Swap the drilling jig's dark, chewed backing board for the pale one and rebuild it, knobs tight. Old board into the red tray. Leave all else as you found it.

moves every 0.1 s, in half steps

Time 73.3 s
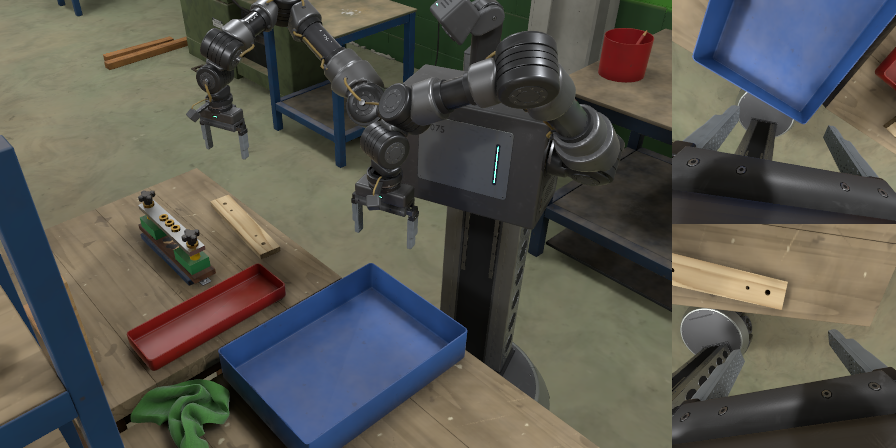C536 R417720638500600500414500552110e460633679 L515710525500600500414500552110e572613507

R500500500500500500465 L500500500500500500465
R500492500 L503498486500492500500
R500482500e508480492 L508494467500480500500
R502468500e518462484 L515490442500462500500
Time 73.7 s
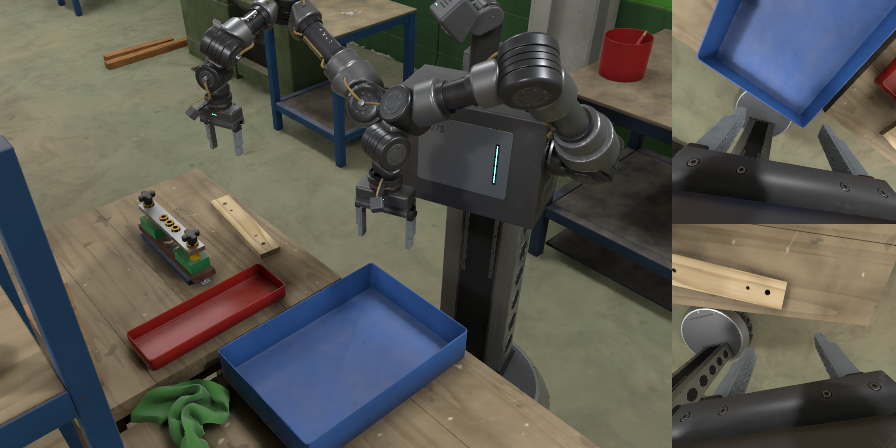C536 R417718638500600500414500552075e461632679 L515710521500600500410500544088e573613506

R502456499e523454481 L521486419500446500500
R503448497 L525484403500436500500
R500446498 L526484399500434500500
R500448500 L525484401500434500500
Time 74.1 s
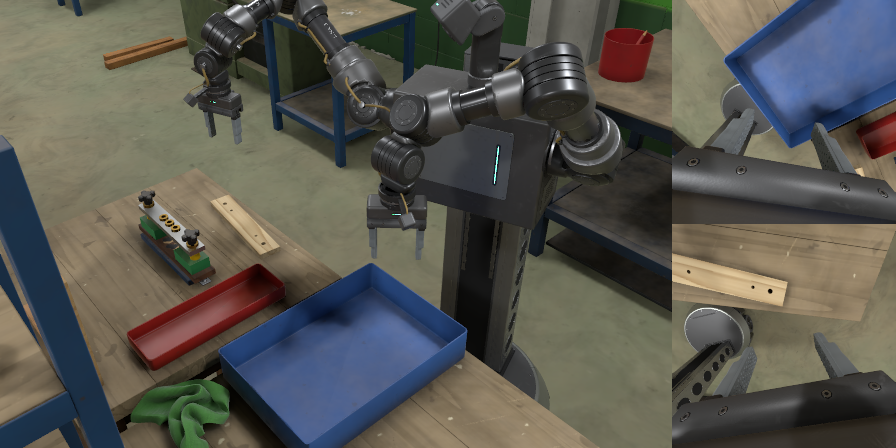C536 R417708638500600500414500552075e465624675 L520707503500600500400500505075e580614498

R500448502 L525484401500434500500
R500454500 L522486413498442500500
R500462500 L518490430498456500500
R500476500 L511492457498472500500
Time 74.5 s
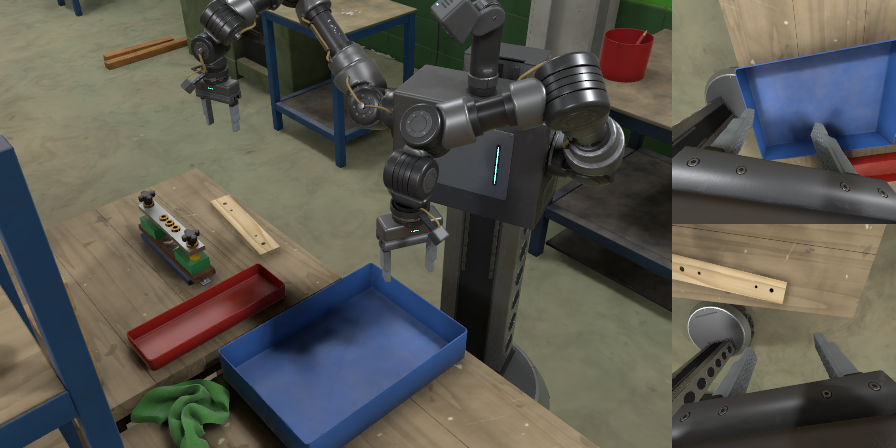C536 R417700638500600500414500552075e468620673 L524704487500600500405500469075e586616491

hold
hold
hold
L500500500
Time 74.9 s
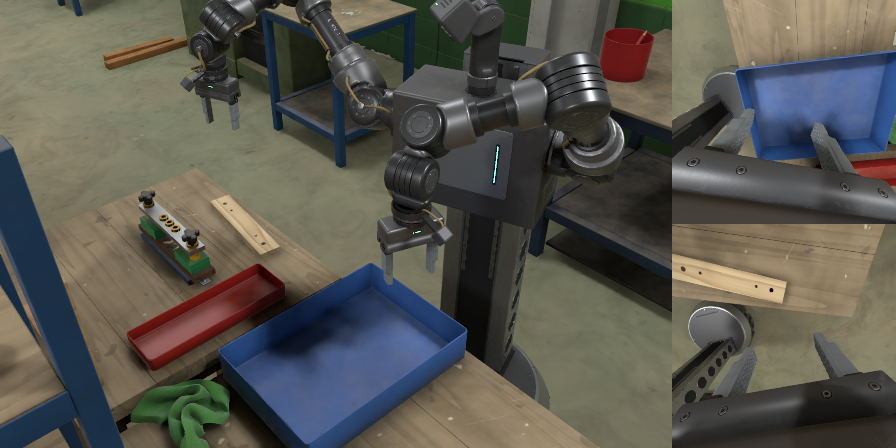C536 R417699638500600500414500552075e469619673 L524704486500600500406500466075e587616491

hold
R500500498
R501504496496500499500
R501508490492498498500
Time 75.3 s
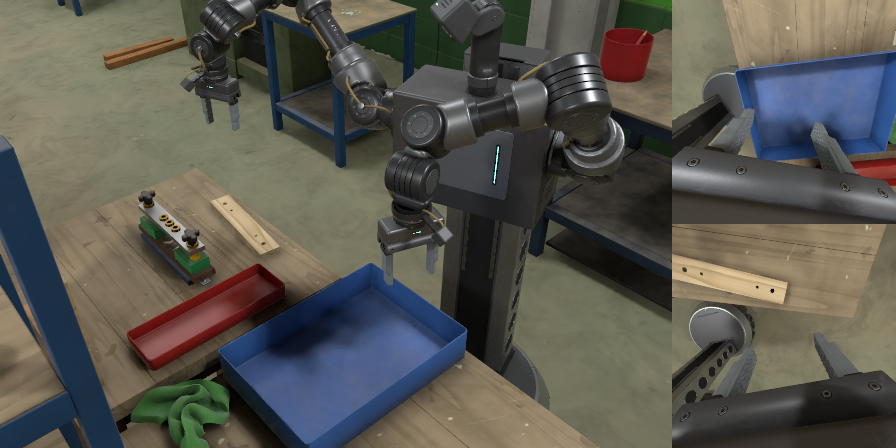C536 R417700637500600499414501552075e468619673 L524704486500600500406500466075e587616491

R500514484488498497500
R500518477484498496500e487534526
R502522469481496495500e484546531
R502522461476494496500e481556534
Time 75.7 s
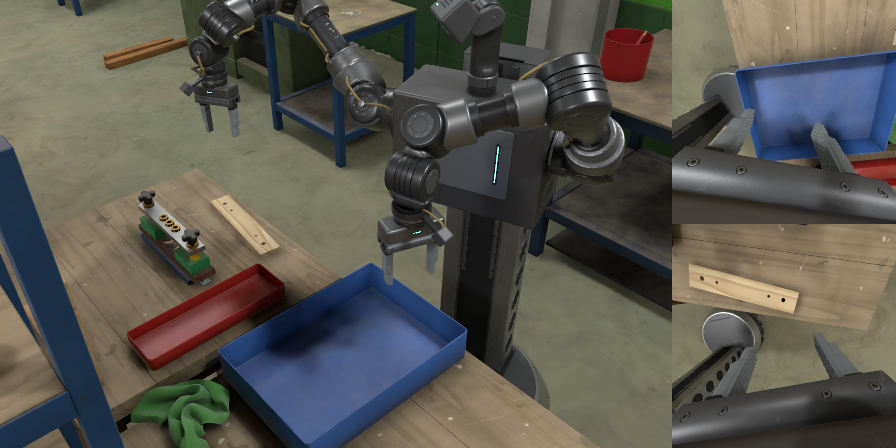C536 R417703632503599488413509549075e466625677 L524704486500600500406500466075e587616491

R500524452472492495500e478562531
R501522440468492494500e472570530
R501520430467490494500e466578527
R504516420465486493500e462584521
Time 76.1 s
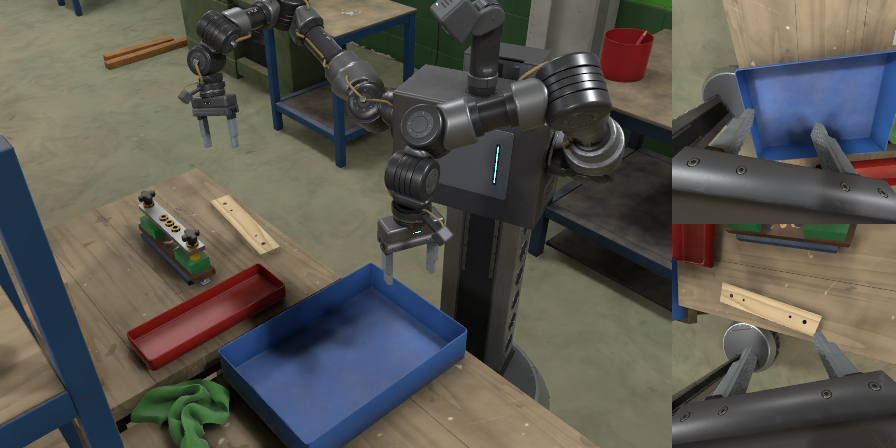C536 R417707621508594468411521541075e461638683 L524704486500600500406500466075e587616491

R505510408461484492500e457588514
R507502399460480494500e453592505
R510490387458478494500e448592493
R516488380461476492500e440592477
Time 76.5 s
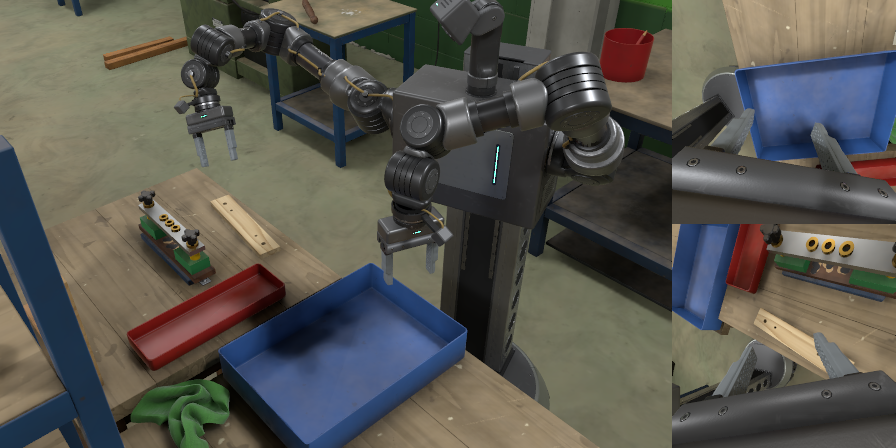C536 R419707601518582446408534521075e452655684 L524704486500600500406500466075e587616491

R524502372467476485500e428592457
R536524365476476480500e417592427
R547536361486474476500e414582408
R559532358491472477500e418564391
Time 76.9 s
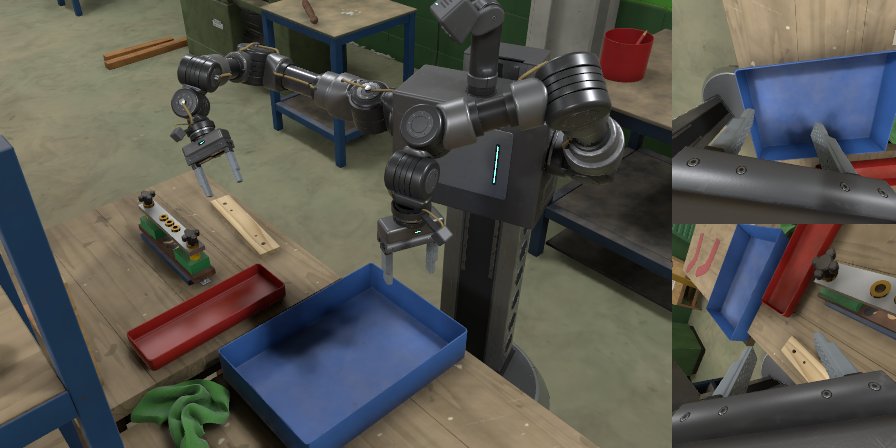C536 R426712575538570439412548500075e437672672 L524704486500600500406500466075e587616491

R569522359496470483500e426548378
R577510361499470487500e435530366 Le500498502
R583504366504468491500e444510356
R589498376507468496500e457490353
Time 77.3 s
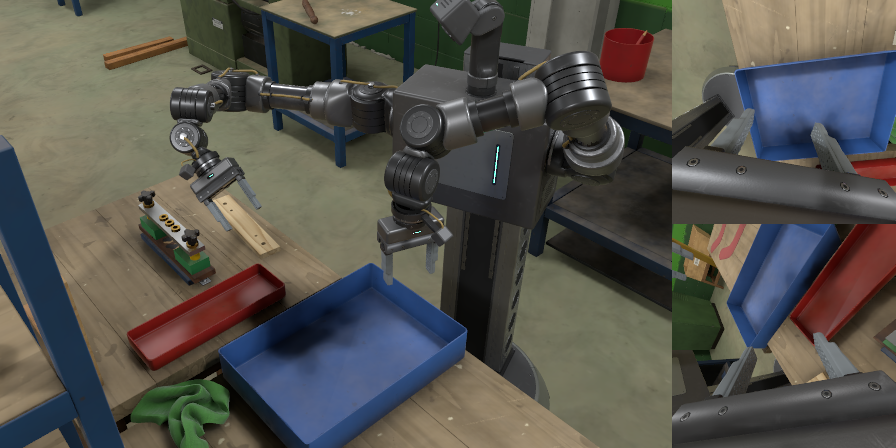C536 R440714548556566450419555482075e424679646 L524704486500600500406500466075e587616491

R593498387512468501500e468474350
R591496399515470508500e484458350
R589494409517472515500e494446352
R584490422518474519500e509430360
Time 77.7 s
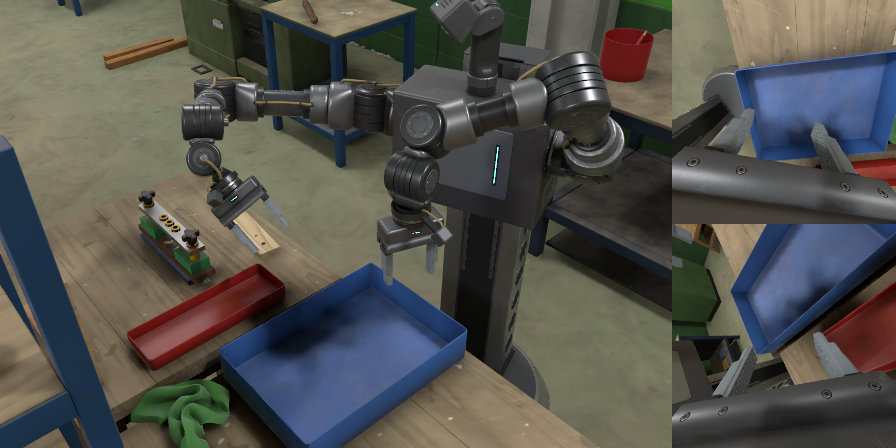C536 R458713529560574469420553472075e419672617 L524704486500600500406500466075e587616491

R577490433519478523500e521422369
R568490443518480527500e535412379
R557490453517484531500e544410391
R545490460514486533500e553410404
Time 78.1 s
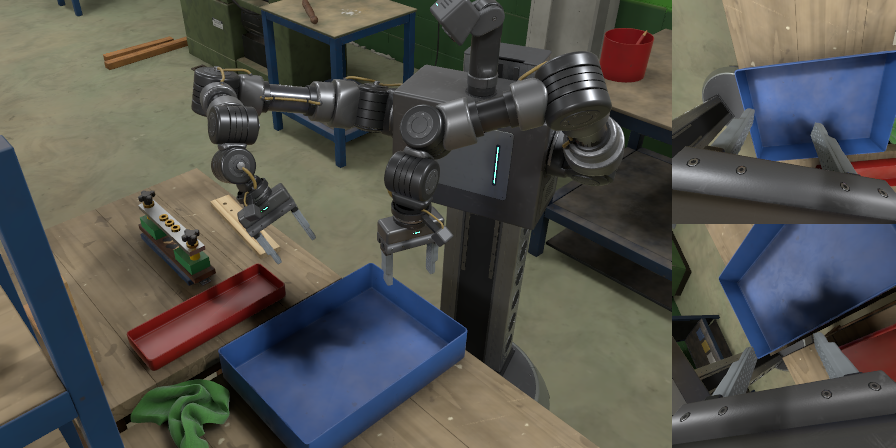C536 R470711518548586486415542467075e425656593 L524704486500600500406500466075e587616491

R535488468514490534500e560408416
R525488473512492536500e564414427
R518484478510494535500e565420438
R511484480508496533500e567428449
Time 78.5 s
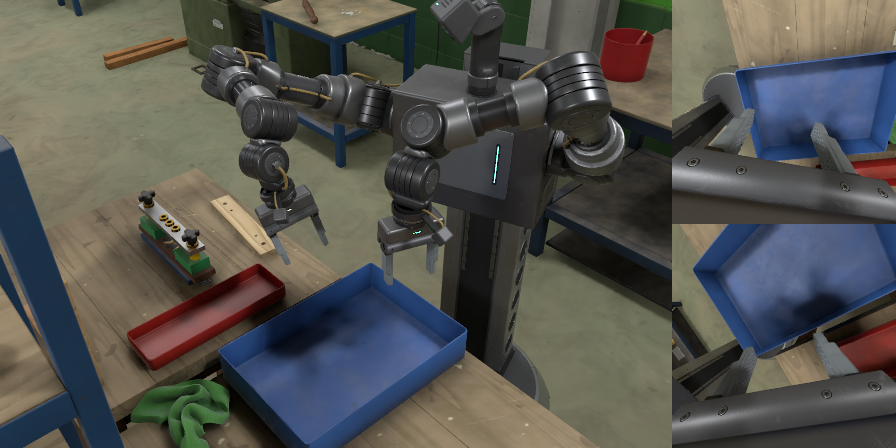C536 R475709513527596495410524465075e437639578 L524704486500600500406500466075e586616491

R506484483507498531500e567432457
R501484488507500529500e562440466
R499484489506500526500e556448473
R496486493502502523500e549460479
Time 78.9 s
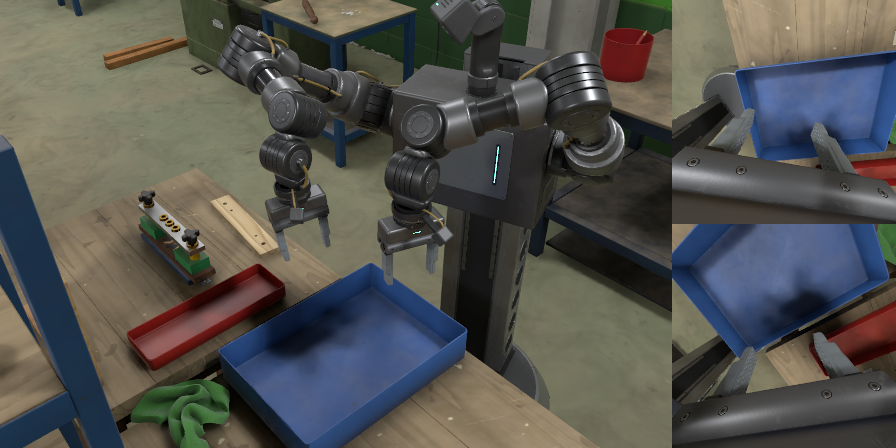C536 R475706511509600499407509465075e449628571 L524704486500600500406500466075e586616491

R496488493501502519500e539468485
R495488495500502515500e532476489
R497492497502500509500e523482491
R499496498501500504500
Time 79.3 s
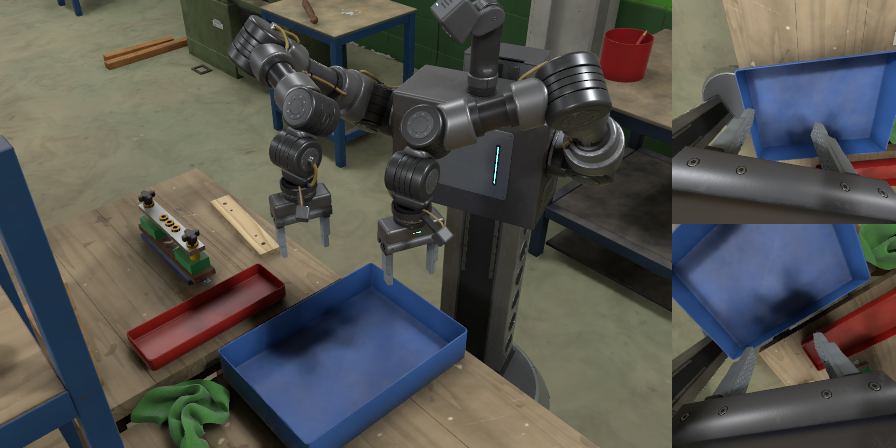C536 R474704510501600500406501466075e455622569 L524704486500600500406500466075e587616491

R500498500
R500500500
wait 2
B500500499
B500500495
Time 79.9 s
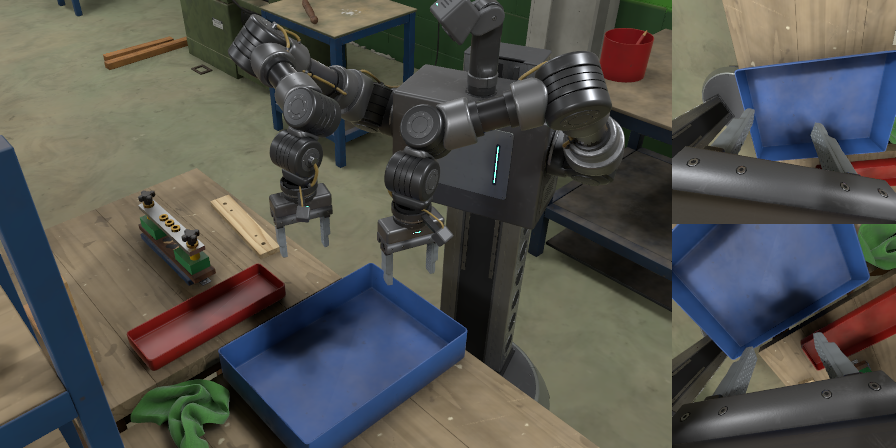C536 R474704510500600500406500466075e456622569 L524704486500600500406500466075e586616491

B500500489
B500500481
B500500474
L498500501 B500500467
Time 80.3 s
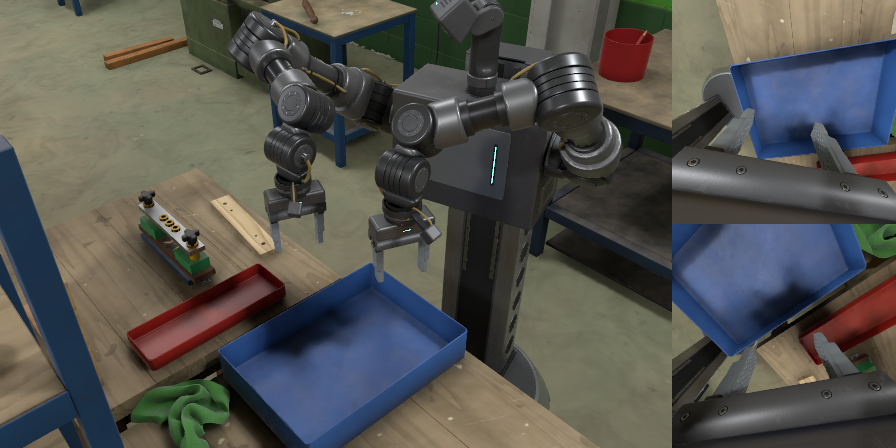C536 R470704514500600500404500471075e454622574 L519704489500600500404500471075e582616491

R500500502 B500500460
R500500502 B500500454
L500500502 B500500449
B500500443
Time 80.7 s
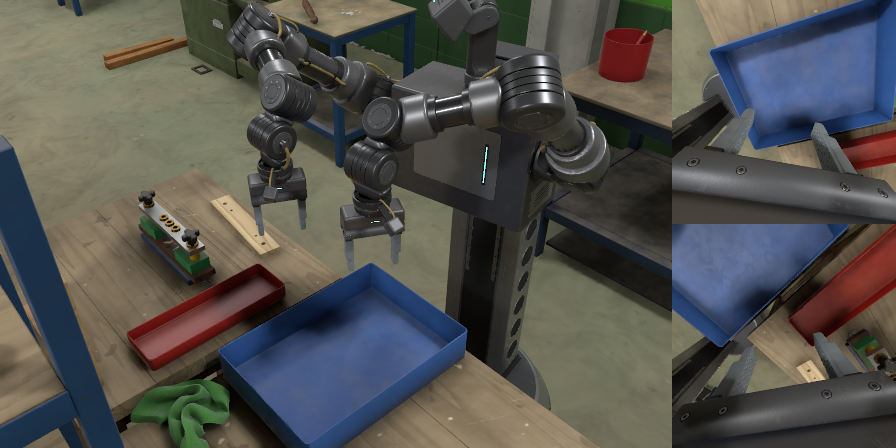C536 R461704529500600500401500483075e452622590 L505704497500600500401500483075e568616491

R500498502 B500500437
B500500433
L500498502 B500500428
R500500502 B500500423
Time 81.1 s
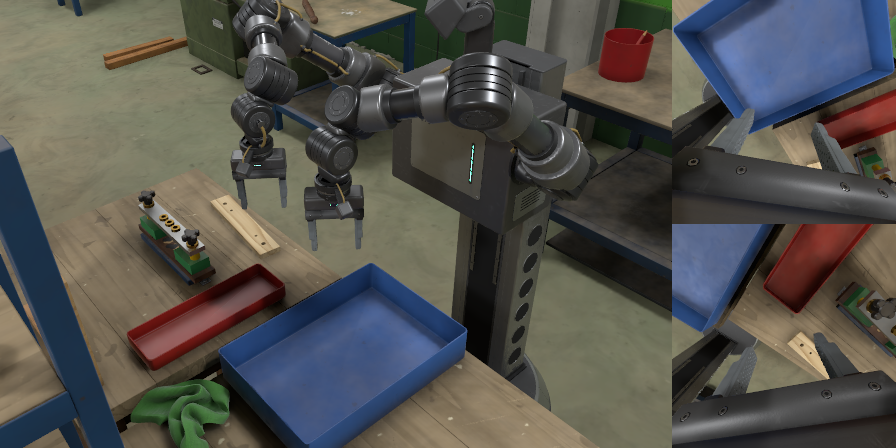C536 R450704553500600500400500502075e453622614 L488704513500600500400500502075e548616495

B500500420
L500500502 B500500418
B500500416
B500500413
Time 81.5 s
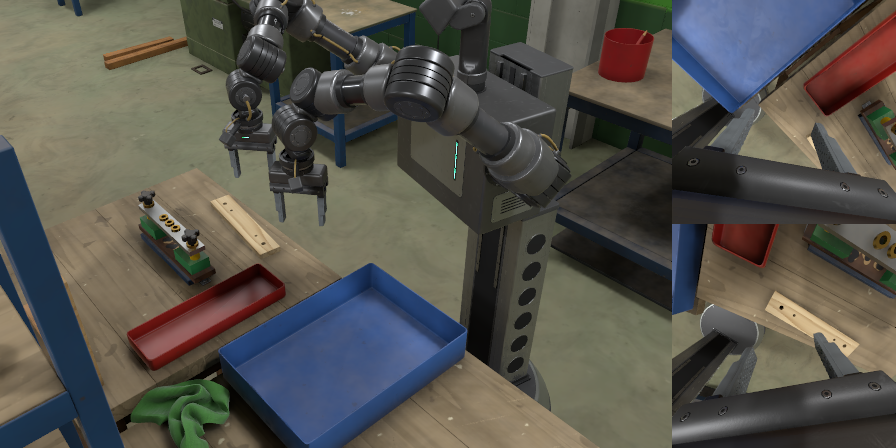C536 R443704584500600500403500525075e461622643 L470704536500600500403500525075e525616505

B500500410
B500500411
B500500410
B500500410
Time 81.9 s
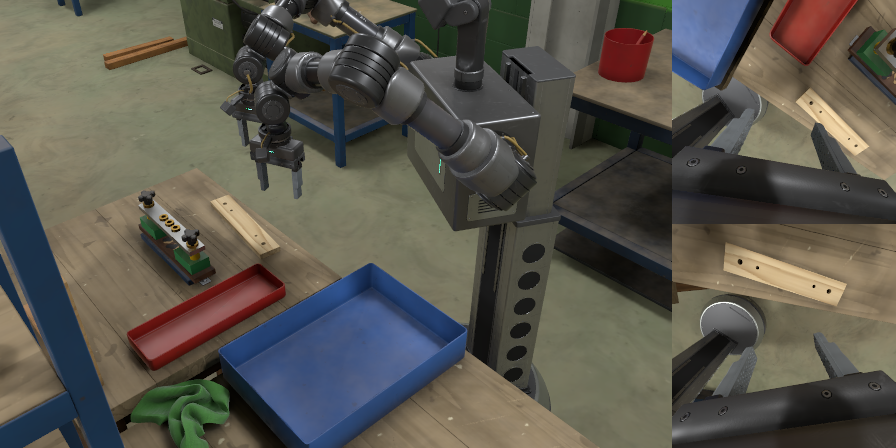C536 R444704619500600500413500549075e476622671 L458704566500600500413500549075e503616522

B500500410
B500500413
B500500415
B500500417
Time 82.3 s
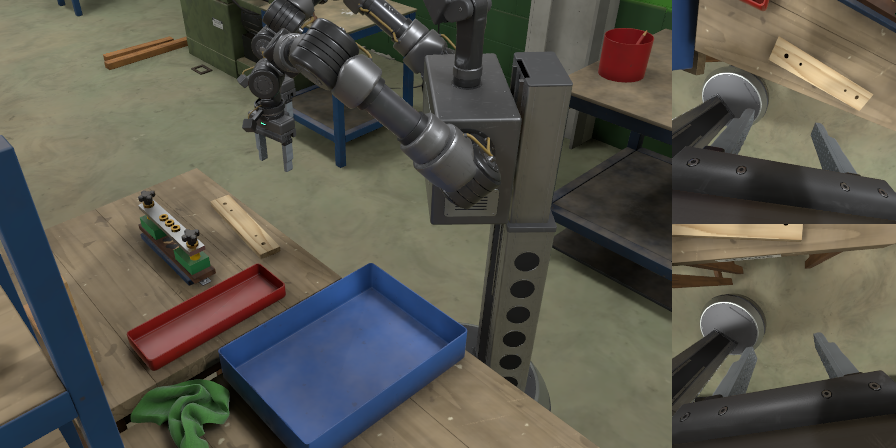C536 R453704652500600500428500569075e498622695 L454704597500600500428500569075e487616543

B500500420
B500500424
B500500428
B500500433
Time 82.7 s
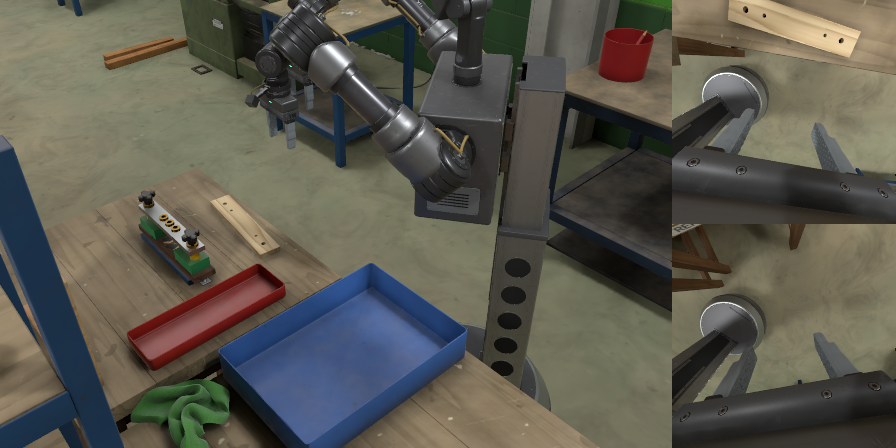C536 R468704678500600500445500583075e521622710 L457704624500600500445500583075e477616565

B500500437
B500500443
R500500498 B500500449
B500500454
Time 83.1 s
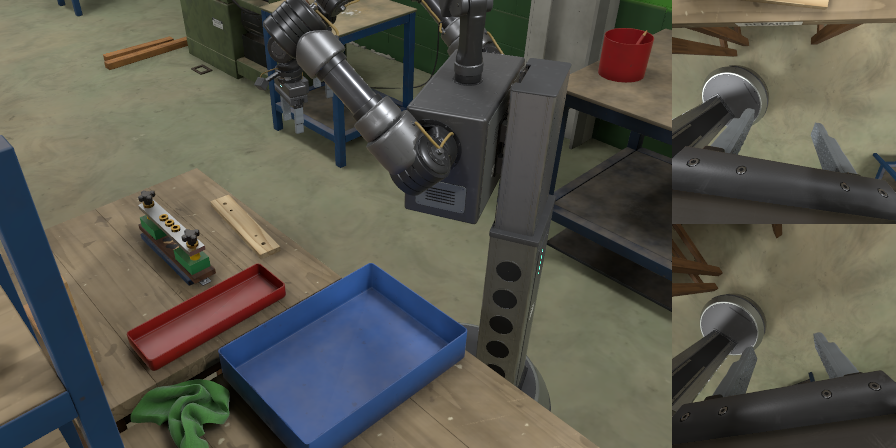C536 R483704695500600500459500591075e541622718 L463704644500600500460500591075e473616582

R499500498 L499500498 B500500461
B500500467
B500500474
B500500481
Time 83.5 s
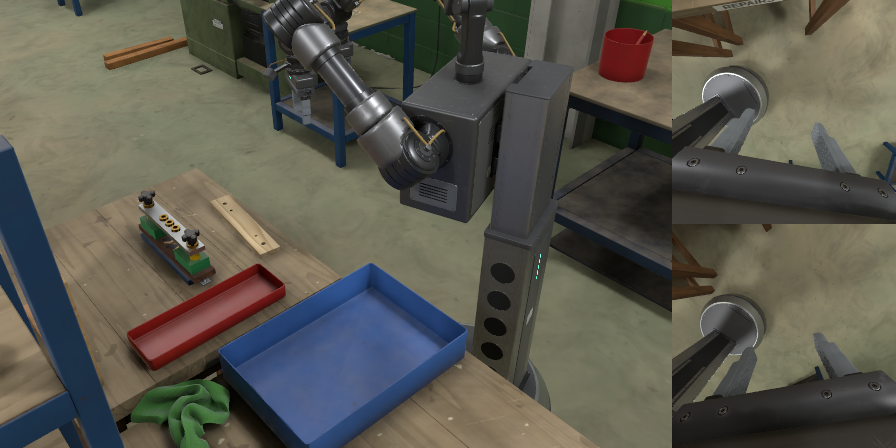C536 R493704704500600500469500595075e553622721 L468704655500600500469500595075e472616592

L500500498 B500500488
R499500498 L499500496 B501500496
B508500505
B517500513
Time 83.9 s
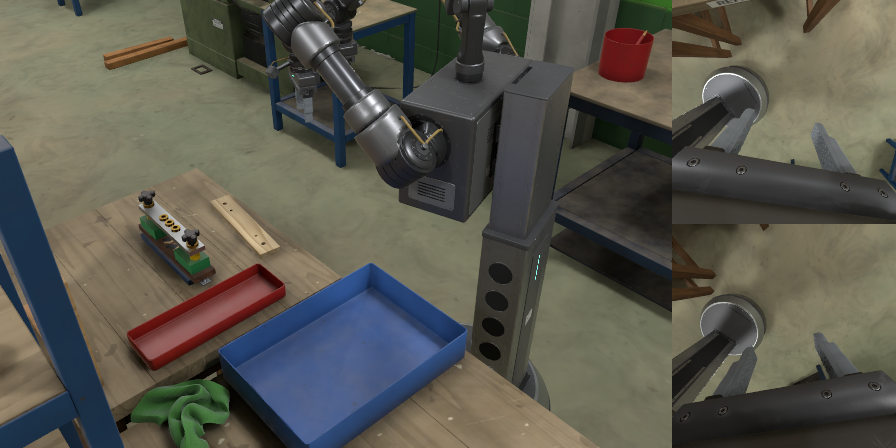C536 R495704706500600500470500595075e554622722 L469704657499600500471500596075e471616594

B522500517
L493504504 B516500513
hold
B501500501
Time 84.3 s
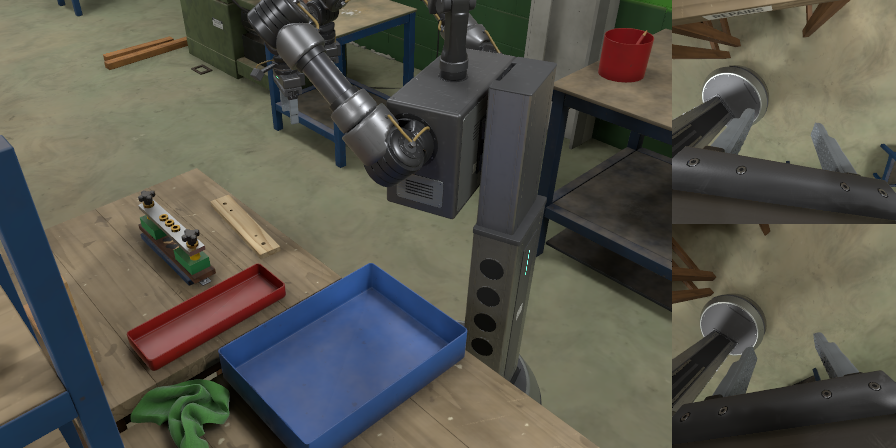C536 R483705707501600499467501594075e544622724 L459705657501600500467501594075e465616594

R514490493501500502500 B501500500
B503500501
R493504502 B504500503
B505500504
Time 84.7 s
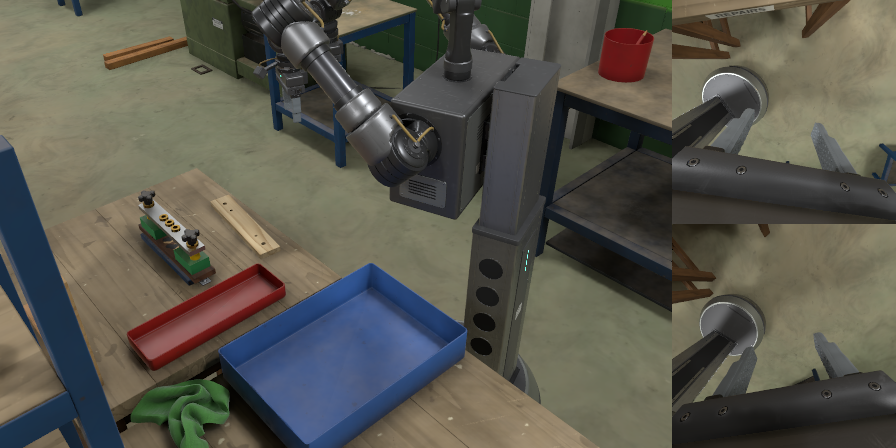C536 R484704706500600500467500594075e543622725 L460704657499600500467500594075e465616594

B506500505
B507500505
B507500505
B508500506
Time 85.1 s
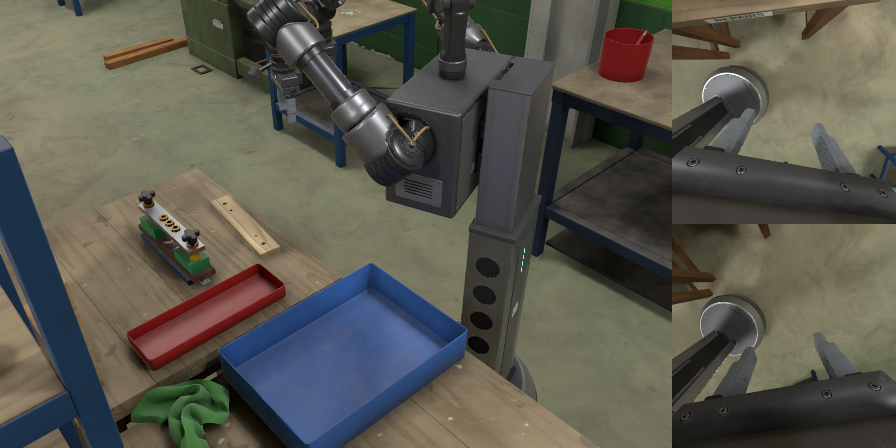C536 R481704706500600500465500594075e539622726 L458704657500600500466500594075e463616594

B509500507
B510500507
B510500507
B510500508
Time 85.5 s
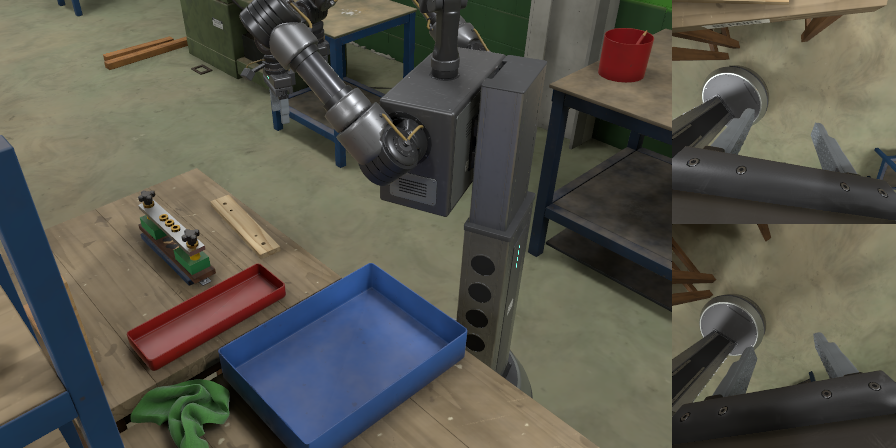C536 R475704707500600500464500593075e534622727 L453704657500600500464500593075e459616594

B511500508
B511500508
B511500508
B511500509
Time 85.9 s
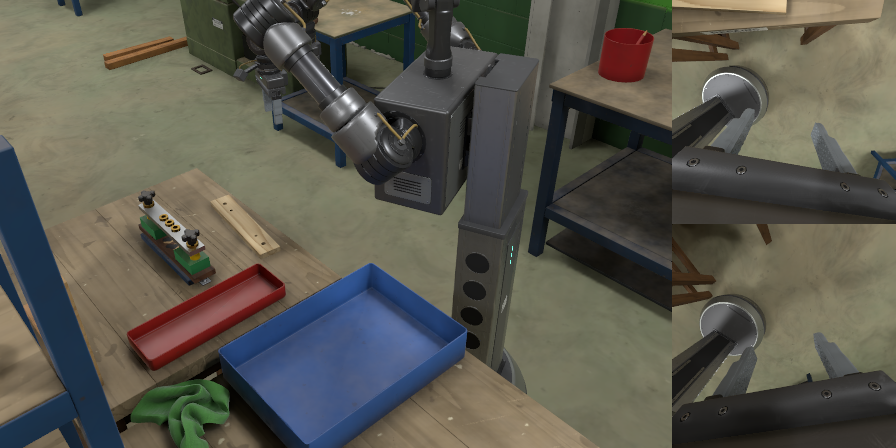C536 R469704707500600500461500592075e527622728 L448704656500600500462500592075e456616594

B512500509
B512500509
B511500508
B511500508
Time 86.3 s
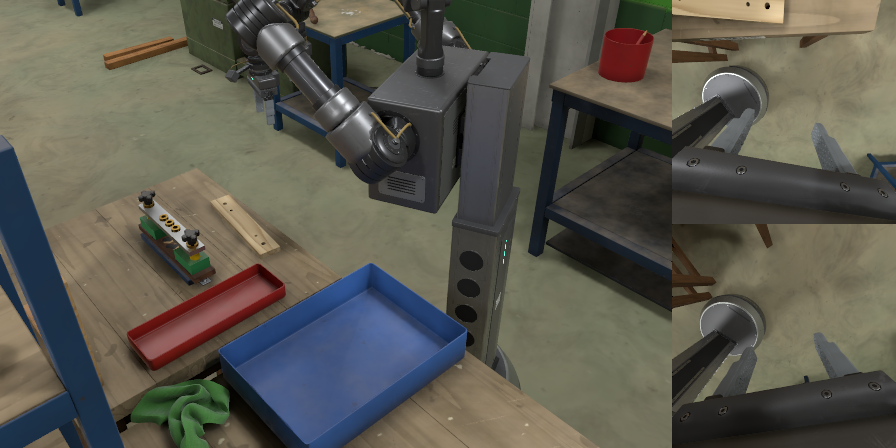C536 R462704707500600500459500591075e520622730 L442704655500600500459500591075e452616593

B511500508
B510500508
B510500507
B509500506
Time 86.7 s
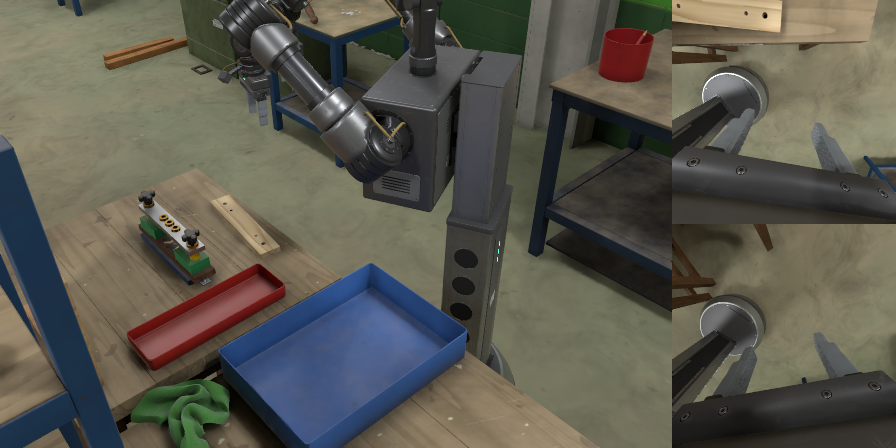C536 R456704706500600500457500590075e513622731 L438704655500600500457500590075e449616593

B509500506
B508500506
B507500505
B506500505
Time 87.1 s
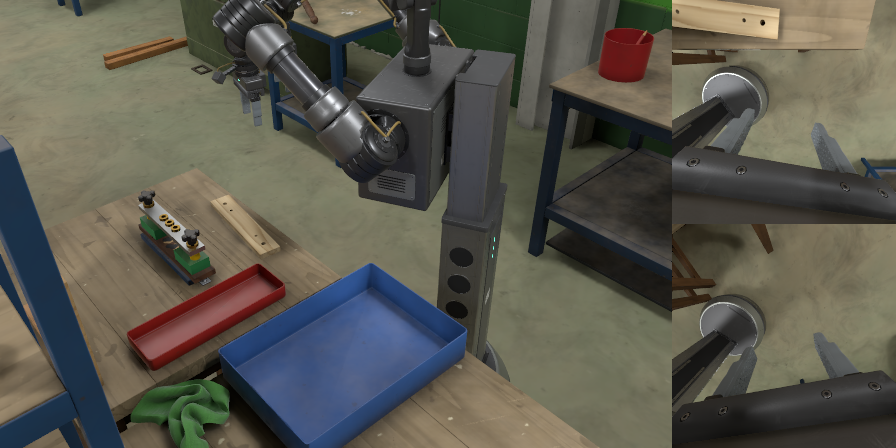C536 R452704706500600500456500590075e508622732 L434704654500600500456500590075e446616593

B505500504
B505500503
B503500502
B503500502
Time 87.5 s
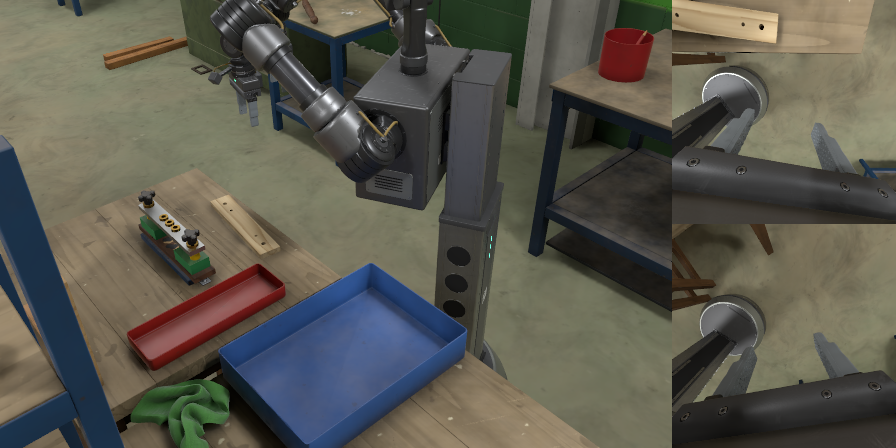C536 R449704706500600500455500589075e505622732 L432704654500600500455500589075e444616592

hold
hold
hold
hold
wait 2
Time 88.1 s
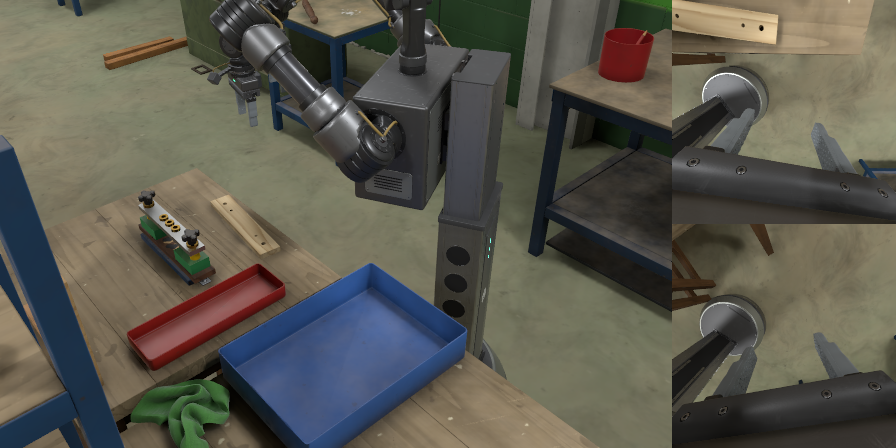C536 R449704706500600500455500589075e505622732 L431704654500600500455500589075e444616592

hold
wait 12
B500500498
B500500496
B500500495
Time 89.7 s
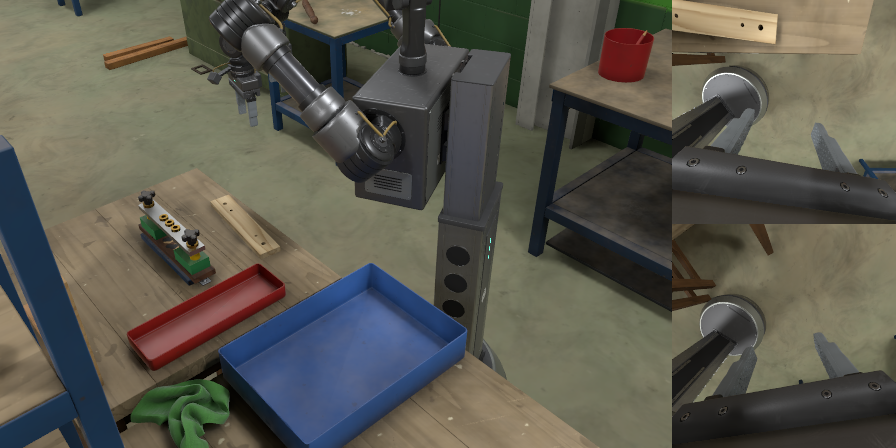C536 R449704706500600500455500589075e505622732 L431704654500600500455500589075e444616593

hold
hold
hold
hold
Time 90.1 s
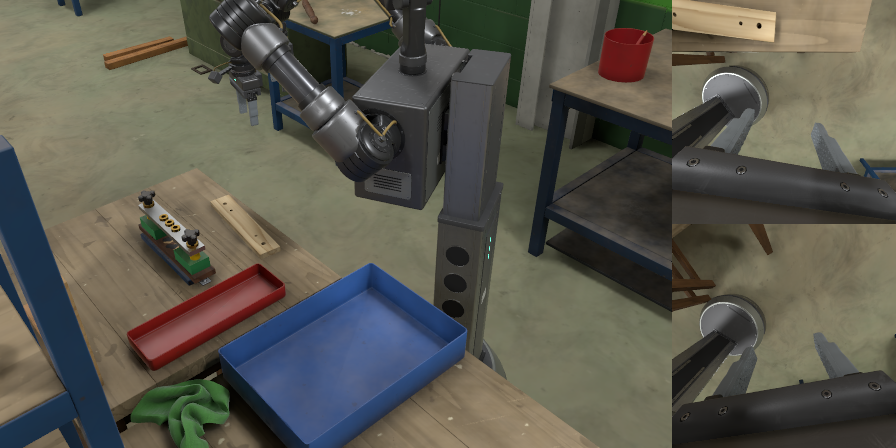C536 R449704707500600500456500590075e506622732 L432704655500600500456500590075e444616594

hold
hold
hold
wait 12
B496500500
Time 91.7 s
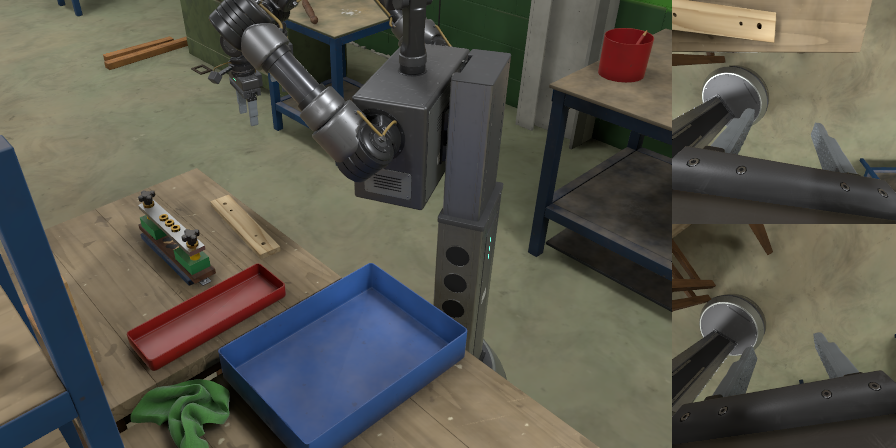C536 R449704707500600500456500590075e506622732 L432704655500600500456500590075e444616593

B483500500
B467500500
B457500500
B457500500
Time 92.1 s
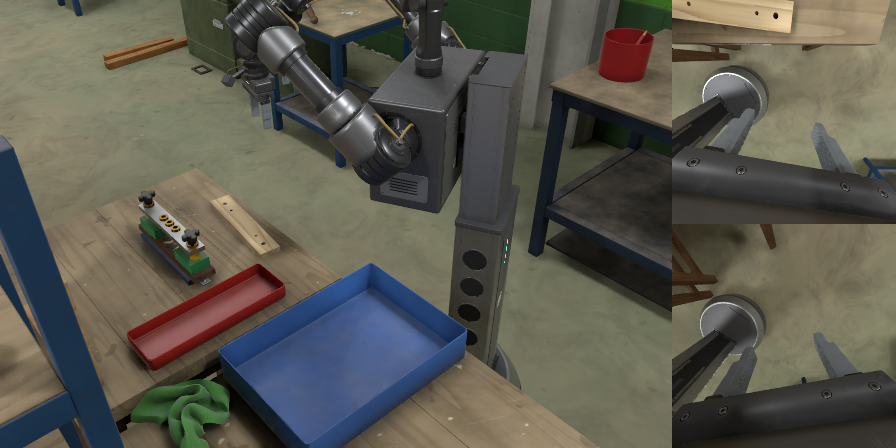C536 R461704702500600500455500590075e516622728 L444704649500600500456500590075e454616589

B465500501
B482500500
B496500492
B502500477
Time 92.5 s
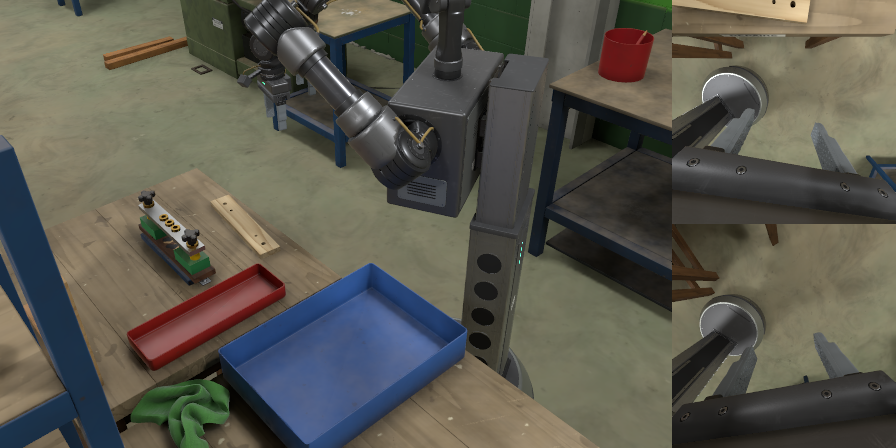C536 R469704700500600500457500590075e525622724 L450704648500600500457500590075e462616585

R497504505 B501500459
L510496502 B500500445
R514494501 B500500434
L505498503 B500500428
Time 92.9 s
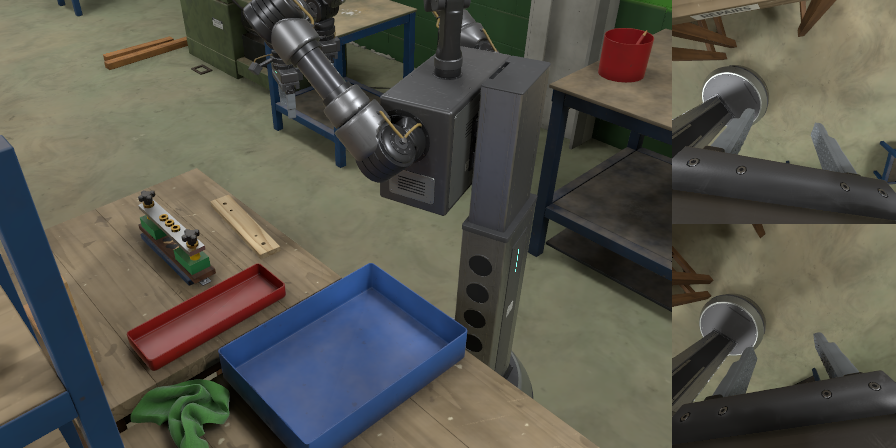C536 R486704715500600500472500596075e542622729 L460704666499600500472500596075e460616601

B500500430
L496502501 B500500435
B500500447
B500500462
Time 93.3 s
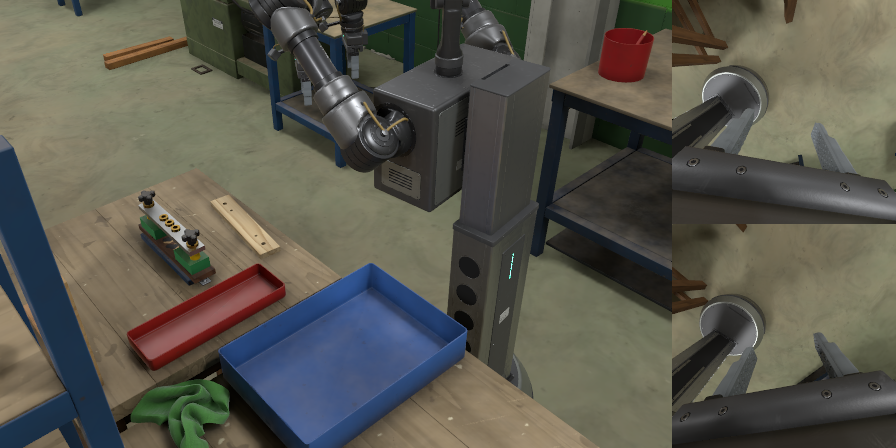C536 R506704727500600500489500599075e566622732 L471704685500600500489500599075e461616621

R499498496 L499498496 B500500479
B502500497
R492500498 L493502496 B509500512
B519500526
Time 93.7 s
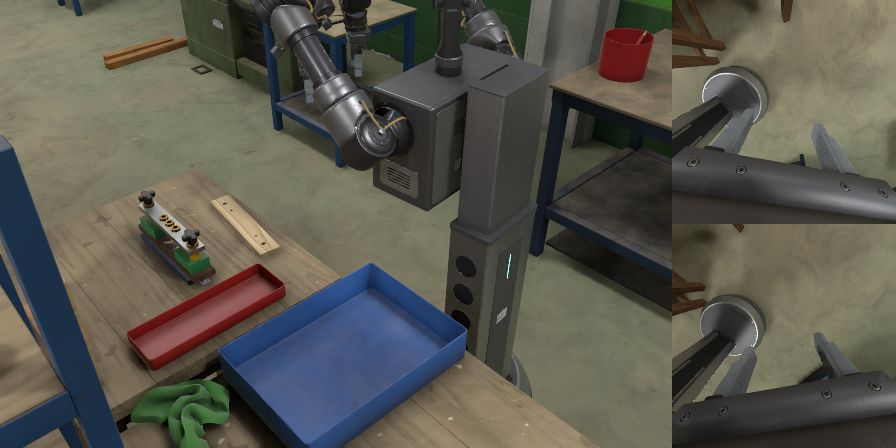C536 R505704728500600500489500599075e568622733 L470704686499600500489500599075e461616624

R494502500 B529501538
L493504502 B537502549
R492504500 B544502558
L495500497 B552503565
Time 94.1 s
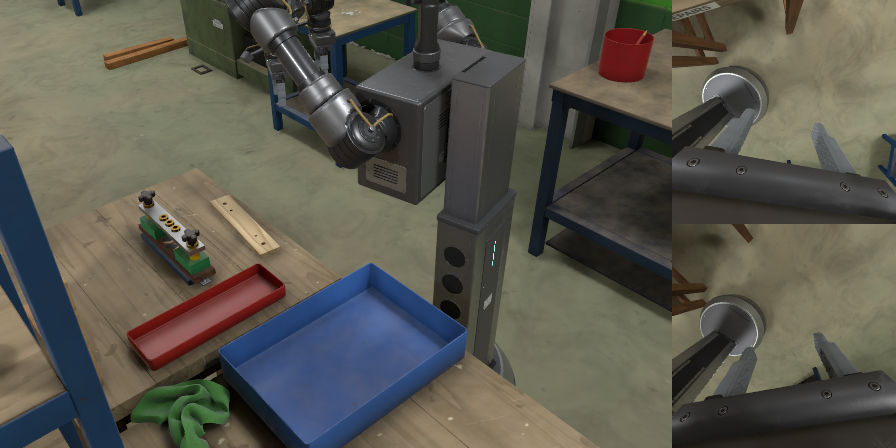C536 R475704729500600500475500597075e540622741 L447704682499600500475500597075e448616620

B557504573
R496500499 B561504579
B562505580
B564505582
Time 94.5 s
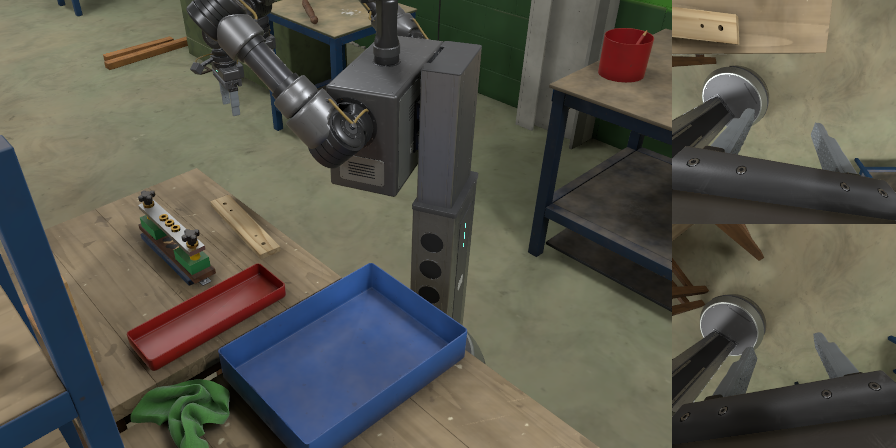C536 R430704721500600500454500589075e493622747 L414704669500600500454500589075e429616609

B564505582
B562505577
B557504573
B553504567
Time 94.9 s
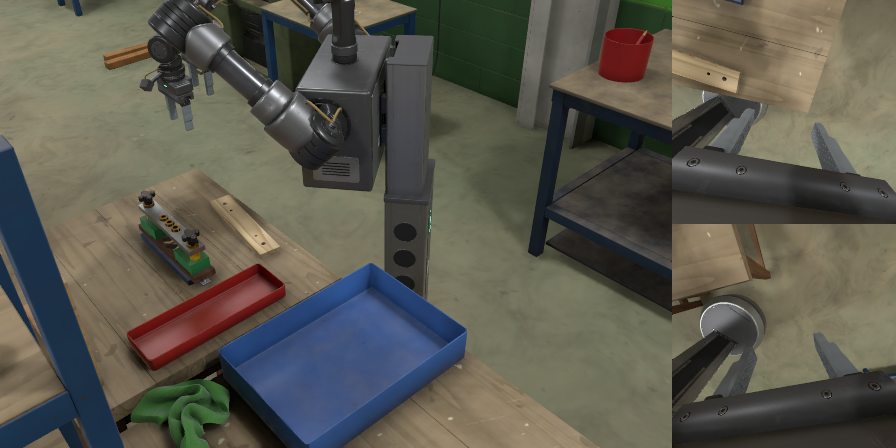C536 R388704703500600500435500576075e442622743 L384704649500600500435500576075e413616594

B546503558
B539502549
B530502538
R505498503 B521501527
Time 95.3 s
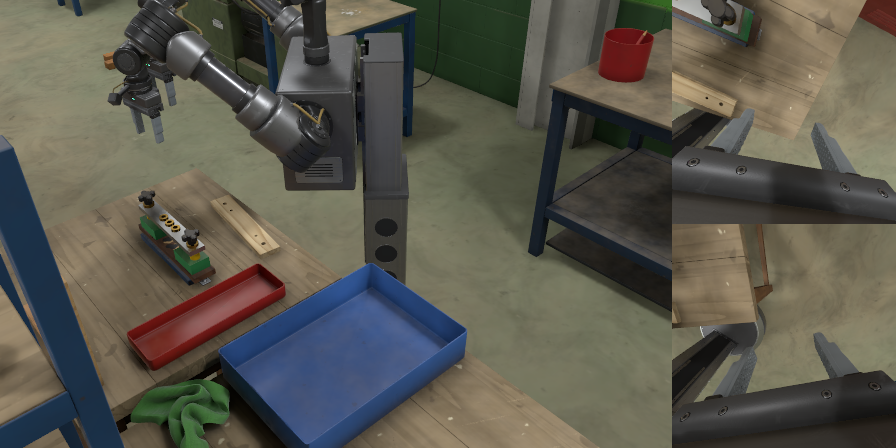C536 R365704688500600500425500567075e411622734 L368704633500600500426500567075e403616582

L505498503 B511501514
R507496506 B504501507
B500501514
B499501527
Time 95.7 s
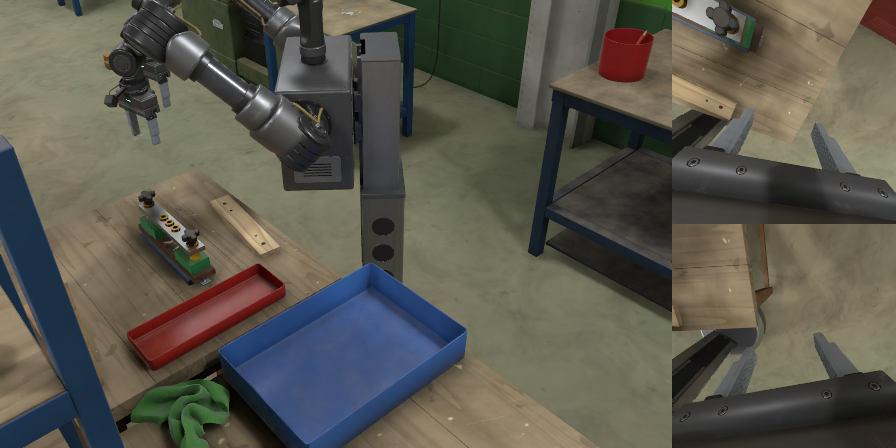C536 R363704686500600500423500564075e405622732 L368704631500600500424500565075e402616579

R500500494 L499500496 B500501541
B500501553
B500501563
R500500498 L500500498 B500501571
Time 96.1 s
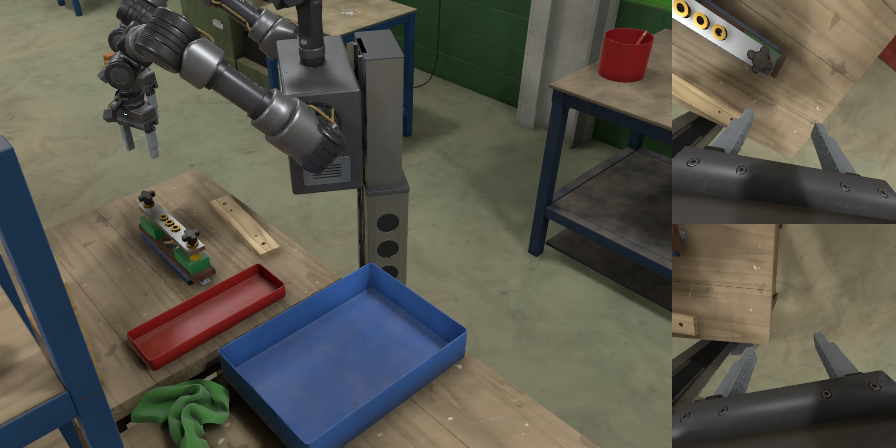C536 R357704664500600500414500552075e393622718 L370704611500600500414500552075e412616567

L504498499 B500501576
B500501579
R500500498 B499501581
B499501579
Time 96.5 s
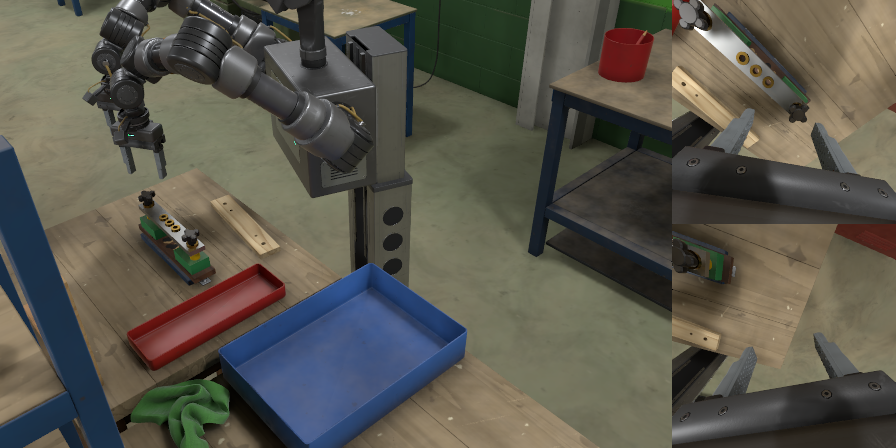C536 R355704633500600500405500531075e378622694 L380704584500600500405500531075e430616551

B499501575
B500501570
B500501561
B500501551
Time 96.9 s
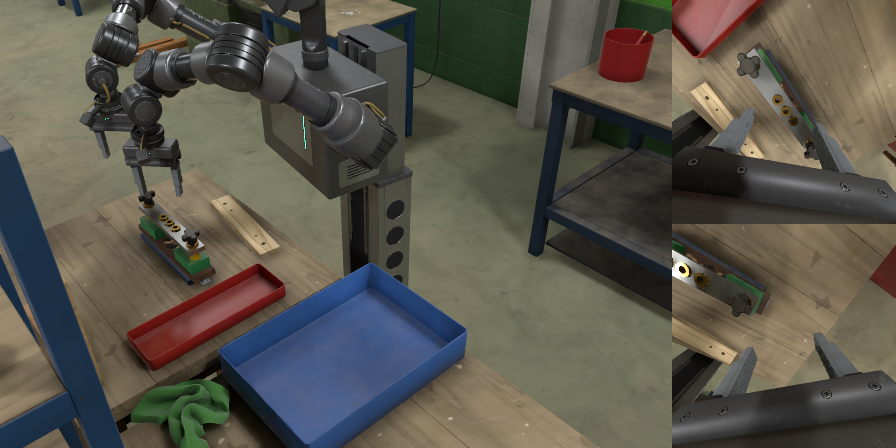C536 R358704607500600500401500512075e369622670 L392704563500600500401500512075e448616541

L498500501 B499501539
R499500504 B499501526
B499501513
R499500506 L499498506
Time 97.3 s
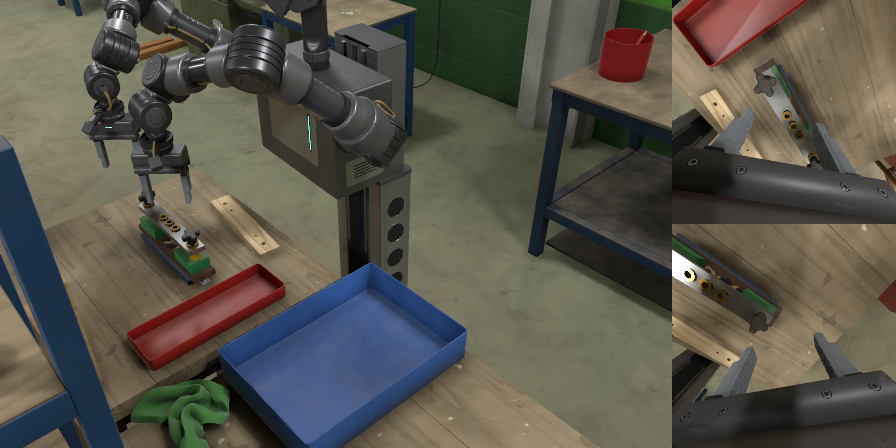C536 R361704599500600500400500506075e367622660 L397704557500600500400500506075e457616538

L497500503
hold
hold
hold
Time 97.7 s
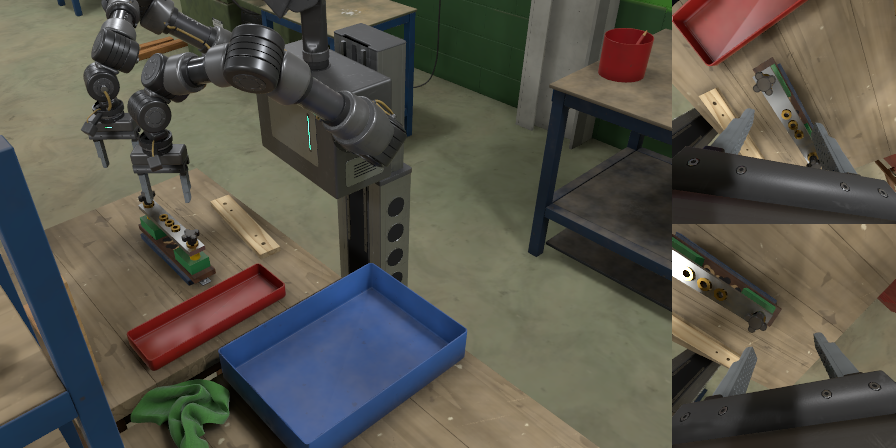C536 R361704599500600500400500506075e366622661 L397704558500600500400500506075e457616538

R521500489500502500500 L516500485500502500500 B500500500
R538500479500506500500 L530500471500506500500
R552500472500506500500 L541498461500506500500
R551498472500506500500 L541500461500506500500
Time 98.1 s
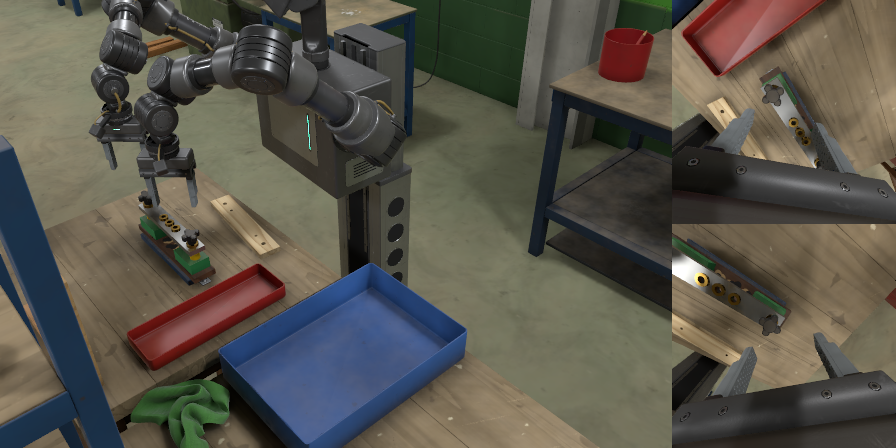C536 R368704595500600500400500509075e368622658 L403704553500600500400500509075e461615534

R534498482500504500500 L527500476500504500500
hold
hold
hold
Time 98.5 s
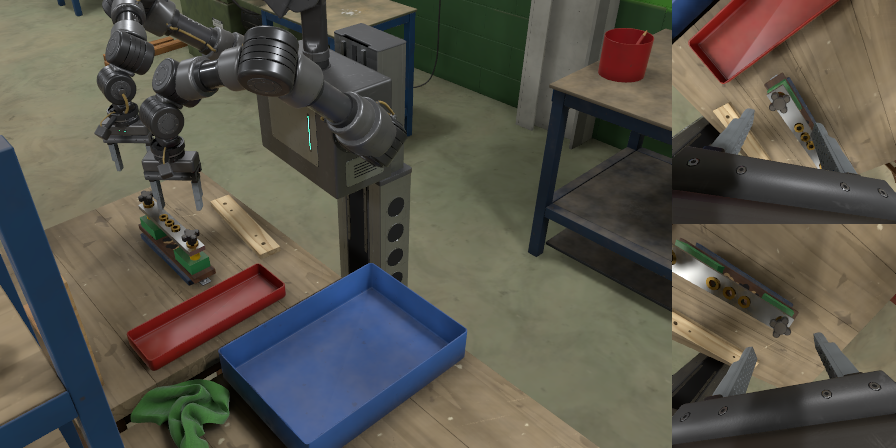C536 R370704594500600500401500510075e368622655 L405704551500600500401500510075e464614531

hold
R505526497500500500484 L507526498500498500484
R507556498 L509556498
R507590498e472546481 L510588501500496500500
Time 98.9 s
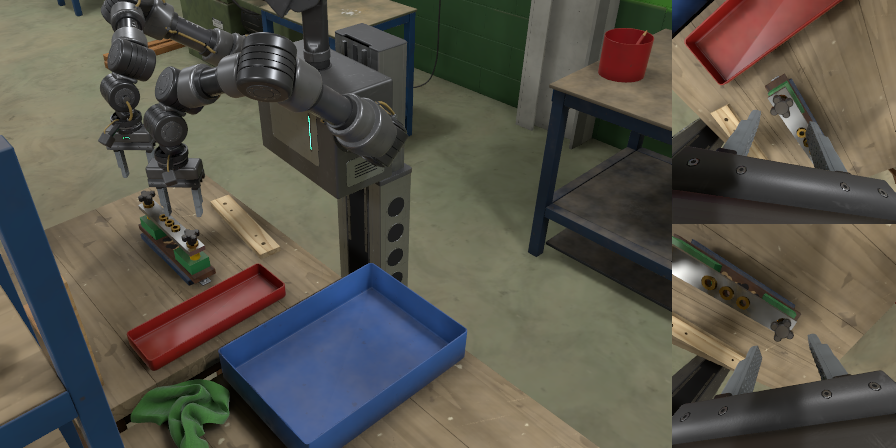C536 R371711593500600500401500510059e367625654 L406711550500600499400500509059e462617529

R505600497500502500500e472552479 L508600502
R504586499e476546480 L508586502
R504558501 L504560501
R502528500 L502528500
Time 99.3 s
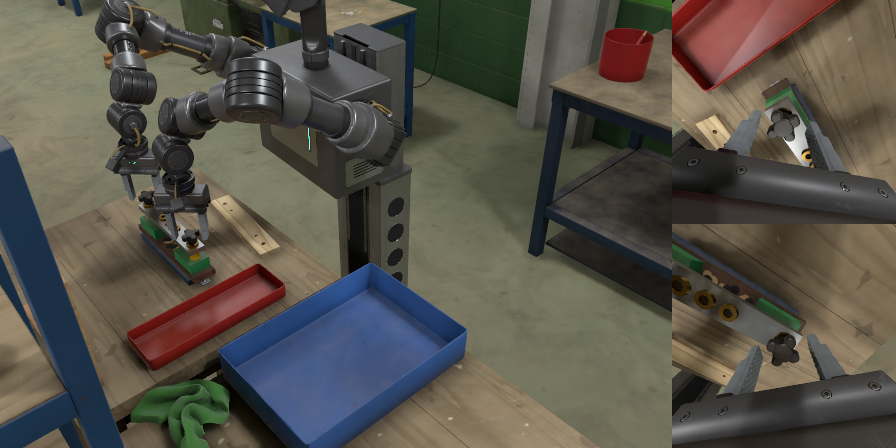C536 R372726593500600500401500511059e362633651 L407726551500600500400500508059e457625525

R501512502500500500460 L501512502500500500460
R500500500500500500460 L500500500500500500460
R500498500500500500460 L500498500500500500460
R500498498500500500460 L500498500500500500460
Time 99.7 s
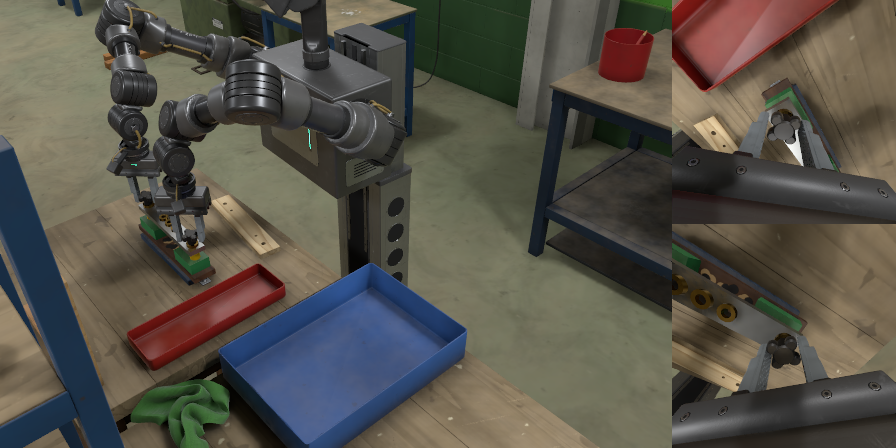C536 R372727593500600500401500511034e361634650 L407726551500600500400500508035e456626525

R500500500500500500464 L502498500500500500461
hold
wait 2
R500500500500456500500 L502498500500456500500
R500500500500412500500 L502498500500414500500
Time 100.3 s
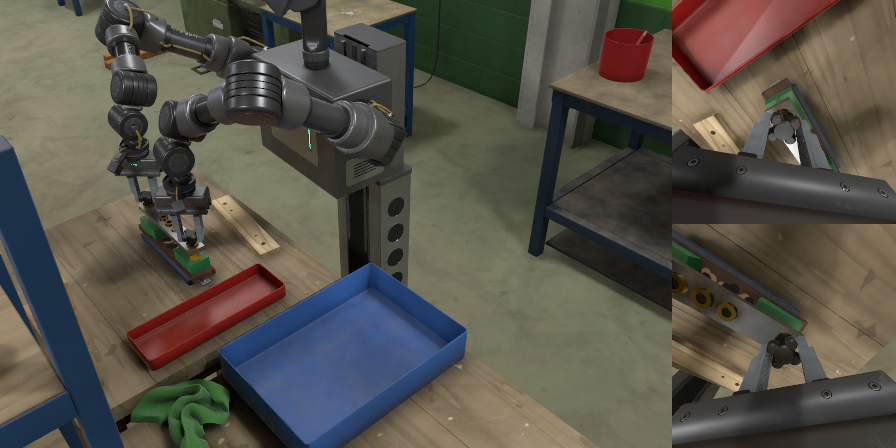C536 R372727593500600500400500504034e362634650 L407726551500600500400500501034e456627524

R500500500500382500500e513482499 L502498500500386500500e499514487
R498500500500380500500 L500498500500384500500
R498500500500378500500 L500498500500384500500
R498500500500378500500e513482499 L500498500500384500500
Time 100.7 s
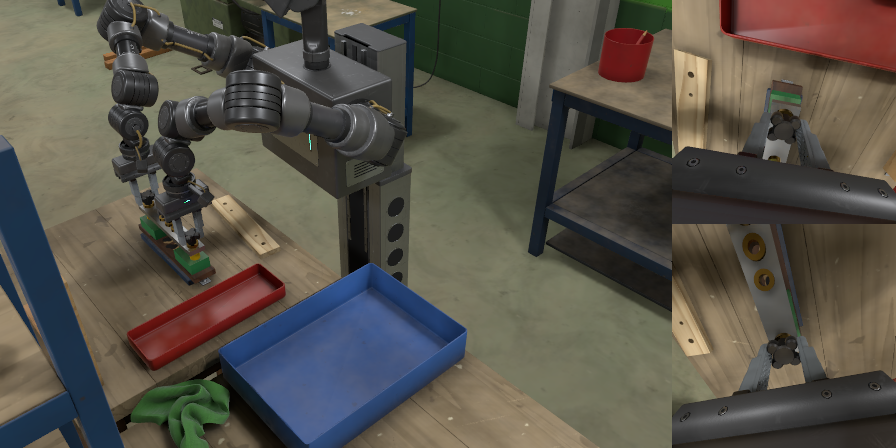C536 R372727593500600500426500432034e364631650 L407726551500600500427500432034e456630522

R498500500500380500500 L500498500500384500500
R498500500500380500500e515480498 L500498500500384500500e499512489
R498500500500380500500 L500498500500384500500
R498500500500378500500e517480496 L500500500500382500500
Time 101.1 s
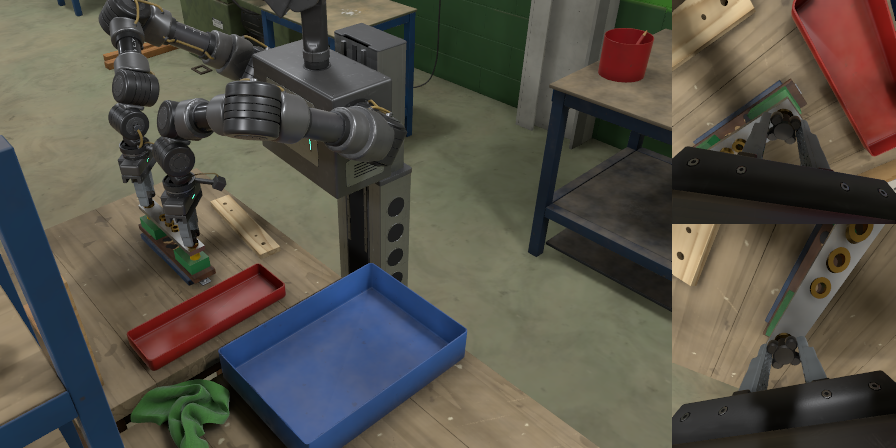C536 R372726593500600500497500400034e366628649 L407726551500600500495500400034e455633519

R498500500500378500500 L500500500500384500500
R499500498500378500500e502498499 L499500498500384500500
R499500498500378500500 L499500498500384500500
R499500498500378500500 L499500498500382500500e498512493
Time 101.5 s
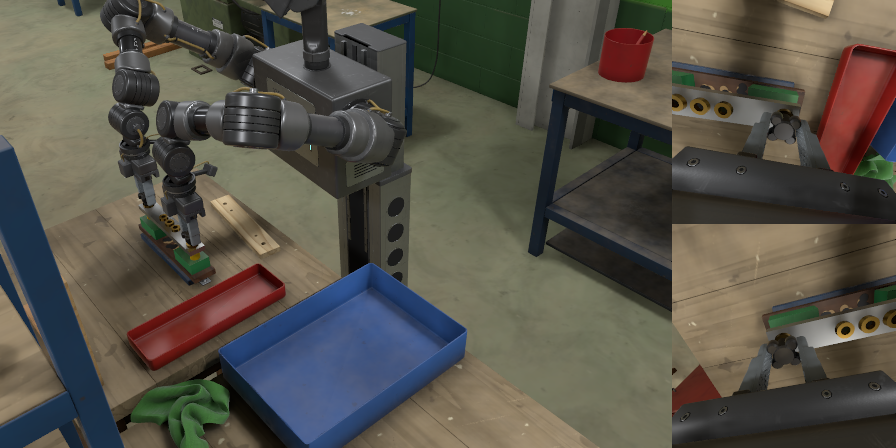C536 R372726594500600500569500428034e367626649 L407726551500600501566500425034e455637517

R499500498502380500500e499502498 L499500498500384500500
R499500498502378500500 L500500498498384500500e501494504
R499500498502378500500 L500500498498384500500
R499500498502378500500e500502498 L500500498500384500500e500500500
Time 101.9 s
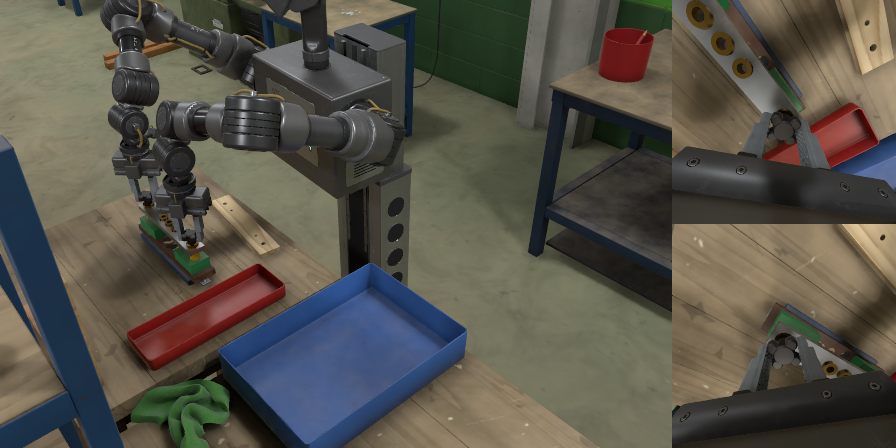C536 R372726594500600500600500500034e368626649 L407726551500600500600500493034e455637516

R499500498502380500500 L501500496500384500500e500502498
R499500498500378500500 L501500496500382500500e501492504
R500500498500380500500e499502498 L501500496500384500500
R500500498500378500500 L501500496500384500500
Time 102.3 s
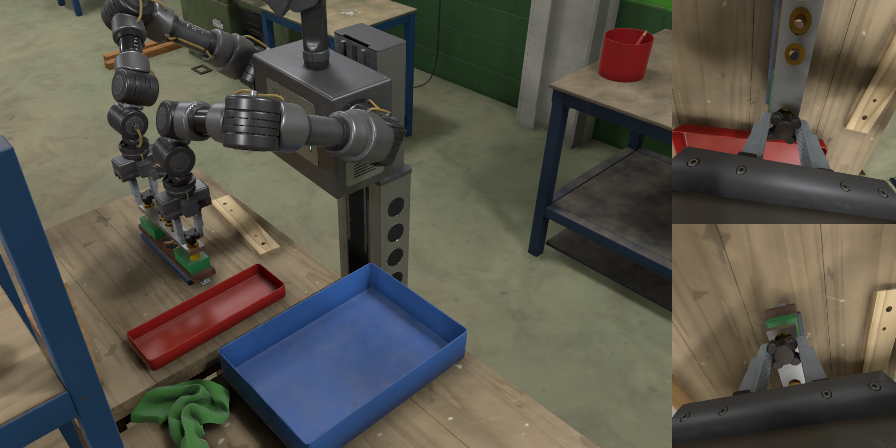C536 R372726594500600500570500571034e368626649 L407726551500600500577500564034e455637517

R500500498500380500500 L502500499500384500500e500500500
R500500498500380500500e499504498 L502500499500384500500e502490507
R500500498500380500500 L502500499500384500500
R500500498500386500500 L502500499500392500500
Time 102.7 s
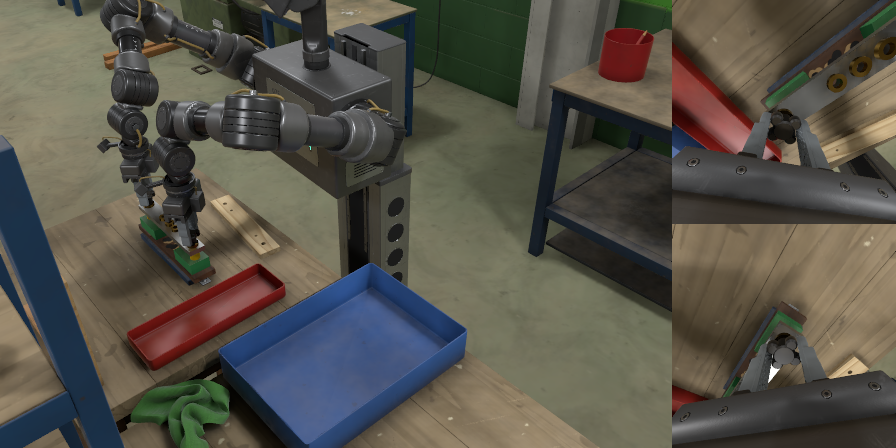C536 R372726593500600500498500600034e368626649 L407726551499600500510500600034e455637516

R500500498500424500500 L502500499500428500500
L502500499500466500500
hold
hold
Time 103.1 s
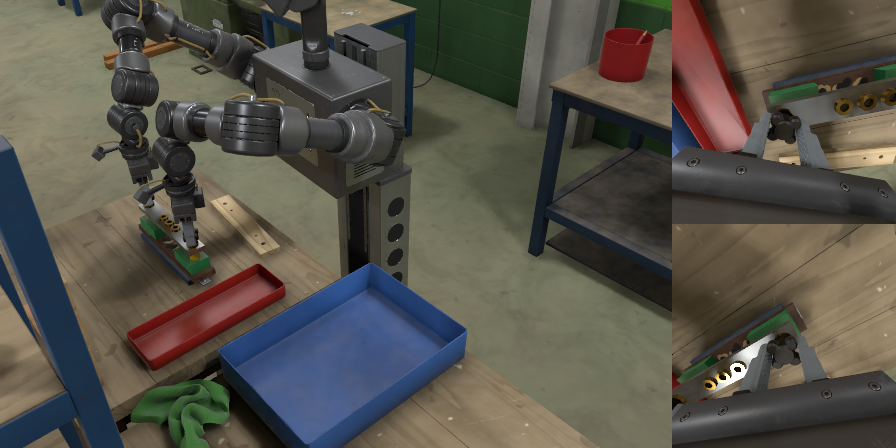C536 R372726593500600500465500594034e369625649 L407726551499600500477500597034e454639516

hold
R500502500500500500521 L502500499500502500521
hold
hold
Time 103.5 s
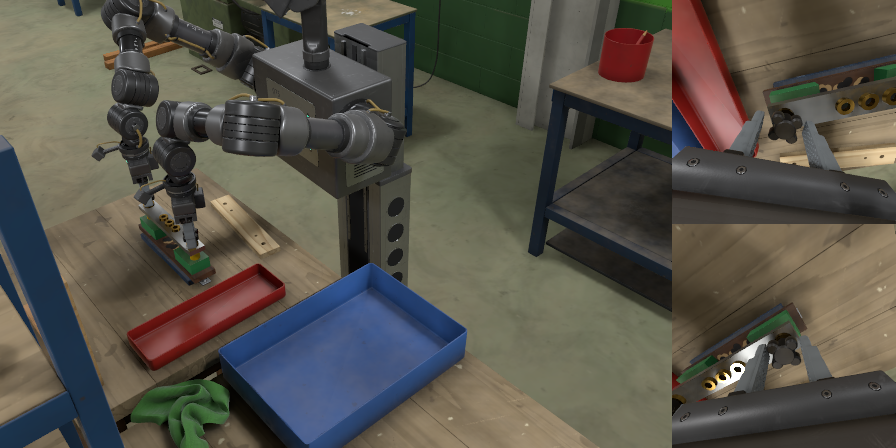C536 R372726593500600500465500594048e369625649 L407726551499600500477500597055e455639516

hold
R500500500
hold
R502498500500524500500 L501500502500526500500e501492504
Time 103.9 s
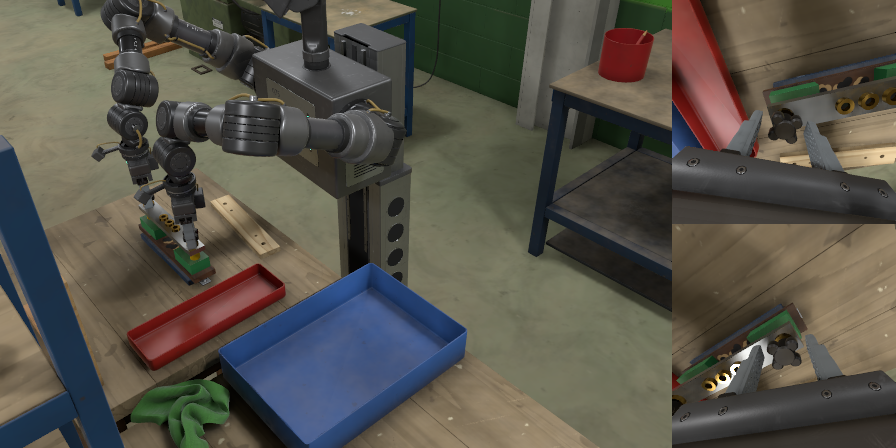C536 R372727593500600500465500594055e368625649 L407726551499600500478500598055e455639516

R502498500500570500500 L502500500500570500500
R500500500500608500500 L500500500500608500500
R500500500500624500500 L498500500500622500500e503480511
R500500500500626500500 L498500500500626500500
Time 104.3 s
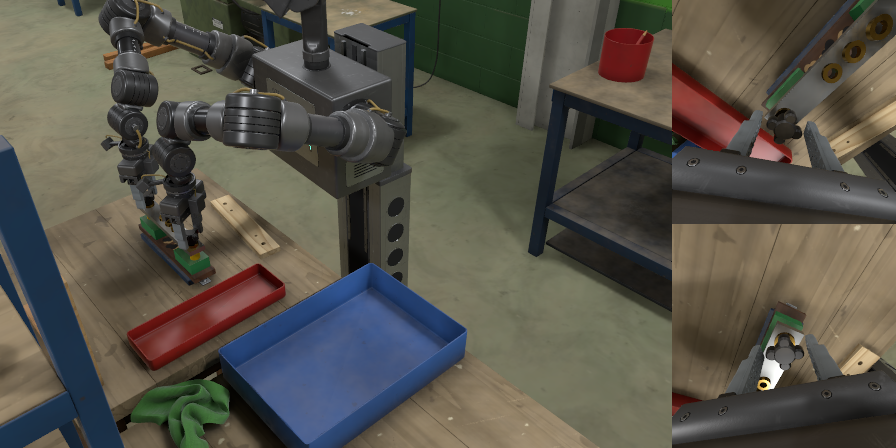C536 R372726593500600500533500594055e366628649 L407726551500600500545500589055e455636517

R500500500500626500500 L500500500500626500500
R500500500500626500500e489516501 L502498500500626500500
R500500500500626500500 L502498500500626500500e502478515
R500500500500626500500 L500500500500626500500
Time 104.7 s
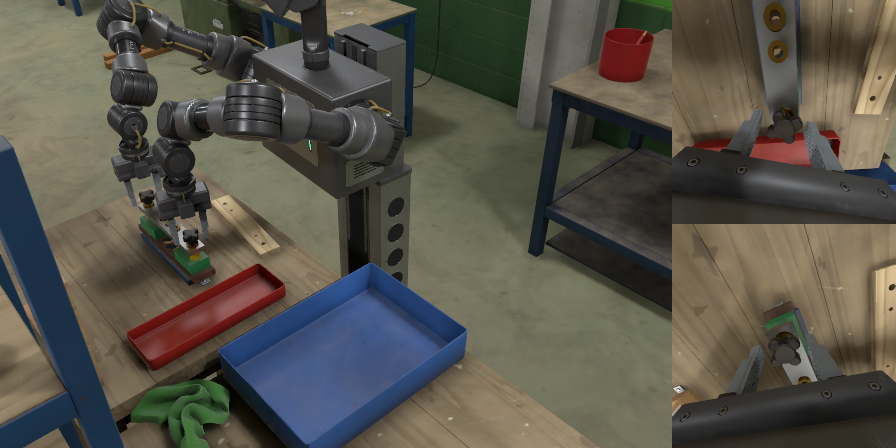C536 R372726593500600500592500539055e364631650 L407726551500600501596500527055e456633519

R502500500500626500500 L500500500500626500500
R500500500500626500500 L500500500500626500500e502482517
R500500500500626500500 L500500500500626500500
R500500500502626500500e492514498 L500498500500626500500
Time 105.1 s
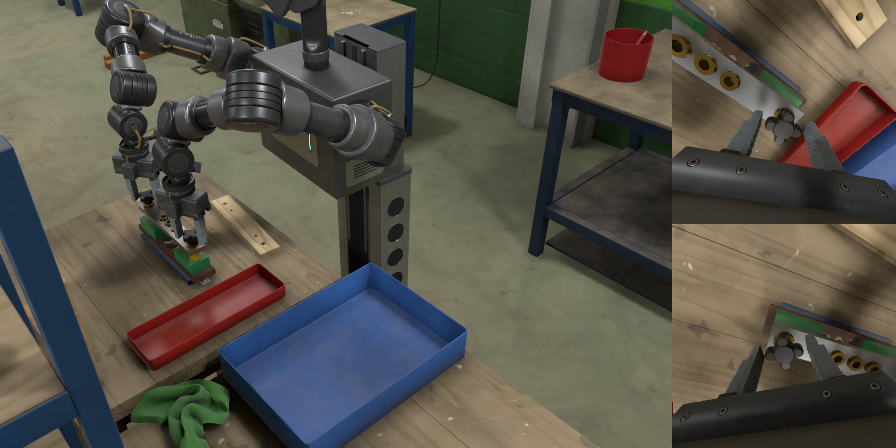C536 R372726593500600500591500458055e361635651 L407726551501600500584500446055e456629522

R500498500502626500500 L501498502500626500500
R502500500500626500500 L502500500500626500500
R500500500500626502500 L502502500500628500500e503480519
R500500500500626500500e502498500 L500500500500628500500
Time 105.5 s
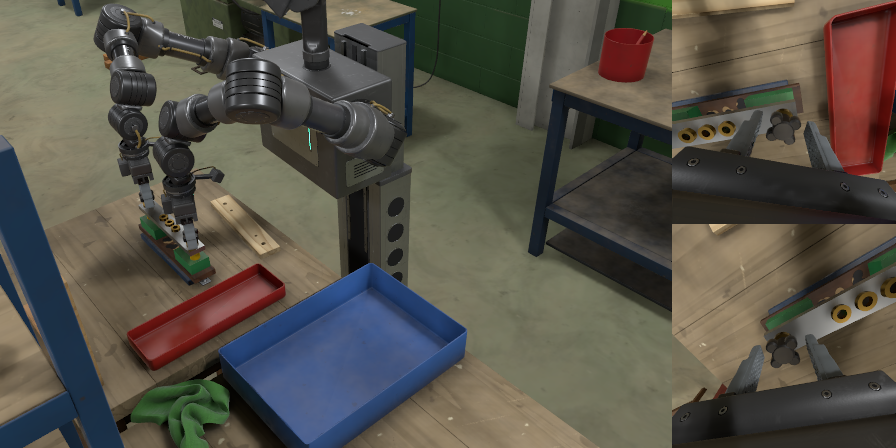C536 R372727593500600500529500404055e359638651 L407726551501600500516500401055e456626525

R500500500500626500500 L500498500500626500500
R502498500500626500500e502498500 L500498500500626500500e501494504
R502500500500628500500e500500500 L500500498500626500500
R500500500500626500500e504492499 L498500500502624500500
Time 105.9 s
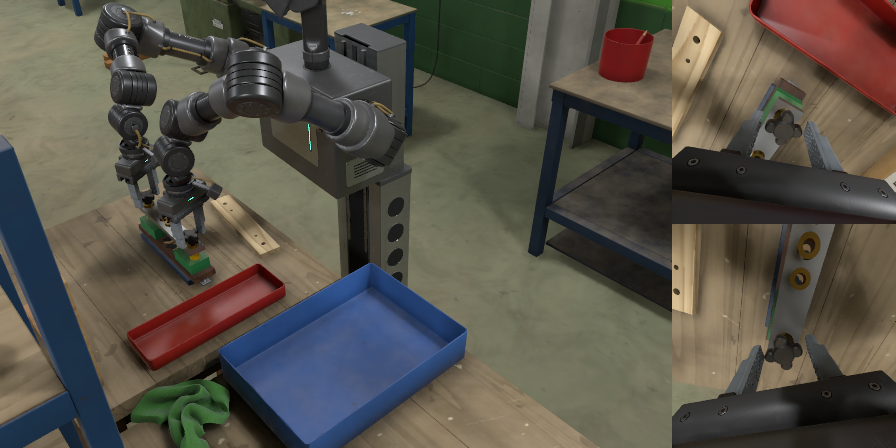C536 R372726593500600500448500414055e359638651 L407726551500600499437500422055e456623528

R500500500500628500500 L500500500500626500500e501502496
R500500500500600500500 L502500500500600500500
R500500500500556500500 L500500500500556500500
L498500500500520500500
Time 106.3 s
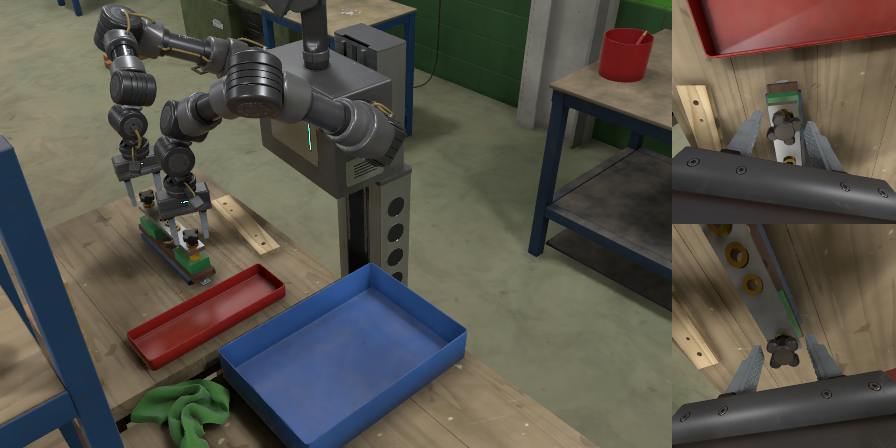C536 R372727593500600500411500455055e359639651 L407726551500600500406500467055e457623527

hold
R500500500500500500460 L502498500500500500460
R500500500500500500460 L502498500500498500460
R500500500500500500460 L500500500500498500460
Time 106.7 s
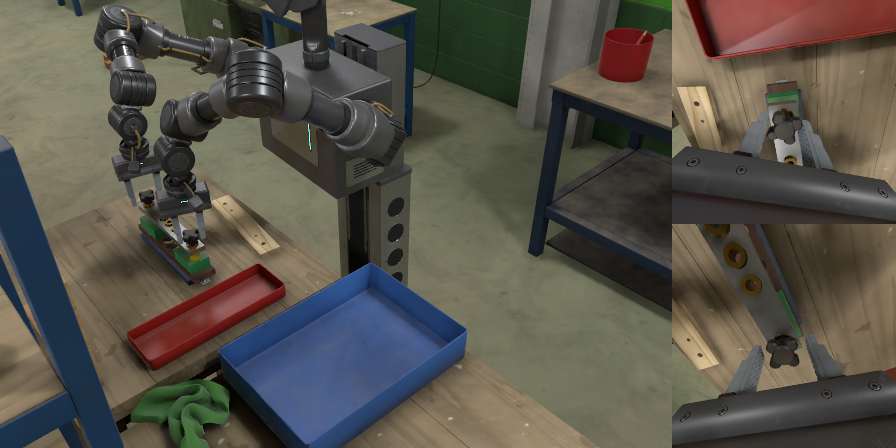C536 R372727593500600500410500456048e359639651 L407726551500600499405500467037e457623527

L500502500500500500460
R500498500500498500460
hold
R498498500500474500500 L500500500500474500500
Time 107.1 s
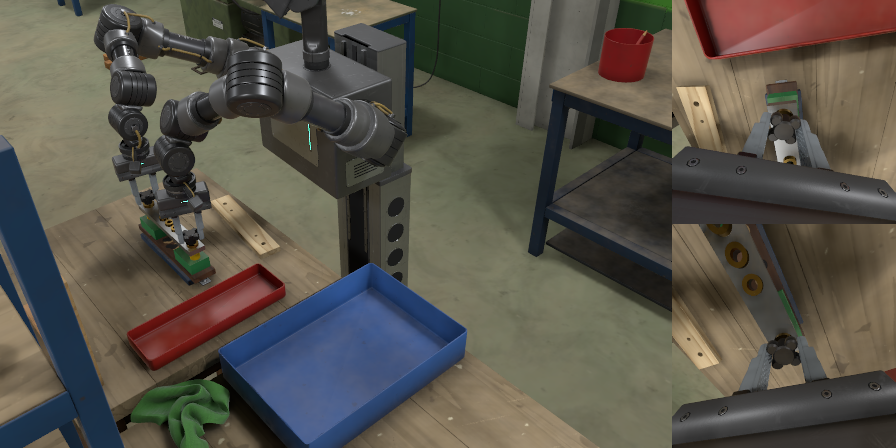C536 R372727593500600500411500454034e359639651 L407726551500600499406500467034e457623527

R498498500500432500500e508486500 L500500500500430500500
R498498500500392500500 L500500500500392500500
R498498500500376500500 L500502500500378500500
R498500500500372500500e511480497 L500502500500374500500
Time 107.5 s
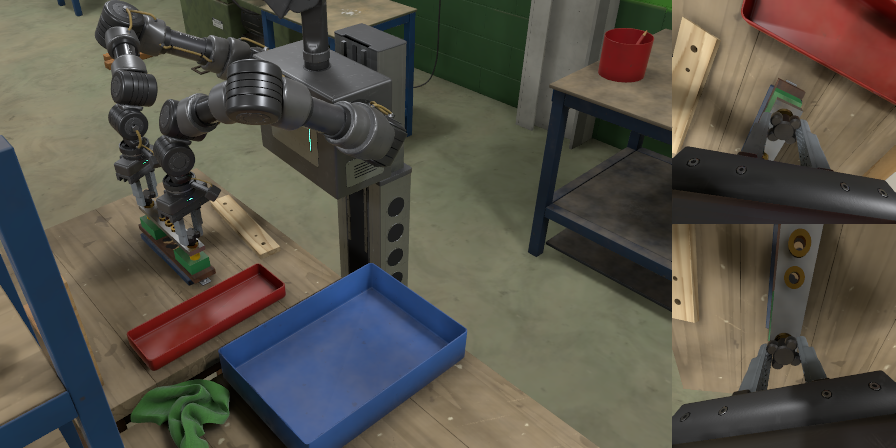C536 R372727593500600500459500409034e360636651 L407726551500600499448500415034e456626525

R498500500500372500500 L500502500500374500500
R498500500500372500500 L498502500500374500500e498518485
R499500498500372500500 L498502500500374500500
R499500498500372500500e516478496 L498502500500372500500
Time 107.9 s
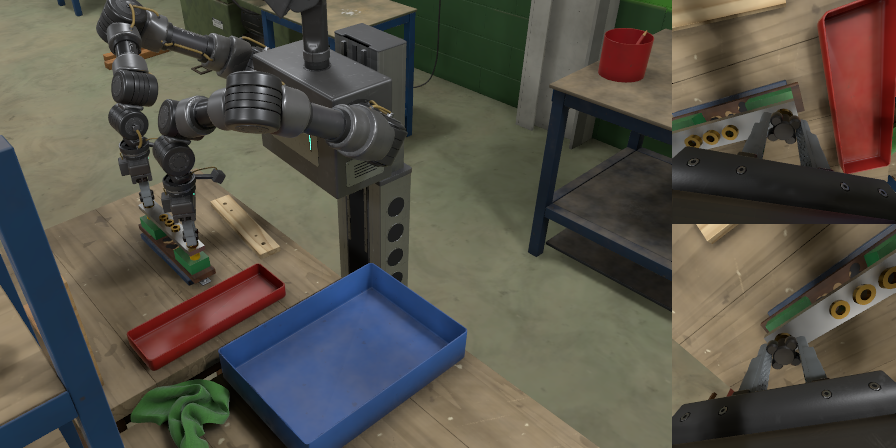C536 R372727594500600500540500408034e362633650 L407726551501600500528500404034e456630522

R499500498500372500500 L499502498500372500500
R499500498500372500500 L499502498500372502500e499516487
R499500498500372500500 L499502498500372502500
R499500498500372500500 L499502498500374500500
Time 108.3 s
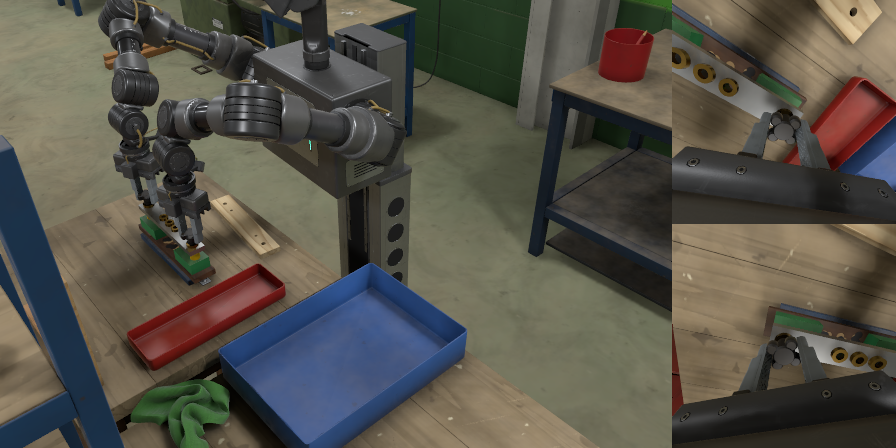C536 R372726594500600500595500469034e365629650 L407726551500600500590500457034e455633519

R499500498500372500500e518480494 L499502496500374500500
R499500498500372500500 L501502496500374500500
R499500498500372500500e507490496 L501502496500372500500e499514489
R499500498500372500500 L501502496500372500500
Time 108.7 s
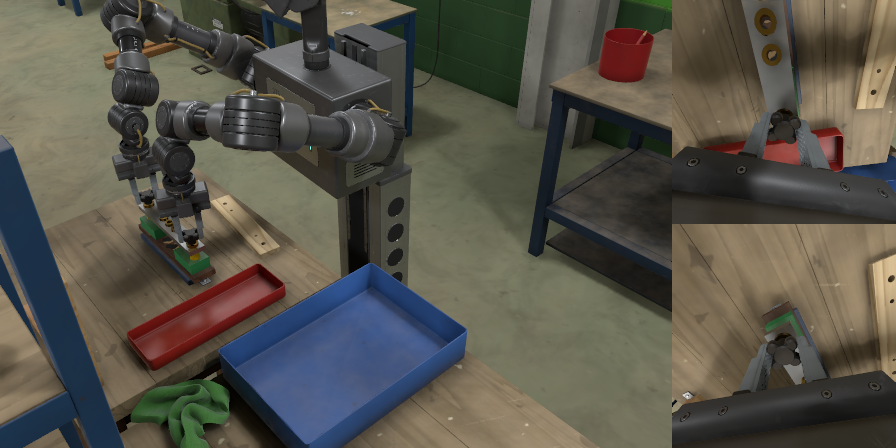C536 R372726594500600500587500550034e368626649 L407726551500600501592500538034e455637517

R500500498500374500500 L501502496500374500500e500500500
R500500498500374500500e500502500 L503502497500374500500e501496502
R500500498500372500500 L503502497500374500500
R500500498500372500500 L503502497500374500500
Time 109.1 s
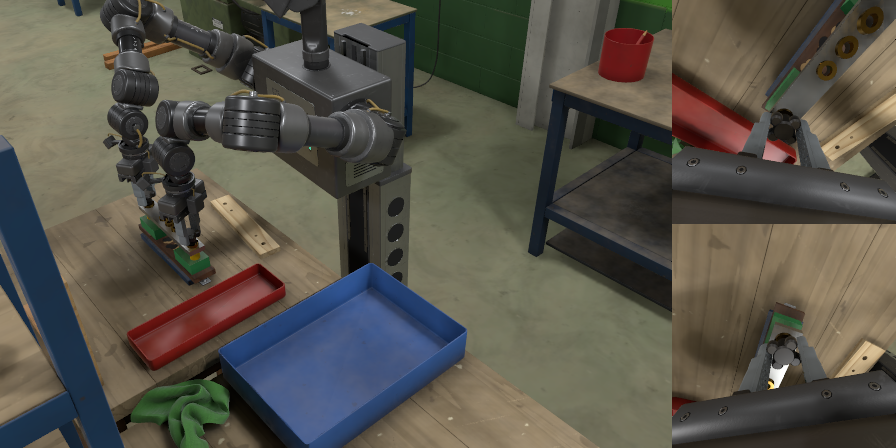C536 R372726593500600500520500598034e368626649 L406726551500600500533500594034e455637516

R500500498500372500500 L503502497500374500500e500502500
R500500498500400500500 L502502499500398500500e500490506
R500500498500442500500 L502502499500442500500
hold
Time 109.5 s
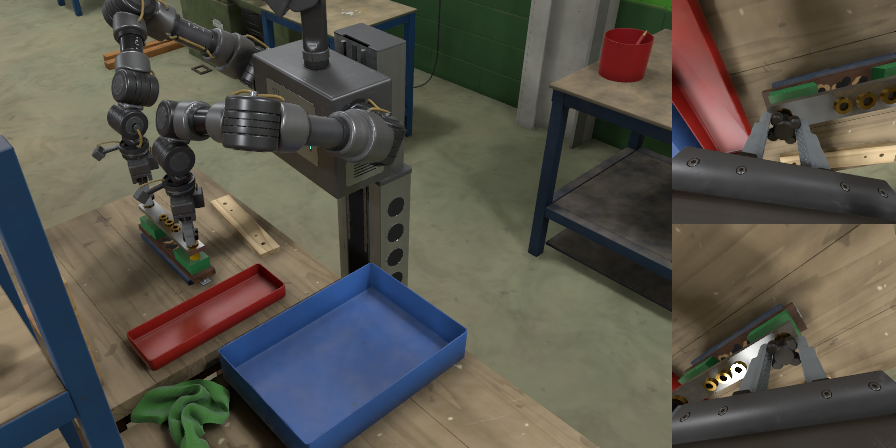C536 R372726593500600500465500594034e370624648 L406726551499600500478500597034e455637516

hold
hold
R500500498500500500521 L504502499500500500521
hold
hold
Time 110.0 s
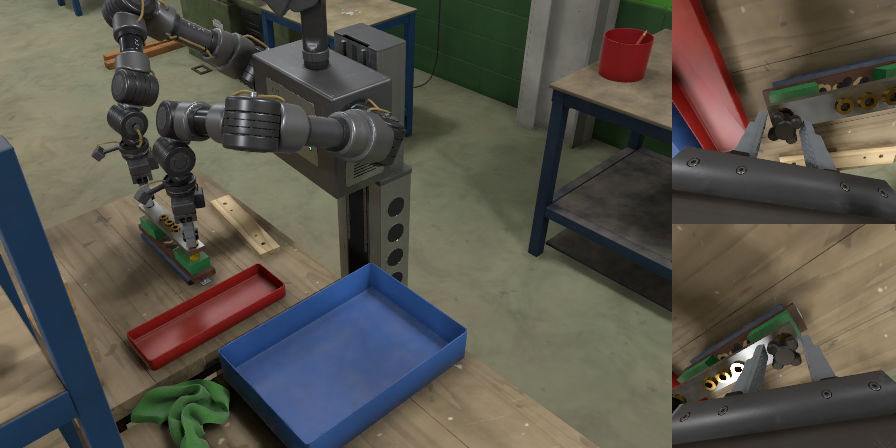C536 R372726593500600500464500593052e370624648 L407726551500600500477500597051e455637516

hold
hold
R500500502
R500500502500526500500 L498500501500526500500
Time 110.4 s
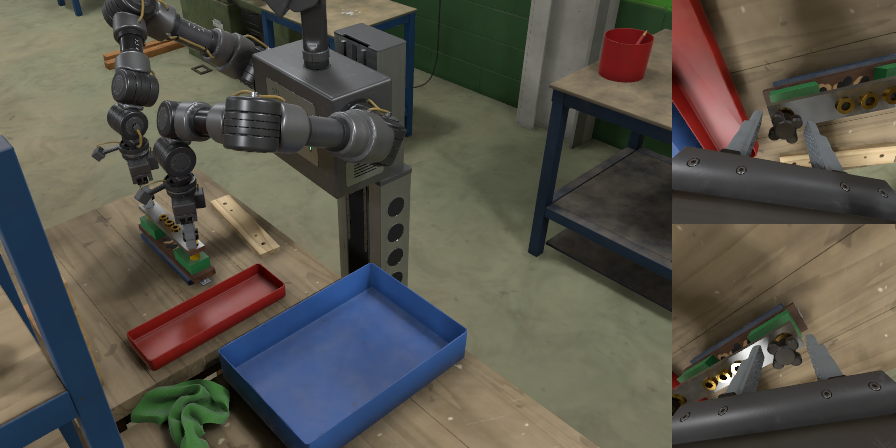C536 R372726593500600500465500594055e370624648 L407726551499600500478500598055e455637516

R500500500500570500500 L500500500500570500500
R500500500500608500500 L500500500500608500500e501482513
R500500500500622500500 L500500500498622500500
R500500502500626500500 L500500502500626500500
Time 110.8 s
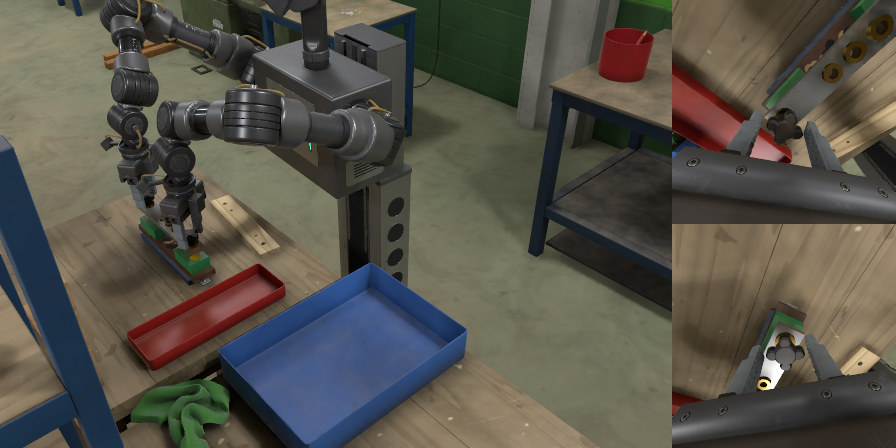C536 R372726593500600500532500595055e367626649 L407726551500600500545500589055e455635518

R502500500500626500500 L502500500500626500500e503482513
R500500500500626500500 L500500498500626500500
R500500498500626500500 L500500500500626500500
R500500500500626500500 L500498500500626500500e502480515
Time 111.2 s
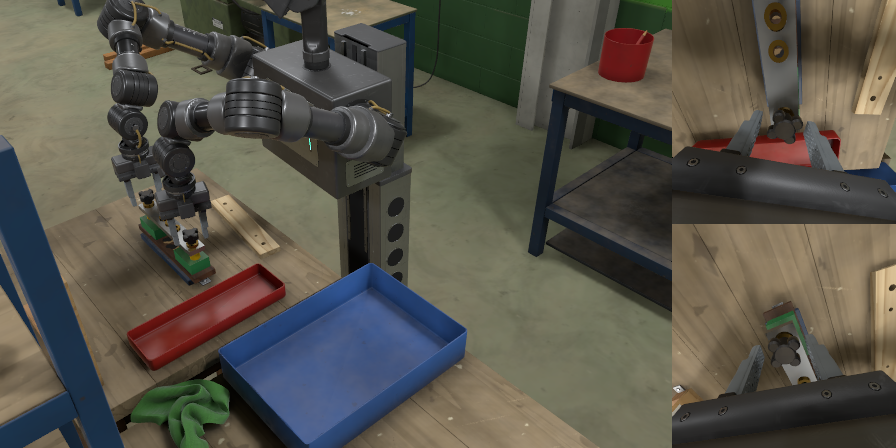C536 R372726593500600500592500539055e364631650 L407726551500600501596500527055e456632520

R500500500500626500500 L500500502500626500500
R501500502500626500500e492514500 L500500500500626500500
R500500502500626500500 L502500500500626500500
R502500500500626500500 L502498500500628500500e504478517
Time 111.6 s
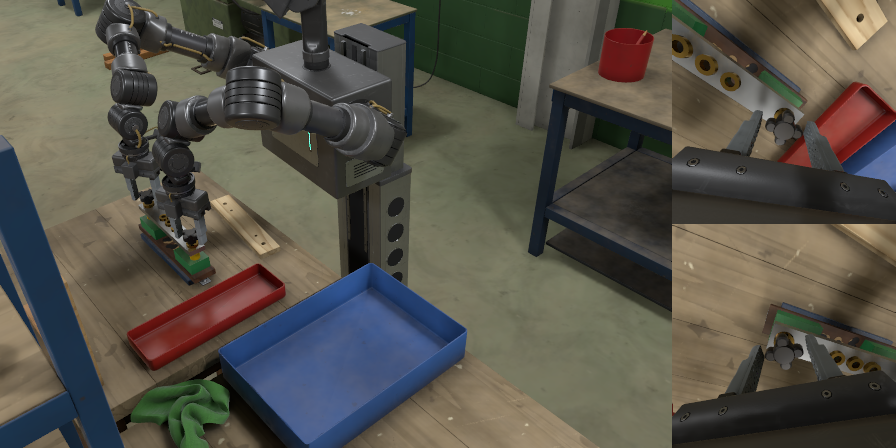C536 R372726593500600500591500458055e362634651 L407726551500600500584500446055e456628523

R500500500500628500500 L502498499500628500500
R500500498500626500500 L500500500500626500500
R500500500500628500500e492514498 L500500500500626500500e501480519
R500500500502626500500 L500500500500626500500
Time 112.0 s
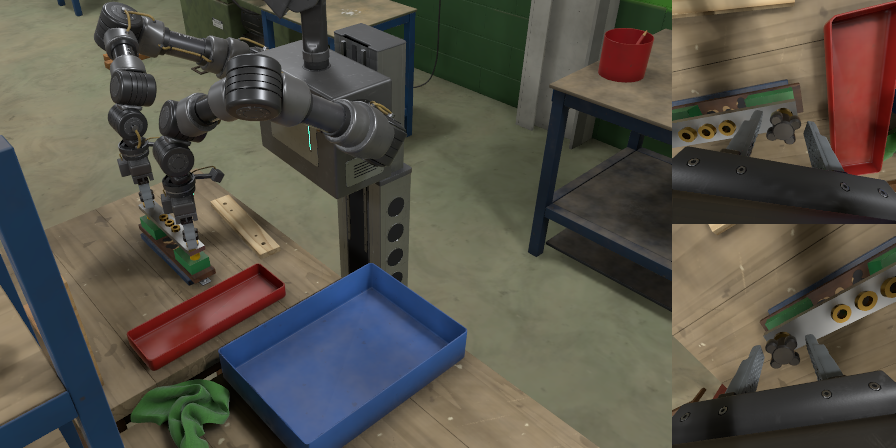C536 R372726593500600500529500404055e360637651 L407726551501600500516500401055e456625526

R500500500500626500500e502498499 L500500500500626500500e500494506
R502500500500626500500e502496499 L500500500500628500500
R500500500500626500500 L500500500500626500500e500502498
R500498500500626500500 L500498500500626500500e501502496
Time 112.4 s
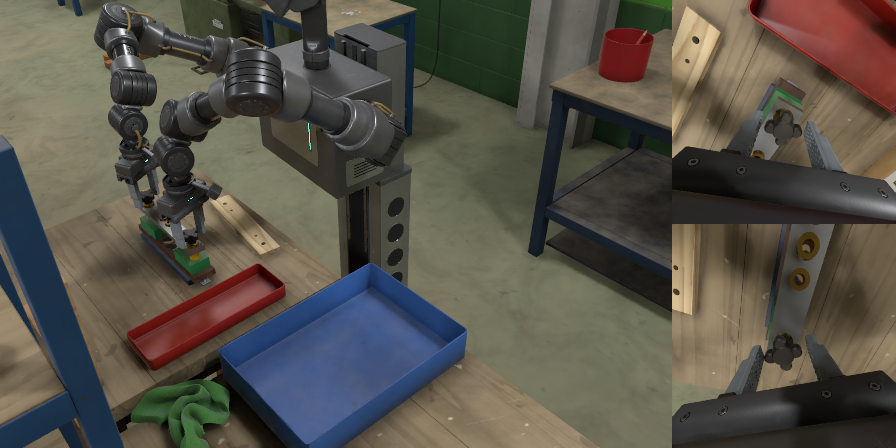C536 R372726593500600500449500414055e360637651 L407726551500600499437500422055e456623528

R500500502500626500500e502498500 L500500500500626500500
R500500500500600500500 L498500500500600500500
R502500500500558500500 L500500500500556500500
R502500500
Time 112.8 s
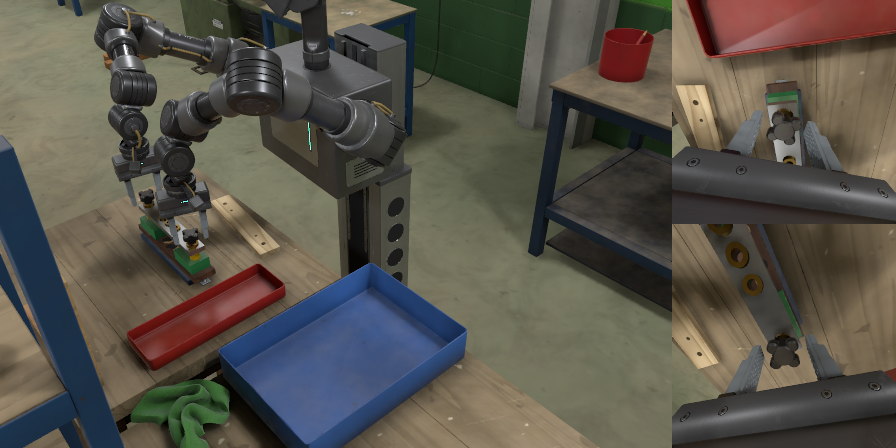C536 R372726593500600500411500455055e360638651 L407726551500600499406500467055e456623528

hold
R498500500500498500460 L500500500500500500460
R500500500500498500460 L500500500500500500460
R500500500500500500460 L502500500500500500460
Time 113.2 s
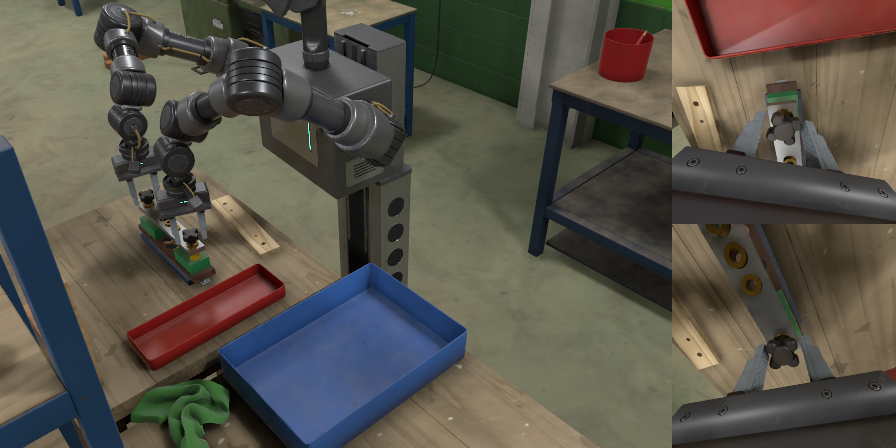C536 R372727593500600500411500455037e359638651 L407726551500600499405500468041e457623528

R502500500500500500460 L500500500500500500460
R498500500500500500490 L500500500500500500464
R498500500500500500490
R498500500500476500490e506490500 L500500500500474498500
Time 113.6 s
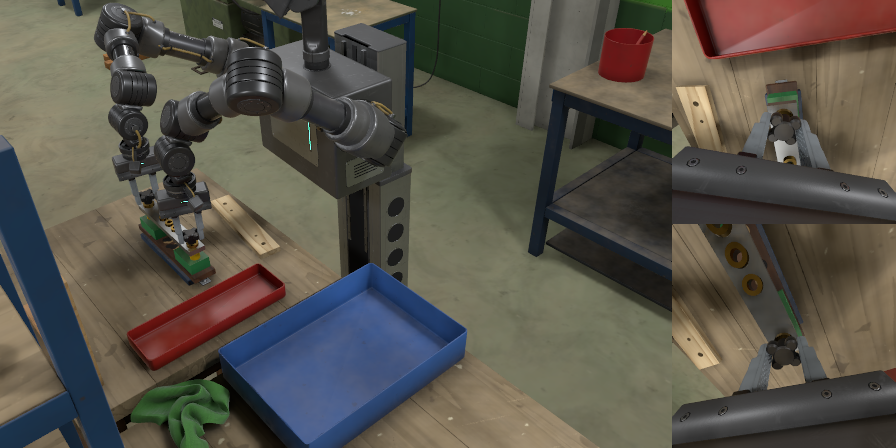C536 R372726593500600500411500455034e359638651 L407726551500600499406499467034e457623528

R498500500500430500500 L500500500500430500500
R498500500500392500500 L500500500500392500500
R498500500500376500500 L500500500500378500500e498516483
R498500500500372500500 L500500500502374500500
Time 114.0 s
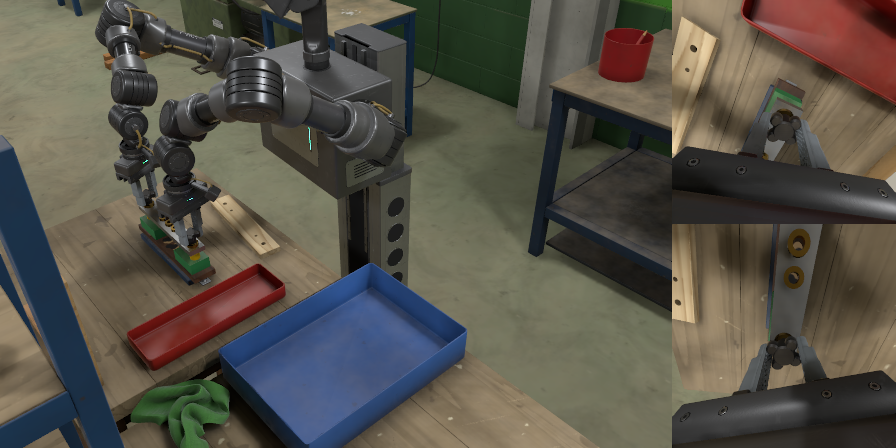C536 R372726593500600500459500409034e361635651 L407726551500600499447500415034e456625526

R498500500500372500500e514478495 L500500500502374500500
R498500500500372500500 L500500500500372500500
R499500498500372500500 L498500500500374500500e500516485
R499500498500372500500 L498500500500374500500
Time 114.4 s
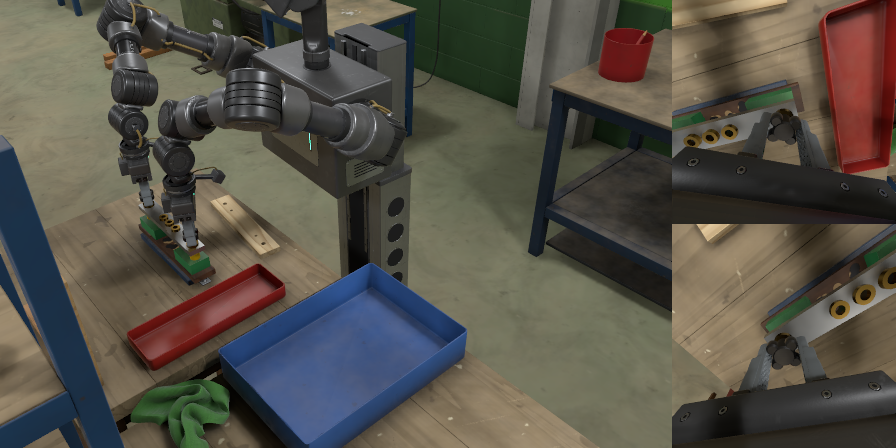C536 R372726594500600500541500409034e363632650 L407726551501600500529500404034e456629522

R499500498500372500500e516480494 L499500498500374500500
R499500498500372500500 L499500498500374500500
R499500498500372500500 L499500498500374500500e499516487
R499500498500372500500 L499500498500374500500
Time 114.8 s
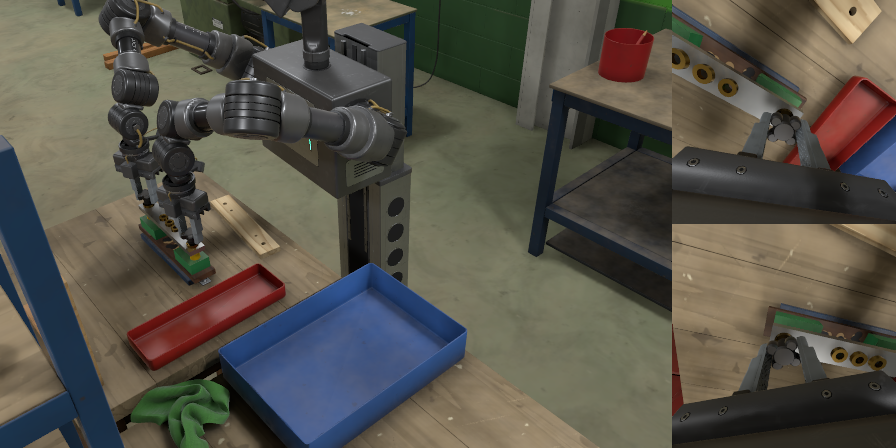C536 R372726594500600500595500468034e366628650 L407726551501600500590500456034e455633520

R499500498500372500500e518480492 L500500498500374500500
R499500498500372500500e509490496 L500500498500372500500
R499500498500372500500 L501500496500374500500
R499500498500372500500e502500499 L501500496500372500500e499516489
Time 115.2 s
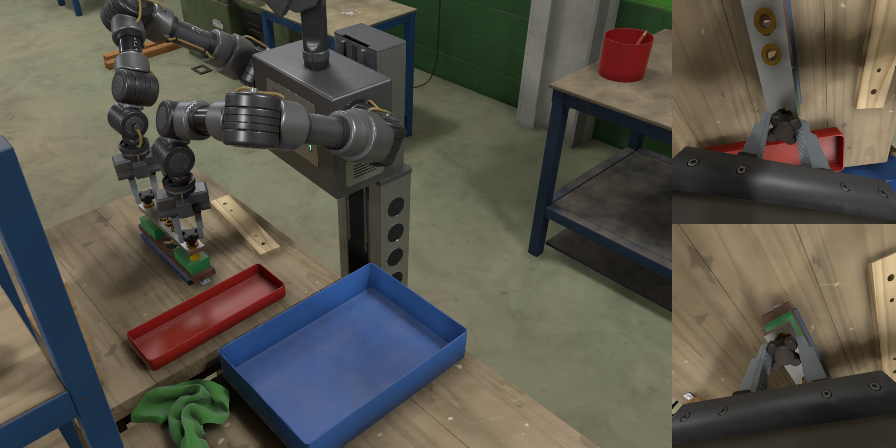C536 R372726594500600500587500550034e368626649 L407726551500600501592500538034e455636517

R500500498500372500500e496506499 L501500496498374500500
R500500498500372500500 L501500496498374500500e499504498
R500500498500370500500 L503502497498372500500e501494502
R500500498500372500500 L502502499498372500500
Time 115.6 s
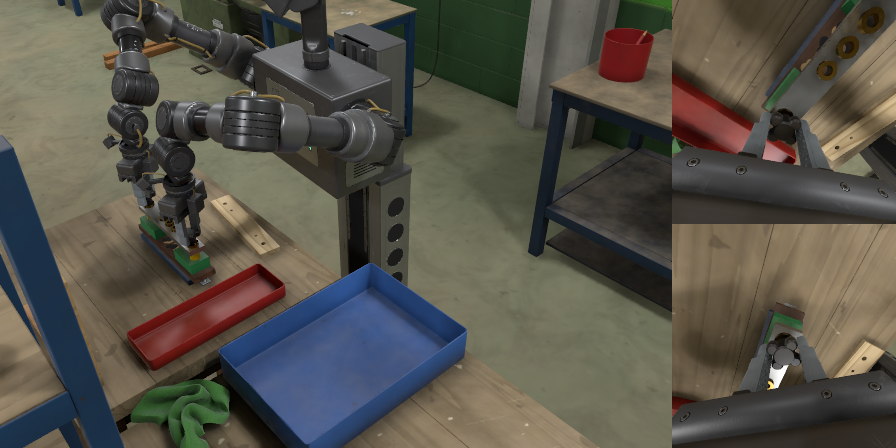C536 R372726593500600500520500598034e368626649 L407726551499600501533500594034e455637516

R500502498500374500500 L502502499500374500500
R500502498500398500500 L502502499500398500500
R500502498500442500500 L502502499500444500500
hold
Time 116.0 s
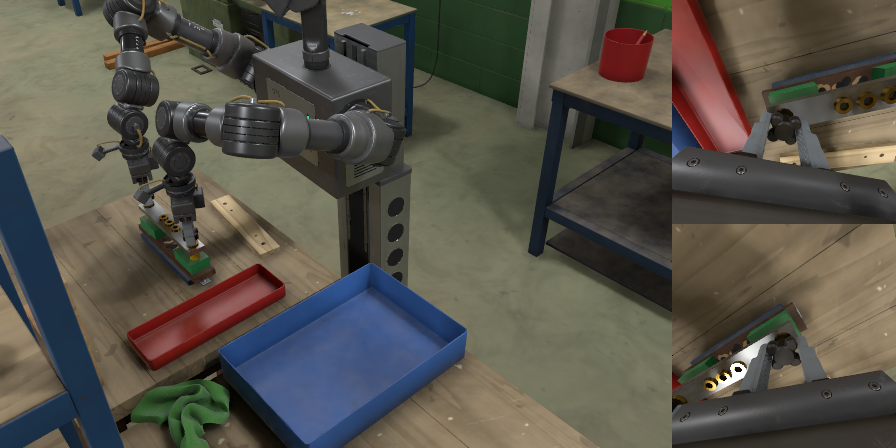C536 R372726593500600500465500593034e370623648 L407726551499600500478500598034e454640515

hold
hold
R500502498500502500521 L502502499500500500521
hold
hold
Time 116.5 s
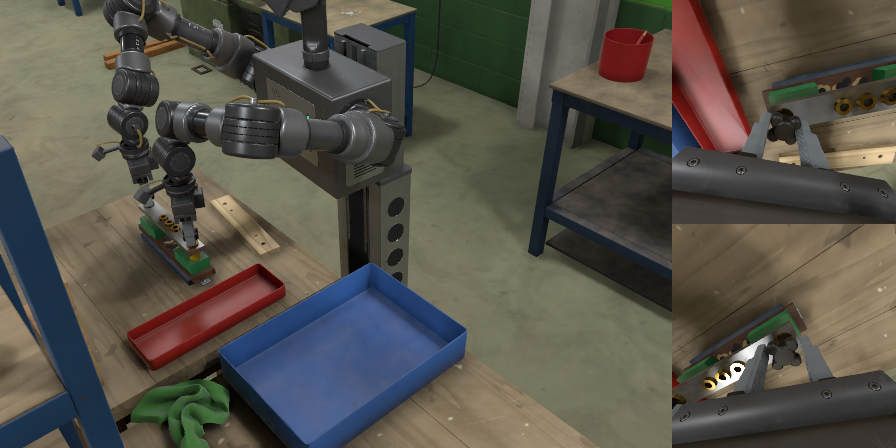C536 R372727593500600500465500594049e370623648 L407726551499600500477499597041e455640515

R500500500
hold
hold
R500498500500524500500 L500500502498526500500e500488508
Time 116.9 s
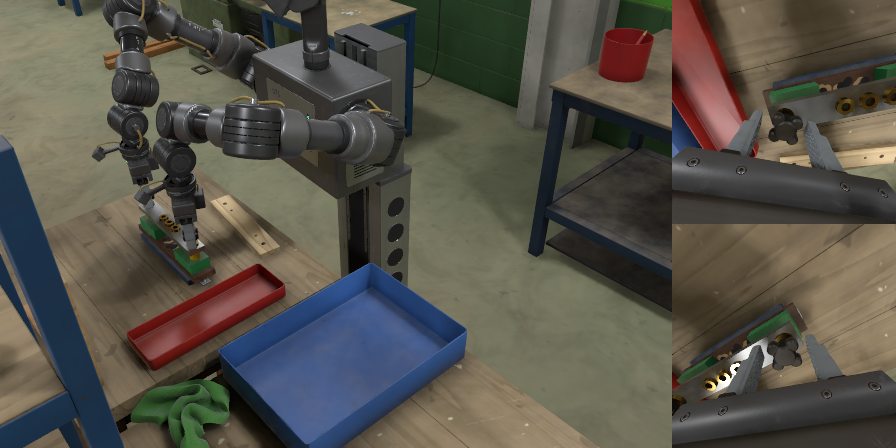C536 R372727593500600500465500594055e370624648 L407726551499600500477500597055e455640515

R500498500500570500500 L500500500498570500500
R500500500500608500500 L500498500500608500500
R500500502500624500500 L500498500500624498500e504482509
R500500500500626500500 L500500502500626500500
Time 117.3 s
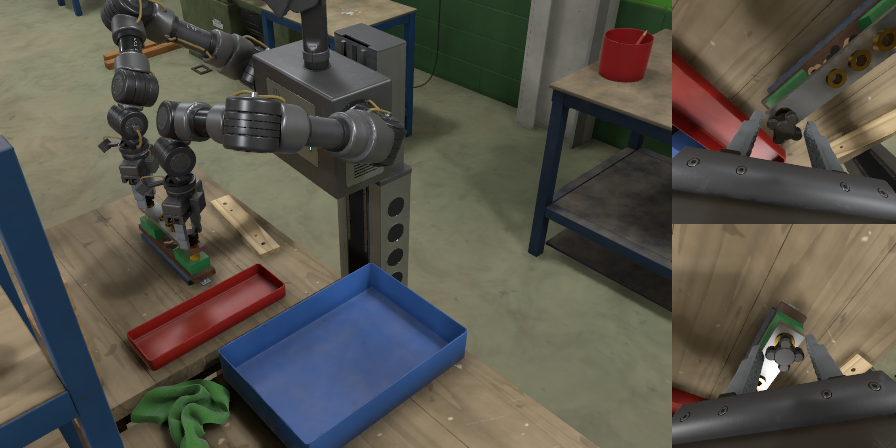C536 R372726593500600500523500597055e368626649 L407726551500600500535500594055e455637517

R502500500500626500500e487514501 L502500500500626500500
R502500500500628500500 L502500500500628500500
R500500500500626500500 L500498500500626500500e502478515
R500502500500626500500 L500500500500626500500
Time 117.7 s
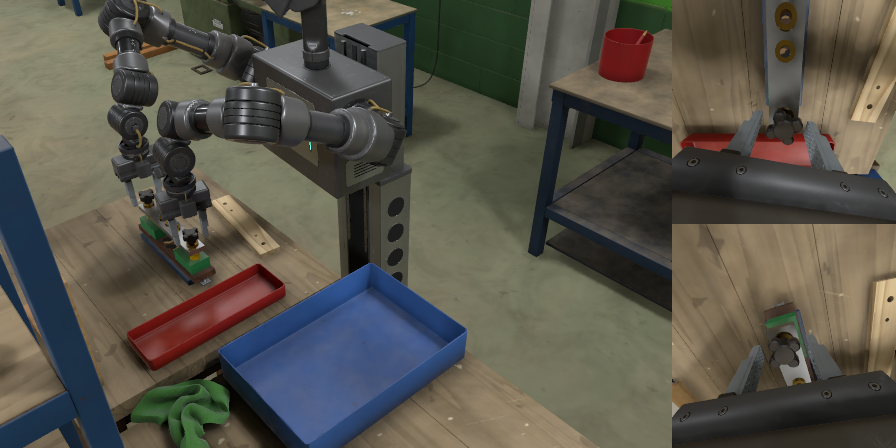C536 R372726593500600500588500548055e365629650 L407726551500600500593500536055e455634519

R500500500500624500500 L500500500500626500500
R500498500500626500500e490514499 L500500500500626500500e502480515
R500500500500628500500 L500500500500626500500
R500500500500628502500 L500498500500626500500
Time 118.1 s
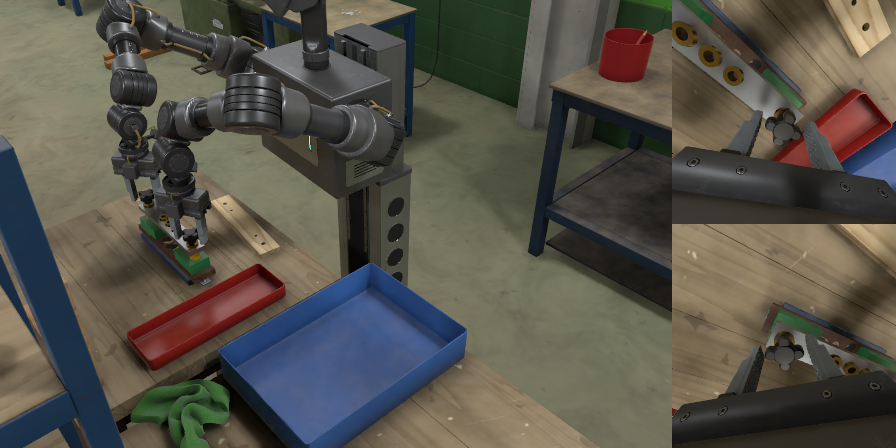C536 R372726593500600500594500467055e363633651 L407726551500600500589500455055e456630522

R502500500500626500500 L502500500500626500500e502480517
R500500500502624500500 L500500500500626500500
R500500500500626500500e494514499 L500500500500626500500
R500500500500626500500 L500500500500626500500
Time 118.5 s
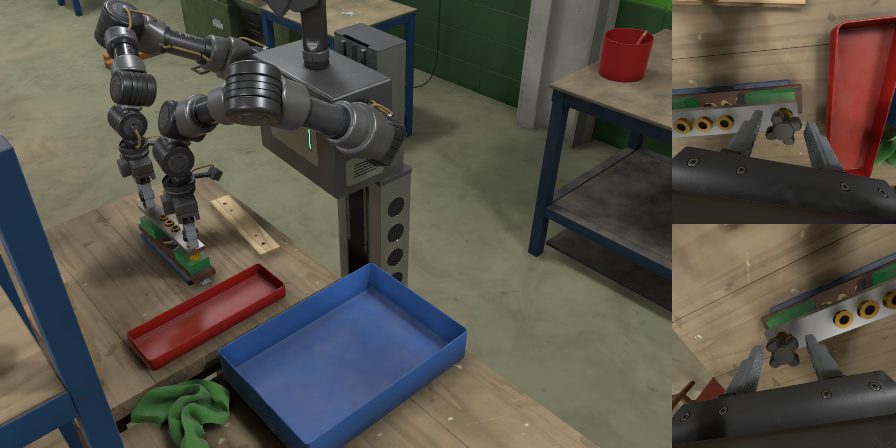C536 R372727593500600500539500408055e360636651 L407726551500600500526500403055e456626525

R500500500500626500500 L500498500500626500500
R502500500500626500500e496506499 L502498500500626500500
R500500500500626500500e503494497 L500500500500626500500e500492506
R500498500500626500500 L500500500500626500500
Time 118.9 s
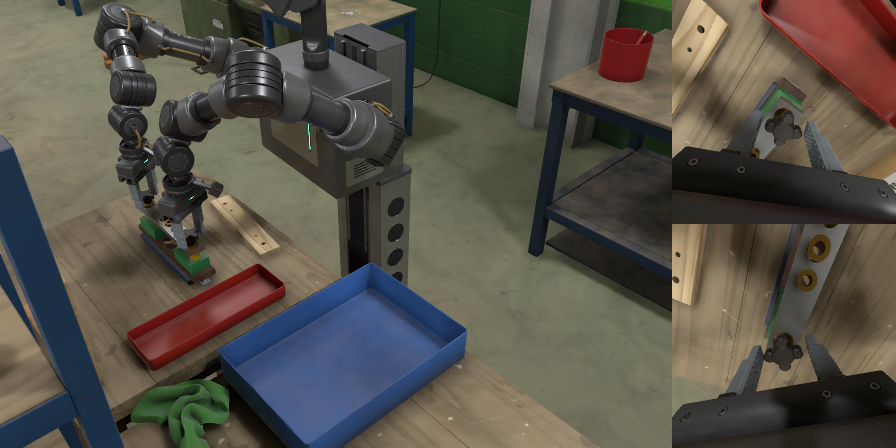C536 R372727593500600500457500409055e360638651 L407726551500600499446500416055e456623528

R500500500500626500500e498506500 L500500500500626500500
R500500500500602500500e500500500 L500500500500602500500e501498502
R500500500500556500500 L500500500500558500500
R502500500500518500500
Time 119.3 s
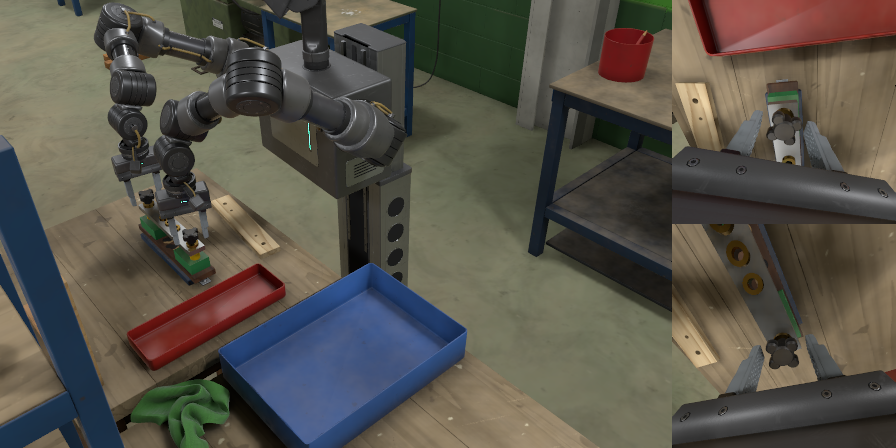C536 R372726593500600500411500454055e360638651 L407726551500600499406500467055e456623528

hold
R500500500500500500460 L500500500500498500460
R500498502500500500460 L500500500500498500460
R500500502500500500460 L500500500500500500460
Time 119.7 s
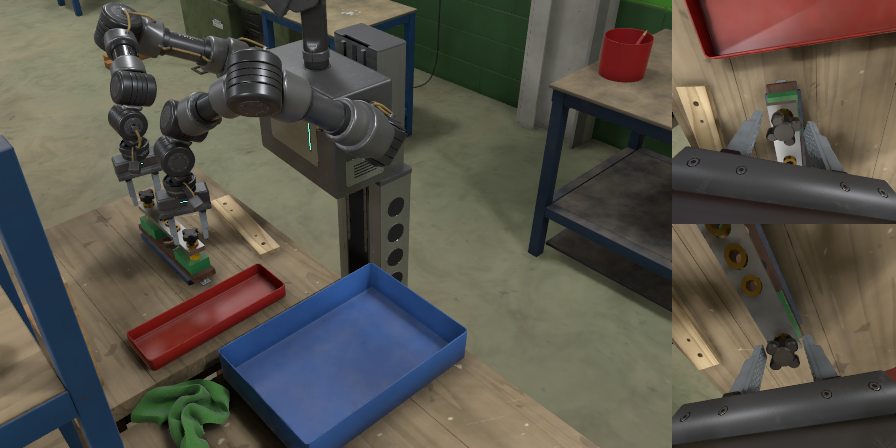C536 R372726593500600500410500455041e360638651 L407726551500600499405500468055e457623528

R500500500500500500460
L500500500500500500460
hold
hold
hold
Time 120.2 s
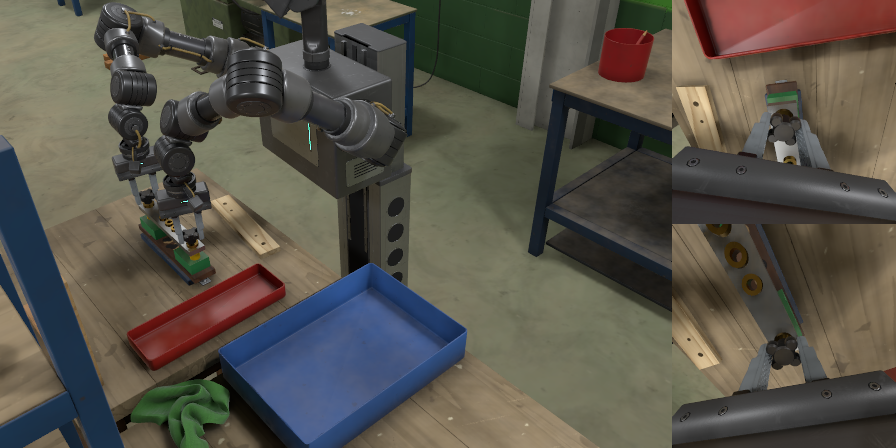C536 R372726593500600500410500455034e359638651 L407726551500600499405499468034e456623528

R499500498500474500500 L500500500500474500500
R499500498500430500500 L500500500500430500500
R499500498500392500500e511482499 L500500500500394500500
R499500498500376500500 L500500500500378500500
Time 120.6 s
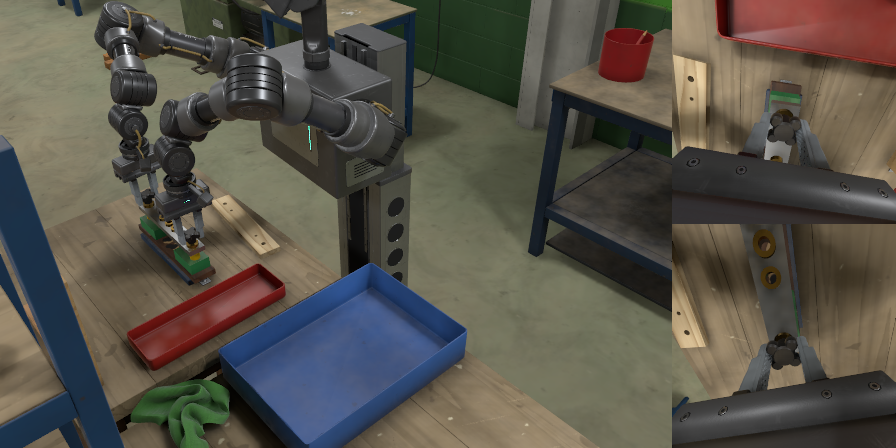C536 R372726593500600500433500426034e360637651 L407726551500600499424500435034e456625526

R499500498500372500500 L500500500500374500500e498516485
R499500498500372500500 L500500500500372500500
R499500498500372500500 L498500500500374500500
R499500498500372500500e516480496 L498500500500374500500
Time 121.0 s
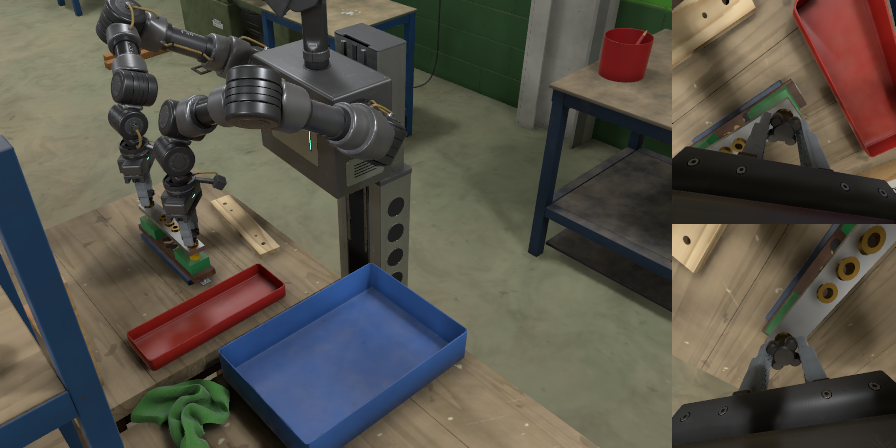C536 R372726593500600500510500400034e362633650 L407726551501600500497500400034e456629523

R499500498500372500500 L498500500500374500500e500516485
R499500498500372500500 L499500498500374500500
R499500498500372500500 L499500498500374500500
R499500498500372500500 L499500498500372502500e500518485
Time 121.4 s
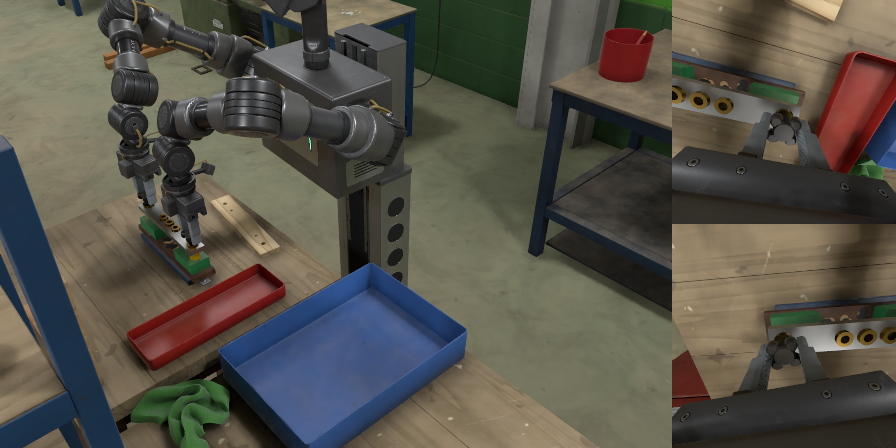C536 R372726593500600500581500441034e365630650 L407726551501600500572500431034e455632520

R499500498500372500500 L499500498500372502500
R499500498500372500500e518478494 L499500496500374500500
R499500498500372500500 L501502496500374500500
R499500498500372500500e505496497 L501502496500374500500e499516489
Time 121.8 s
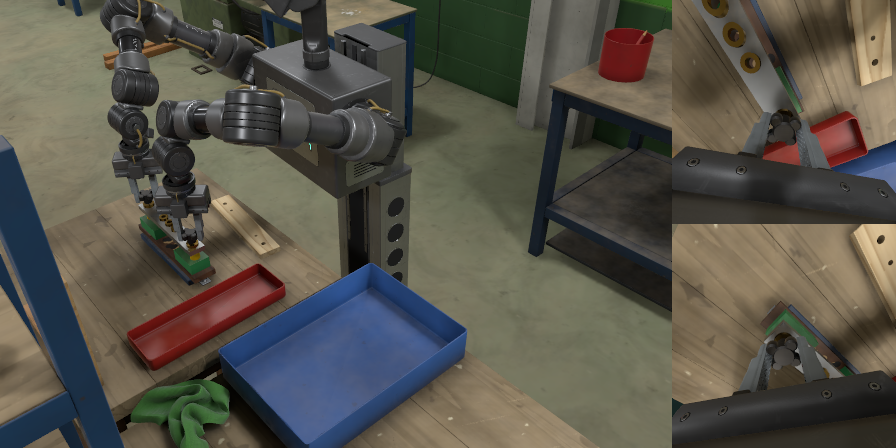C536 R372726593500600500598500520034e368626649 L407726551500600501600500508034e455636517

R499502498500372500500 L501502496500374500500
R499502498500372500500e500502500 L501502496498374500500e501506496
R500502498500372500500e500502500 L501502496498372500500e501496502
R500502498500372500500 L503502497498372500500
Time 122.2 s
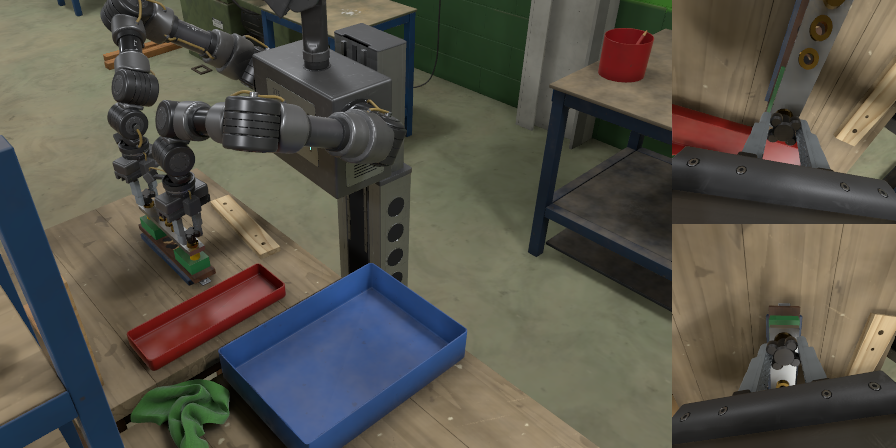C536 R372726593500600500551500586034e368626649 L407726551500600501561500579034e455637517

R500502498500370500500 L503502497498372500500e499506496
R500502498500372500500 L503502497500374500500
R500502498500398500500 L502502499500400500500
R500502498500440500500 L502502499498444500500
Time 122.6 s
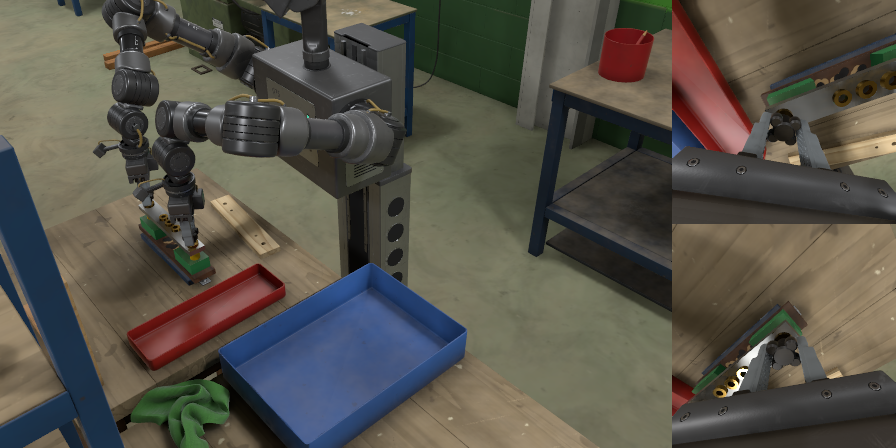C536 R372726593500600500474500596034e370624648 L406726551499600500485500599034e454640515

hold
L504502499500498500500
hold
hold
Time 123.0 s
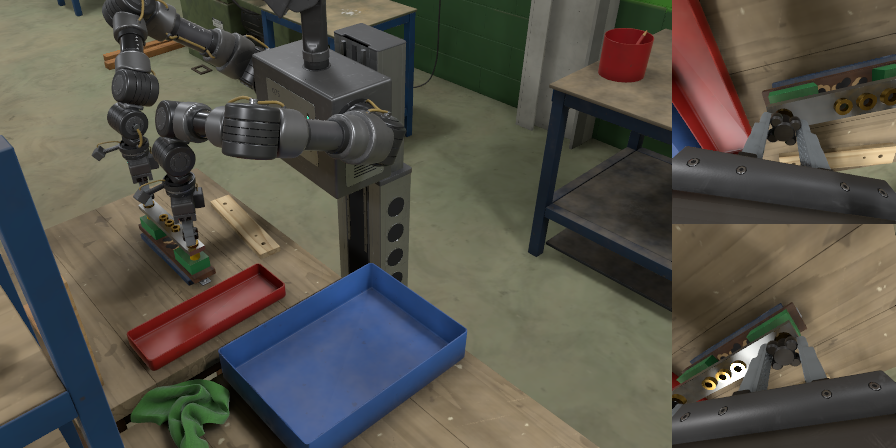C536 R372726593500600500465500594034e370624648 L406726551499600500477500597034e454640515

R500502498500500500521 L504502499500500500521
hold
hold
R500500500 L500500500500502500500
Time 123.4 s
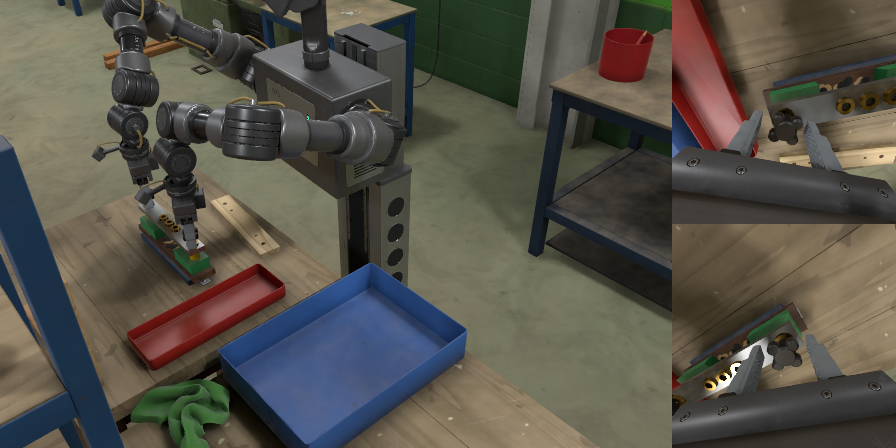C536 R372727593500600500465500594055e370624648 L407726551499600500477499597055e455640515

R500500502500506500500 L500500502498510500500
R500500502500546500500 L500500502498548500500e500488508
R500500500500590500500 L500500500500590500500
R500500500500618500500 L500498500500618500500
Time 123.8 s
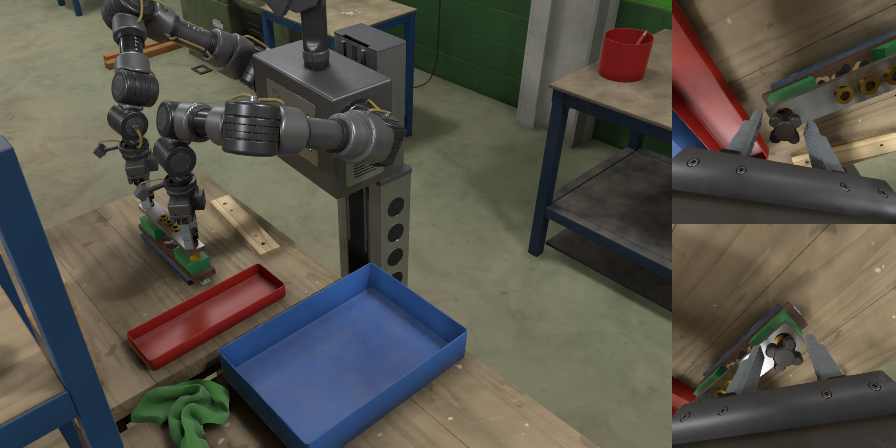C536 R372727593500600500492500600055e369625649 L407726551499600500506500600055e455639516

R500498498500624500500 L500500500500624500500e503480511
R500500500500626500500 L500500500500626500500
R500500500500626500500e489514501 L500500500500626500500
R502500500500626500500 L500498500500626500500
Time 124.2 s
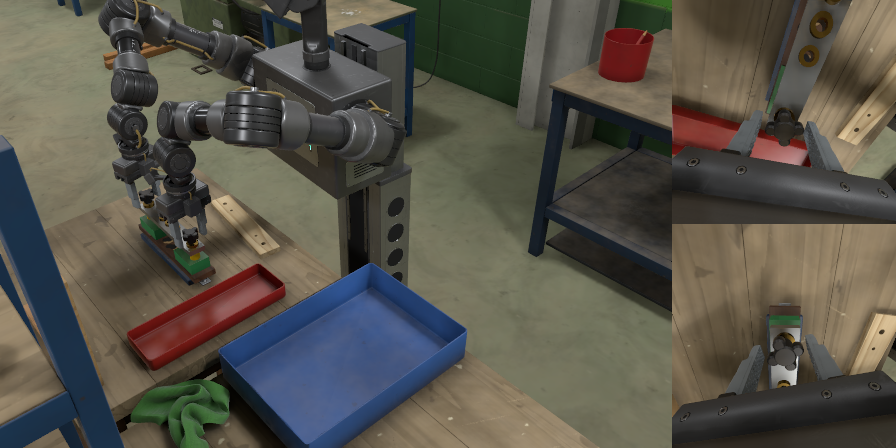C536 R372727593500600500568500573055e366629650 L407726551500600500577500564055e455635517

R502500500500628500500 L500498500500628500500
R500500500500626500500 L500500500500626500500e500480515
R500500500502626500500 L500500500500626500500
R500500500502626500500 L500500500500626500500
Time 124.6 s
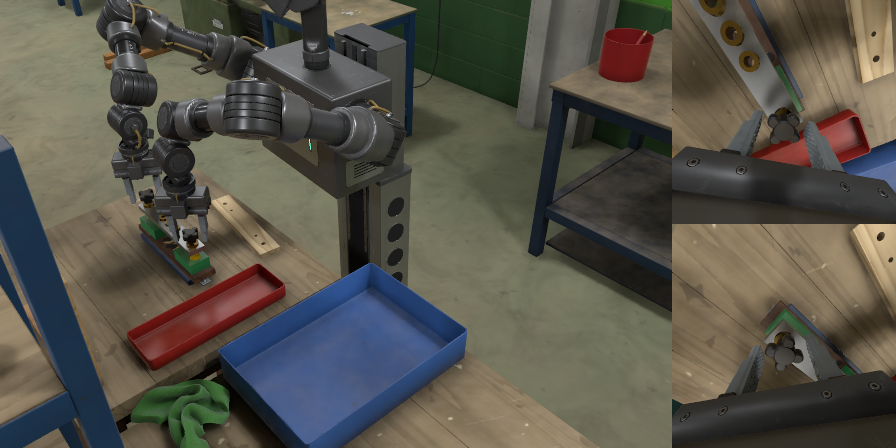C536 R372726593500600500600500498055e363632650 L407726551500600500599500485055e456632520

R502500500500626502500e491514502 L502500500500626500500e502480517
R500500500500624502500 L502500500500624500500
R500500500500626500500 L500498500500626500500
R500498500500626500500 L500500502500626500500
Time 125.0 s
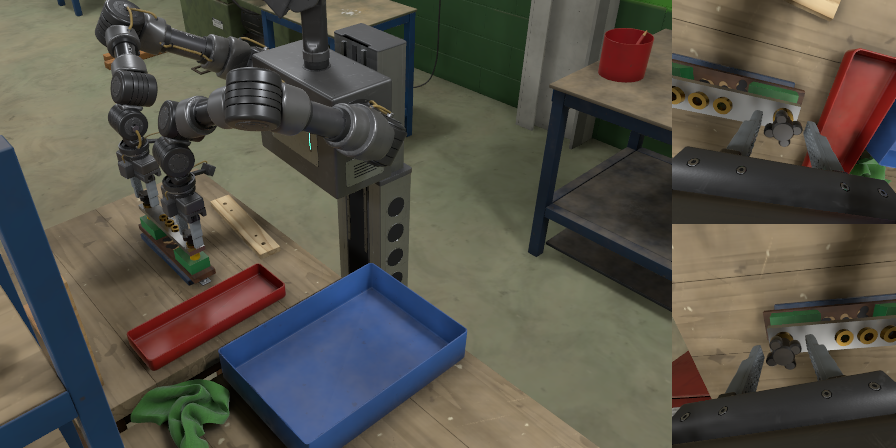C536 R372726593500600500566500425055e361636651 L407726551501600500555500417055e456628523

R500500500500626500500e492514500 L500500500500626500500e501480519
R500500500500626500500 L500500500500626500500
R502500500500626500500e500502500 L502498499500626500500
R500500500500626500500e502496499 L500498500500626500500
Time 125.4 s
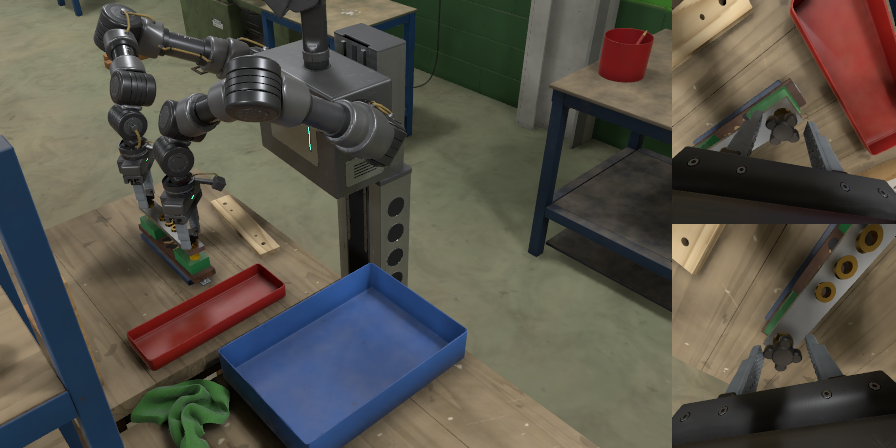C536 R372727593500600500487500401055e359638651 L407726551501600500474500403055e456625526

R500500500500626500500 L500500500500626500500e502490509
R500500500500626500500 L500500500500626500500
R500500500500618500500e502498499 L500502500502618500500
R500500500500580500500 L498500500500580500500
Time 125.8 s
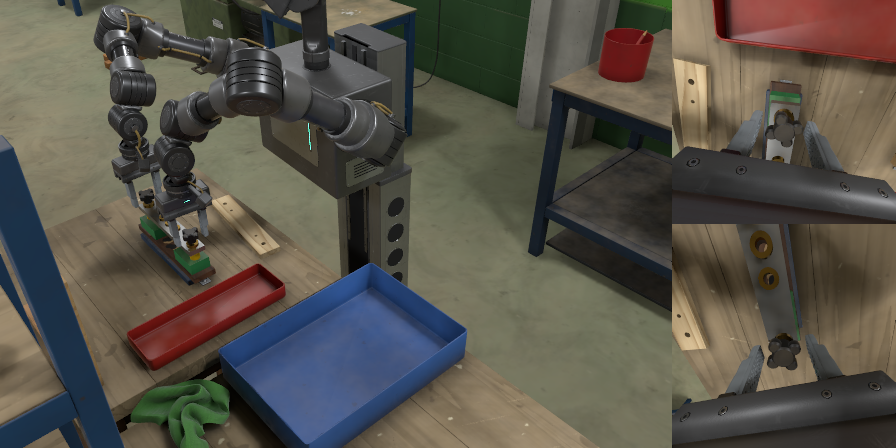C536 R372727593500600500419500442055e359639651 L407726551500600500412500453055e456623529

hold
L502498500
R500500500500500500460 L500498500500500500460
R500500500500500500460 L500500500500500500460
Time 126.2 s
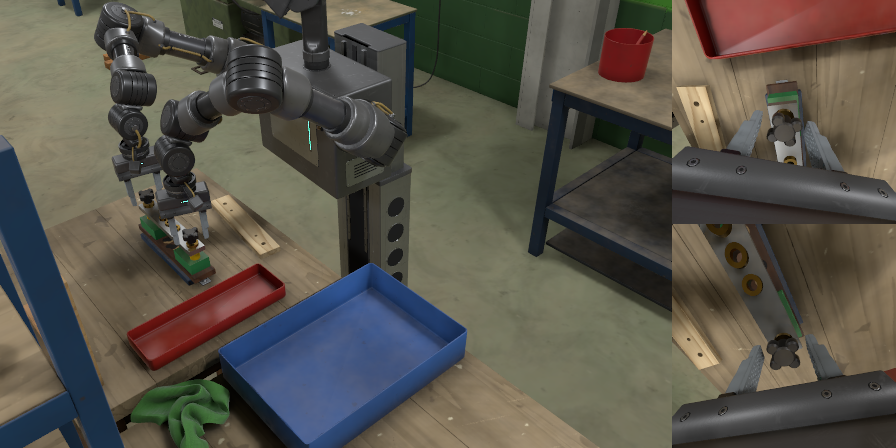C536 R372726593500600500411500455055e360638651 L407726551500600499405500468055e457622529

R500500500500500500460 L500500500500500500460
R500500500500500500460 L500500500500500500460
R500500500500500500463 L500500502502500500490
L500500502500500500490
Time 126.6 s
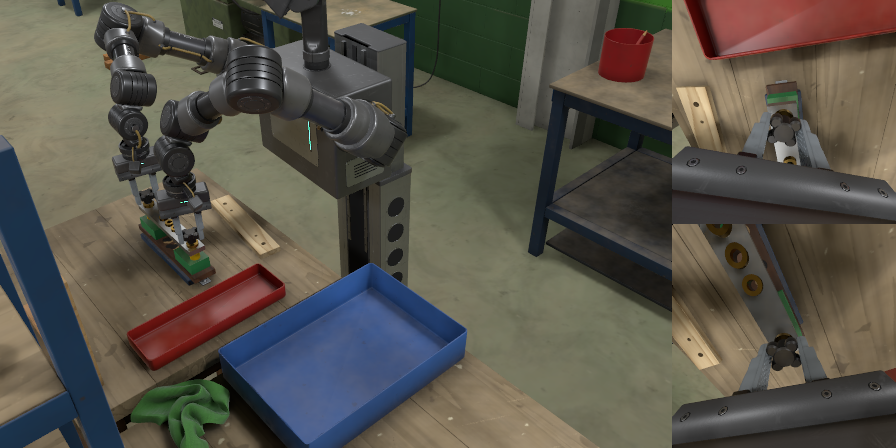C536 R372727593500600500411500455034e360638651 L407726551500600499405500468034e456622529

R498500500500492500500e505492497 L500500502500492500490
R498500500500454500500e509486498 L500500502500454500500
R498500500500410500500 L500500502500410500500
R498500500500380500500 L500500502502380500500
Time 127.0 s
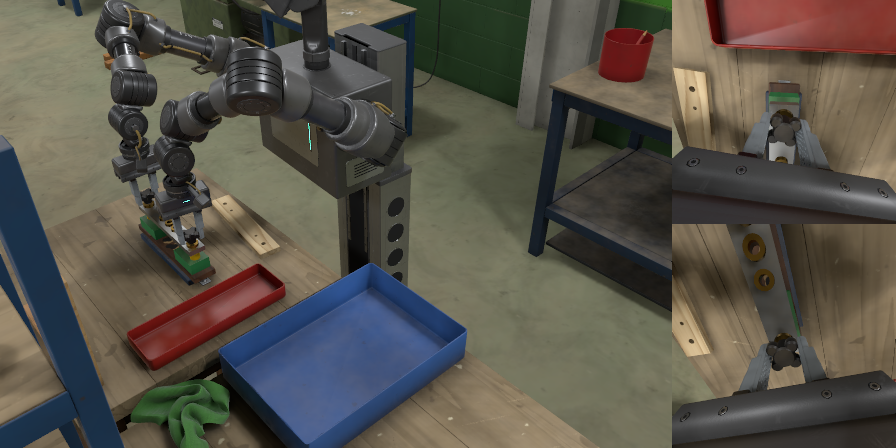C536 R372727593500600500426500433034e361636651 L407726551500600499418500443034e456623528

R498500500500374500500 L500500502502374500500
R498500500500372500500e516478494 L500500502500372500500
R498500500500372500500 L498500500500374500500
R498500500500372500500 L498500500500374500500
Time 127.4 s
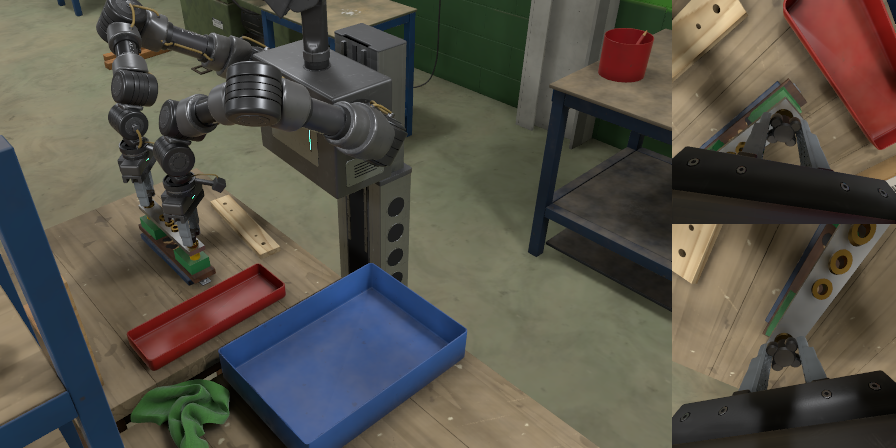C536 R372726593500600500500500400034e363632650 L407726551501600500487500401034e456627524

R498500500500372500500 L498500500500374500500
R499500498500374500500e516480496 L498500500500374502500e500516485
R499500498500372500500 L499500498500372502500
R499500498500372500500 L499500498500372500500
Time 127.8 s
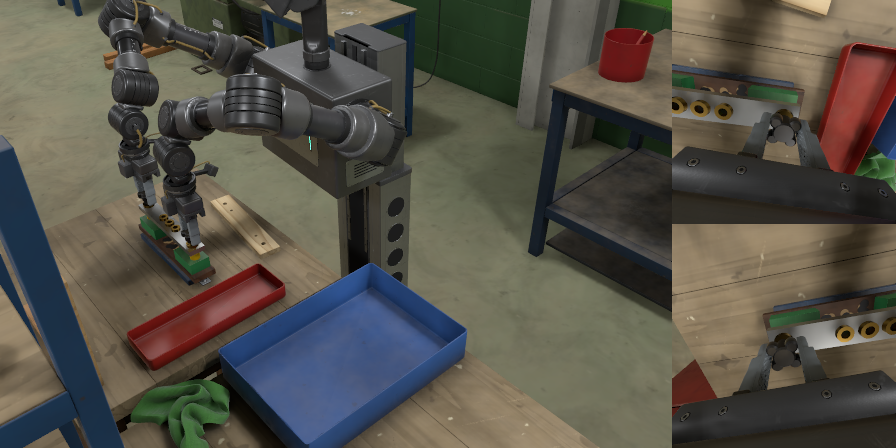C536 R372726594500600500574500433034e365629650 L407726551500600500565500424034e456631521

R499500498500372500500 L499500498500374500500e499516487
R499500498500372500500 L499500498500374500500
R499500498500372500500e507492498 L499500496500374500500
R499500498500372500500 L499500496500372500500
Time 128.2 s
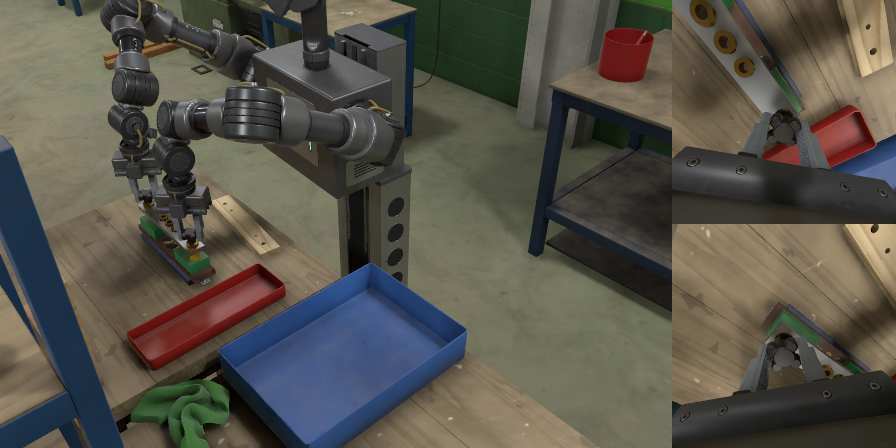C536 R372726594500600500599500511034e367626649 L407726551500600501600500497034e455635518

R499500498500372500500e502498499 L501500496498372500500
R500500498500374500500e498504500 L501500496500372500500
R500500498500374500500 L501500496500374500500e500508494
R500500498500374500500e503498497 L503500497498374500500e501494502
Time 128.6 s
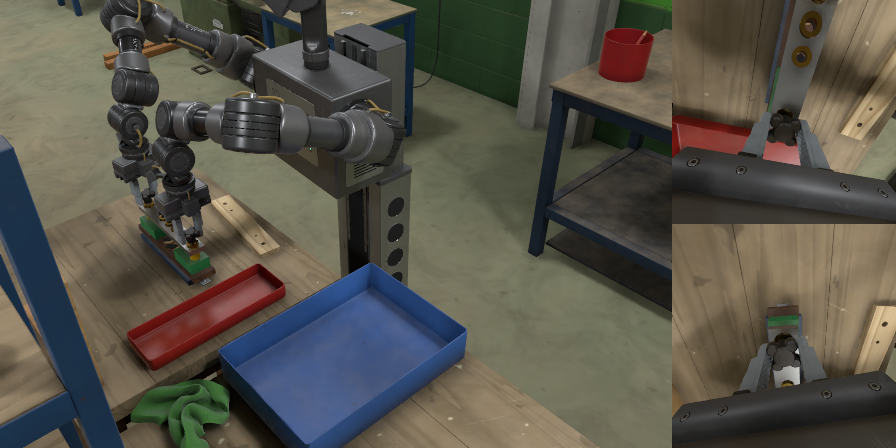C536 R372726594500600500559500581034e368626649 L406726551500600501569500573034e455638516

R500500498500374500500e499502498 L503500497500374500500e501494502
R500500498500374500500 L503502497500372500500
R500500498500380500500 L503502497500380500500
R500500498500418500500 L504502499500420500500
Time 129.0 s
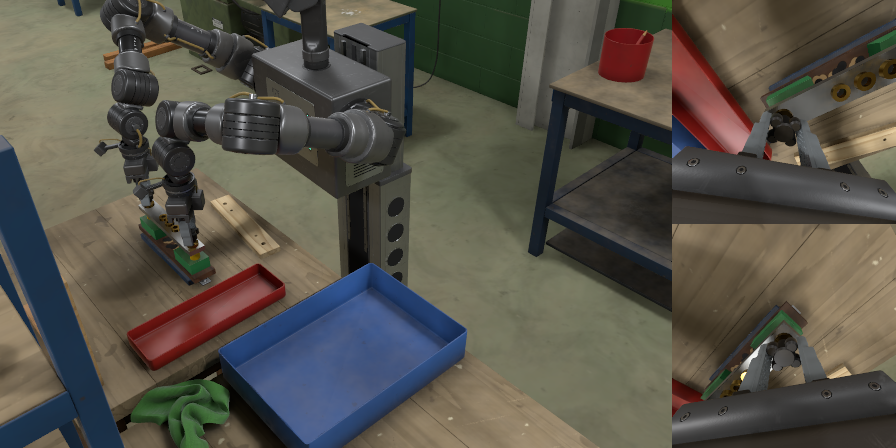C536 R372726593500600500480500598034e368625649 L406726551499600500493500600034e455639515

L504502499500464500500
hold
hold
hold
R500502500500500500521 L504502499500502498521
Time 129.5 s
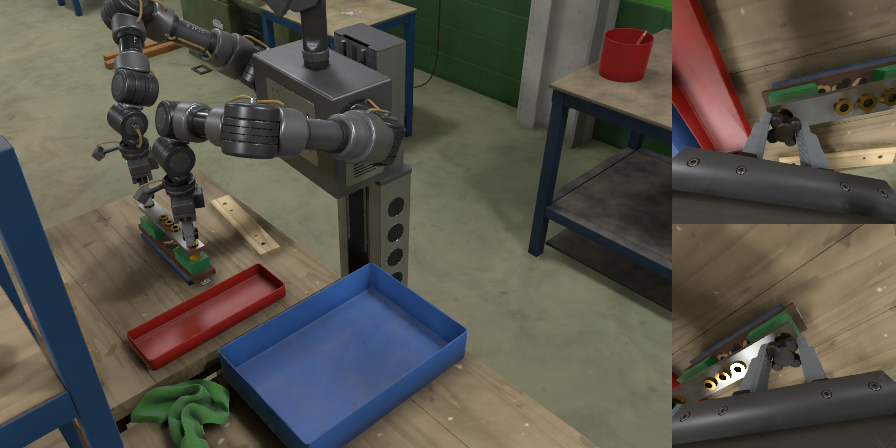C536 R372726593500600500465500594034e369625649 L406726551499600500477500597034e454640515

hold
hold
hold
hold
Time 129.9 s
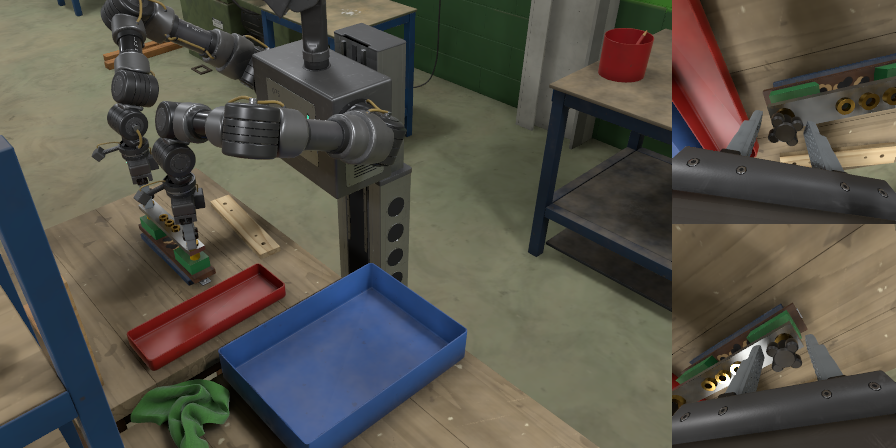C536 R372727593500600500465500594055e368625649 L407726551500600500477500597055e454640515

hold
R500498500500512500500 L500498502500522500500
R500498500500530500500 L500500500500562500500e502484509
R502500500500546500500 L500500500500598502500
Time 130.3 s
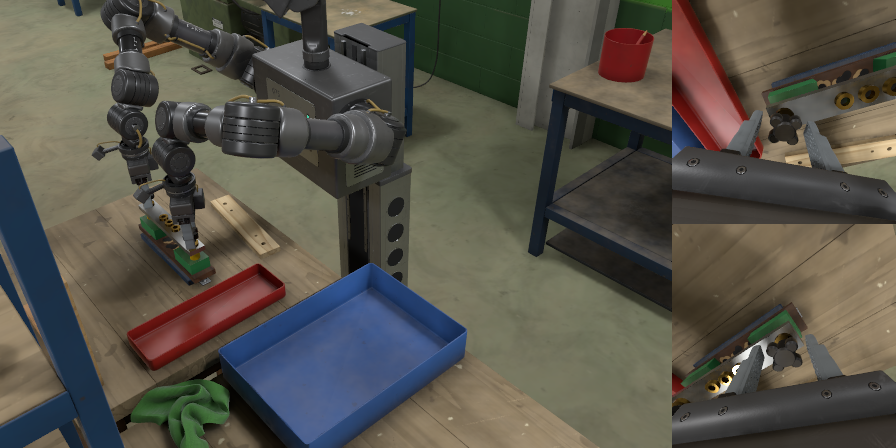C536 R372726593500600500472500596055e368625649 L407726551500600500493500600055e454639516

R502500500500554500500 L500500500500614502500
R502500500500556500500 L500498502500616500500
R500500500500556500500 L500498500500614500500e503482513
R498500500500554500500 L500500500500612500500
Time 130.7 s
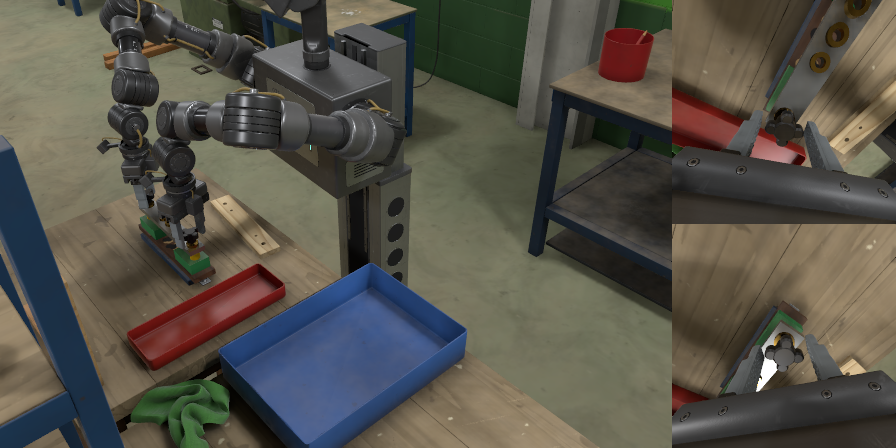C536 R372726593500600500509500600055e367627649 L407726551500600500564500577055e455636517

R500500500500554500500 L502500500500612500500
R500498500500554500500 L500500500500614500500
R500500500500554500500 L500500500500616500500e501480513
R500500500500554500500 L500500500500614500500
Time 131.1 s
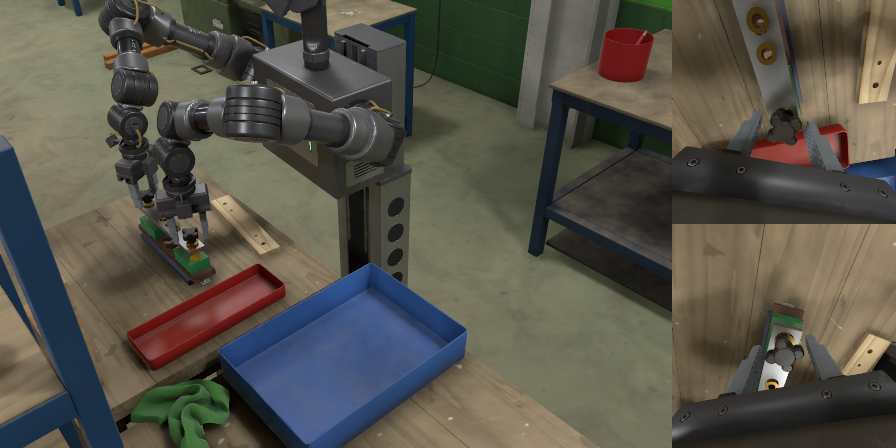C536 R372726593500600500543500590055e365629650 L407726551500600501599500513055e455633519

R500500500500554500500 L500498500500614500500
R502500500500554500500 L502500500500614500500e502482515
R500500500500554500500 L500500500500614500500
R500500500500556500500 L500500500500616500500
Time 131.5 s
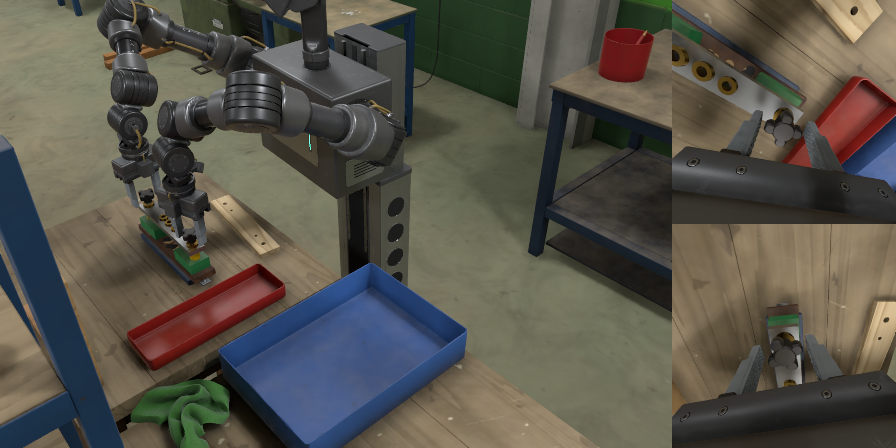C536 R372726593500600500573500569055e364631650 L407726551501600500581500441055e456629522

R500500500500556500500e498502500 L500500500500614500500
R500500500500544500500 L500498500500590500500
L502498500500552500500
L502500500
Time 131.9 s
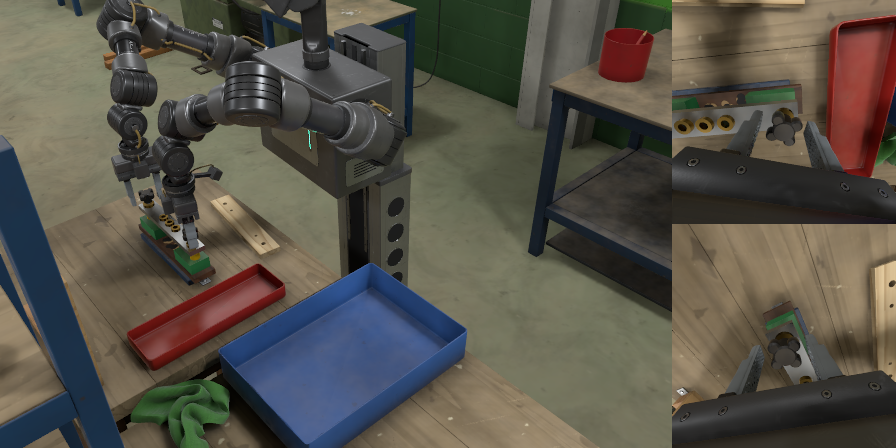C536 R372726593500600500589500545055e364631650 L407726551501600500533500406055e456627524

hold
R500500500500500500460 L500500500500498500460
R500500500500500500460 L500500500500498500460
R502500500500500500460 L500500500500500500460
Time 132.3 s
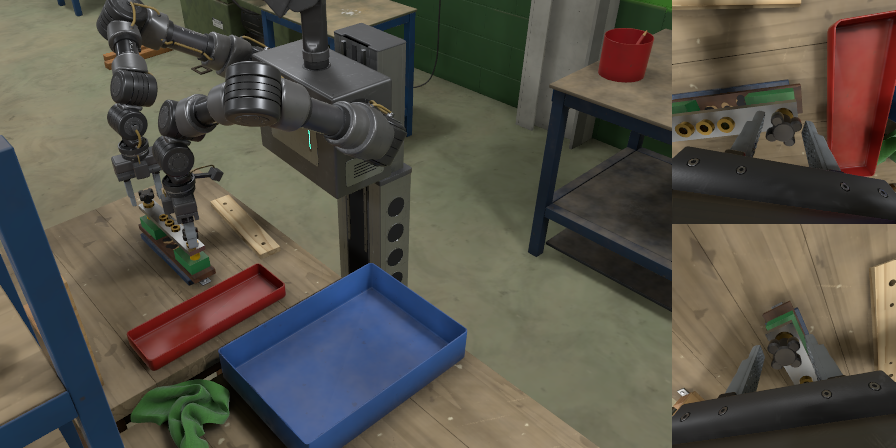C536 R372726593500600500589500545048e364631650 L407726551501600500532500405042e456627524

R502500500500500500460 L500500500500500500460
R498500500500500502464 L500500498500500500490
L500500498500500500490
R498500500500484500500 L500500498500478500490
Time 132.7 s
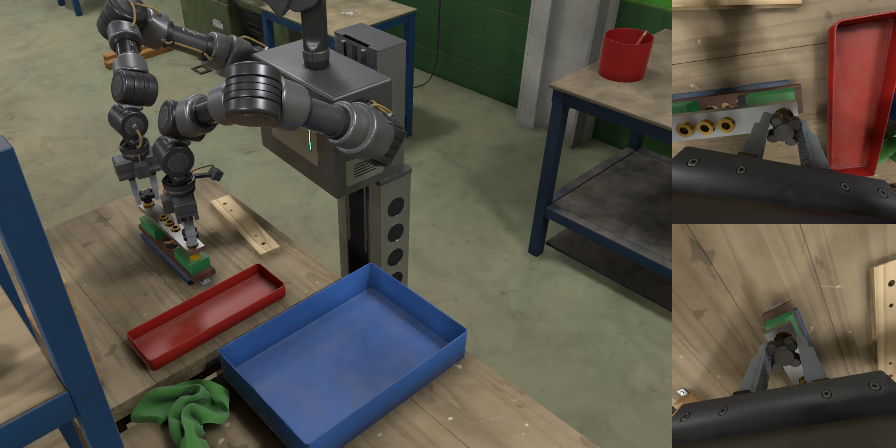C536 R372726593500600500589500545034e364631650 L407726551501600500532500405034e456627524

R498500500500452500500 L500500498500440500500e501506494
R498500500500424500500 L500500498500406500500
R498500500500412500500 L500500498500392500500
R498500500500410500500 L500500498500390500500e500514485
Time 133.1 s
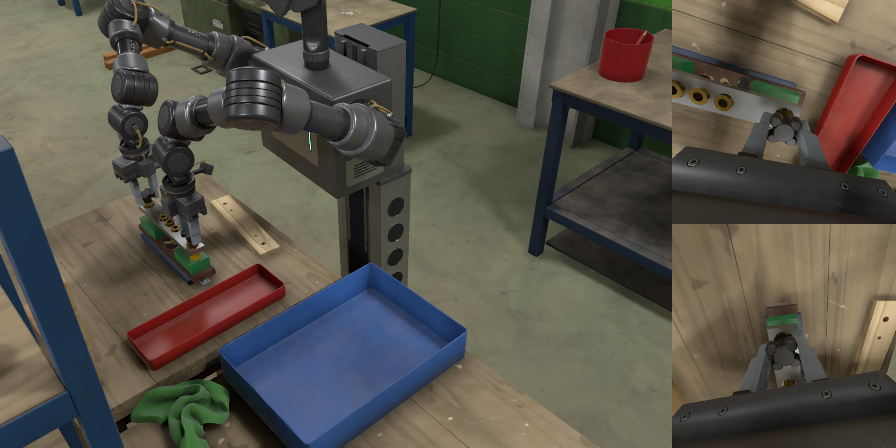C536 R372726593500600500564500577034e365630650 L407726551501600500574500433034e456629522

R498500500500412500500 L500500498500392500500
R498500500500410500500 L500500498500392500500
R498500500500410500500 L500500498500390500500
R498500500500410500500e516484496 L500500498500390500500e501514490
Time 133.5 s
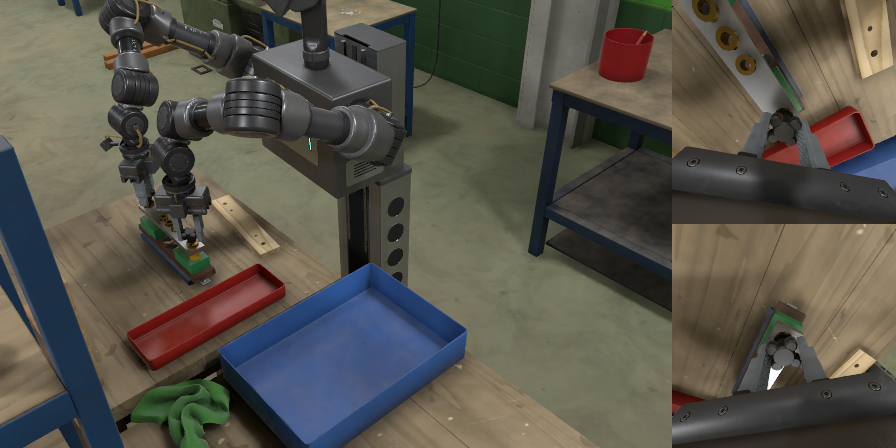C536 R372726593500600500511500599034e366628649 L407726551500600501600500498034e455632520

R498500500500412500500 L500500498500390500500
R499498498500428500500 L500498500500412500500
R499492498500460502500 L500492500498452500500
R499488498 L500490498498484500500
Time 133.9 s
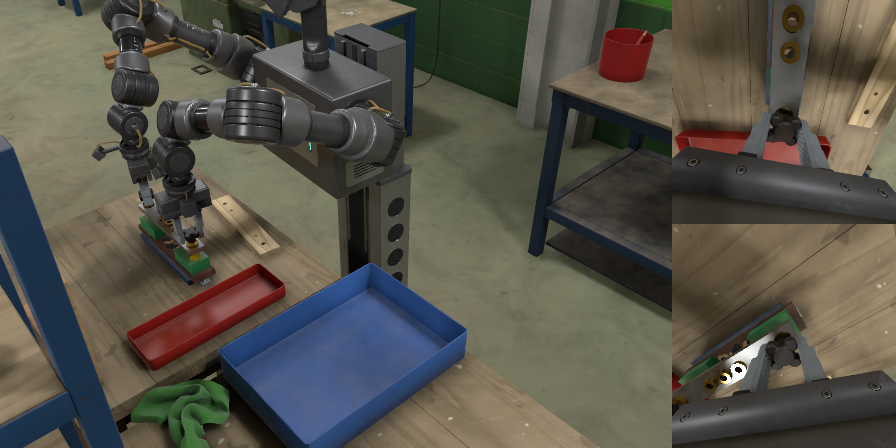C536 R372726593501600500465500594034e369625649 L407726551500600501585500553034e455634518

hold
hold
R499500498500500500500
hold
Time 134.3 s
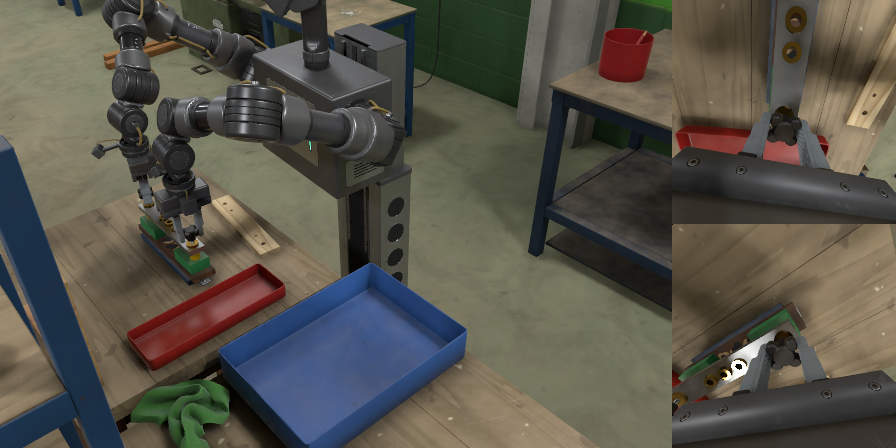C536 R372725593500600500465500594034e369624649 L407725551500600500584500554034e456634518

hold
R499488498 L500488500
R495476497500504500500 L499476496
R476466490500522500500 L487466478500498500500
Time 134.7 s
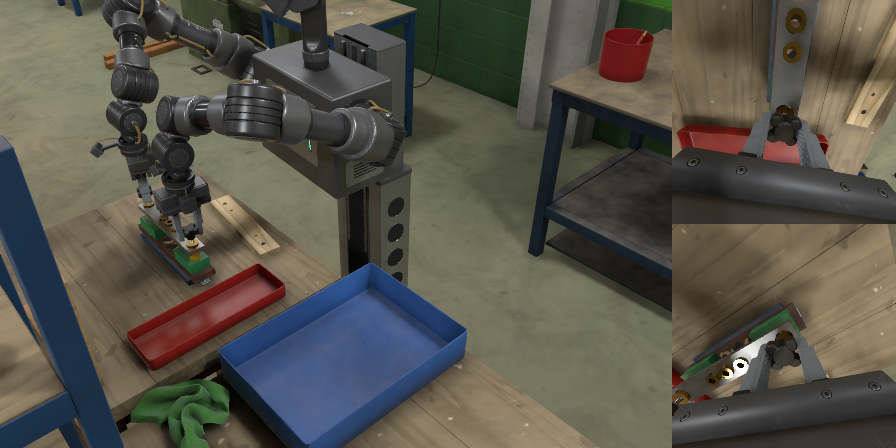C536 R372723593500600500465500594034e370623650 L407723551500600500584500554034e456632519

R456470485500544500500 L475468459500496500500
R436482476500562500500 L463482441500494500500
R425500471500570500500 L458500431500492500500e494506500
R419526469500572502500 L454526429500492500500e484520498
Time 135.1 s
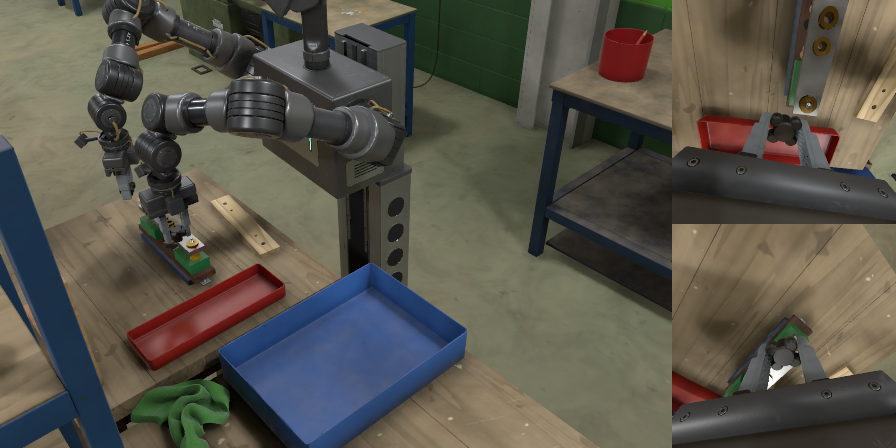C536 R361719589501600500500500600034e369626648 L401719541500600500582500557034e457632519

R421546470500572502500 L454546429500492500500
R422562472500572502500e468578463 L456562429500494502500
R421568472500574502500e469588461 L456568429500494502500
R421574470500574502500e476592457 L456574429500494502500
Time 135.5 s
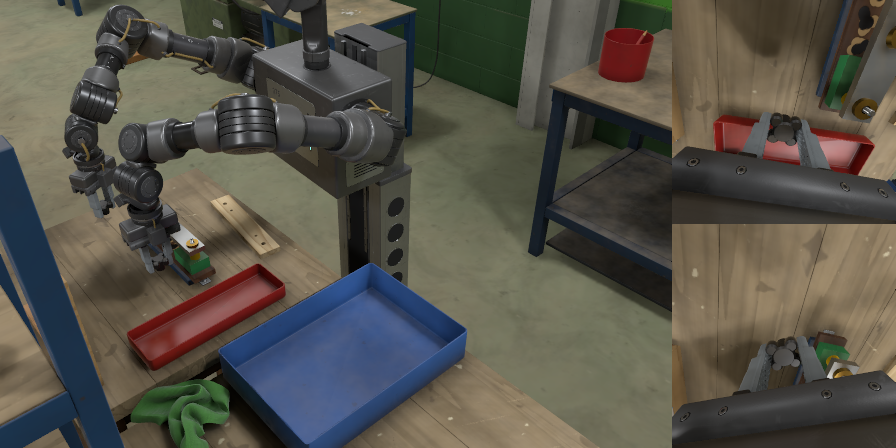C536 R346729584500600500547500588034e363639641 L392729527500600501580500560034e451640518

R425576471500570502500e483596454 L459576432498492500500
R444590478500552502500e485598461 L470588449
R466596487500534502500 L481594468e473580493
R485582494 L491582487500498502500e485570486
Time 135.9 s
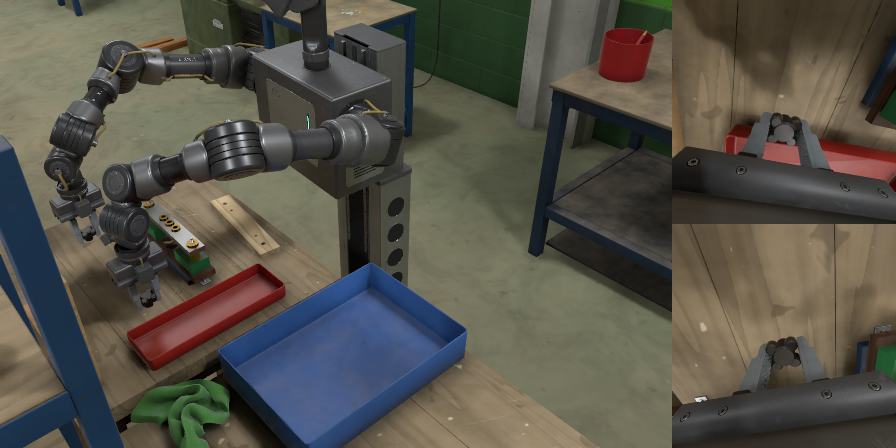C536 R334746579500600500576500565034e360657633 L386746517501600500578499563034e445654518

R497554497 L497556495
R500524498 L500524500
R503508503500500500500
hold
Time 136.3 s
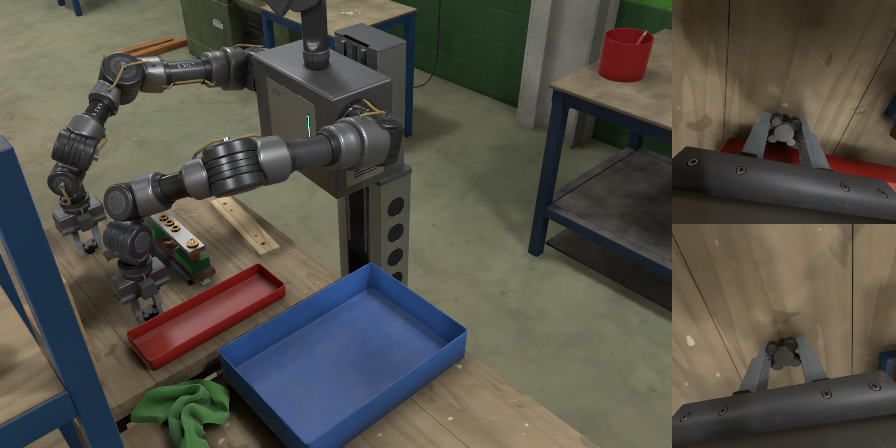C536 R334753579500600500577500564034e360662632 L386753516500600500577500564034e444660517

hold
hold
R500500500500500500513 L500500500500500500513
hold
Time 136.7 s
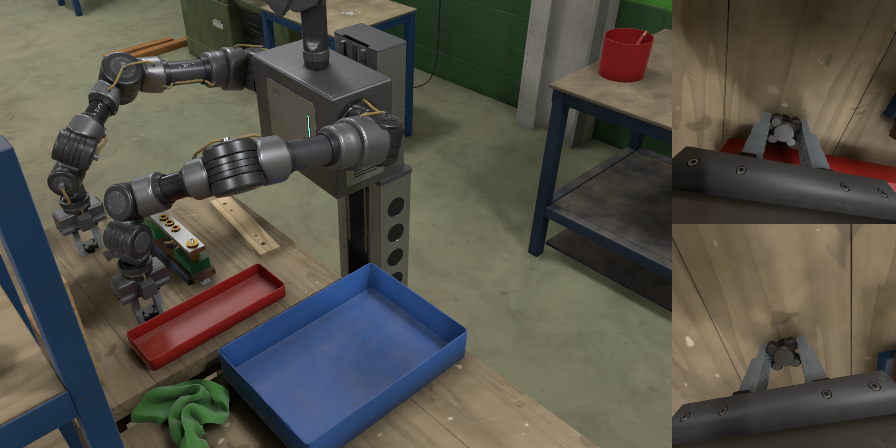C536 R334753579500600500577500564034e360662632 L386753516500600500577500564034e444660517

hold
hold
hold
hold
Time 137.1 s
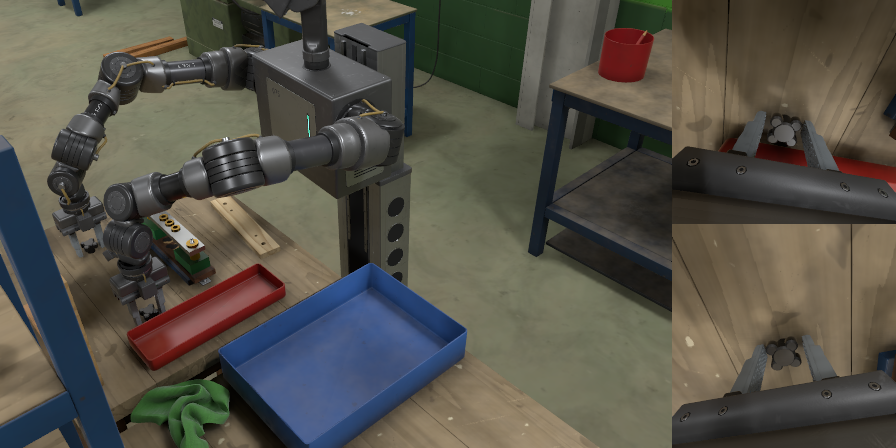C536 R334753579500600500577500564047e360662632 L385753516500600500577500564047e444660517

hold
R500500500
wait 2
R500472500 L500474500
R502444500500504500500 L501446502
R511418505500526500500 L508418510
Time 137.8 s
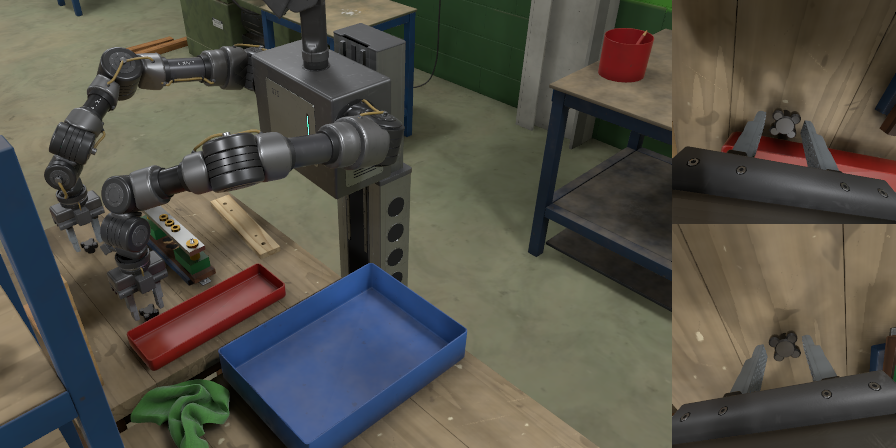C536 R334747579500600500578500562047e360659633 L385747516500600500577500564047e444657517

R524414510500552500500 L517414521
R537426518500580500500 L523426533
R542446521500600500500e492462539 L527446540
R548460522500612500500e496458538 L530458543
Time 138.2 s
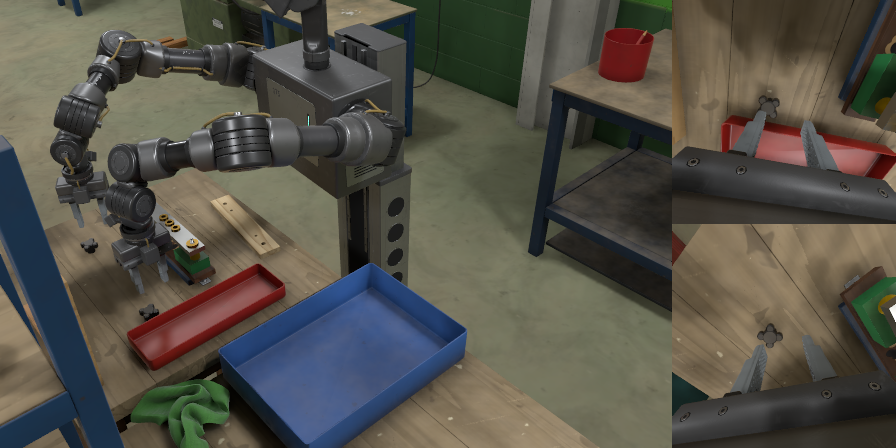C536 R341734582500600500599500512047e359651639 L390734523500600500577500564047e449647516

R548462522500614500500e502454533 L530460543
R552460523500616500500e504454534 L532460543
R552460523500616500500e505458530 L532460545
R550460523500616500500e507458529 L532462545
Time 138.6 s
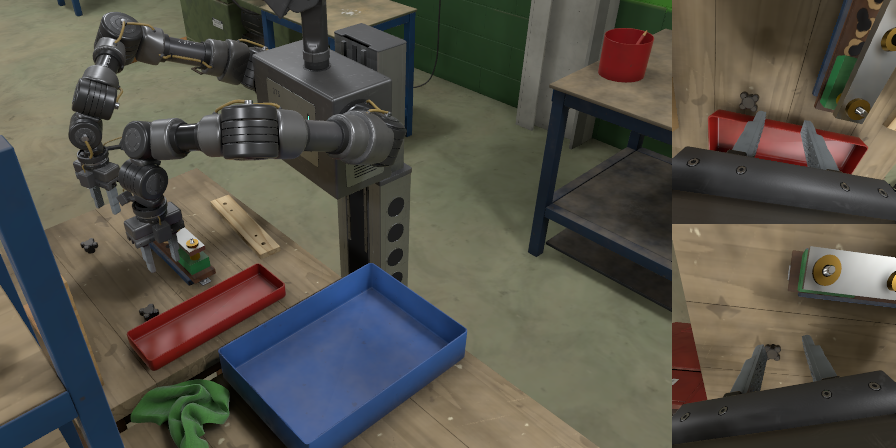C536 R350726587499600500580501440047e360642645 L396726531499600500577500564047e454641515

R548464521500616498500e508462525 L530464545
R549472519500616498500e507470522 L528472542
R547480518500616500495e503480519 L526480544500502500495
R547490516500616500500e504482516 L524490543e506484508
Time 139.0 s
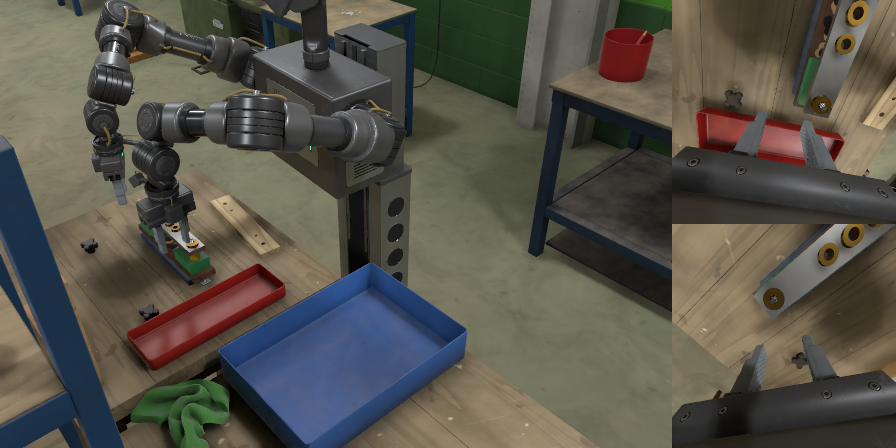C536 R360721590499600500516500401043e361636650 L401721539499600500577501563042e457636515

R546496514500616500500e504484509 L522496545e503478513
R547500512500618498500e500496506 L520500544e502474517
R547502510500614500500e499498504 L520504544e499482514
R541524510500600500500e498506500 L517524539e492504506
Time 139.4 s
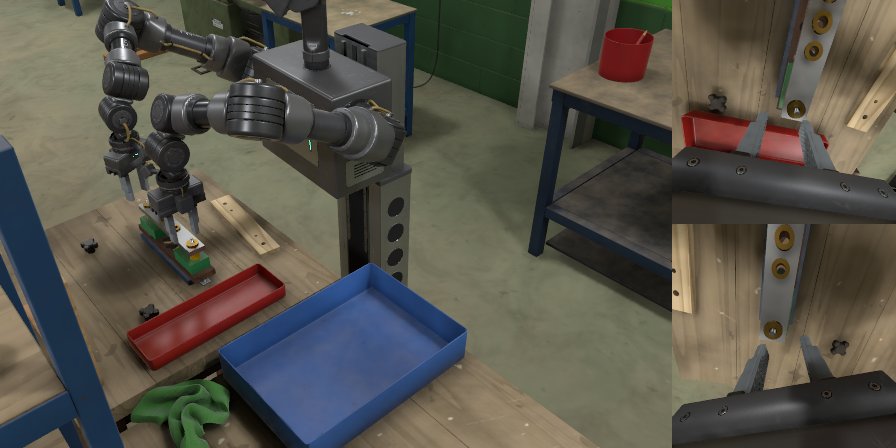C536 R369721592500600500444500417042e361634651 L405721548499600500577501563042e457632518

R533544508500580500500e493518494 L513542530e484522498
R517552504500548498500e488528491 L508552517e483530494
R506542500 L502542507
R500524500500504500500 L500526500
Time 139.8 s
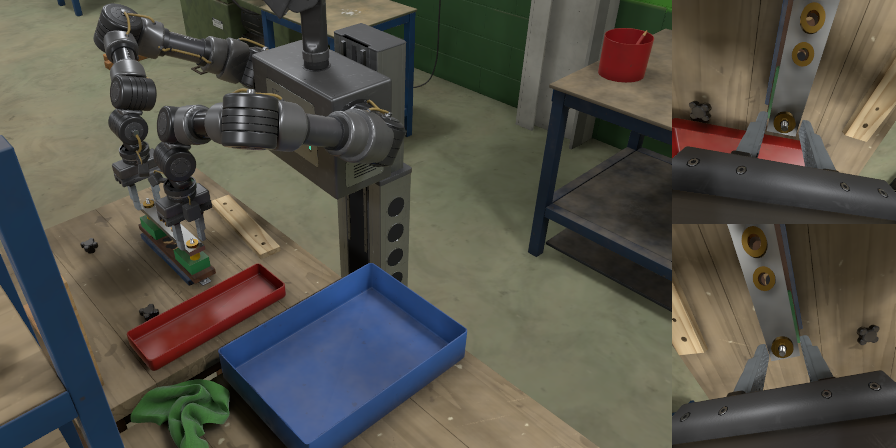C536 R372730593500600500423500436042e360638650 L407730551500600500578500563042e454637518

R501510502500500500460 L500510500500500500460
R502502500500500500460 L502500500500500500460
R500502500500500500460 L500500500500500500460
L502500500500500498472
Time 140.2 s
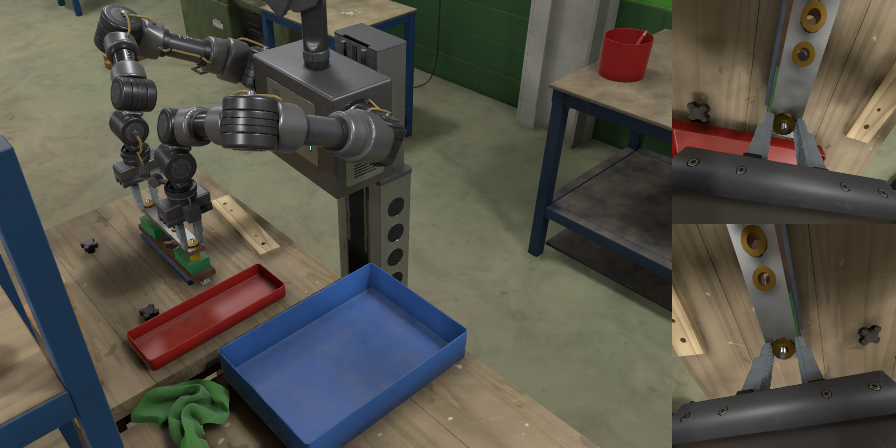C536 R372730593500600500423500437027e359639650 L407730551500600500578500563027e454638517

R500504500500500500471
hold
hold
hold
R500474500 L498472500
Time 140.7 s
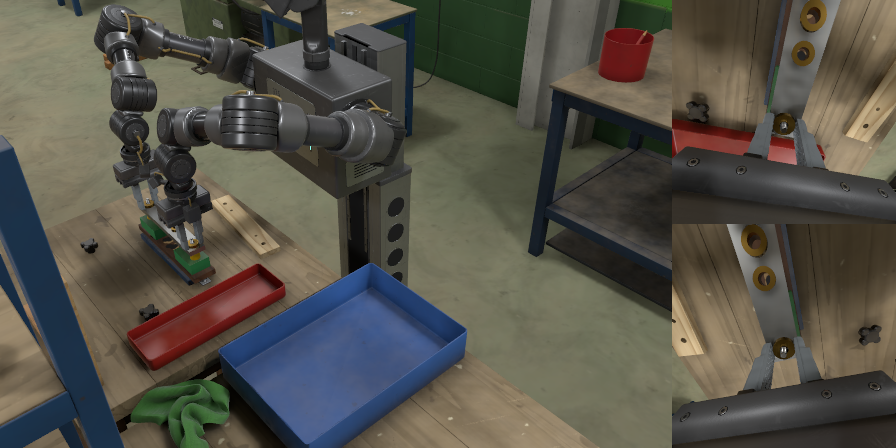C536 R372730593500600500423500437027e359639650 L407730551500600500578500563027e454638517

R494446499 L497446495
R467436494 L487438470
R437454486 L476456440
R414492480 L465492419
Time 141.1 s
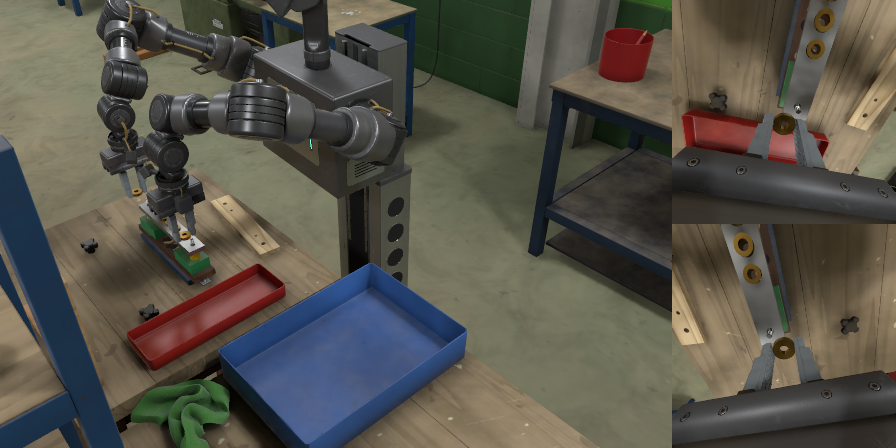C536 R365720592500600500423500437027e361634652 L404720544500600500577500563027e457633518

R409528477 L461526416
R424562483e487540478 L469564428e485540484
R443584488e483552477 L478584447500500502500e482552483
R463598493e481562479 L485598463e478562482
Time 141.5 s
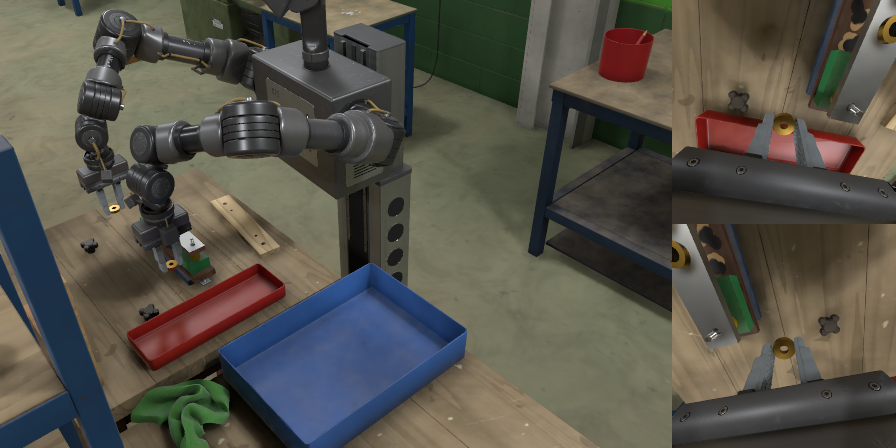C536 R351732589500600500423501437027e359641648 L398732531500600501577499563027e455639515

R470602495e481568479 L488600472e478568482
R481596495 L492598482e479564486
R488586497 L496586491
R498564500 L500564498
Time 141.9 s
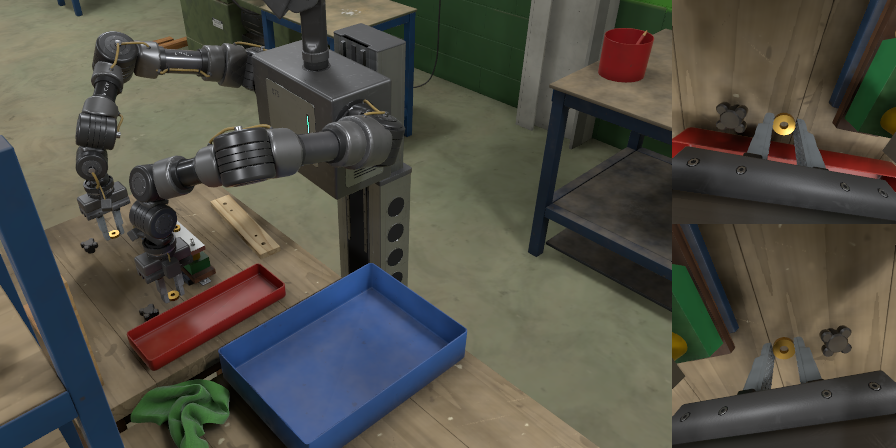C536 R347750588500600500423500437027e356653644 L397750528500600500577500563027e451652512

R502540500 L501540502
R502518500 L500518502
hold
hold
hold
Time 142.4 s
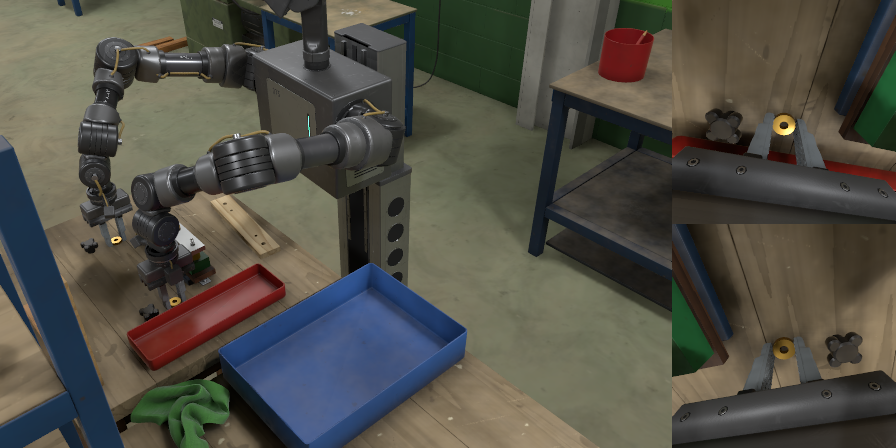C536 R347754588500600500423500437027e355657643 L397754528500600500577500563027e450656512

R500502500500500500513 L500500500500500500513
hold
hold
hold
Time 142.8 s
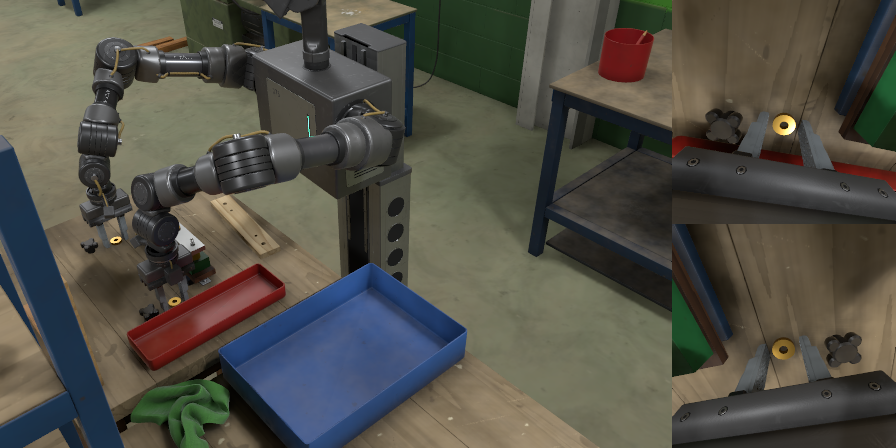C536 R347754588500600500423500437040e355657643 L397754528500600500578500563040e450656512

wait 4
R501474502 L500472500
R504442501 L501440502
R514404501 L503404513
R530388503e520424518 L510390527e522424518
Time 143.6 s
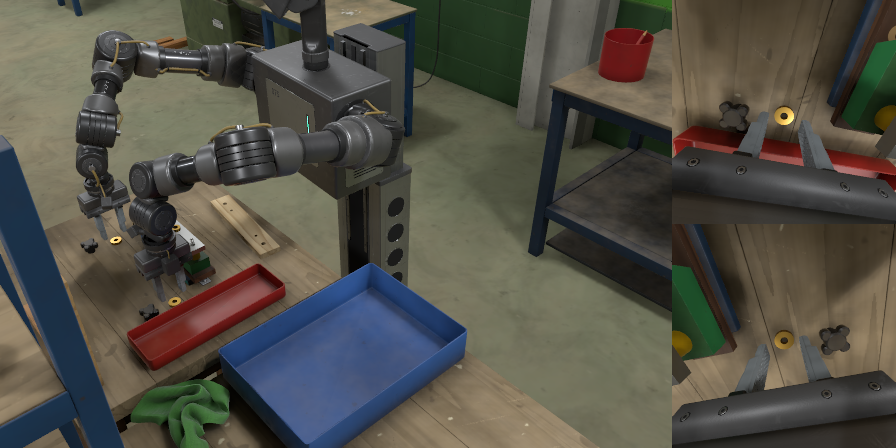C536 R348745588500600500423500437040e356651645 L397745528500600500577500563040e452650512

R546382507e526418519 L514382543
R558390508e528422519 L519390554
R579418516 L530418576
R593452524500500500515 L540452588500500498515
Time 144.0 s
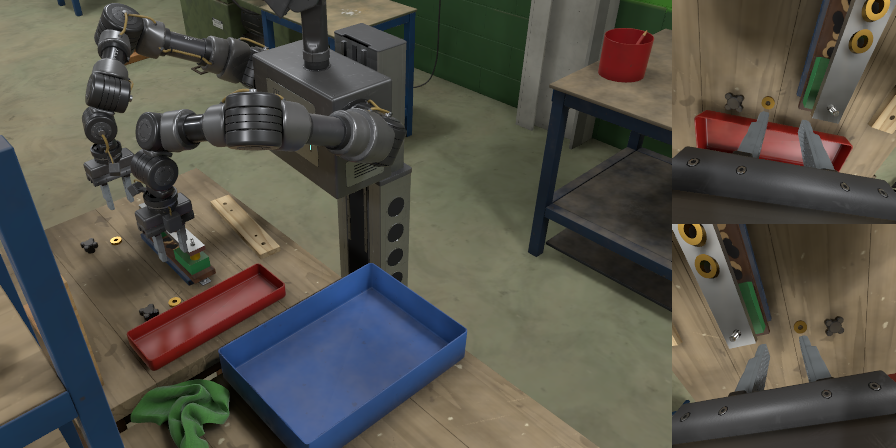C536 R359724590500600500423499437040e361637649 L400724539499600500577501563040e456635517

R587508524 L540508580
R561552520 L529552557
R533568508 L515570531
R510554501 L504554509
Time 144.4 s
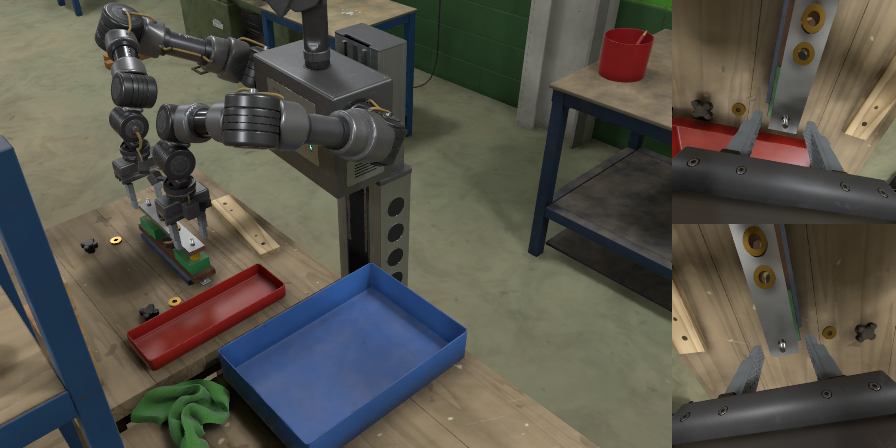C536 R372730593499600500423499437055e359639650 L407730551500600500578500563055e454638517

R502530499 L500528500
L502510500
hold
hold
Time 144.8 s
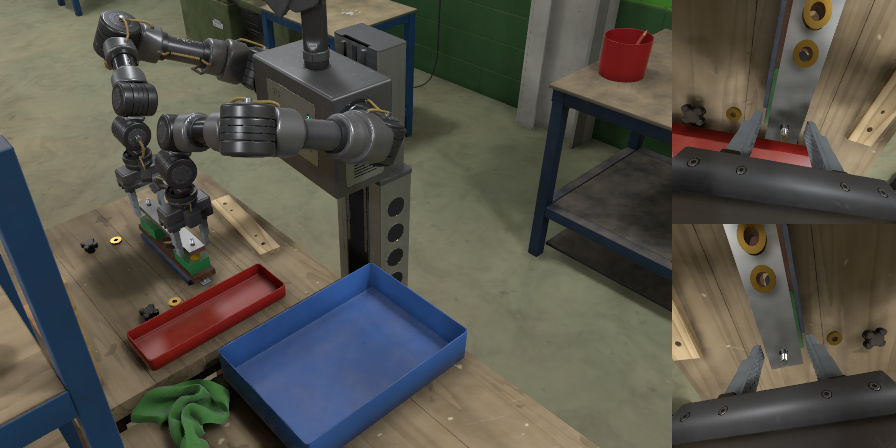C536 R372733593500600500423500437055e358642649 L407733551500600500578500563055e453640517

R498500500500500500460 L498500500500500500460
R498500500500500500460 L500500500500498500460
R500500500500500500460 L500498500500500500460
R502498500500500500460 L502498500500500500460
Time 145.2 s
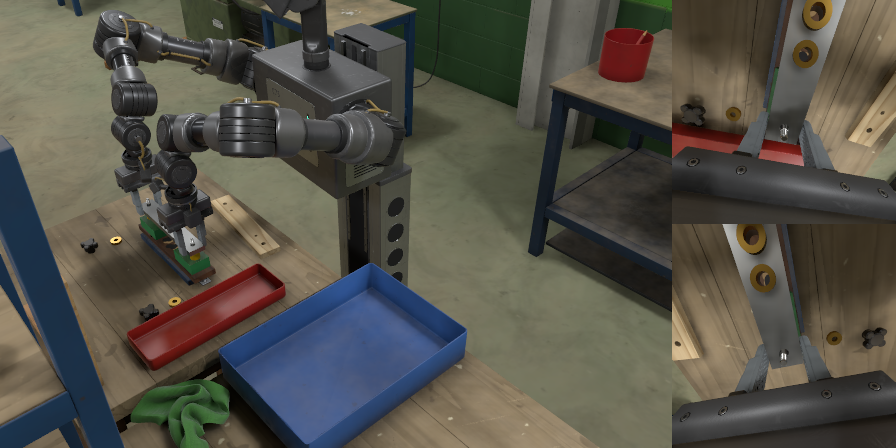C536 R372733593500600500423500437040e358642649 L407733551500600500577500564040e453641517

L500498500500500500490
L500498500500500500490
L500498500500500502490
hold
hold
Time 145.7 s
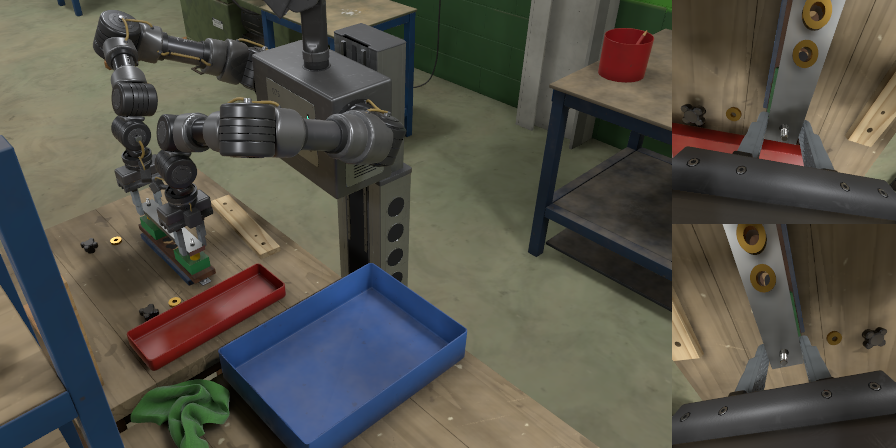C536 R372733593500600500422500437040e358642649 L407733551500600500577500563040e453641516

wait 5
L500496500
hold
hold
R502456500e515468508 L500456500e514466510
R497422497e524446512 L497420497e525444517
R473414477 L473414477
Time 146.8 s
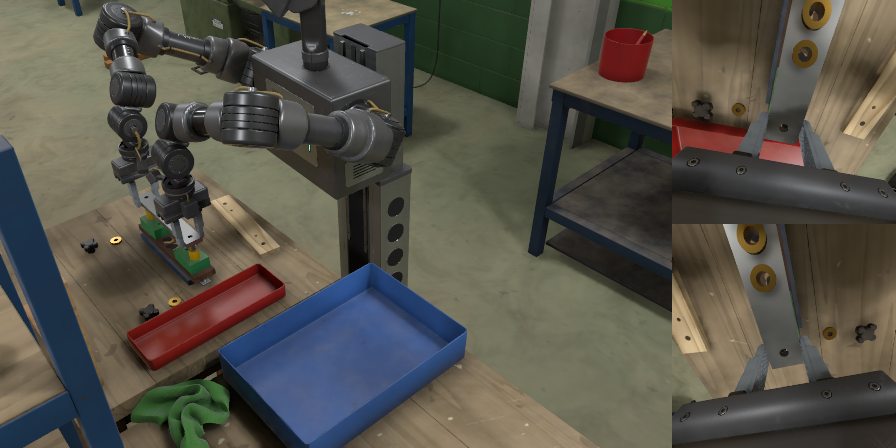C536 R372725593500600500422500437040e360637651 L406725551500600500578499563040e455636518

R446444453 L444444453
R422494435 L422494435
R413532428 L413532428
R420562434 L420560434500498500500
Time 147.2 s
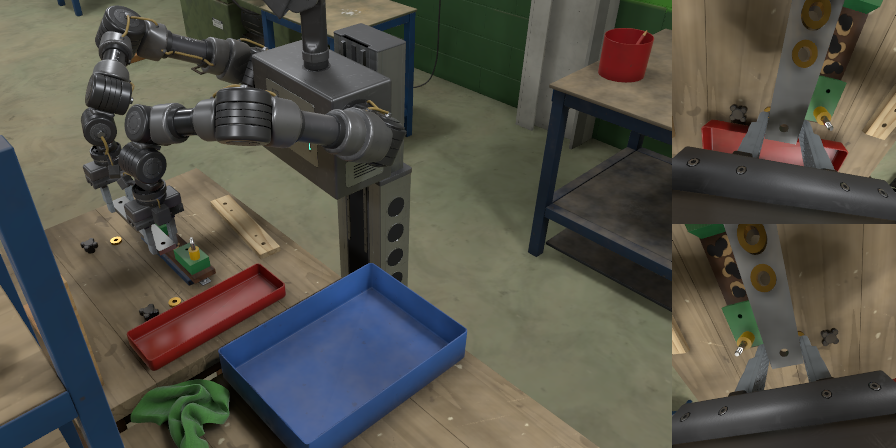C536 R357725581501600500423501437040e363637643 L392725539500600501578499563040e451636521

R428570441 L426568440e445558523
R435578446 L435574446e444566525
R439582449 L439580449e446572527
R454592462 L455590464e456578518
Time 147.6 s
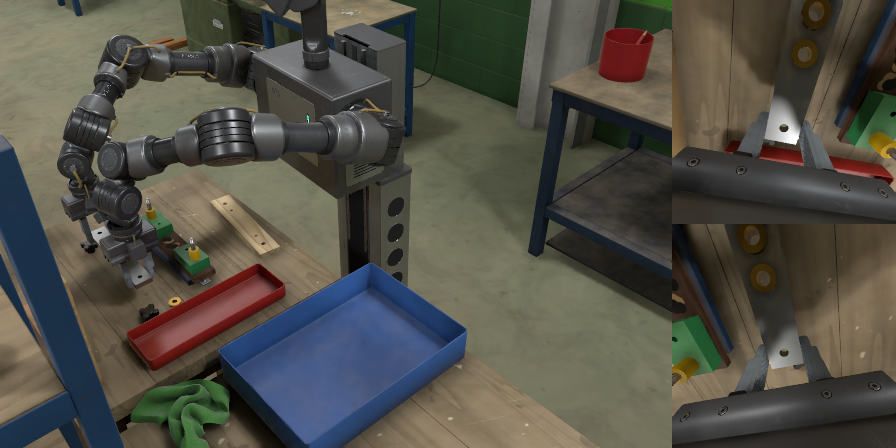C536 R345740571501600500423500437040e365650629 L379740528500600501578499563040e441649526

R473594477 L473592477e468570511
R492572492 L491574494e482560499
R500544500 L500544500e491544496
R504518501e497526495 L503518503
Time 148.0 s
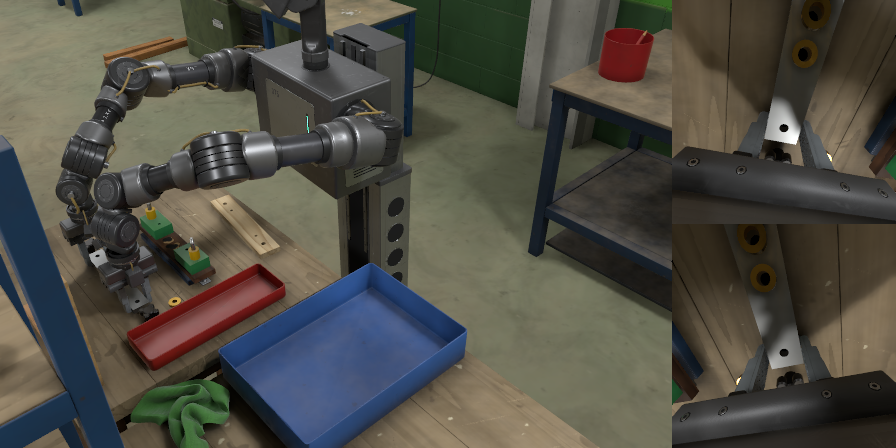C536 R342754569500600500423500437040e366662624 L377754526500600501578500563040e436661526

Re496516501
hold
hold
hold
R502500500500500500513 L501498502500498500513
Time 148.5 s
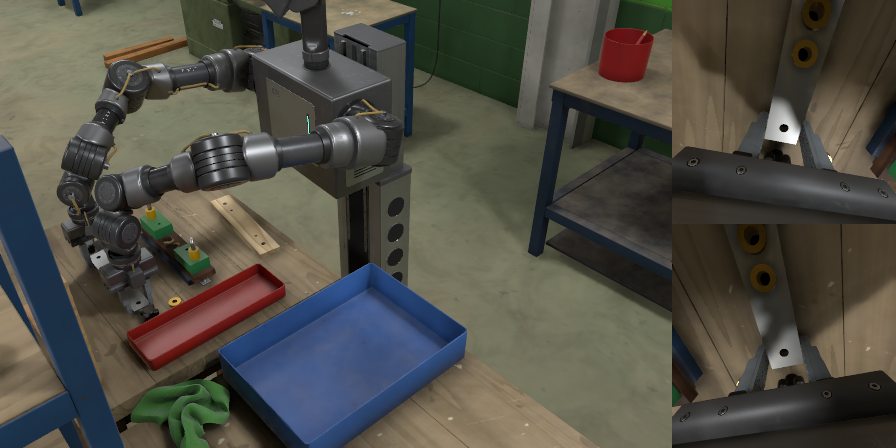C536 R342754569500600500423500437040e365664624 L377754526500600500578500563040e436662526

hold
hold
hold
hold
hold
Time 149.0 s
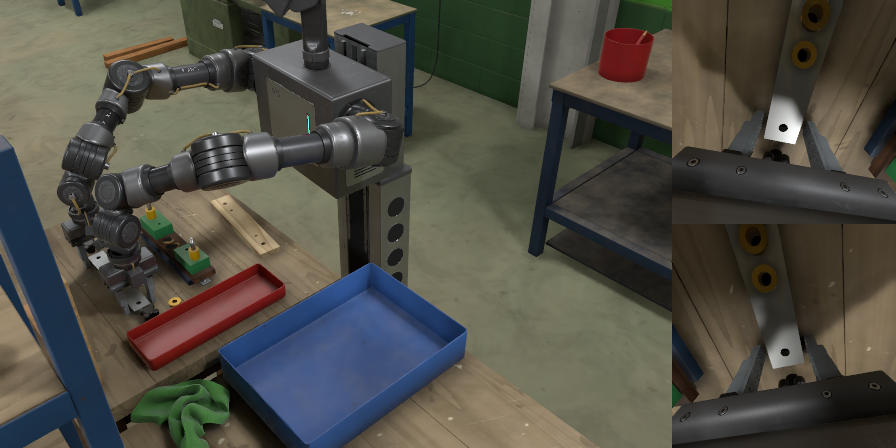C536 R342754569500600500423500437053e365664624 L377754527500600501577500564053e436662526

hold
hold
R500502502 L500502500
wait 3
R500478502 L500478500
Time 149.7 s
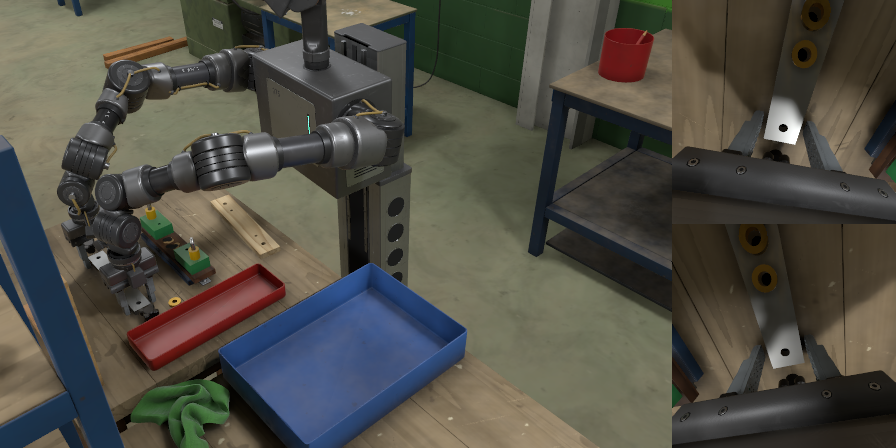C536 R342754569500600500423500437053e365664624 L377754526500600500577500564053e436662526

R501452502 L501452502
R512422509 L512422511
R528410521 L529410524
R546410538 L546408537
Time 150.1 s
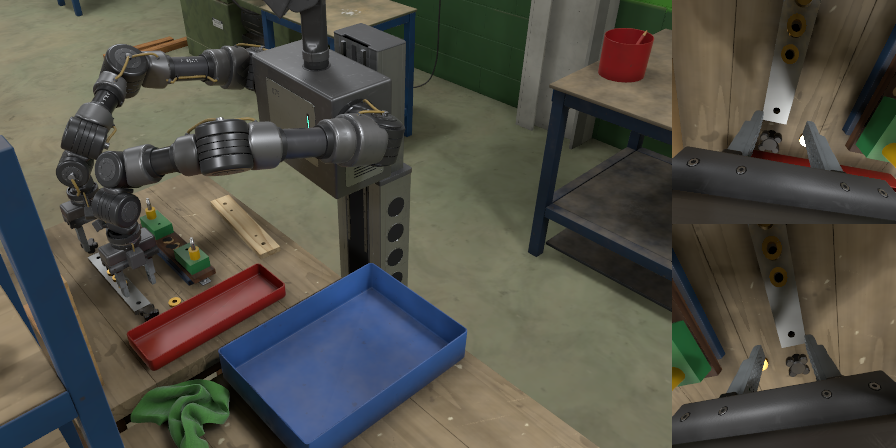C536 R345740571500600500423500437053e365655628 L380740529499600500577500564053e439654525

R558418548e486426563 L560418548
R565426554e490428565 L567426554
R568428556e501422562 L568430556
R574440560e501434562 L572440559e545444487
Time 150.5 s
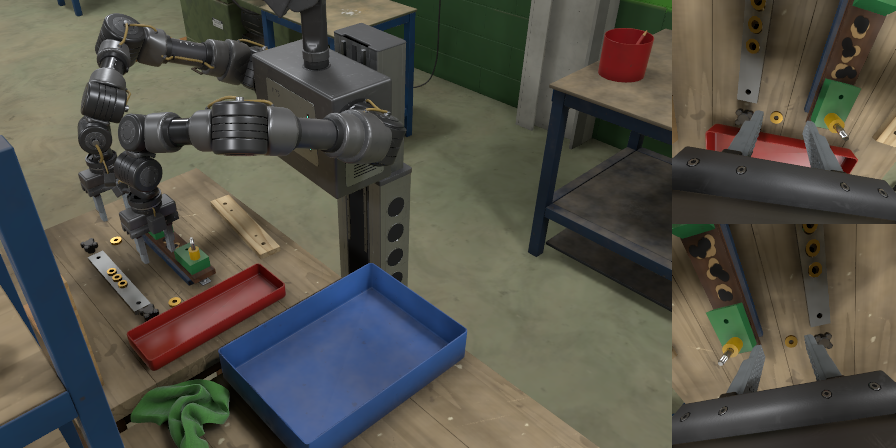C536 R358725581499600499423499437053e363641640 L392725539499600500577501564053e449641520

R576458565500500498485e497452561 L577458563500502498485e542442496
R573498562e487484550 L574496560e530466495
R562534555 L565534554e514500487
R539568535 L541570535e492534483
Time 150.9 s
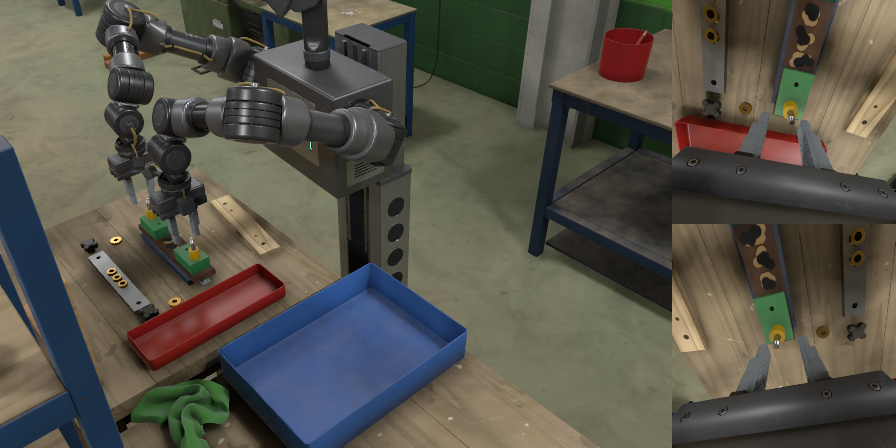C536 R371726593499600499423499437038e361636650 L406726550499600500578501563038e455635518

R515582512 L517582515
R502570500 L502572500
R500548500 L498548500
R502520500 L500522500
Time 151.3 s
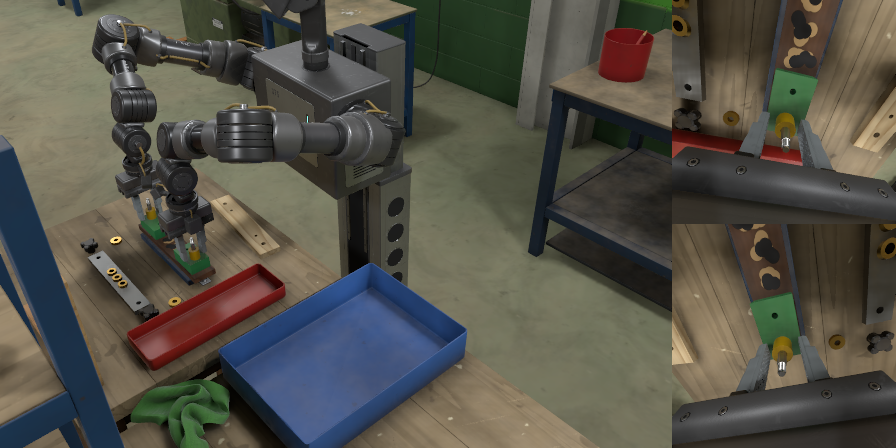C536 R372738593500600500423500437038e357644649 L406738551500600500578500563038e451643516

hold
hold
R500500500500500500462 L500498500500500500462
hold
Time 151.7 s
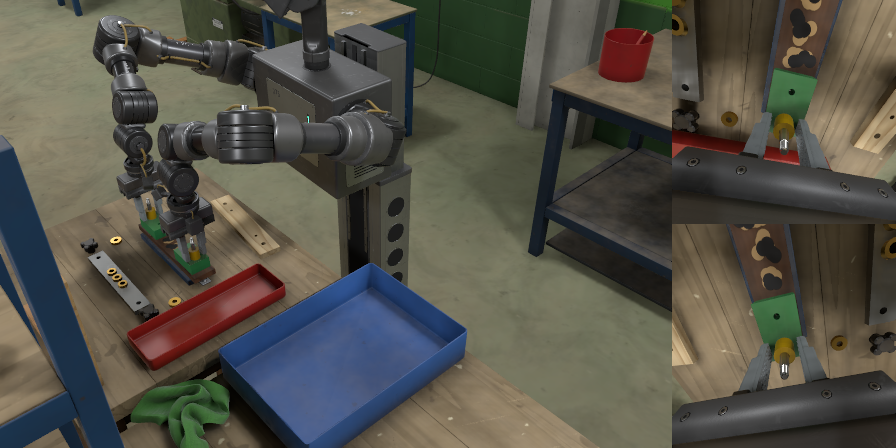C536 R372738593500600500423500437027e357645648 L407738551500600500578500563025e451644516

hold
hold
hold
hold
R498476500 L500478500
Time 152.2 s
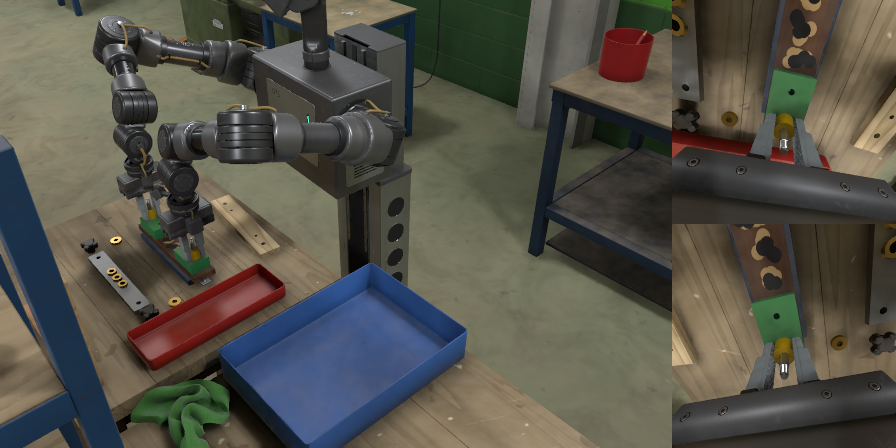C536 R372738593500600500423500437023e357645648 L407738551500600500578500563023e451644516

R500452500 L500452500
R500420500 L500420500
R495406497 L497406495
R468420480 L474420473e518452517
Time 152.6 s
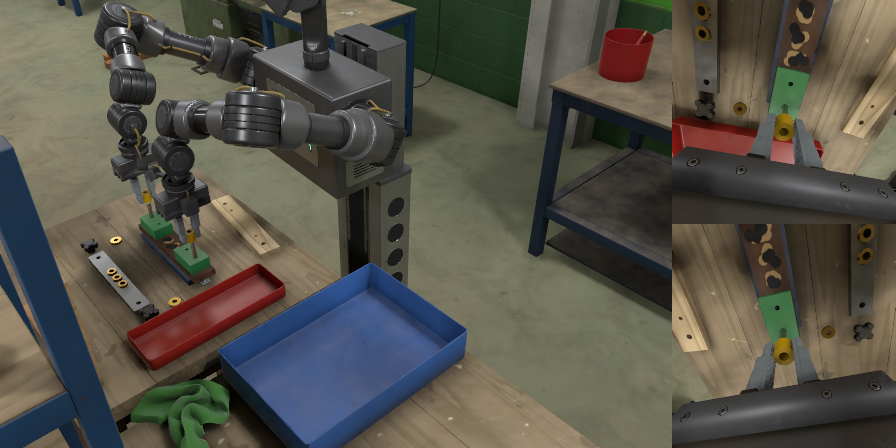C536 R371723593500600499423500437023e360637651 L406723550500600500578500563023e455636517

R438454460 L449456448e499476518
R422512449 L434512434e478514513
R424562450 L436562434e464546503
R441600462 L451600448e460568494
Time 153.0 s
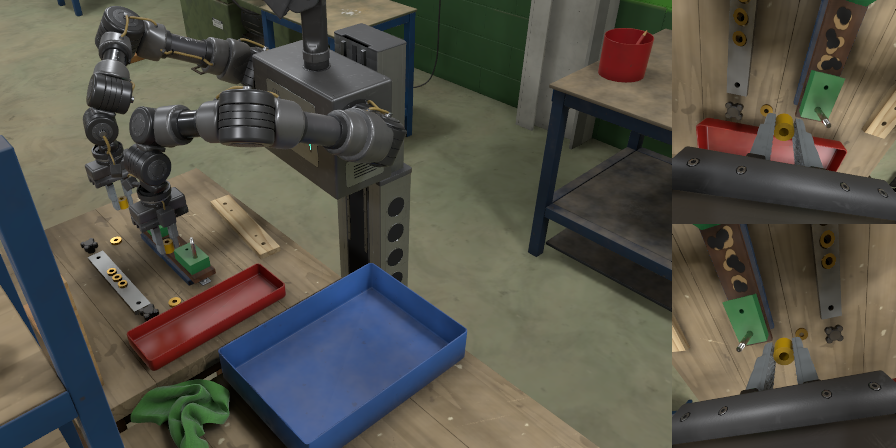C536 R358727584501600500423501437023e362638645 L395727539500600501578499563023e452636520

R459612473 L466612464
R477616484e486572466 L482616481
R488610491 L490610491
R495586497 L497586495
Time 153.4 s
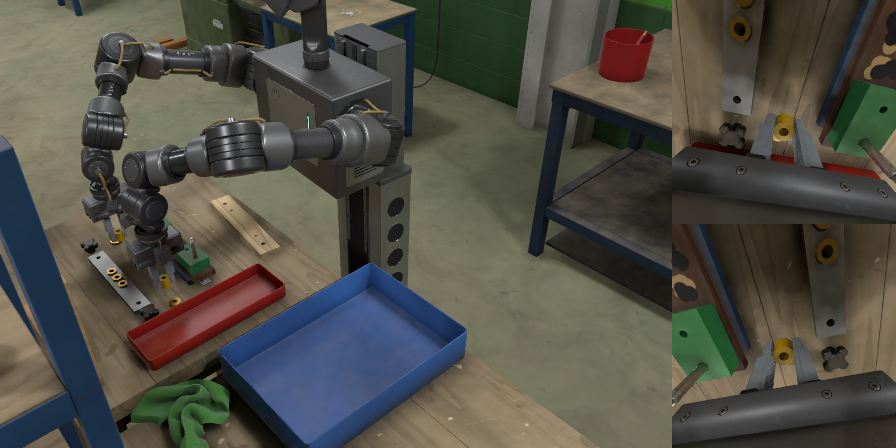C536 R353748581500600500423500437023e359652638 L391748535500600500578500563023e446651518

R500556500 L498556500
R502526500 L500524500
L503510503
hold
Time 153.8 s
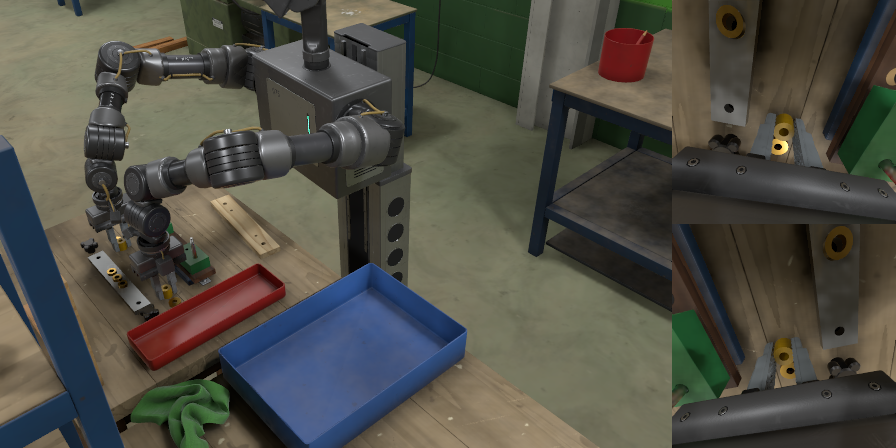C536 R353753581500600500423500437021e358657637 L391753535500600500578500563023e444656518

hold
hold
R500500500502500500514 L500500500500500500513
hold
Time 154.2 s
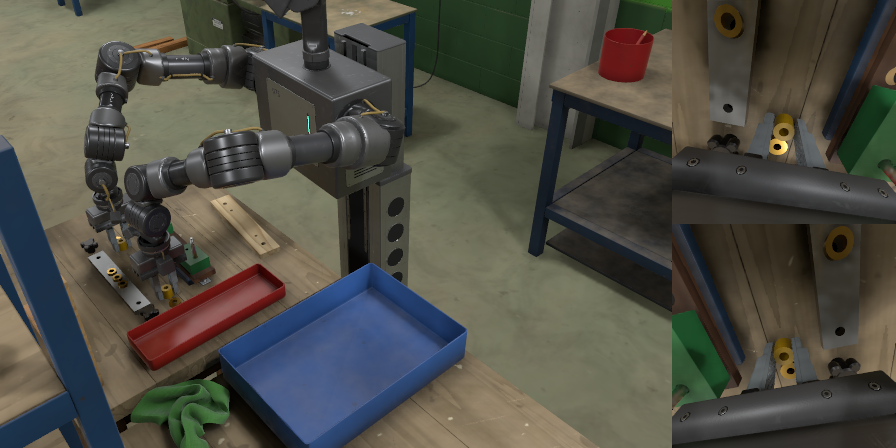C536 R353753581500600500423500437021e358657637 L391753535500600500578500563034e444656517

hold
hold
hold
hold
R500472500 L500472500
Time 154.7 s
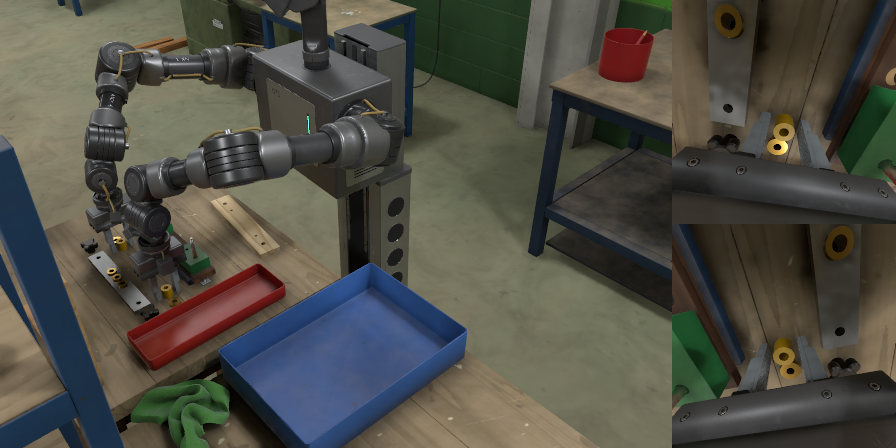C536 R353753581500600500423500437035e358657637 L391753535500600500578500563036e444656517

R502442500 L502442500
R511408507 L506408508e521434507
R523394514 L518394519e526424511
R534384519 L526386529e534418511
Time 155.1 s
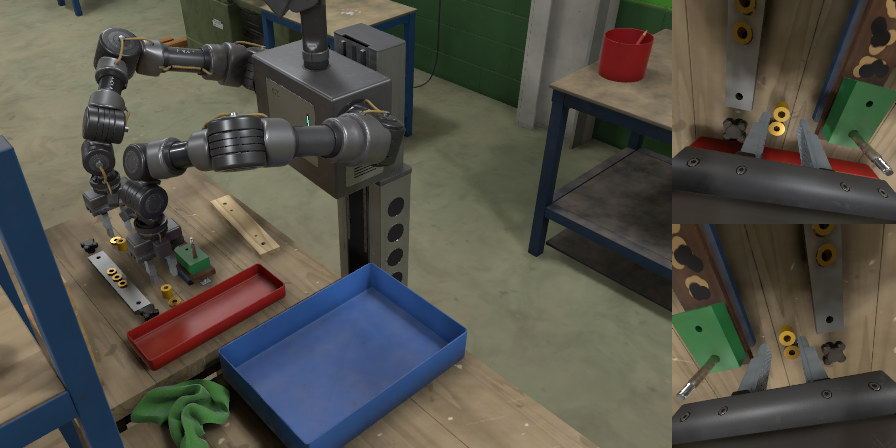C536 R355739582500600500423500437035e360647640 L392739536500600500578500563036e448646519

R543392525 L536392538
R560418540 L551418552
R574456552500500500528e500458549 L564454564500498498527
R568516548 L558516558
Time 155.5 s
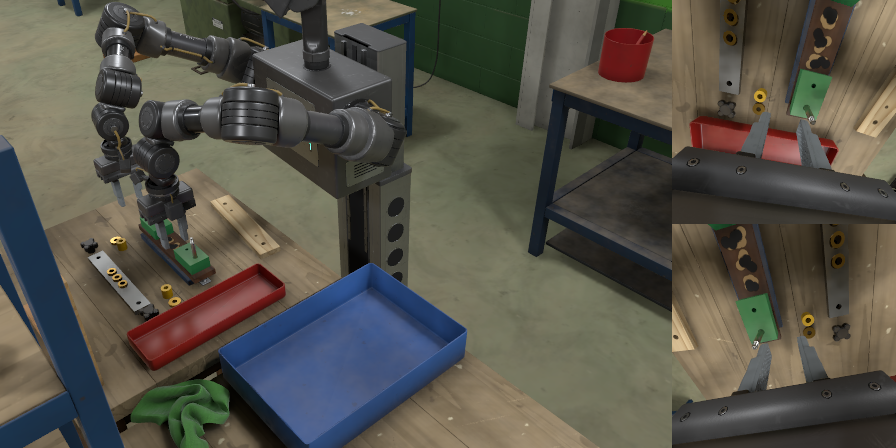C536 R366722589499600500423499437035e361636648 L401722545499600500577500563036e455634519

R547568533 L539568541
R523604516 L518604519
R505606503 L505606503e472564489
R500584500 L500584500e477550494
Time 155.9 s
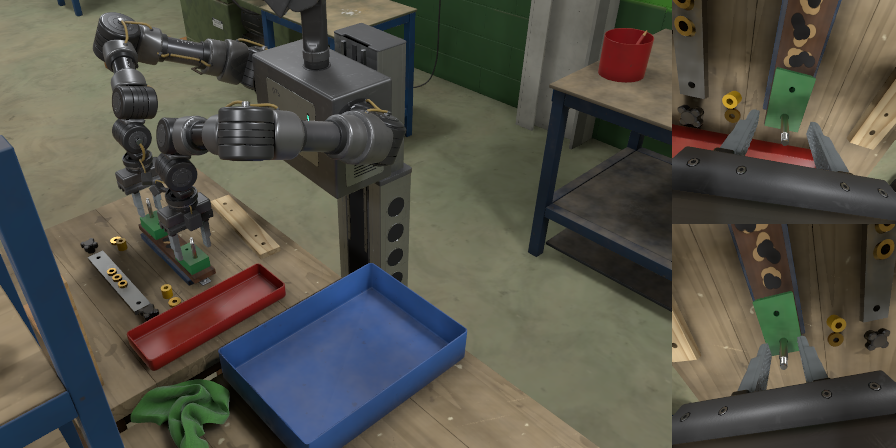C536 R372738593500600500423500437035e357645648 L406738551500600500577499564063e451644516

R502552500 L501554502
R503504503500500500489 L503482503
hold
hold
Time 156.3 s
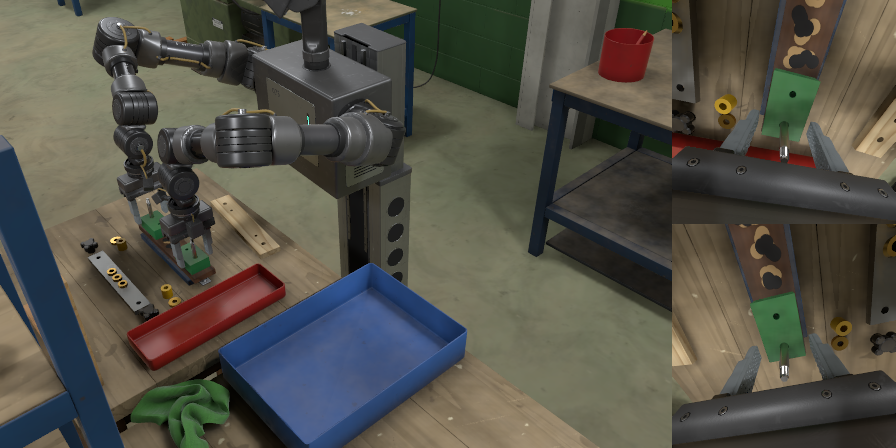C536 R372739594500600500423500437058e357646648 L407739551500600500577500564063e451644516

hold
hold
hold
hold
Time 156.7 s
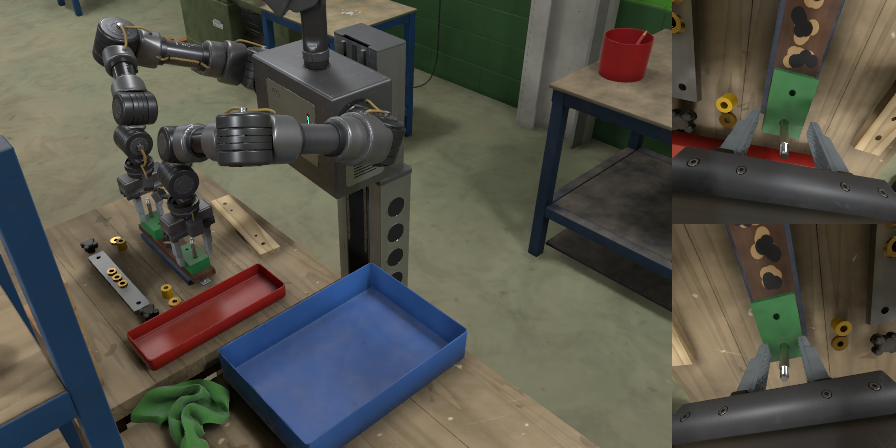C536 R372739593500600500423500437037e357646648 L407740551500600500577500564063e451645516

hold
R500492500500500500526
R500488500
R500488500
hold
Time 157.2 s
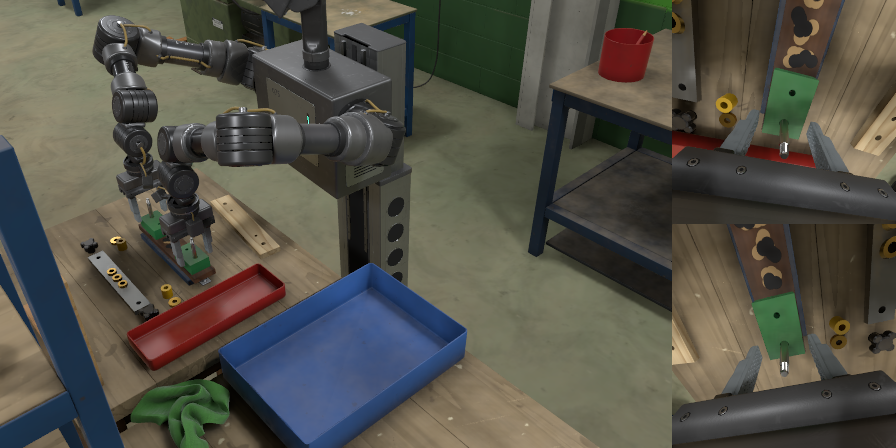C536 R372737593500600500423500437063e357645648 L407740551500600500577500564063e451645516

hold
hold
R500518500 L498510500
R500536500 L498520501
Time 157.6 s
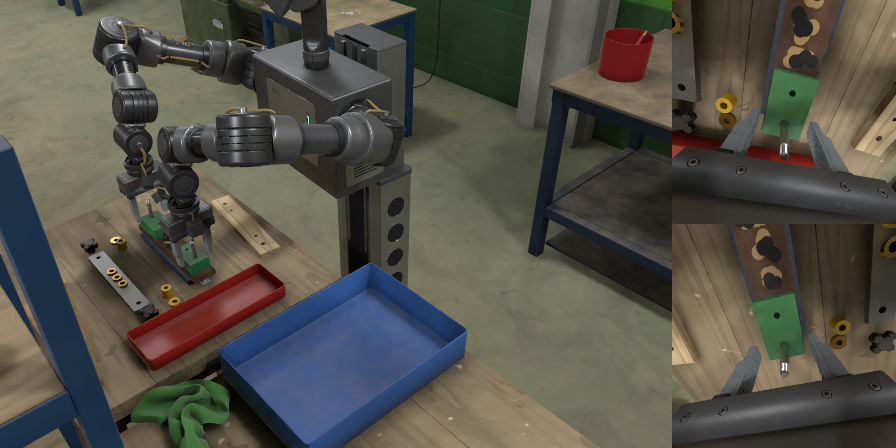C536 R372739594500600500423500437063e357645648 L407741551500600500577500564063e451645516

R500542500 L500528502
R499534498 L500526502
R500518498 L500516500
R502508500
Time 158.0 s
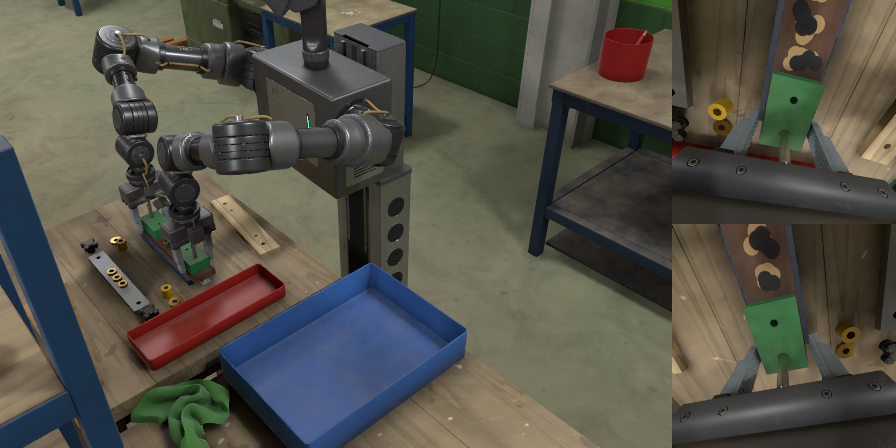C536 R372745593500600500423500437063e356650646 L406745551500600500577499564063e449648516

L502500500
hold
R500500500500500500460 L500500500500500500460
R500500500500500500460 L500500500500500500460
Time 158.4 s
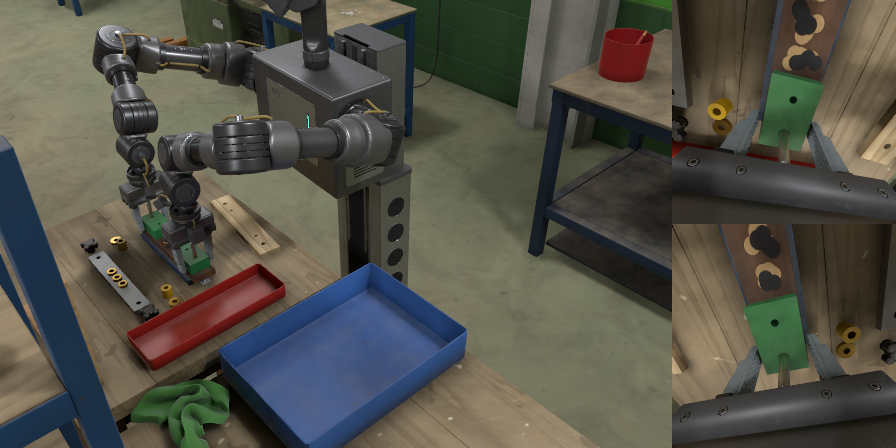C536 R372745593500600500423500437052e356650647 L407745551500600500577500564063e449648515

R500500500500500500460 L500500500500500500460
R500498500500500500490 L500500500500500500460
R500498500500500500490 L500500500500500500490
R500498500500500500490 L500500500500500500490
L500500500500500500490
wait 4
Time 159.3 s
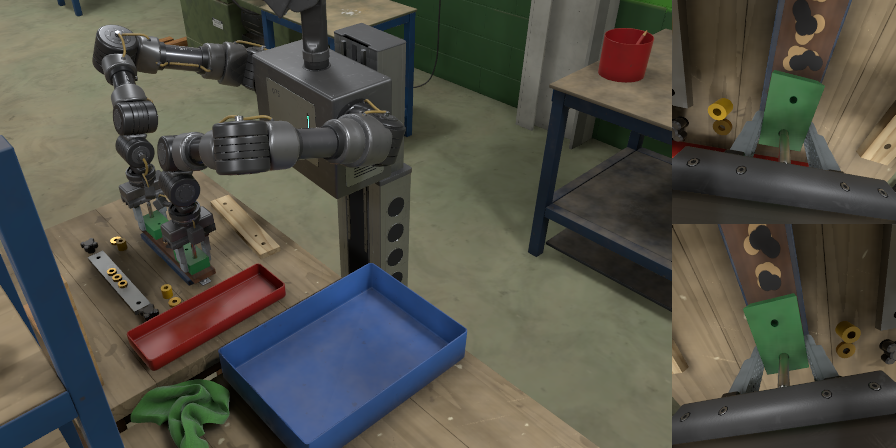C536 R372745593500600500423500437050e356650647 L406745551500600500577499564050e449649515

R500482500 L502480500
R500460500 L502460500
R502432500 L500430500
R502412500 L500414500
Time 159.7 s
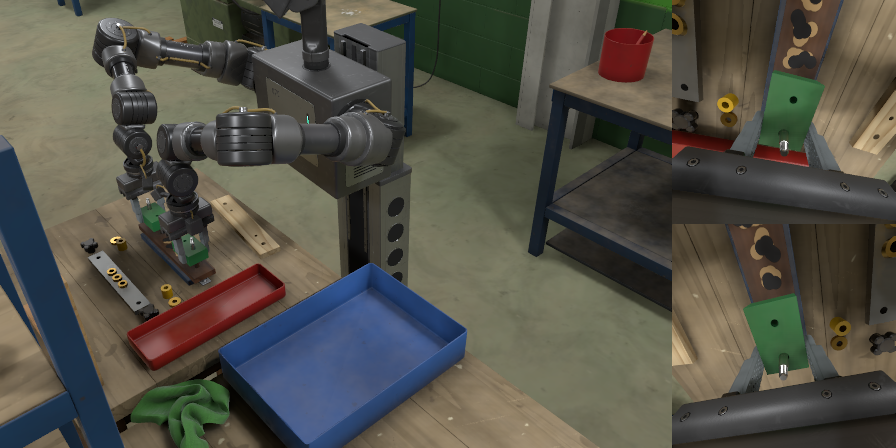C536 R372736593500600500423500437050e357646648 L407736551500600500577500564050e451644516

R500402500e524432520 L500402500e529432516
R498404493 L494404499
R480426466 L464426487
R460456436e534476455 L430458474
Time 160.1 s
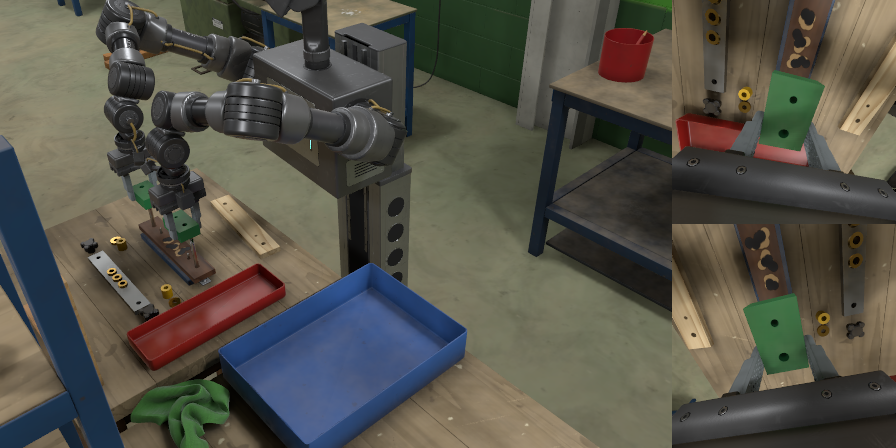C536 R370720590500600500423500437050e361635650 L403720550500600500577500564050e455633519

R448510419e530506431 L410512465
R450558421e517538426 L414558466
R462598437e500568434 L433596473
R472612456e491580446 L451610481
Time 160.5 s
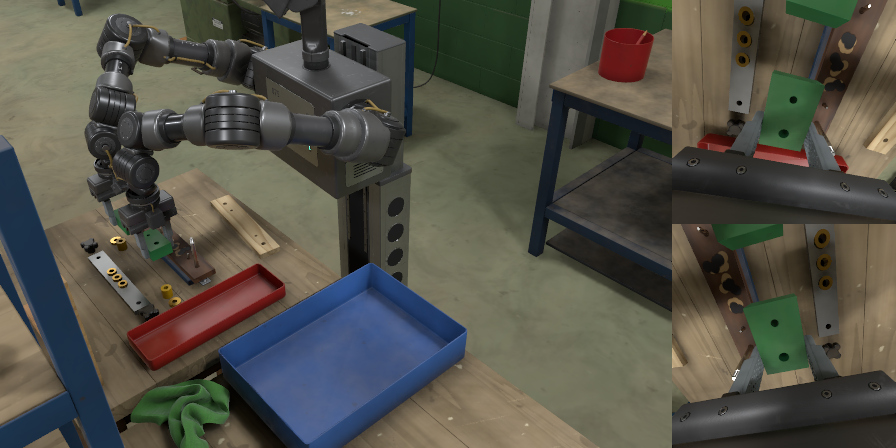C536 R361731576500600501423501437050e365640636 L388731544501600501577499564050e445640526

R484616475e487580462 L472616489
R491610485e487576472 L484610496
R497588495e490558483 L494588499
R500558498 L500558500
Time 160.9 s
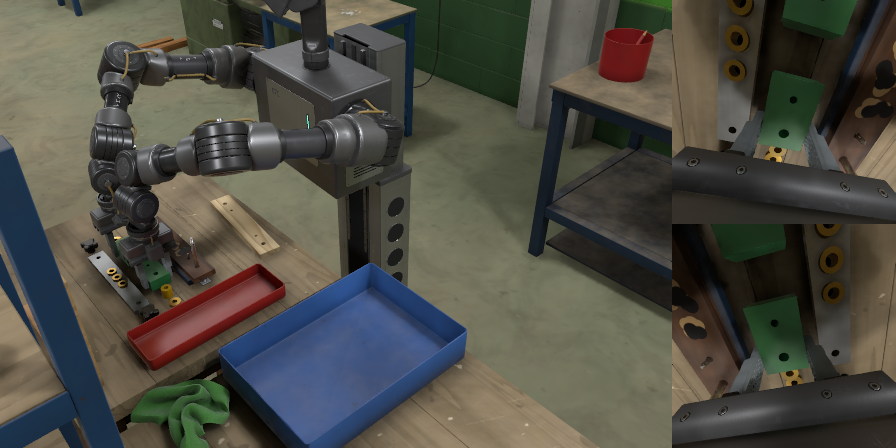C536 R359750573500600501423501437050e363654630 L384751543501600500577499564050e439654526

R504526501 L501528502
hold
hold
hold
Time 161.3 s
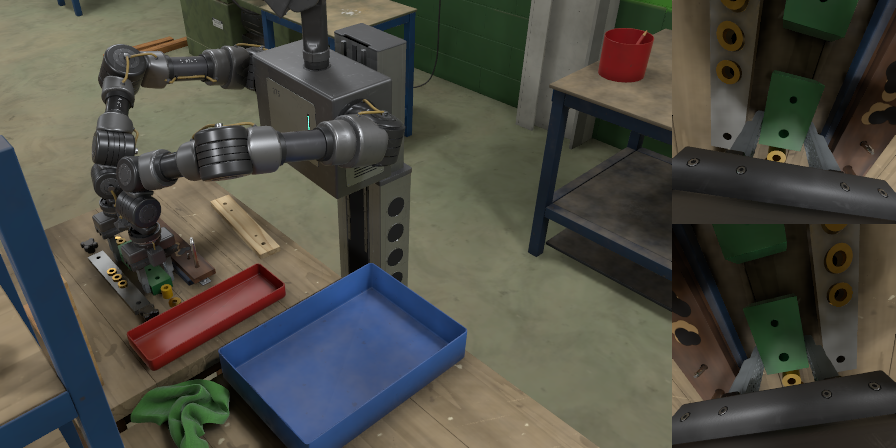C536 R360753573500600500423500437050e363656630 L385753543500600500577500564050e438657525

R500500500
R500500500500500500513 L500500500500500500513
hold
hold
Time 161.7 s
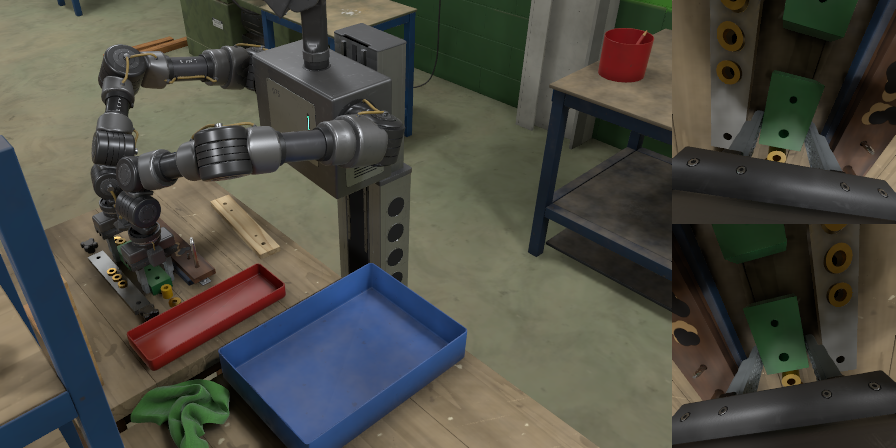C536 R360753573500600500423500437060e363656629 L385753543500600500577500564059e438657525

hold
hold
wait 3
R500470500 L500474500
R499440504 L501450502
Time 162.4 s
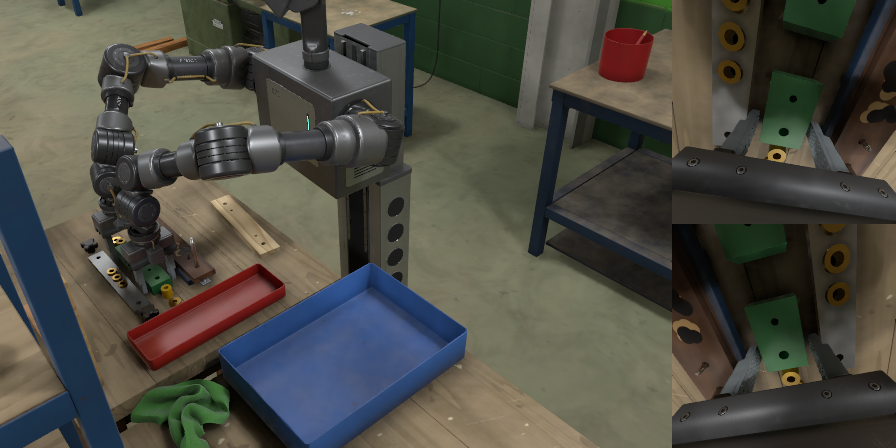C536 R359750573500600500423500437063e363656630 L384750543501600500577499564063e438656525

R491412518 L500426515
R481410541 L502428533500500500507
R463430573 L500446558
R449458594e468460593 L499472576e486474538
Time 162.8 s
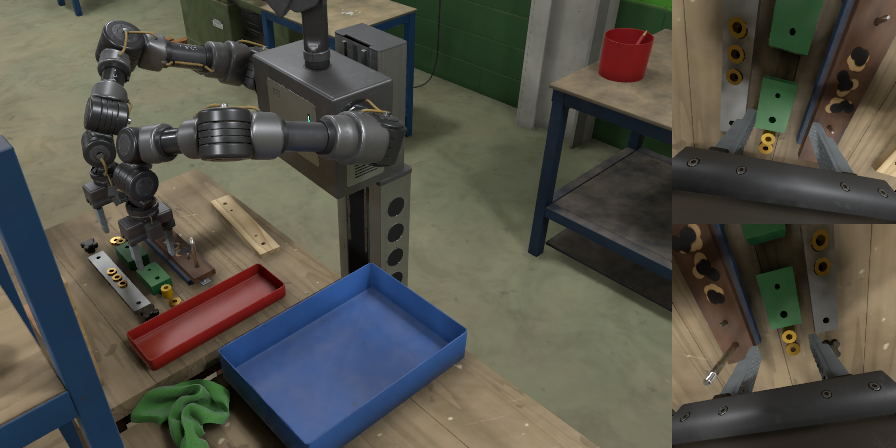C536 R355735583500600500423500437063e362645639 L385738550500600500577500564070e440648528

R445478595 L507490597
R448482576 L514500607500502500500
R457488539 L525524597
R466494506 L525548572
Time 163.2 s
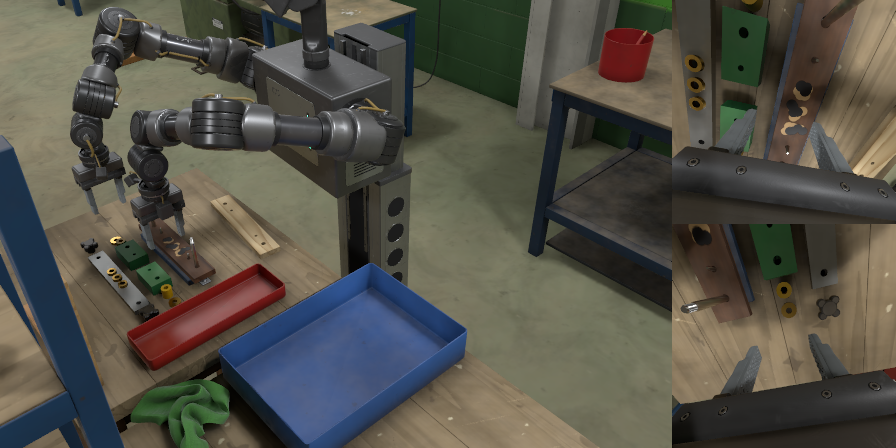C536 R345731595500600500423500437063e357641653 L388740569500600500578500563070e436647535

R478500488 L517560539
R486502490 L507552514
R495502497 L501532502
hold
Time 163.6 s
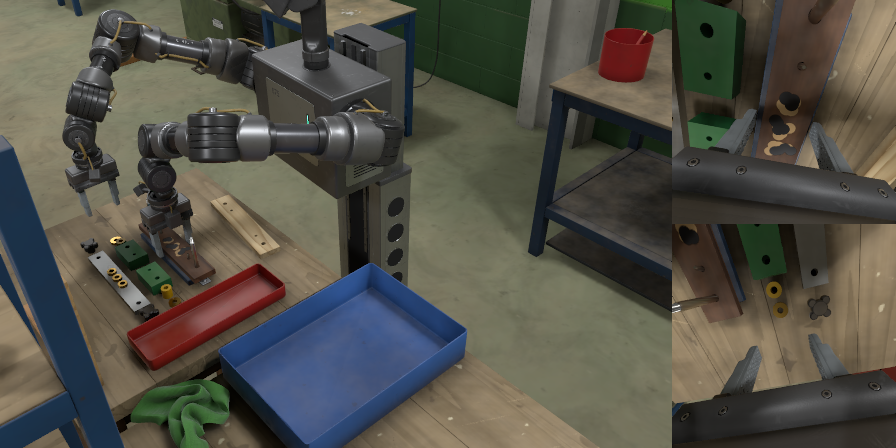C536 R343732594500600500423500437063e357642651 L389749572500600500577500563070e433654536

hold
hold
L500500498500500500460
L500500500500500500460
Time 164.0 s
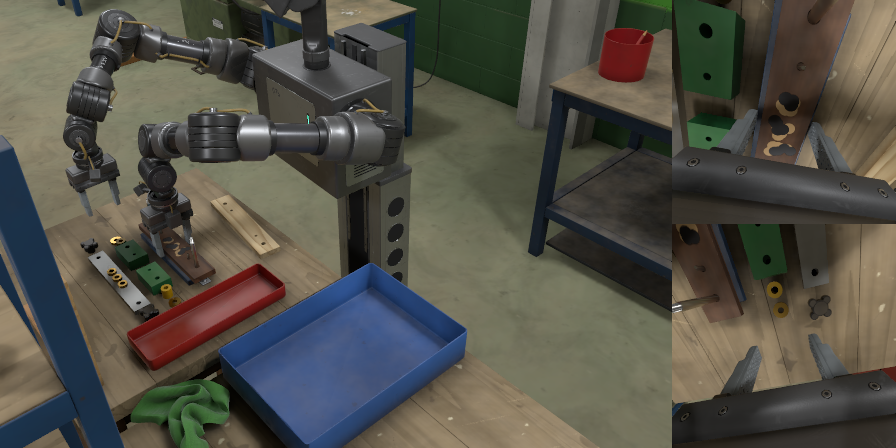C536 R343732594500600500423500437063e357642651 L389749572500600500577500563060e433654536

L500500500500500500460
L500498500500500500460
L500498500500500500490
L500498500500500500490
L500500500500500500490
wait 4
L500476500
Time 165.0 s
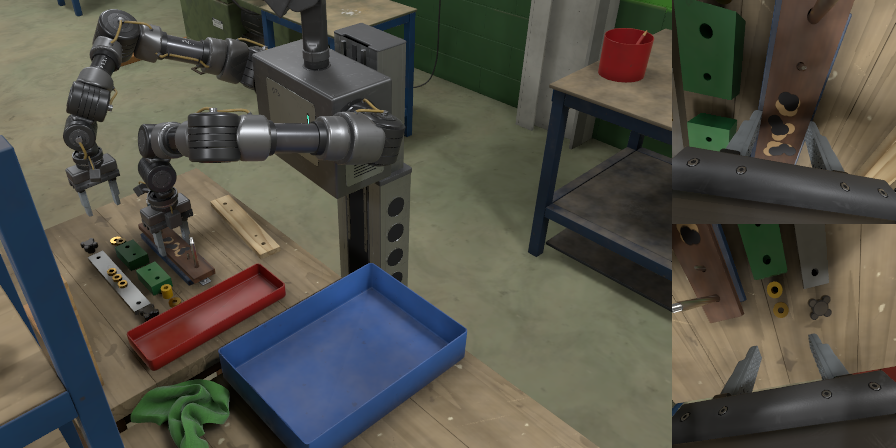C536 R343732594500600500423500437063e357642651 L389749572500600500577500563056e433654536

L500450500
L500418500e519440507
L500400500e524430510
L500388500e530424514
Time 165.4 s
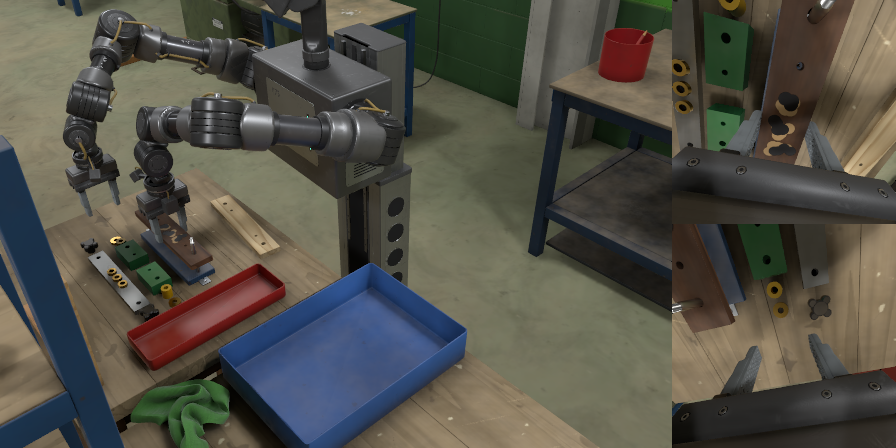C536 R343732594500600500423500437063e357642651 L389736572500600500577499563056e436645537

L503392497500502500500e530430512
L515416475500518500500
L527446449500538500500
L537476427500554500500
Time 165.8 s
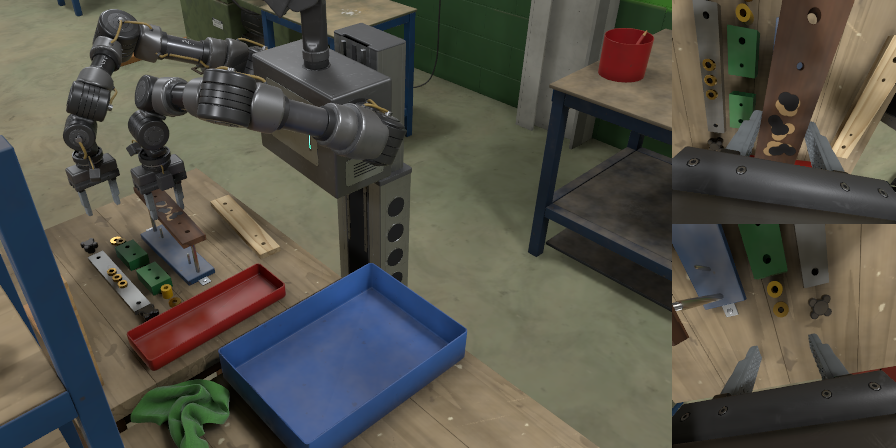C536 R343732594500600500423500437063e357642651 L391720568500600500584500554056e443634536

L541492420500560500500
L543500420500560498500
L543502420500560500500
L543502420498560500500e553482454
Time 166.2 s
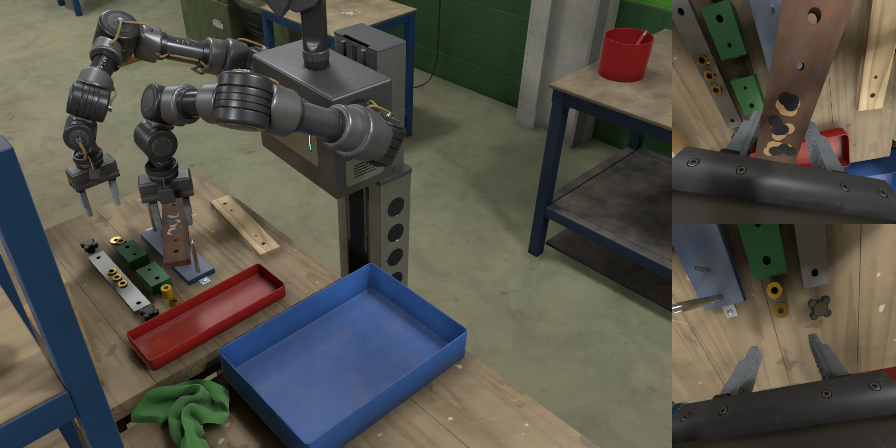C536 R343732594500600500423500437063e357642651 L399719553500600501599499517056e452631525

L543502420498562500500e554482458
L541500420498562500500e553484462
L541500420500562500500e553490460
L541502420500560500500e553492462
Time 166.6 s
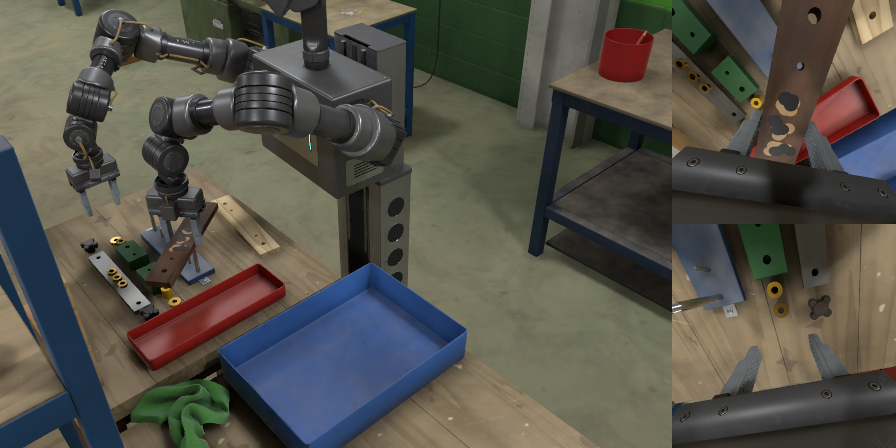C536 R343732594500600500423500437063e357642651 L407719537500600500597500476056e462628517

L543506420500560500500e552496464
L543522420500560500500e545508462
L540540422500562500500e540532448
L537566429500556500500e528562439
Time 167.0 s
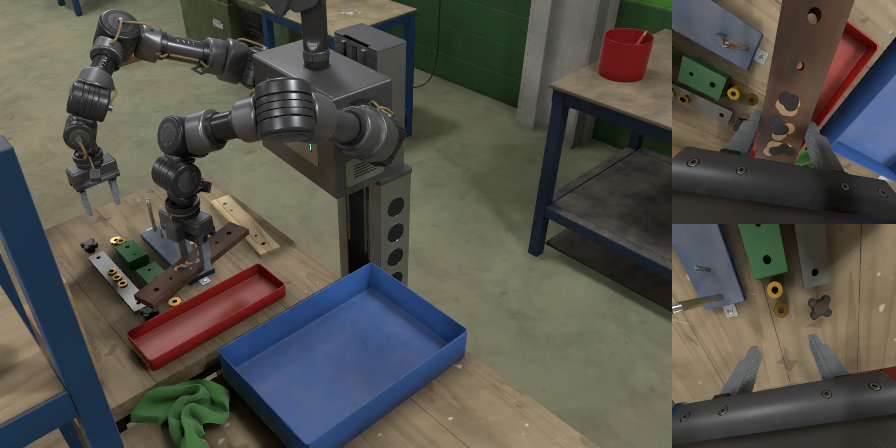C536 R343732594500600500423500437063e357642651 L415723522500600500580500439056e472630508

L532584438500546500500e519576441
L520586460498528500500e504568458
L510572484e491552477
L502542500e490528491
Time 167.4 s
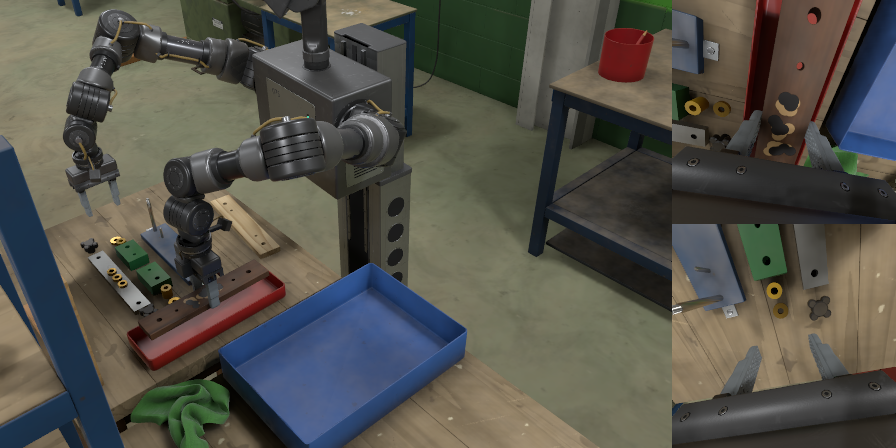C536 R343732593500600500423500437063e357642651 L420739513500600500565500424056e473642500

L499516504500500500500
hold
hold
hold
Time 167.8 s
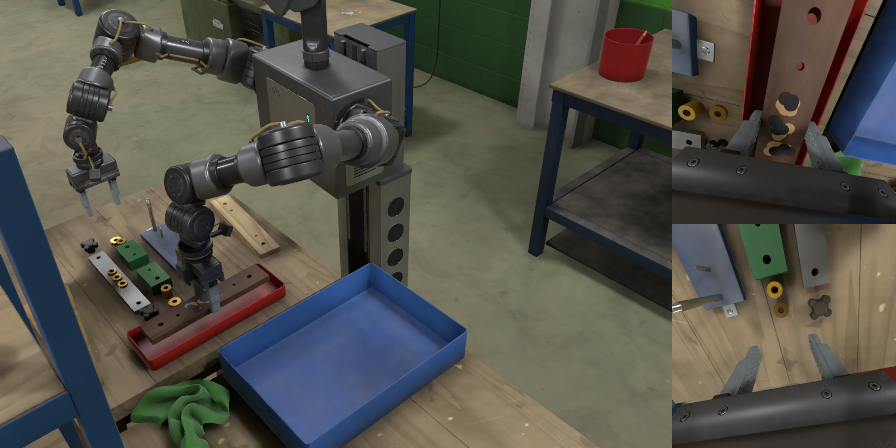C536 R343732594500600500423500437063e357642651 L419741513500600500564500424056e473644499

L500524502500502500500
L499548504500504500500e489548485
L499560504e488560483
L500546500e493544488
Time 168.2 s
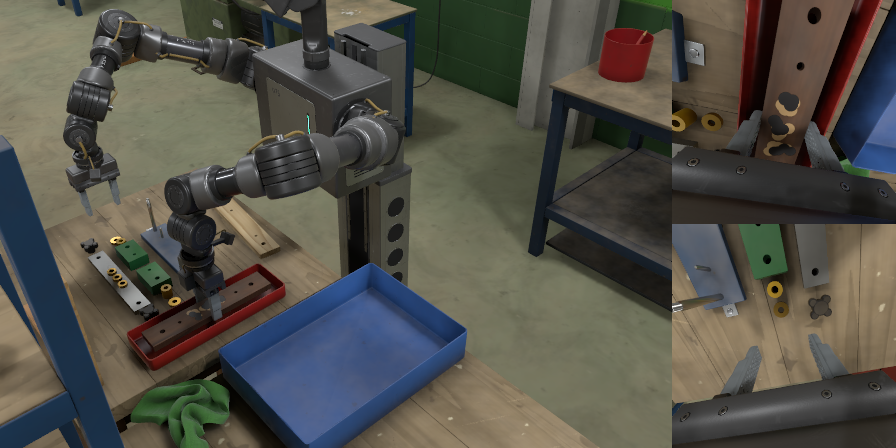C536 R343732594500600500423500437063e357642651 L419748514501600500563499422056e471651497

L500526500e495518497
hold
hold
hold
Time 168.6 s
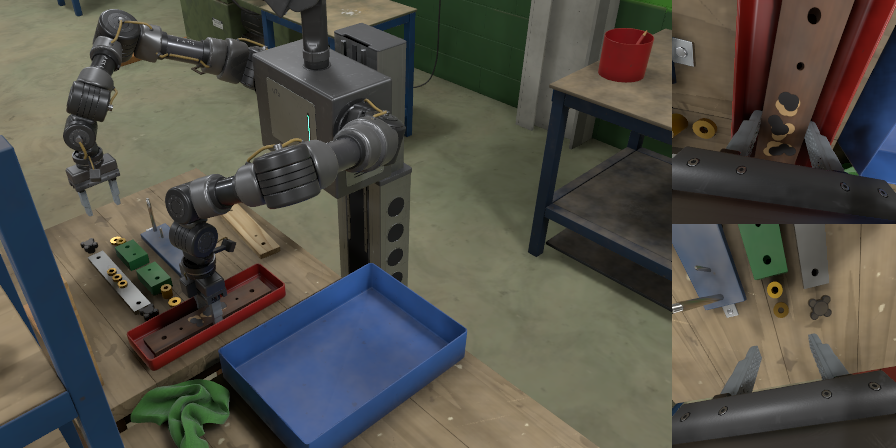C536 R343732594500600500423500437063e357642651 L419752514500600500563500422056e470653497

hold
L500500498500500500510
L500500500500500500507
hold
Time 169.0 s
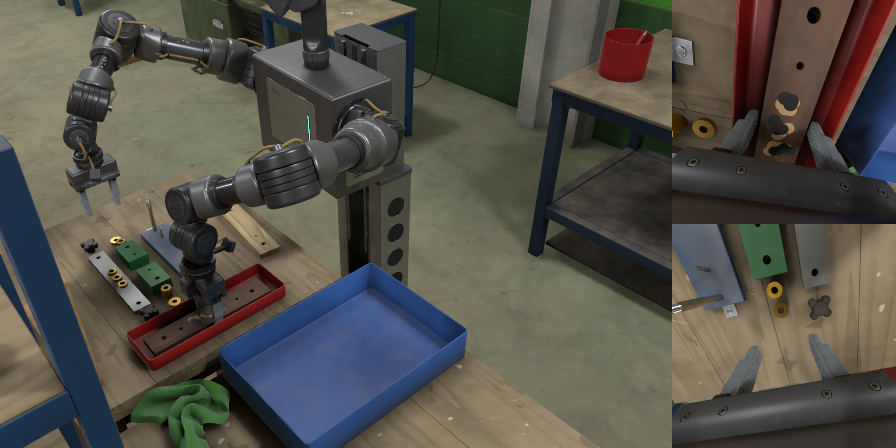C536 R343732594500600500423500437063e357642651 L419752514500600500563500422066e470653497

hold
hold
hold
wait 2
R513478507 L502470500
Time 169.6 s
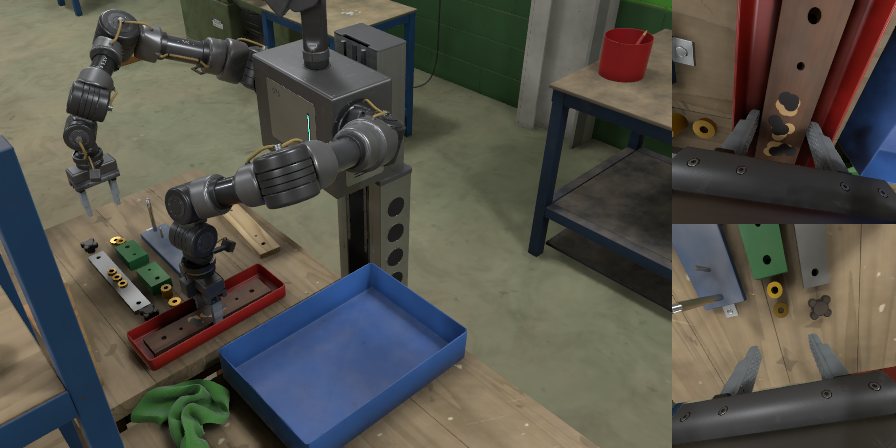C536 R343732594500600500423500437063e357642651 L419752514500600500563500422063e470653497

R525454517500500500507 L501442504500498500500
R541426527 L506420524500486500500
R547414535e520440544 L517424554500470500508
R544420532 L526450585500450500500
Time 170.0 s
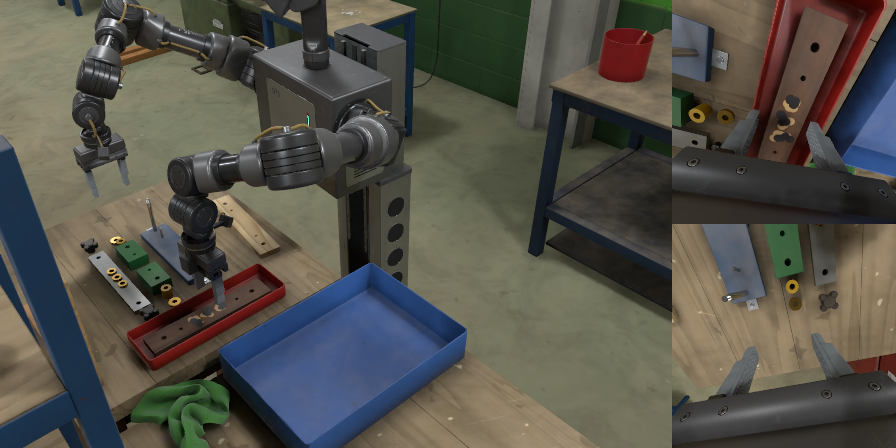C536 R351718599500600500423500437070e359634657 L421738520500600500572500431065e473646498

R535436525 L531478607500436500500e482480520
R519466513 L532498617500428498500
L531502623500424498500
R500500502500500500500 L533502624500424500500
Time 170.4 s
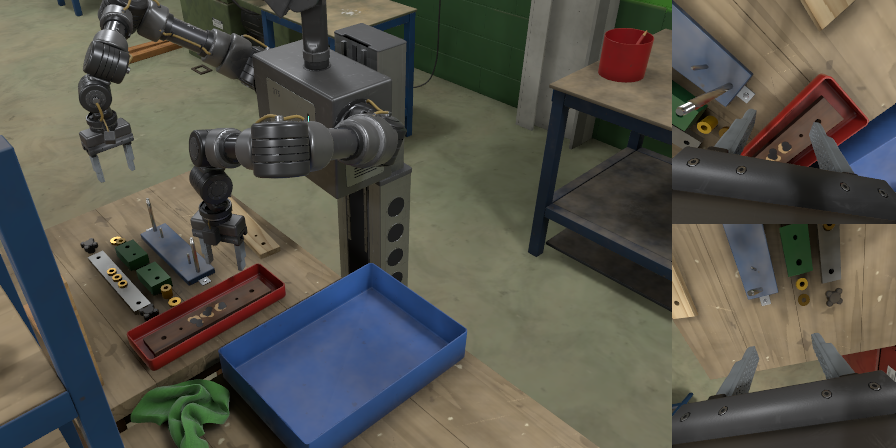C536 R354712601500600500423500437070e362628662 L427737543500600500596500472071e468643502

L533502624500426500500
L535500624502426500500e435484560
L535500624502426499500
L533500624502424499500
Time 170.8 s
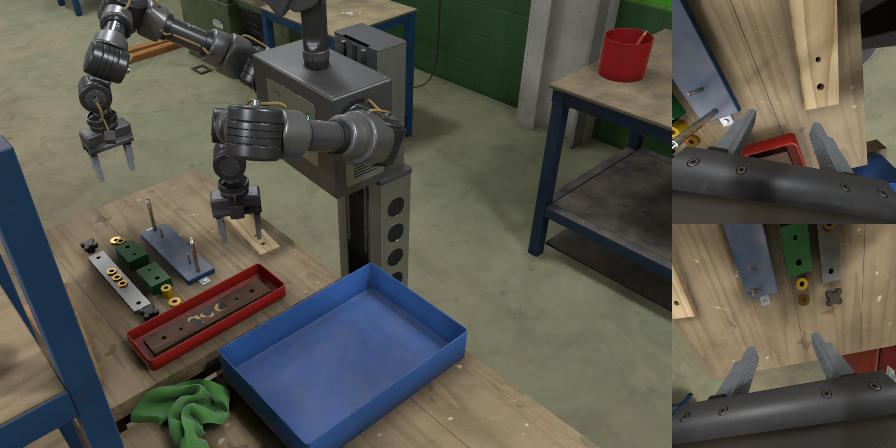C536 R354712601499600500423500437070e362628662 L434737566500600500598500520071e456640514

L532504619500428500500
L525516595500442500500
L518526567502460500500
L510522534502478499500
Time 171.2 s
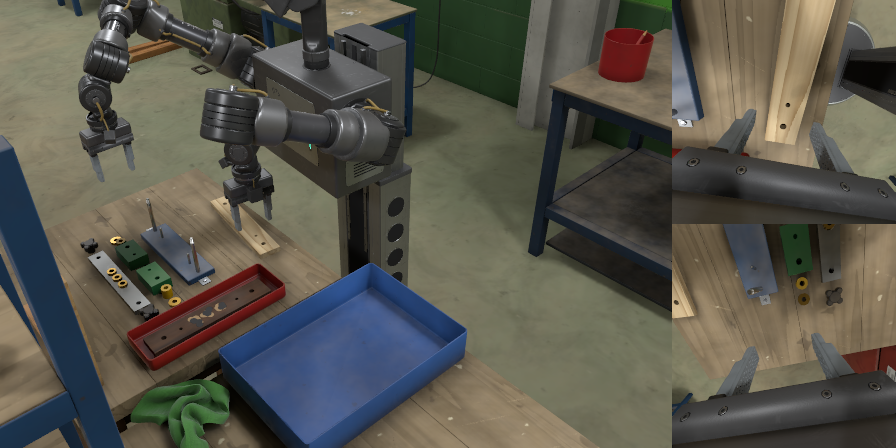C536 R354712602500600500423500437070e362628662 L438740583500600500585500553071e443640529

hold
hold
hold
hold
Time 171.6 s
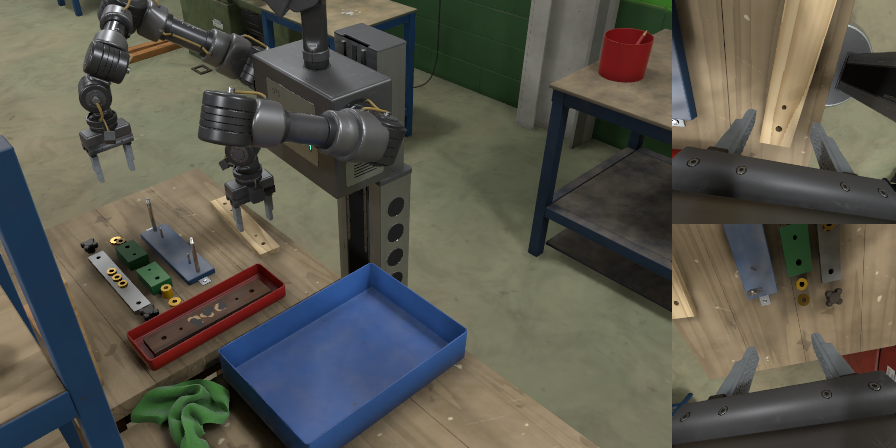C536 R354712601500600500423500437070e361628662 L439740584501600500584499554071e441641530

L498532501
L497562503e469552509
L497572503
L498556501
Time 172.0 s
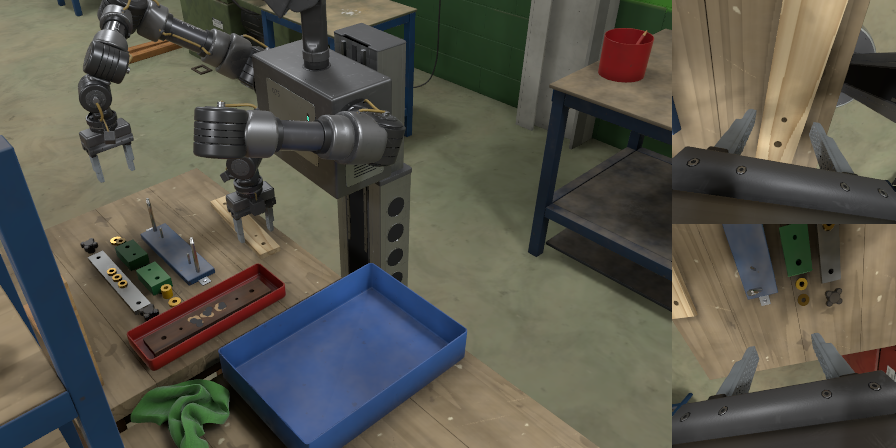C536 R354712601500600500423500437070e362628662 L438751584501600500584499554071e437649532

L500532500
hold
hold
hold
L500500502500500500460
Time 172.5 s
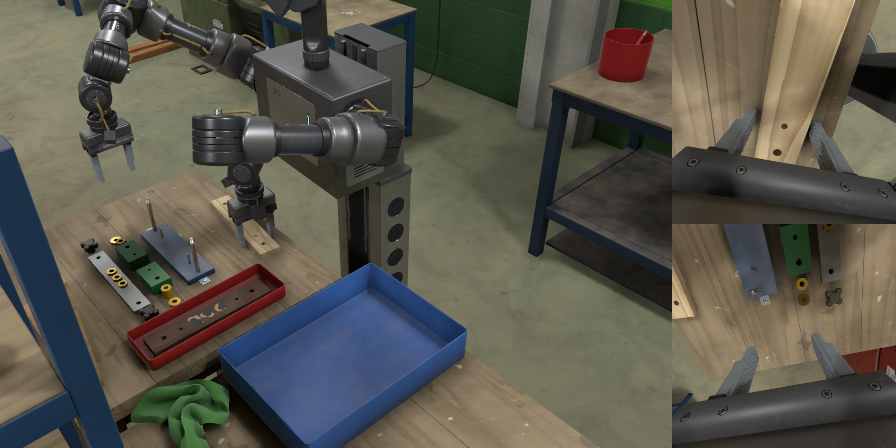C536 R354712601499600500423500437070e361628662 L438754584501600500584499554071e435653532

L500500502500500500460
L500500500500500500460
L500500500500500500460
L500500500500500500490
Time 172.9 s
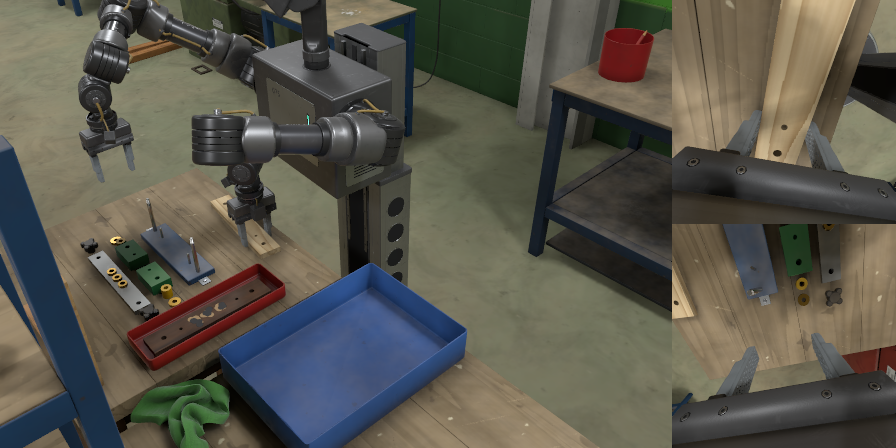C536 R354712601500600500423500437070e361628662 L438754584501600500584499554056e435653532

L500500500500500500490
L500500500500500500490
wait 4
L500474500
L497448497
L485420488500498502500
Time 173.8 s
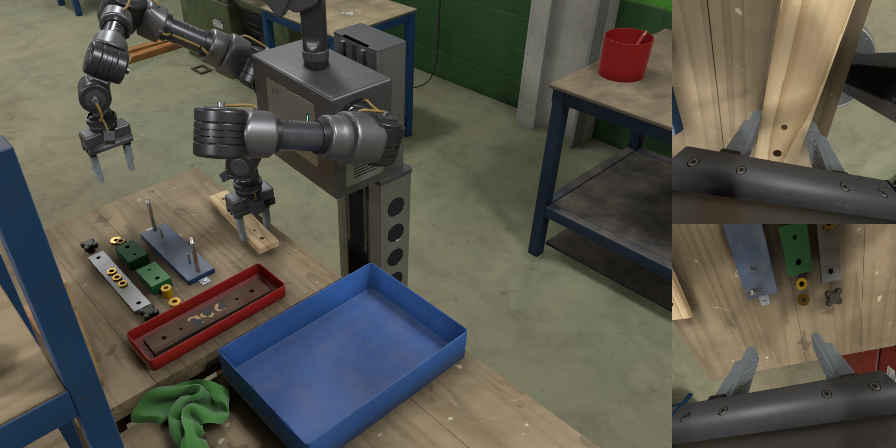C536 R354712601500600500423500437070e361628662 L438748584501600500584499554056e437649532

L469408478
L449406464502494500500
R503500497 L437414457e560440468
R517500488 L432420452500494500500
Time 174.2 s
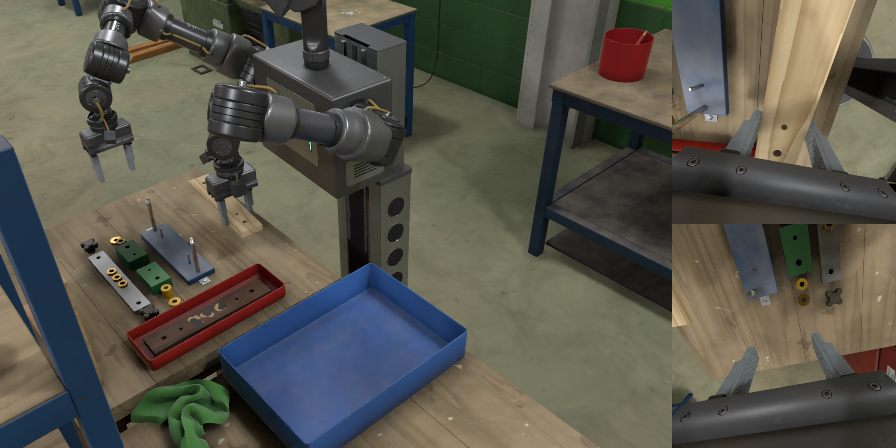C536 R354712601500600500423500437070e362628662 L428730577501600501582499557056e448636526

R537500476 L428424451500494502500
R563498462 L423440445500492502500
R580498452 L416462442500492502500
R590502444 L409484436500492500500
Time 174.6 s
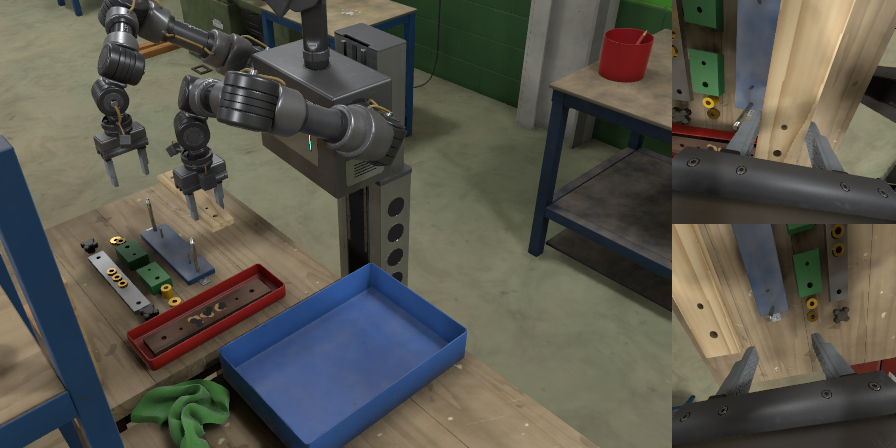C536 R367712594499600500423499437070e364628656 L413720567501600500580499560056e453630524

R586510447e527498441 L412500439500494500500e485510509
R561534462e515512450 L433516454500496502500
R536558480 L459526473
R514562495 L482522489500498502500
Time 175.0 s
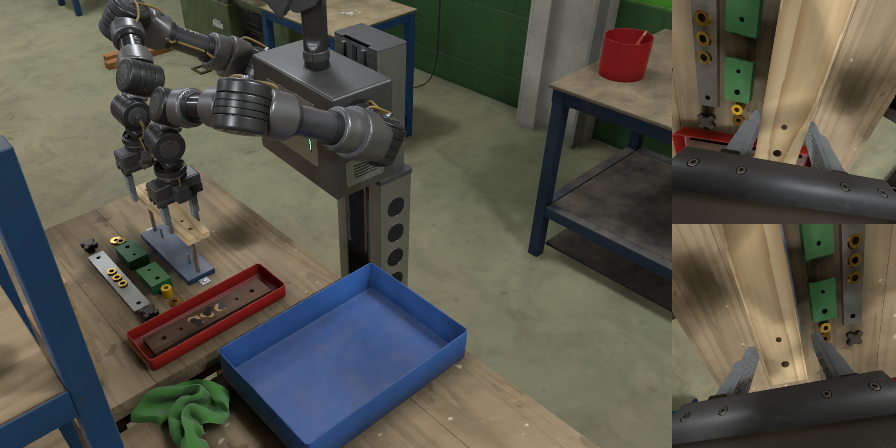C536 R377719587499600500423500437070e366630646 L401723558501600500578500562056e450633525

R502546499
R500524500
hold
hold
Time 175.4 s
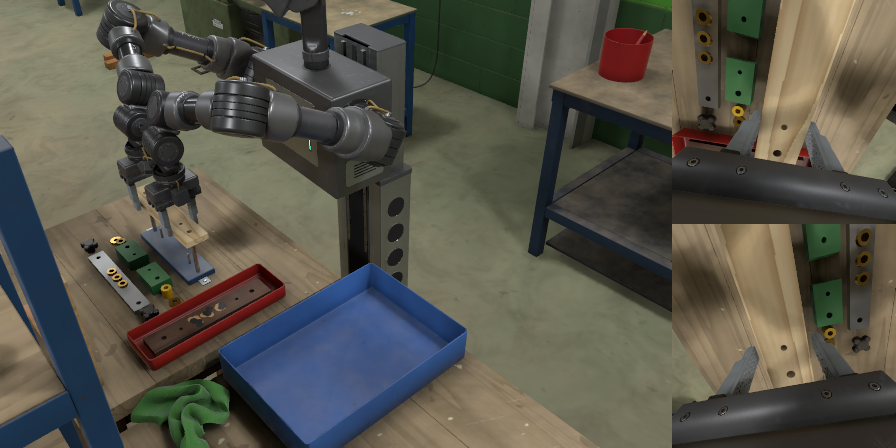C536 R378724587500600500423500437070e365634644 L401724558501600500578499563056e449634525

hold
R498498501500500500460
R498500501500500500460
R500500500500500500460
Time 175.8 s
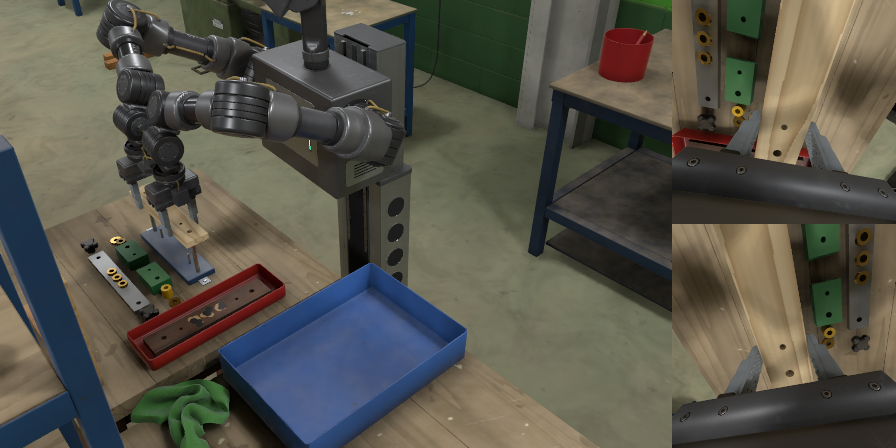C536 R377724587500600500423500437056e365634644 L401724558501600500578499563056e449634525

R502500500500500500460
R502500500500500500490
R502500500500500500490
R500500500500500500490
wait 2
L500498500501500502500
hold
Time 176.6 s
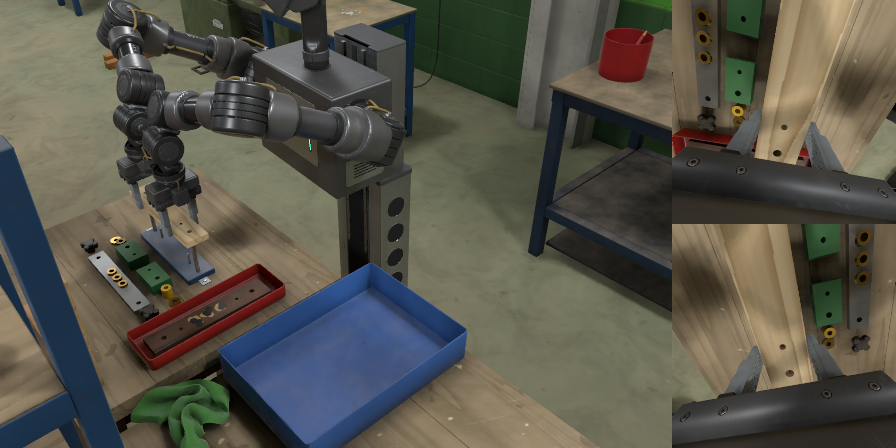C536 R377724587500600500423500437055e364634644 L401724558501600500578499563056e449634525

hold
R501502502 L500500502
R501508502 L499506504
R501526502 L500524502
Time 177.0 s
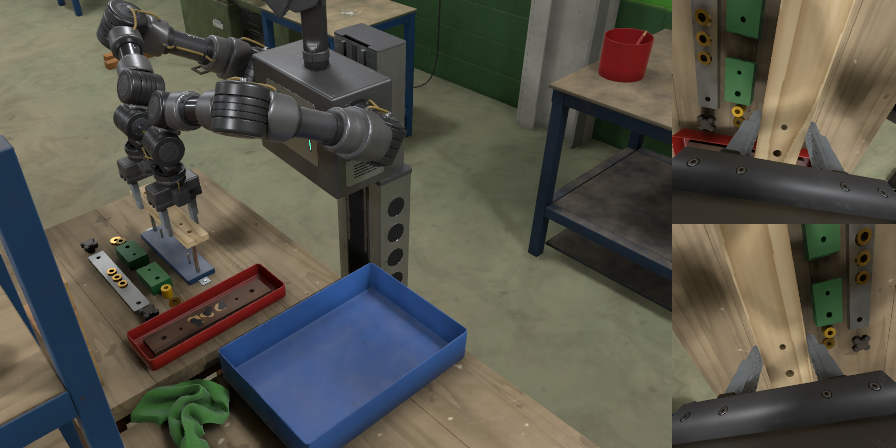C536 R377724587499600500422499437055e364634644 L401724558500600500578500563056e449635525

R500542500 L500540502
R500536498 L500534500
L500516500
hold
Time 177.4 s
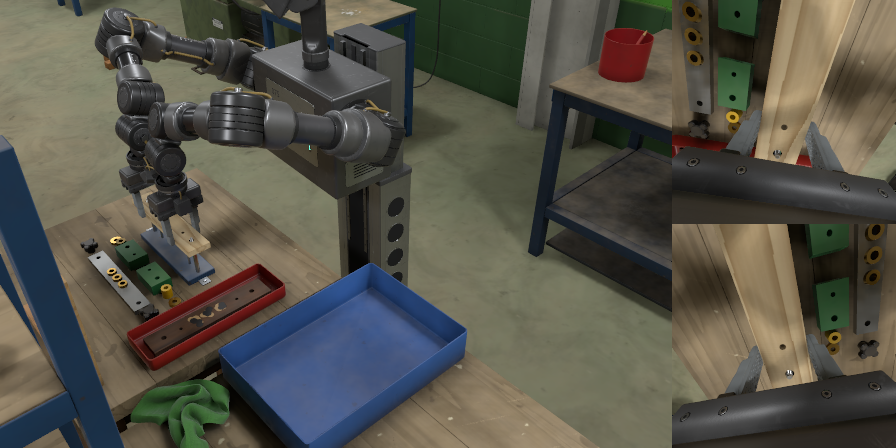C536 R377730587500600500423500437055e363638643 L401730558501600500578499563056e447639524

R502498500
hold
R500514500 L498514500
R500540500 L500538502
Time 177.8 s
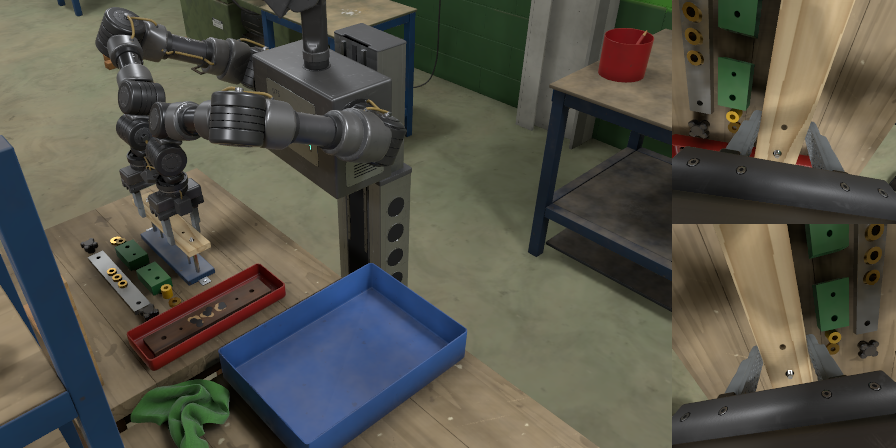C536 R377730587499600500423499437055e363639643 L401731558500600500578500563056e447639524

R502566500e488540483 L500566502
R500584500e487550478 L500582500
R500580500 L500578500
R500564500500498500500 L500562500
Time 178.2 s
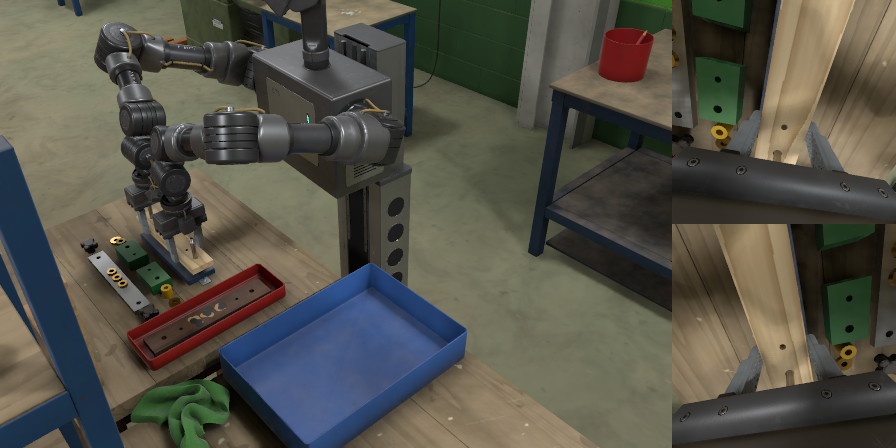C536 R377745587500600500423500437055e360647639 L401745558501600501578499563056e443649522

R502538500 L500538502
hold
R502502500
R502502500 L500500500
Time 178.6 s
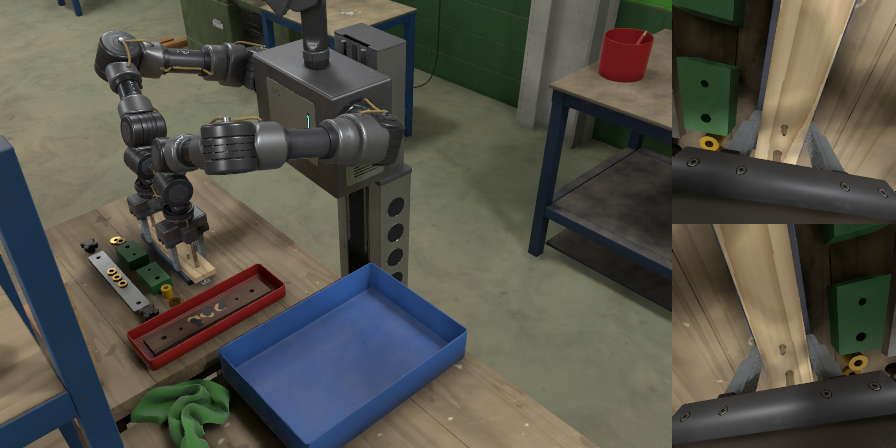C536 R377749587499600500423499437055e359651638 L401750558500600501578500563056e442652522

hold
R502502500500500500513 L500502500500500500513
hold
hold
hold
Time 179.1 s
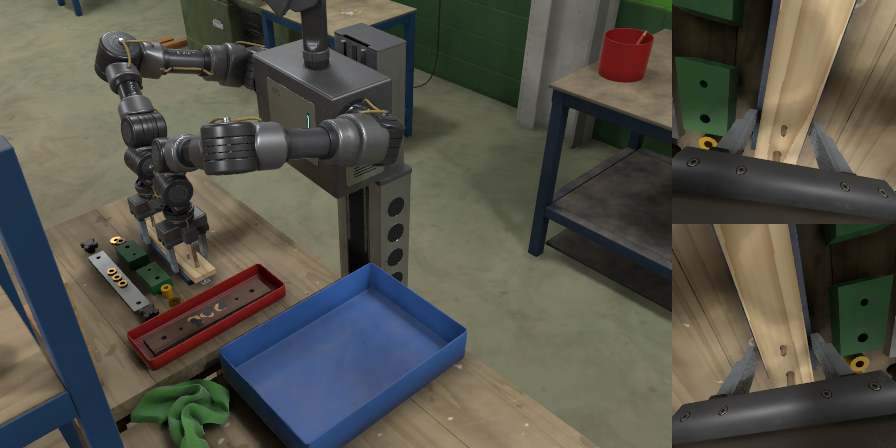C536 R378750587499600500423500437068e359651638 L401750559500600501578500563069e442652522

hold
hold
R498474500 L500474500e507476506
R495450497 L495450495
R472440479 L475440475
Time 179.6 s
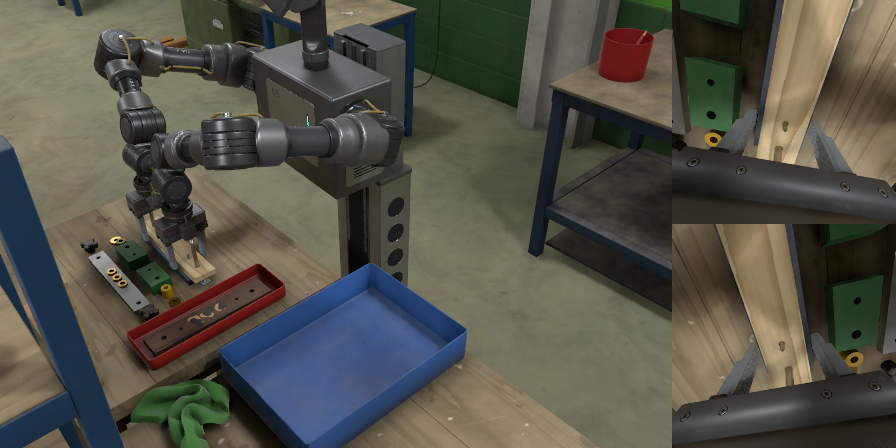C536 R377746587499600500423500437068e360648639 L400746558500600501578500563069e443649523

R448452460 L454452453
R423474439 L431474431
R416496431500502498495e524506454 L422496425500498500495
R433522448e517522457 L439522441
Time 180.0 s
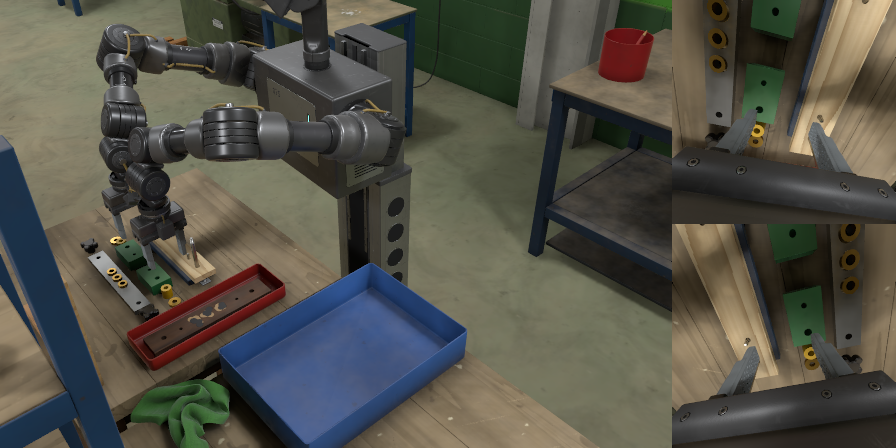C536 R365739577500600500422500437068e363647635 L389740547500600501577499563069e443647524

R460536469 L465536466
R486532490500500502500 L488530489
L497512497
hold
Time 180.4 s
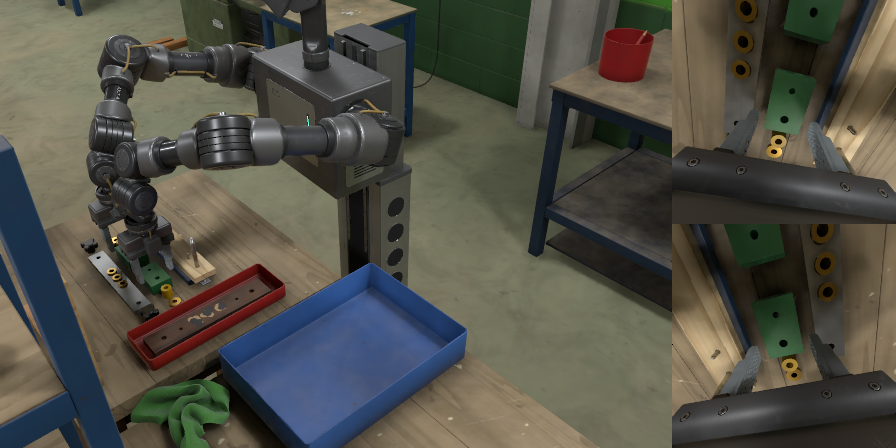C536 R359745573500600500422500437063e364651631 L384744543500600501577499564064e440651526

L502502500
hold
hold
hold
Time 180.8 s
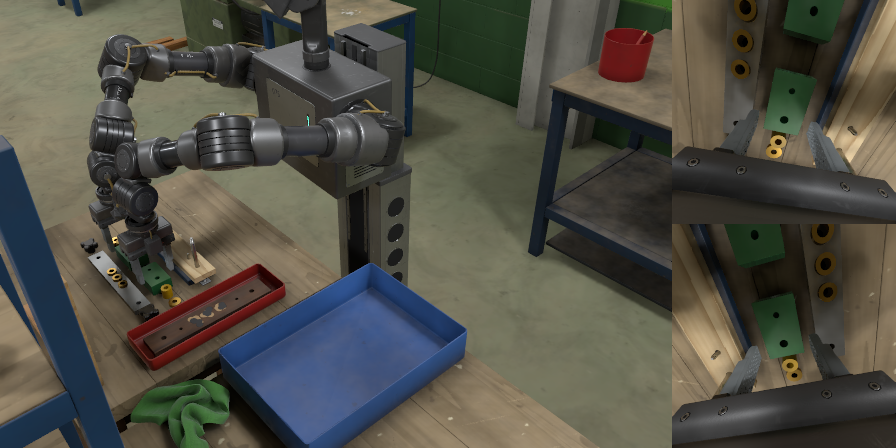C536 R360745573500600500422500437063e364651631 L385745543500600500577500564064e440651525

R500518500 L500518500
R500536500 L500536500
R500546500 L500544500
R500536500 L498534500e491516504
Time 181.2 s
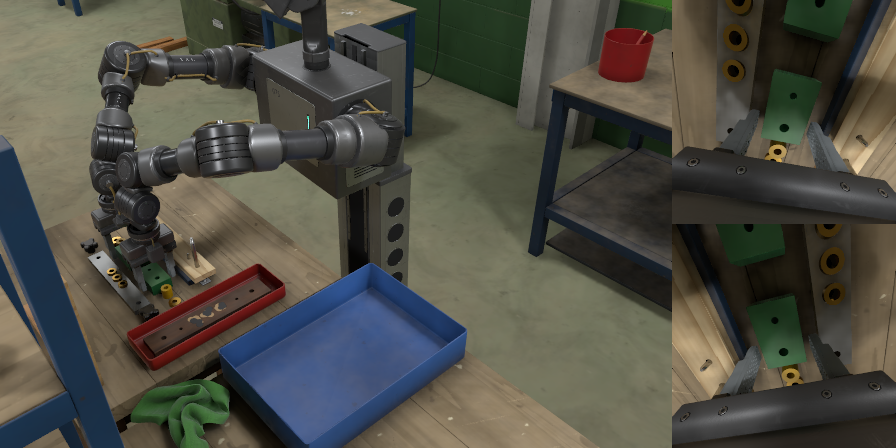C536 R359751573500600500422500437063e363654630 L384751543500600501577500564064e439655525

R500520500 L500520500
hold
R502500500
hold
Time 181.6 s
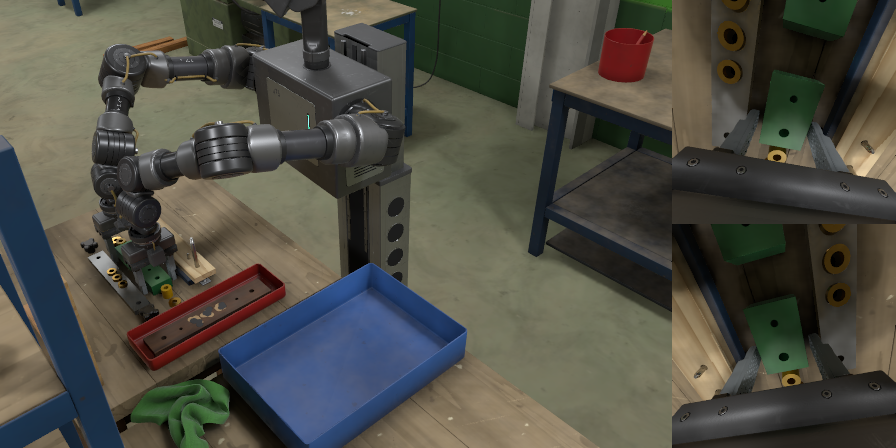C536 R360752573500600500422500437063e363656629 L385753543500600500577500564064e438656525

R500500500500498500460 L500500500500500500460
R500500500500498500460 L500500500500500500460
R500498502500500500460 L500500500500500500460
R500498500500500500490 L500500500500500500460
R500498500500500500490 L500500500500500500490
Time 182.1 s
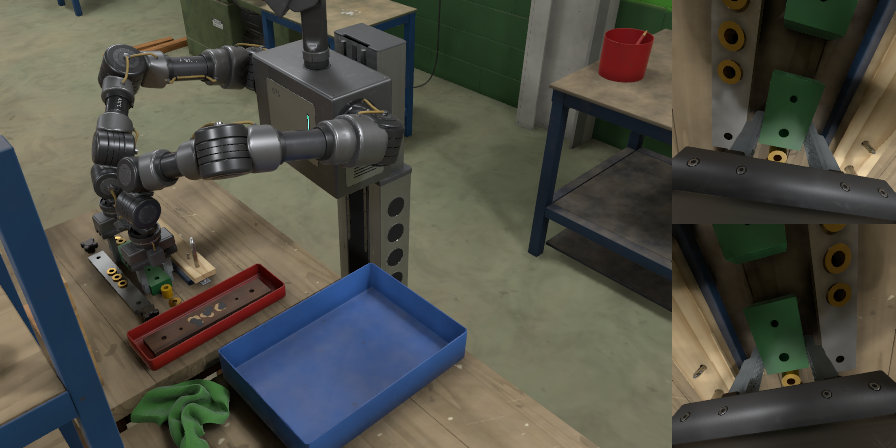C536 R360752573500600500423500437050e363656629 L384753543500600501577500564050e438656525

R500500500500500500490 L500500500500500500490
L500500500500500500490
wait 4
R500476500 L500476500
R502452500 L502452500
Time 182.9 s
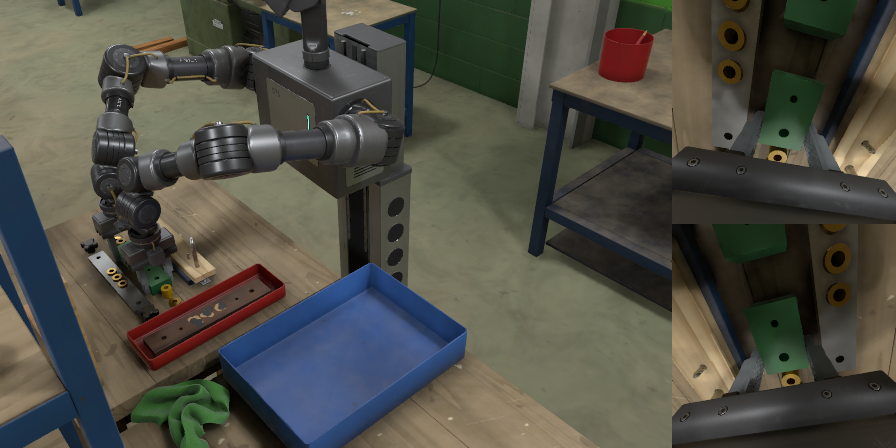C536 R360752573500600500422500437050e363656630 L385752543500600501577499564050e438656525

R505420505 L507420504
R511404513 L516404508
R515392522e512424534 L524392510
R519396530e512424540 L534396513
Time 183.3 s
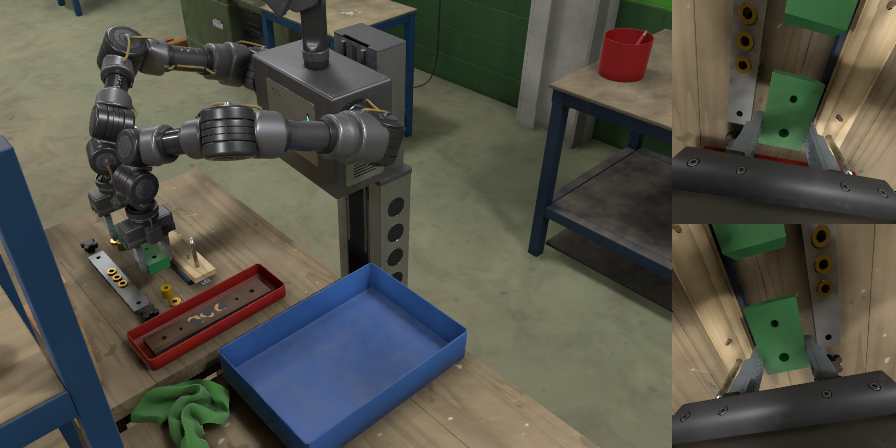C536 R361735575500600500422500437050e365644634 L387735543500600500577500564050e443644525

R525406541 L545406518
R532420552 L558420523
R543450567 L576450527e551454480
R547480576 L583480531
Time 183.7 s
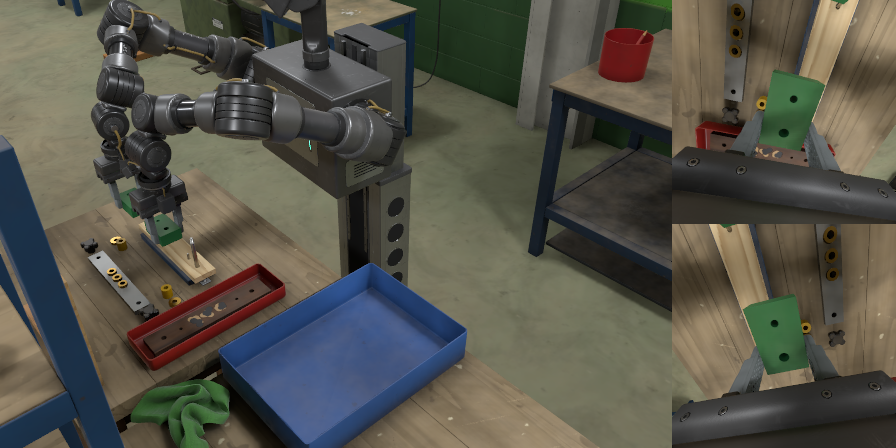C536 R367719584499600500423499437050e365633645 L397720547499600500577500564050e452633522

R538510561 L568510525500502498500
R522524536 L539524516
R507524512 L516524504500500498500
R501512502
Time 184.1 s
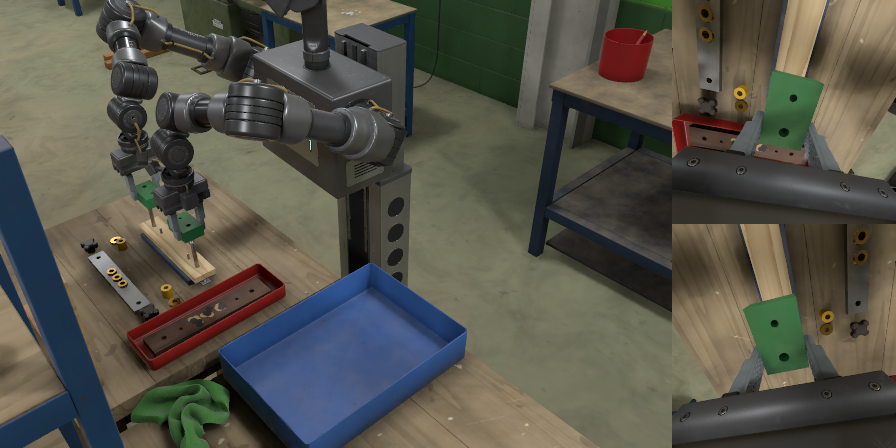C536 R372722593500600500423500437050e362634651 L407723551500600500578500563050e456633518

hold
hold
hold
hold
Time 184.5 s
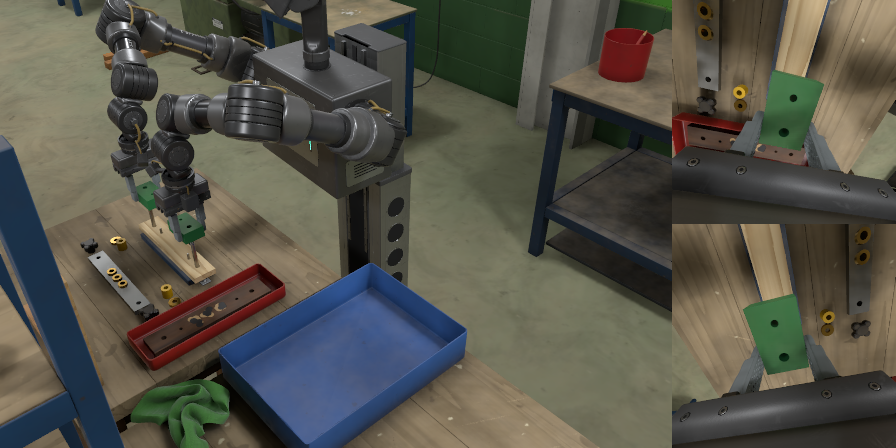C536 R372722593500600500423500437050e362634651 L407723551500600500577500563050e456633518

hold
L498500500
hold
hold
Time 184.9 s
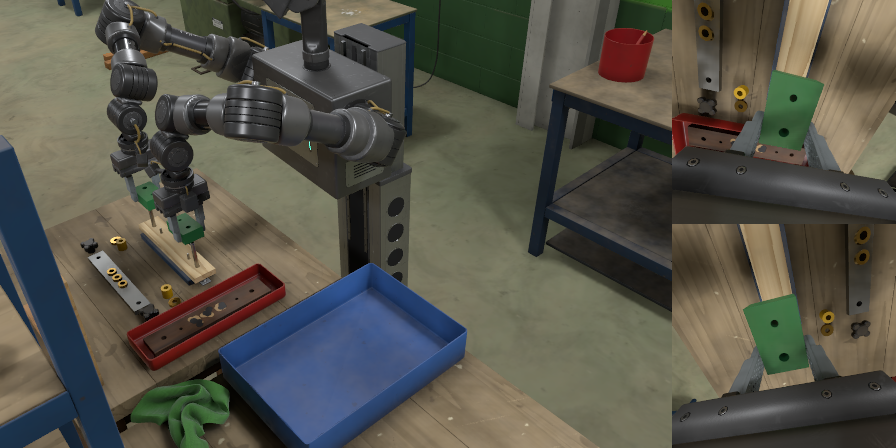C536 R372723593500600500423500437050e362634651 L407723551500600500577500563050e456633518

hold
hold
R500510500 L502510500
R500522502 L502522500
R500532502 L502532500
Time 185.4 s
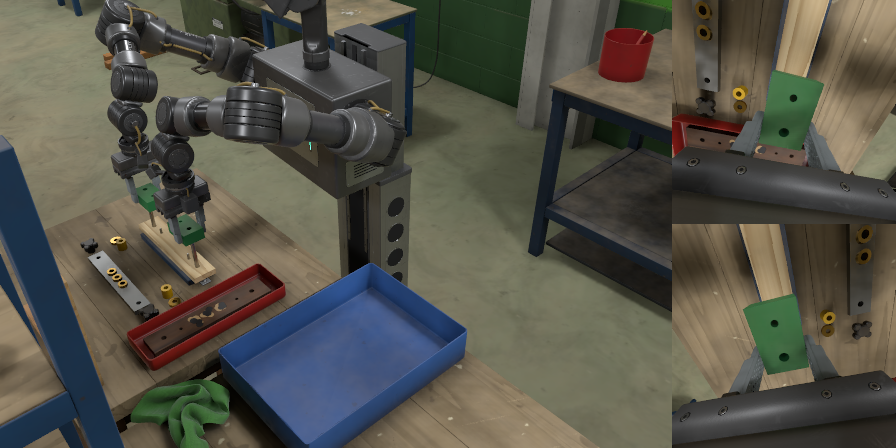C536 R372724593500600500423500437050e361635651 L407725551500600500577500563050e455635518

R500532500e494514492 L500532500
R500520500 L500520500
hold
R502500500
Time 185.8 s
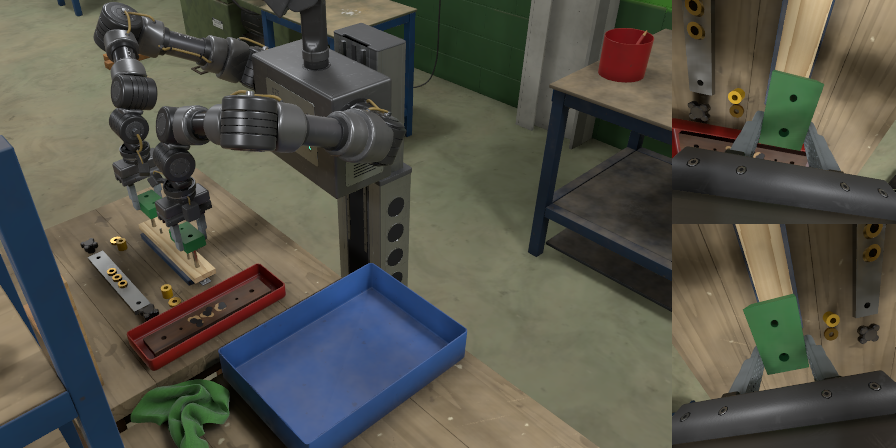C536 R372729593500600500422500437050e360637650 L407729551500600500577500563050e454637517

hold
hold
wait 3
R502496499
hold
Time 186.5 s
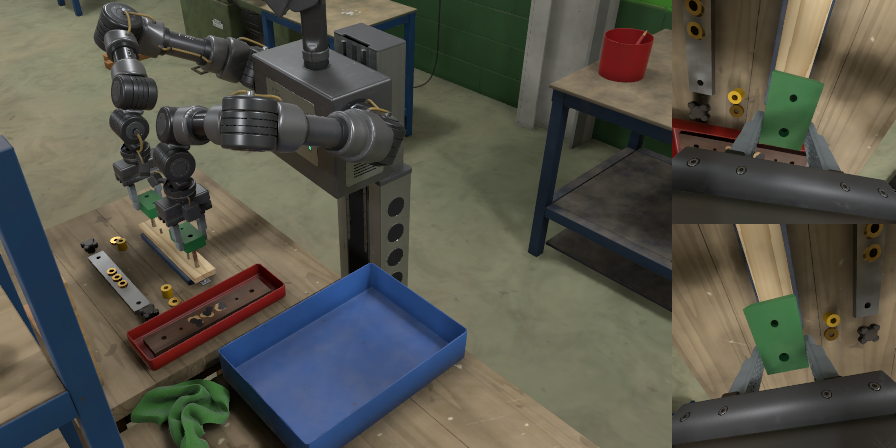C536 R372729593500600500422500437050e360637650 L407729551500600500577500563050e454638517

hold
hold
R502520500 L500520500
R502544500 L500544500
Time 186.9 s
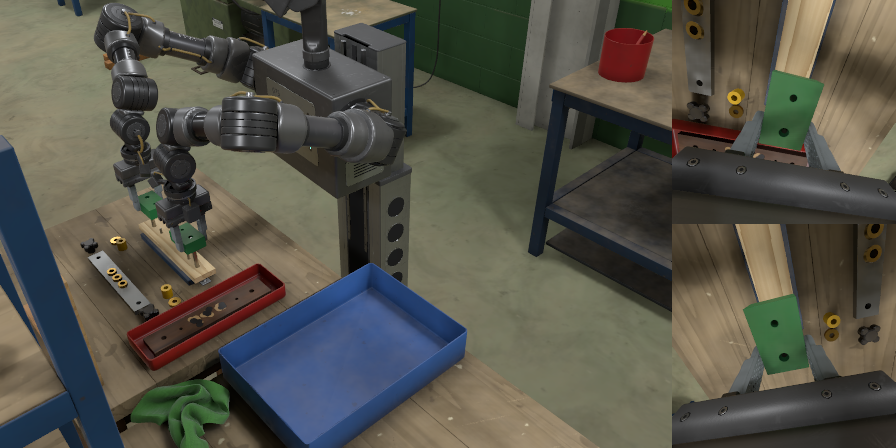C536 R372731593499600500422500437050e360638649 L407731551500600500577500563050e453638517

R500566500 L500566500
R500570500 L500568500
R500558500 L500558500e484534498
R502540500 L502540500
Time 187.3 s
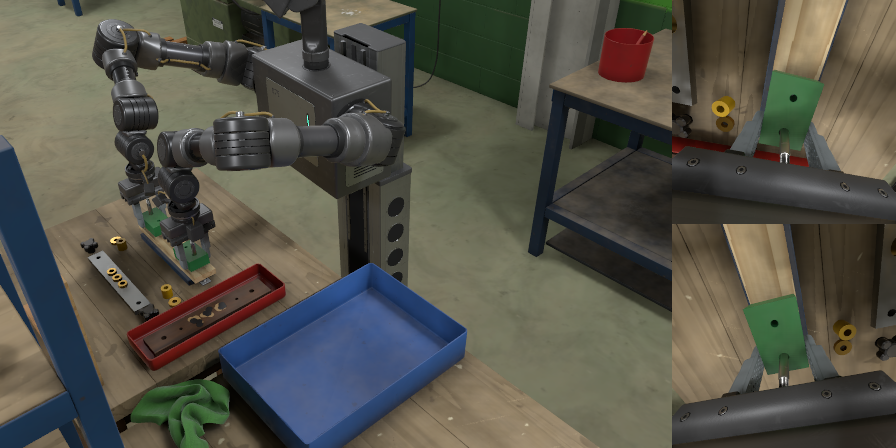C536 R372743593500600500422500437050e357646647 L407744551501600500577499563050e450647516

R502518500 L502518500
L502506500
R500500500
hold
hold
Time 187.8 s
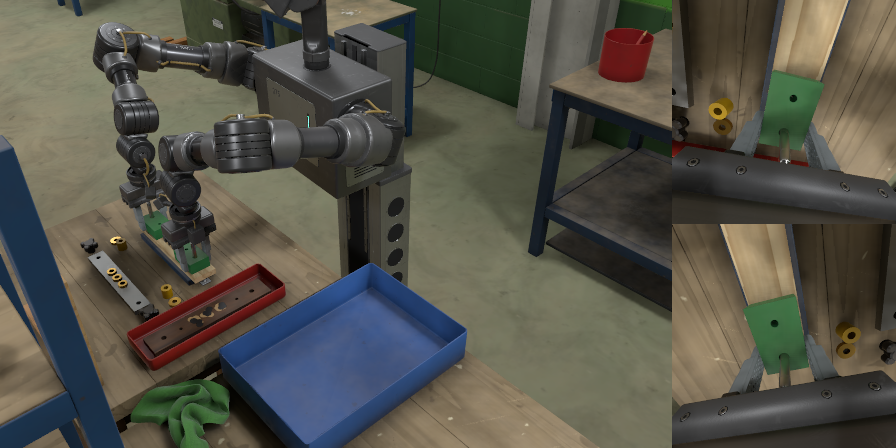C536 R372745593500600500422500437050e356648646 L407745551499600501577500564050e450648515

R500500500500498500512 L502504500499500498512
hold
hold
L500502500
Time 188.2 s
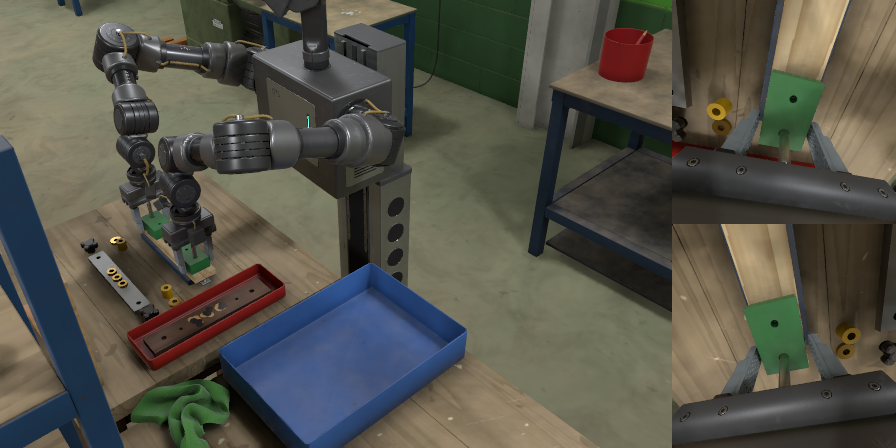C536 R372745593500600500423500436062e357648646 L407745551500600501577499564062e449648516

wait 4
L500498500
R500500500
hold
hold
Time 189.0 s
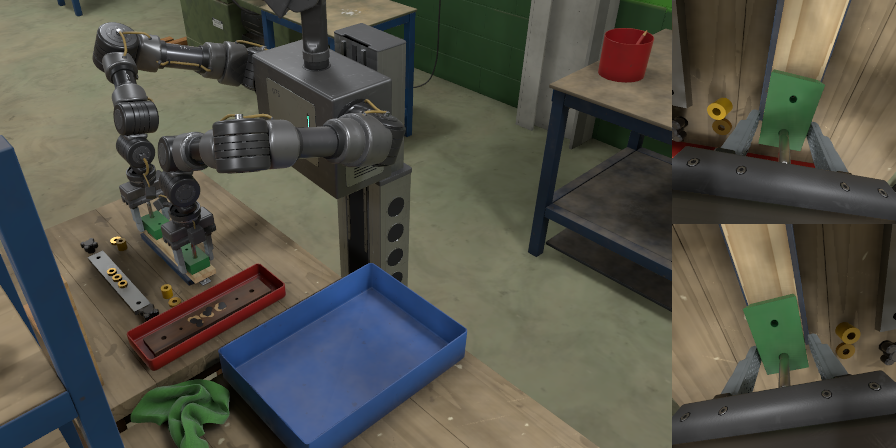C536 R372745593500600500423500436062e357648646 L407745551500600500577499564062e449648516

R500474500 L500472500
R500444500e514456512 L500442500
R500408500 L502408500
R498394500 L500394498
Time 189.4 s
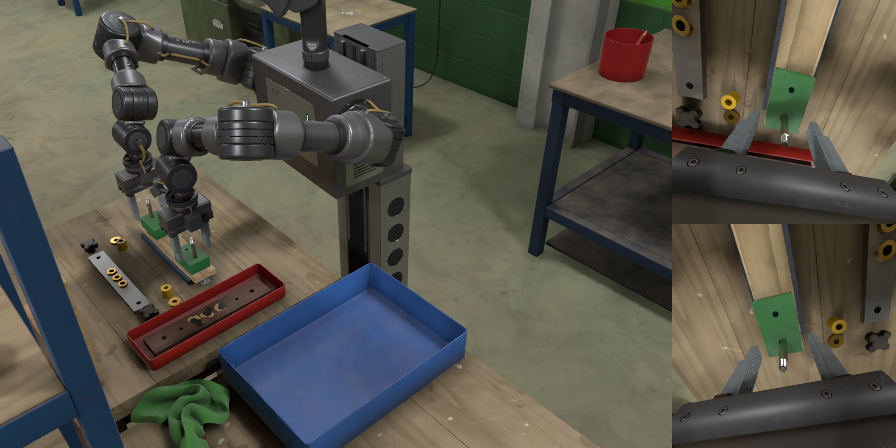C536 R372733593500600500423500436062e359642648 L407733551500600501577499564062e452642516

R475404483 L479404478
R447434466 L456434456
R427490453 L439490439e485498517
R424542450500502500476 L436540436500500500476e470528511
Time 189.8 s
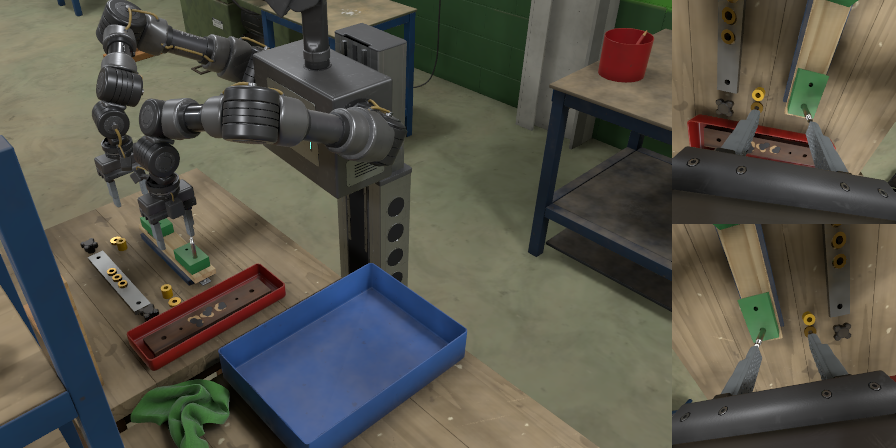C536 R363723587500600500423500436062e362635648 L399724543501600501577499564062e454635519

R434584459 L444582445e460556504
R448598468 L459600459e460570496
R470594480 L475596475
R484576490 L489578487
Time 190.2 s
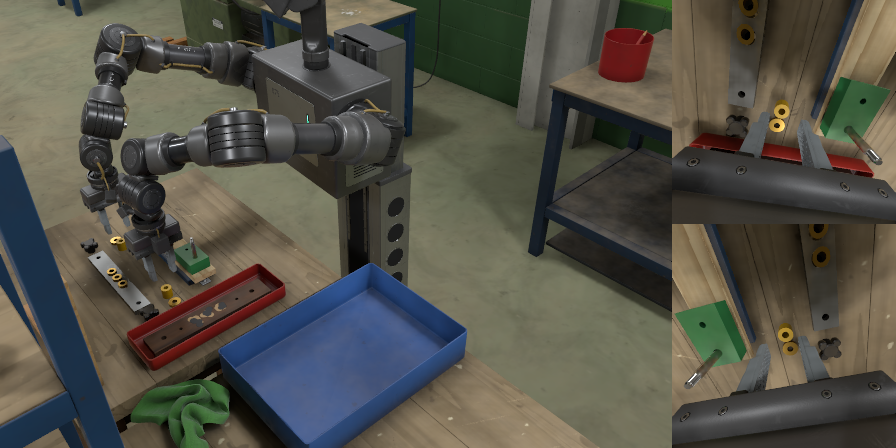C536 R353741581500600500422500437038e360647639 L391741535501600501577499564038e447646519

R497546497 L497546495
R500518500 L500518500
R502502500
hold
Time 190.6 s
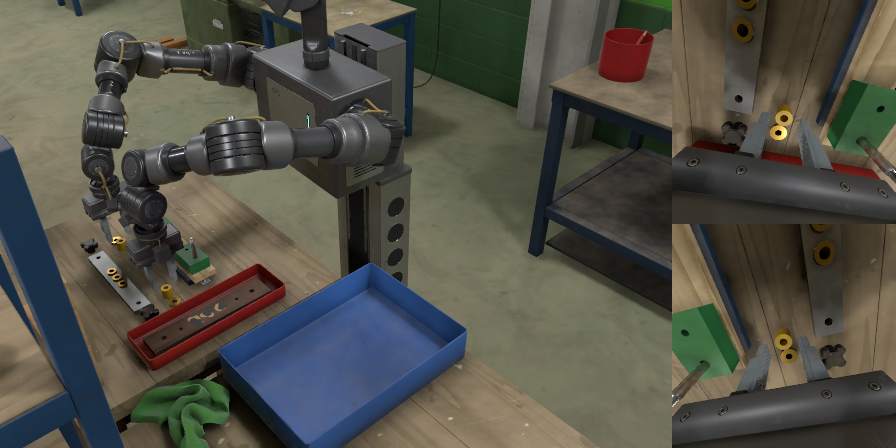C536 R353744581500600500422500437038e359651638 L391745535500600500577500564038e446650518

hold
R500520500 L500520500
R500538500e498520491 L500538500
R502546500 L500546500
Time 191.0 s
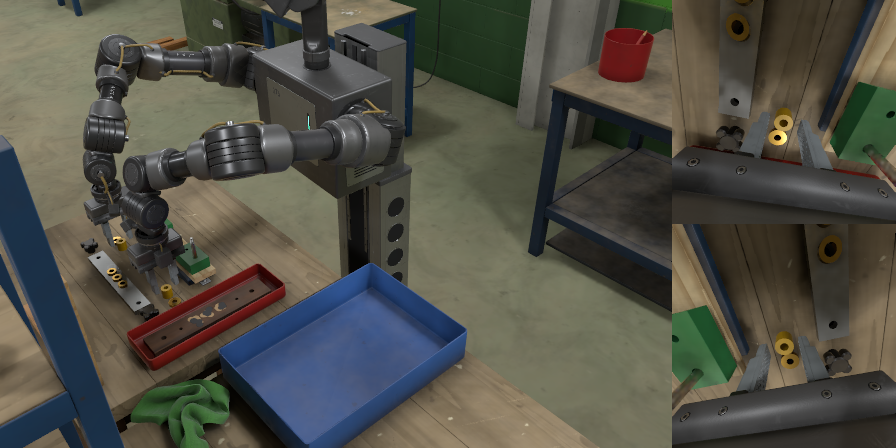C536 R353749581500600500422500437038e359653638 L391749535500600500577500564038e445652518

R500536498 L500536500
R500520500 L500520500
L501508502
hold
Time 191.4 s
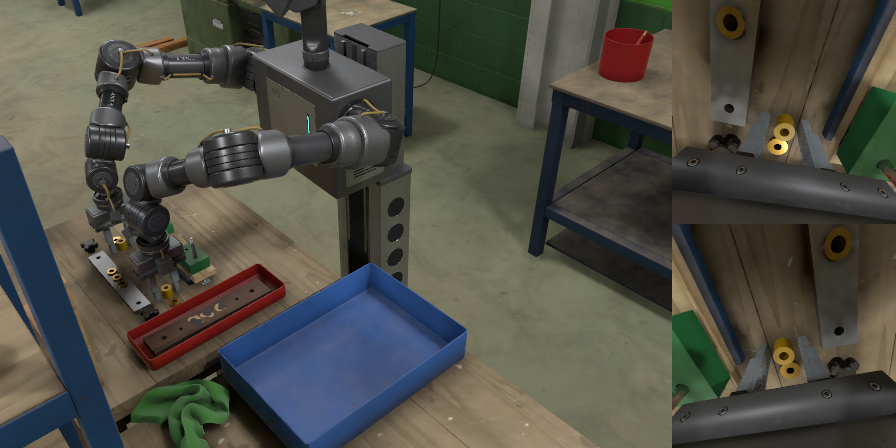C536 R353753581499600500422500437038e359656637 L391753535500600500577500564038e444656518

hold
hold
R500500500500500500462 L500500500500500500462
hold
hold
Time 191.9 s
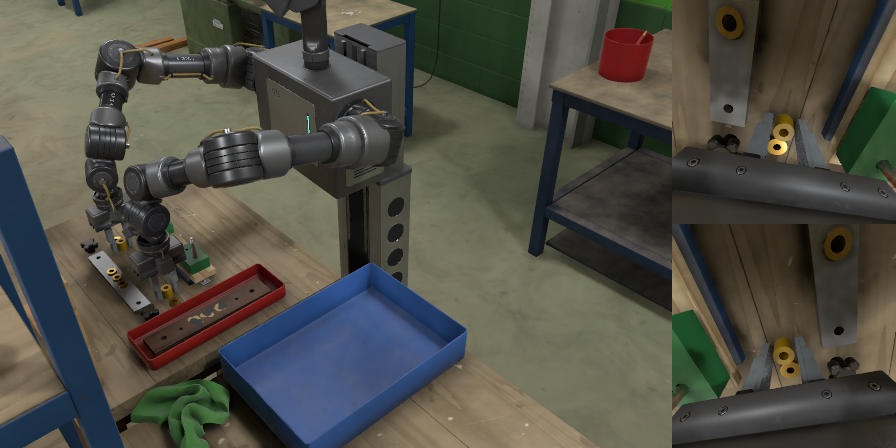C536 R353753581499600500422499437023e358656637 L391753535500600500577500564024e444656518

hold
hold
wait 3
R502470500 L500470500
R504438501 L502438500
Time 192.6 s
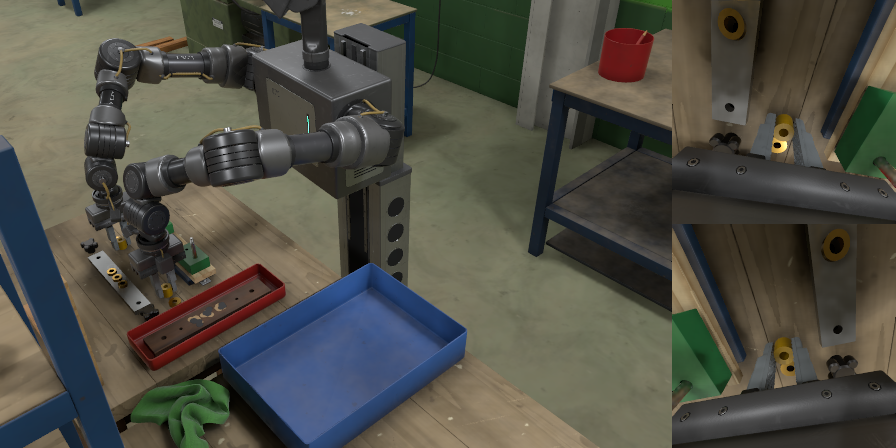C536 R353750581500600500422499437021e359655637 L391750535500600500577500564023e444655518

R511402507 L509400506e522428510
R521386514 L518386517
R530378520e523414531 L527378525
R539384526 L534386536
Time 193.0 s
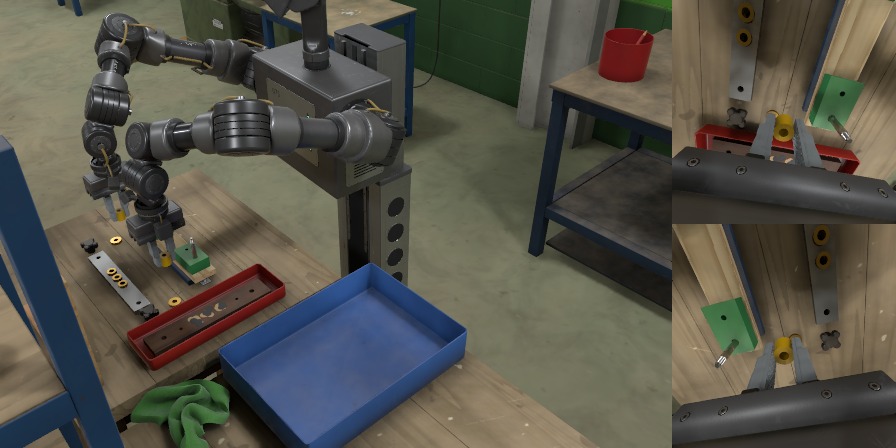C536 R357728584499600499422499437021e361642642 L394728539500600500577500564023e450641519

R561416542 L553416553
R577454553 L565452568
R570496549 L559494560
R546518532 L539518541
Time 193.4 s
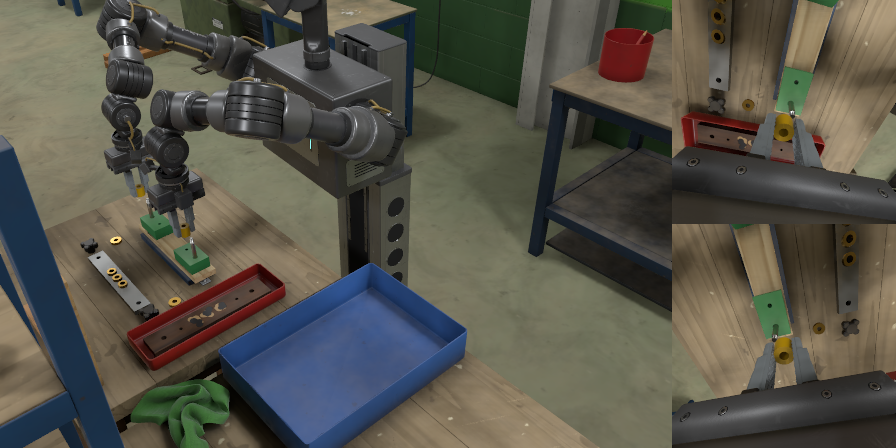C536 R370720592499600499422499437021e362633651 L405720550500600500577500564023e456633519

R523524514 L518524519
L505514505
Le499496504
hold
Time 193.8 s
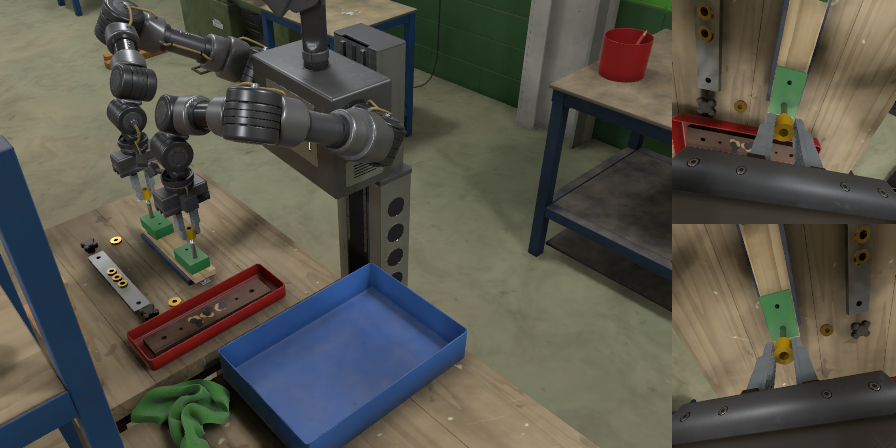C536 R372723593500600500422500437021e361634651 L407723551500600500577499564023e456634518

hold
hold
R498514500 L498512500
R500526500 L498524500
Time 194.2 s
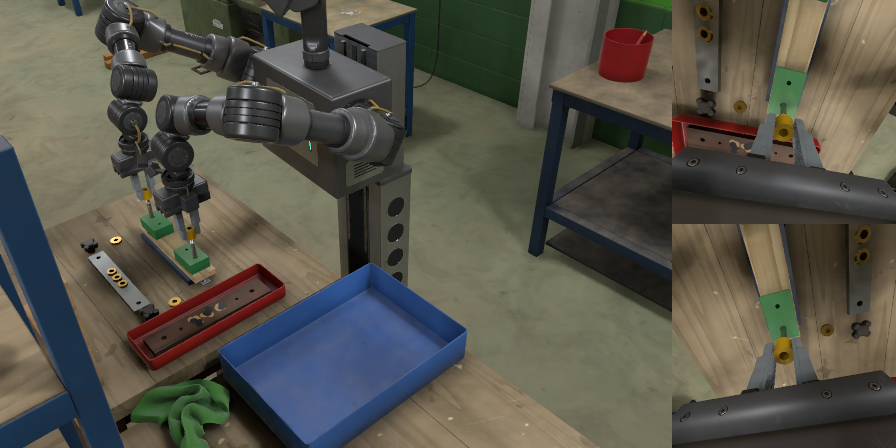C536 R372724593500600500422500437021e361635651 L407724551500600500577500564023e456634518

R500534500 L500534500
R500530500 L500532500
R500520500 L500522500
hold
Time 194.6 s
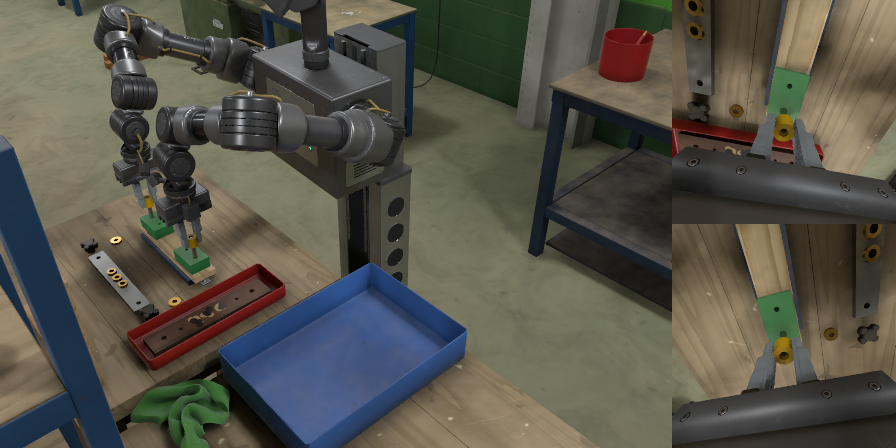C536 R372729593500600500422500437021e359638650 L407729551500600500577499564023e454638517

hold
hold
R500522502e500508494 L500520500
R500542500 L500542500
R500550500 L500550500
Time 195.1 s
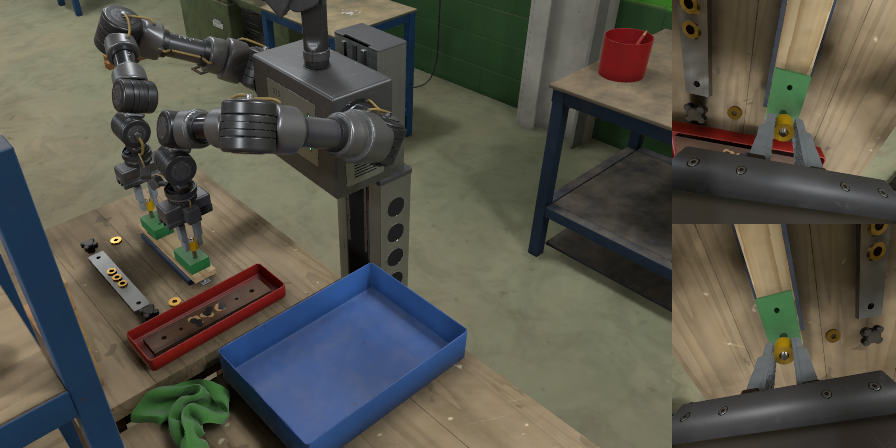C536 R372733593499600500422499437021e359640649 L407733551500600500577500564023e453640517

R498540500 L500540500
R500522500 L500522500
R500508500
hold
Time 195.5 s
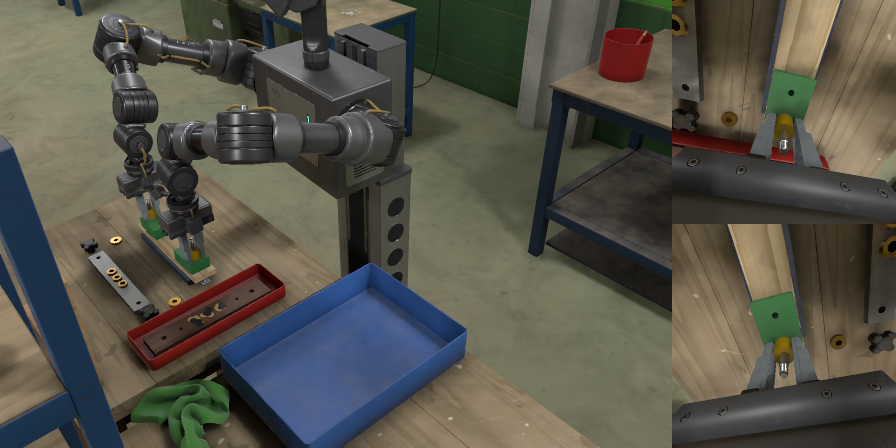C536 R372738593499600500422499437021e358644648 L407738551500600500577500564023e451644516

hold
R500502500500500500515 L500500500500502500513
hold
hold
hold
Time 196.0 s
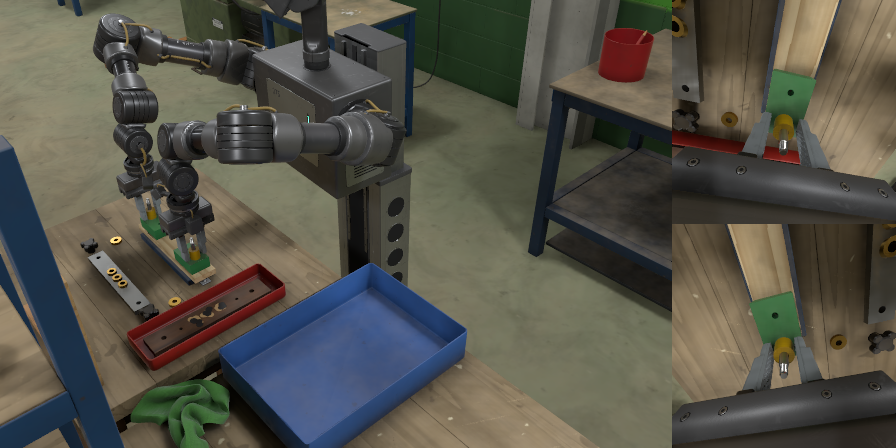C536 R372738593500600500422500437035e358644648 L407738551500600500578500563036e451644516

L500500500
hold
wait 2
R500476500 L500478500
R498450500 L500452500
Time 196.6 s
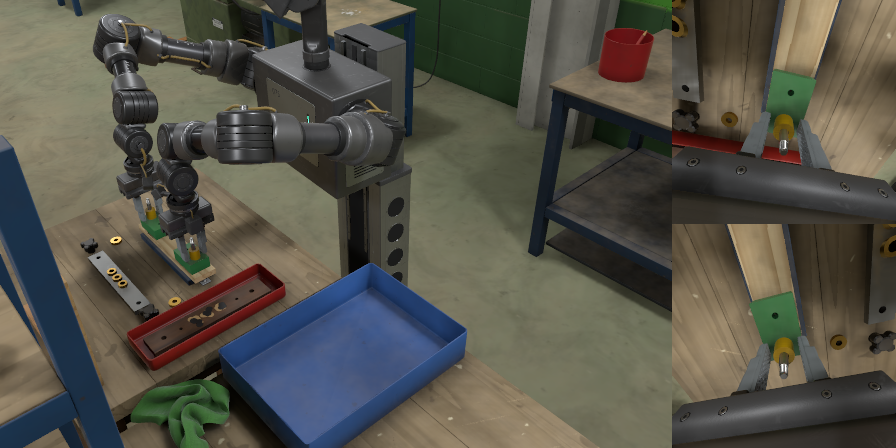C536 R372737593500600500422500437036e358643648 L406737551500600500578500563036e451643516

R495420497 L497420497e521446514
R488410491 L488410491e522440518
R465432468 L463432468e509460521
R439468447 L439470447500498498500e486492521
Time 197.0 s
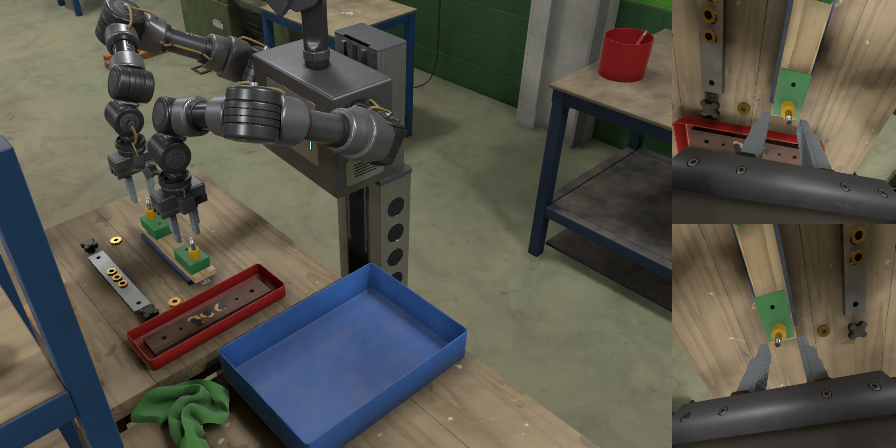C536 R369722591499600499422499437036e362634650 L404722549500600500578500563036e455634519

R422512435 L422512433e468520521
R420538434502498500519 L418540432500500500519e455536522
R426558440 L427558438
R432562442 L434562444
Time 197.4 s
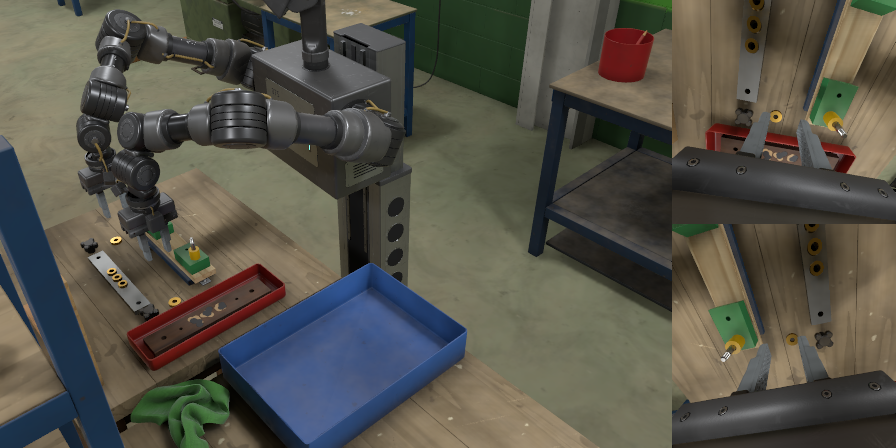C536 R355727579500600501423501436042e364640638 L389727537501600501577499563043e448639523

R434568444 L435566446
R437570447 L437570449
R454568462 L454568462
R476558480 L476558480
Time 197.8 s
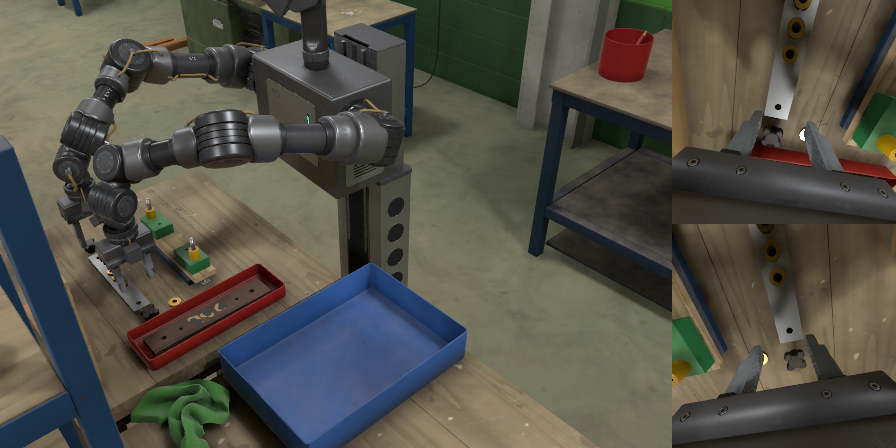C536 R343740569500600501423500436055e367653625 L378740527501600501578499563055e438652528

R493536494 L493536494
hold
hold
L500500500500498500500
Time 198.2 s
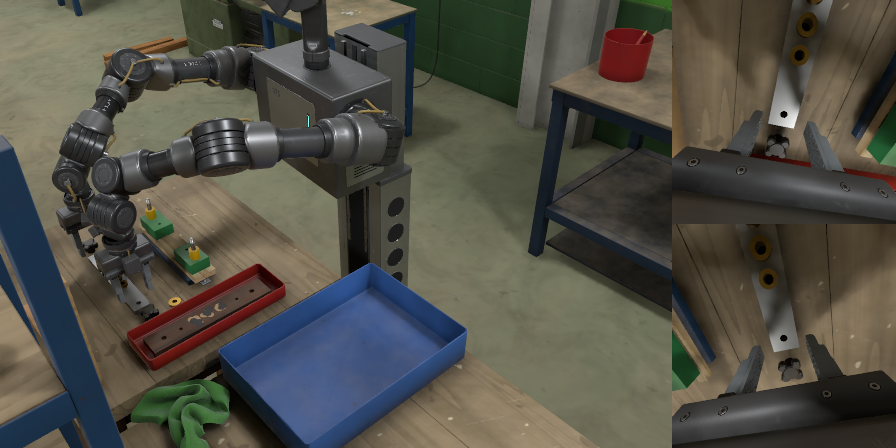C536 R342744569499600500423500436055e367657624 L377745526500600500578500563055e437655528

hold
hold
R500522500 L502522500
R500542500 L500544500
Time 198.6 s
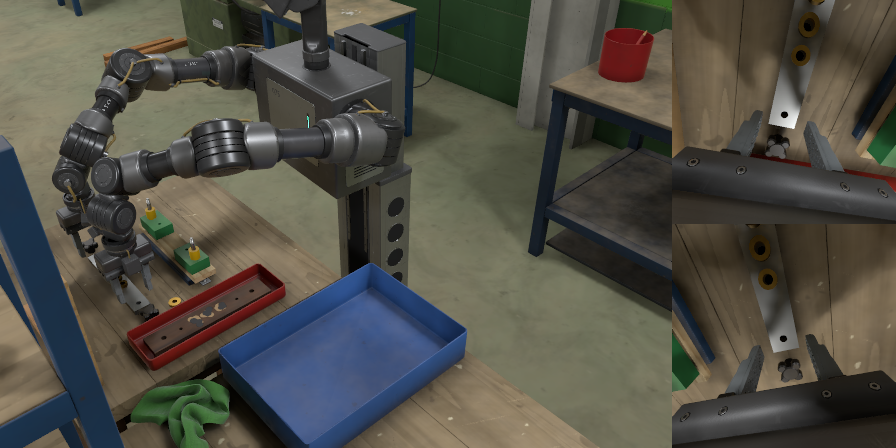C536 R342745568499600500423500436055e367657624 L377745526500600500577500564055e437656528

R500552500 L500552500
R500542500 L498542500
R500524500 L500522500
hold
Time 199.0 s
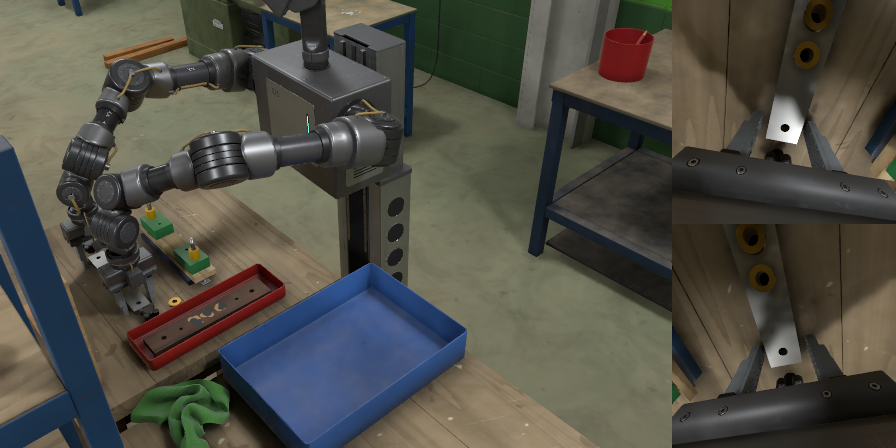C536 R342754569499600501423500436055e366663623 L377754526500600500577499564055e436662527

hold
hold
R500500500500500500460 L500500500500500500460
R500500500500500500460 L500500500500500500460
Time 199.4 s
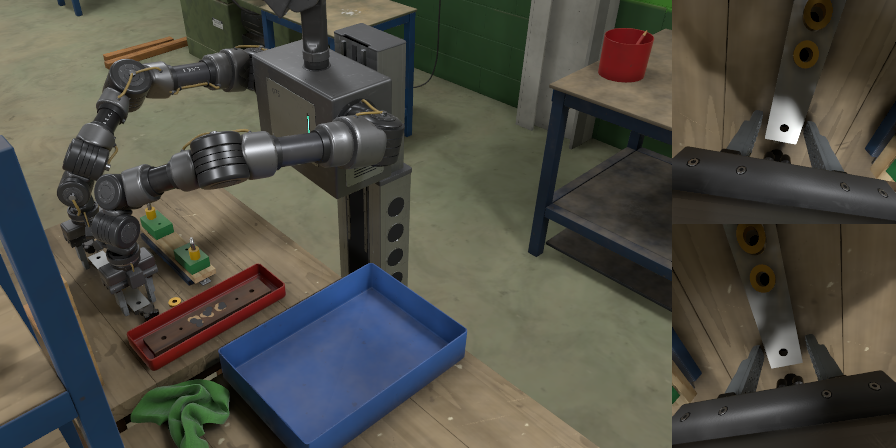C536 R342754568499600500423500436055e366663623 L377754526500600500577500564055e436662527

R500498502500500500460 L500500500500500500460
R500500500500500500460
R500500500498500500490 L500500500500500500460
R500500500498500500490
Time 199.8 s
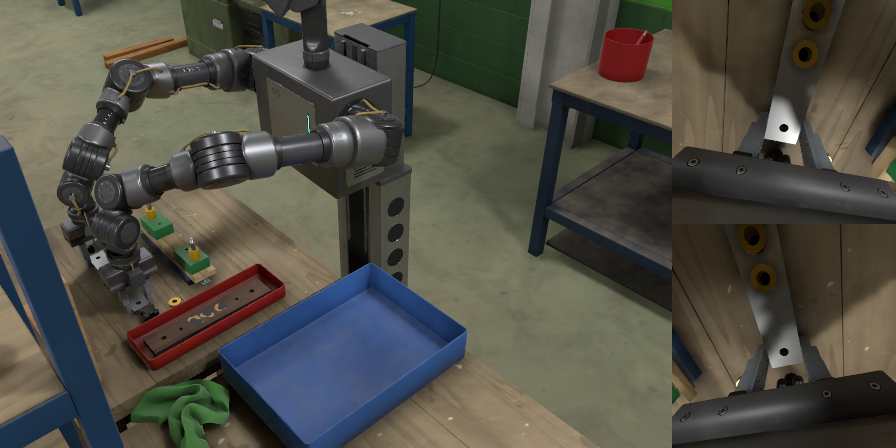C536 R342754569499600500423500436040e366663623 L377754526500600500577500564040e436662527

R500500500500500500490
R500500500500500500500
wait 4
R502472500 L500472500
R505442503 L503442503
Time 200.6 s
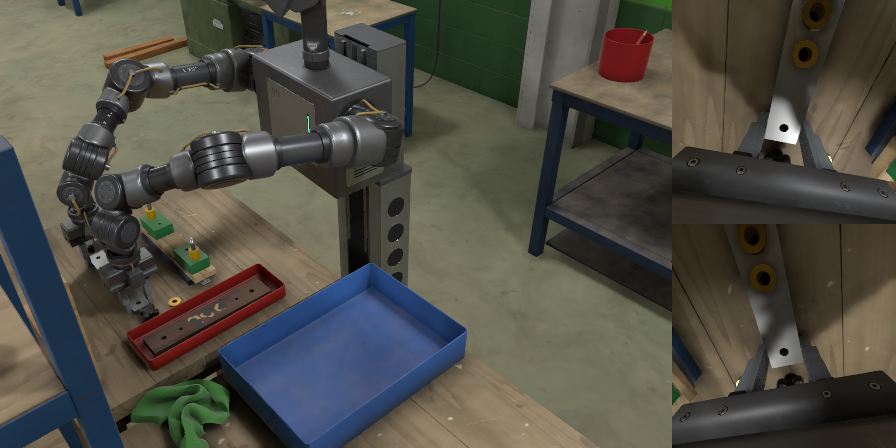C536 R342753569500600500423500437040e366662623 L377753526500600501577499564040e436661527

R519408515 L519408515
R539396533 L541394533
R556392547e490408565 L558392548
R566402556 L567398554
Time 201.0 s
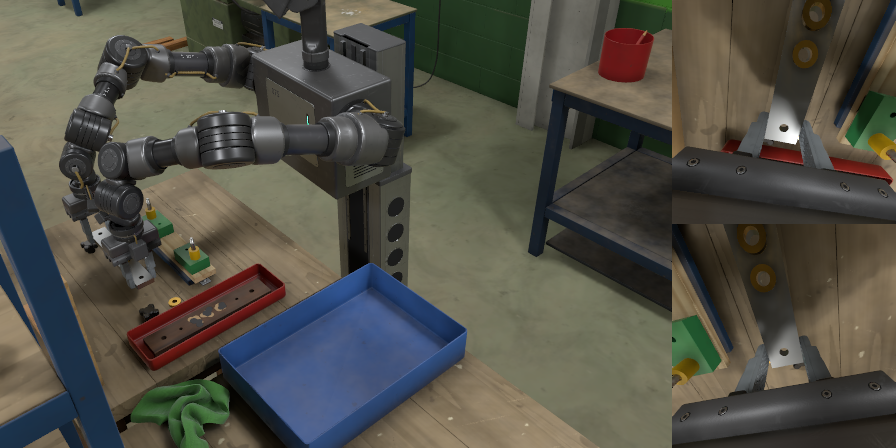C536 R348736573499600500423499436040e365648631 L383736531500600500577500564040e442648524

R572412559 L570410559
R575420562 L575420562e555428485
R583444571 L584446569e553440485
R587472574 L589474572e544462482
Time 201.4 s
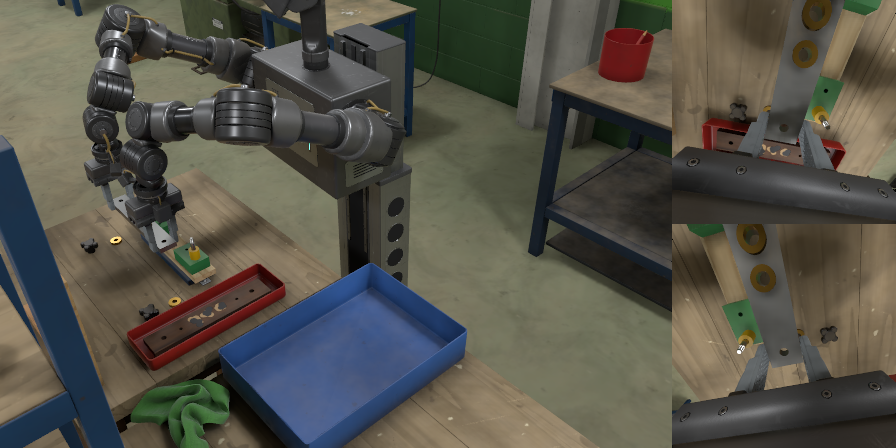C536 R362721585499600500423499437040e363636645 L396721543500600500577500564040e453635521

R572504559 L572504557e523492481
R545522536 L546522537e508508485
R519522515 L519522515
hold
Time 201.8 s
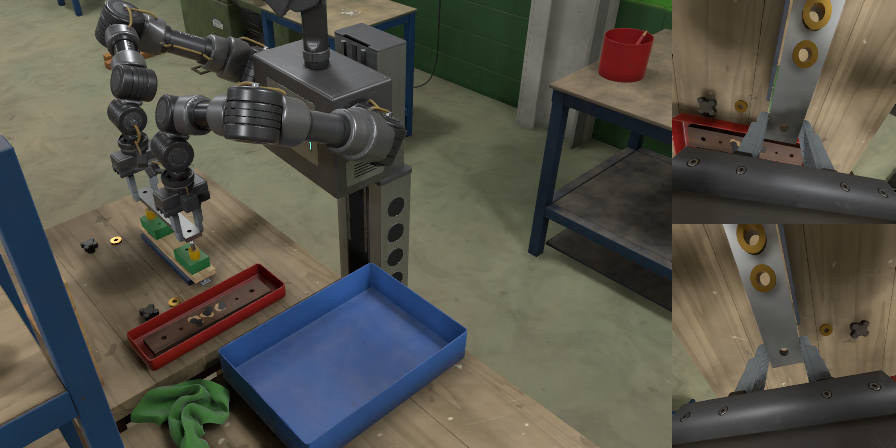C536 R372724593499600500423499437040e360636651 L407724551500600500577500564040e455634518

L502498500
R503496503
hold
L502498500
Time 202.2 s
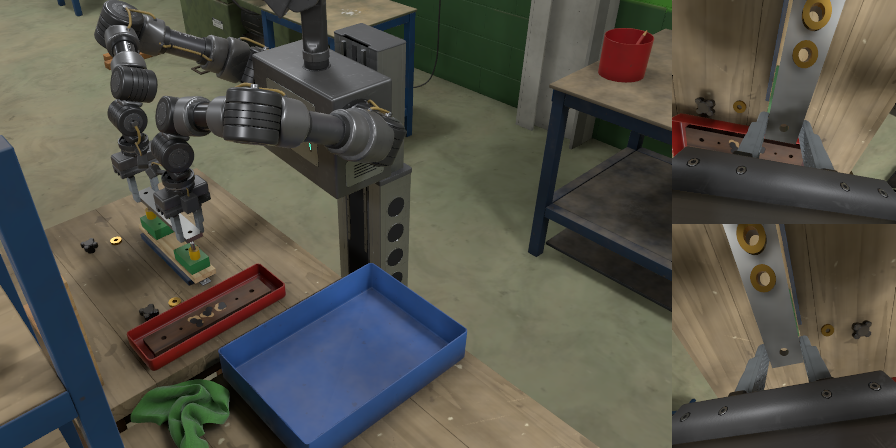C536 R372724593499600500423500437040e360636651 L407724551500600500577500564040e455635518

R501500502 L502502500
R501512502 L502514500
R503532503 L504532501
R502538500 L502538499
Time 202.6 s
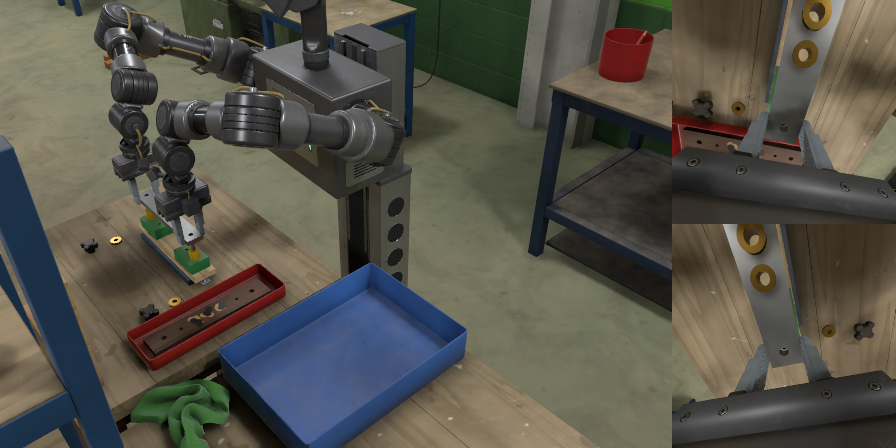C536 R372727593499600501423500437040e360638650 L407727551500600500577500564040e455637517

R500526500 L502524499
L500510498
hold
hold
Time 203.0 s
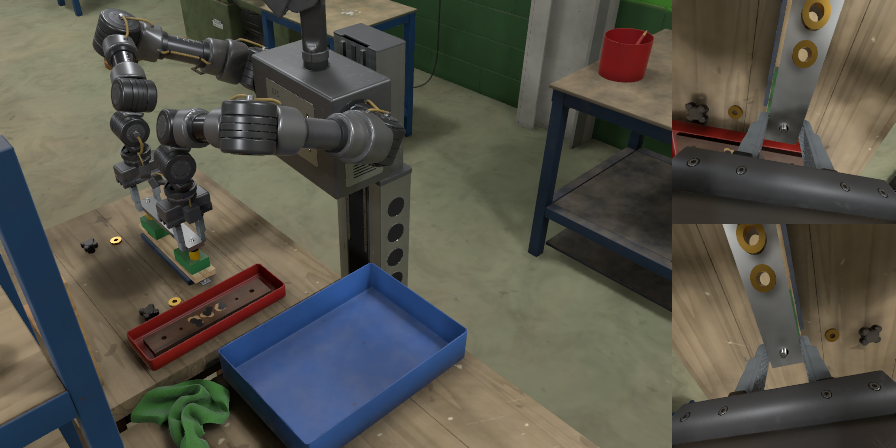C536 R372730593499600501423500437040e359641650 L407730551500600501577499563040e454639516

R501506502 L504508501
R501516502 L504518501
R501516502 L504518501
hold
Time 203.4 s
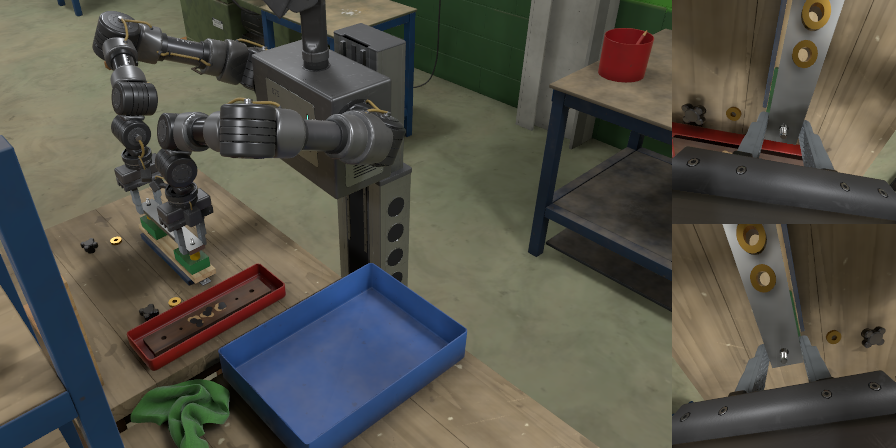C536 R372733593499600501423500437040e358642649 L407733551500600501577500564040e453641516

hold
hold
R501502502498500500513 L504500501499500498513
hold
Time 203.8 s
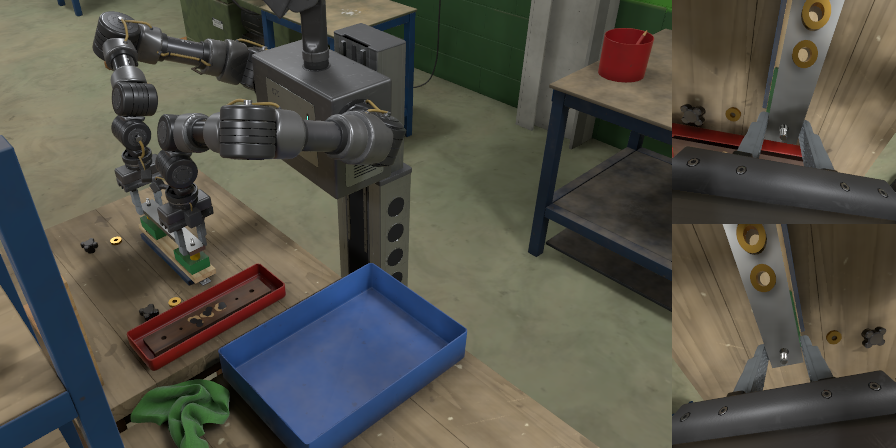C536 R372733593499600500423500437049e358642649 L407733551500600501577500563040e453641516

hold
hold
hold
hold
R500470500 L498472500
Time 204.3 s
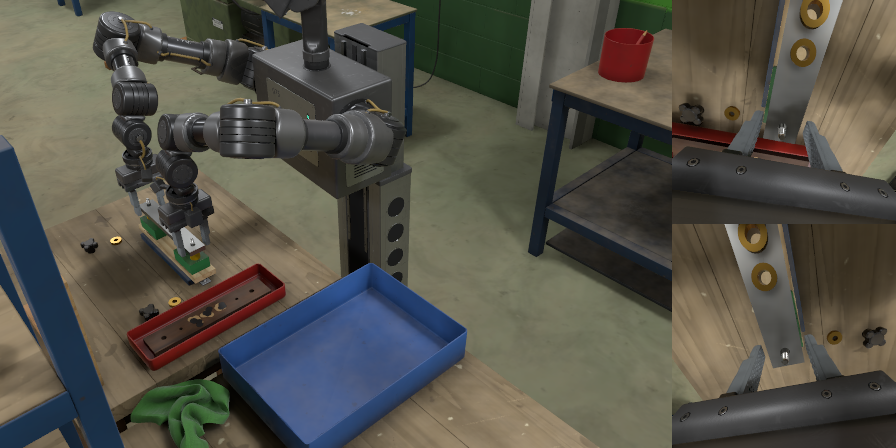C536 R372733594499600500423499437053e358643650 L407733551501600500577499564053e453641516

R494442499e516458510 L497444495
R467428492e520452511 L486430467
R436446486 L474446438
R411490477 L460490414e510498494
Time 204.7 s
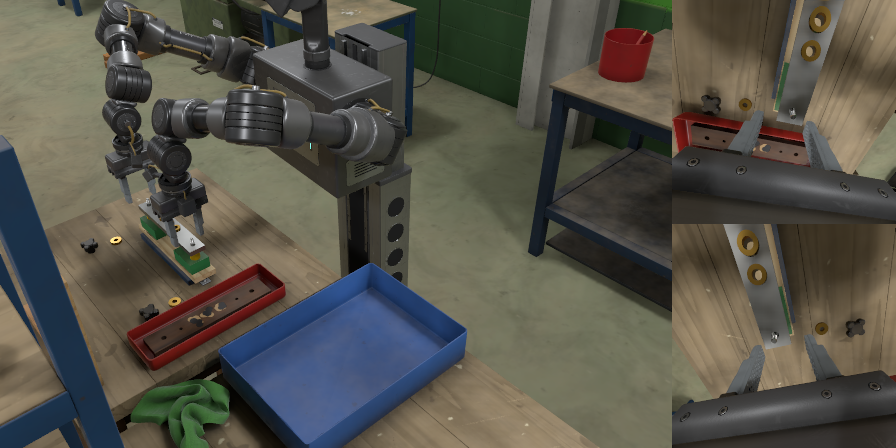C536 R367722593499600500423499437053e360636651 L405723546500600500577500563053e456635517

R403538475502500499489 L455538408500500500489e493526488
R415582478 L462580420e479552484
R432598483 L472598439e476566481
R459596490 L485596463e477564486
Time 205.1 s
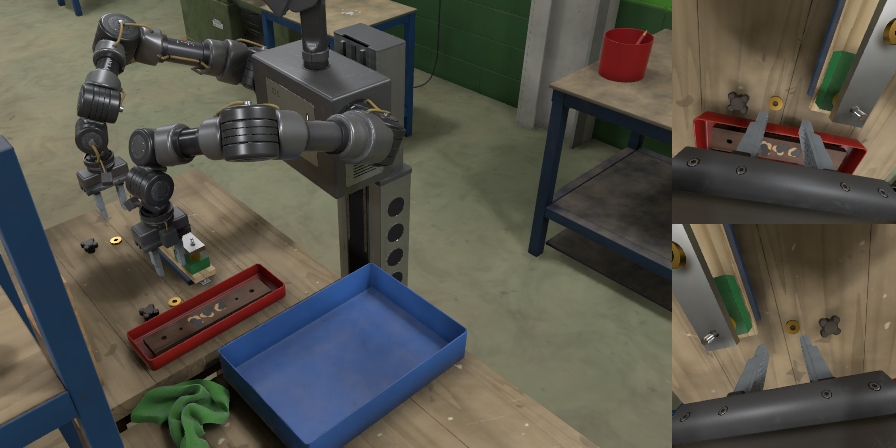C536 R350734588501600501423501437042e358645646 L398734530501600501577499564042e453643514

R480578497 L492578482
R494548500 L497546495
R500520500498500501500
R500502500 L500502500
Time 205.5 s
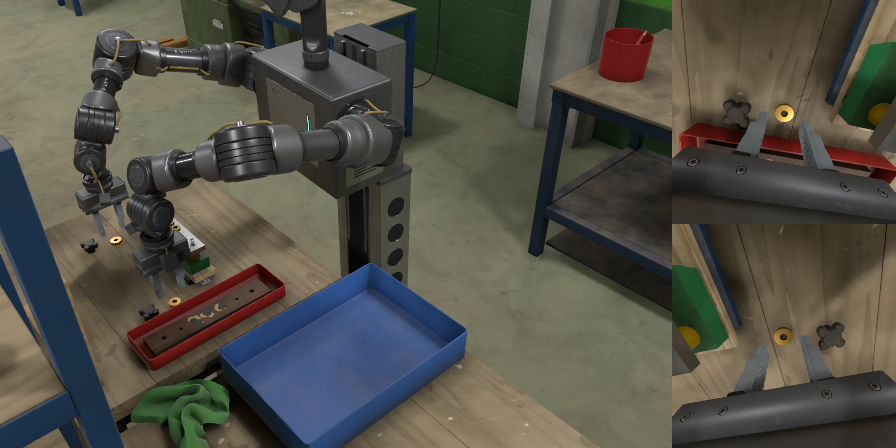C536 R347745588500600500423500437042e356652644 L396745528501600500577499563042e451650513

hold
hold
R500522500 L500522500
R500544500 L500544502
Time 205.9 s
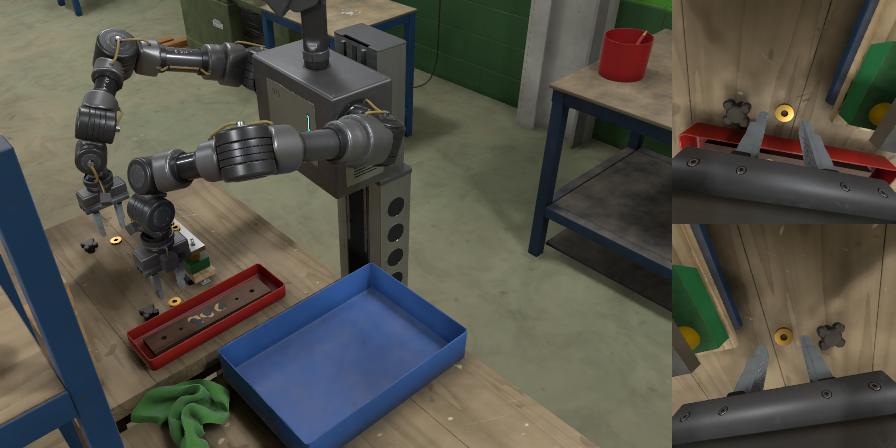C536 R347745588500600500423500437042e356652645 L396746528500600500577500563042e451651513

R500554500 L500552500
R498542500 L500542500
R500522500 L500524500
hold
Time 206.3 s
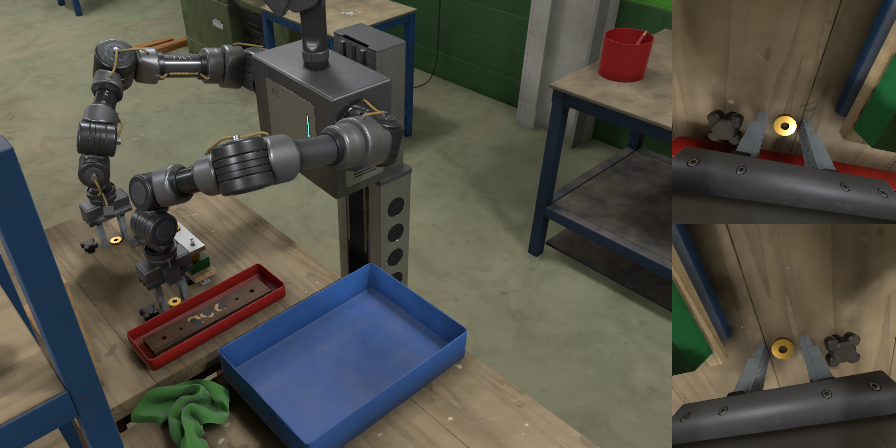C536 R347754588500600500423500437042e354658644 L396754528500600500577499563042e449656512

R502500500
hold
R500502500500500500460 L502500500500500500460
R500500500500500500460 L502500500500500500460
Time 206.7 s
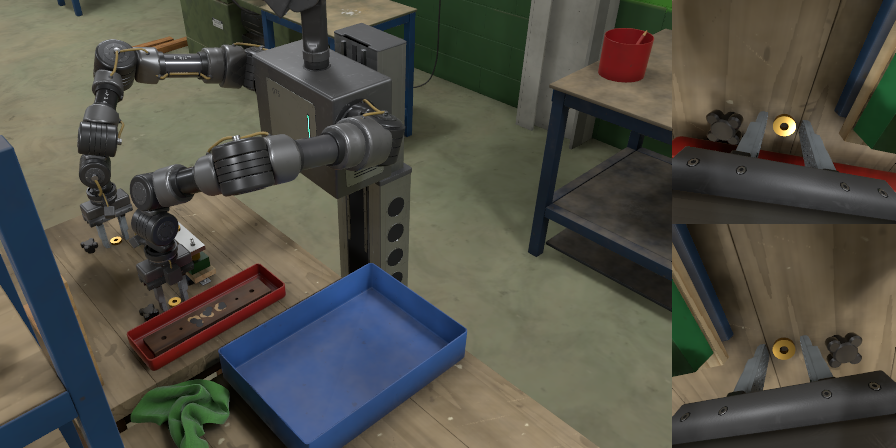C536 R348754588500600500423500437040e354658644 L396754528500600500577500564038e449656512

R500500500500500500460 L500500500500500500460
R500500500500500500468 L500500500500500500469
hold
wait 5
R500478500 L500478500
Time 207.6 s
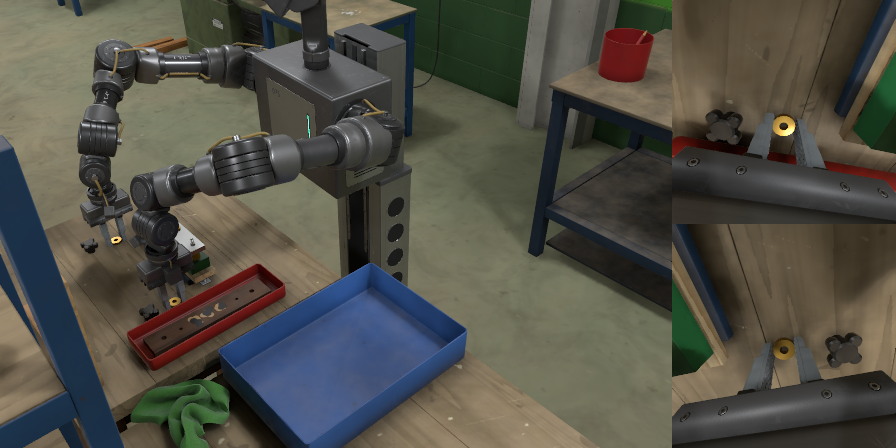C536 R347754588500600500423500437027e354658644 L397754528500600500577500564027e449656512

R500452500 L500452500
R508418502e514440512 L502418507
R517402504 L508402517e519432513
R527392507 L512392526e522424518
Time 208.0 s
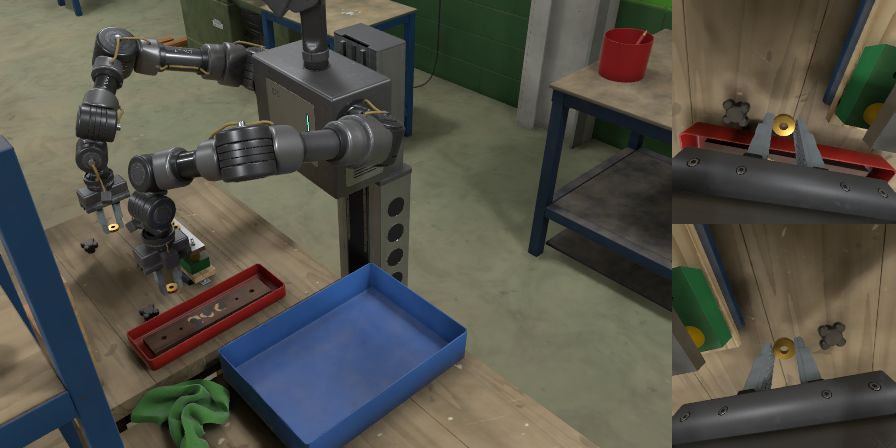C536 R349741588500600500423500437027e356649646 L397741529500600500577500564027e452648513

R537396509 L516396535500500498500e522428520
R550406513 L521406549e522438520
R566422517 L527422563e520446519
R584452519 L536452577e513464516
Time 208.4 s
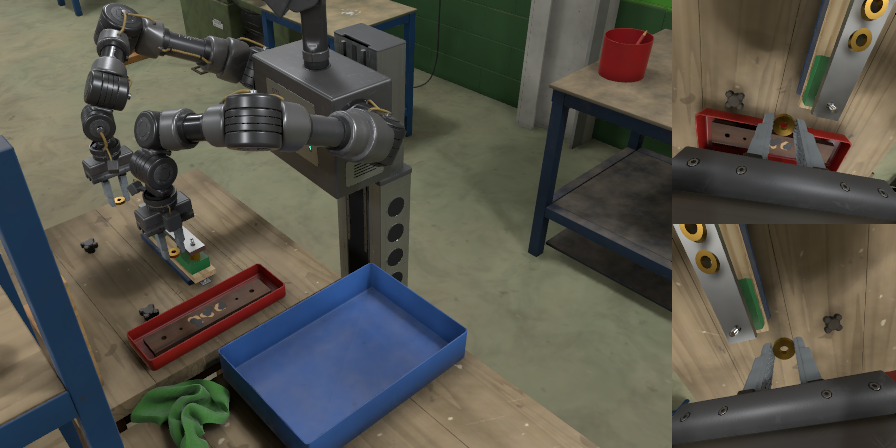C536 R358723590499600500423499437027e360637650 L401723538500600500577500564027e456635516

R590482521e516464510 L539482584e503480513
R572512516e510482501 L530512568
R543526509 L516526541
R518524502 L506524516
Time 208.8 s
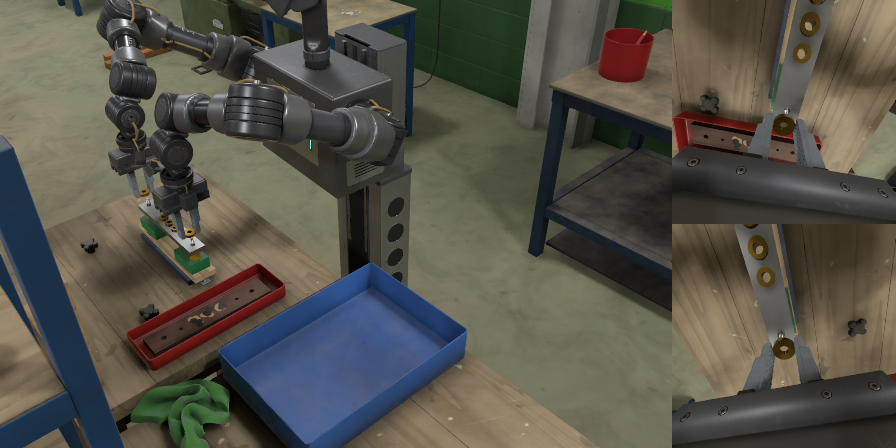C536 R372722593499600500423499437027e362633651 L407723551501600500577500564027e456634518

hold
hold
hold
hold
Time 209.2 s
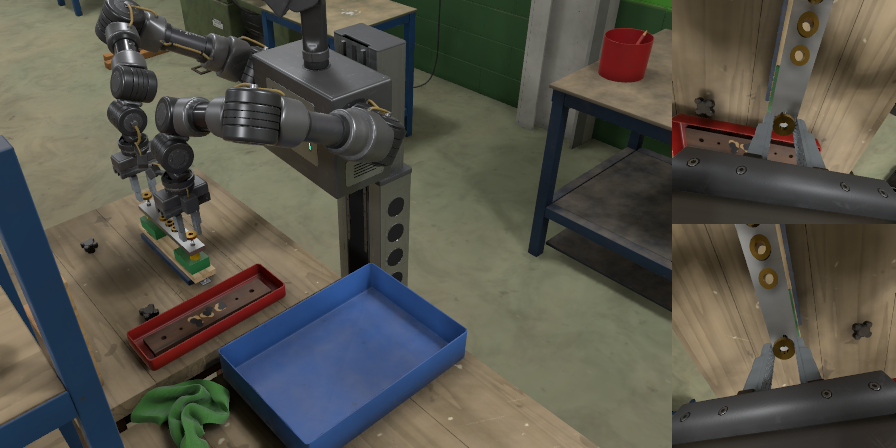C536 R372724593500600500423500437027e362634651 L407724551501600500577499564027e455635518

R500500500
R500508500 L498506500
R500518500 L500518500
R500528500 L500528500
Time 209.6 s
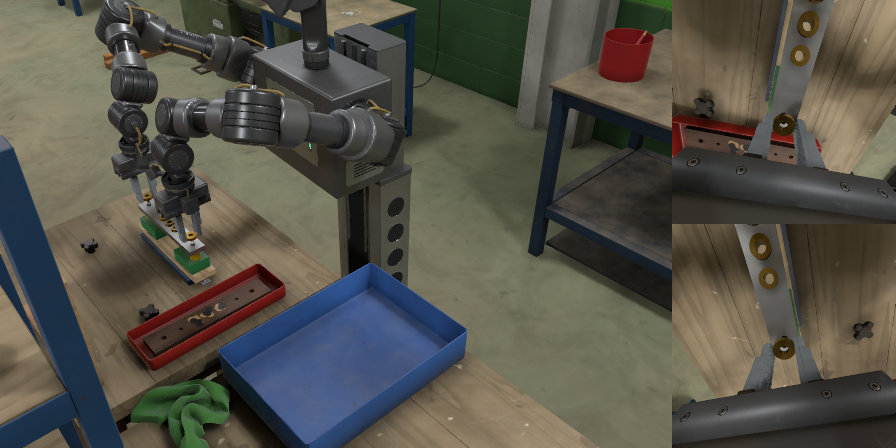C536 R372725594500600500423500437027e361635651 L407725551501600500577499564027e455635518

R500532500 L500532500
R500528500 L500526500
L500514500
hold
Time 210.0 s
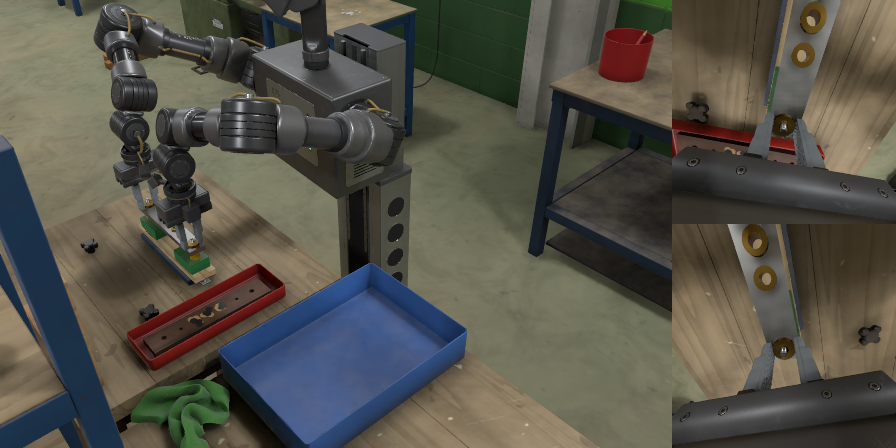C536 R372730593500600500423500436027e360638650 L407730551501600500577499563027e453639517

hold
hold
R500502500500500500513 L500502500500500500513
hold
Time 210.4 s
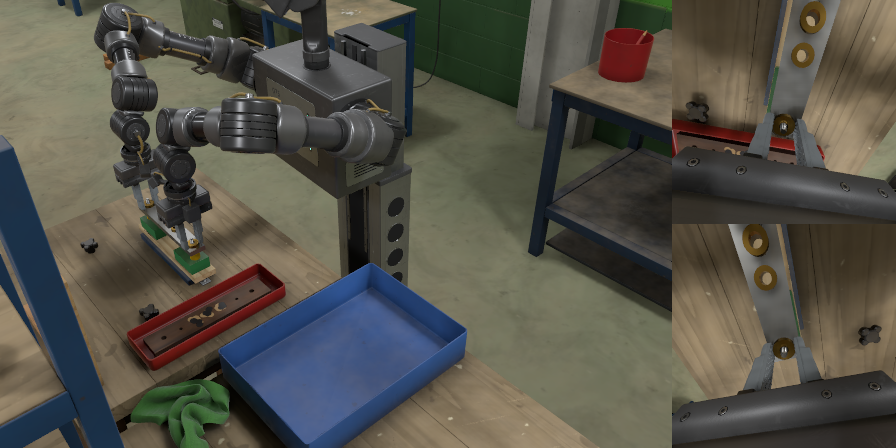C536 R372730593500600500423500437029e360638650 L407730551501600500577500564027e453639517

hold
hold
hold
hold
R500474500 L500474498
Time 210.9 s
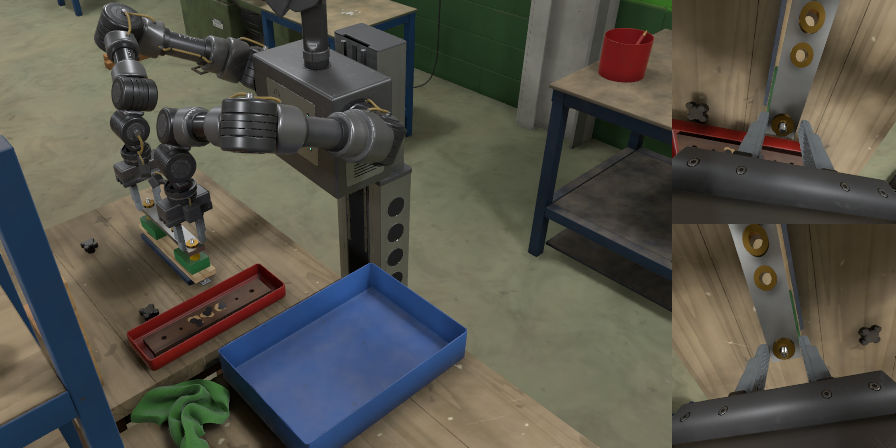C536 R372730593500600500423500437040e360638650 L407730551500600500577500563040e453639517

R498450500500492500500 L497450495
R483442494500460500500e522456510 L489444485
R469460490500422500500 L484460473
R454480484500396500500 L477480459
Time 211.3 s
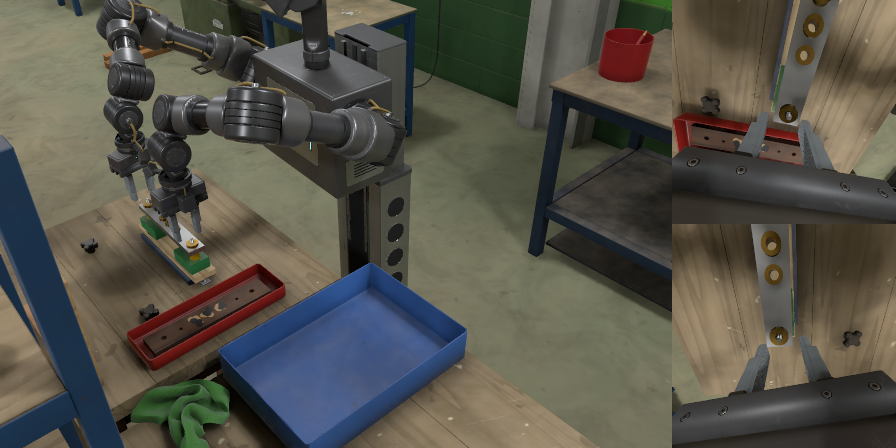C536 R369721593500600500440500420040e363632651 L405722549500600500577500563040e456634518

R449494481500388500500 L471494453
R448502478500384500500e515488483 L471504453
R451508481500384500515e516490479 L472508456500500500515
R453514484500384502500e507504479 L474516456
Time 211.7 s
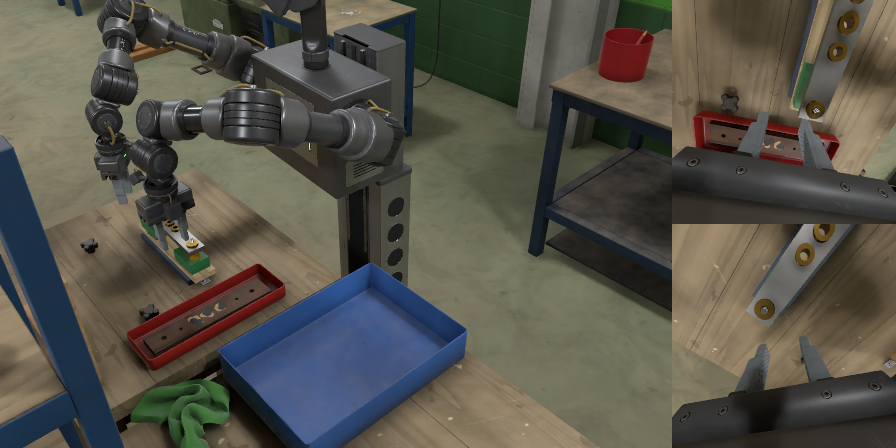C536 R360721589501600500511500401040e366629648 L400721540501600500577499564040e455635518

R453524484500384502500e495524480 L474524456
R451534481500384500500e485540480 L472532456
R449538481500384500500e483546477 L472536456500498500500
R451538481500386500500e483548477 L474538456
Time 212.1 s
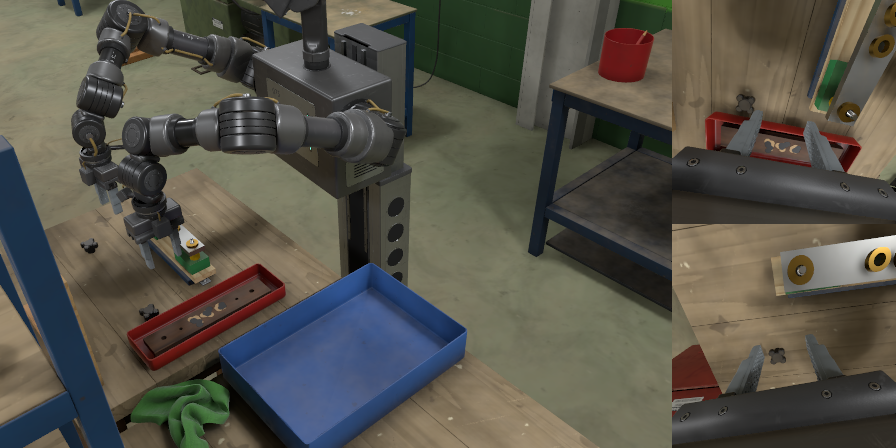C536 R350727586500600500577500436055e364636644 L395727531501600501577499564055e452640517

R453536482500384500500e485550478 L474536456
R453536484500384500500e490546475 L474536456
R451536483498384500500e492546473 L474538456
R451538481500384500500e497546470 L474538456
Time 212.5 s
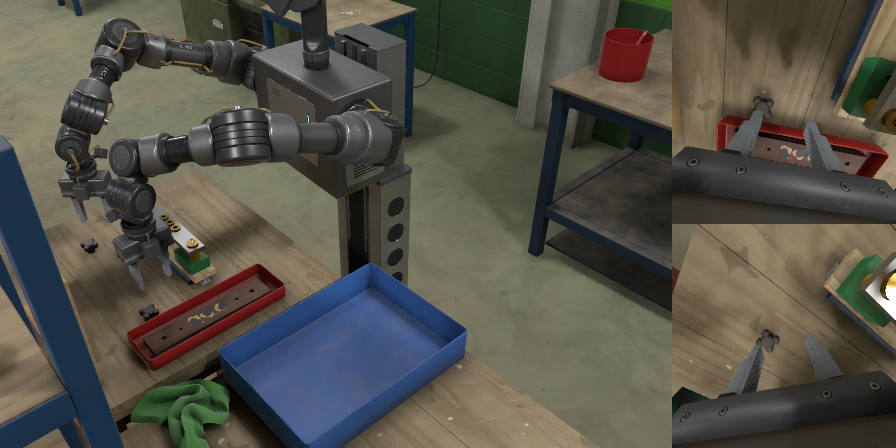C536 R341734582501600500600499507055e362645639 L390734523501600501577499564055e448646518

R453540482500388500500e500548469 L473538458
R466546487500416502500e496550474 L481546468
R479550493500446502500 L488550481
R490536498500476500500 L496536493
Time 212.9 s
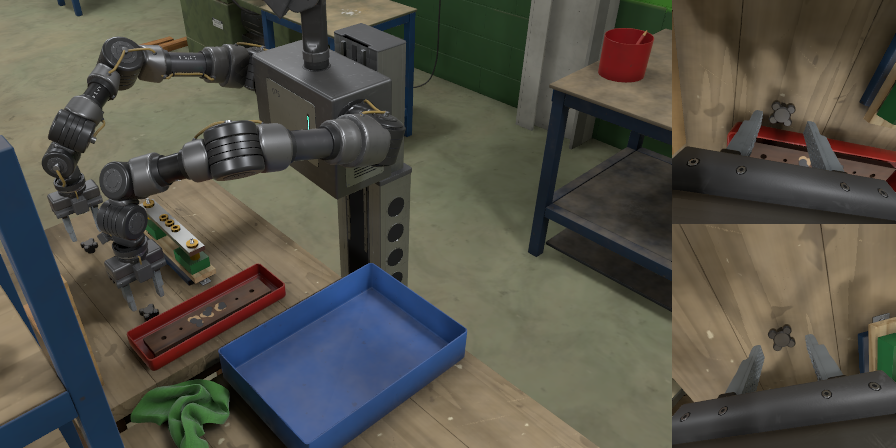C536 R334743580500600500580500560055e361654634 L386743516501600501577499564055e445653519

hold
L500500500500498502500
hold
L502500500
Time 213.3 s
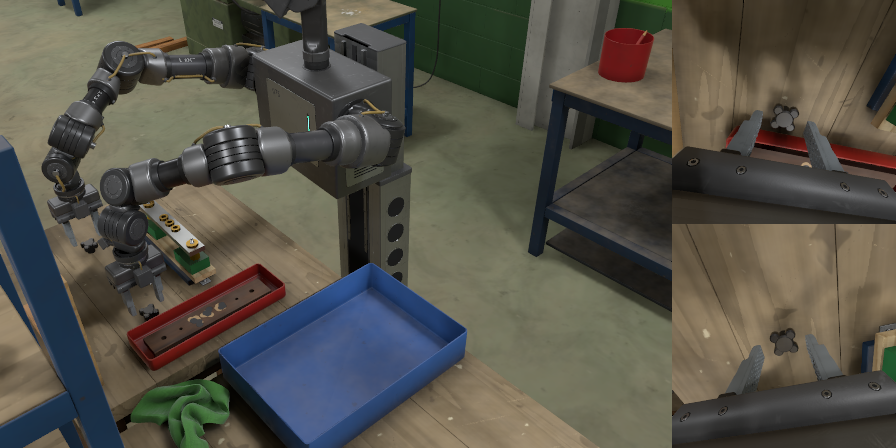C536 R333745580501600500577499563055e361655633 L385745516500600501576499565055e444654518

hold
hold
R502520500500498500500 L500520500
R502538499 L500538500
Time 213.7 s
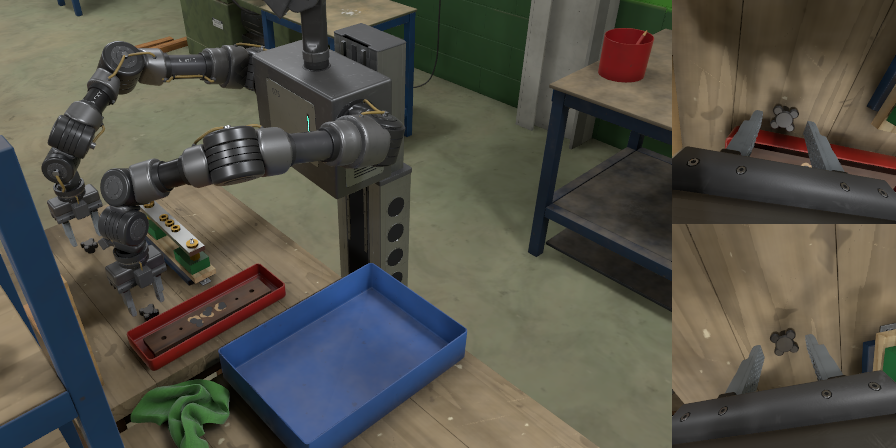C536 R333745580501600500577500563055e361656633 L385745516500600500576500565055e444655518

R502548499500498500500e490540499 L500546500
R499536498e489538501 L498536500
R500522502e490526506 L500520500
Re498506501 L501508502
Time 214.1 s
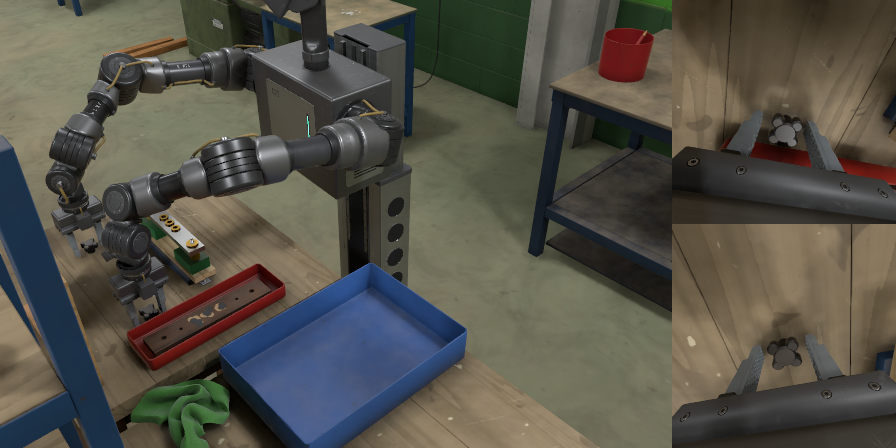C536 R333753579501600500577499564055e359663633 L385753516500600501576499565055e443660517

hold
hold
hold
R500500498500500500460 L500498500500500500460
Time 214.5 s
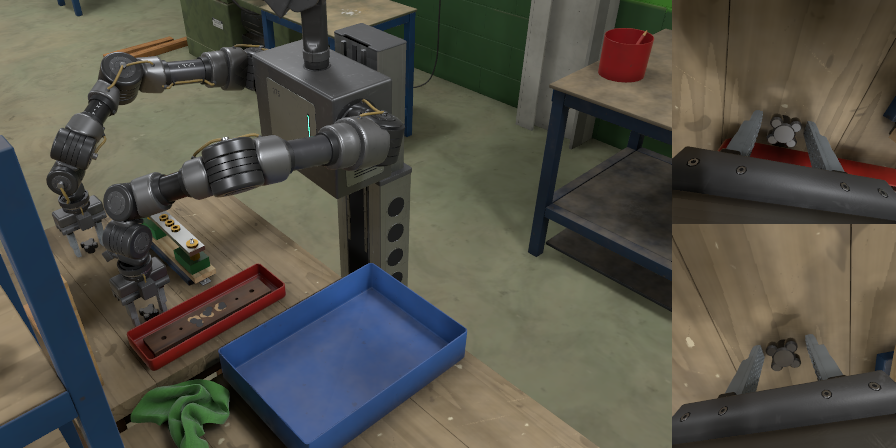C536 R334753580501600500577499564055e359662633 L385753516500600501576499565055e443660517

R500498500500500500460 L500498500500500500460
R500498500500500500460 L500498500500500500460
R500498500500500500460 L500500500500500500461
hold
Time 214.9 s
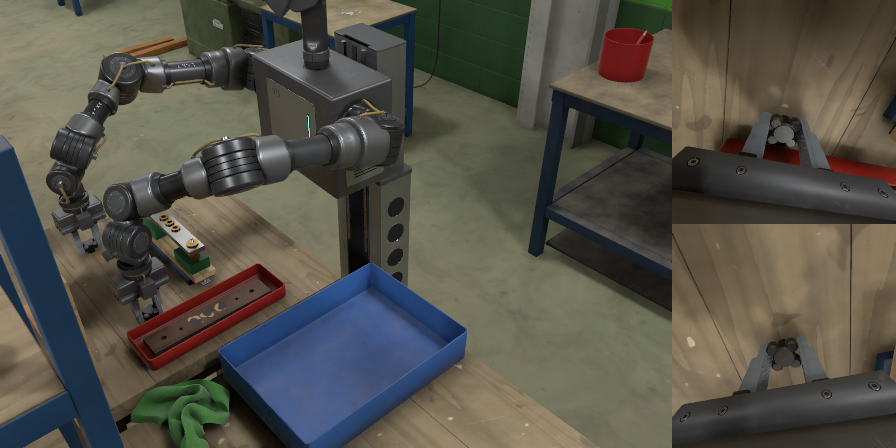C536 R334753579501600500577499564034e359662633 L385753516500600501576499565034e443660517

hold
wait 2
R500478500 L500478500
R504452501500496500500 L501452502500498500500
R517422506500484500500 L511422515500488500500e517440504
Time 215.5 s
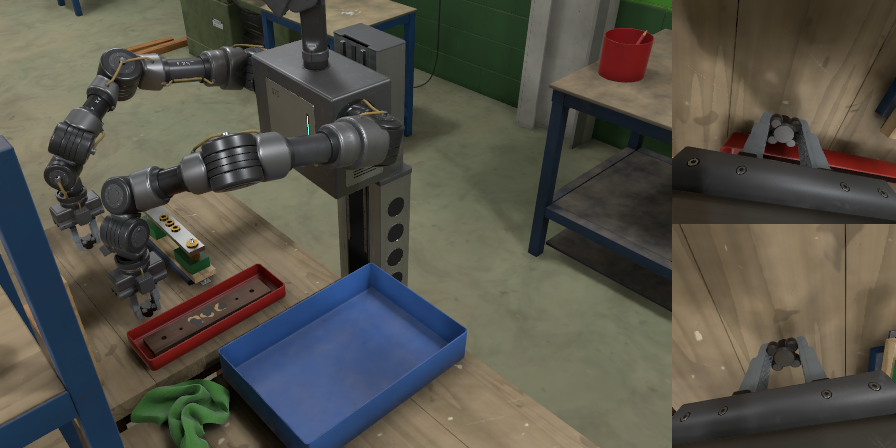C536 R334747579501600500576499565034e360659633 L385748516500600501576499565034e444657517

R535412515500470500500 L523412533500474500500e525436500
R556410522500452500500 L532410552500458500500
R570418526500440500500 L540418564500446500500
R578424528500434500500 L542424569500442498500e532446498
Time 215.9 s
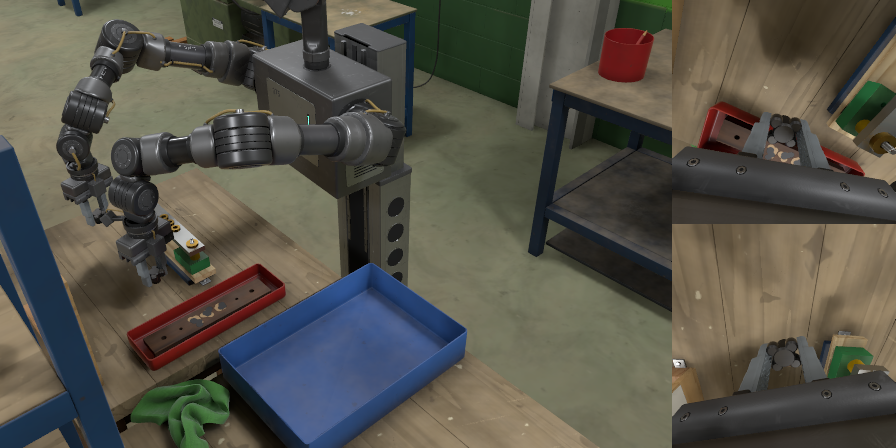C536 R345731583500600500551500586034e361645640 L391731526499600500554500584034e450646516

R579428530500430498500 L544428569500438498500e532440506
R583438531500426498500 L545438575500436498500e528440511
R587452532502424499500 L548452580500432500500e527450509
R589472533502422499500 L550472581500430500500e517470504
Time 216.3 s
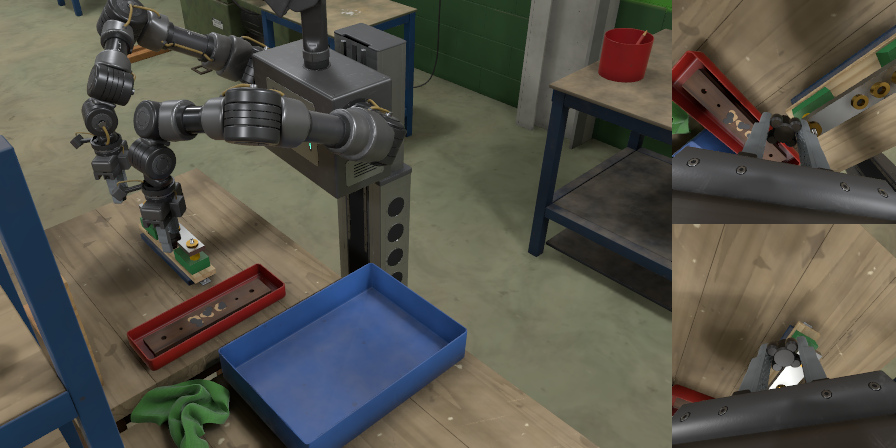C536 R361720589500600500504500600034e364632648 L400720541500600500513501599034e455635518

R585494530502424499500 L549492576502432500500e509492498
R564516523500444498500 L535516556502450499500
R538526514500466498500 L520528536502470499500
R515524506500486498500 L507524514
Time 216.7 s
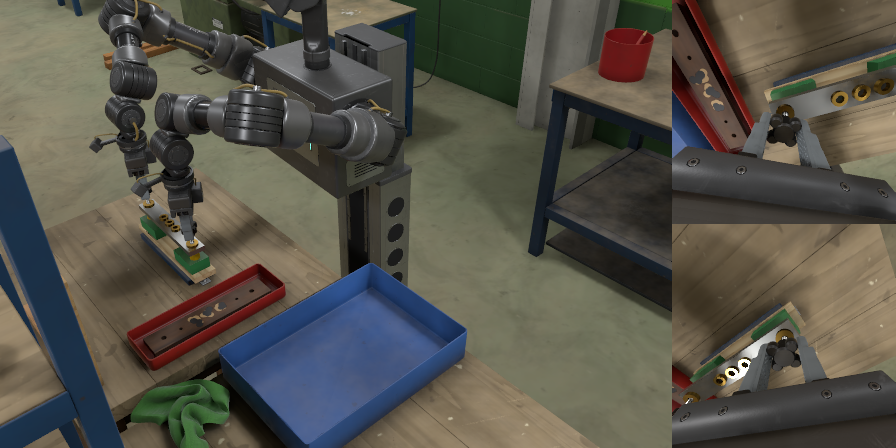C536 R372722593500600501470500596034e365629651 L407723551500600500484500599034e456635517

L501510504500496500500
hold
hold
hold
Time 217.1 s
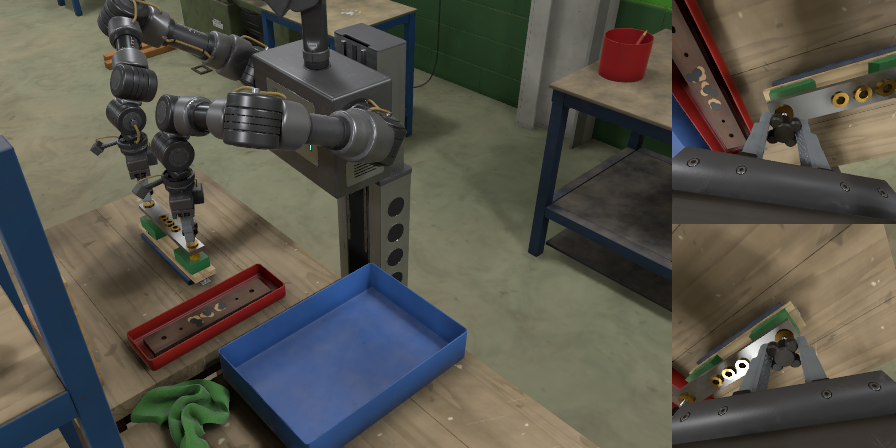C536 R372723593500600501470500595034e364629651 L407723551500600500483500599034e455636517

hold
hold
L498502500
hold
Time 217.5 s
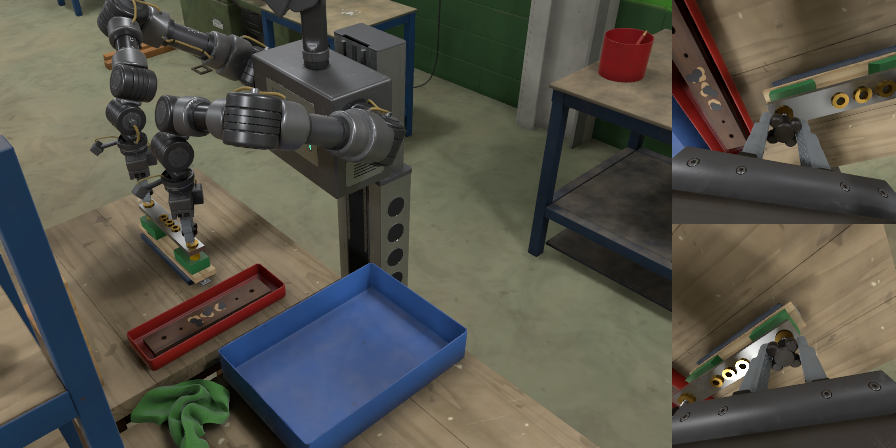C536 R372723593500600501470499595034e364629651 L407723551500600500483500599034e455636517

hold
hold
R500506500 L500508500
R500514500 L500514500
R500520500 L500520500
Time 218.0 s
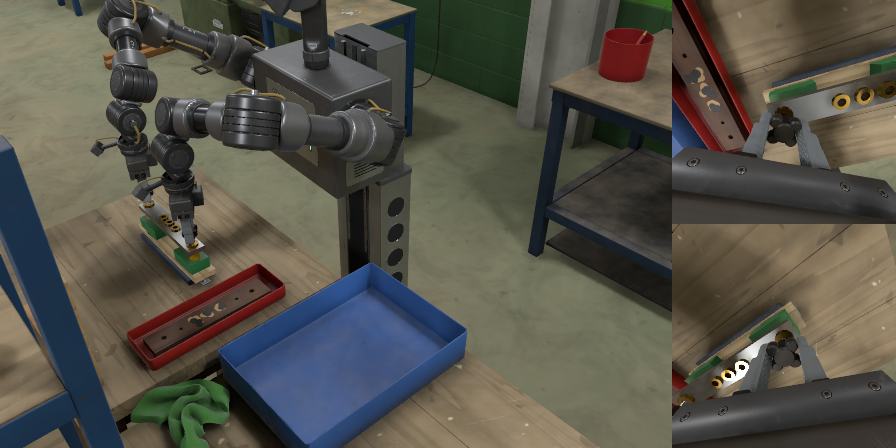C536 R372724593500600501470499595034e364630650 L406725551500600500483500599034e455637517

R500520500 L500518500
R502514500 L500512500
L500508500
hold
hold
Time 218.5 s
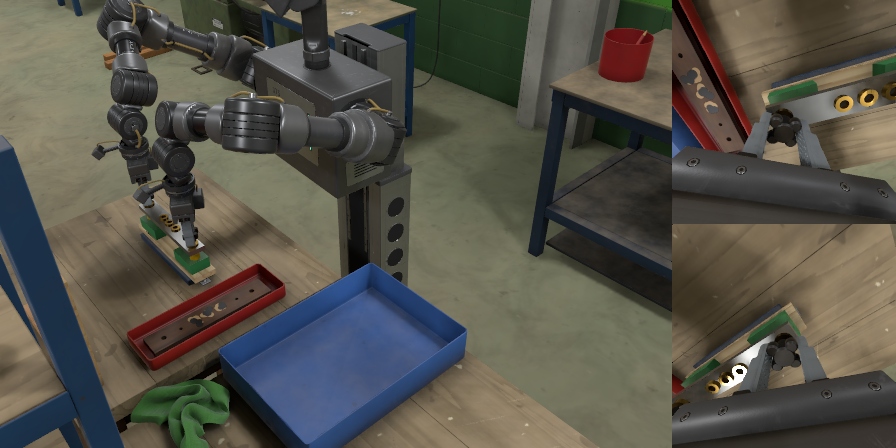C536 R372726593500600501470500595034e363631650 L406726551500600500483500599034e454638516

R500506500500544500500 L500508500500544500500
R500506500500590500500 L500508500500588500500e500490508
R500506500500620500500 L500508500500618500500e501484511
R500506498500622500500 L500508498500622500500e501484513
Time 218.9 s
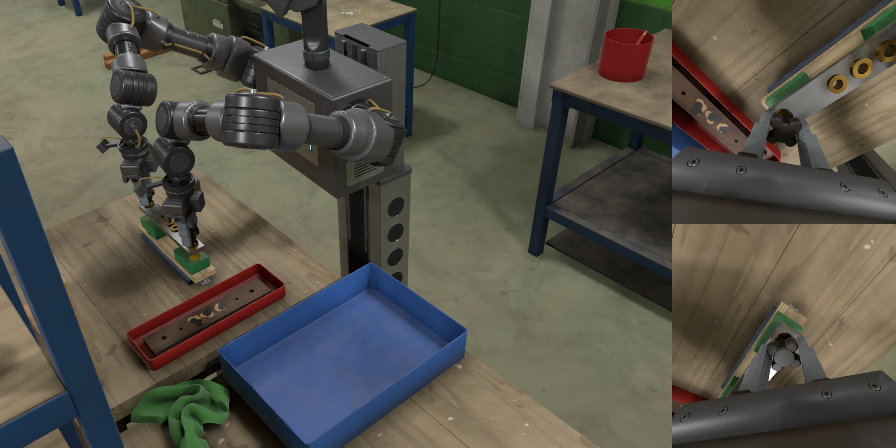C536 R372726594500600500515500599034e362634650 L406726551500600500527500596034e455636517

R500506498500624500500 L500508498500624500500e499486512
R500506498500624500500 L500508498500624500500e499486512
R500506498500624500500 L499508498500624500500e499484512
R500506498500624502500 L499508498500622500500e499484514
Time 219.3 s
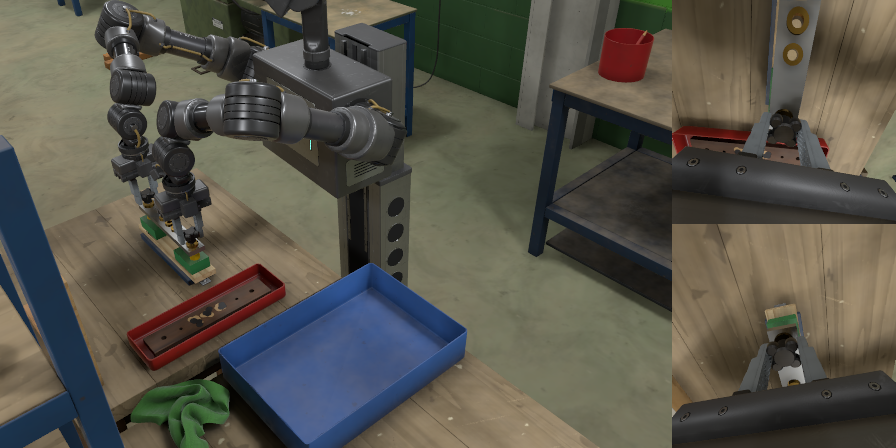C536 R372726594501600500582499557034e360637651 L407726551500600500589500546034e455633520

R500506498500624502500e496506499 L499508498500622500500e499486514
R499506498500626502500e502498499 L499508496500622500500e500486515
R499506498500624502500 L499508496500622500500e500486515
R499506498500624502500 L497508495500622500500e500484516
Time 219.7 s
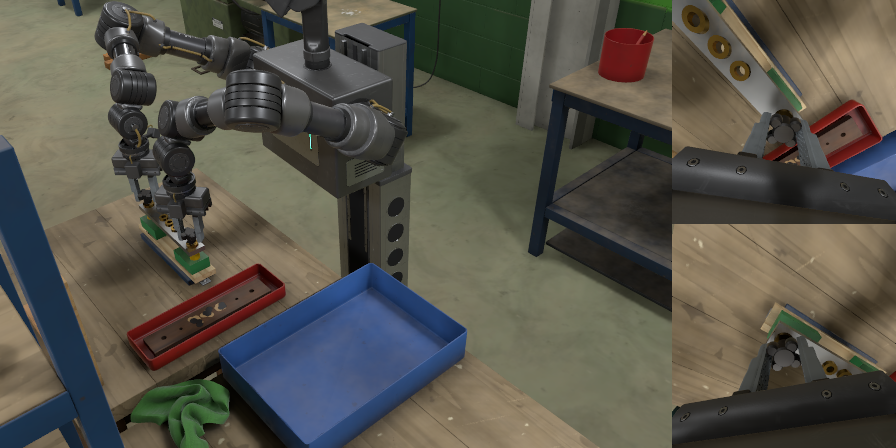C536 R372726594501600500598499479034e359638651 L407726551500600500595500469034e455629522

R499506498500624502500e503498495 L497508497500624500500
R499504498500624500500 L497508497500624500500
R497504497500624500500e501500496 L497508497500624500500
R497504497500626500500e503498497 L495508497500624500500
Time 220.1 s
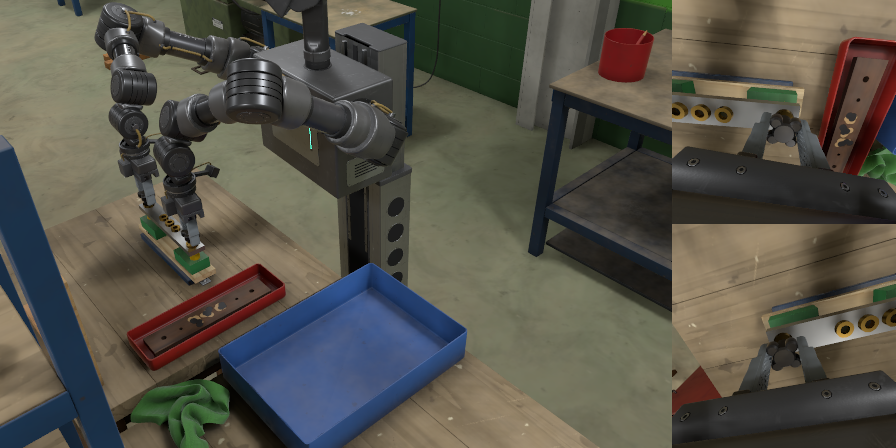C536 R372726594500600499552499415034e359638651 L407726551500600500543500410034e456626525

R497504497502624500500e505492495 L495508497500622500500
R496504499502626500500 L495508497500624500500e498496508
R496504499500624500500 L494506499500622500500e498502501
R496504499502624500500e503498497 L494506499500622500500
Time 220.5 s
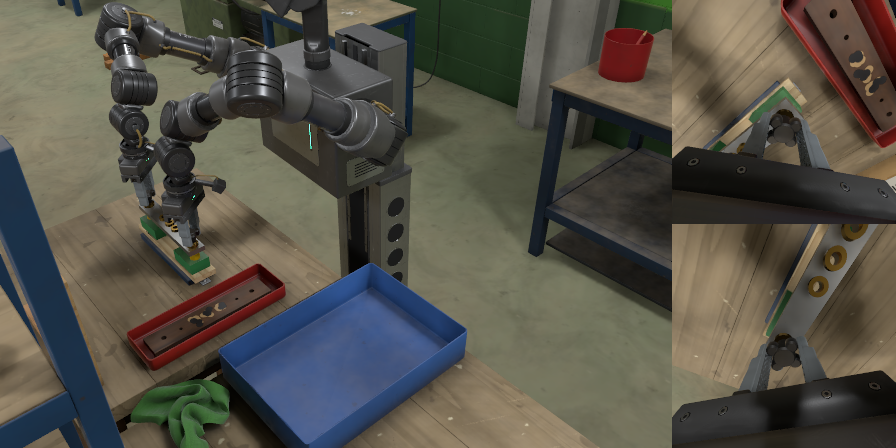C536 R372726593500600499473499404034e359638651 L407726551500600500465500406034e456624527

R496504499502622500500e505494495 L494506499500622500500e497506497
R496504499500622500500 L496506499500622500500
R498504501500624500500e500500498 L496506501500624500500
R498504501500622500500e505494497 L496506501500622500500e499504498
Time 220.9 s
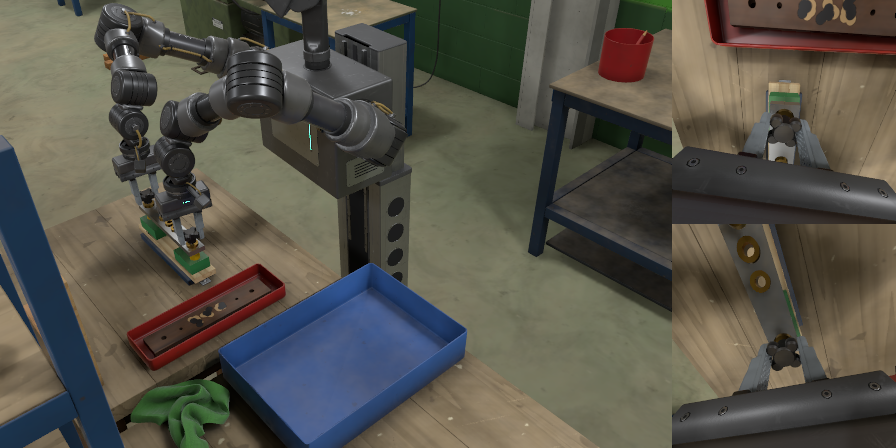C536 R372726593500600500411500453034e359638651 L407726551500600500408500460034e456623528

R498504501500622500500 L496506501500624500500
R498504501500622500500 L496506501500622500500
R498504501500624500500e492516498 L498506501500624500500
R500504502500616500500e499506498 L498506501500614500500
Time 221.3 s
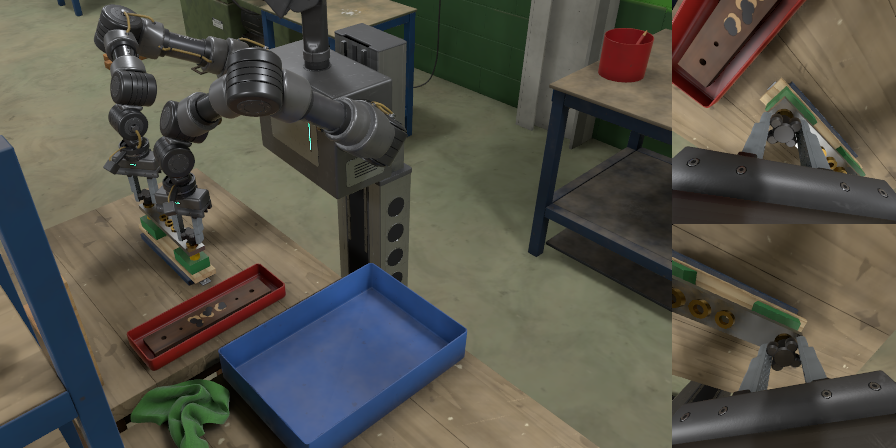C536 R372726593500600500405500532034e359639651 L407727551500600500408500538034e456623529

R500504502500578500500 L498506501500578500500
R500504502500534500500 L498506501500536500500
hold
hold
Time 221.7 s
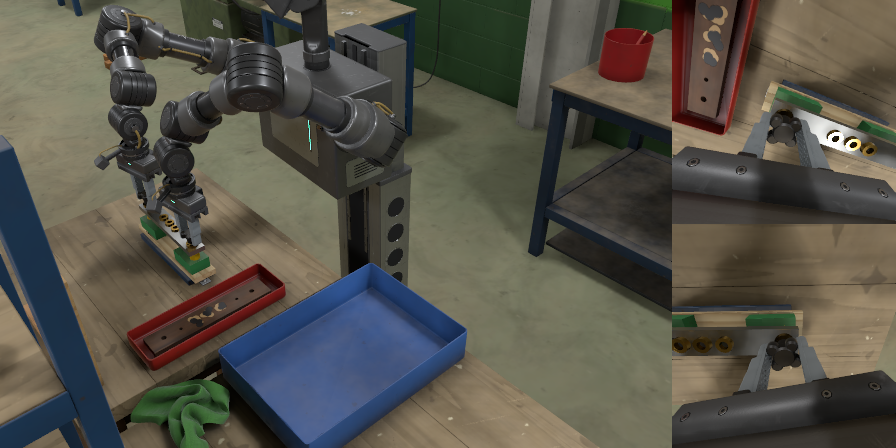C536 R372726593500600500422500563034e359639651 L407727551500600500426500568034e456621530

hold
R500504500500500500521 L498506500500500500521
hold
hold
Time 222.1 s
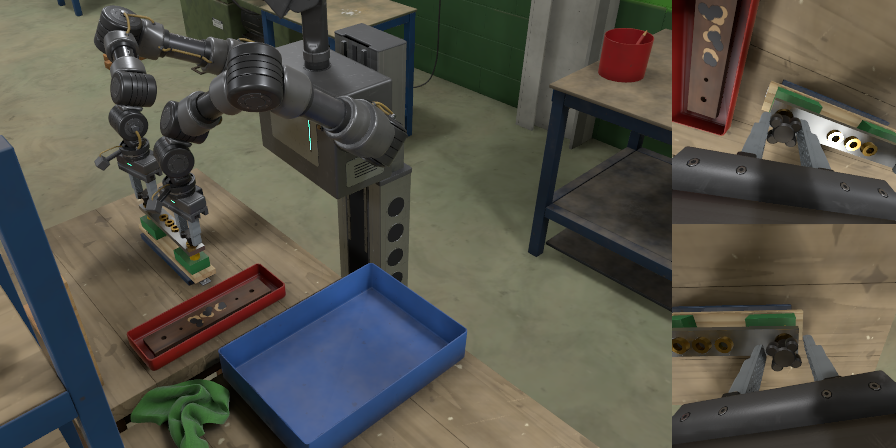C536 R372727593500600500422500563055e359640650 L407727551500600500426500568042e456621530

hold
hold
hold
R502496500500490500500 L502498500500492500500
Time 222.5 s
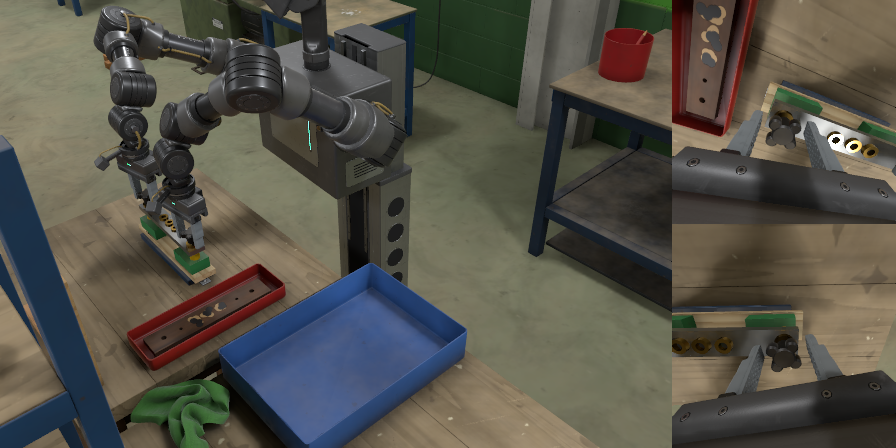C536 R372727593500600500422500563055e359639651 L406727551500600500426500567055e456622530

R500496500500476500500 L500496500500478500500
R500496500500448500500e506486500 L498494500500448500500
R500498500500414500500 L498496500500414500500
R500498500500390500500 L500498500500390500500
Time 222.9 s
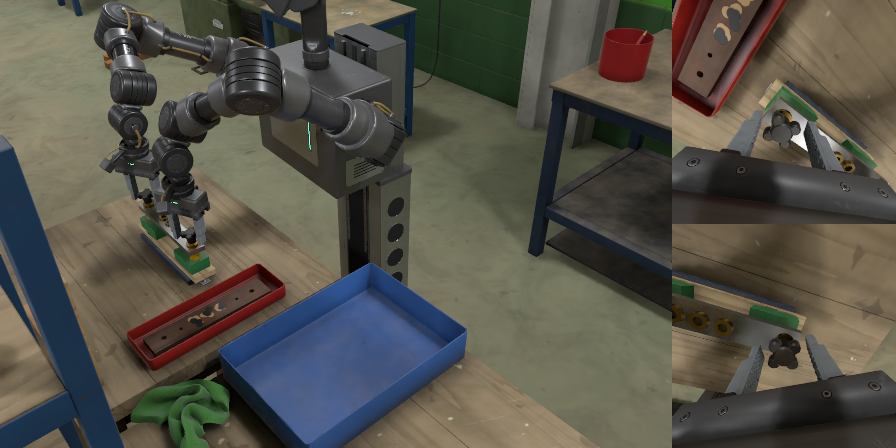C536 R372726593500600500404500526055e360637651 L406726551500600500406500533055e456622529

R500500500500380500500e511482499 L502502499500380500500
R500500500500378500500 L500500498500378500500
R500500500502378500500 L500500500500378500500
R502500500502376500500e513482497 L501500502500376500500e499514487
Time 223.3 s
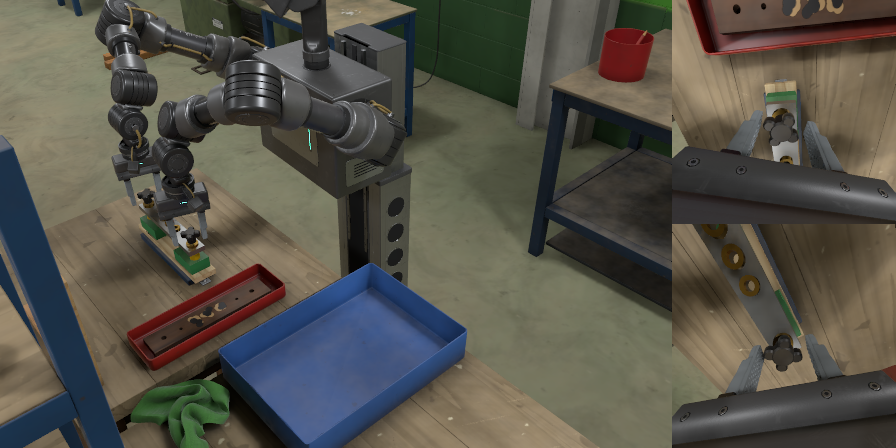C536 R372726593499600500414500448055e361634650 L406726550500600500411500454055e456626525

R500500500500378500500 L502500500500378500500
R500498500500378500500 L502500500500380500500
R500500500500378500500e513482499 L500500500500378500500
R500500500500378500500 L498500500498378500500
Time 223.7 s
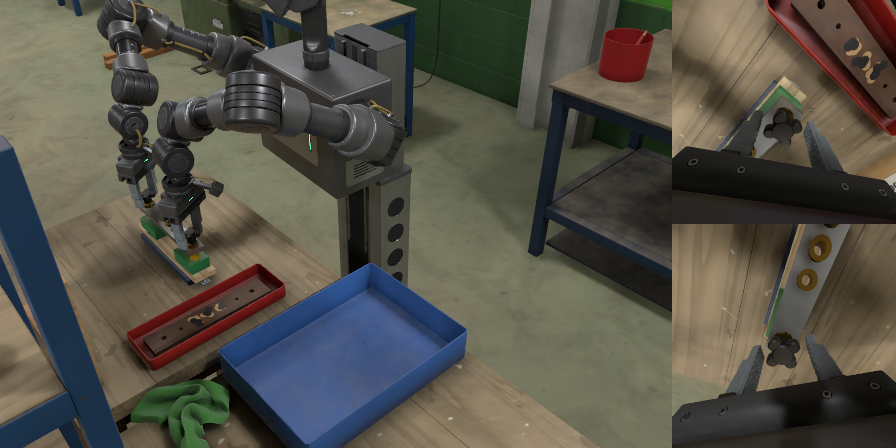C536 R372726593499600500478500402055e364631650 L406726551500600500471500404055e456630522

R502500500500378498500 L500500500498376500500e496514491
R502500500500376500500 L500500500500376500500
R500500500500378500500e516480496 L500500500500378502500
R500500500500378500500 L500502500500378500500
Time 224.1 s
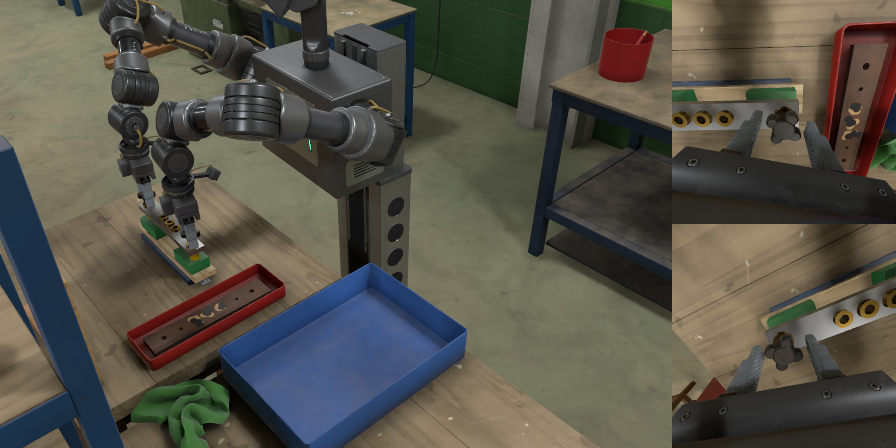C536 R372726593500600500556500417055e366628650 L406726551500600500550500414055e455633520

R500498500500378500500 L502500500500378500500
R500498500500378500500e500498502 L500500500500378500500e496516491
R500500500500376500500 L500500500500378500500
R500500500500378500500e498504500 L500500502500378500500
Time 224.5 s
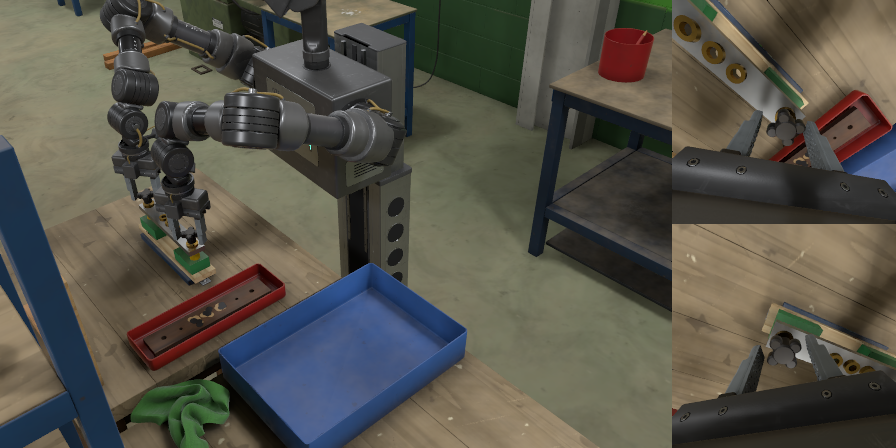C536 R372726593500600500599500484055e367626649 L406726550500600500597500477055e454636517

R500500500500378500500e498504501 L502500500500378500500e498514493
R500500500500378500500 L502500500500376500500e499496504
R500500500500378500500e500498498 L500500500500378500500
R500500502500402500500e496506501 L500500502500402500500
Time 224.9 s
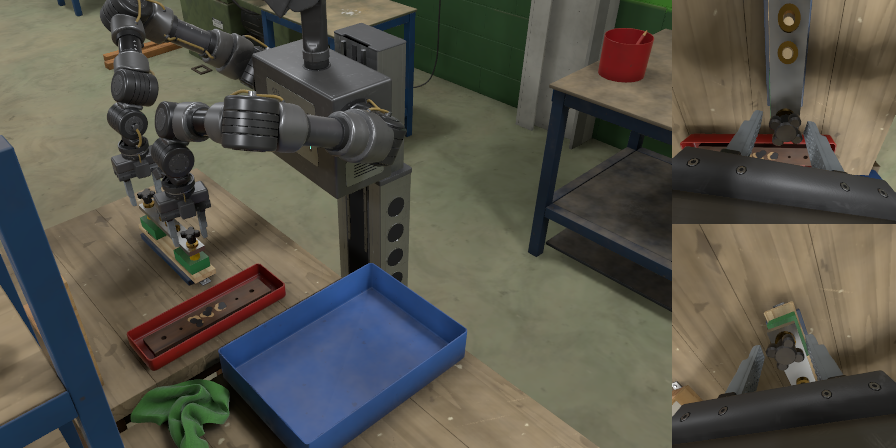C536 R372726593500600500580500560055e368626649 L406727551500600500584500554055e454637517

R502500500500444498500 L500500500500444500500
hold
R500500500500498500500
R500500500500500500460 L502500500500502500460
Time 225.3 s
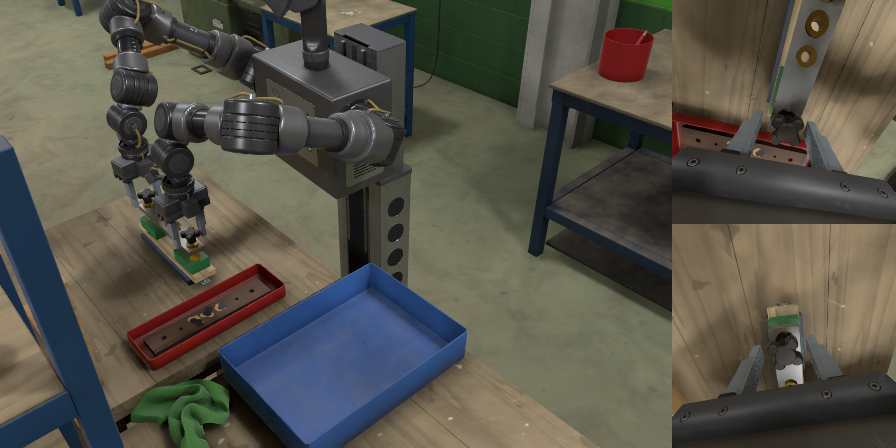C536 R372726593501600500570500571055e367627650 L406727550500600500575500566055e454638516

R502500500500500500460 L502500500500502500460
R500500500500500500460 L500500500500500500460
R500500500500500500461 L500500500500500500460
L496500499500500500462
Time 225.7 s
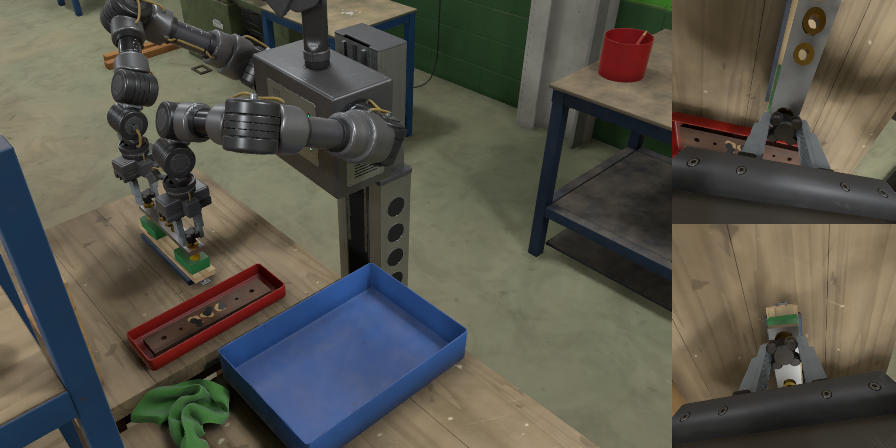C536 R372726593501600500570499571034e367627649 L407727551500600500575500566034e454638516

hold
R498500500500526502500 L496500499500524500500
R498500500500570500500 L496500499500570500500e502486509
R498500500500608500500 L496500499500608500500
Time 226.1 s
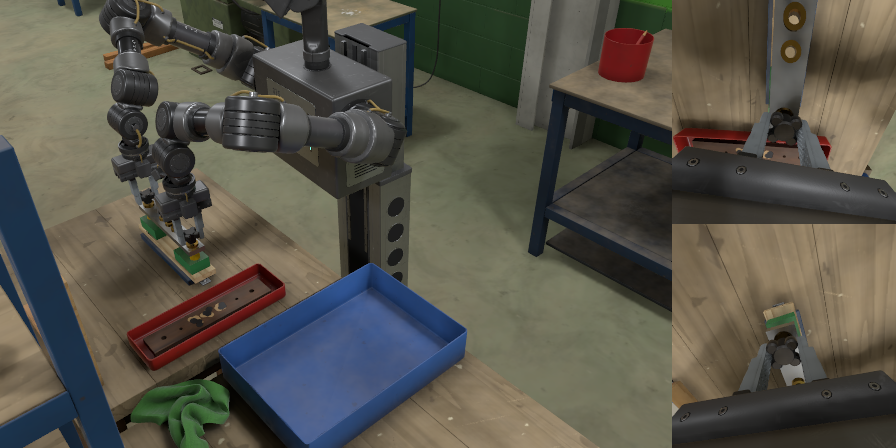C536 R372726593501600500587499549034e366628650 L407727551501600500590499543034e454638517

R498500500500624502500 L496500499500624500500
R498500500500626502500 L496500499500628500500e501480513
R498500500500626500500 L496500499500628500500
R498500500500628500500e492512500 L496500499500628500500
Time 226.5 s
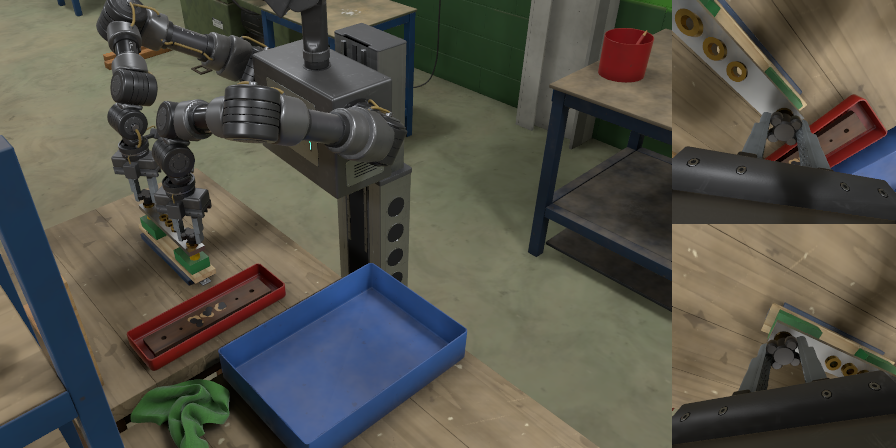C536 R372726593501600499595499469034e363632651 L407727551500600500593500463034e455634519

R498500500500628500500 L496500499500628500500
R498500500500626502500 L498500500500628500500e504476517
R498500500500626500500 L498500500500628500500
R500498500500628500500 L498500500500630500500
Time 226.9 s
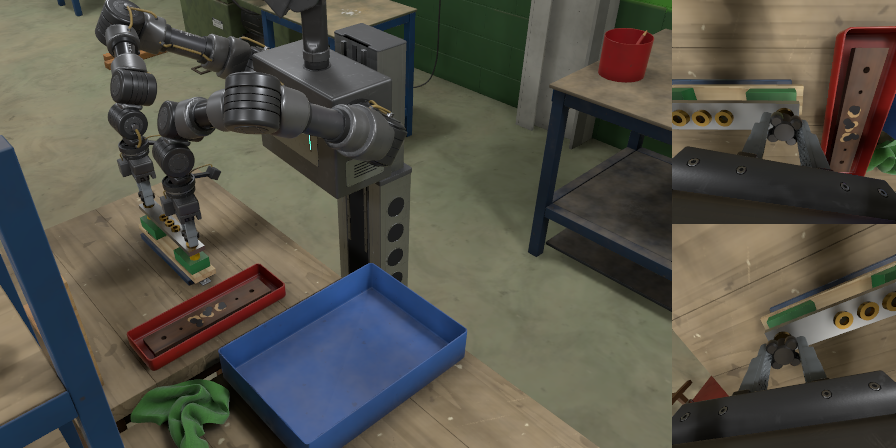C536 R372726593500600499540499409034e361635651 L407727551500600500534500406034e455630522

R500498500502626500500 L499500498500628500500
R500498500500626500500e495512497 L499500498500628500500e501478519
R500498498500626500500 L499500498500626500500
R500498498502628500500e505494495 L499500498500628500500
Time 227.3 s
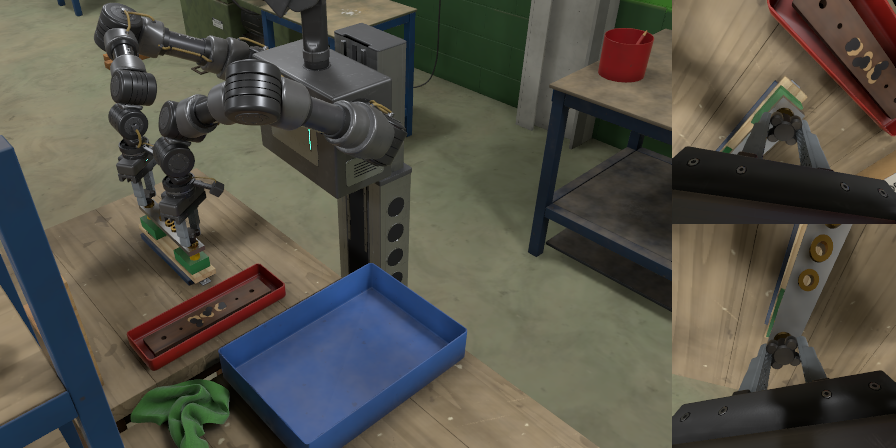C536 R372726594500600500459500409034e359638651 L407727551500600500453500412034e456626525

R500498498500626500500e505494497 L499498498500626500500
R499498498500626500500 L499498496500626500500
R499498498500626500500e503496497 L497498495500626500500e500492508
R499498498500628500500e505492497 L497498495500628500500
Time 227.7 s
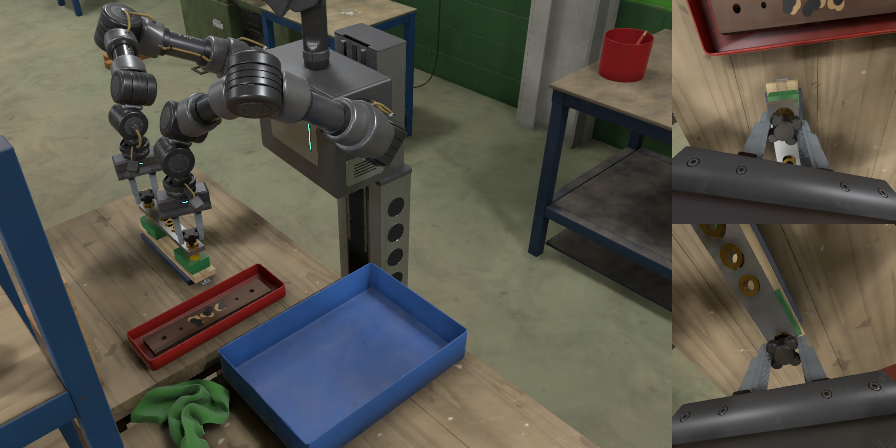C536 R372726594500600500405500469034e359638651 L407727551500600500403500476034e456624527

R499498498500628500500 L497498495500628500500e500494506
R499498498500626500500 L497498495500626500500
R499498498500626500500e494512499 L497498495500626500500
R499498498500602500500e500500500 L495498495500602500500
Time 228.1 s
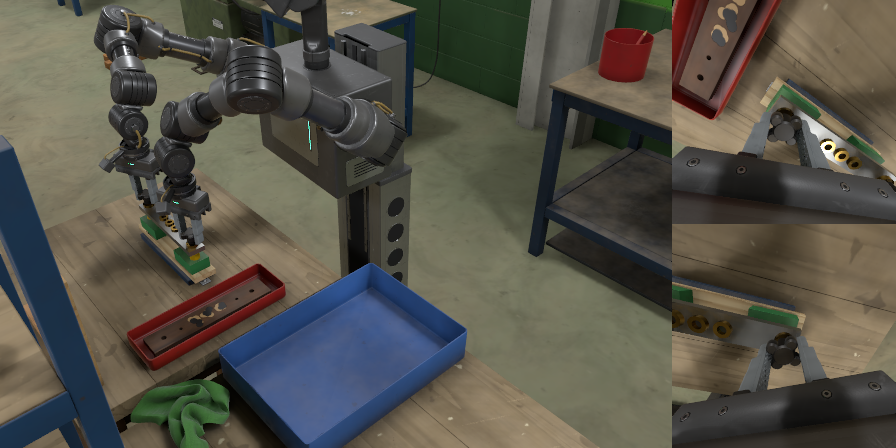C536 R372726594500600500413500549034e359639651 L407727551500600501417500555034e456622529

R499498498500558500500 L495498495500558500500
hold
hold
hold
R499498498500500500521 L495498495500498502521
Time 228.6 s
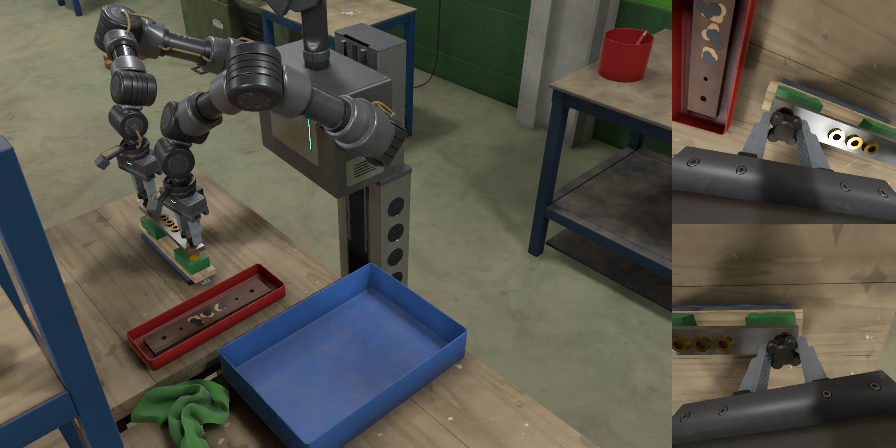C536 R372726594500600500422500563034e359639651 L407727551500600501427500568034e456621530

hold
hold
hold
hold
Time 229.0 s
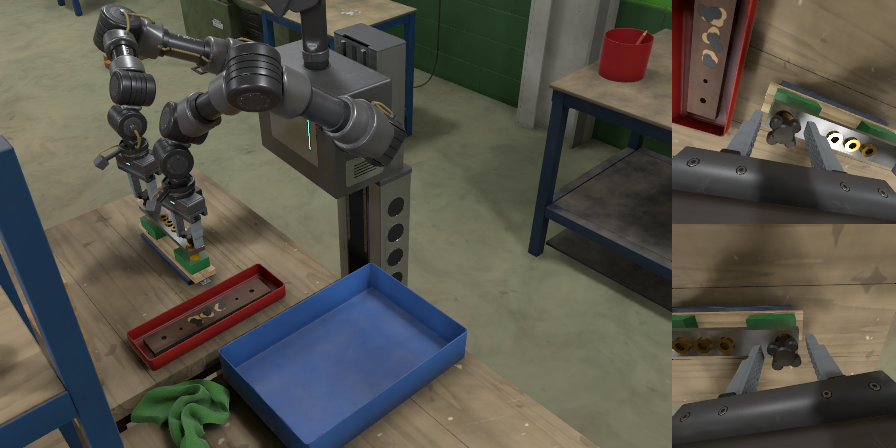C536 R372726593500600500422500563055e359639651 L406727550499600501426499568055e457621530

hold
R500500502500474500500 L500500502500476500500
R500500500500430500500 L500500500500430500500
R500500500500392500500e511482499 L500500500500392500500
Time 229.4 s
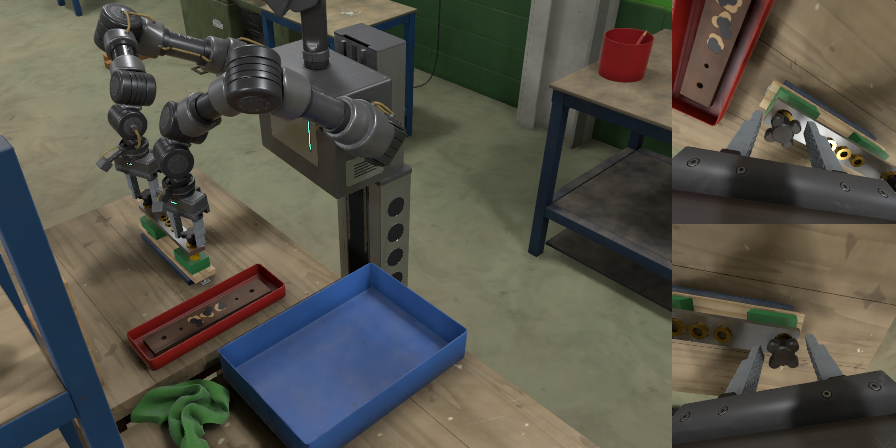C536 R372726593500600500408500539055e359638651 L406727551499600500411499545055e456622529

R500500500500376500500 L500500500500376500500
R500500500500374500500 L500500500500374500500e497514487
R500498500500374500500 L502500500500374500500
R500500500500374500500e513480497 L500498500500374500500
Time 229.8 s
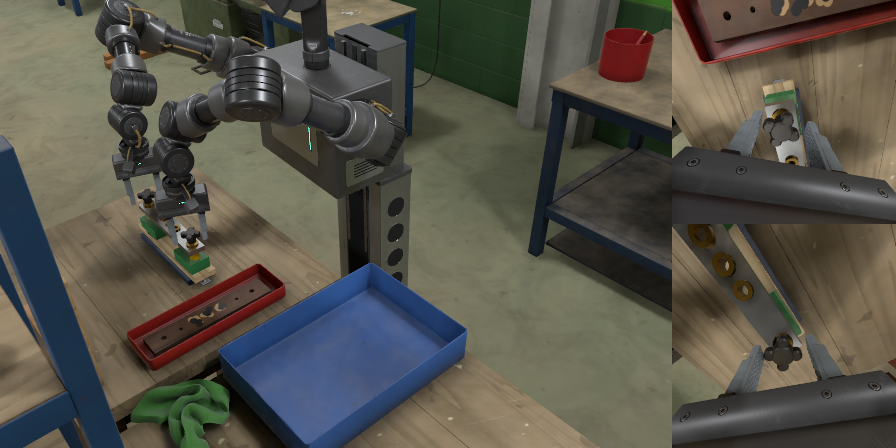C536 R372726593500600500409500458055e361635651 L406727551499600500407499464055e456625526

R500500500500372500500 L502500500500374500500
R502498499500374500500 L500500498500374500500
R502498500500374500500e513482497 L500500500500374500500
R500500502500374500500 L500500500500374500500
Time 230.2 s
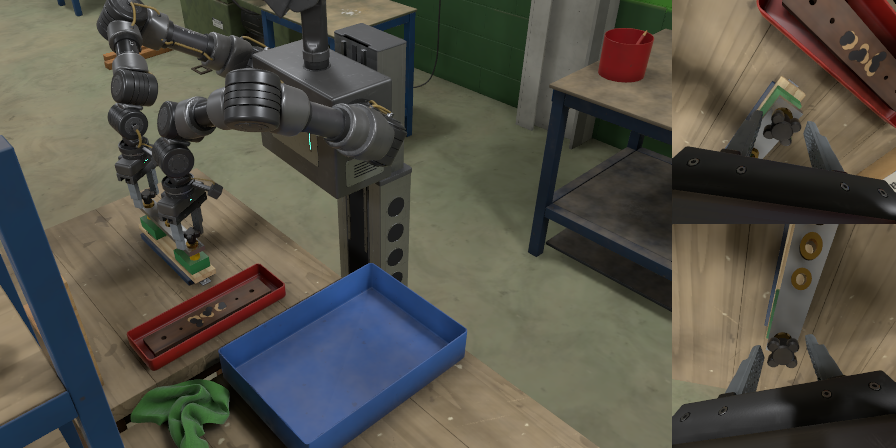C536 R372726593500600500471500404055e364631650 L406727550500600500464500407055e455629523

R500500502500374500500 L500500500500374500500e498514491
R500500500500374500500 L502500500500374500500
R500498500500374500500e516480496 L500498500500374500500
R500500498500374500500 L500498500500374500500
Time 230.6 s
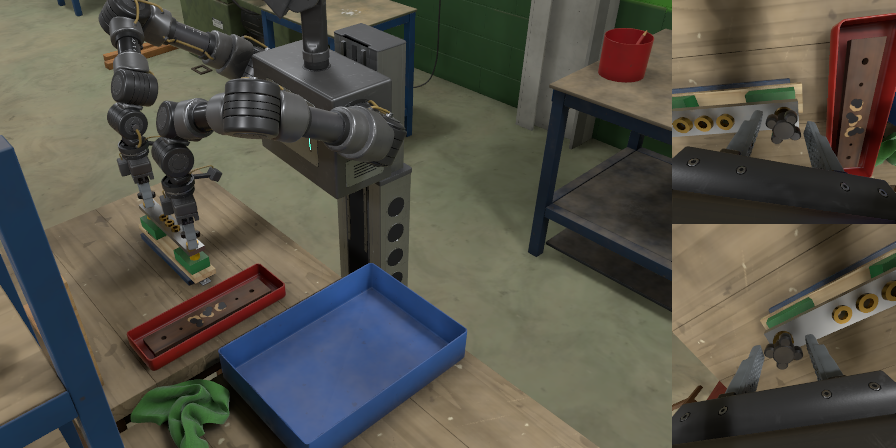C536 R372726593500600500551500414055e366628650 L406726550500600500545500411055e455632520

R502500500500374500500 L500500500500374500500
R500500500500374500500e502498500 L502502500500374500500
R500498502500372500500 L500500502500372500500
R500500500500374500500e500500502 L500500502500374500500e498514493
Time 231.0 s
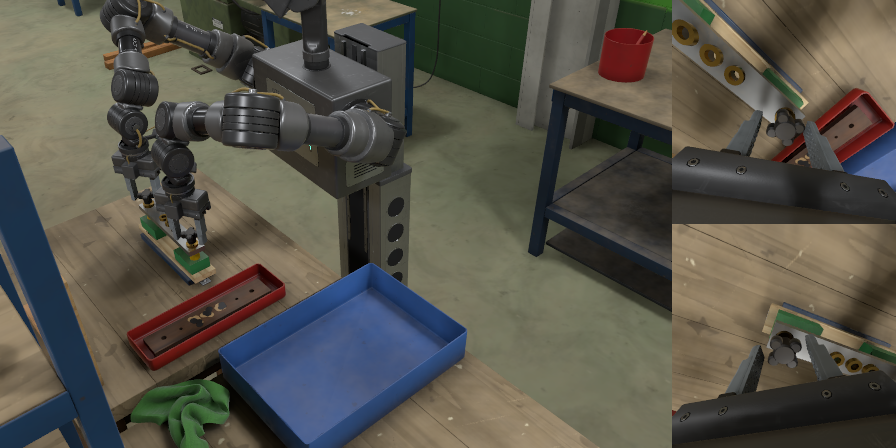C536 R372726593500600500598500481055e367626649 L406727551500600500597500474055e454636517

R500500500500374500500e498502501 L500500500500374500500
R502500500500374500500 L502500500500374500500e499506498
R500500500500374500500e502498500 L502500500500374500500e500498502
R500500500500398500500e496504501 L500500500500400500500
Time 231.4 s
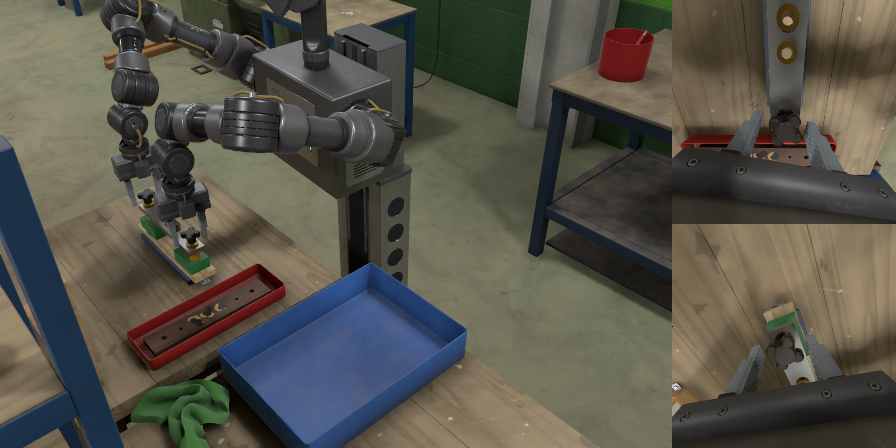C536 R372726593500600500580500560055e368626649 L406727551500600500584500554055e454638517

R500500500500442498500 L500498500500442500500
hold
R500500500 L500500500
R502498500500500500460 L502500500500500500460
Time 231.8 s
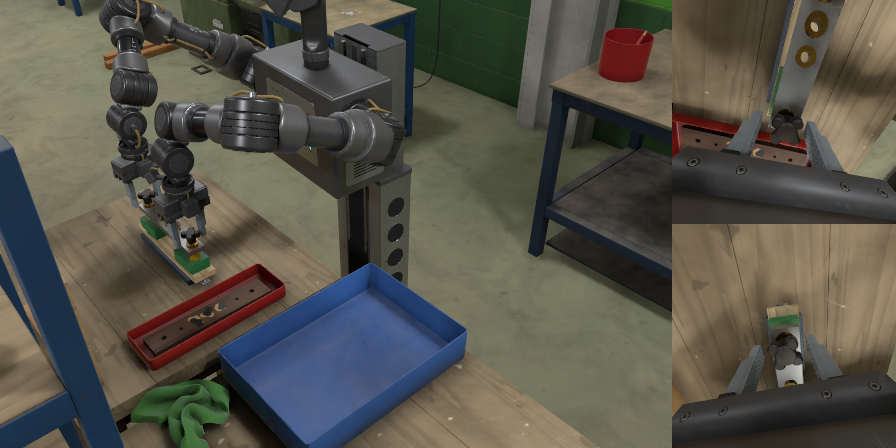C536 R372726593501600500570499571055e367627649 L406727551500600500575500566055e454638517

R502498500500500502460 L502500500500500500460
R500498500500500502460 L500500500500500500460
R500500500500502500460 L498500500500502500462
R498502500500500498464
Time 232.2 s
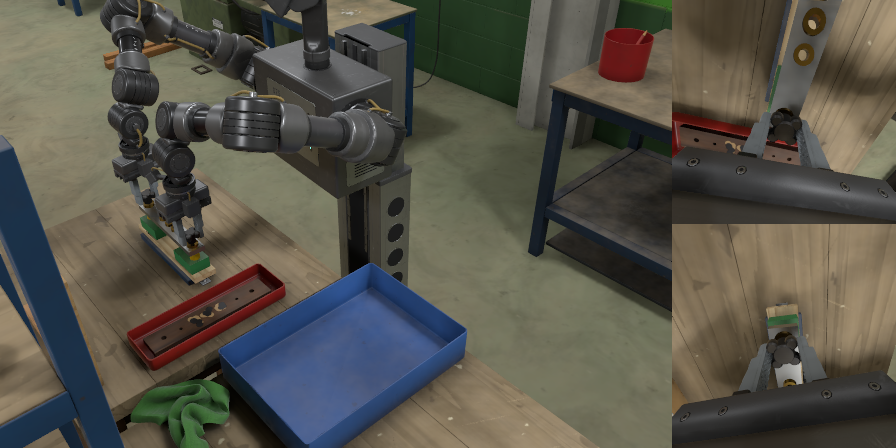C536 R372726593500600500570500571034e367627649 L407727551500600500575499566034e454638516

L496500499
R498502500500524500500 L496500499500524500500
R498502500500570500500 L496500499500568500500
R498502500500608500500 L496500499500608500500e501482513
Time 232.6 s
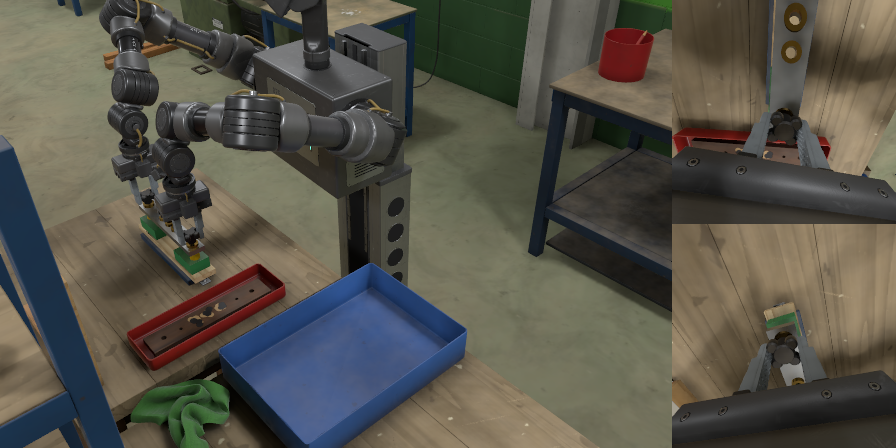C536 R372726593500600500587500549034e366628650 L407727551500600500590499544034e454637517

R498502500500626500500 L496500499500626500500
R498502500500626500500 L496500499500628500500
R498500500500626500500 L496500499500628500500e502478515
R498500500500626500500 L496500499500628500500
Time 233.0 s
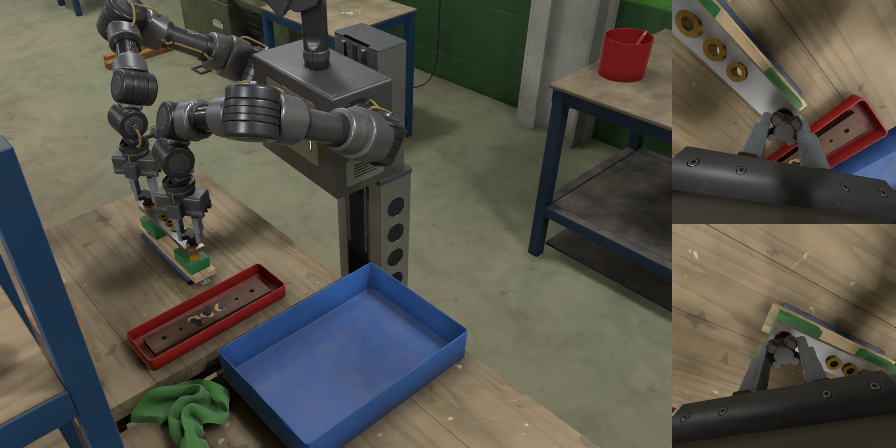C536 R372726593500600500595500469034e363632650 L407727551500600500593500463034e455634519

R498500500500626500500e491514502 L496500499500628500500
R498500500500626500500 L496500499500628500500
R498500500500626500500 L499500498500628500500
R498500500500626500500e492514500 L499500498500628500500e504476517
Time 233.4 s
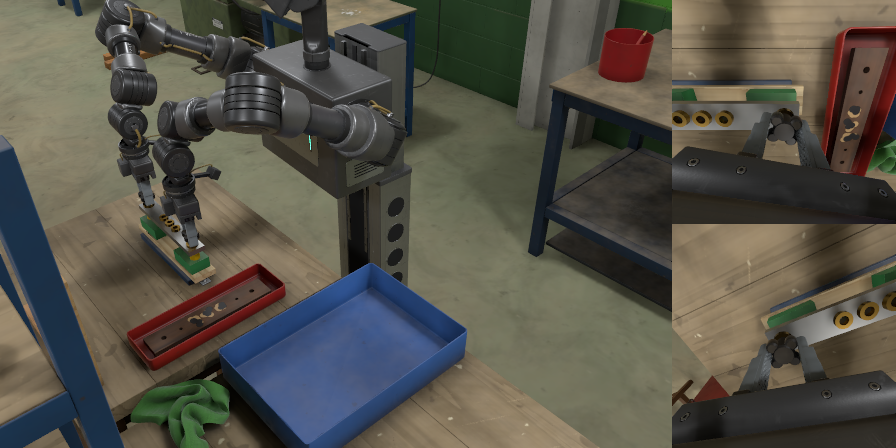C536 R372726593500600500540500408034e361635651 L407727551500600500534500406034e455630522

R498500500500626502500 L499500498500626500500
R499500498500626502500 L499500498500628500500
R499500498500626500500e492514498 L499500498500628500500
R499500498500626500500e502496499 L497498497500628500500
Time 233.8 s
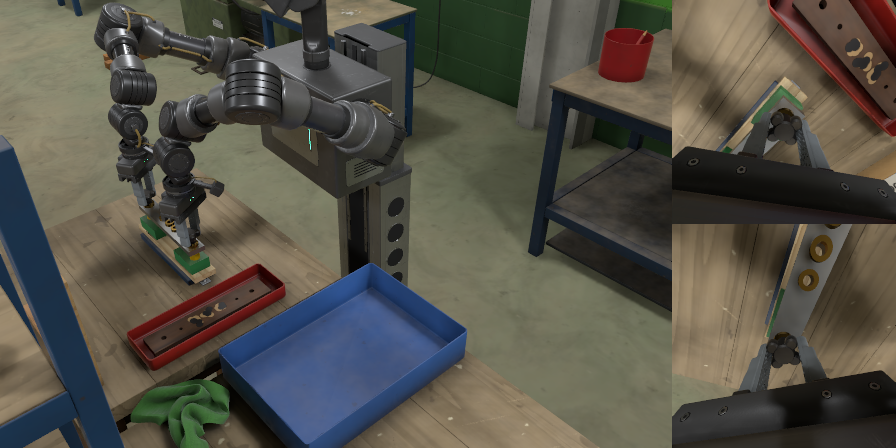C536 R372726594500600500459500409034e359638651 L407727551500600500453500412034e456626525

R499500498500626500500 L497498497500626500500
R499500498500626500500e500502498 L497498497500628500500
R499500498500628500500e502496499 L497498495500628500500e503494505
R499500498500626500500e507490498 L497498495500628500500
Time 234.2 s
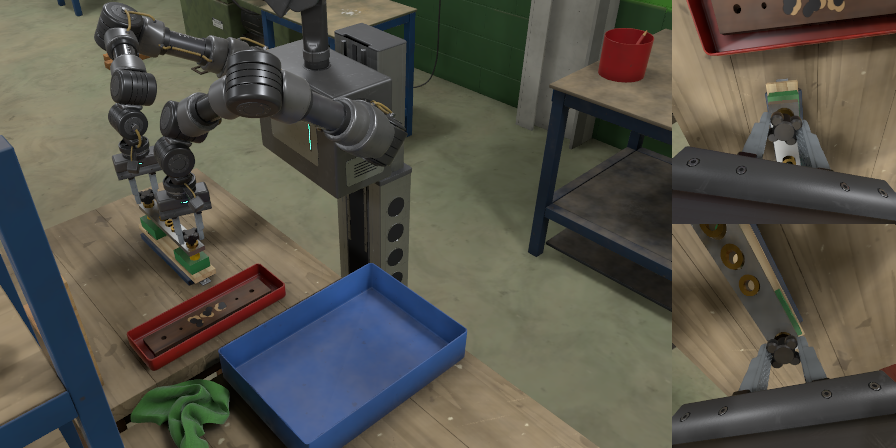C536 R372726594500600500405500470034e360638651 L407727551500600500403500476034e456624527

R499500498500628500500 L497498495500628500500e501502496
R499500498500626500500 L497498495500628500500
R499500498500626500500 L497498495500628500500
R499500498500600500500 L495498495500602500500
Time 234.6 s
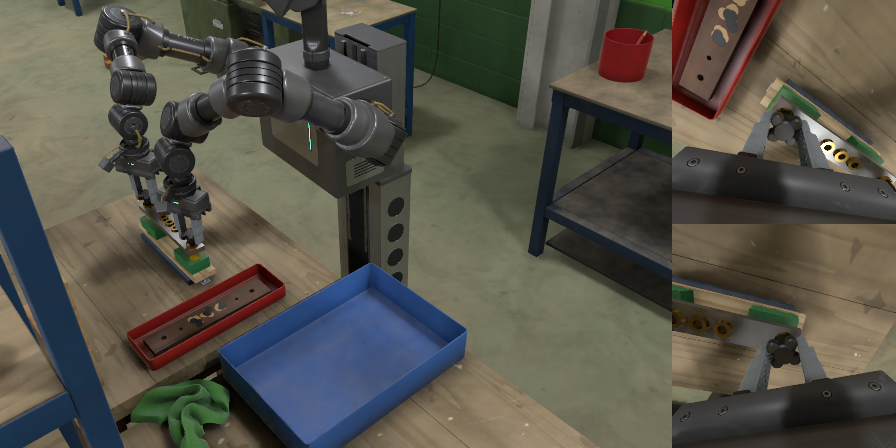C536 R372726594500600500413500550034e359639651 L407727551500600500417500555034e456623528

R499500498500556500500 L495498497500558500500
R499500498500520500500
hold
hold
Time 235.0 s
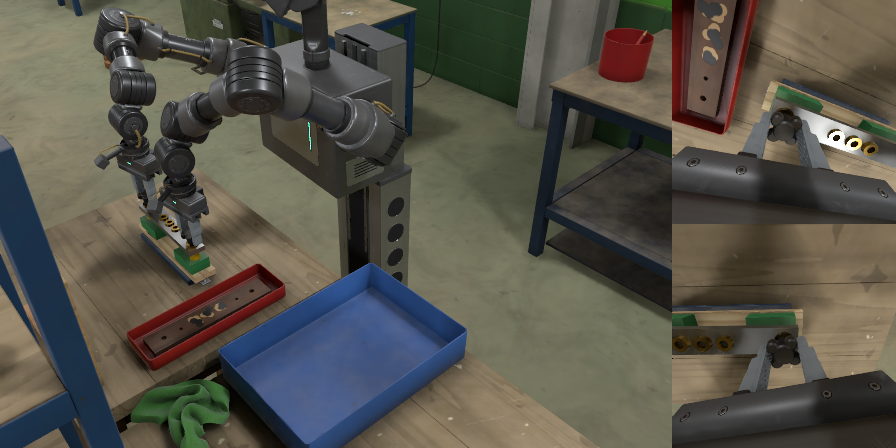C536 R372726594500600500422500563034e358641651 L407727551500600500426500567034e456622529

R499500498500498500521 L495498497500500500521
hold
hold
hold
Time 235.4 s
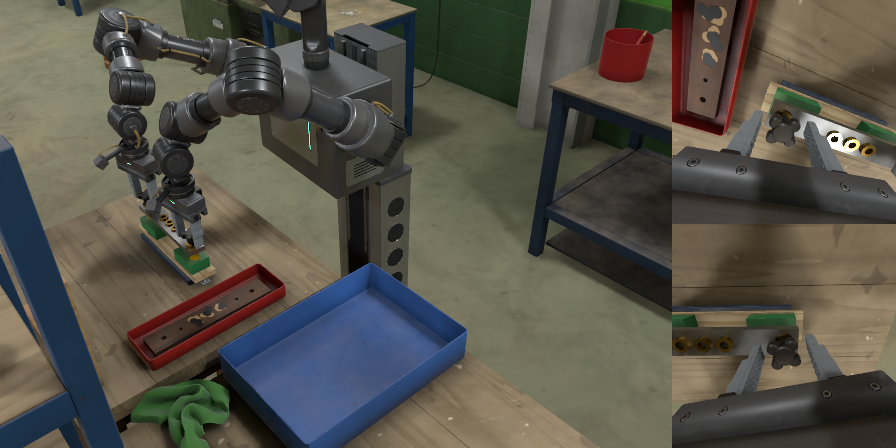C536 R372726593500600500422500563055e358641651 L406727551500600500426499567055e456622529

hold
hold
R500498500502492500500 L502500500500494500500
R500500500502454500500e509486498 L500500500500454500500
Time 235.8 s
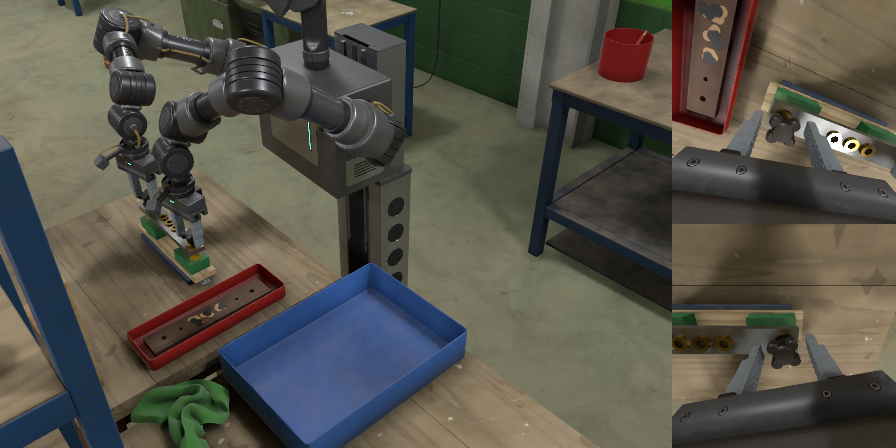C536 R372726593500600501420500559055e358640651 L406727551500600500424500565055e456622529

R500500500500410500500 L500500498500410500500
R502500500500382500500 L500500498500382500500
R500498500500376500500e508482500 L502500500500376500500
R500500500500374500500 L500500502500374500500
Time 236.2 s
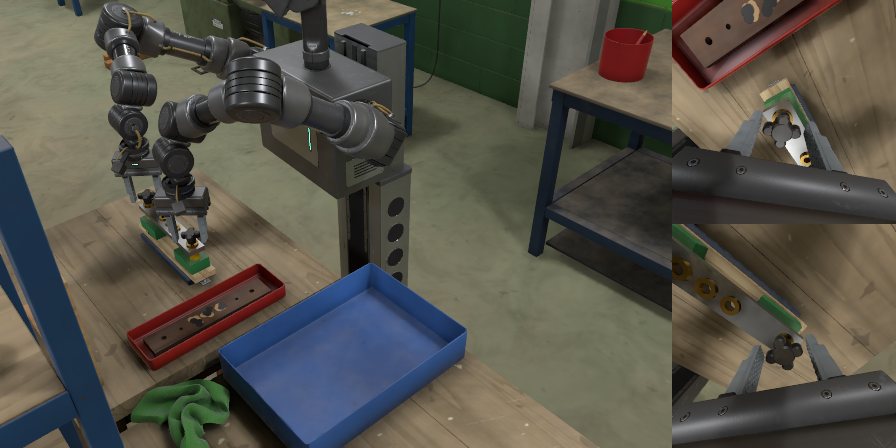C536 R372726593500600500401500488055e360637650 L406727551500600500400500495055e456625525

R500500500500374500500 L500500500500374500500
R500500500500372500500e512480501 L500500500500374500500
R500498500500374500500 L500500500500374500500
R500498500500374500500 L500500500500374500500e496514491
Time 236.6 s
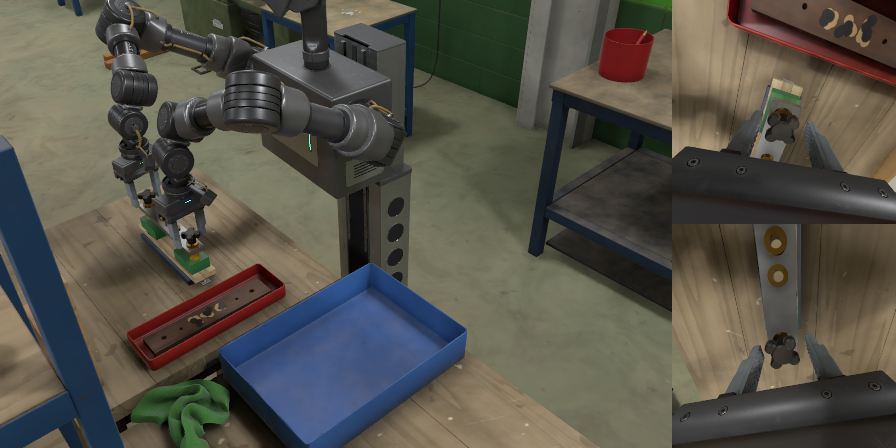C536 R372726593500600500443500418055e362634650 L406727550500600500437500422055e456630522

R502498500500374500500 L500498500500372500500
R500500502500374500500e513482497 L500500500498374500500
R500500500500372500500 L500500500500374500500
R500500500500374500500 L502500500500374500500
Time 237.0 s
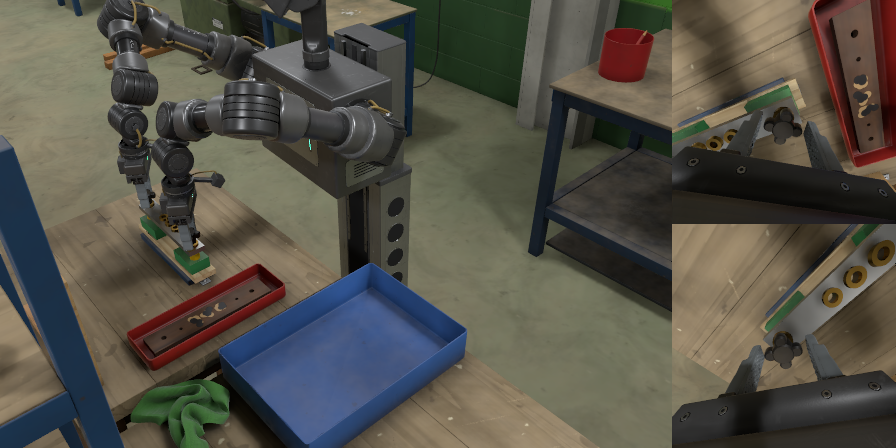C536 R372726593500600500523500403055e364630650 L406727550500600500515500401055e455633520

R502500500500374500500e513482497 L502498500500374500500
R500500500500374500500 L500500500498374500500
R500498500500374500500 L500500500498374500500e496514493
R500500500500374500500 L500500502500372500500
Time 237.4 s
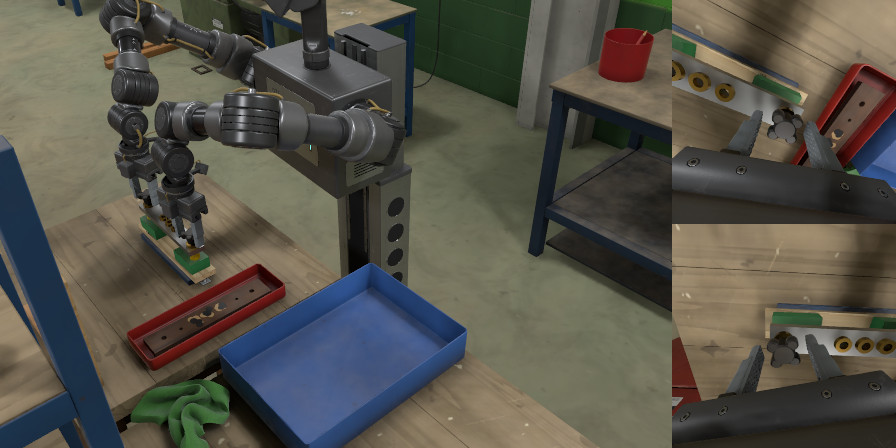C536 R372726593500600500587500451055e367627650 L406726550500600499584499445055e454637518

R500498500500374500500e504494499 L500500502500374500500
R500500500500374500500 L502500500500374500500e500500500
R500500500500372500500e502500499 L500500500500374500500e503494503
R500500502500372500500e498504500 L500500500500372500500
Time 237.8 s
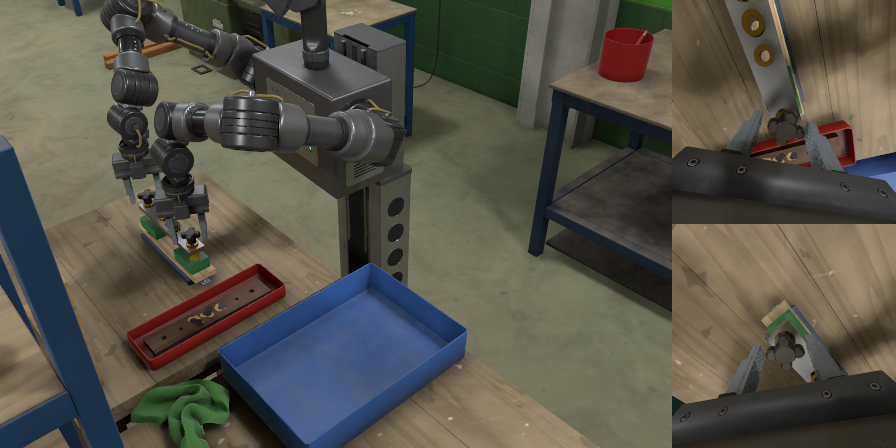C536 R372726593500600500594500533055e368626649 L406727551500600500597500526055e454637517

R502498500500380500500 L502500500500380500500e501506496
R500500500500422500500 L500500500500420500500
R500500500500466500500 L500500500
hold
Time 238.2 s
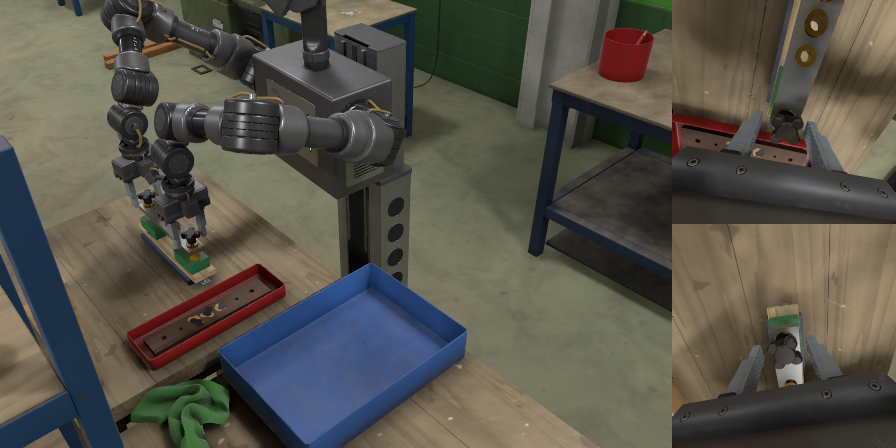C536 R372726593500600500570500571055e368626649 L406727550500600500575499566055e454638516

R500500500500500500460 L500498500500500500460
R500500500500500500460 L500500500500500500460
R500500500500500500460 L500500500500500500460
R500500500500500500460 L500500500500500500460
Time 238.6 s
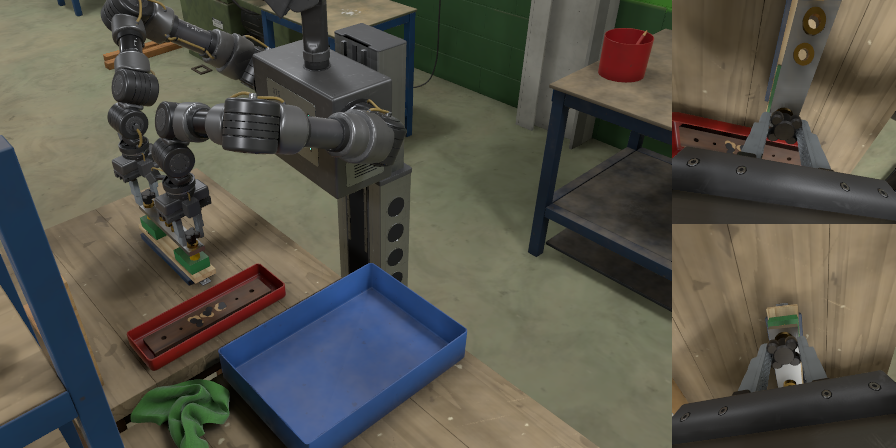C536 R372726593500600500570500571034e368626649 L407727551501600500575499566034e454638516

R499500498500500500490 L494500499500500502465
R499500498500500500490
R499500498500508500490 L496500499500508500500
R499500498500546500500 L496500499500548500500
R499500498500590500500 L496500499500592500500e501482511
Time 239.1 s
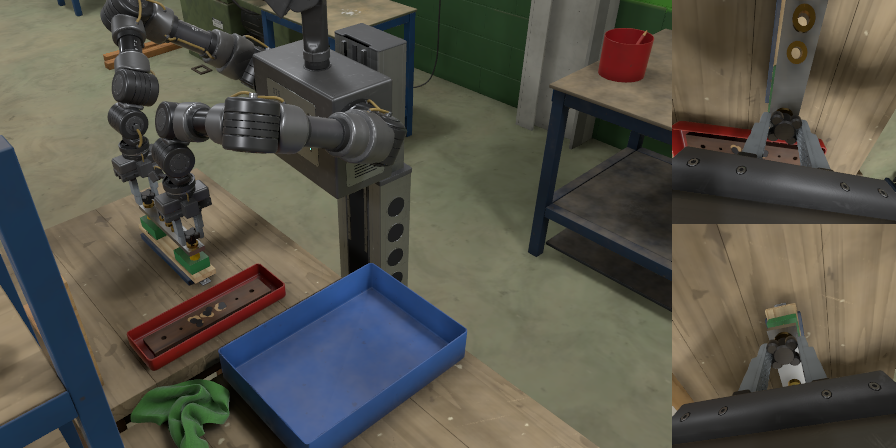C536 R372726593500600500582500558034e367626649 L407727551501600500586499552034e454638516

R499500498500620500500 L496500499500620500500
R499500498500626500500 L496500499500626500500
R499500498500628500500 L496500499500626500500e502478515
R499500498500628500500 L496500499500628500500
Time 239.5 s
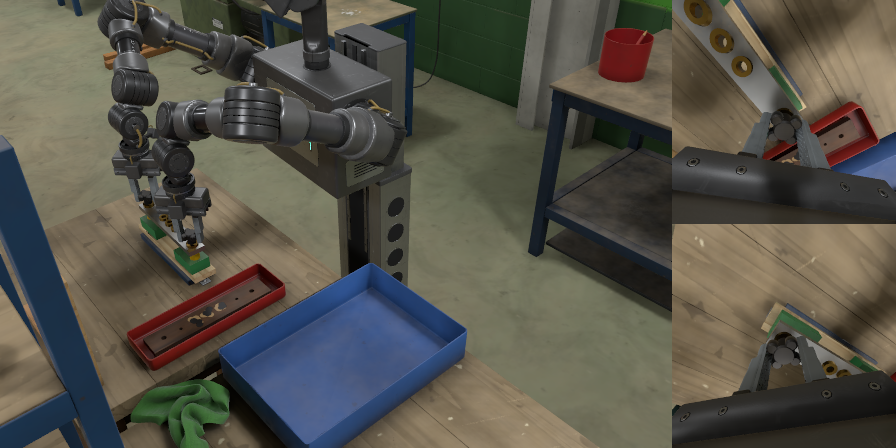C536 R372726594500600500598500479034e364630650 L407727551501600500596499473034e455634519

R499500498500630500500 L496500499500628500500
R499498498500628500500e489514503 L498500500500628500500e502478515
R499498498500628500500 L498500500500628500500
R499498498500628500500 L498500500500630500500
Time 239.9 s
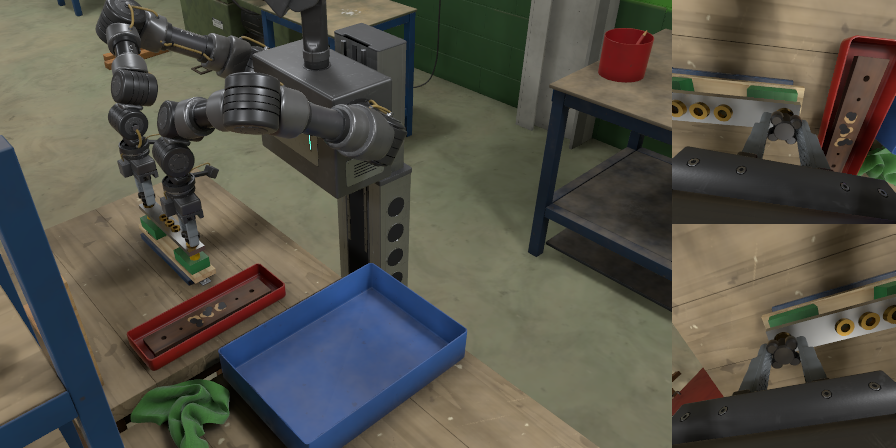C536 R372726593500600500550500413034e362633650 L407727551500600499543499410034e455630522

R499498498500628502500e491514502 L499500498500626500500
R499498498500628502500 L499500498500626500500e504478517
R498498500500628502500 L499500498500626500500
R498498500500628502500 L499498498500628500500
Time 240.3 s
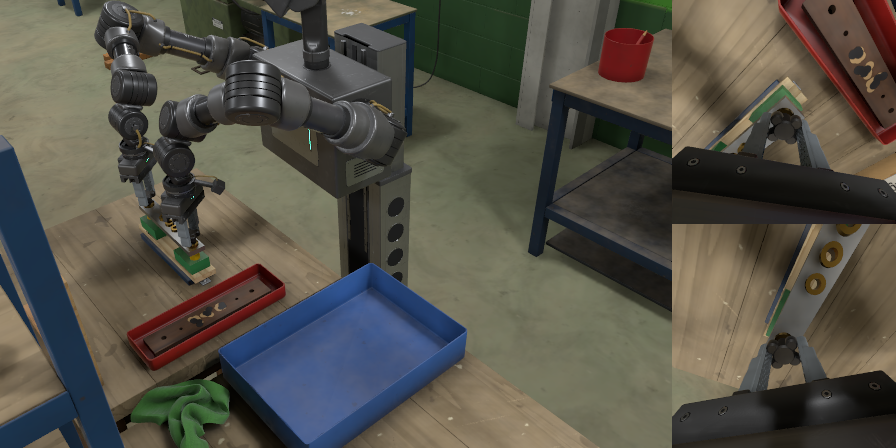C536 R372726593500600500469500405034e360637651 L407727551499600499462499407034e456627525

R498498500500626502500e500502500 L499498498500626500500
R498498500500626500500e504492499 L499498496500626500500
R498498500500626500500 L499498496500626500500
R498498500500628500500e496506499 L497498495500626500500e501496504
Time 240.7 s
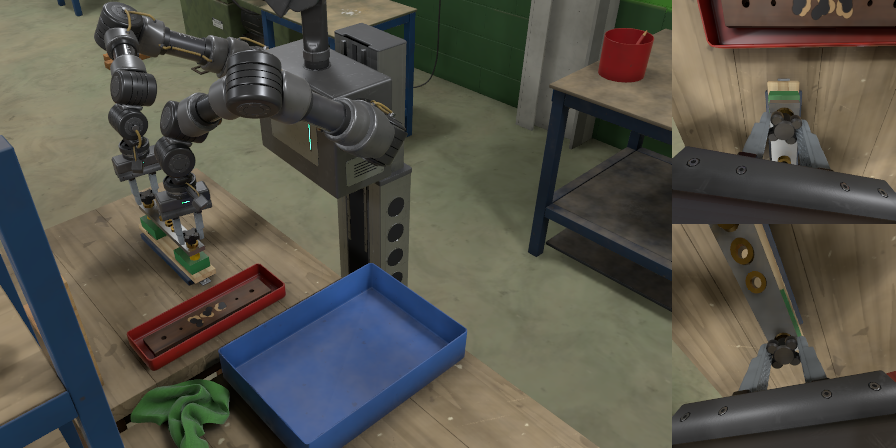C536 R372726593500600500409500459034e360637651 L407727551499600500406499466034e456624527

R498498500500628500500e504496499 L497498495500628500500
R498498500500626500500 L497498495500626500500e499506496
R498498500500626500500 L497498495498626500500
R498498500500620500500e496508499 L497498495498618500500
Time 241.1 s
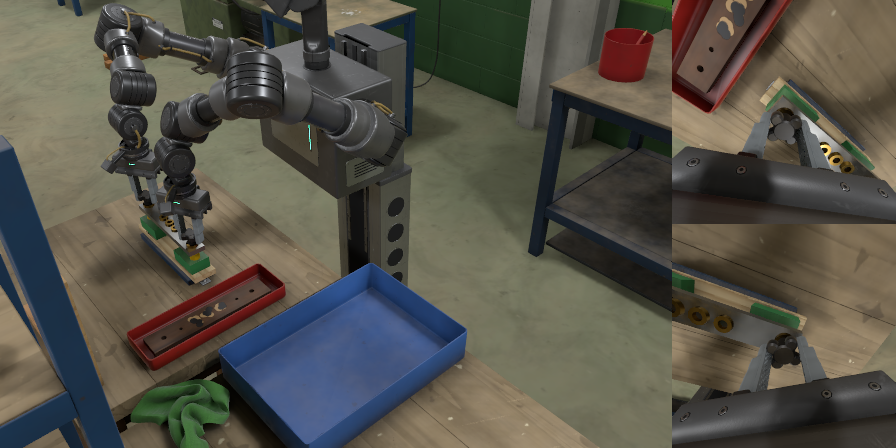C536 R372726593500600500409500541034e359638651 L407727551499600501412499547034e456624527

R498498500500580500500 L495498495498580500500
R498498500500538500500
hold
hold
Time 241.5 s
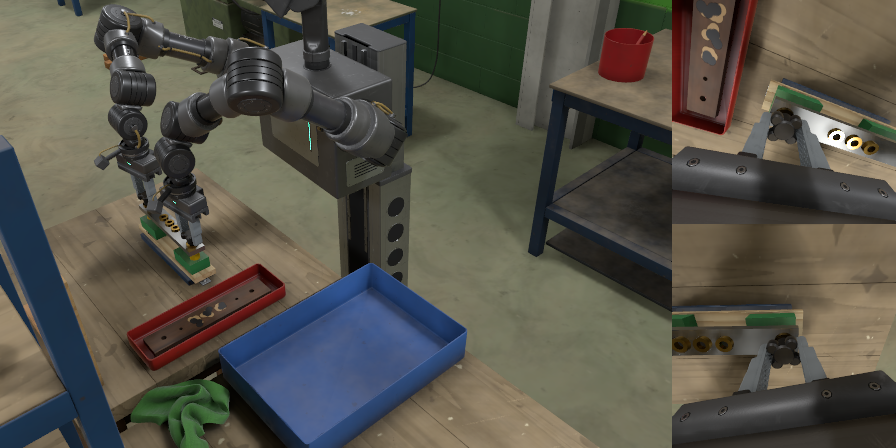C536 R372726593500600500422500563034e359639651 L407727551500600501427499568034e456623528

hold
R498498500502498500521 L495498495498500500521
hold
hold
R502500500500500500500 L500500500500498500500
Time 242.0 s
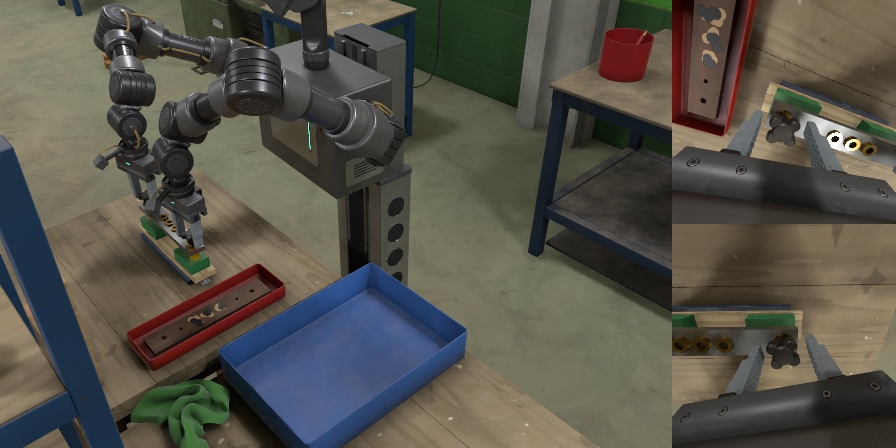C536 R372726593500600501422500562055e359639650 L406727550500600500427500568055e456622529

R502500500500476500500 L502500500500474500500
R502500500500430500500 L502500500500430500500
R500500500500394500500 L500500500500392500500
R500500500500376500500e510482501 L500500500500376500500
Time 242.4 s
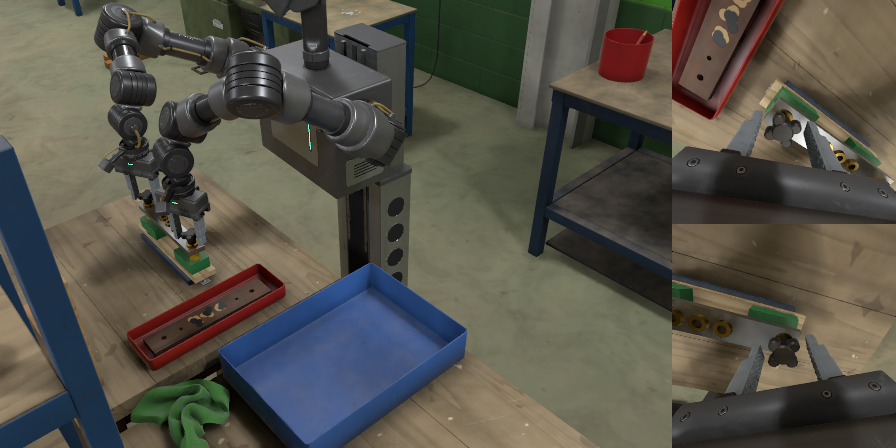C536 R372726593500600501404500529055e360638650 L406727550500600500407500536055e456624526

R500500500500374500500 L500500500500374500500
R500498500500372500500 L502500500500374500500
R502498500500374500500e511480499 L500498500500374500500
R500500500500372500500 L500500500500372500500
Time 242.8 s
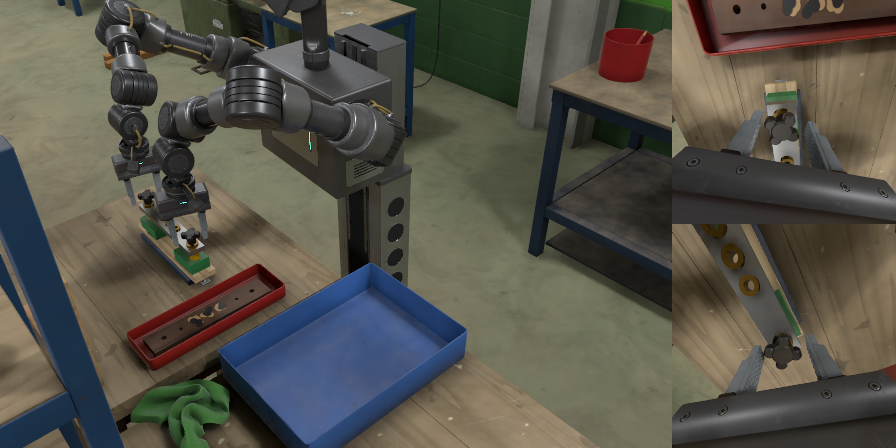C536 R372726593500600500414500448055e362634650 L406727550500600500411500454055e456628523

R500500500500374500500 L500500502500374500500e496514491
R500500500500374500500 L500500500500374500500
R502500500500374500500e515480498 L500498500498374500500
R500500502500374500500 L500500500500374500500
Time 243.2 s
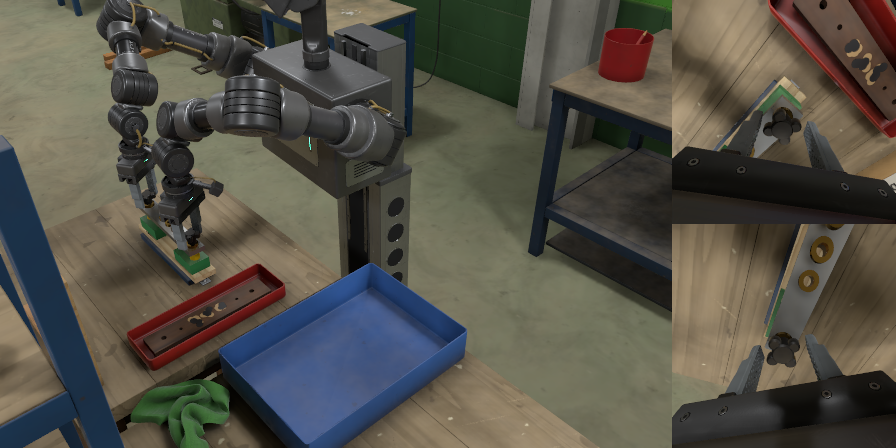C536 R372726593500600500481500402055e364631650 L406726550500600500474500403055e455632521

R500498500500374500500 L502500500500374500500
R500498500500374500500e516482496 L502500500500374500500
R500500498500374500500 L500500500498374500500
R500500500500372500500 L500500500498372500500e496514493
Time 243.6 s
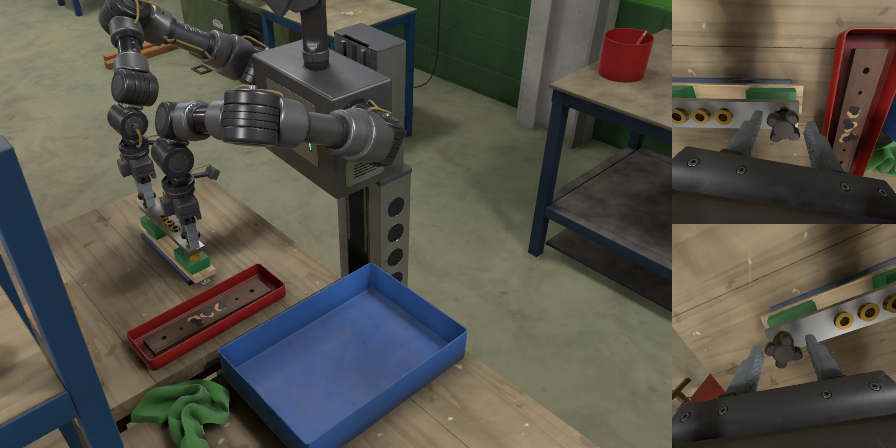C536 R372726593500600500560500420055e367627650 L406727550500600500554500416055e454636518

R500498500500374500500e504494499 L500500500500374500500
R500498500500374500500 L500500502500374500500
R502500500500374500500 L500500502500374500500e500500500
R500500500500374500500e498502500 L500500500500374500500
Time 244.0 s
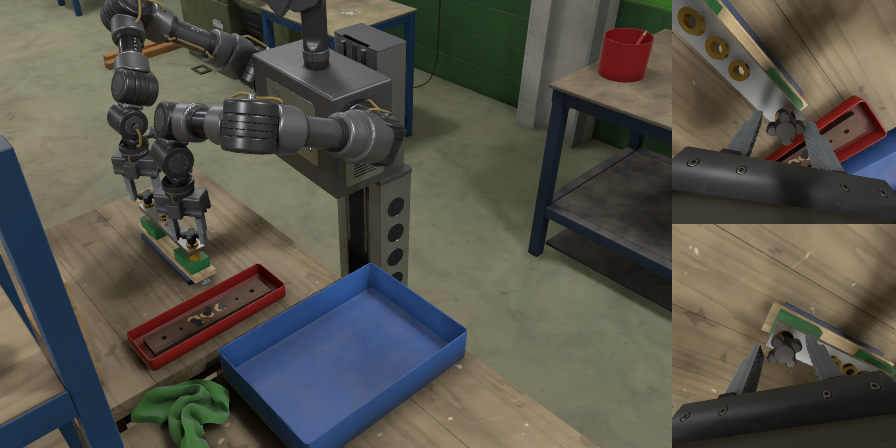C536 R372726593500600500600500491055e368626649 L406727551501600500599499484055e454638517

R502500500500374500500 L502498500500374500500e502500499
R500500502500374500500 L502500500500374500500e502498500
R500500500500398500500 L500500500500398500500
R500498500500444500500 L500500500500442500500e501492504
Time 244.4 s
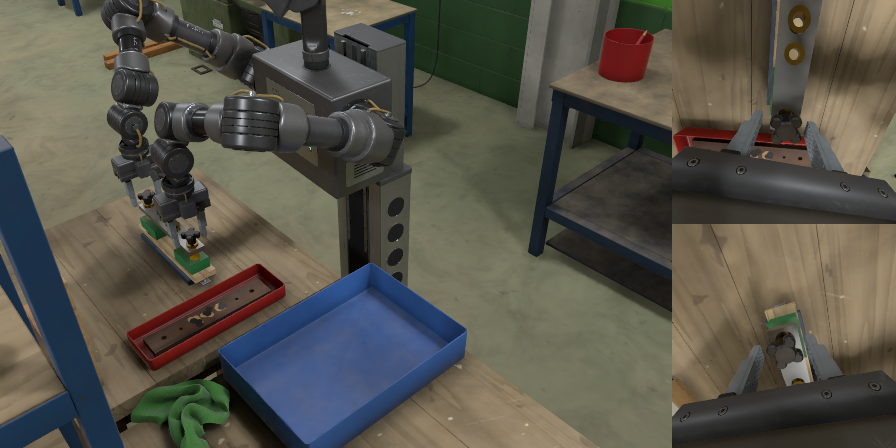C536 R372726593500600500576500565055e369625649 L406727551500600500580500559055e454637517

R500500500500480500500
R500500500
R500500500500500500460 L500500500500502500460
R500500500500502500460 L500500500500502500460
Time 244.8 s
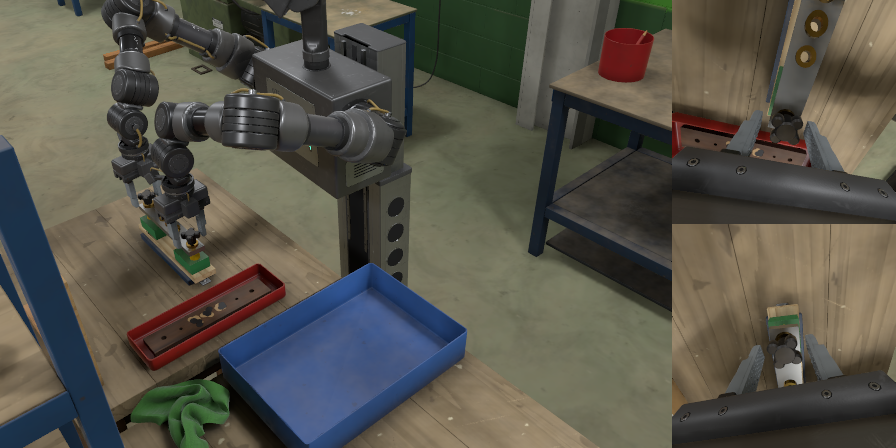C536 R372726593500600500570500572055e369625649 L406727551500600500575499566051e454637517

R500500500500502500460 L502500500500500500460
R500500500500500500460 L498498500500500502462
R498500500500500500464
hold
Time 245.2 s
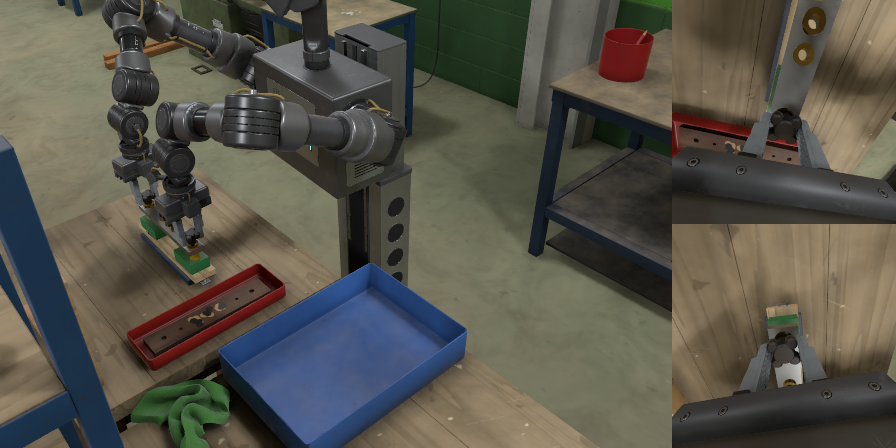C536 R372726593500600500570500571034e369625649 L407727551501600501575499566034e455637517

R498500500500526500500 L496498499500526500500
R498500500500570500500 L496498499500570500500
R498500500500608500500 L496498499500608500500
R498500500500624500500 L496498499500624500500e502478515
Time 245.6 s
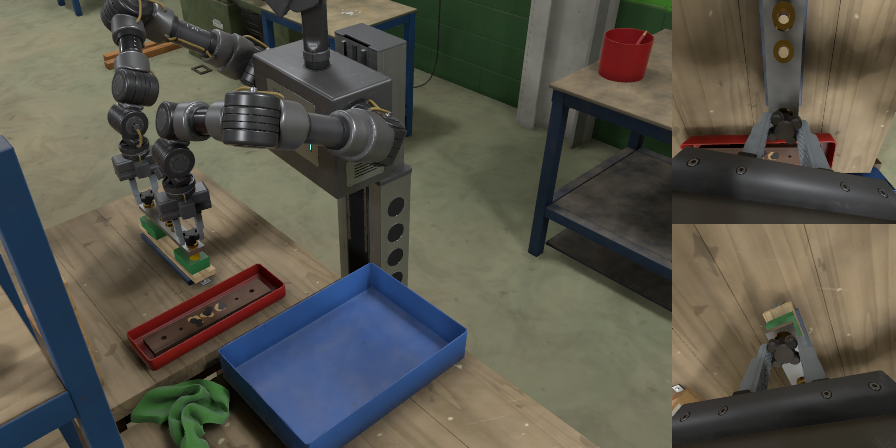C536 R372726593500600500592500540034e367626649 L407727551501600500594499534034e454636518

R498500500500626500500 L496498499500628500500
R498500500500626500500 L496498499500628500500
R498500500500626500500 L496498499500628500500e502478515
R498500500500628500500 L496498499500628500500
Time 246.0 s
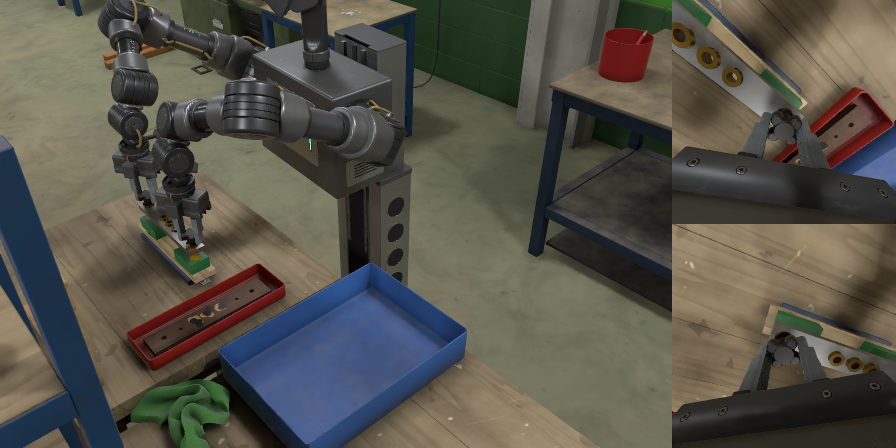C536 R372726593500600500591500459034e364631650 L407727551501600500588499453034e455632521

R498500500500626500500e489514501 L498498500500628500500
R498500500500626500500 L498498500500628500500
R498500500500626502500 L499498498500628500500e504476517
R498500500500626502500 L499498498500626500500
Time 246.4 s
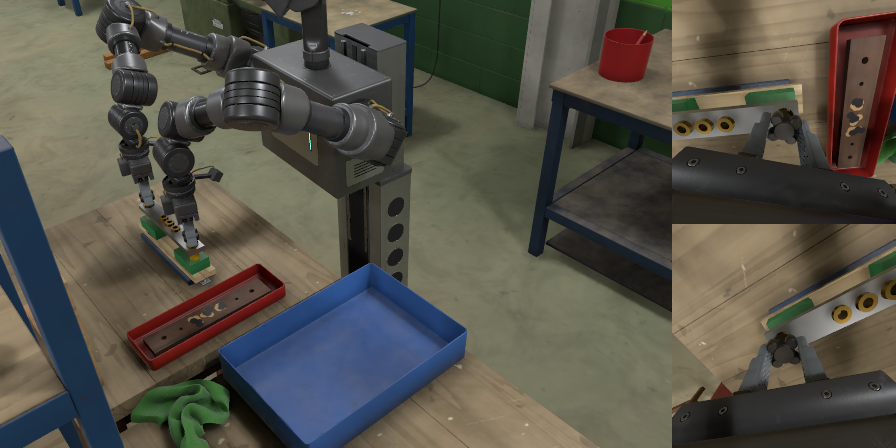C536 R372726593500600500530500405034e362634651 L407727551500600499524499403034e455628523

R498500500500626502500 L499498498500626500500
R499500498500626500500e494514500 L499498498500628500500e504480517
R499498498500626500500 L499498498500628500500
R499498498500626500500 L497498497500626500500
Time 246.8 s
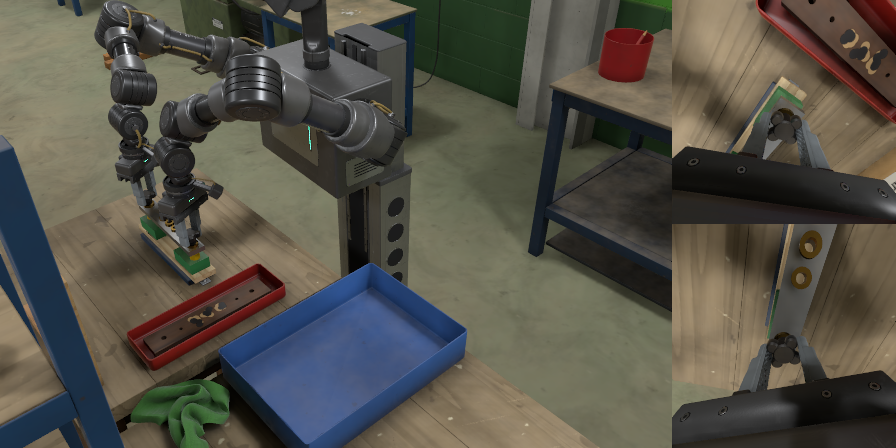C536 R372726594500600500450500414034e360637651 L407727551499600500443499418034e456625527

R499498498500626500500e500500498 L497498497500626500500e501496502
R499498498500628500500e505492497 L497498495500628500500
R499498498500628500500 L497498495500628500500e501502496
R499498498500626500500e500502498 L497498495500626500500
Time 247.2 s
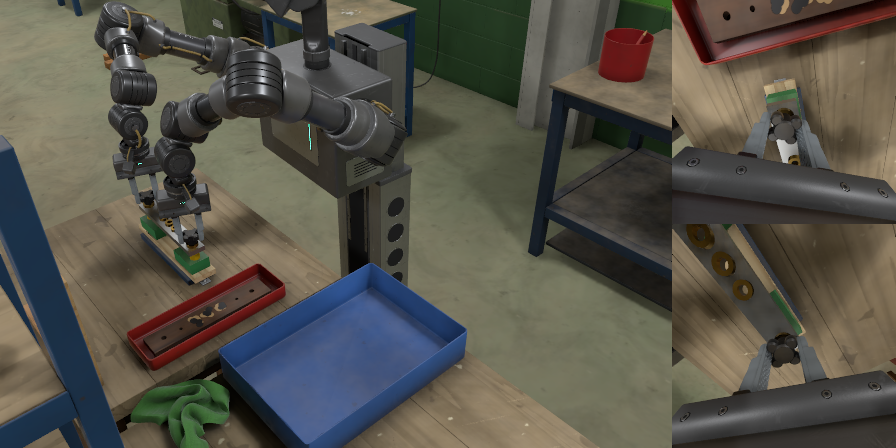C536 R372726594500600500402500480034e360638651 L407727551499600500401499487034e456624527

R499498498500626500500e504494499 L497498495500626500500e501496504
R499498498500628500500 L497498495498626500500
R499498498500602500500 L495498495498600500500
R499498498500556500500 L495496495498556500500
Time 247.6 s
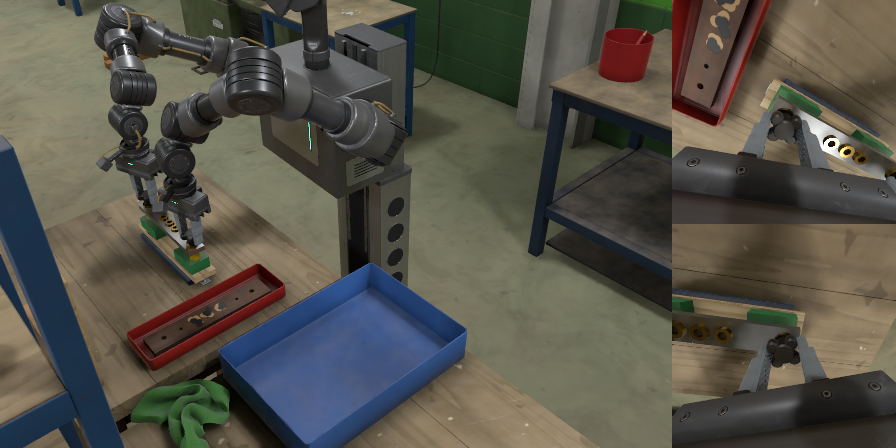C536 R372726594500600500417500556034e359638651 L407727551499600501421499561034e456622529

L495496495498520500500
hold
hold
R499498498500500500521 L495496497500498500521
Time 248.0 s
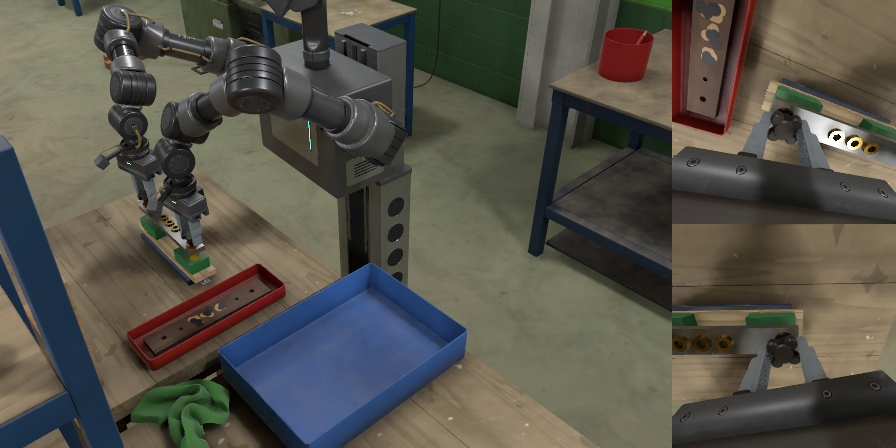C536 R372726594500600500422500563034e359639651 L407727551500600501427499568034e456622529

hold
hold
L500500498498500500500
hold
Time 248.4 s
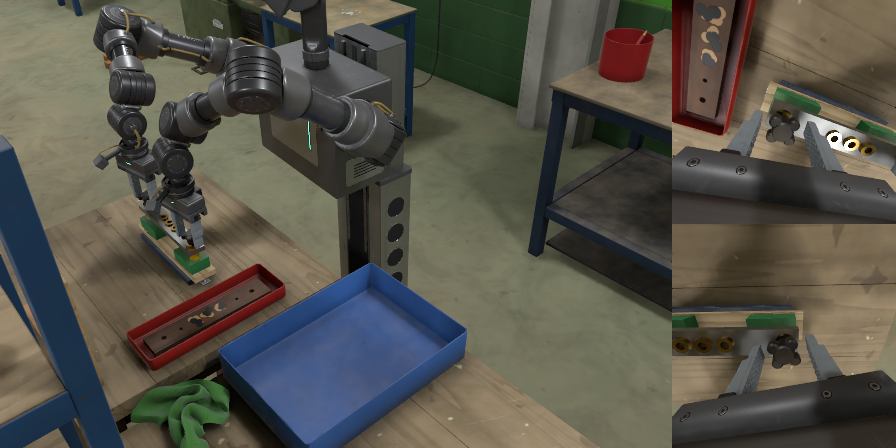C536 R372726593500600500422500563055e359639651 L406727551499600501426499568055e456622529

hold
R501500502502492500500 L500500500500494500500
R500500500502458500500e509486496 L500500500500460500500
R500500500500420500500 L500500500500420500500
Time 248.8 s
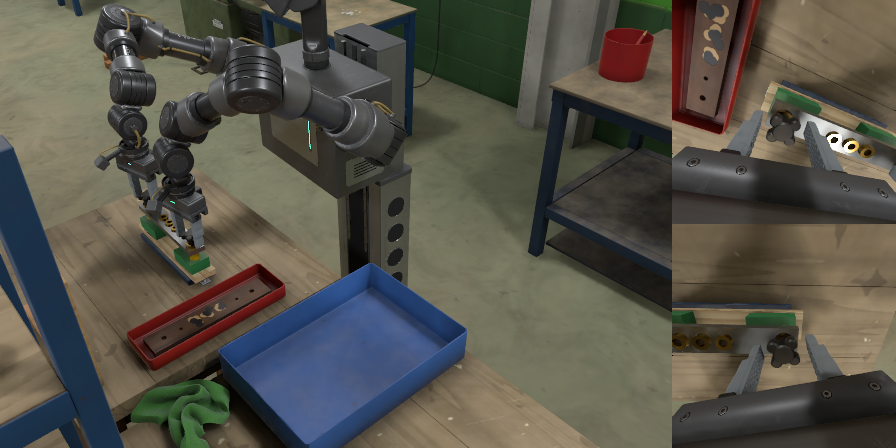C536 R372726593500600501417500556055e359638650 L406727551499600500421499562055e456622529

R500498500500396500500 L500500500500396500500
R502500500500390500500 L500500500500390500500
R500500500500390500500e511482499 L500500500500390500500
R500500500500390500500 L502500500500388500500
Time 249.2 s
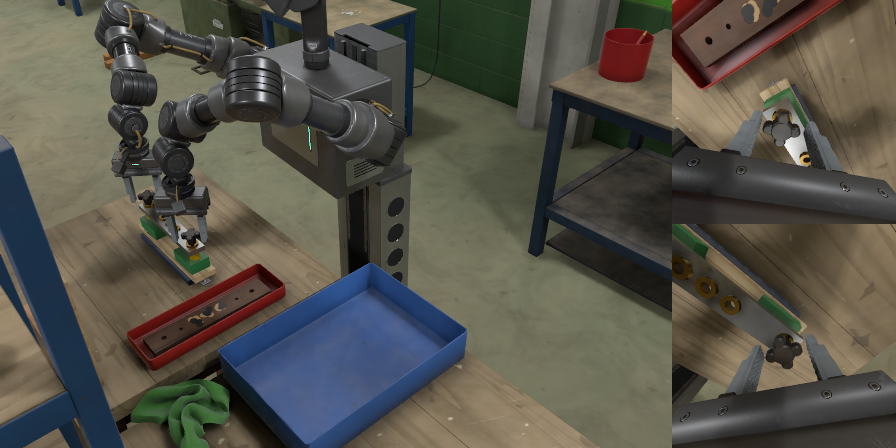C536 R372726593500600500401500488055e361635650 L406727550500600500400500496055e456625525

R500498500500390500500 L502500500500390500500e499512489
R502498500500396500500 L500500500500396500500
R500500500500430500500 L500500500500432500500
L500500500500470500500
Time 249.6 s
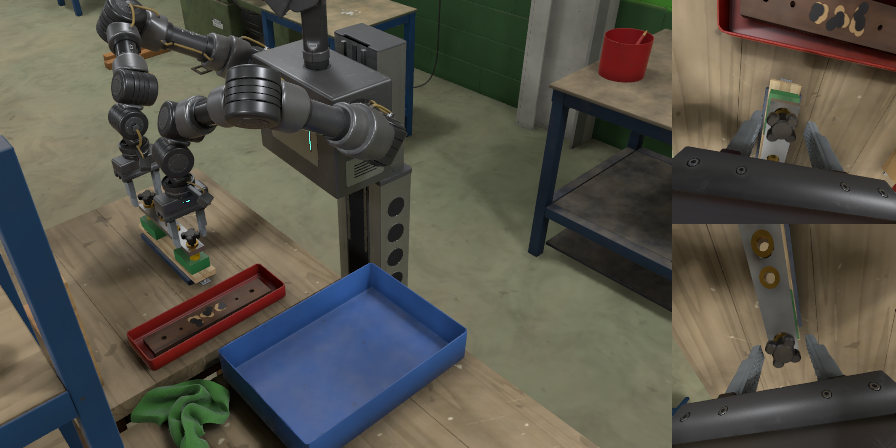C536 R372726593499600500428500431055e363633650 L406727551500600500423500436055e456628523

hold
R500500500500500500460 L500500500500500500460
R502498500500500500460 L500500500500500500460
R502498500500500500460 L500500500500500500460
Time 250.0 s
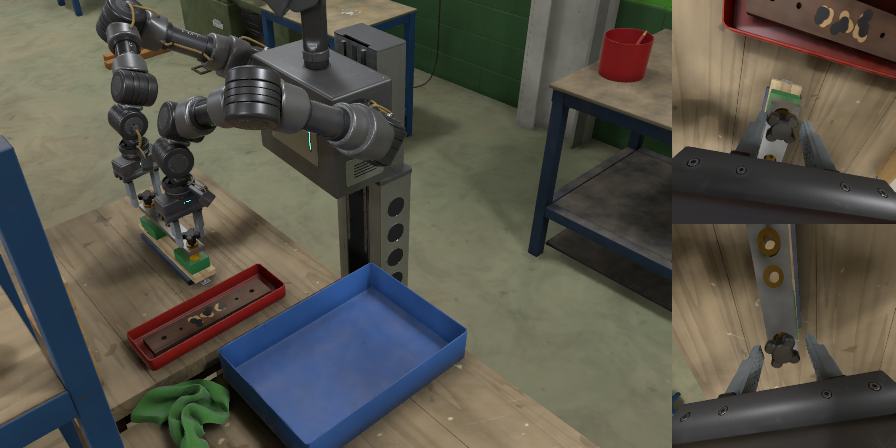C536 R372726593499600500430500429050e363633650 L407727551500600500425500434037e456628523

R500500500500500500460 L496498499500500502463
R498502500500500500463
hold
R498502500500506500500 L494498499500506502500
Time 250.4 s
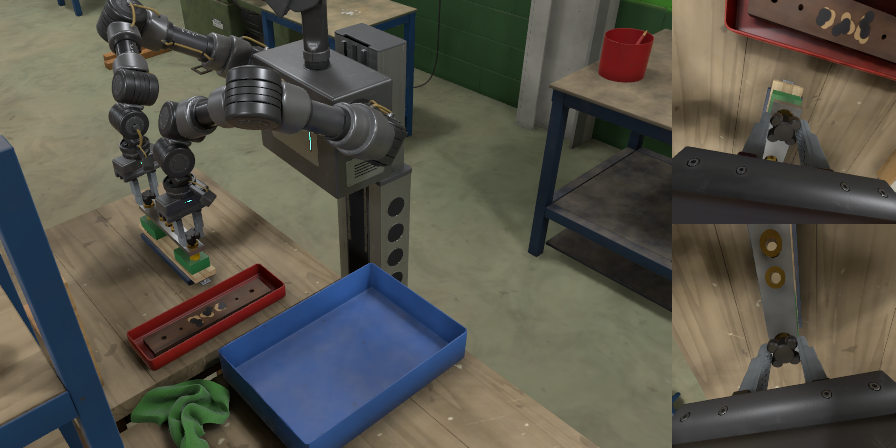C536 R372726593499600500430500429034e363632650 L407727551500600500425500434034e456628523

R498502500500536500500e500500500 L494498499500538502500
R498502500500570500500 L494498499500576502500
R498502500500592500500 L494498499500600502500
R498502500500598500500 L496498499500606502500e502482515
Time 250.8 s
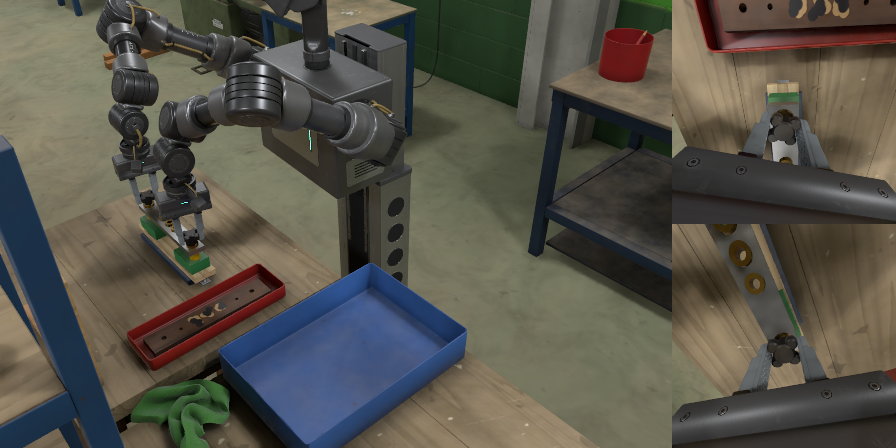C536 R372726593499600500409500459034e362634650 L407727551500600500405500468034e456627524

R498502500500598500500 L496498499500606502500
R498502500500592500500e493510502 L496498499500600500500
R498502500500562500500 L496498499500568500500
R498502500500530500500
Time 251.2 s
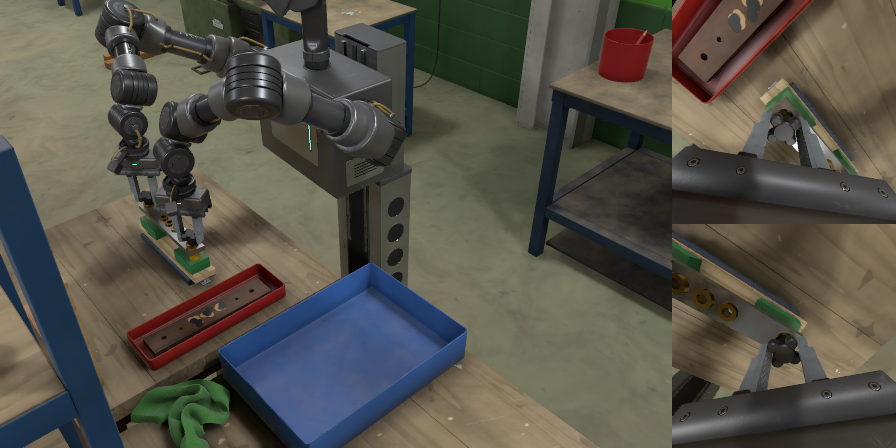C536 R372726593500600501401500514034e361636650 L407727551500600500404500527034e456624527

hold
hold
R500502502500504500526 L496498499500504500526
hold
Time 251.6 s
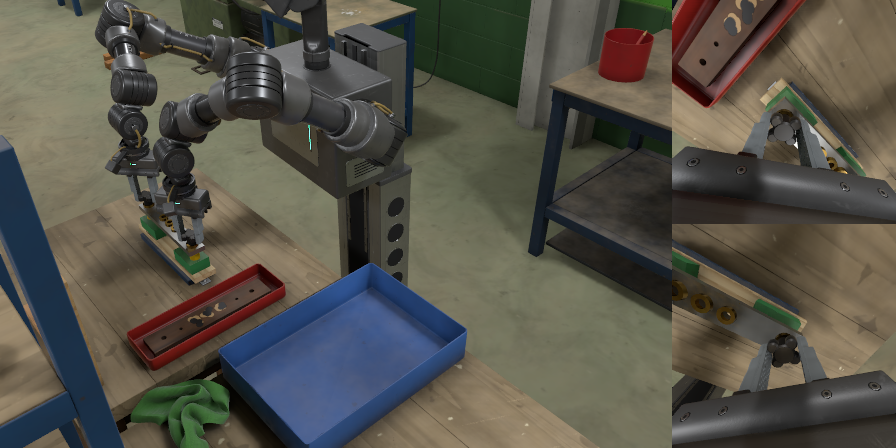C536 R372726593500600501401500516034e361636650 L407727551500600500404500529038e456624527

hold
R500500500
L502500500
L502500500
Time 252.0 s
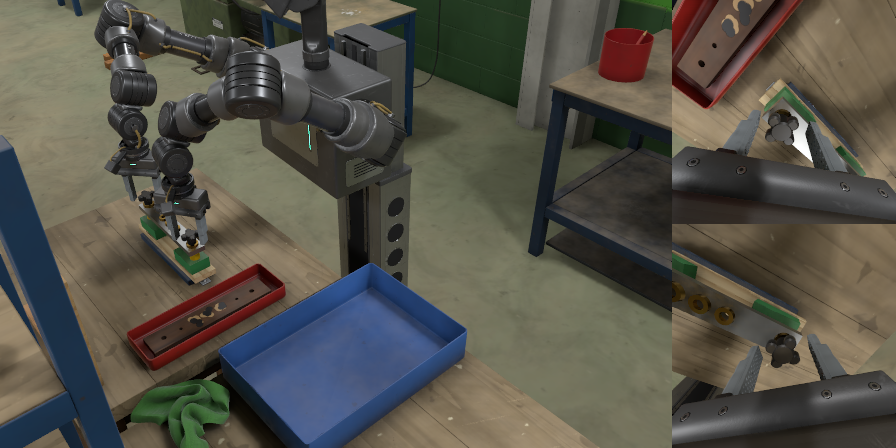C536 R372726593500600501402500518060e361636650 L406726551500600500405500531060e456624527

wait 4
L502498500
hold
hold
hold
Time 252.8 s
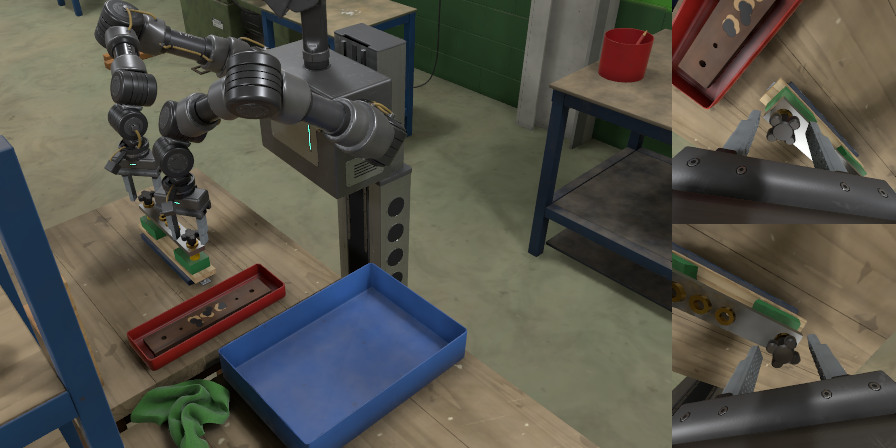C536 R372726593500600501402500518060e361636650 L406726551500600500405500531060e456624527

R500480500 L502482500
R500460500 L502460500
R500432506 L508432500
R504418517500500500520 L518418501500500500520
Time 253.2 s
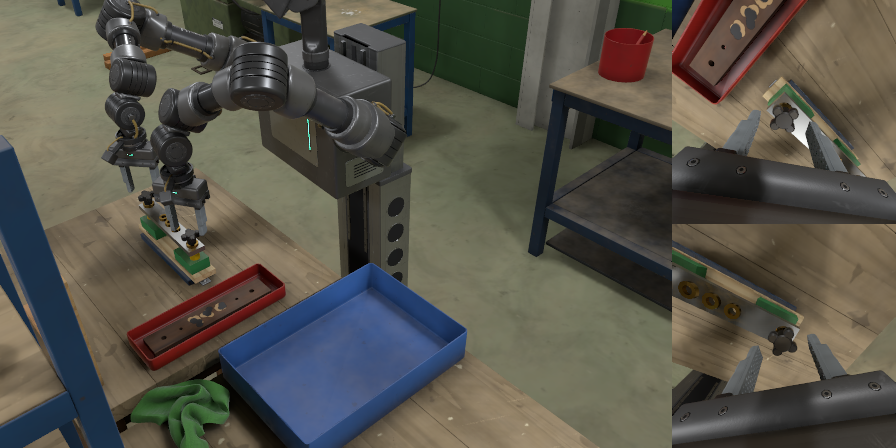C536 R372718594500600501402500518060e362632652 L407718550500600500405500531060e459620528

R506414534e523440549 L537414499e562444507
R508422550e530432559 L550422498
R506440549e527444556 L548440498500500500500
R505456536 L537456499
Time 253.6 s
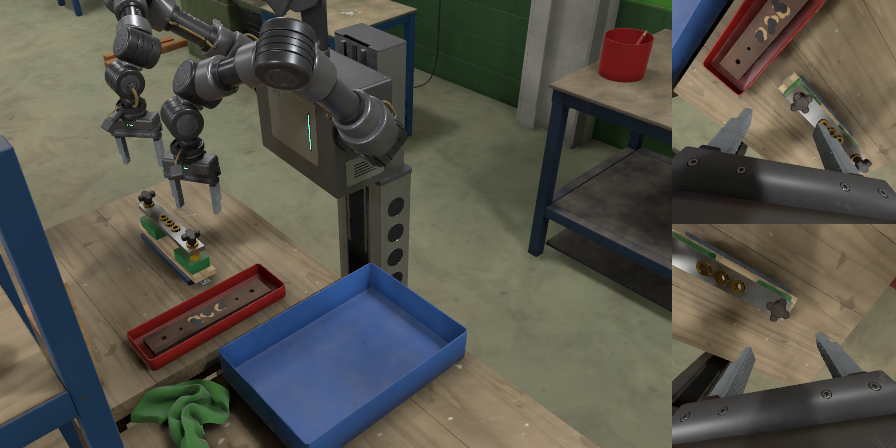C536 R373704602500600500402500518080e367621662 L416704550499600500405499531080e471610529

R501478519 L519476499
R499492506 L507492498
hold
R500500500
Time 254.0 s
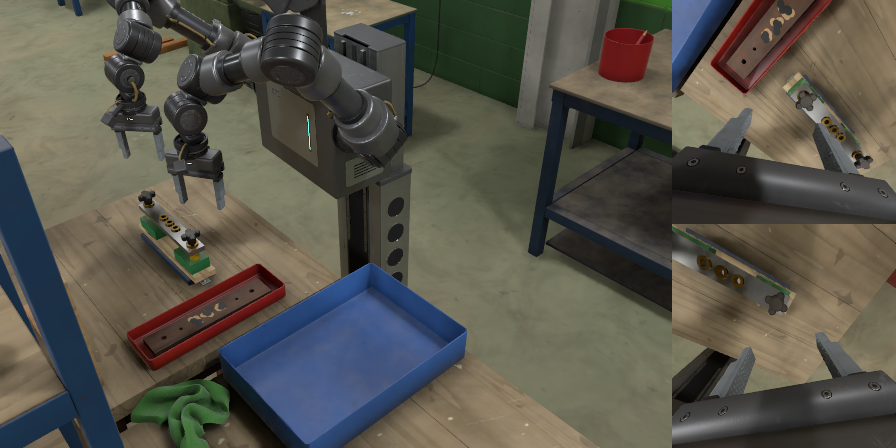C536 R373702604500600501402500518080e368619665 L417702550500600500405500531080e475609528

hold
hold
hold
hold
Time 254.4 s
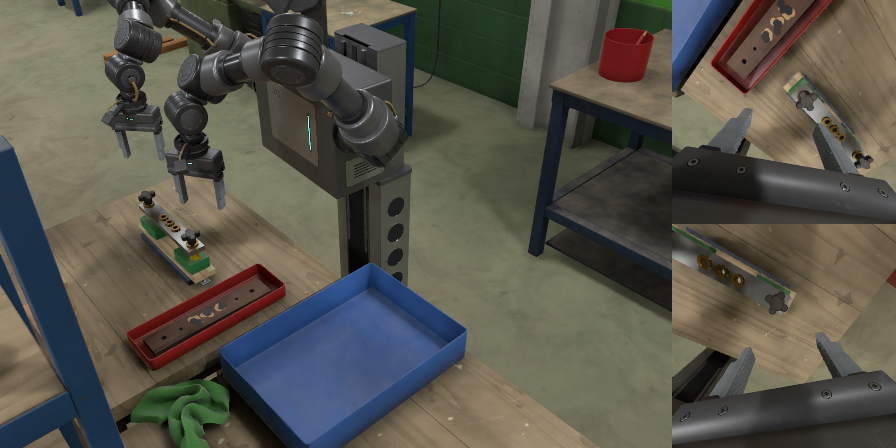C536 R373702604500600501402500518080e368619665 L417702550500600500405500531080e475609528

hold
hold
hold
hold
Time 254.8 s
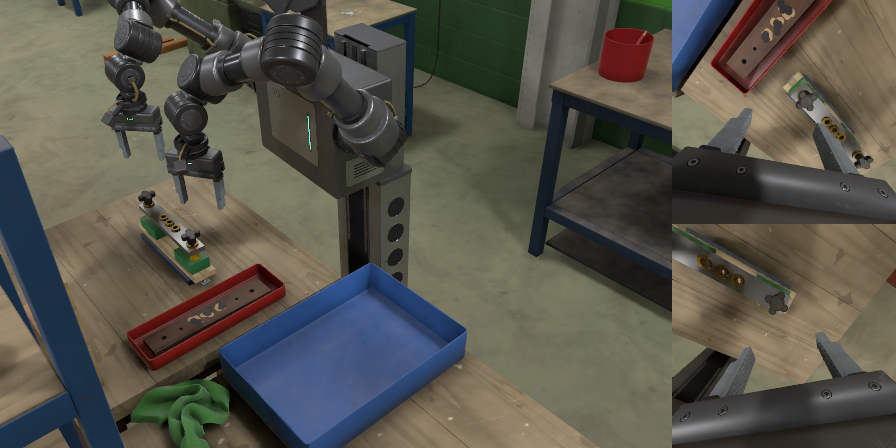C536 R373702604500600501402500518080e368619665 L417702550500600500405500531080e475609528

hold
hold
hold
hold
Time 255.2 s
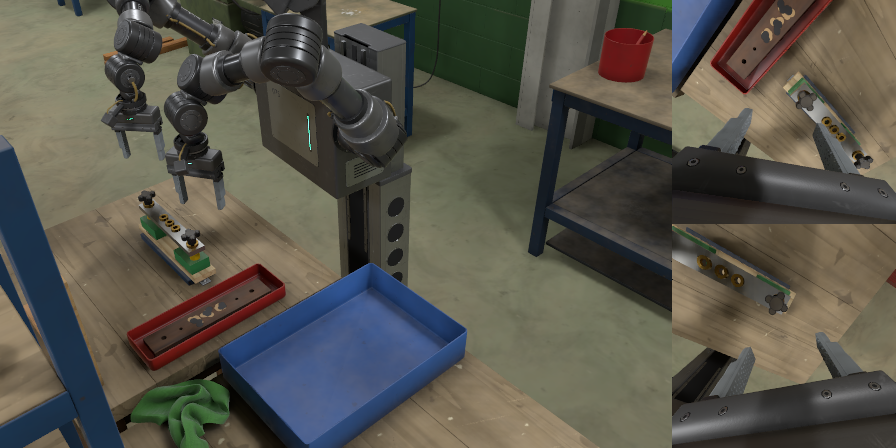C536 R373702604500600501402500518080e368619665 L417702550500600500405500531080e475609528

done
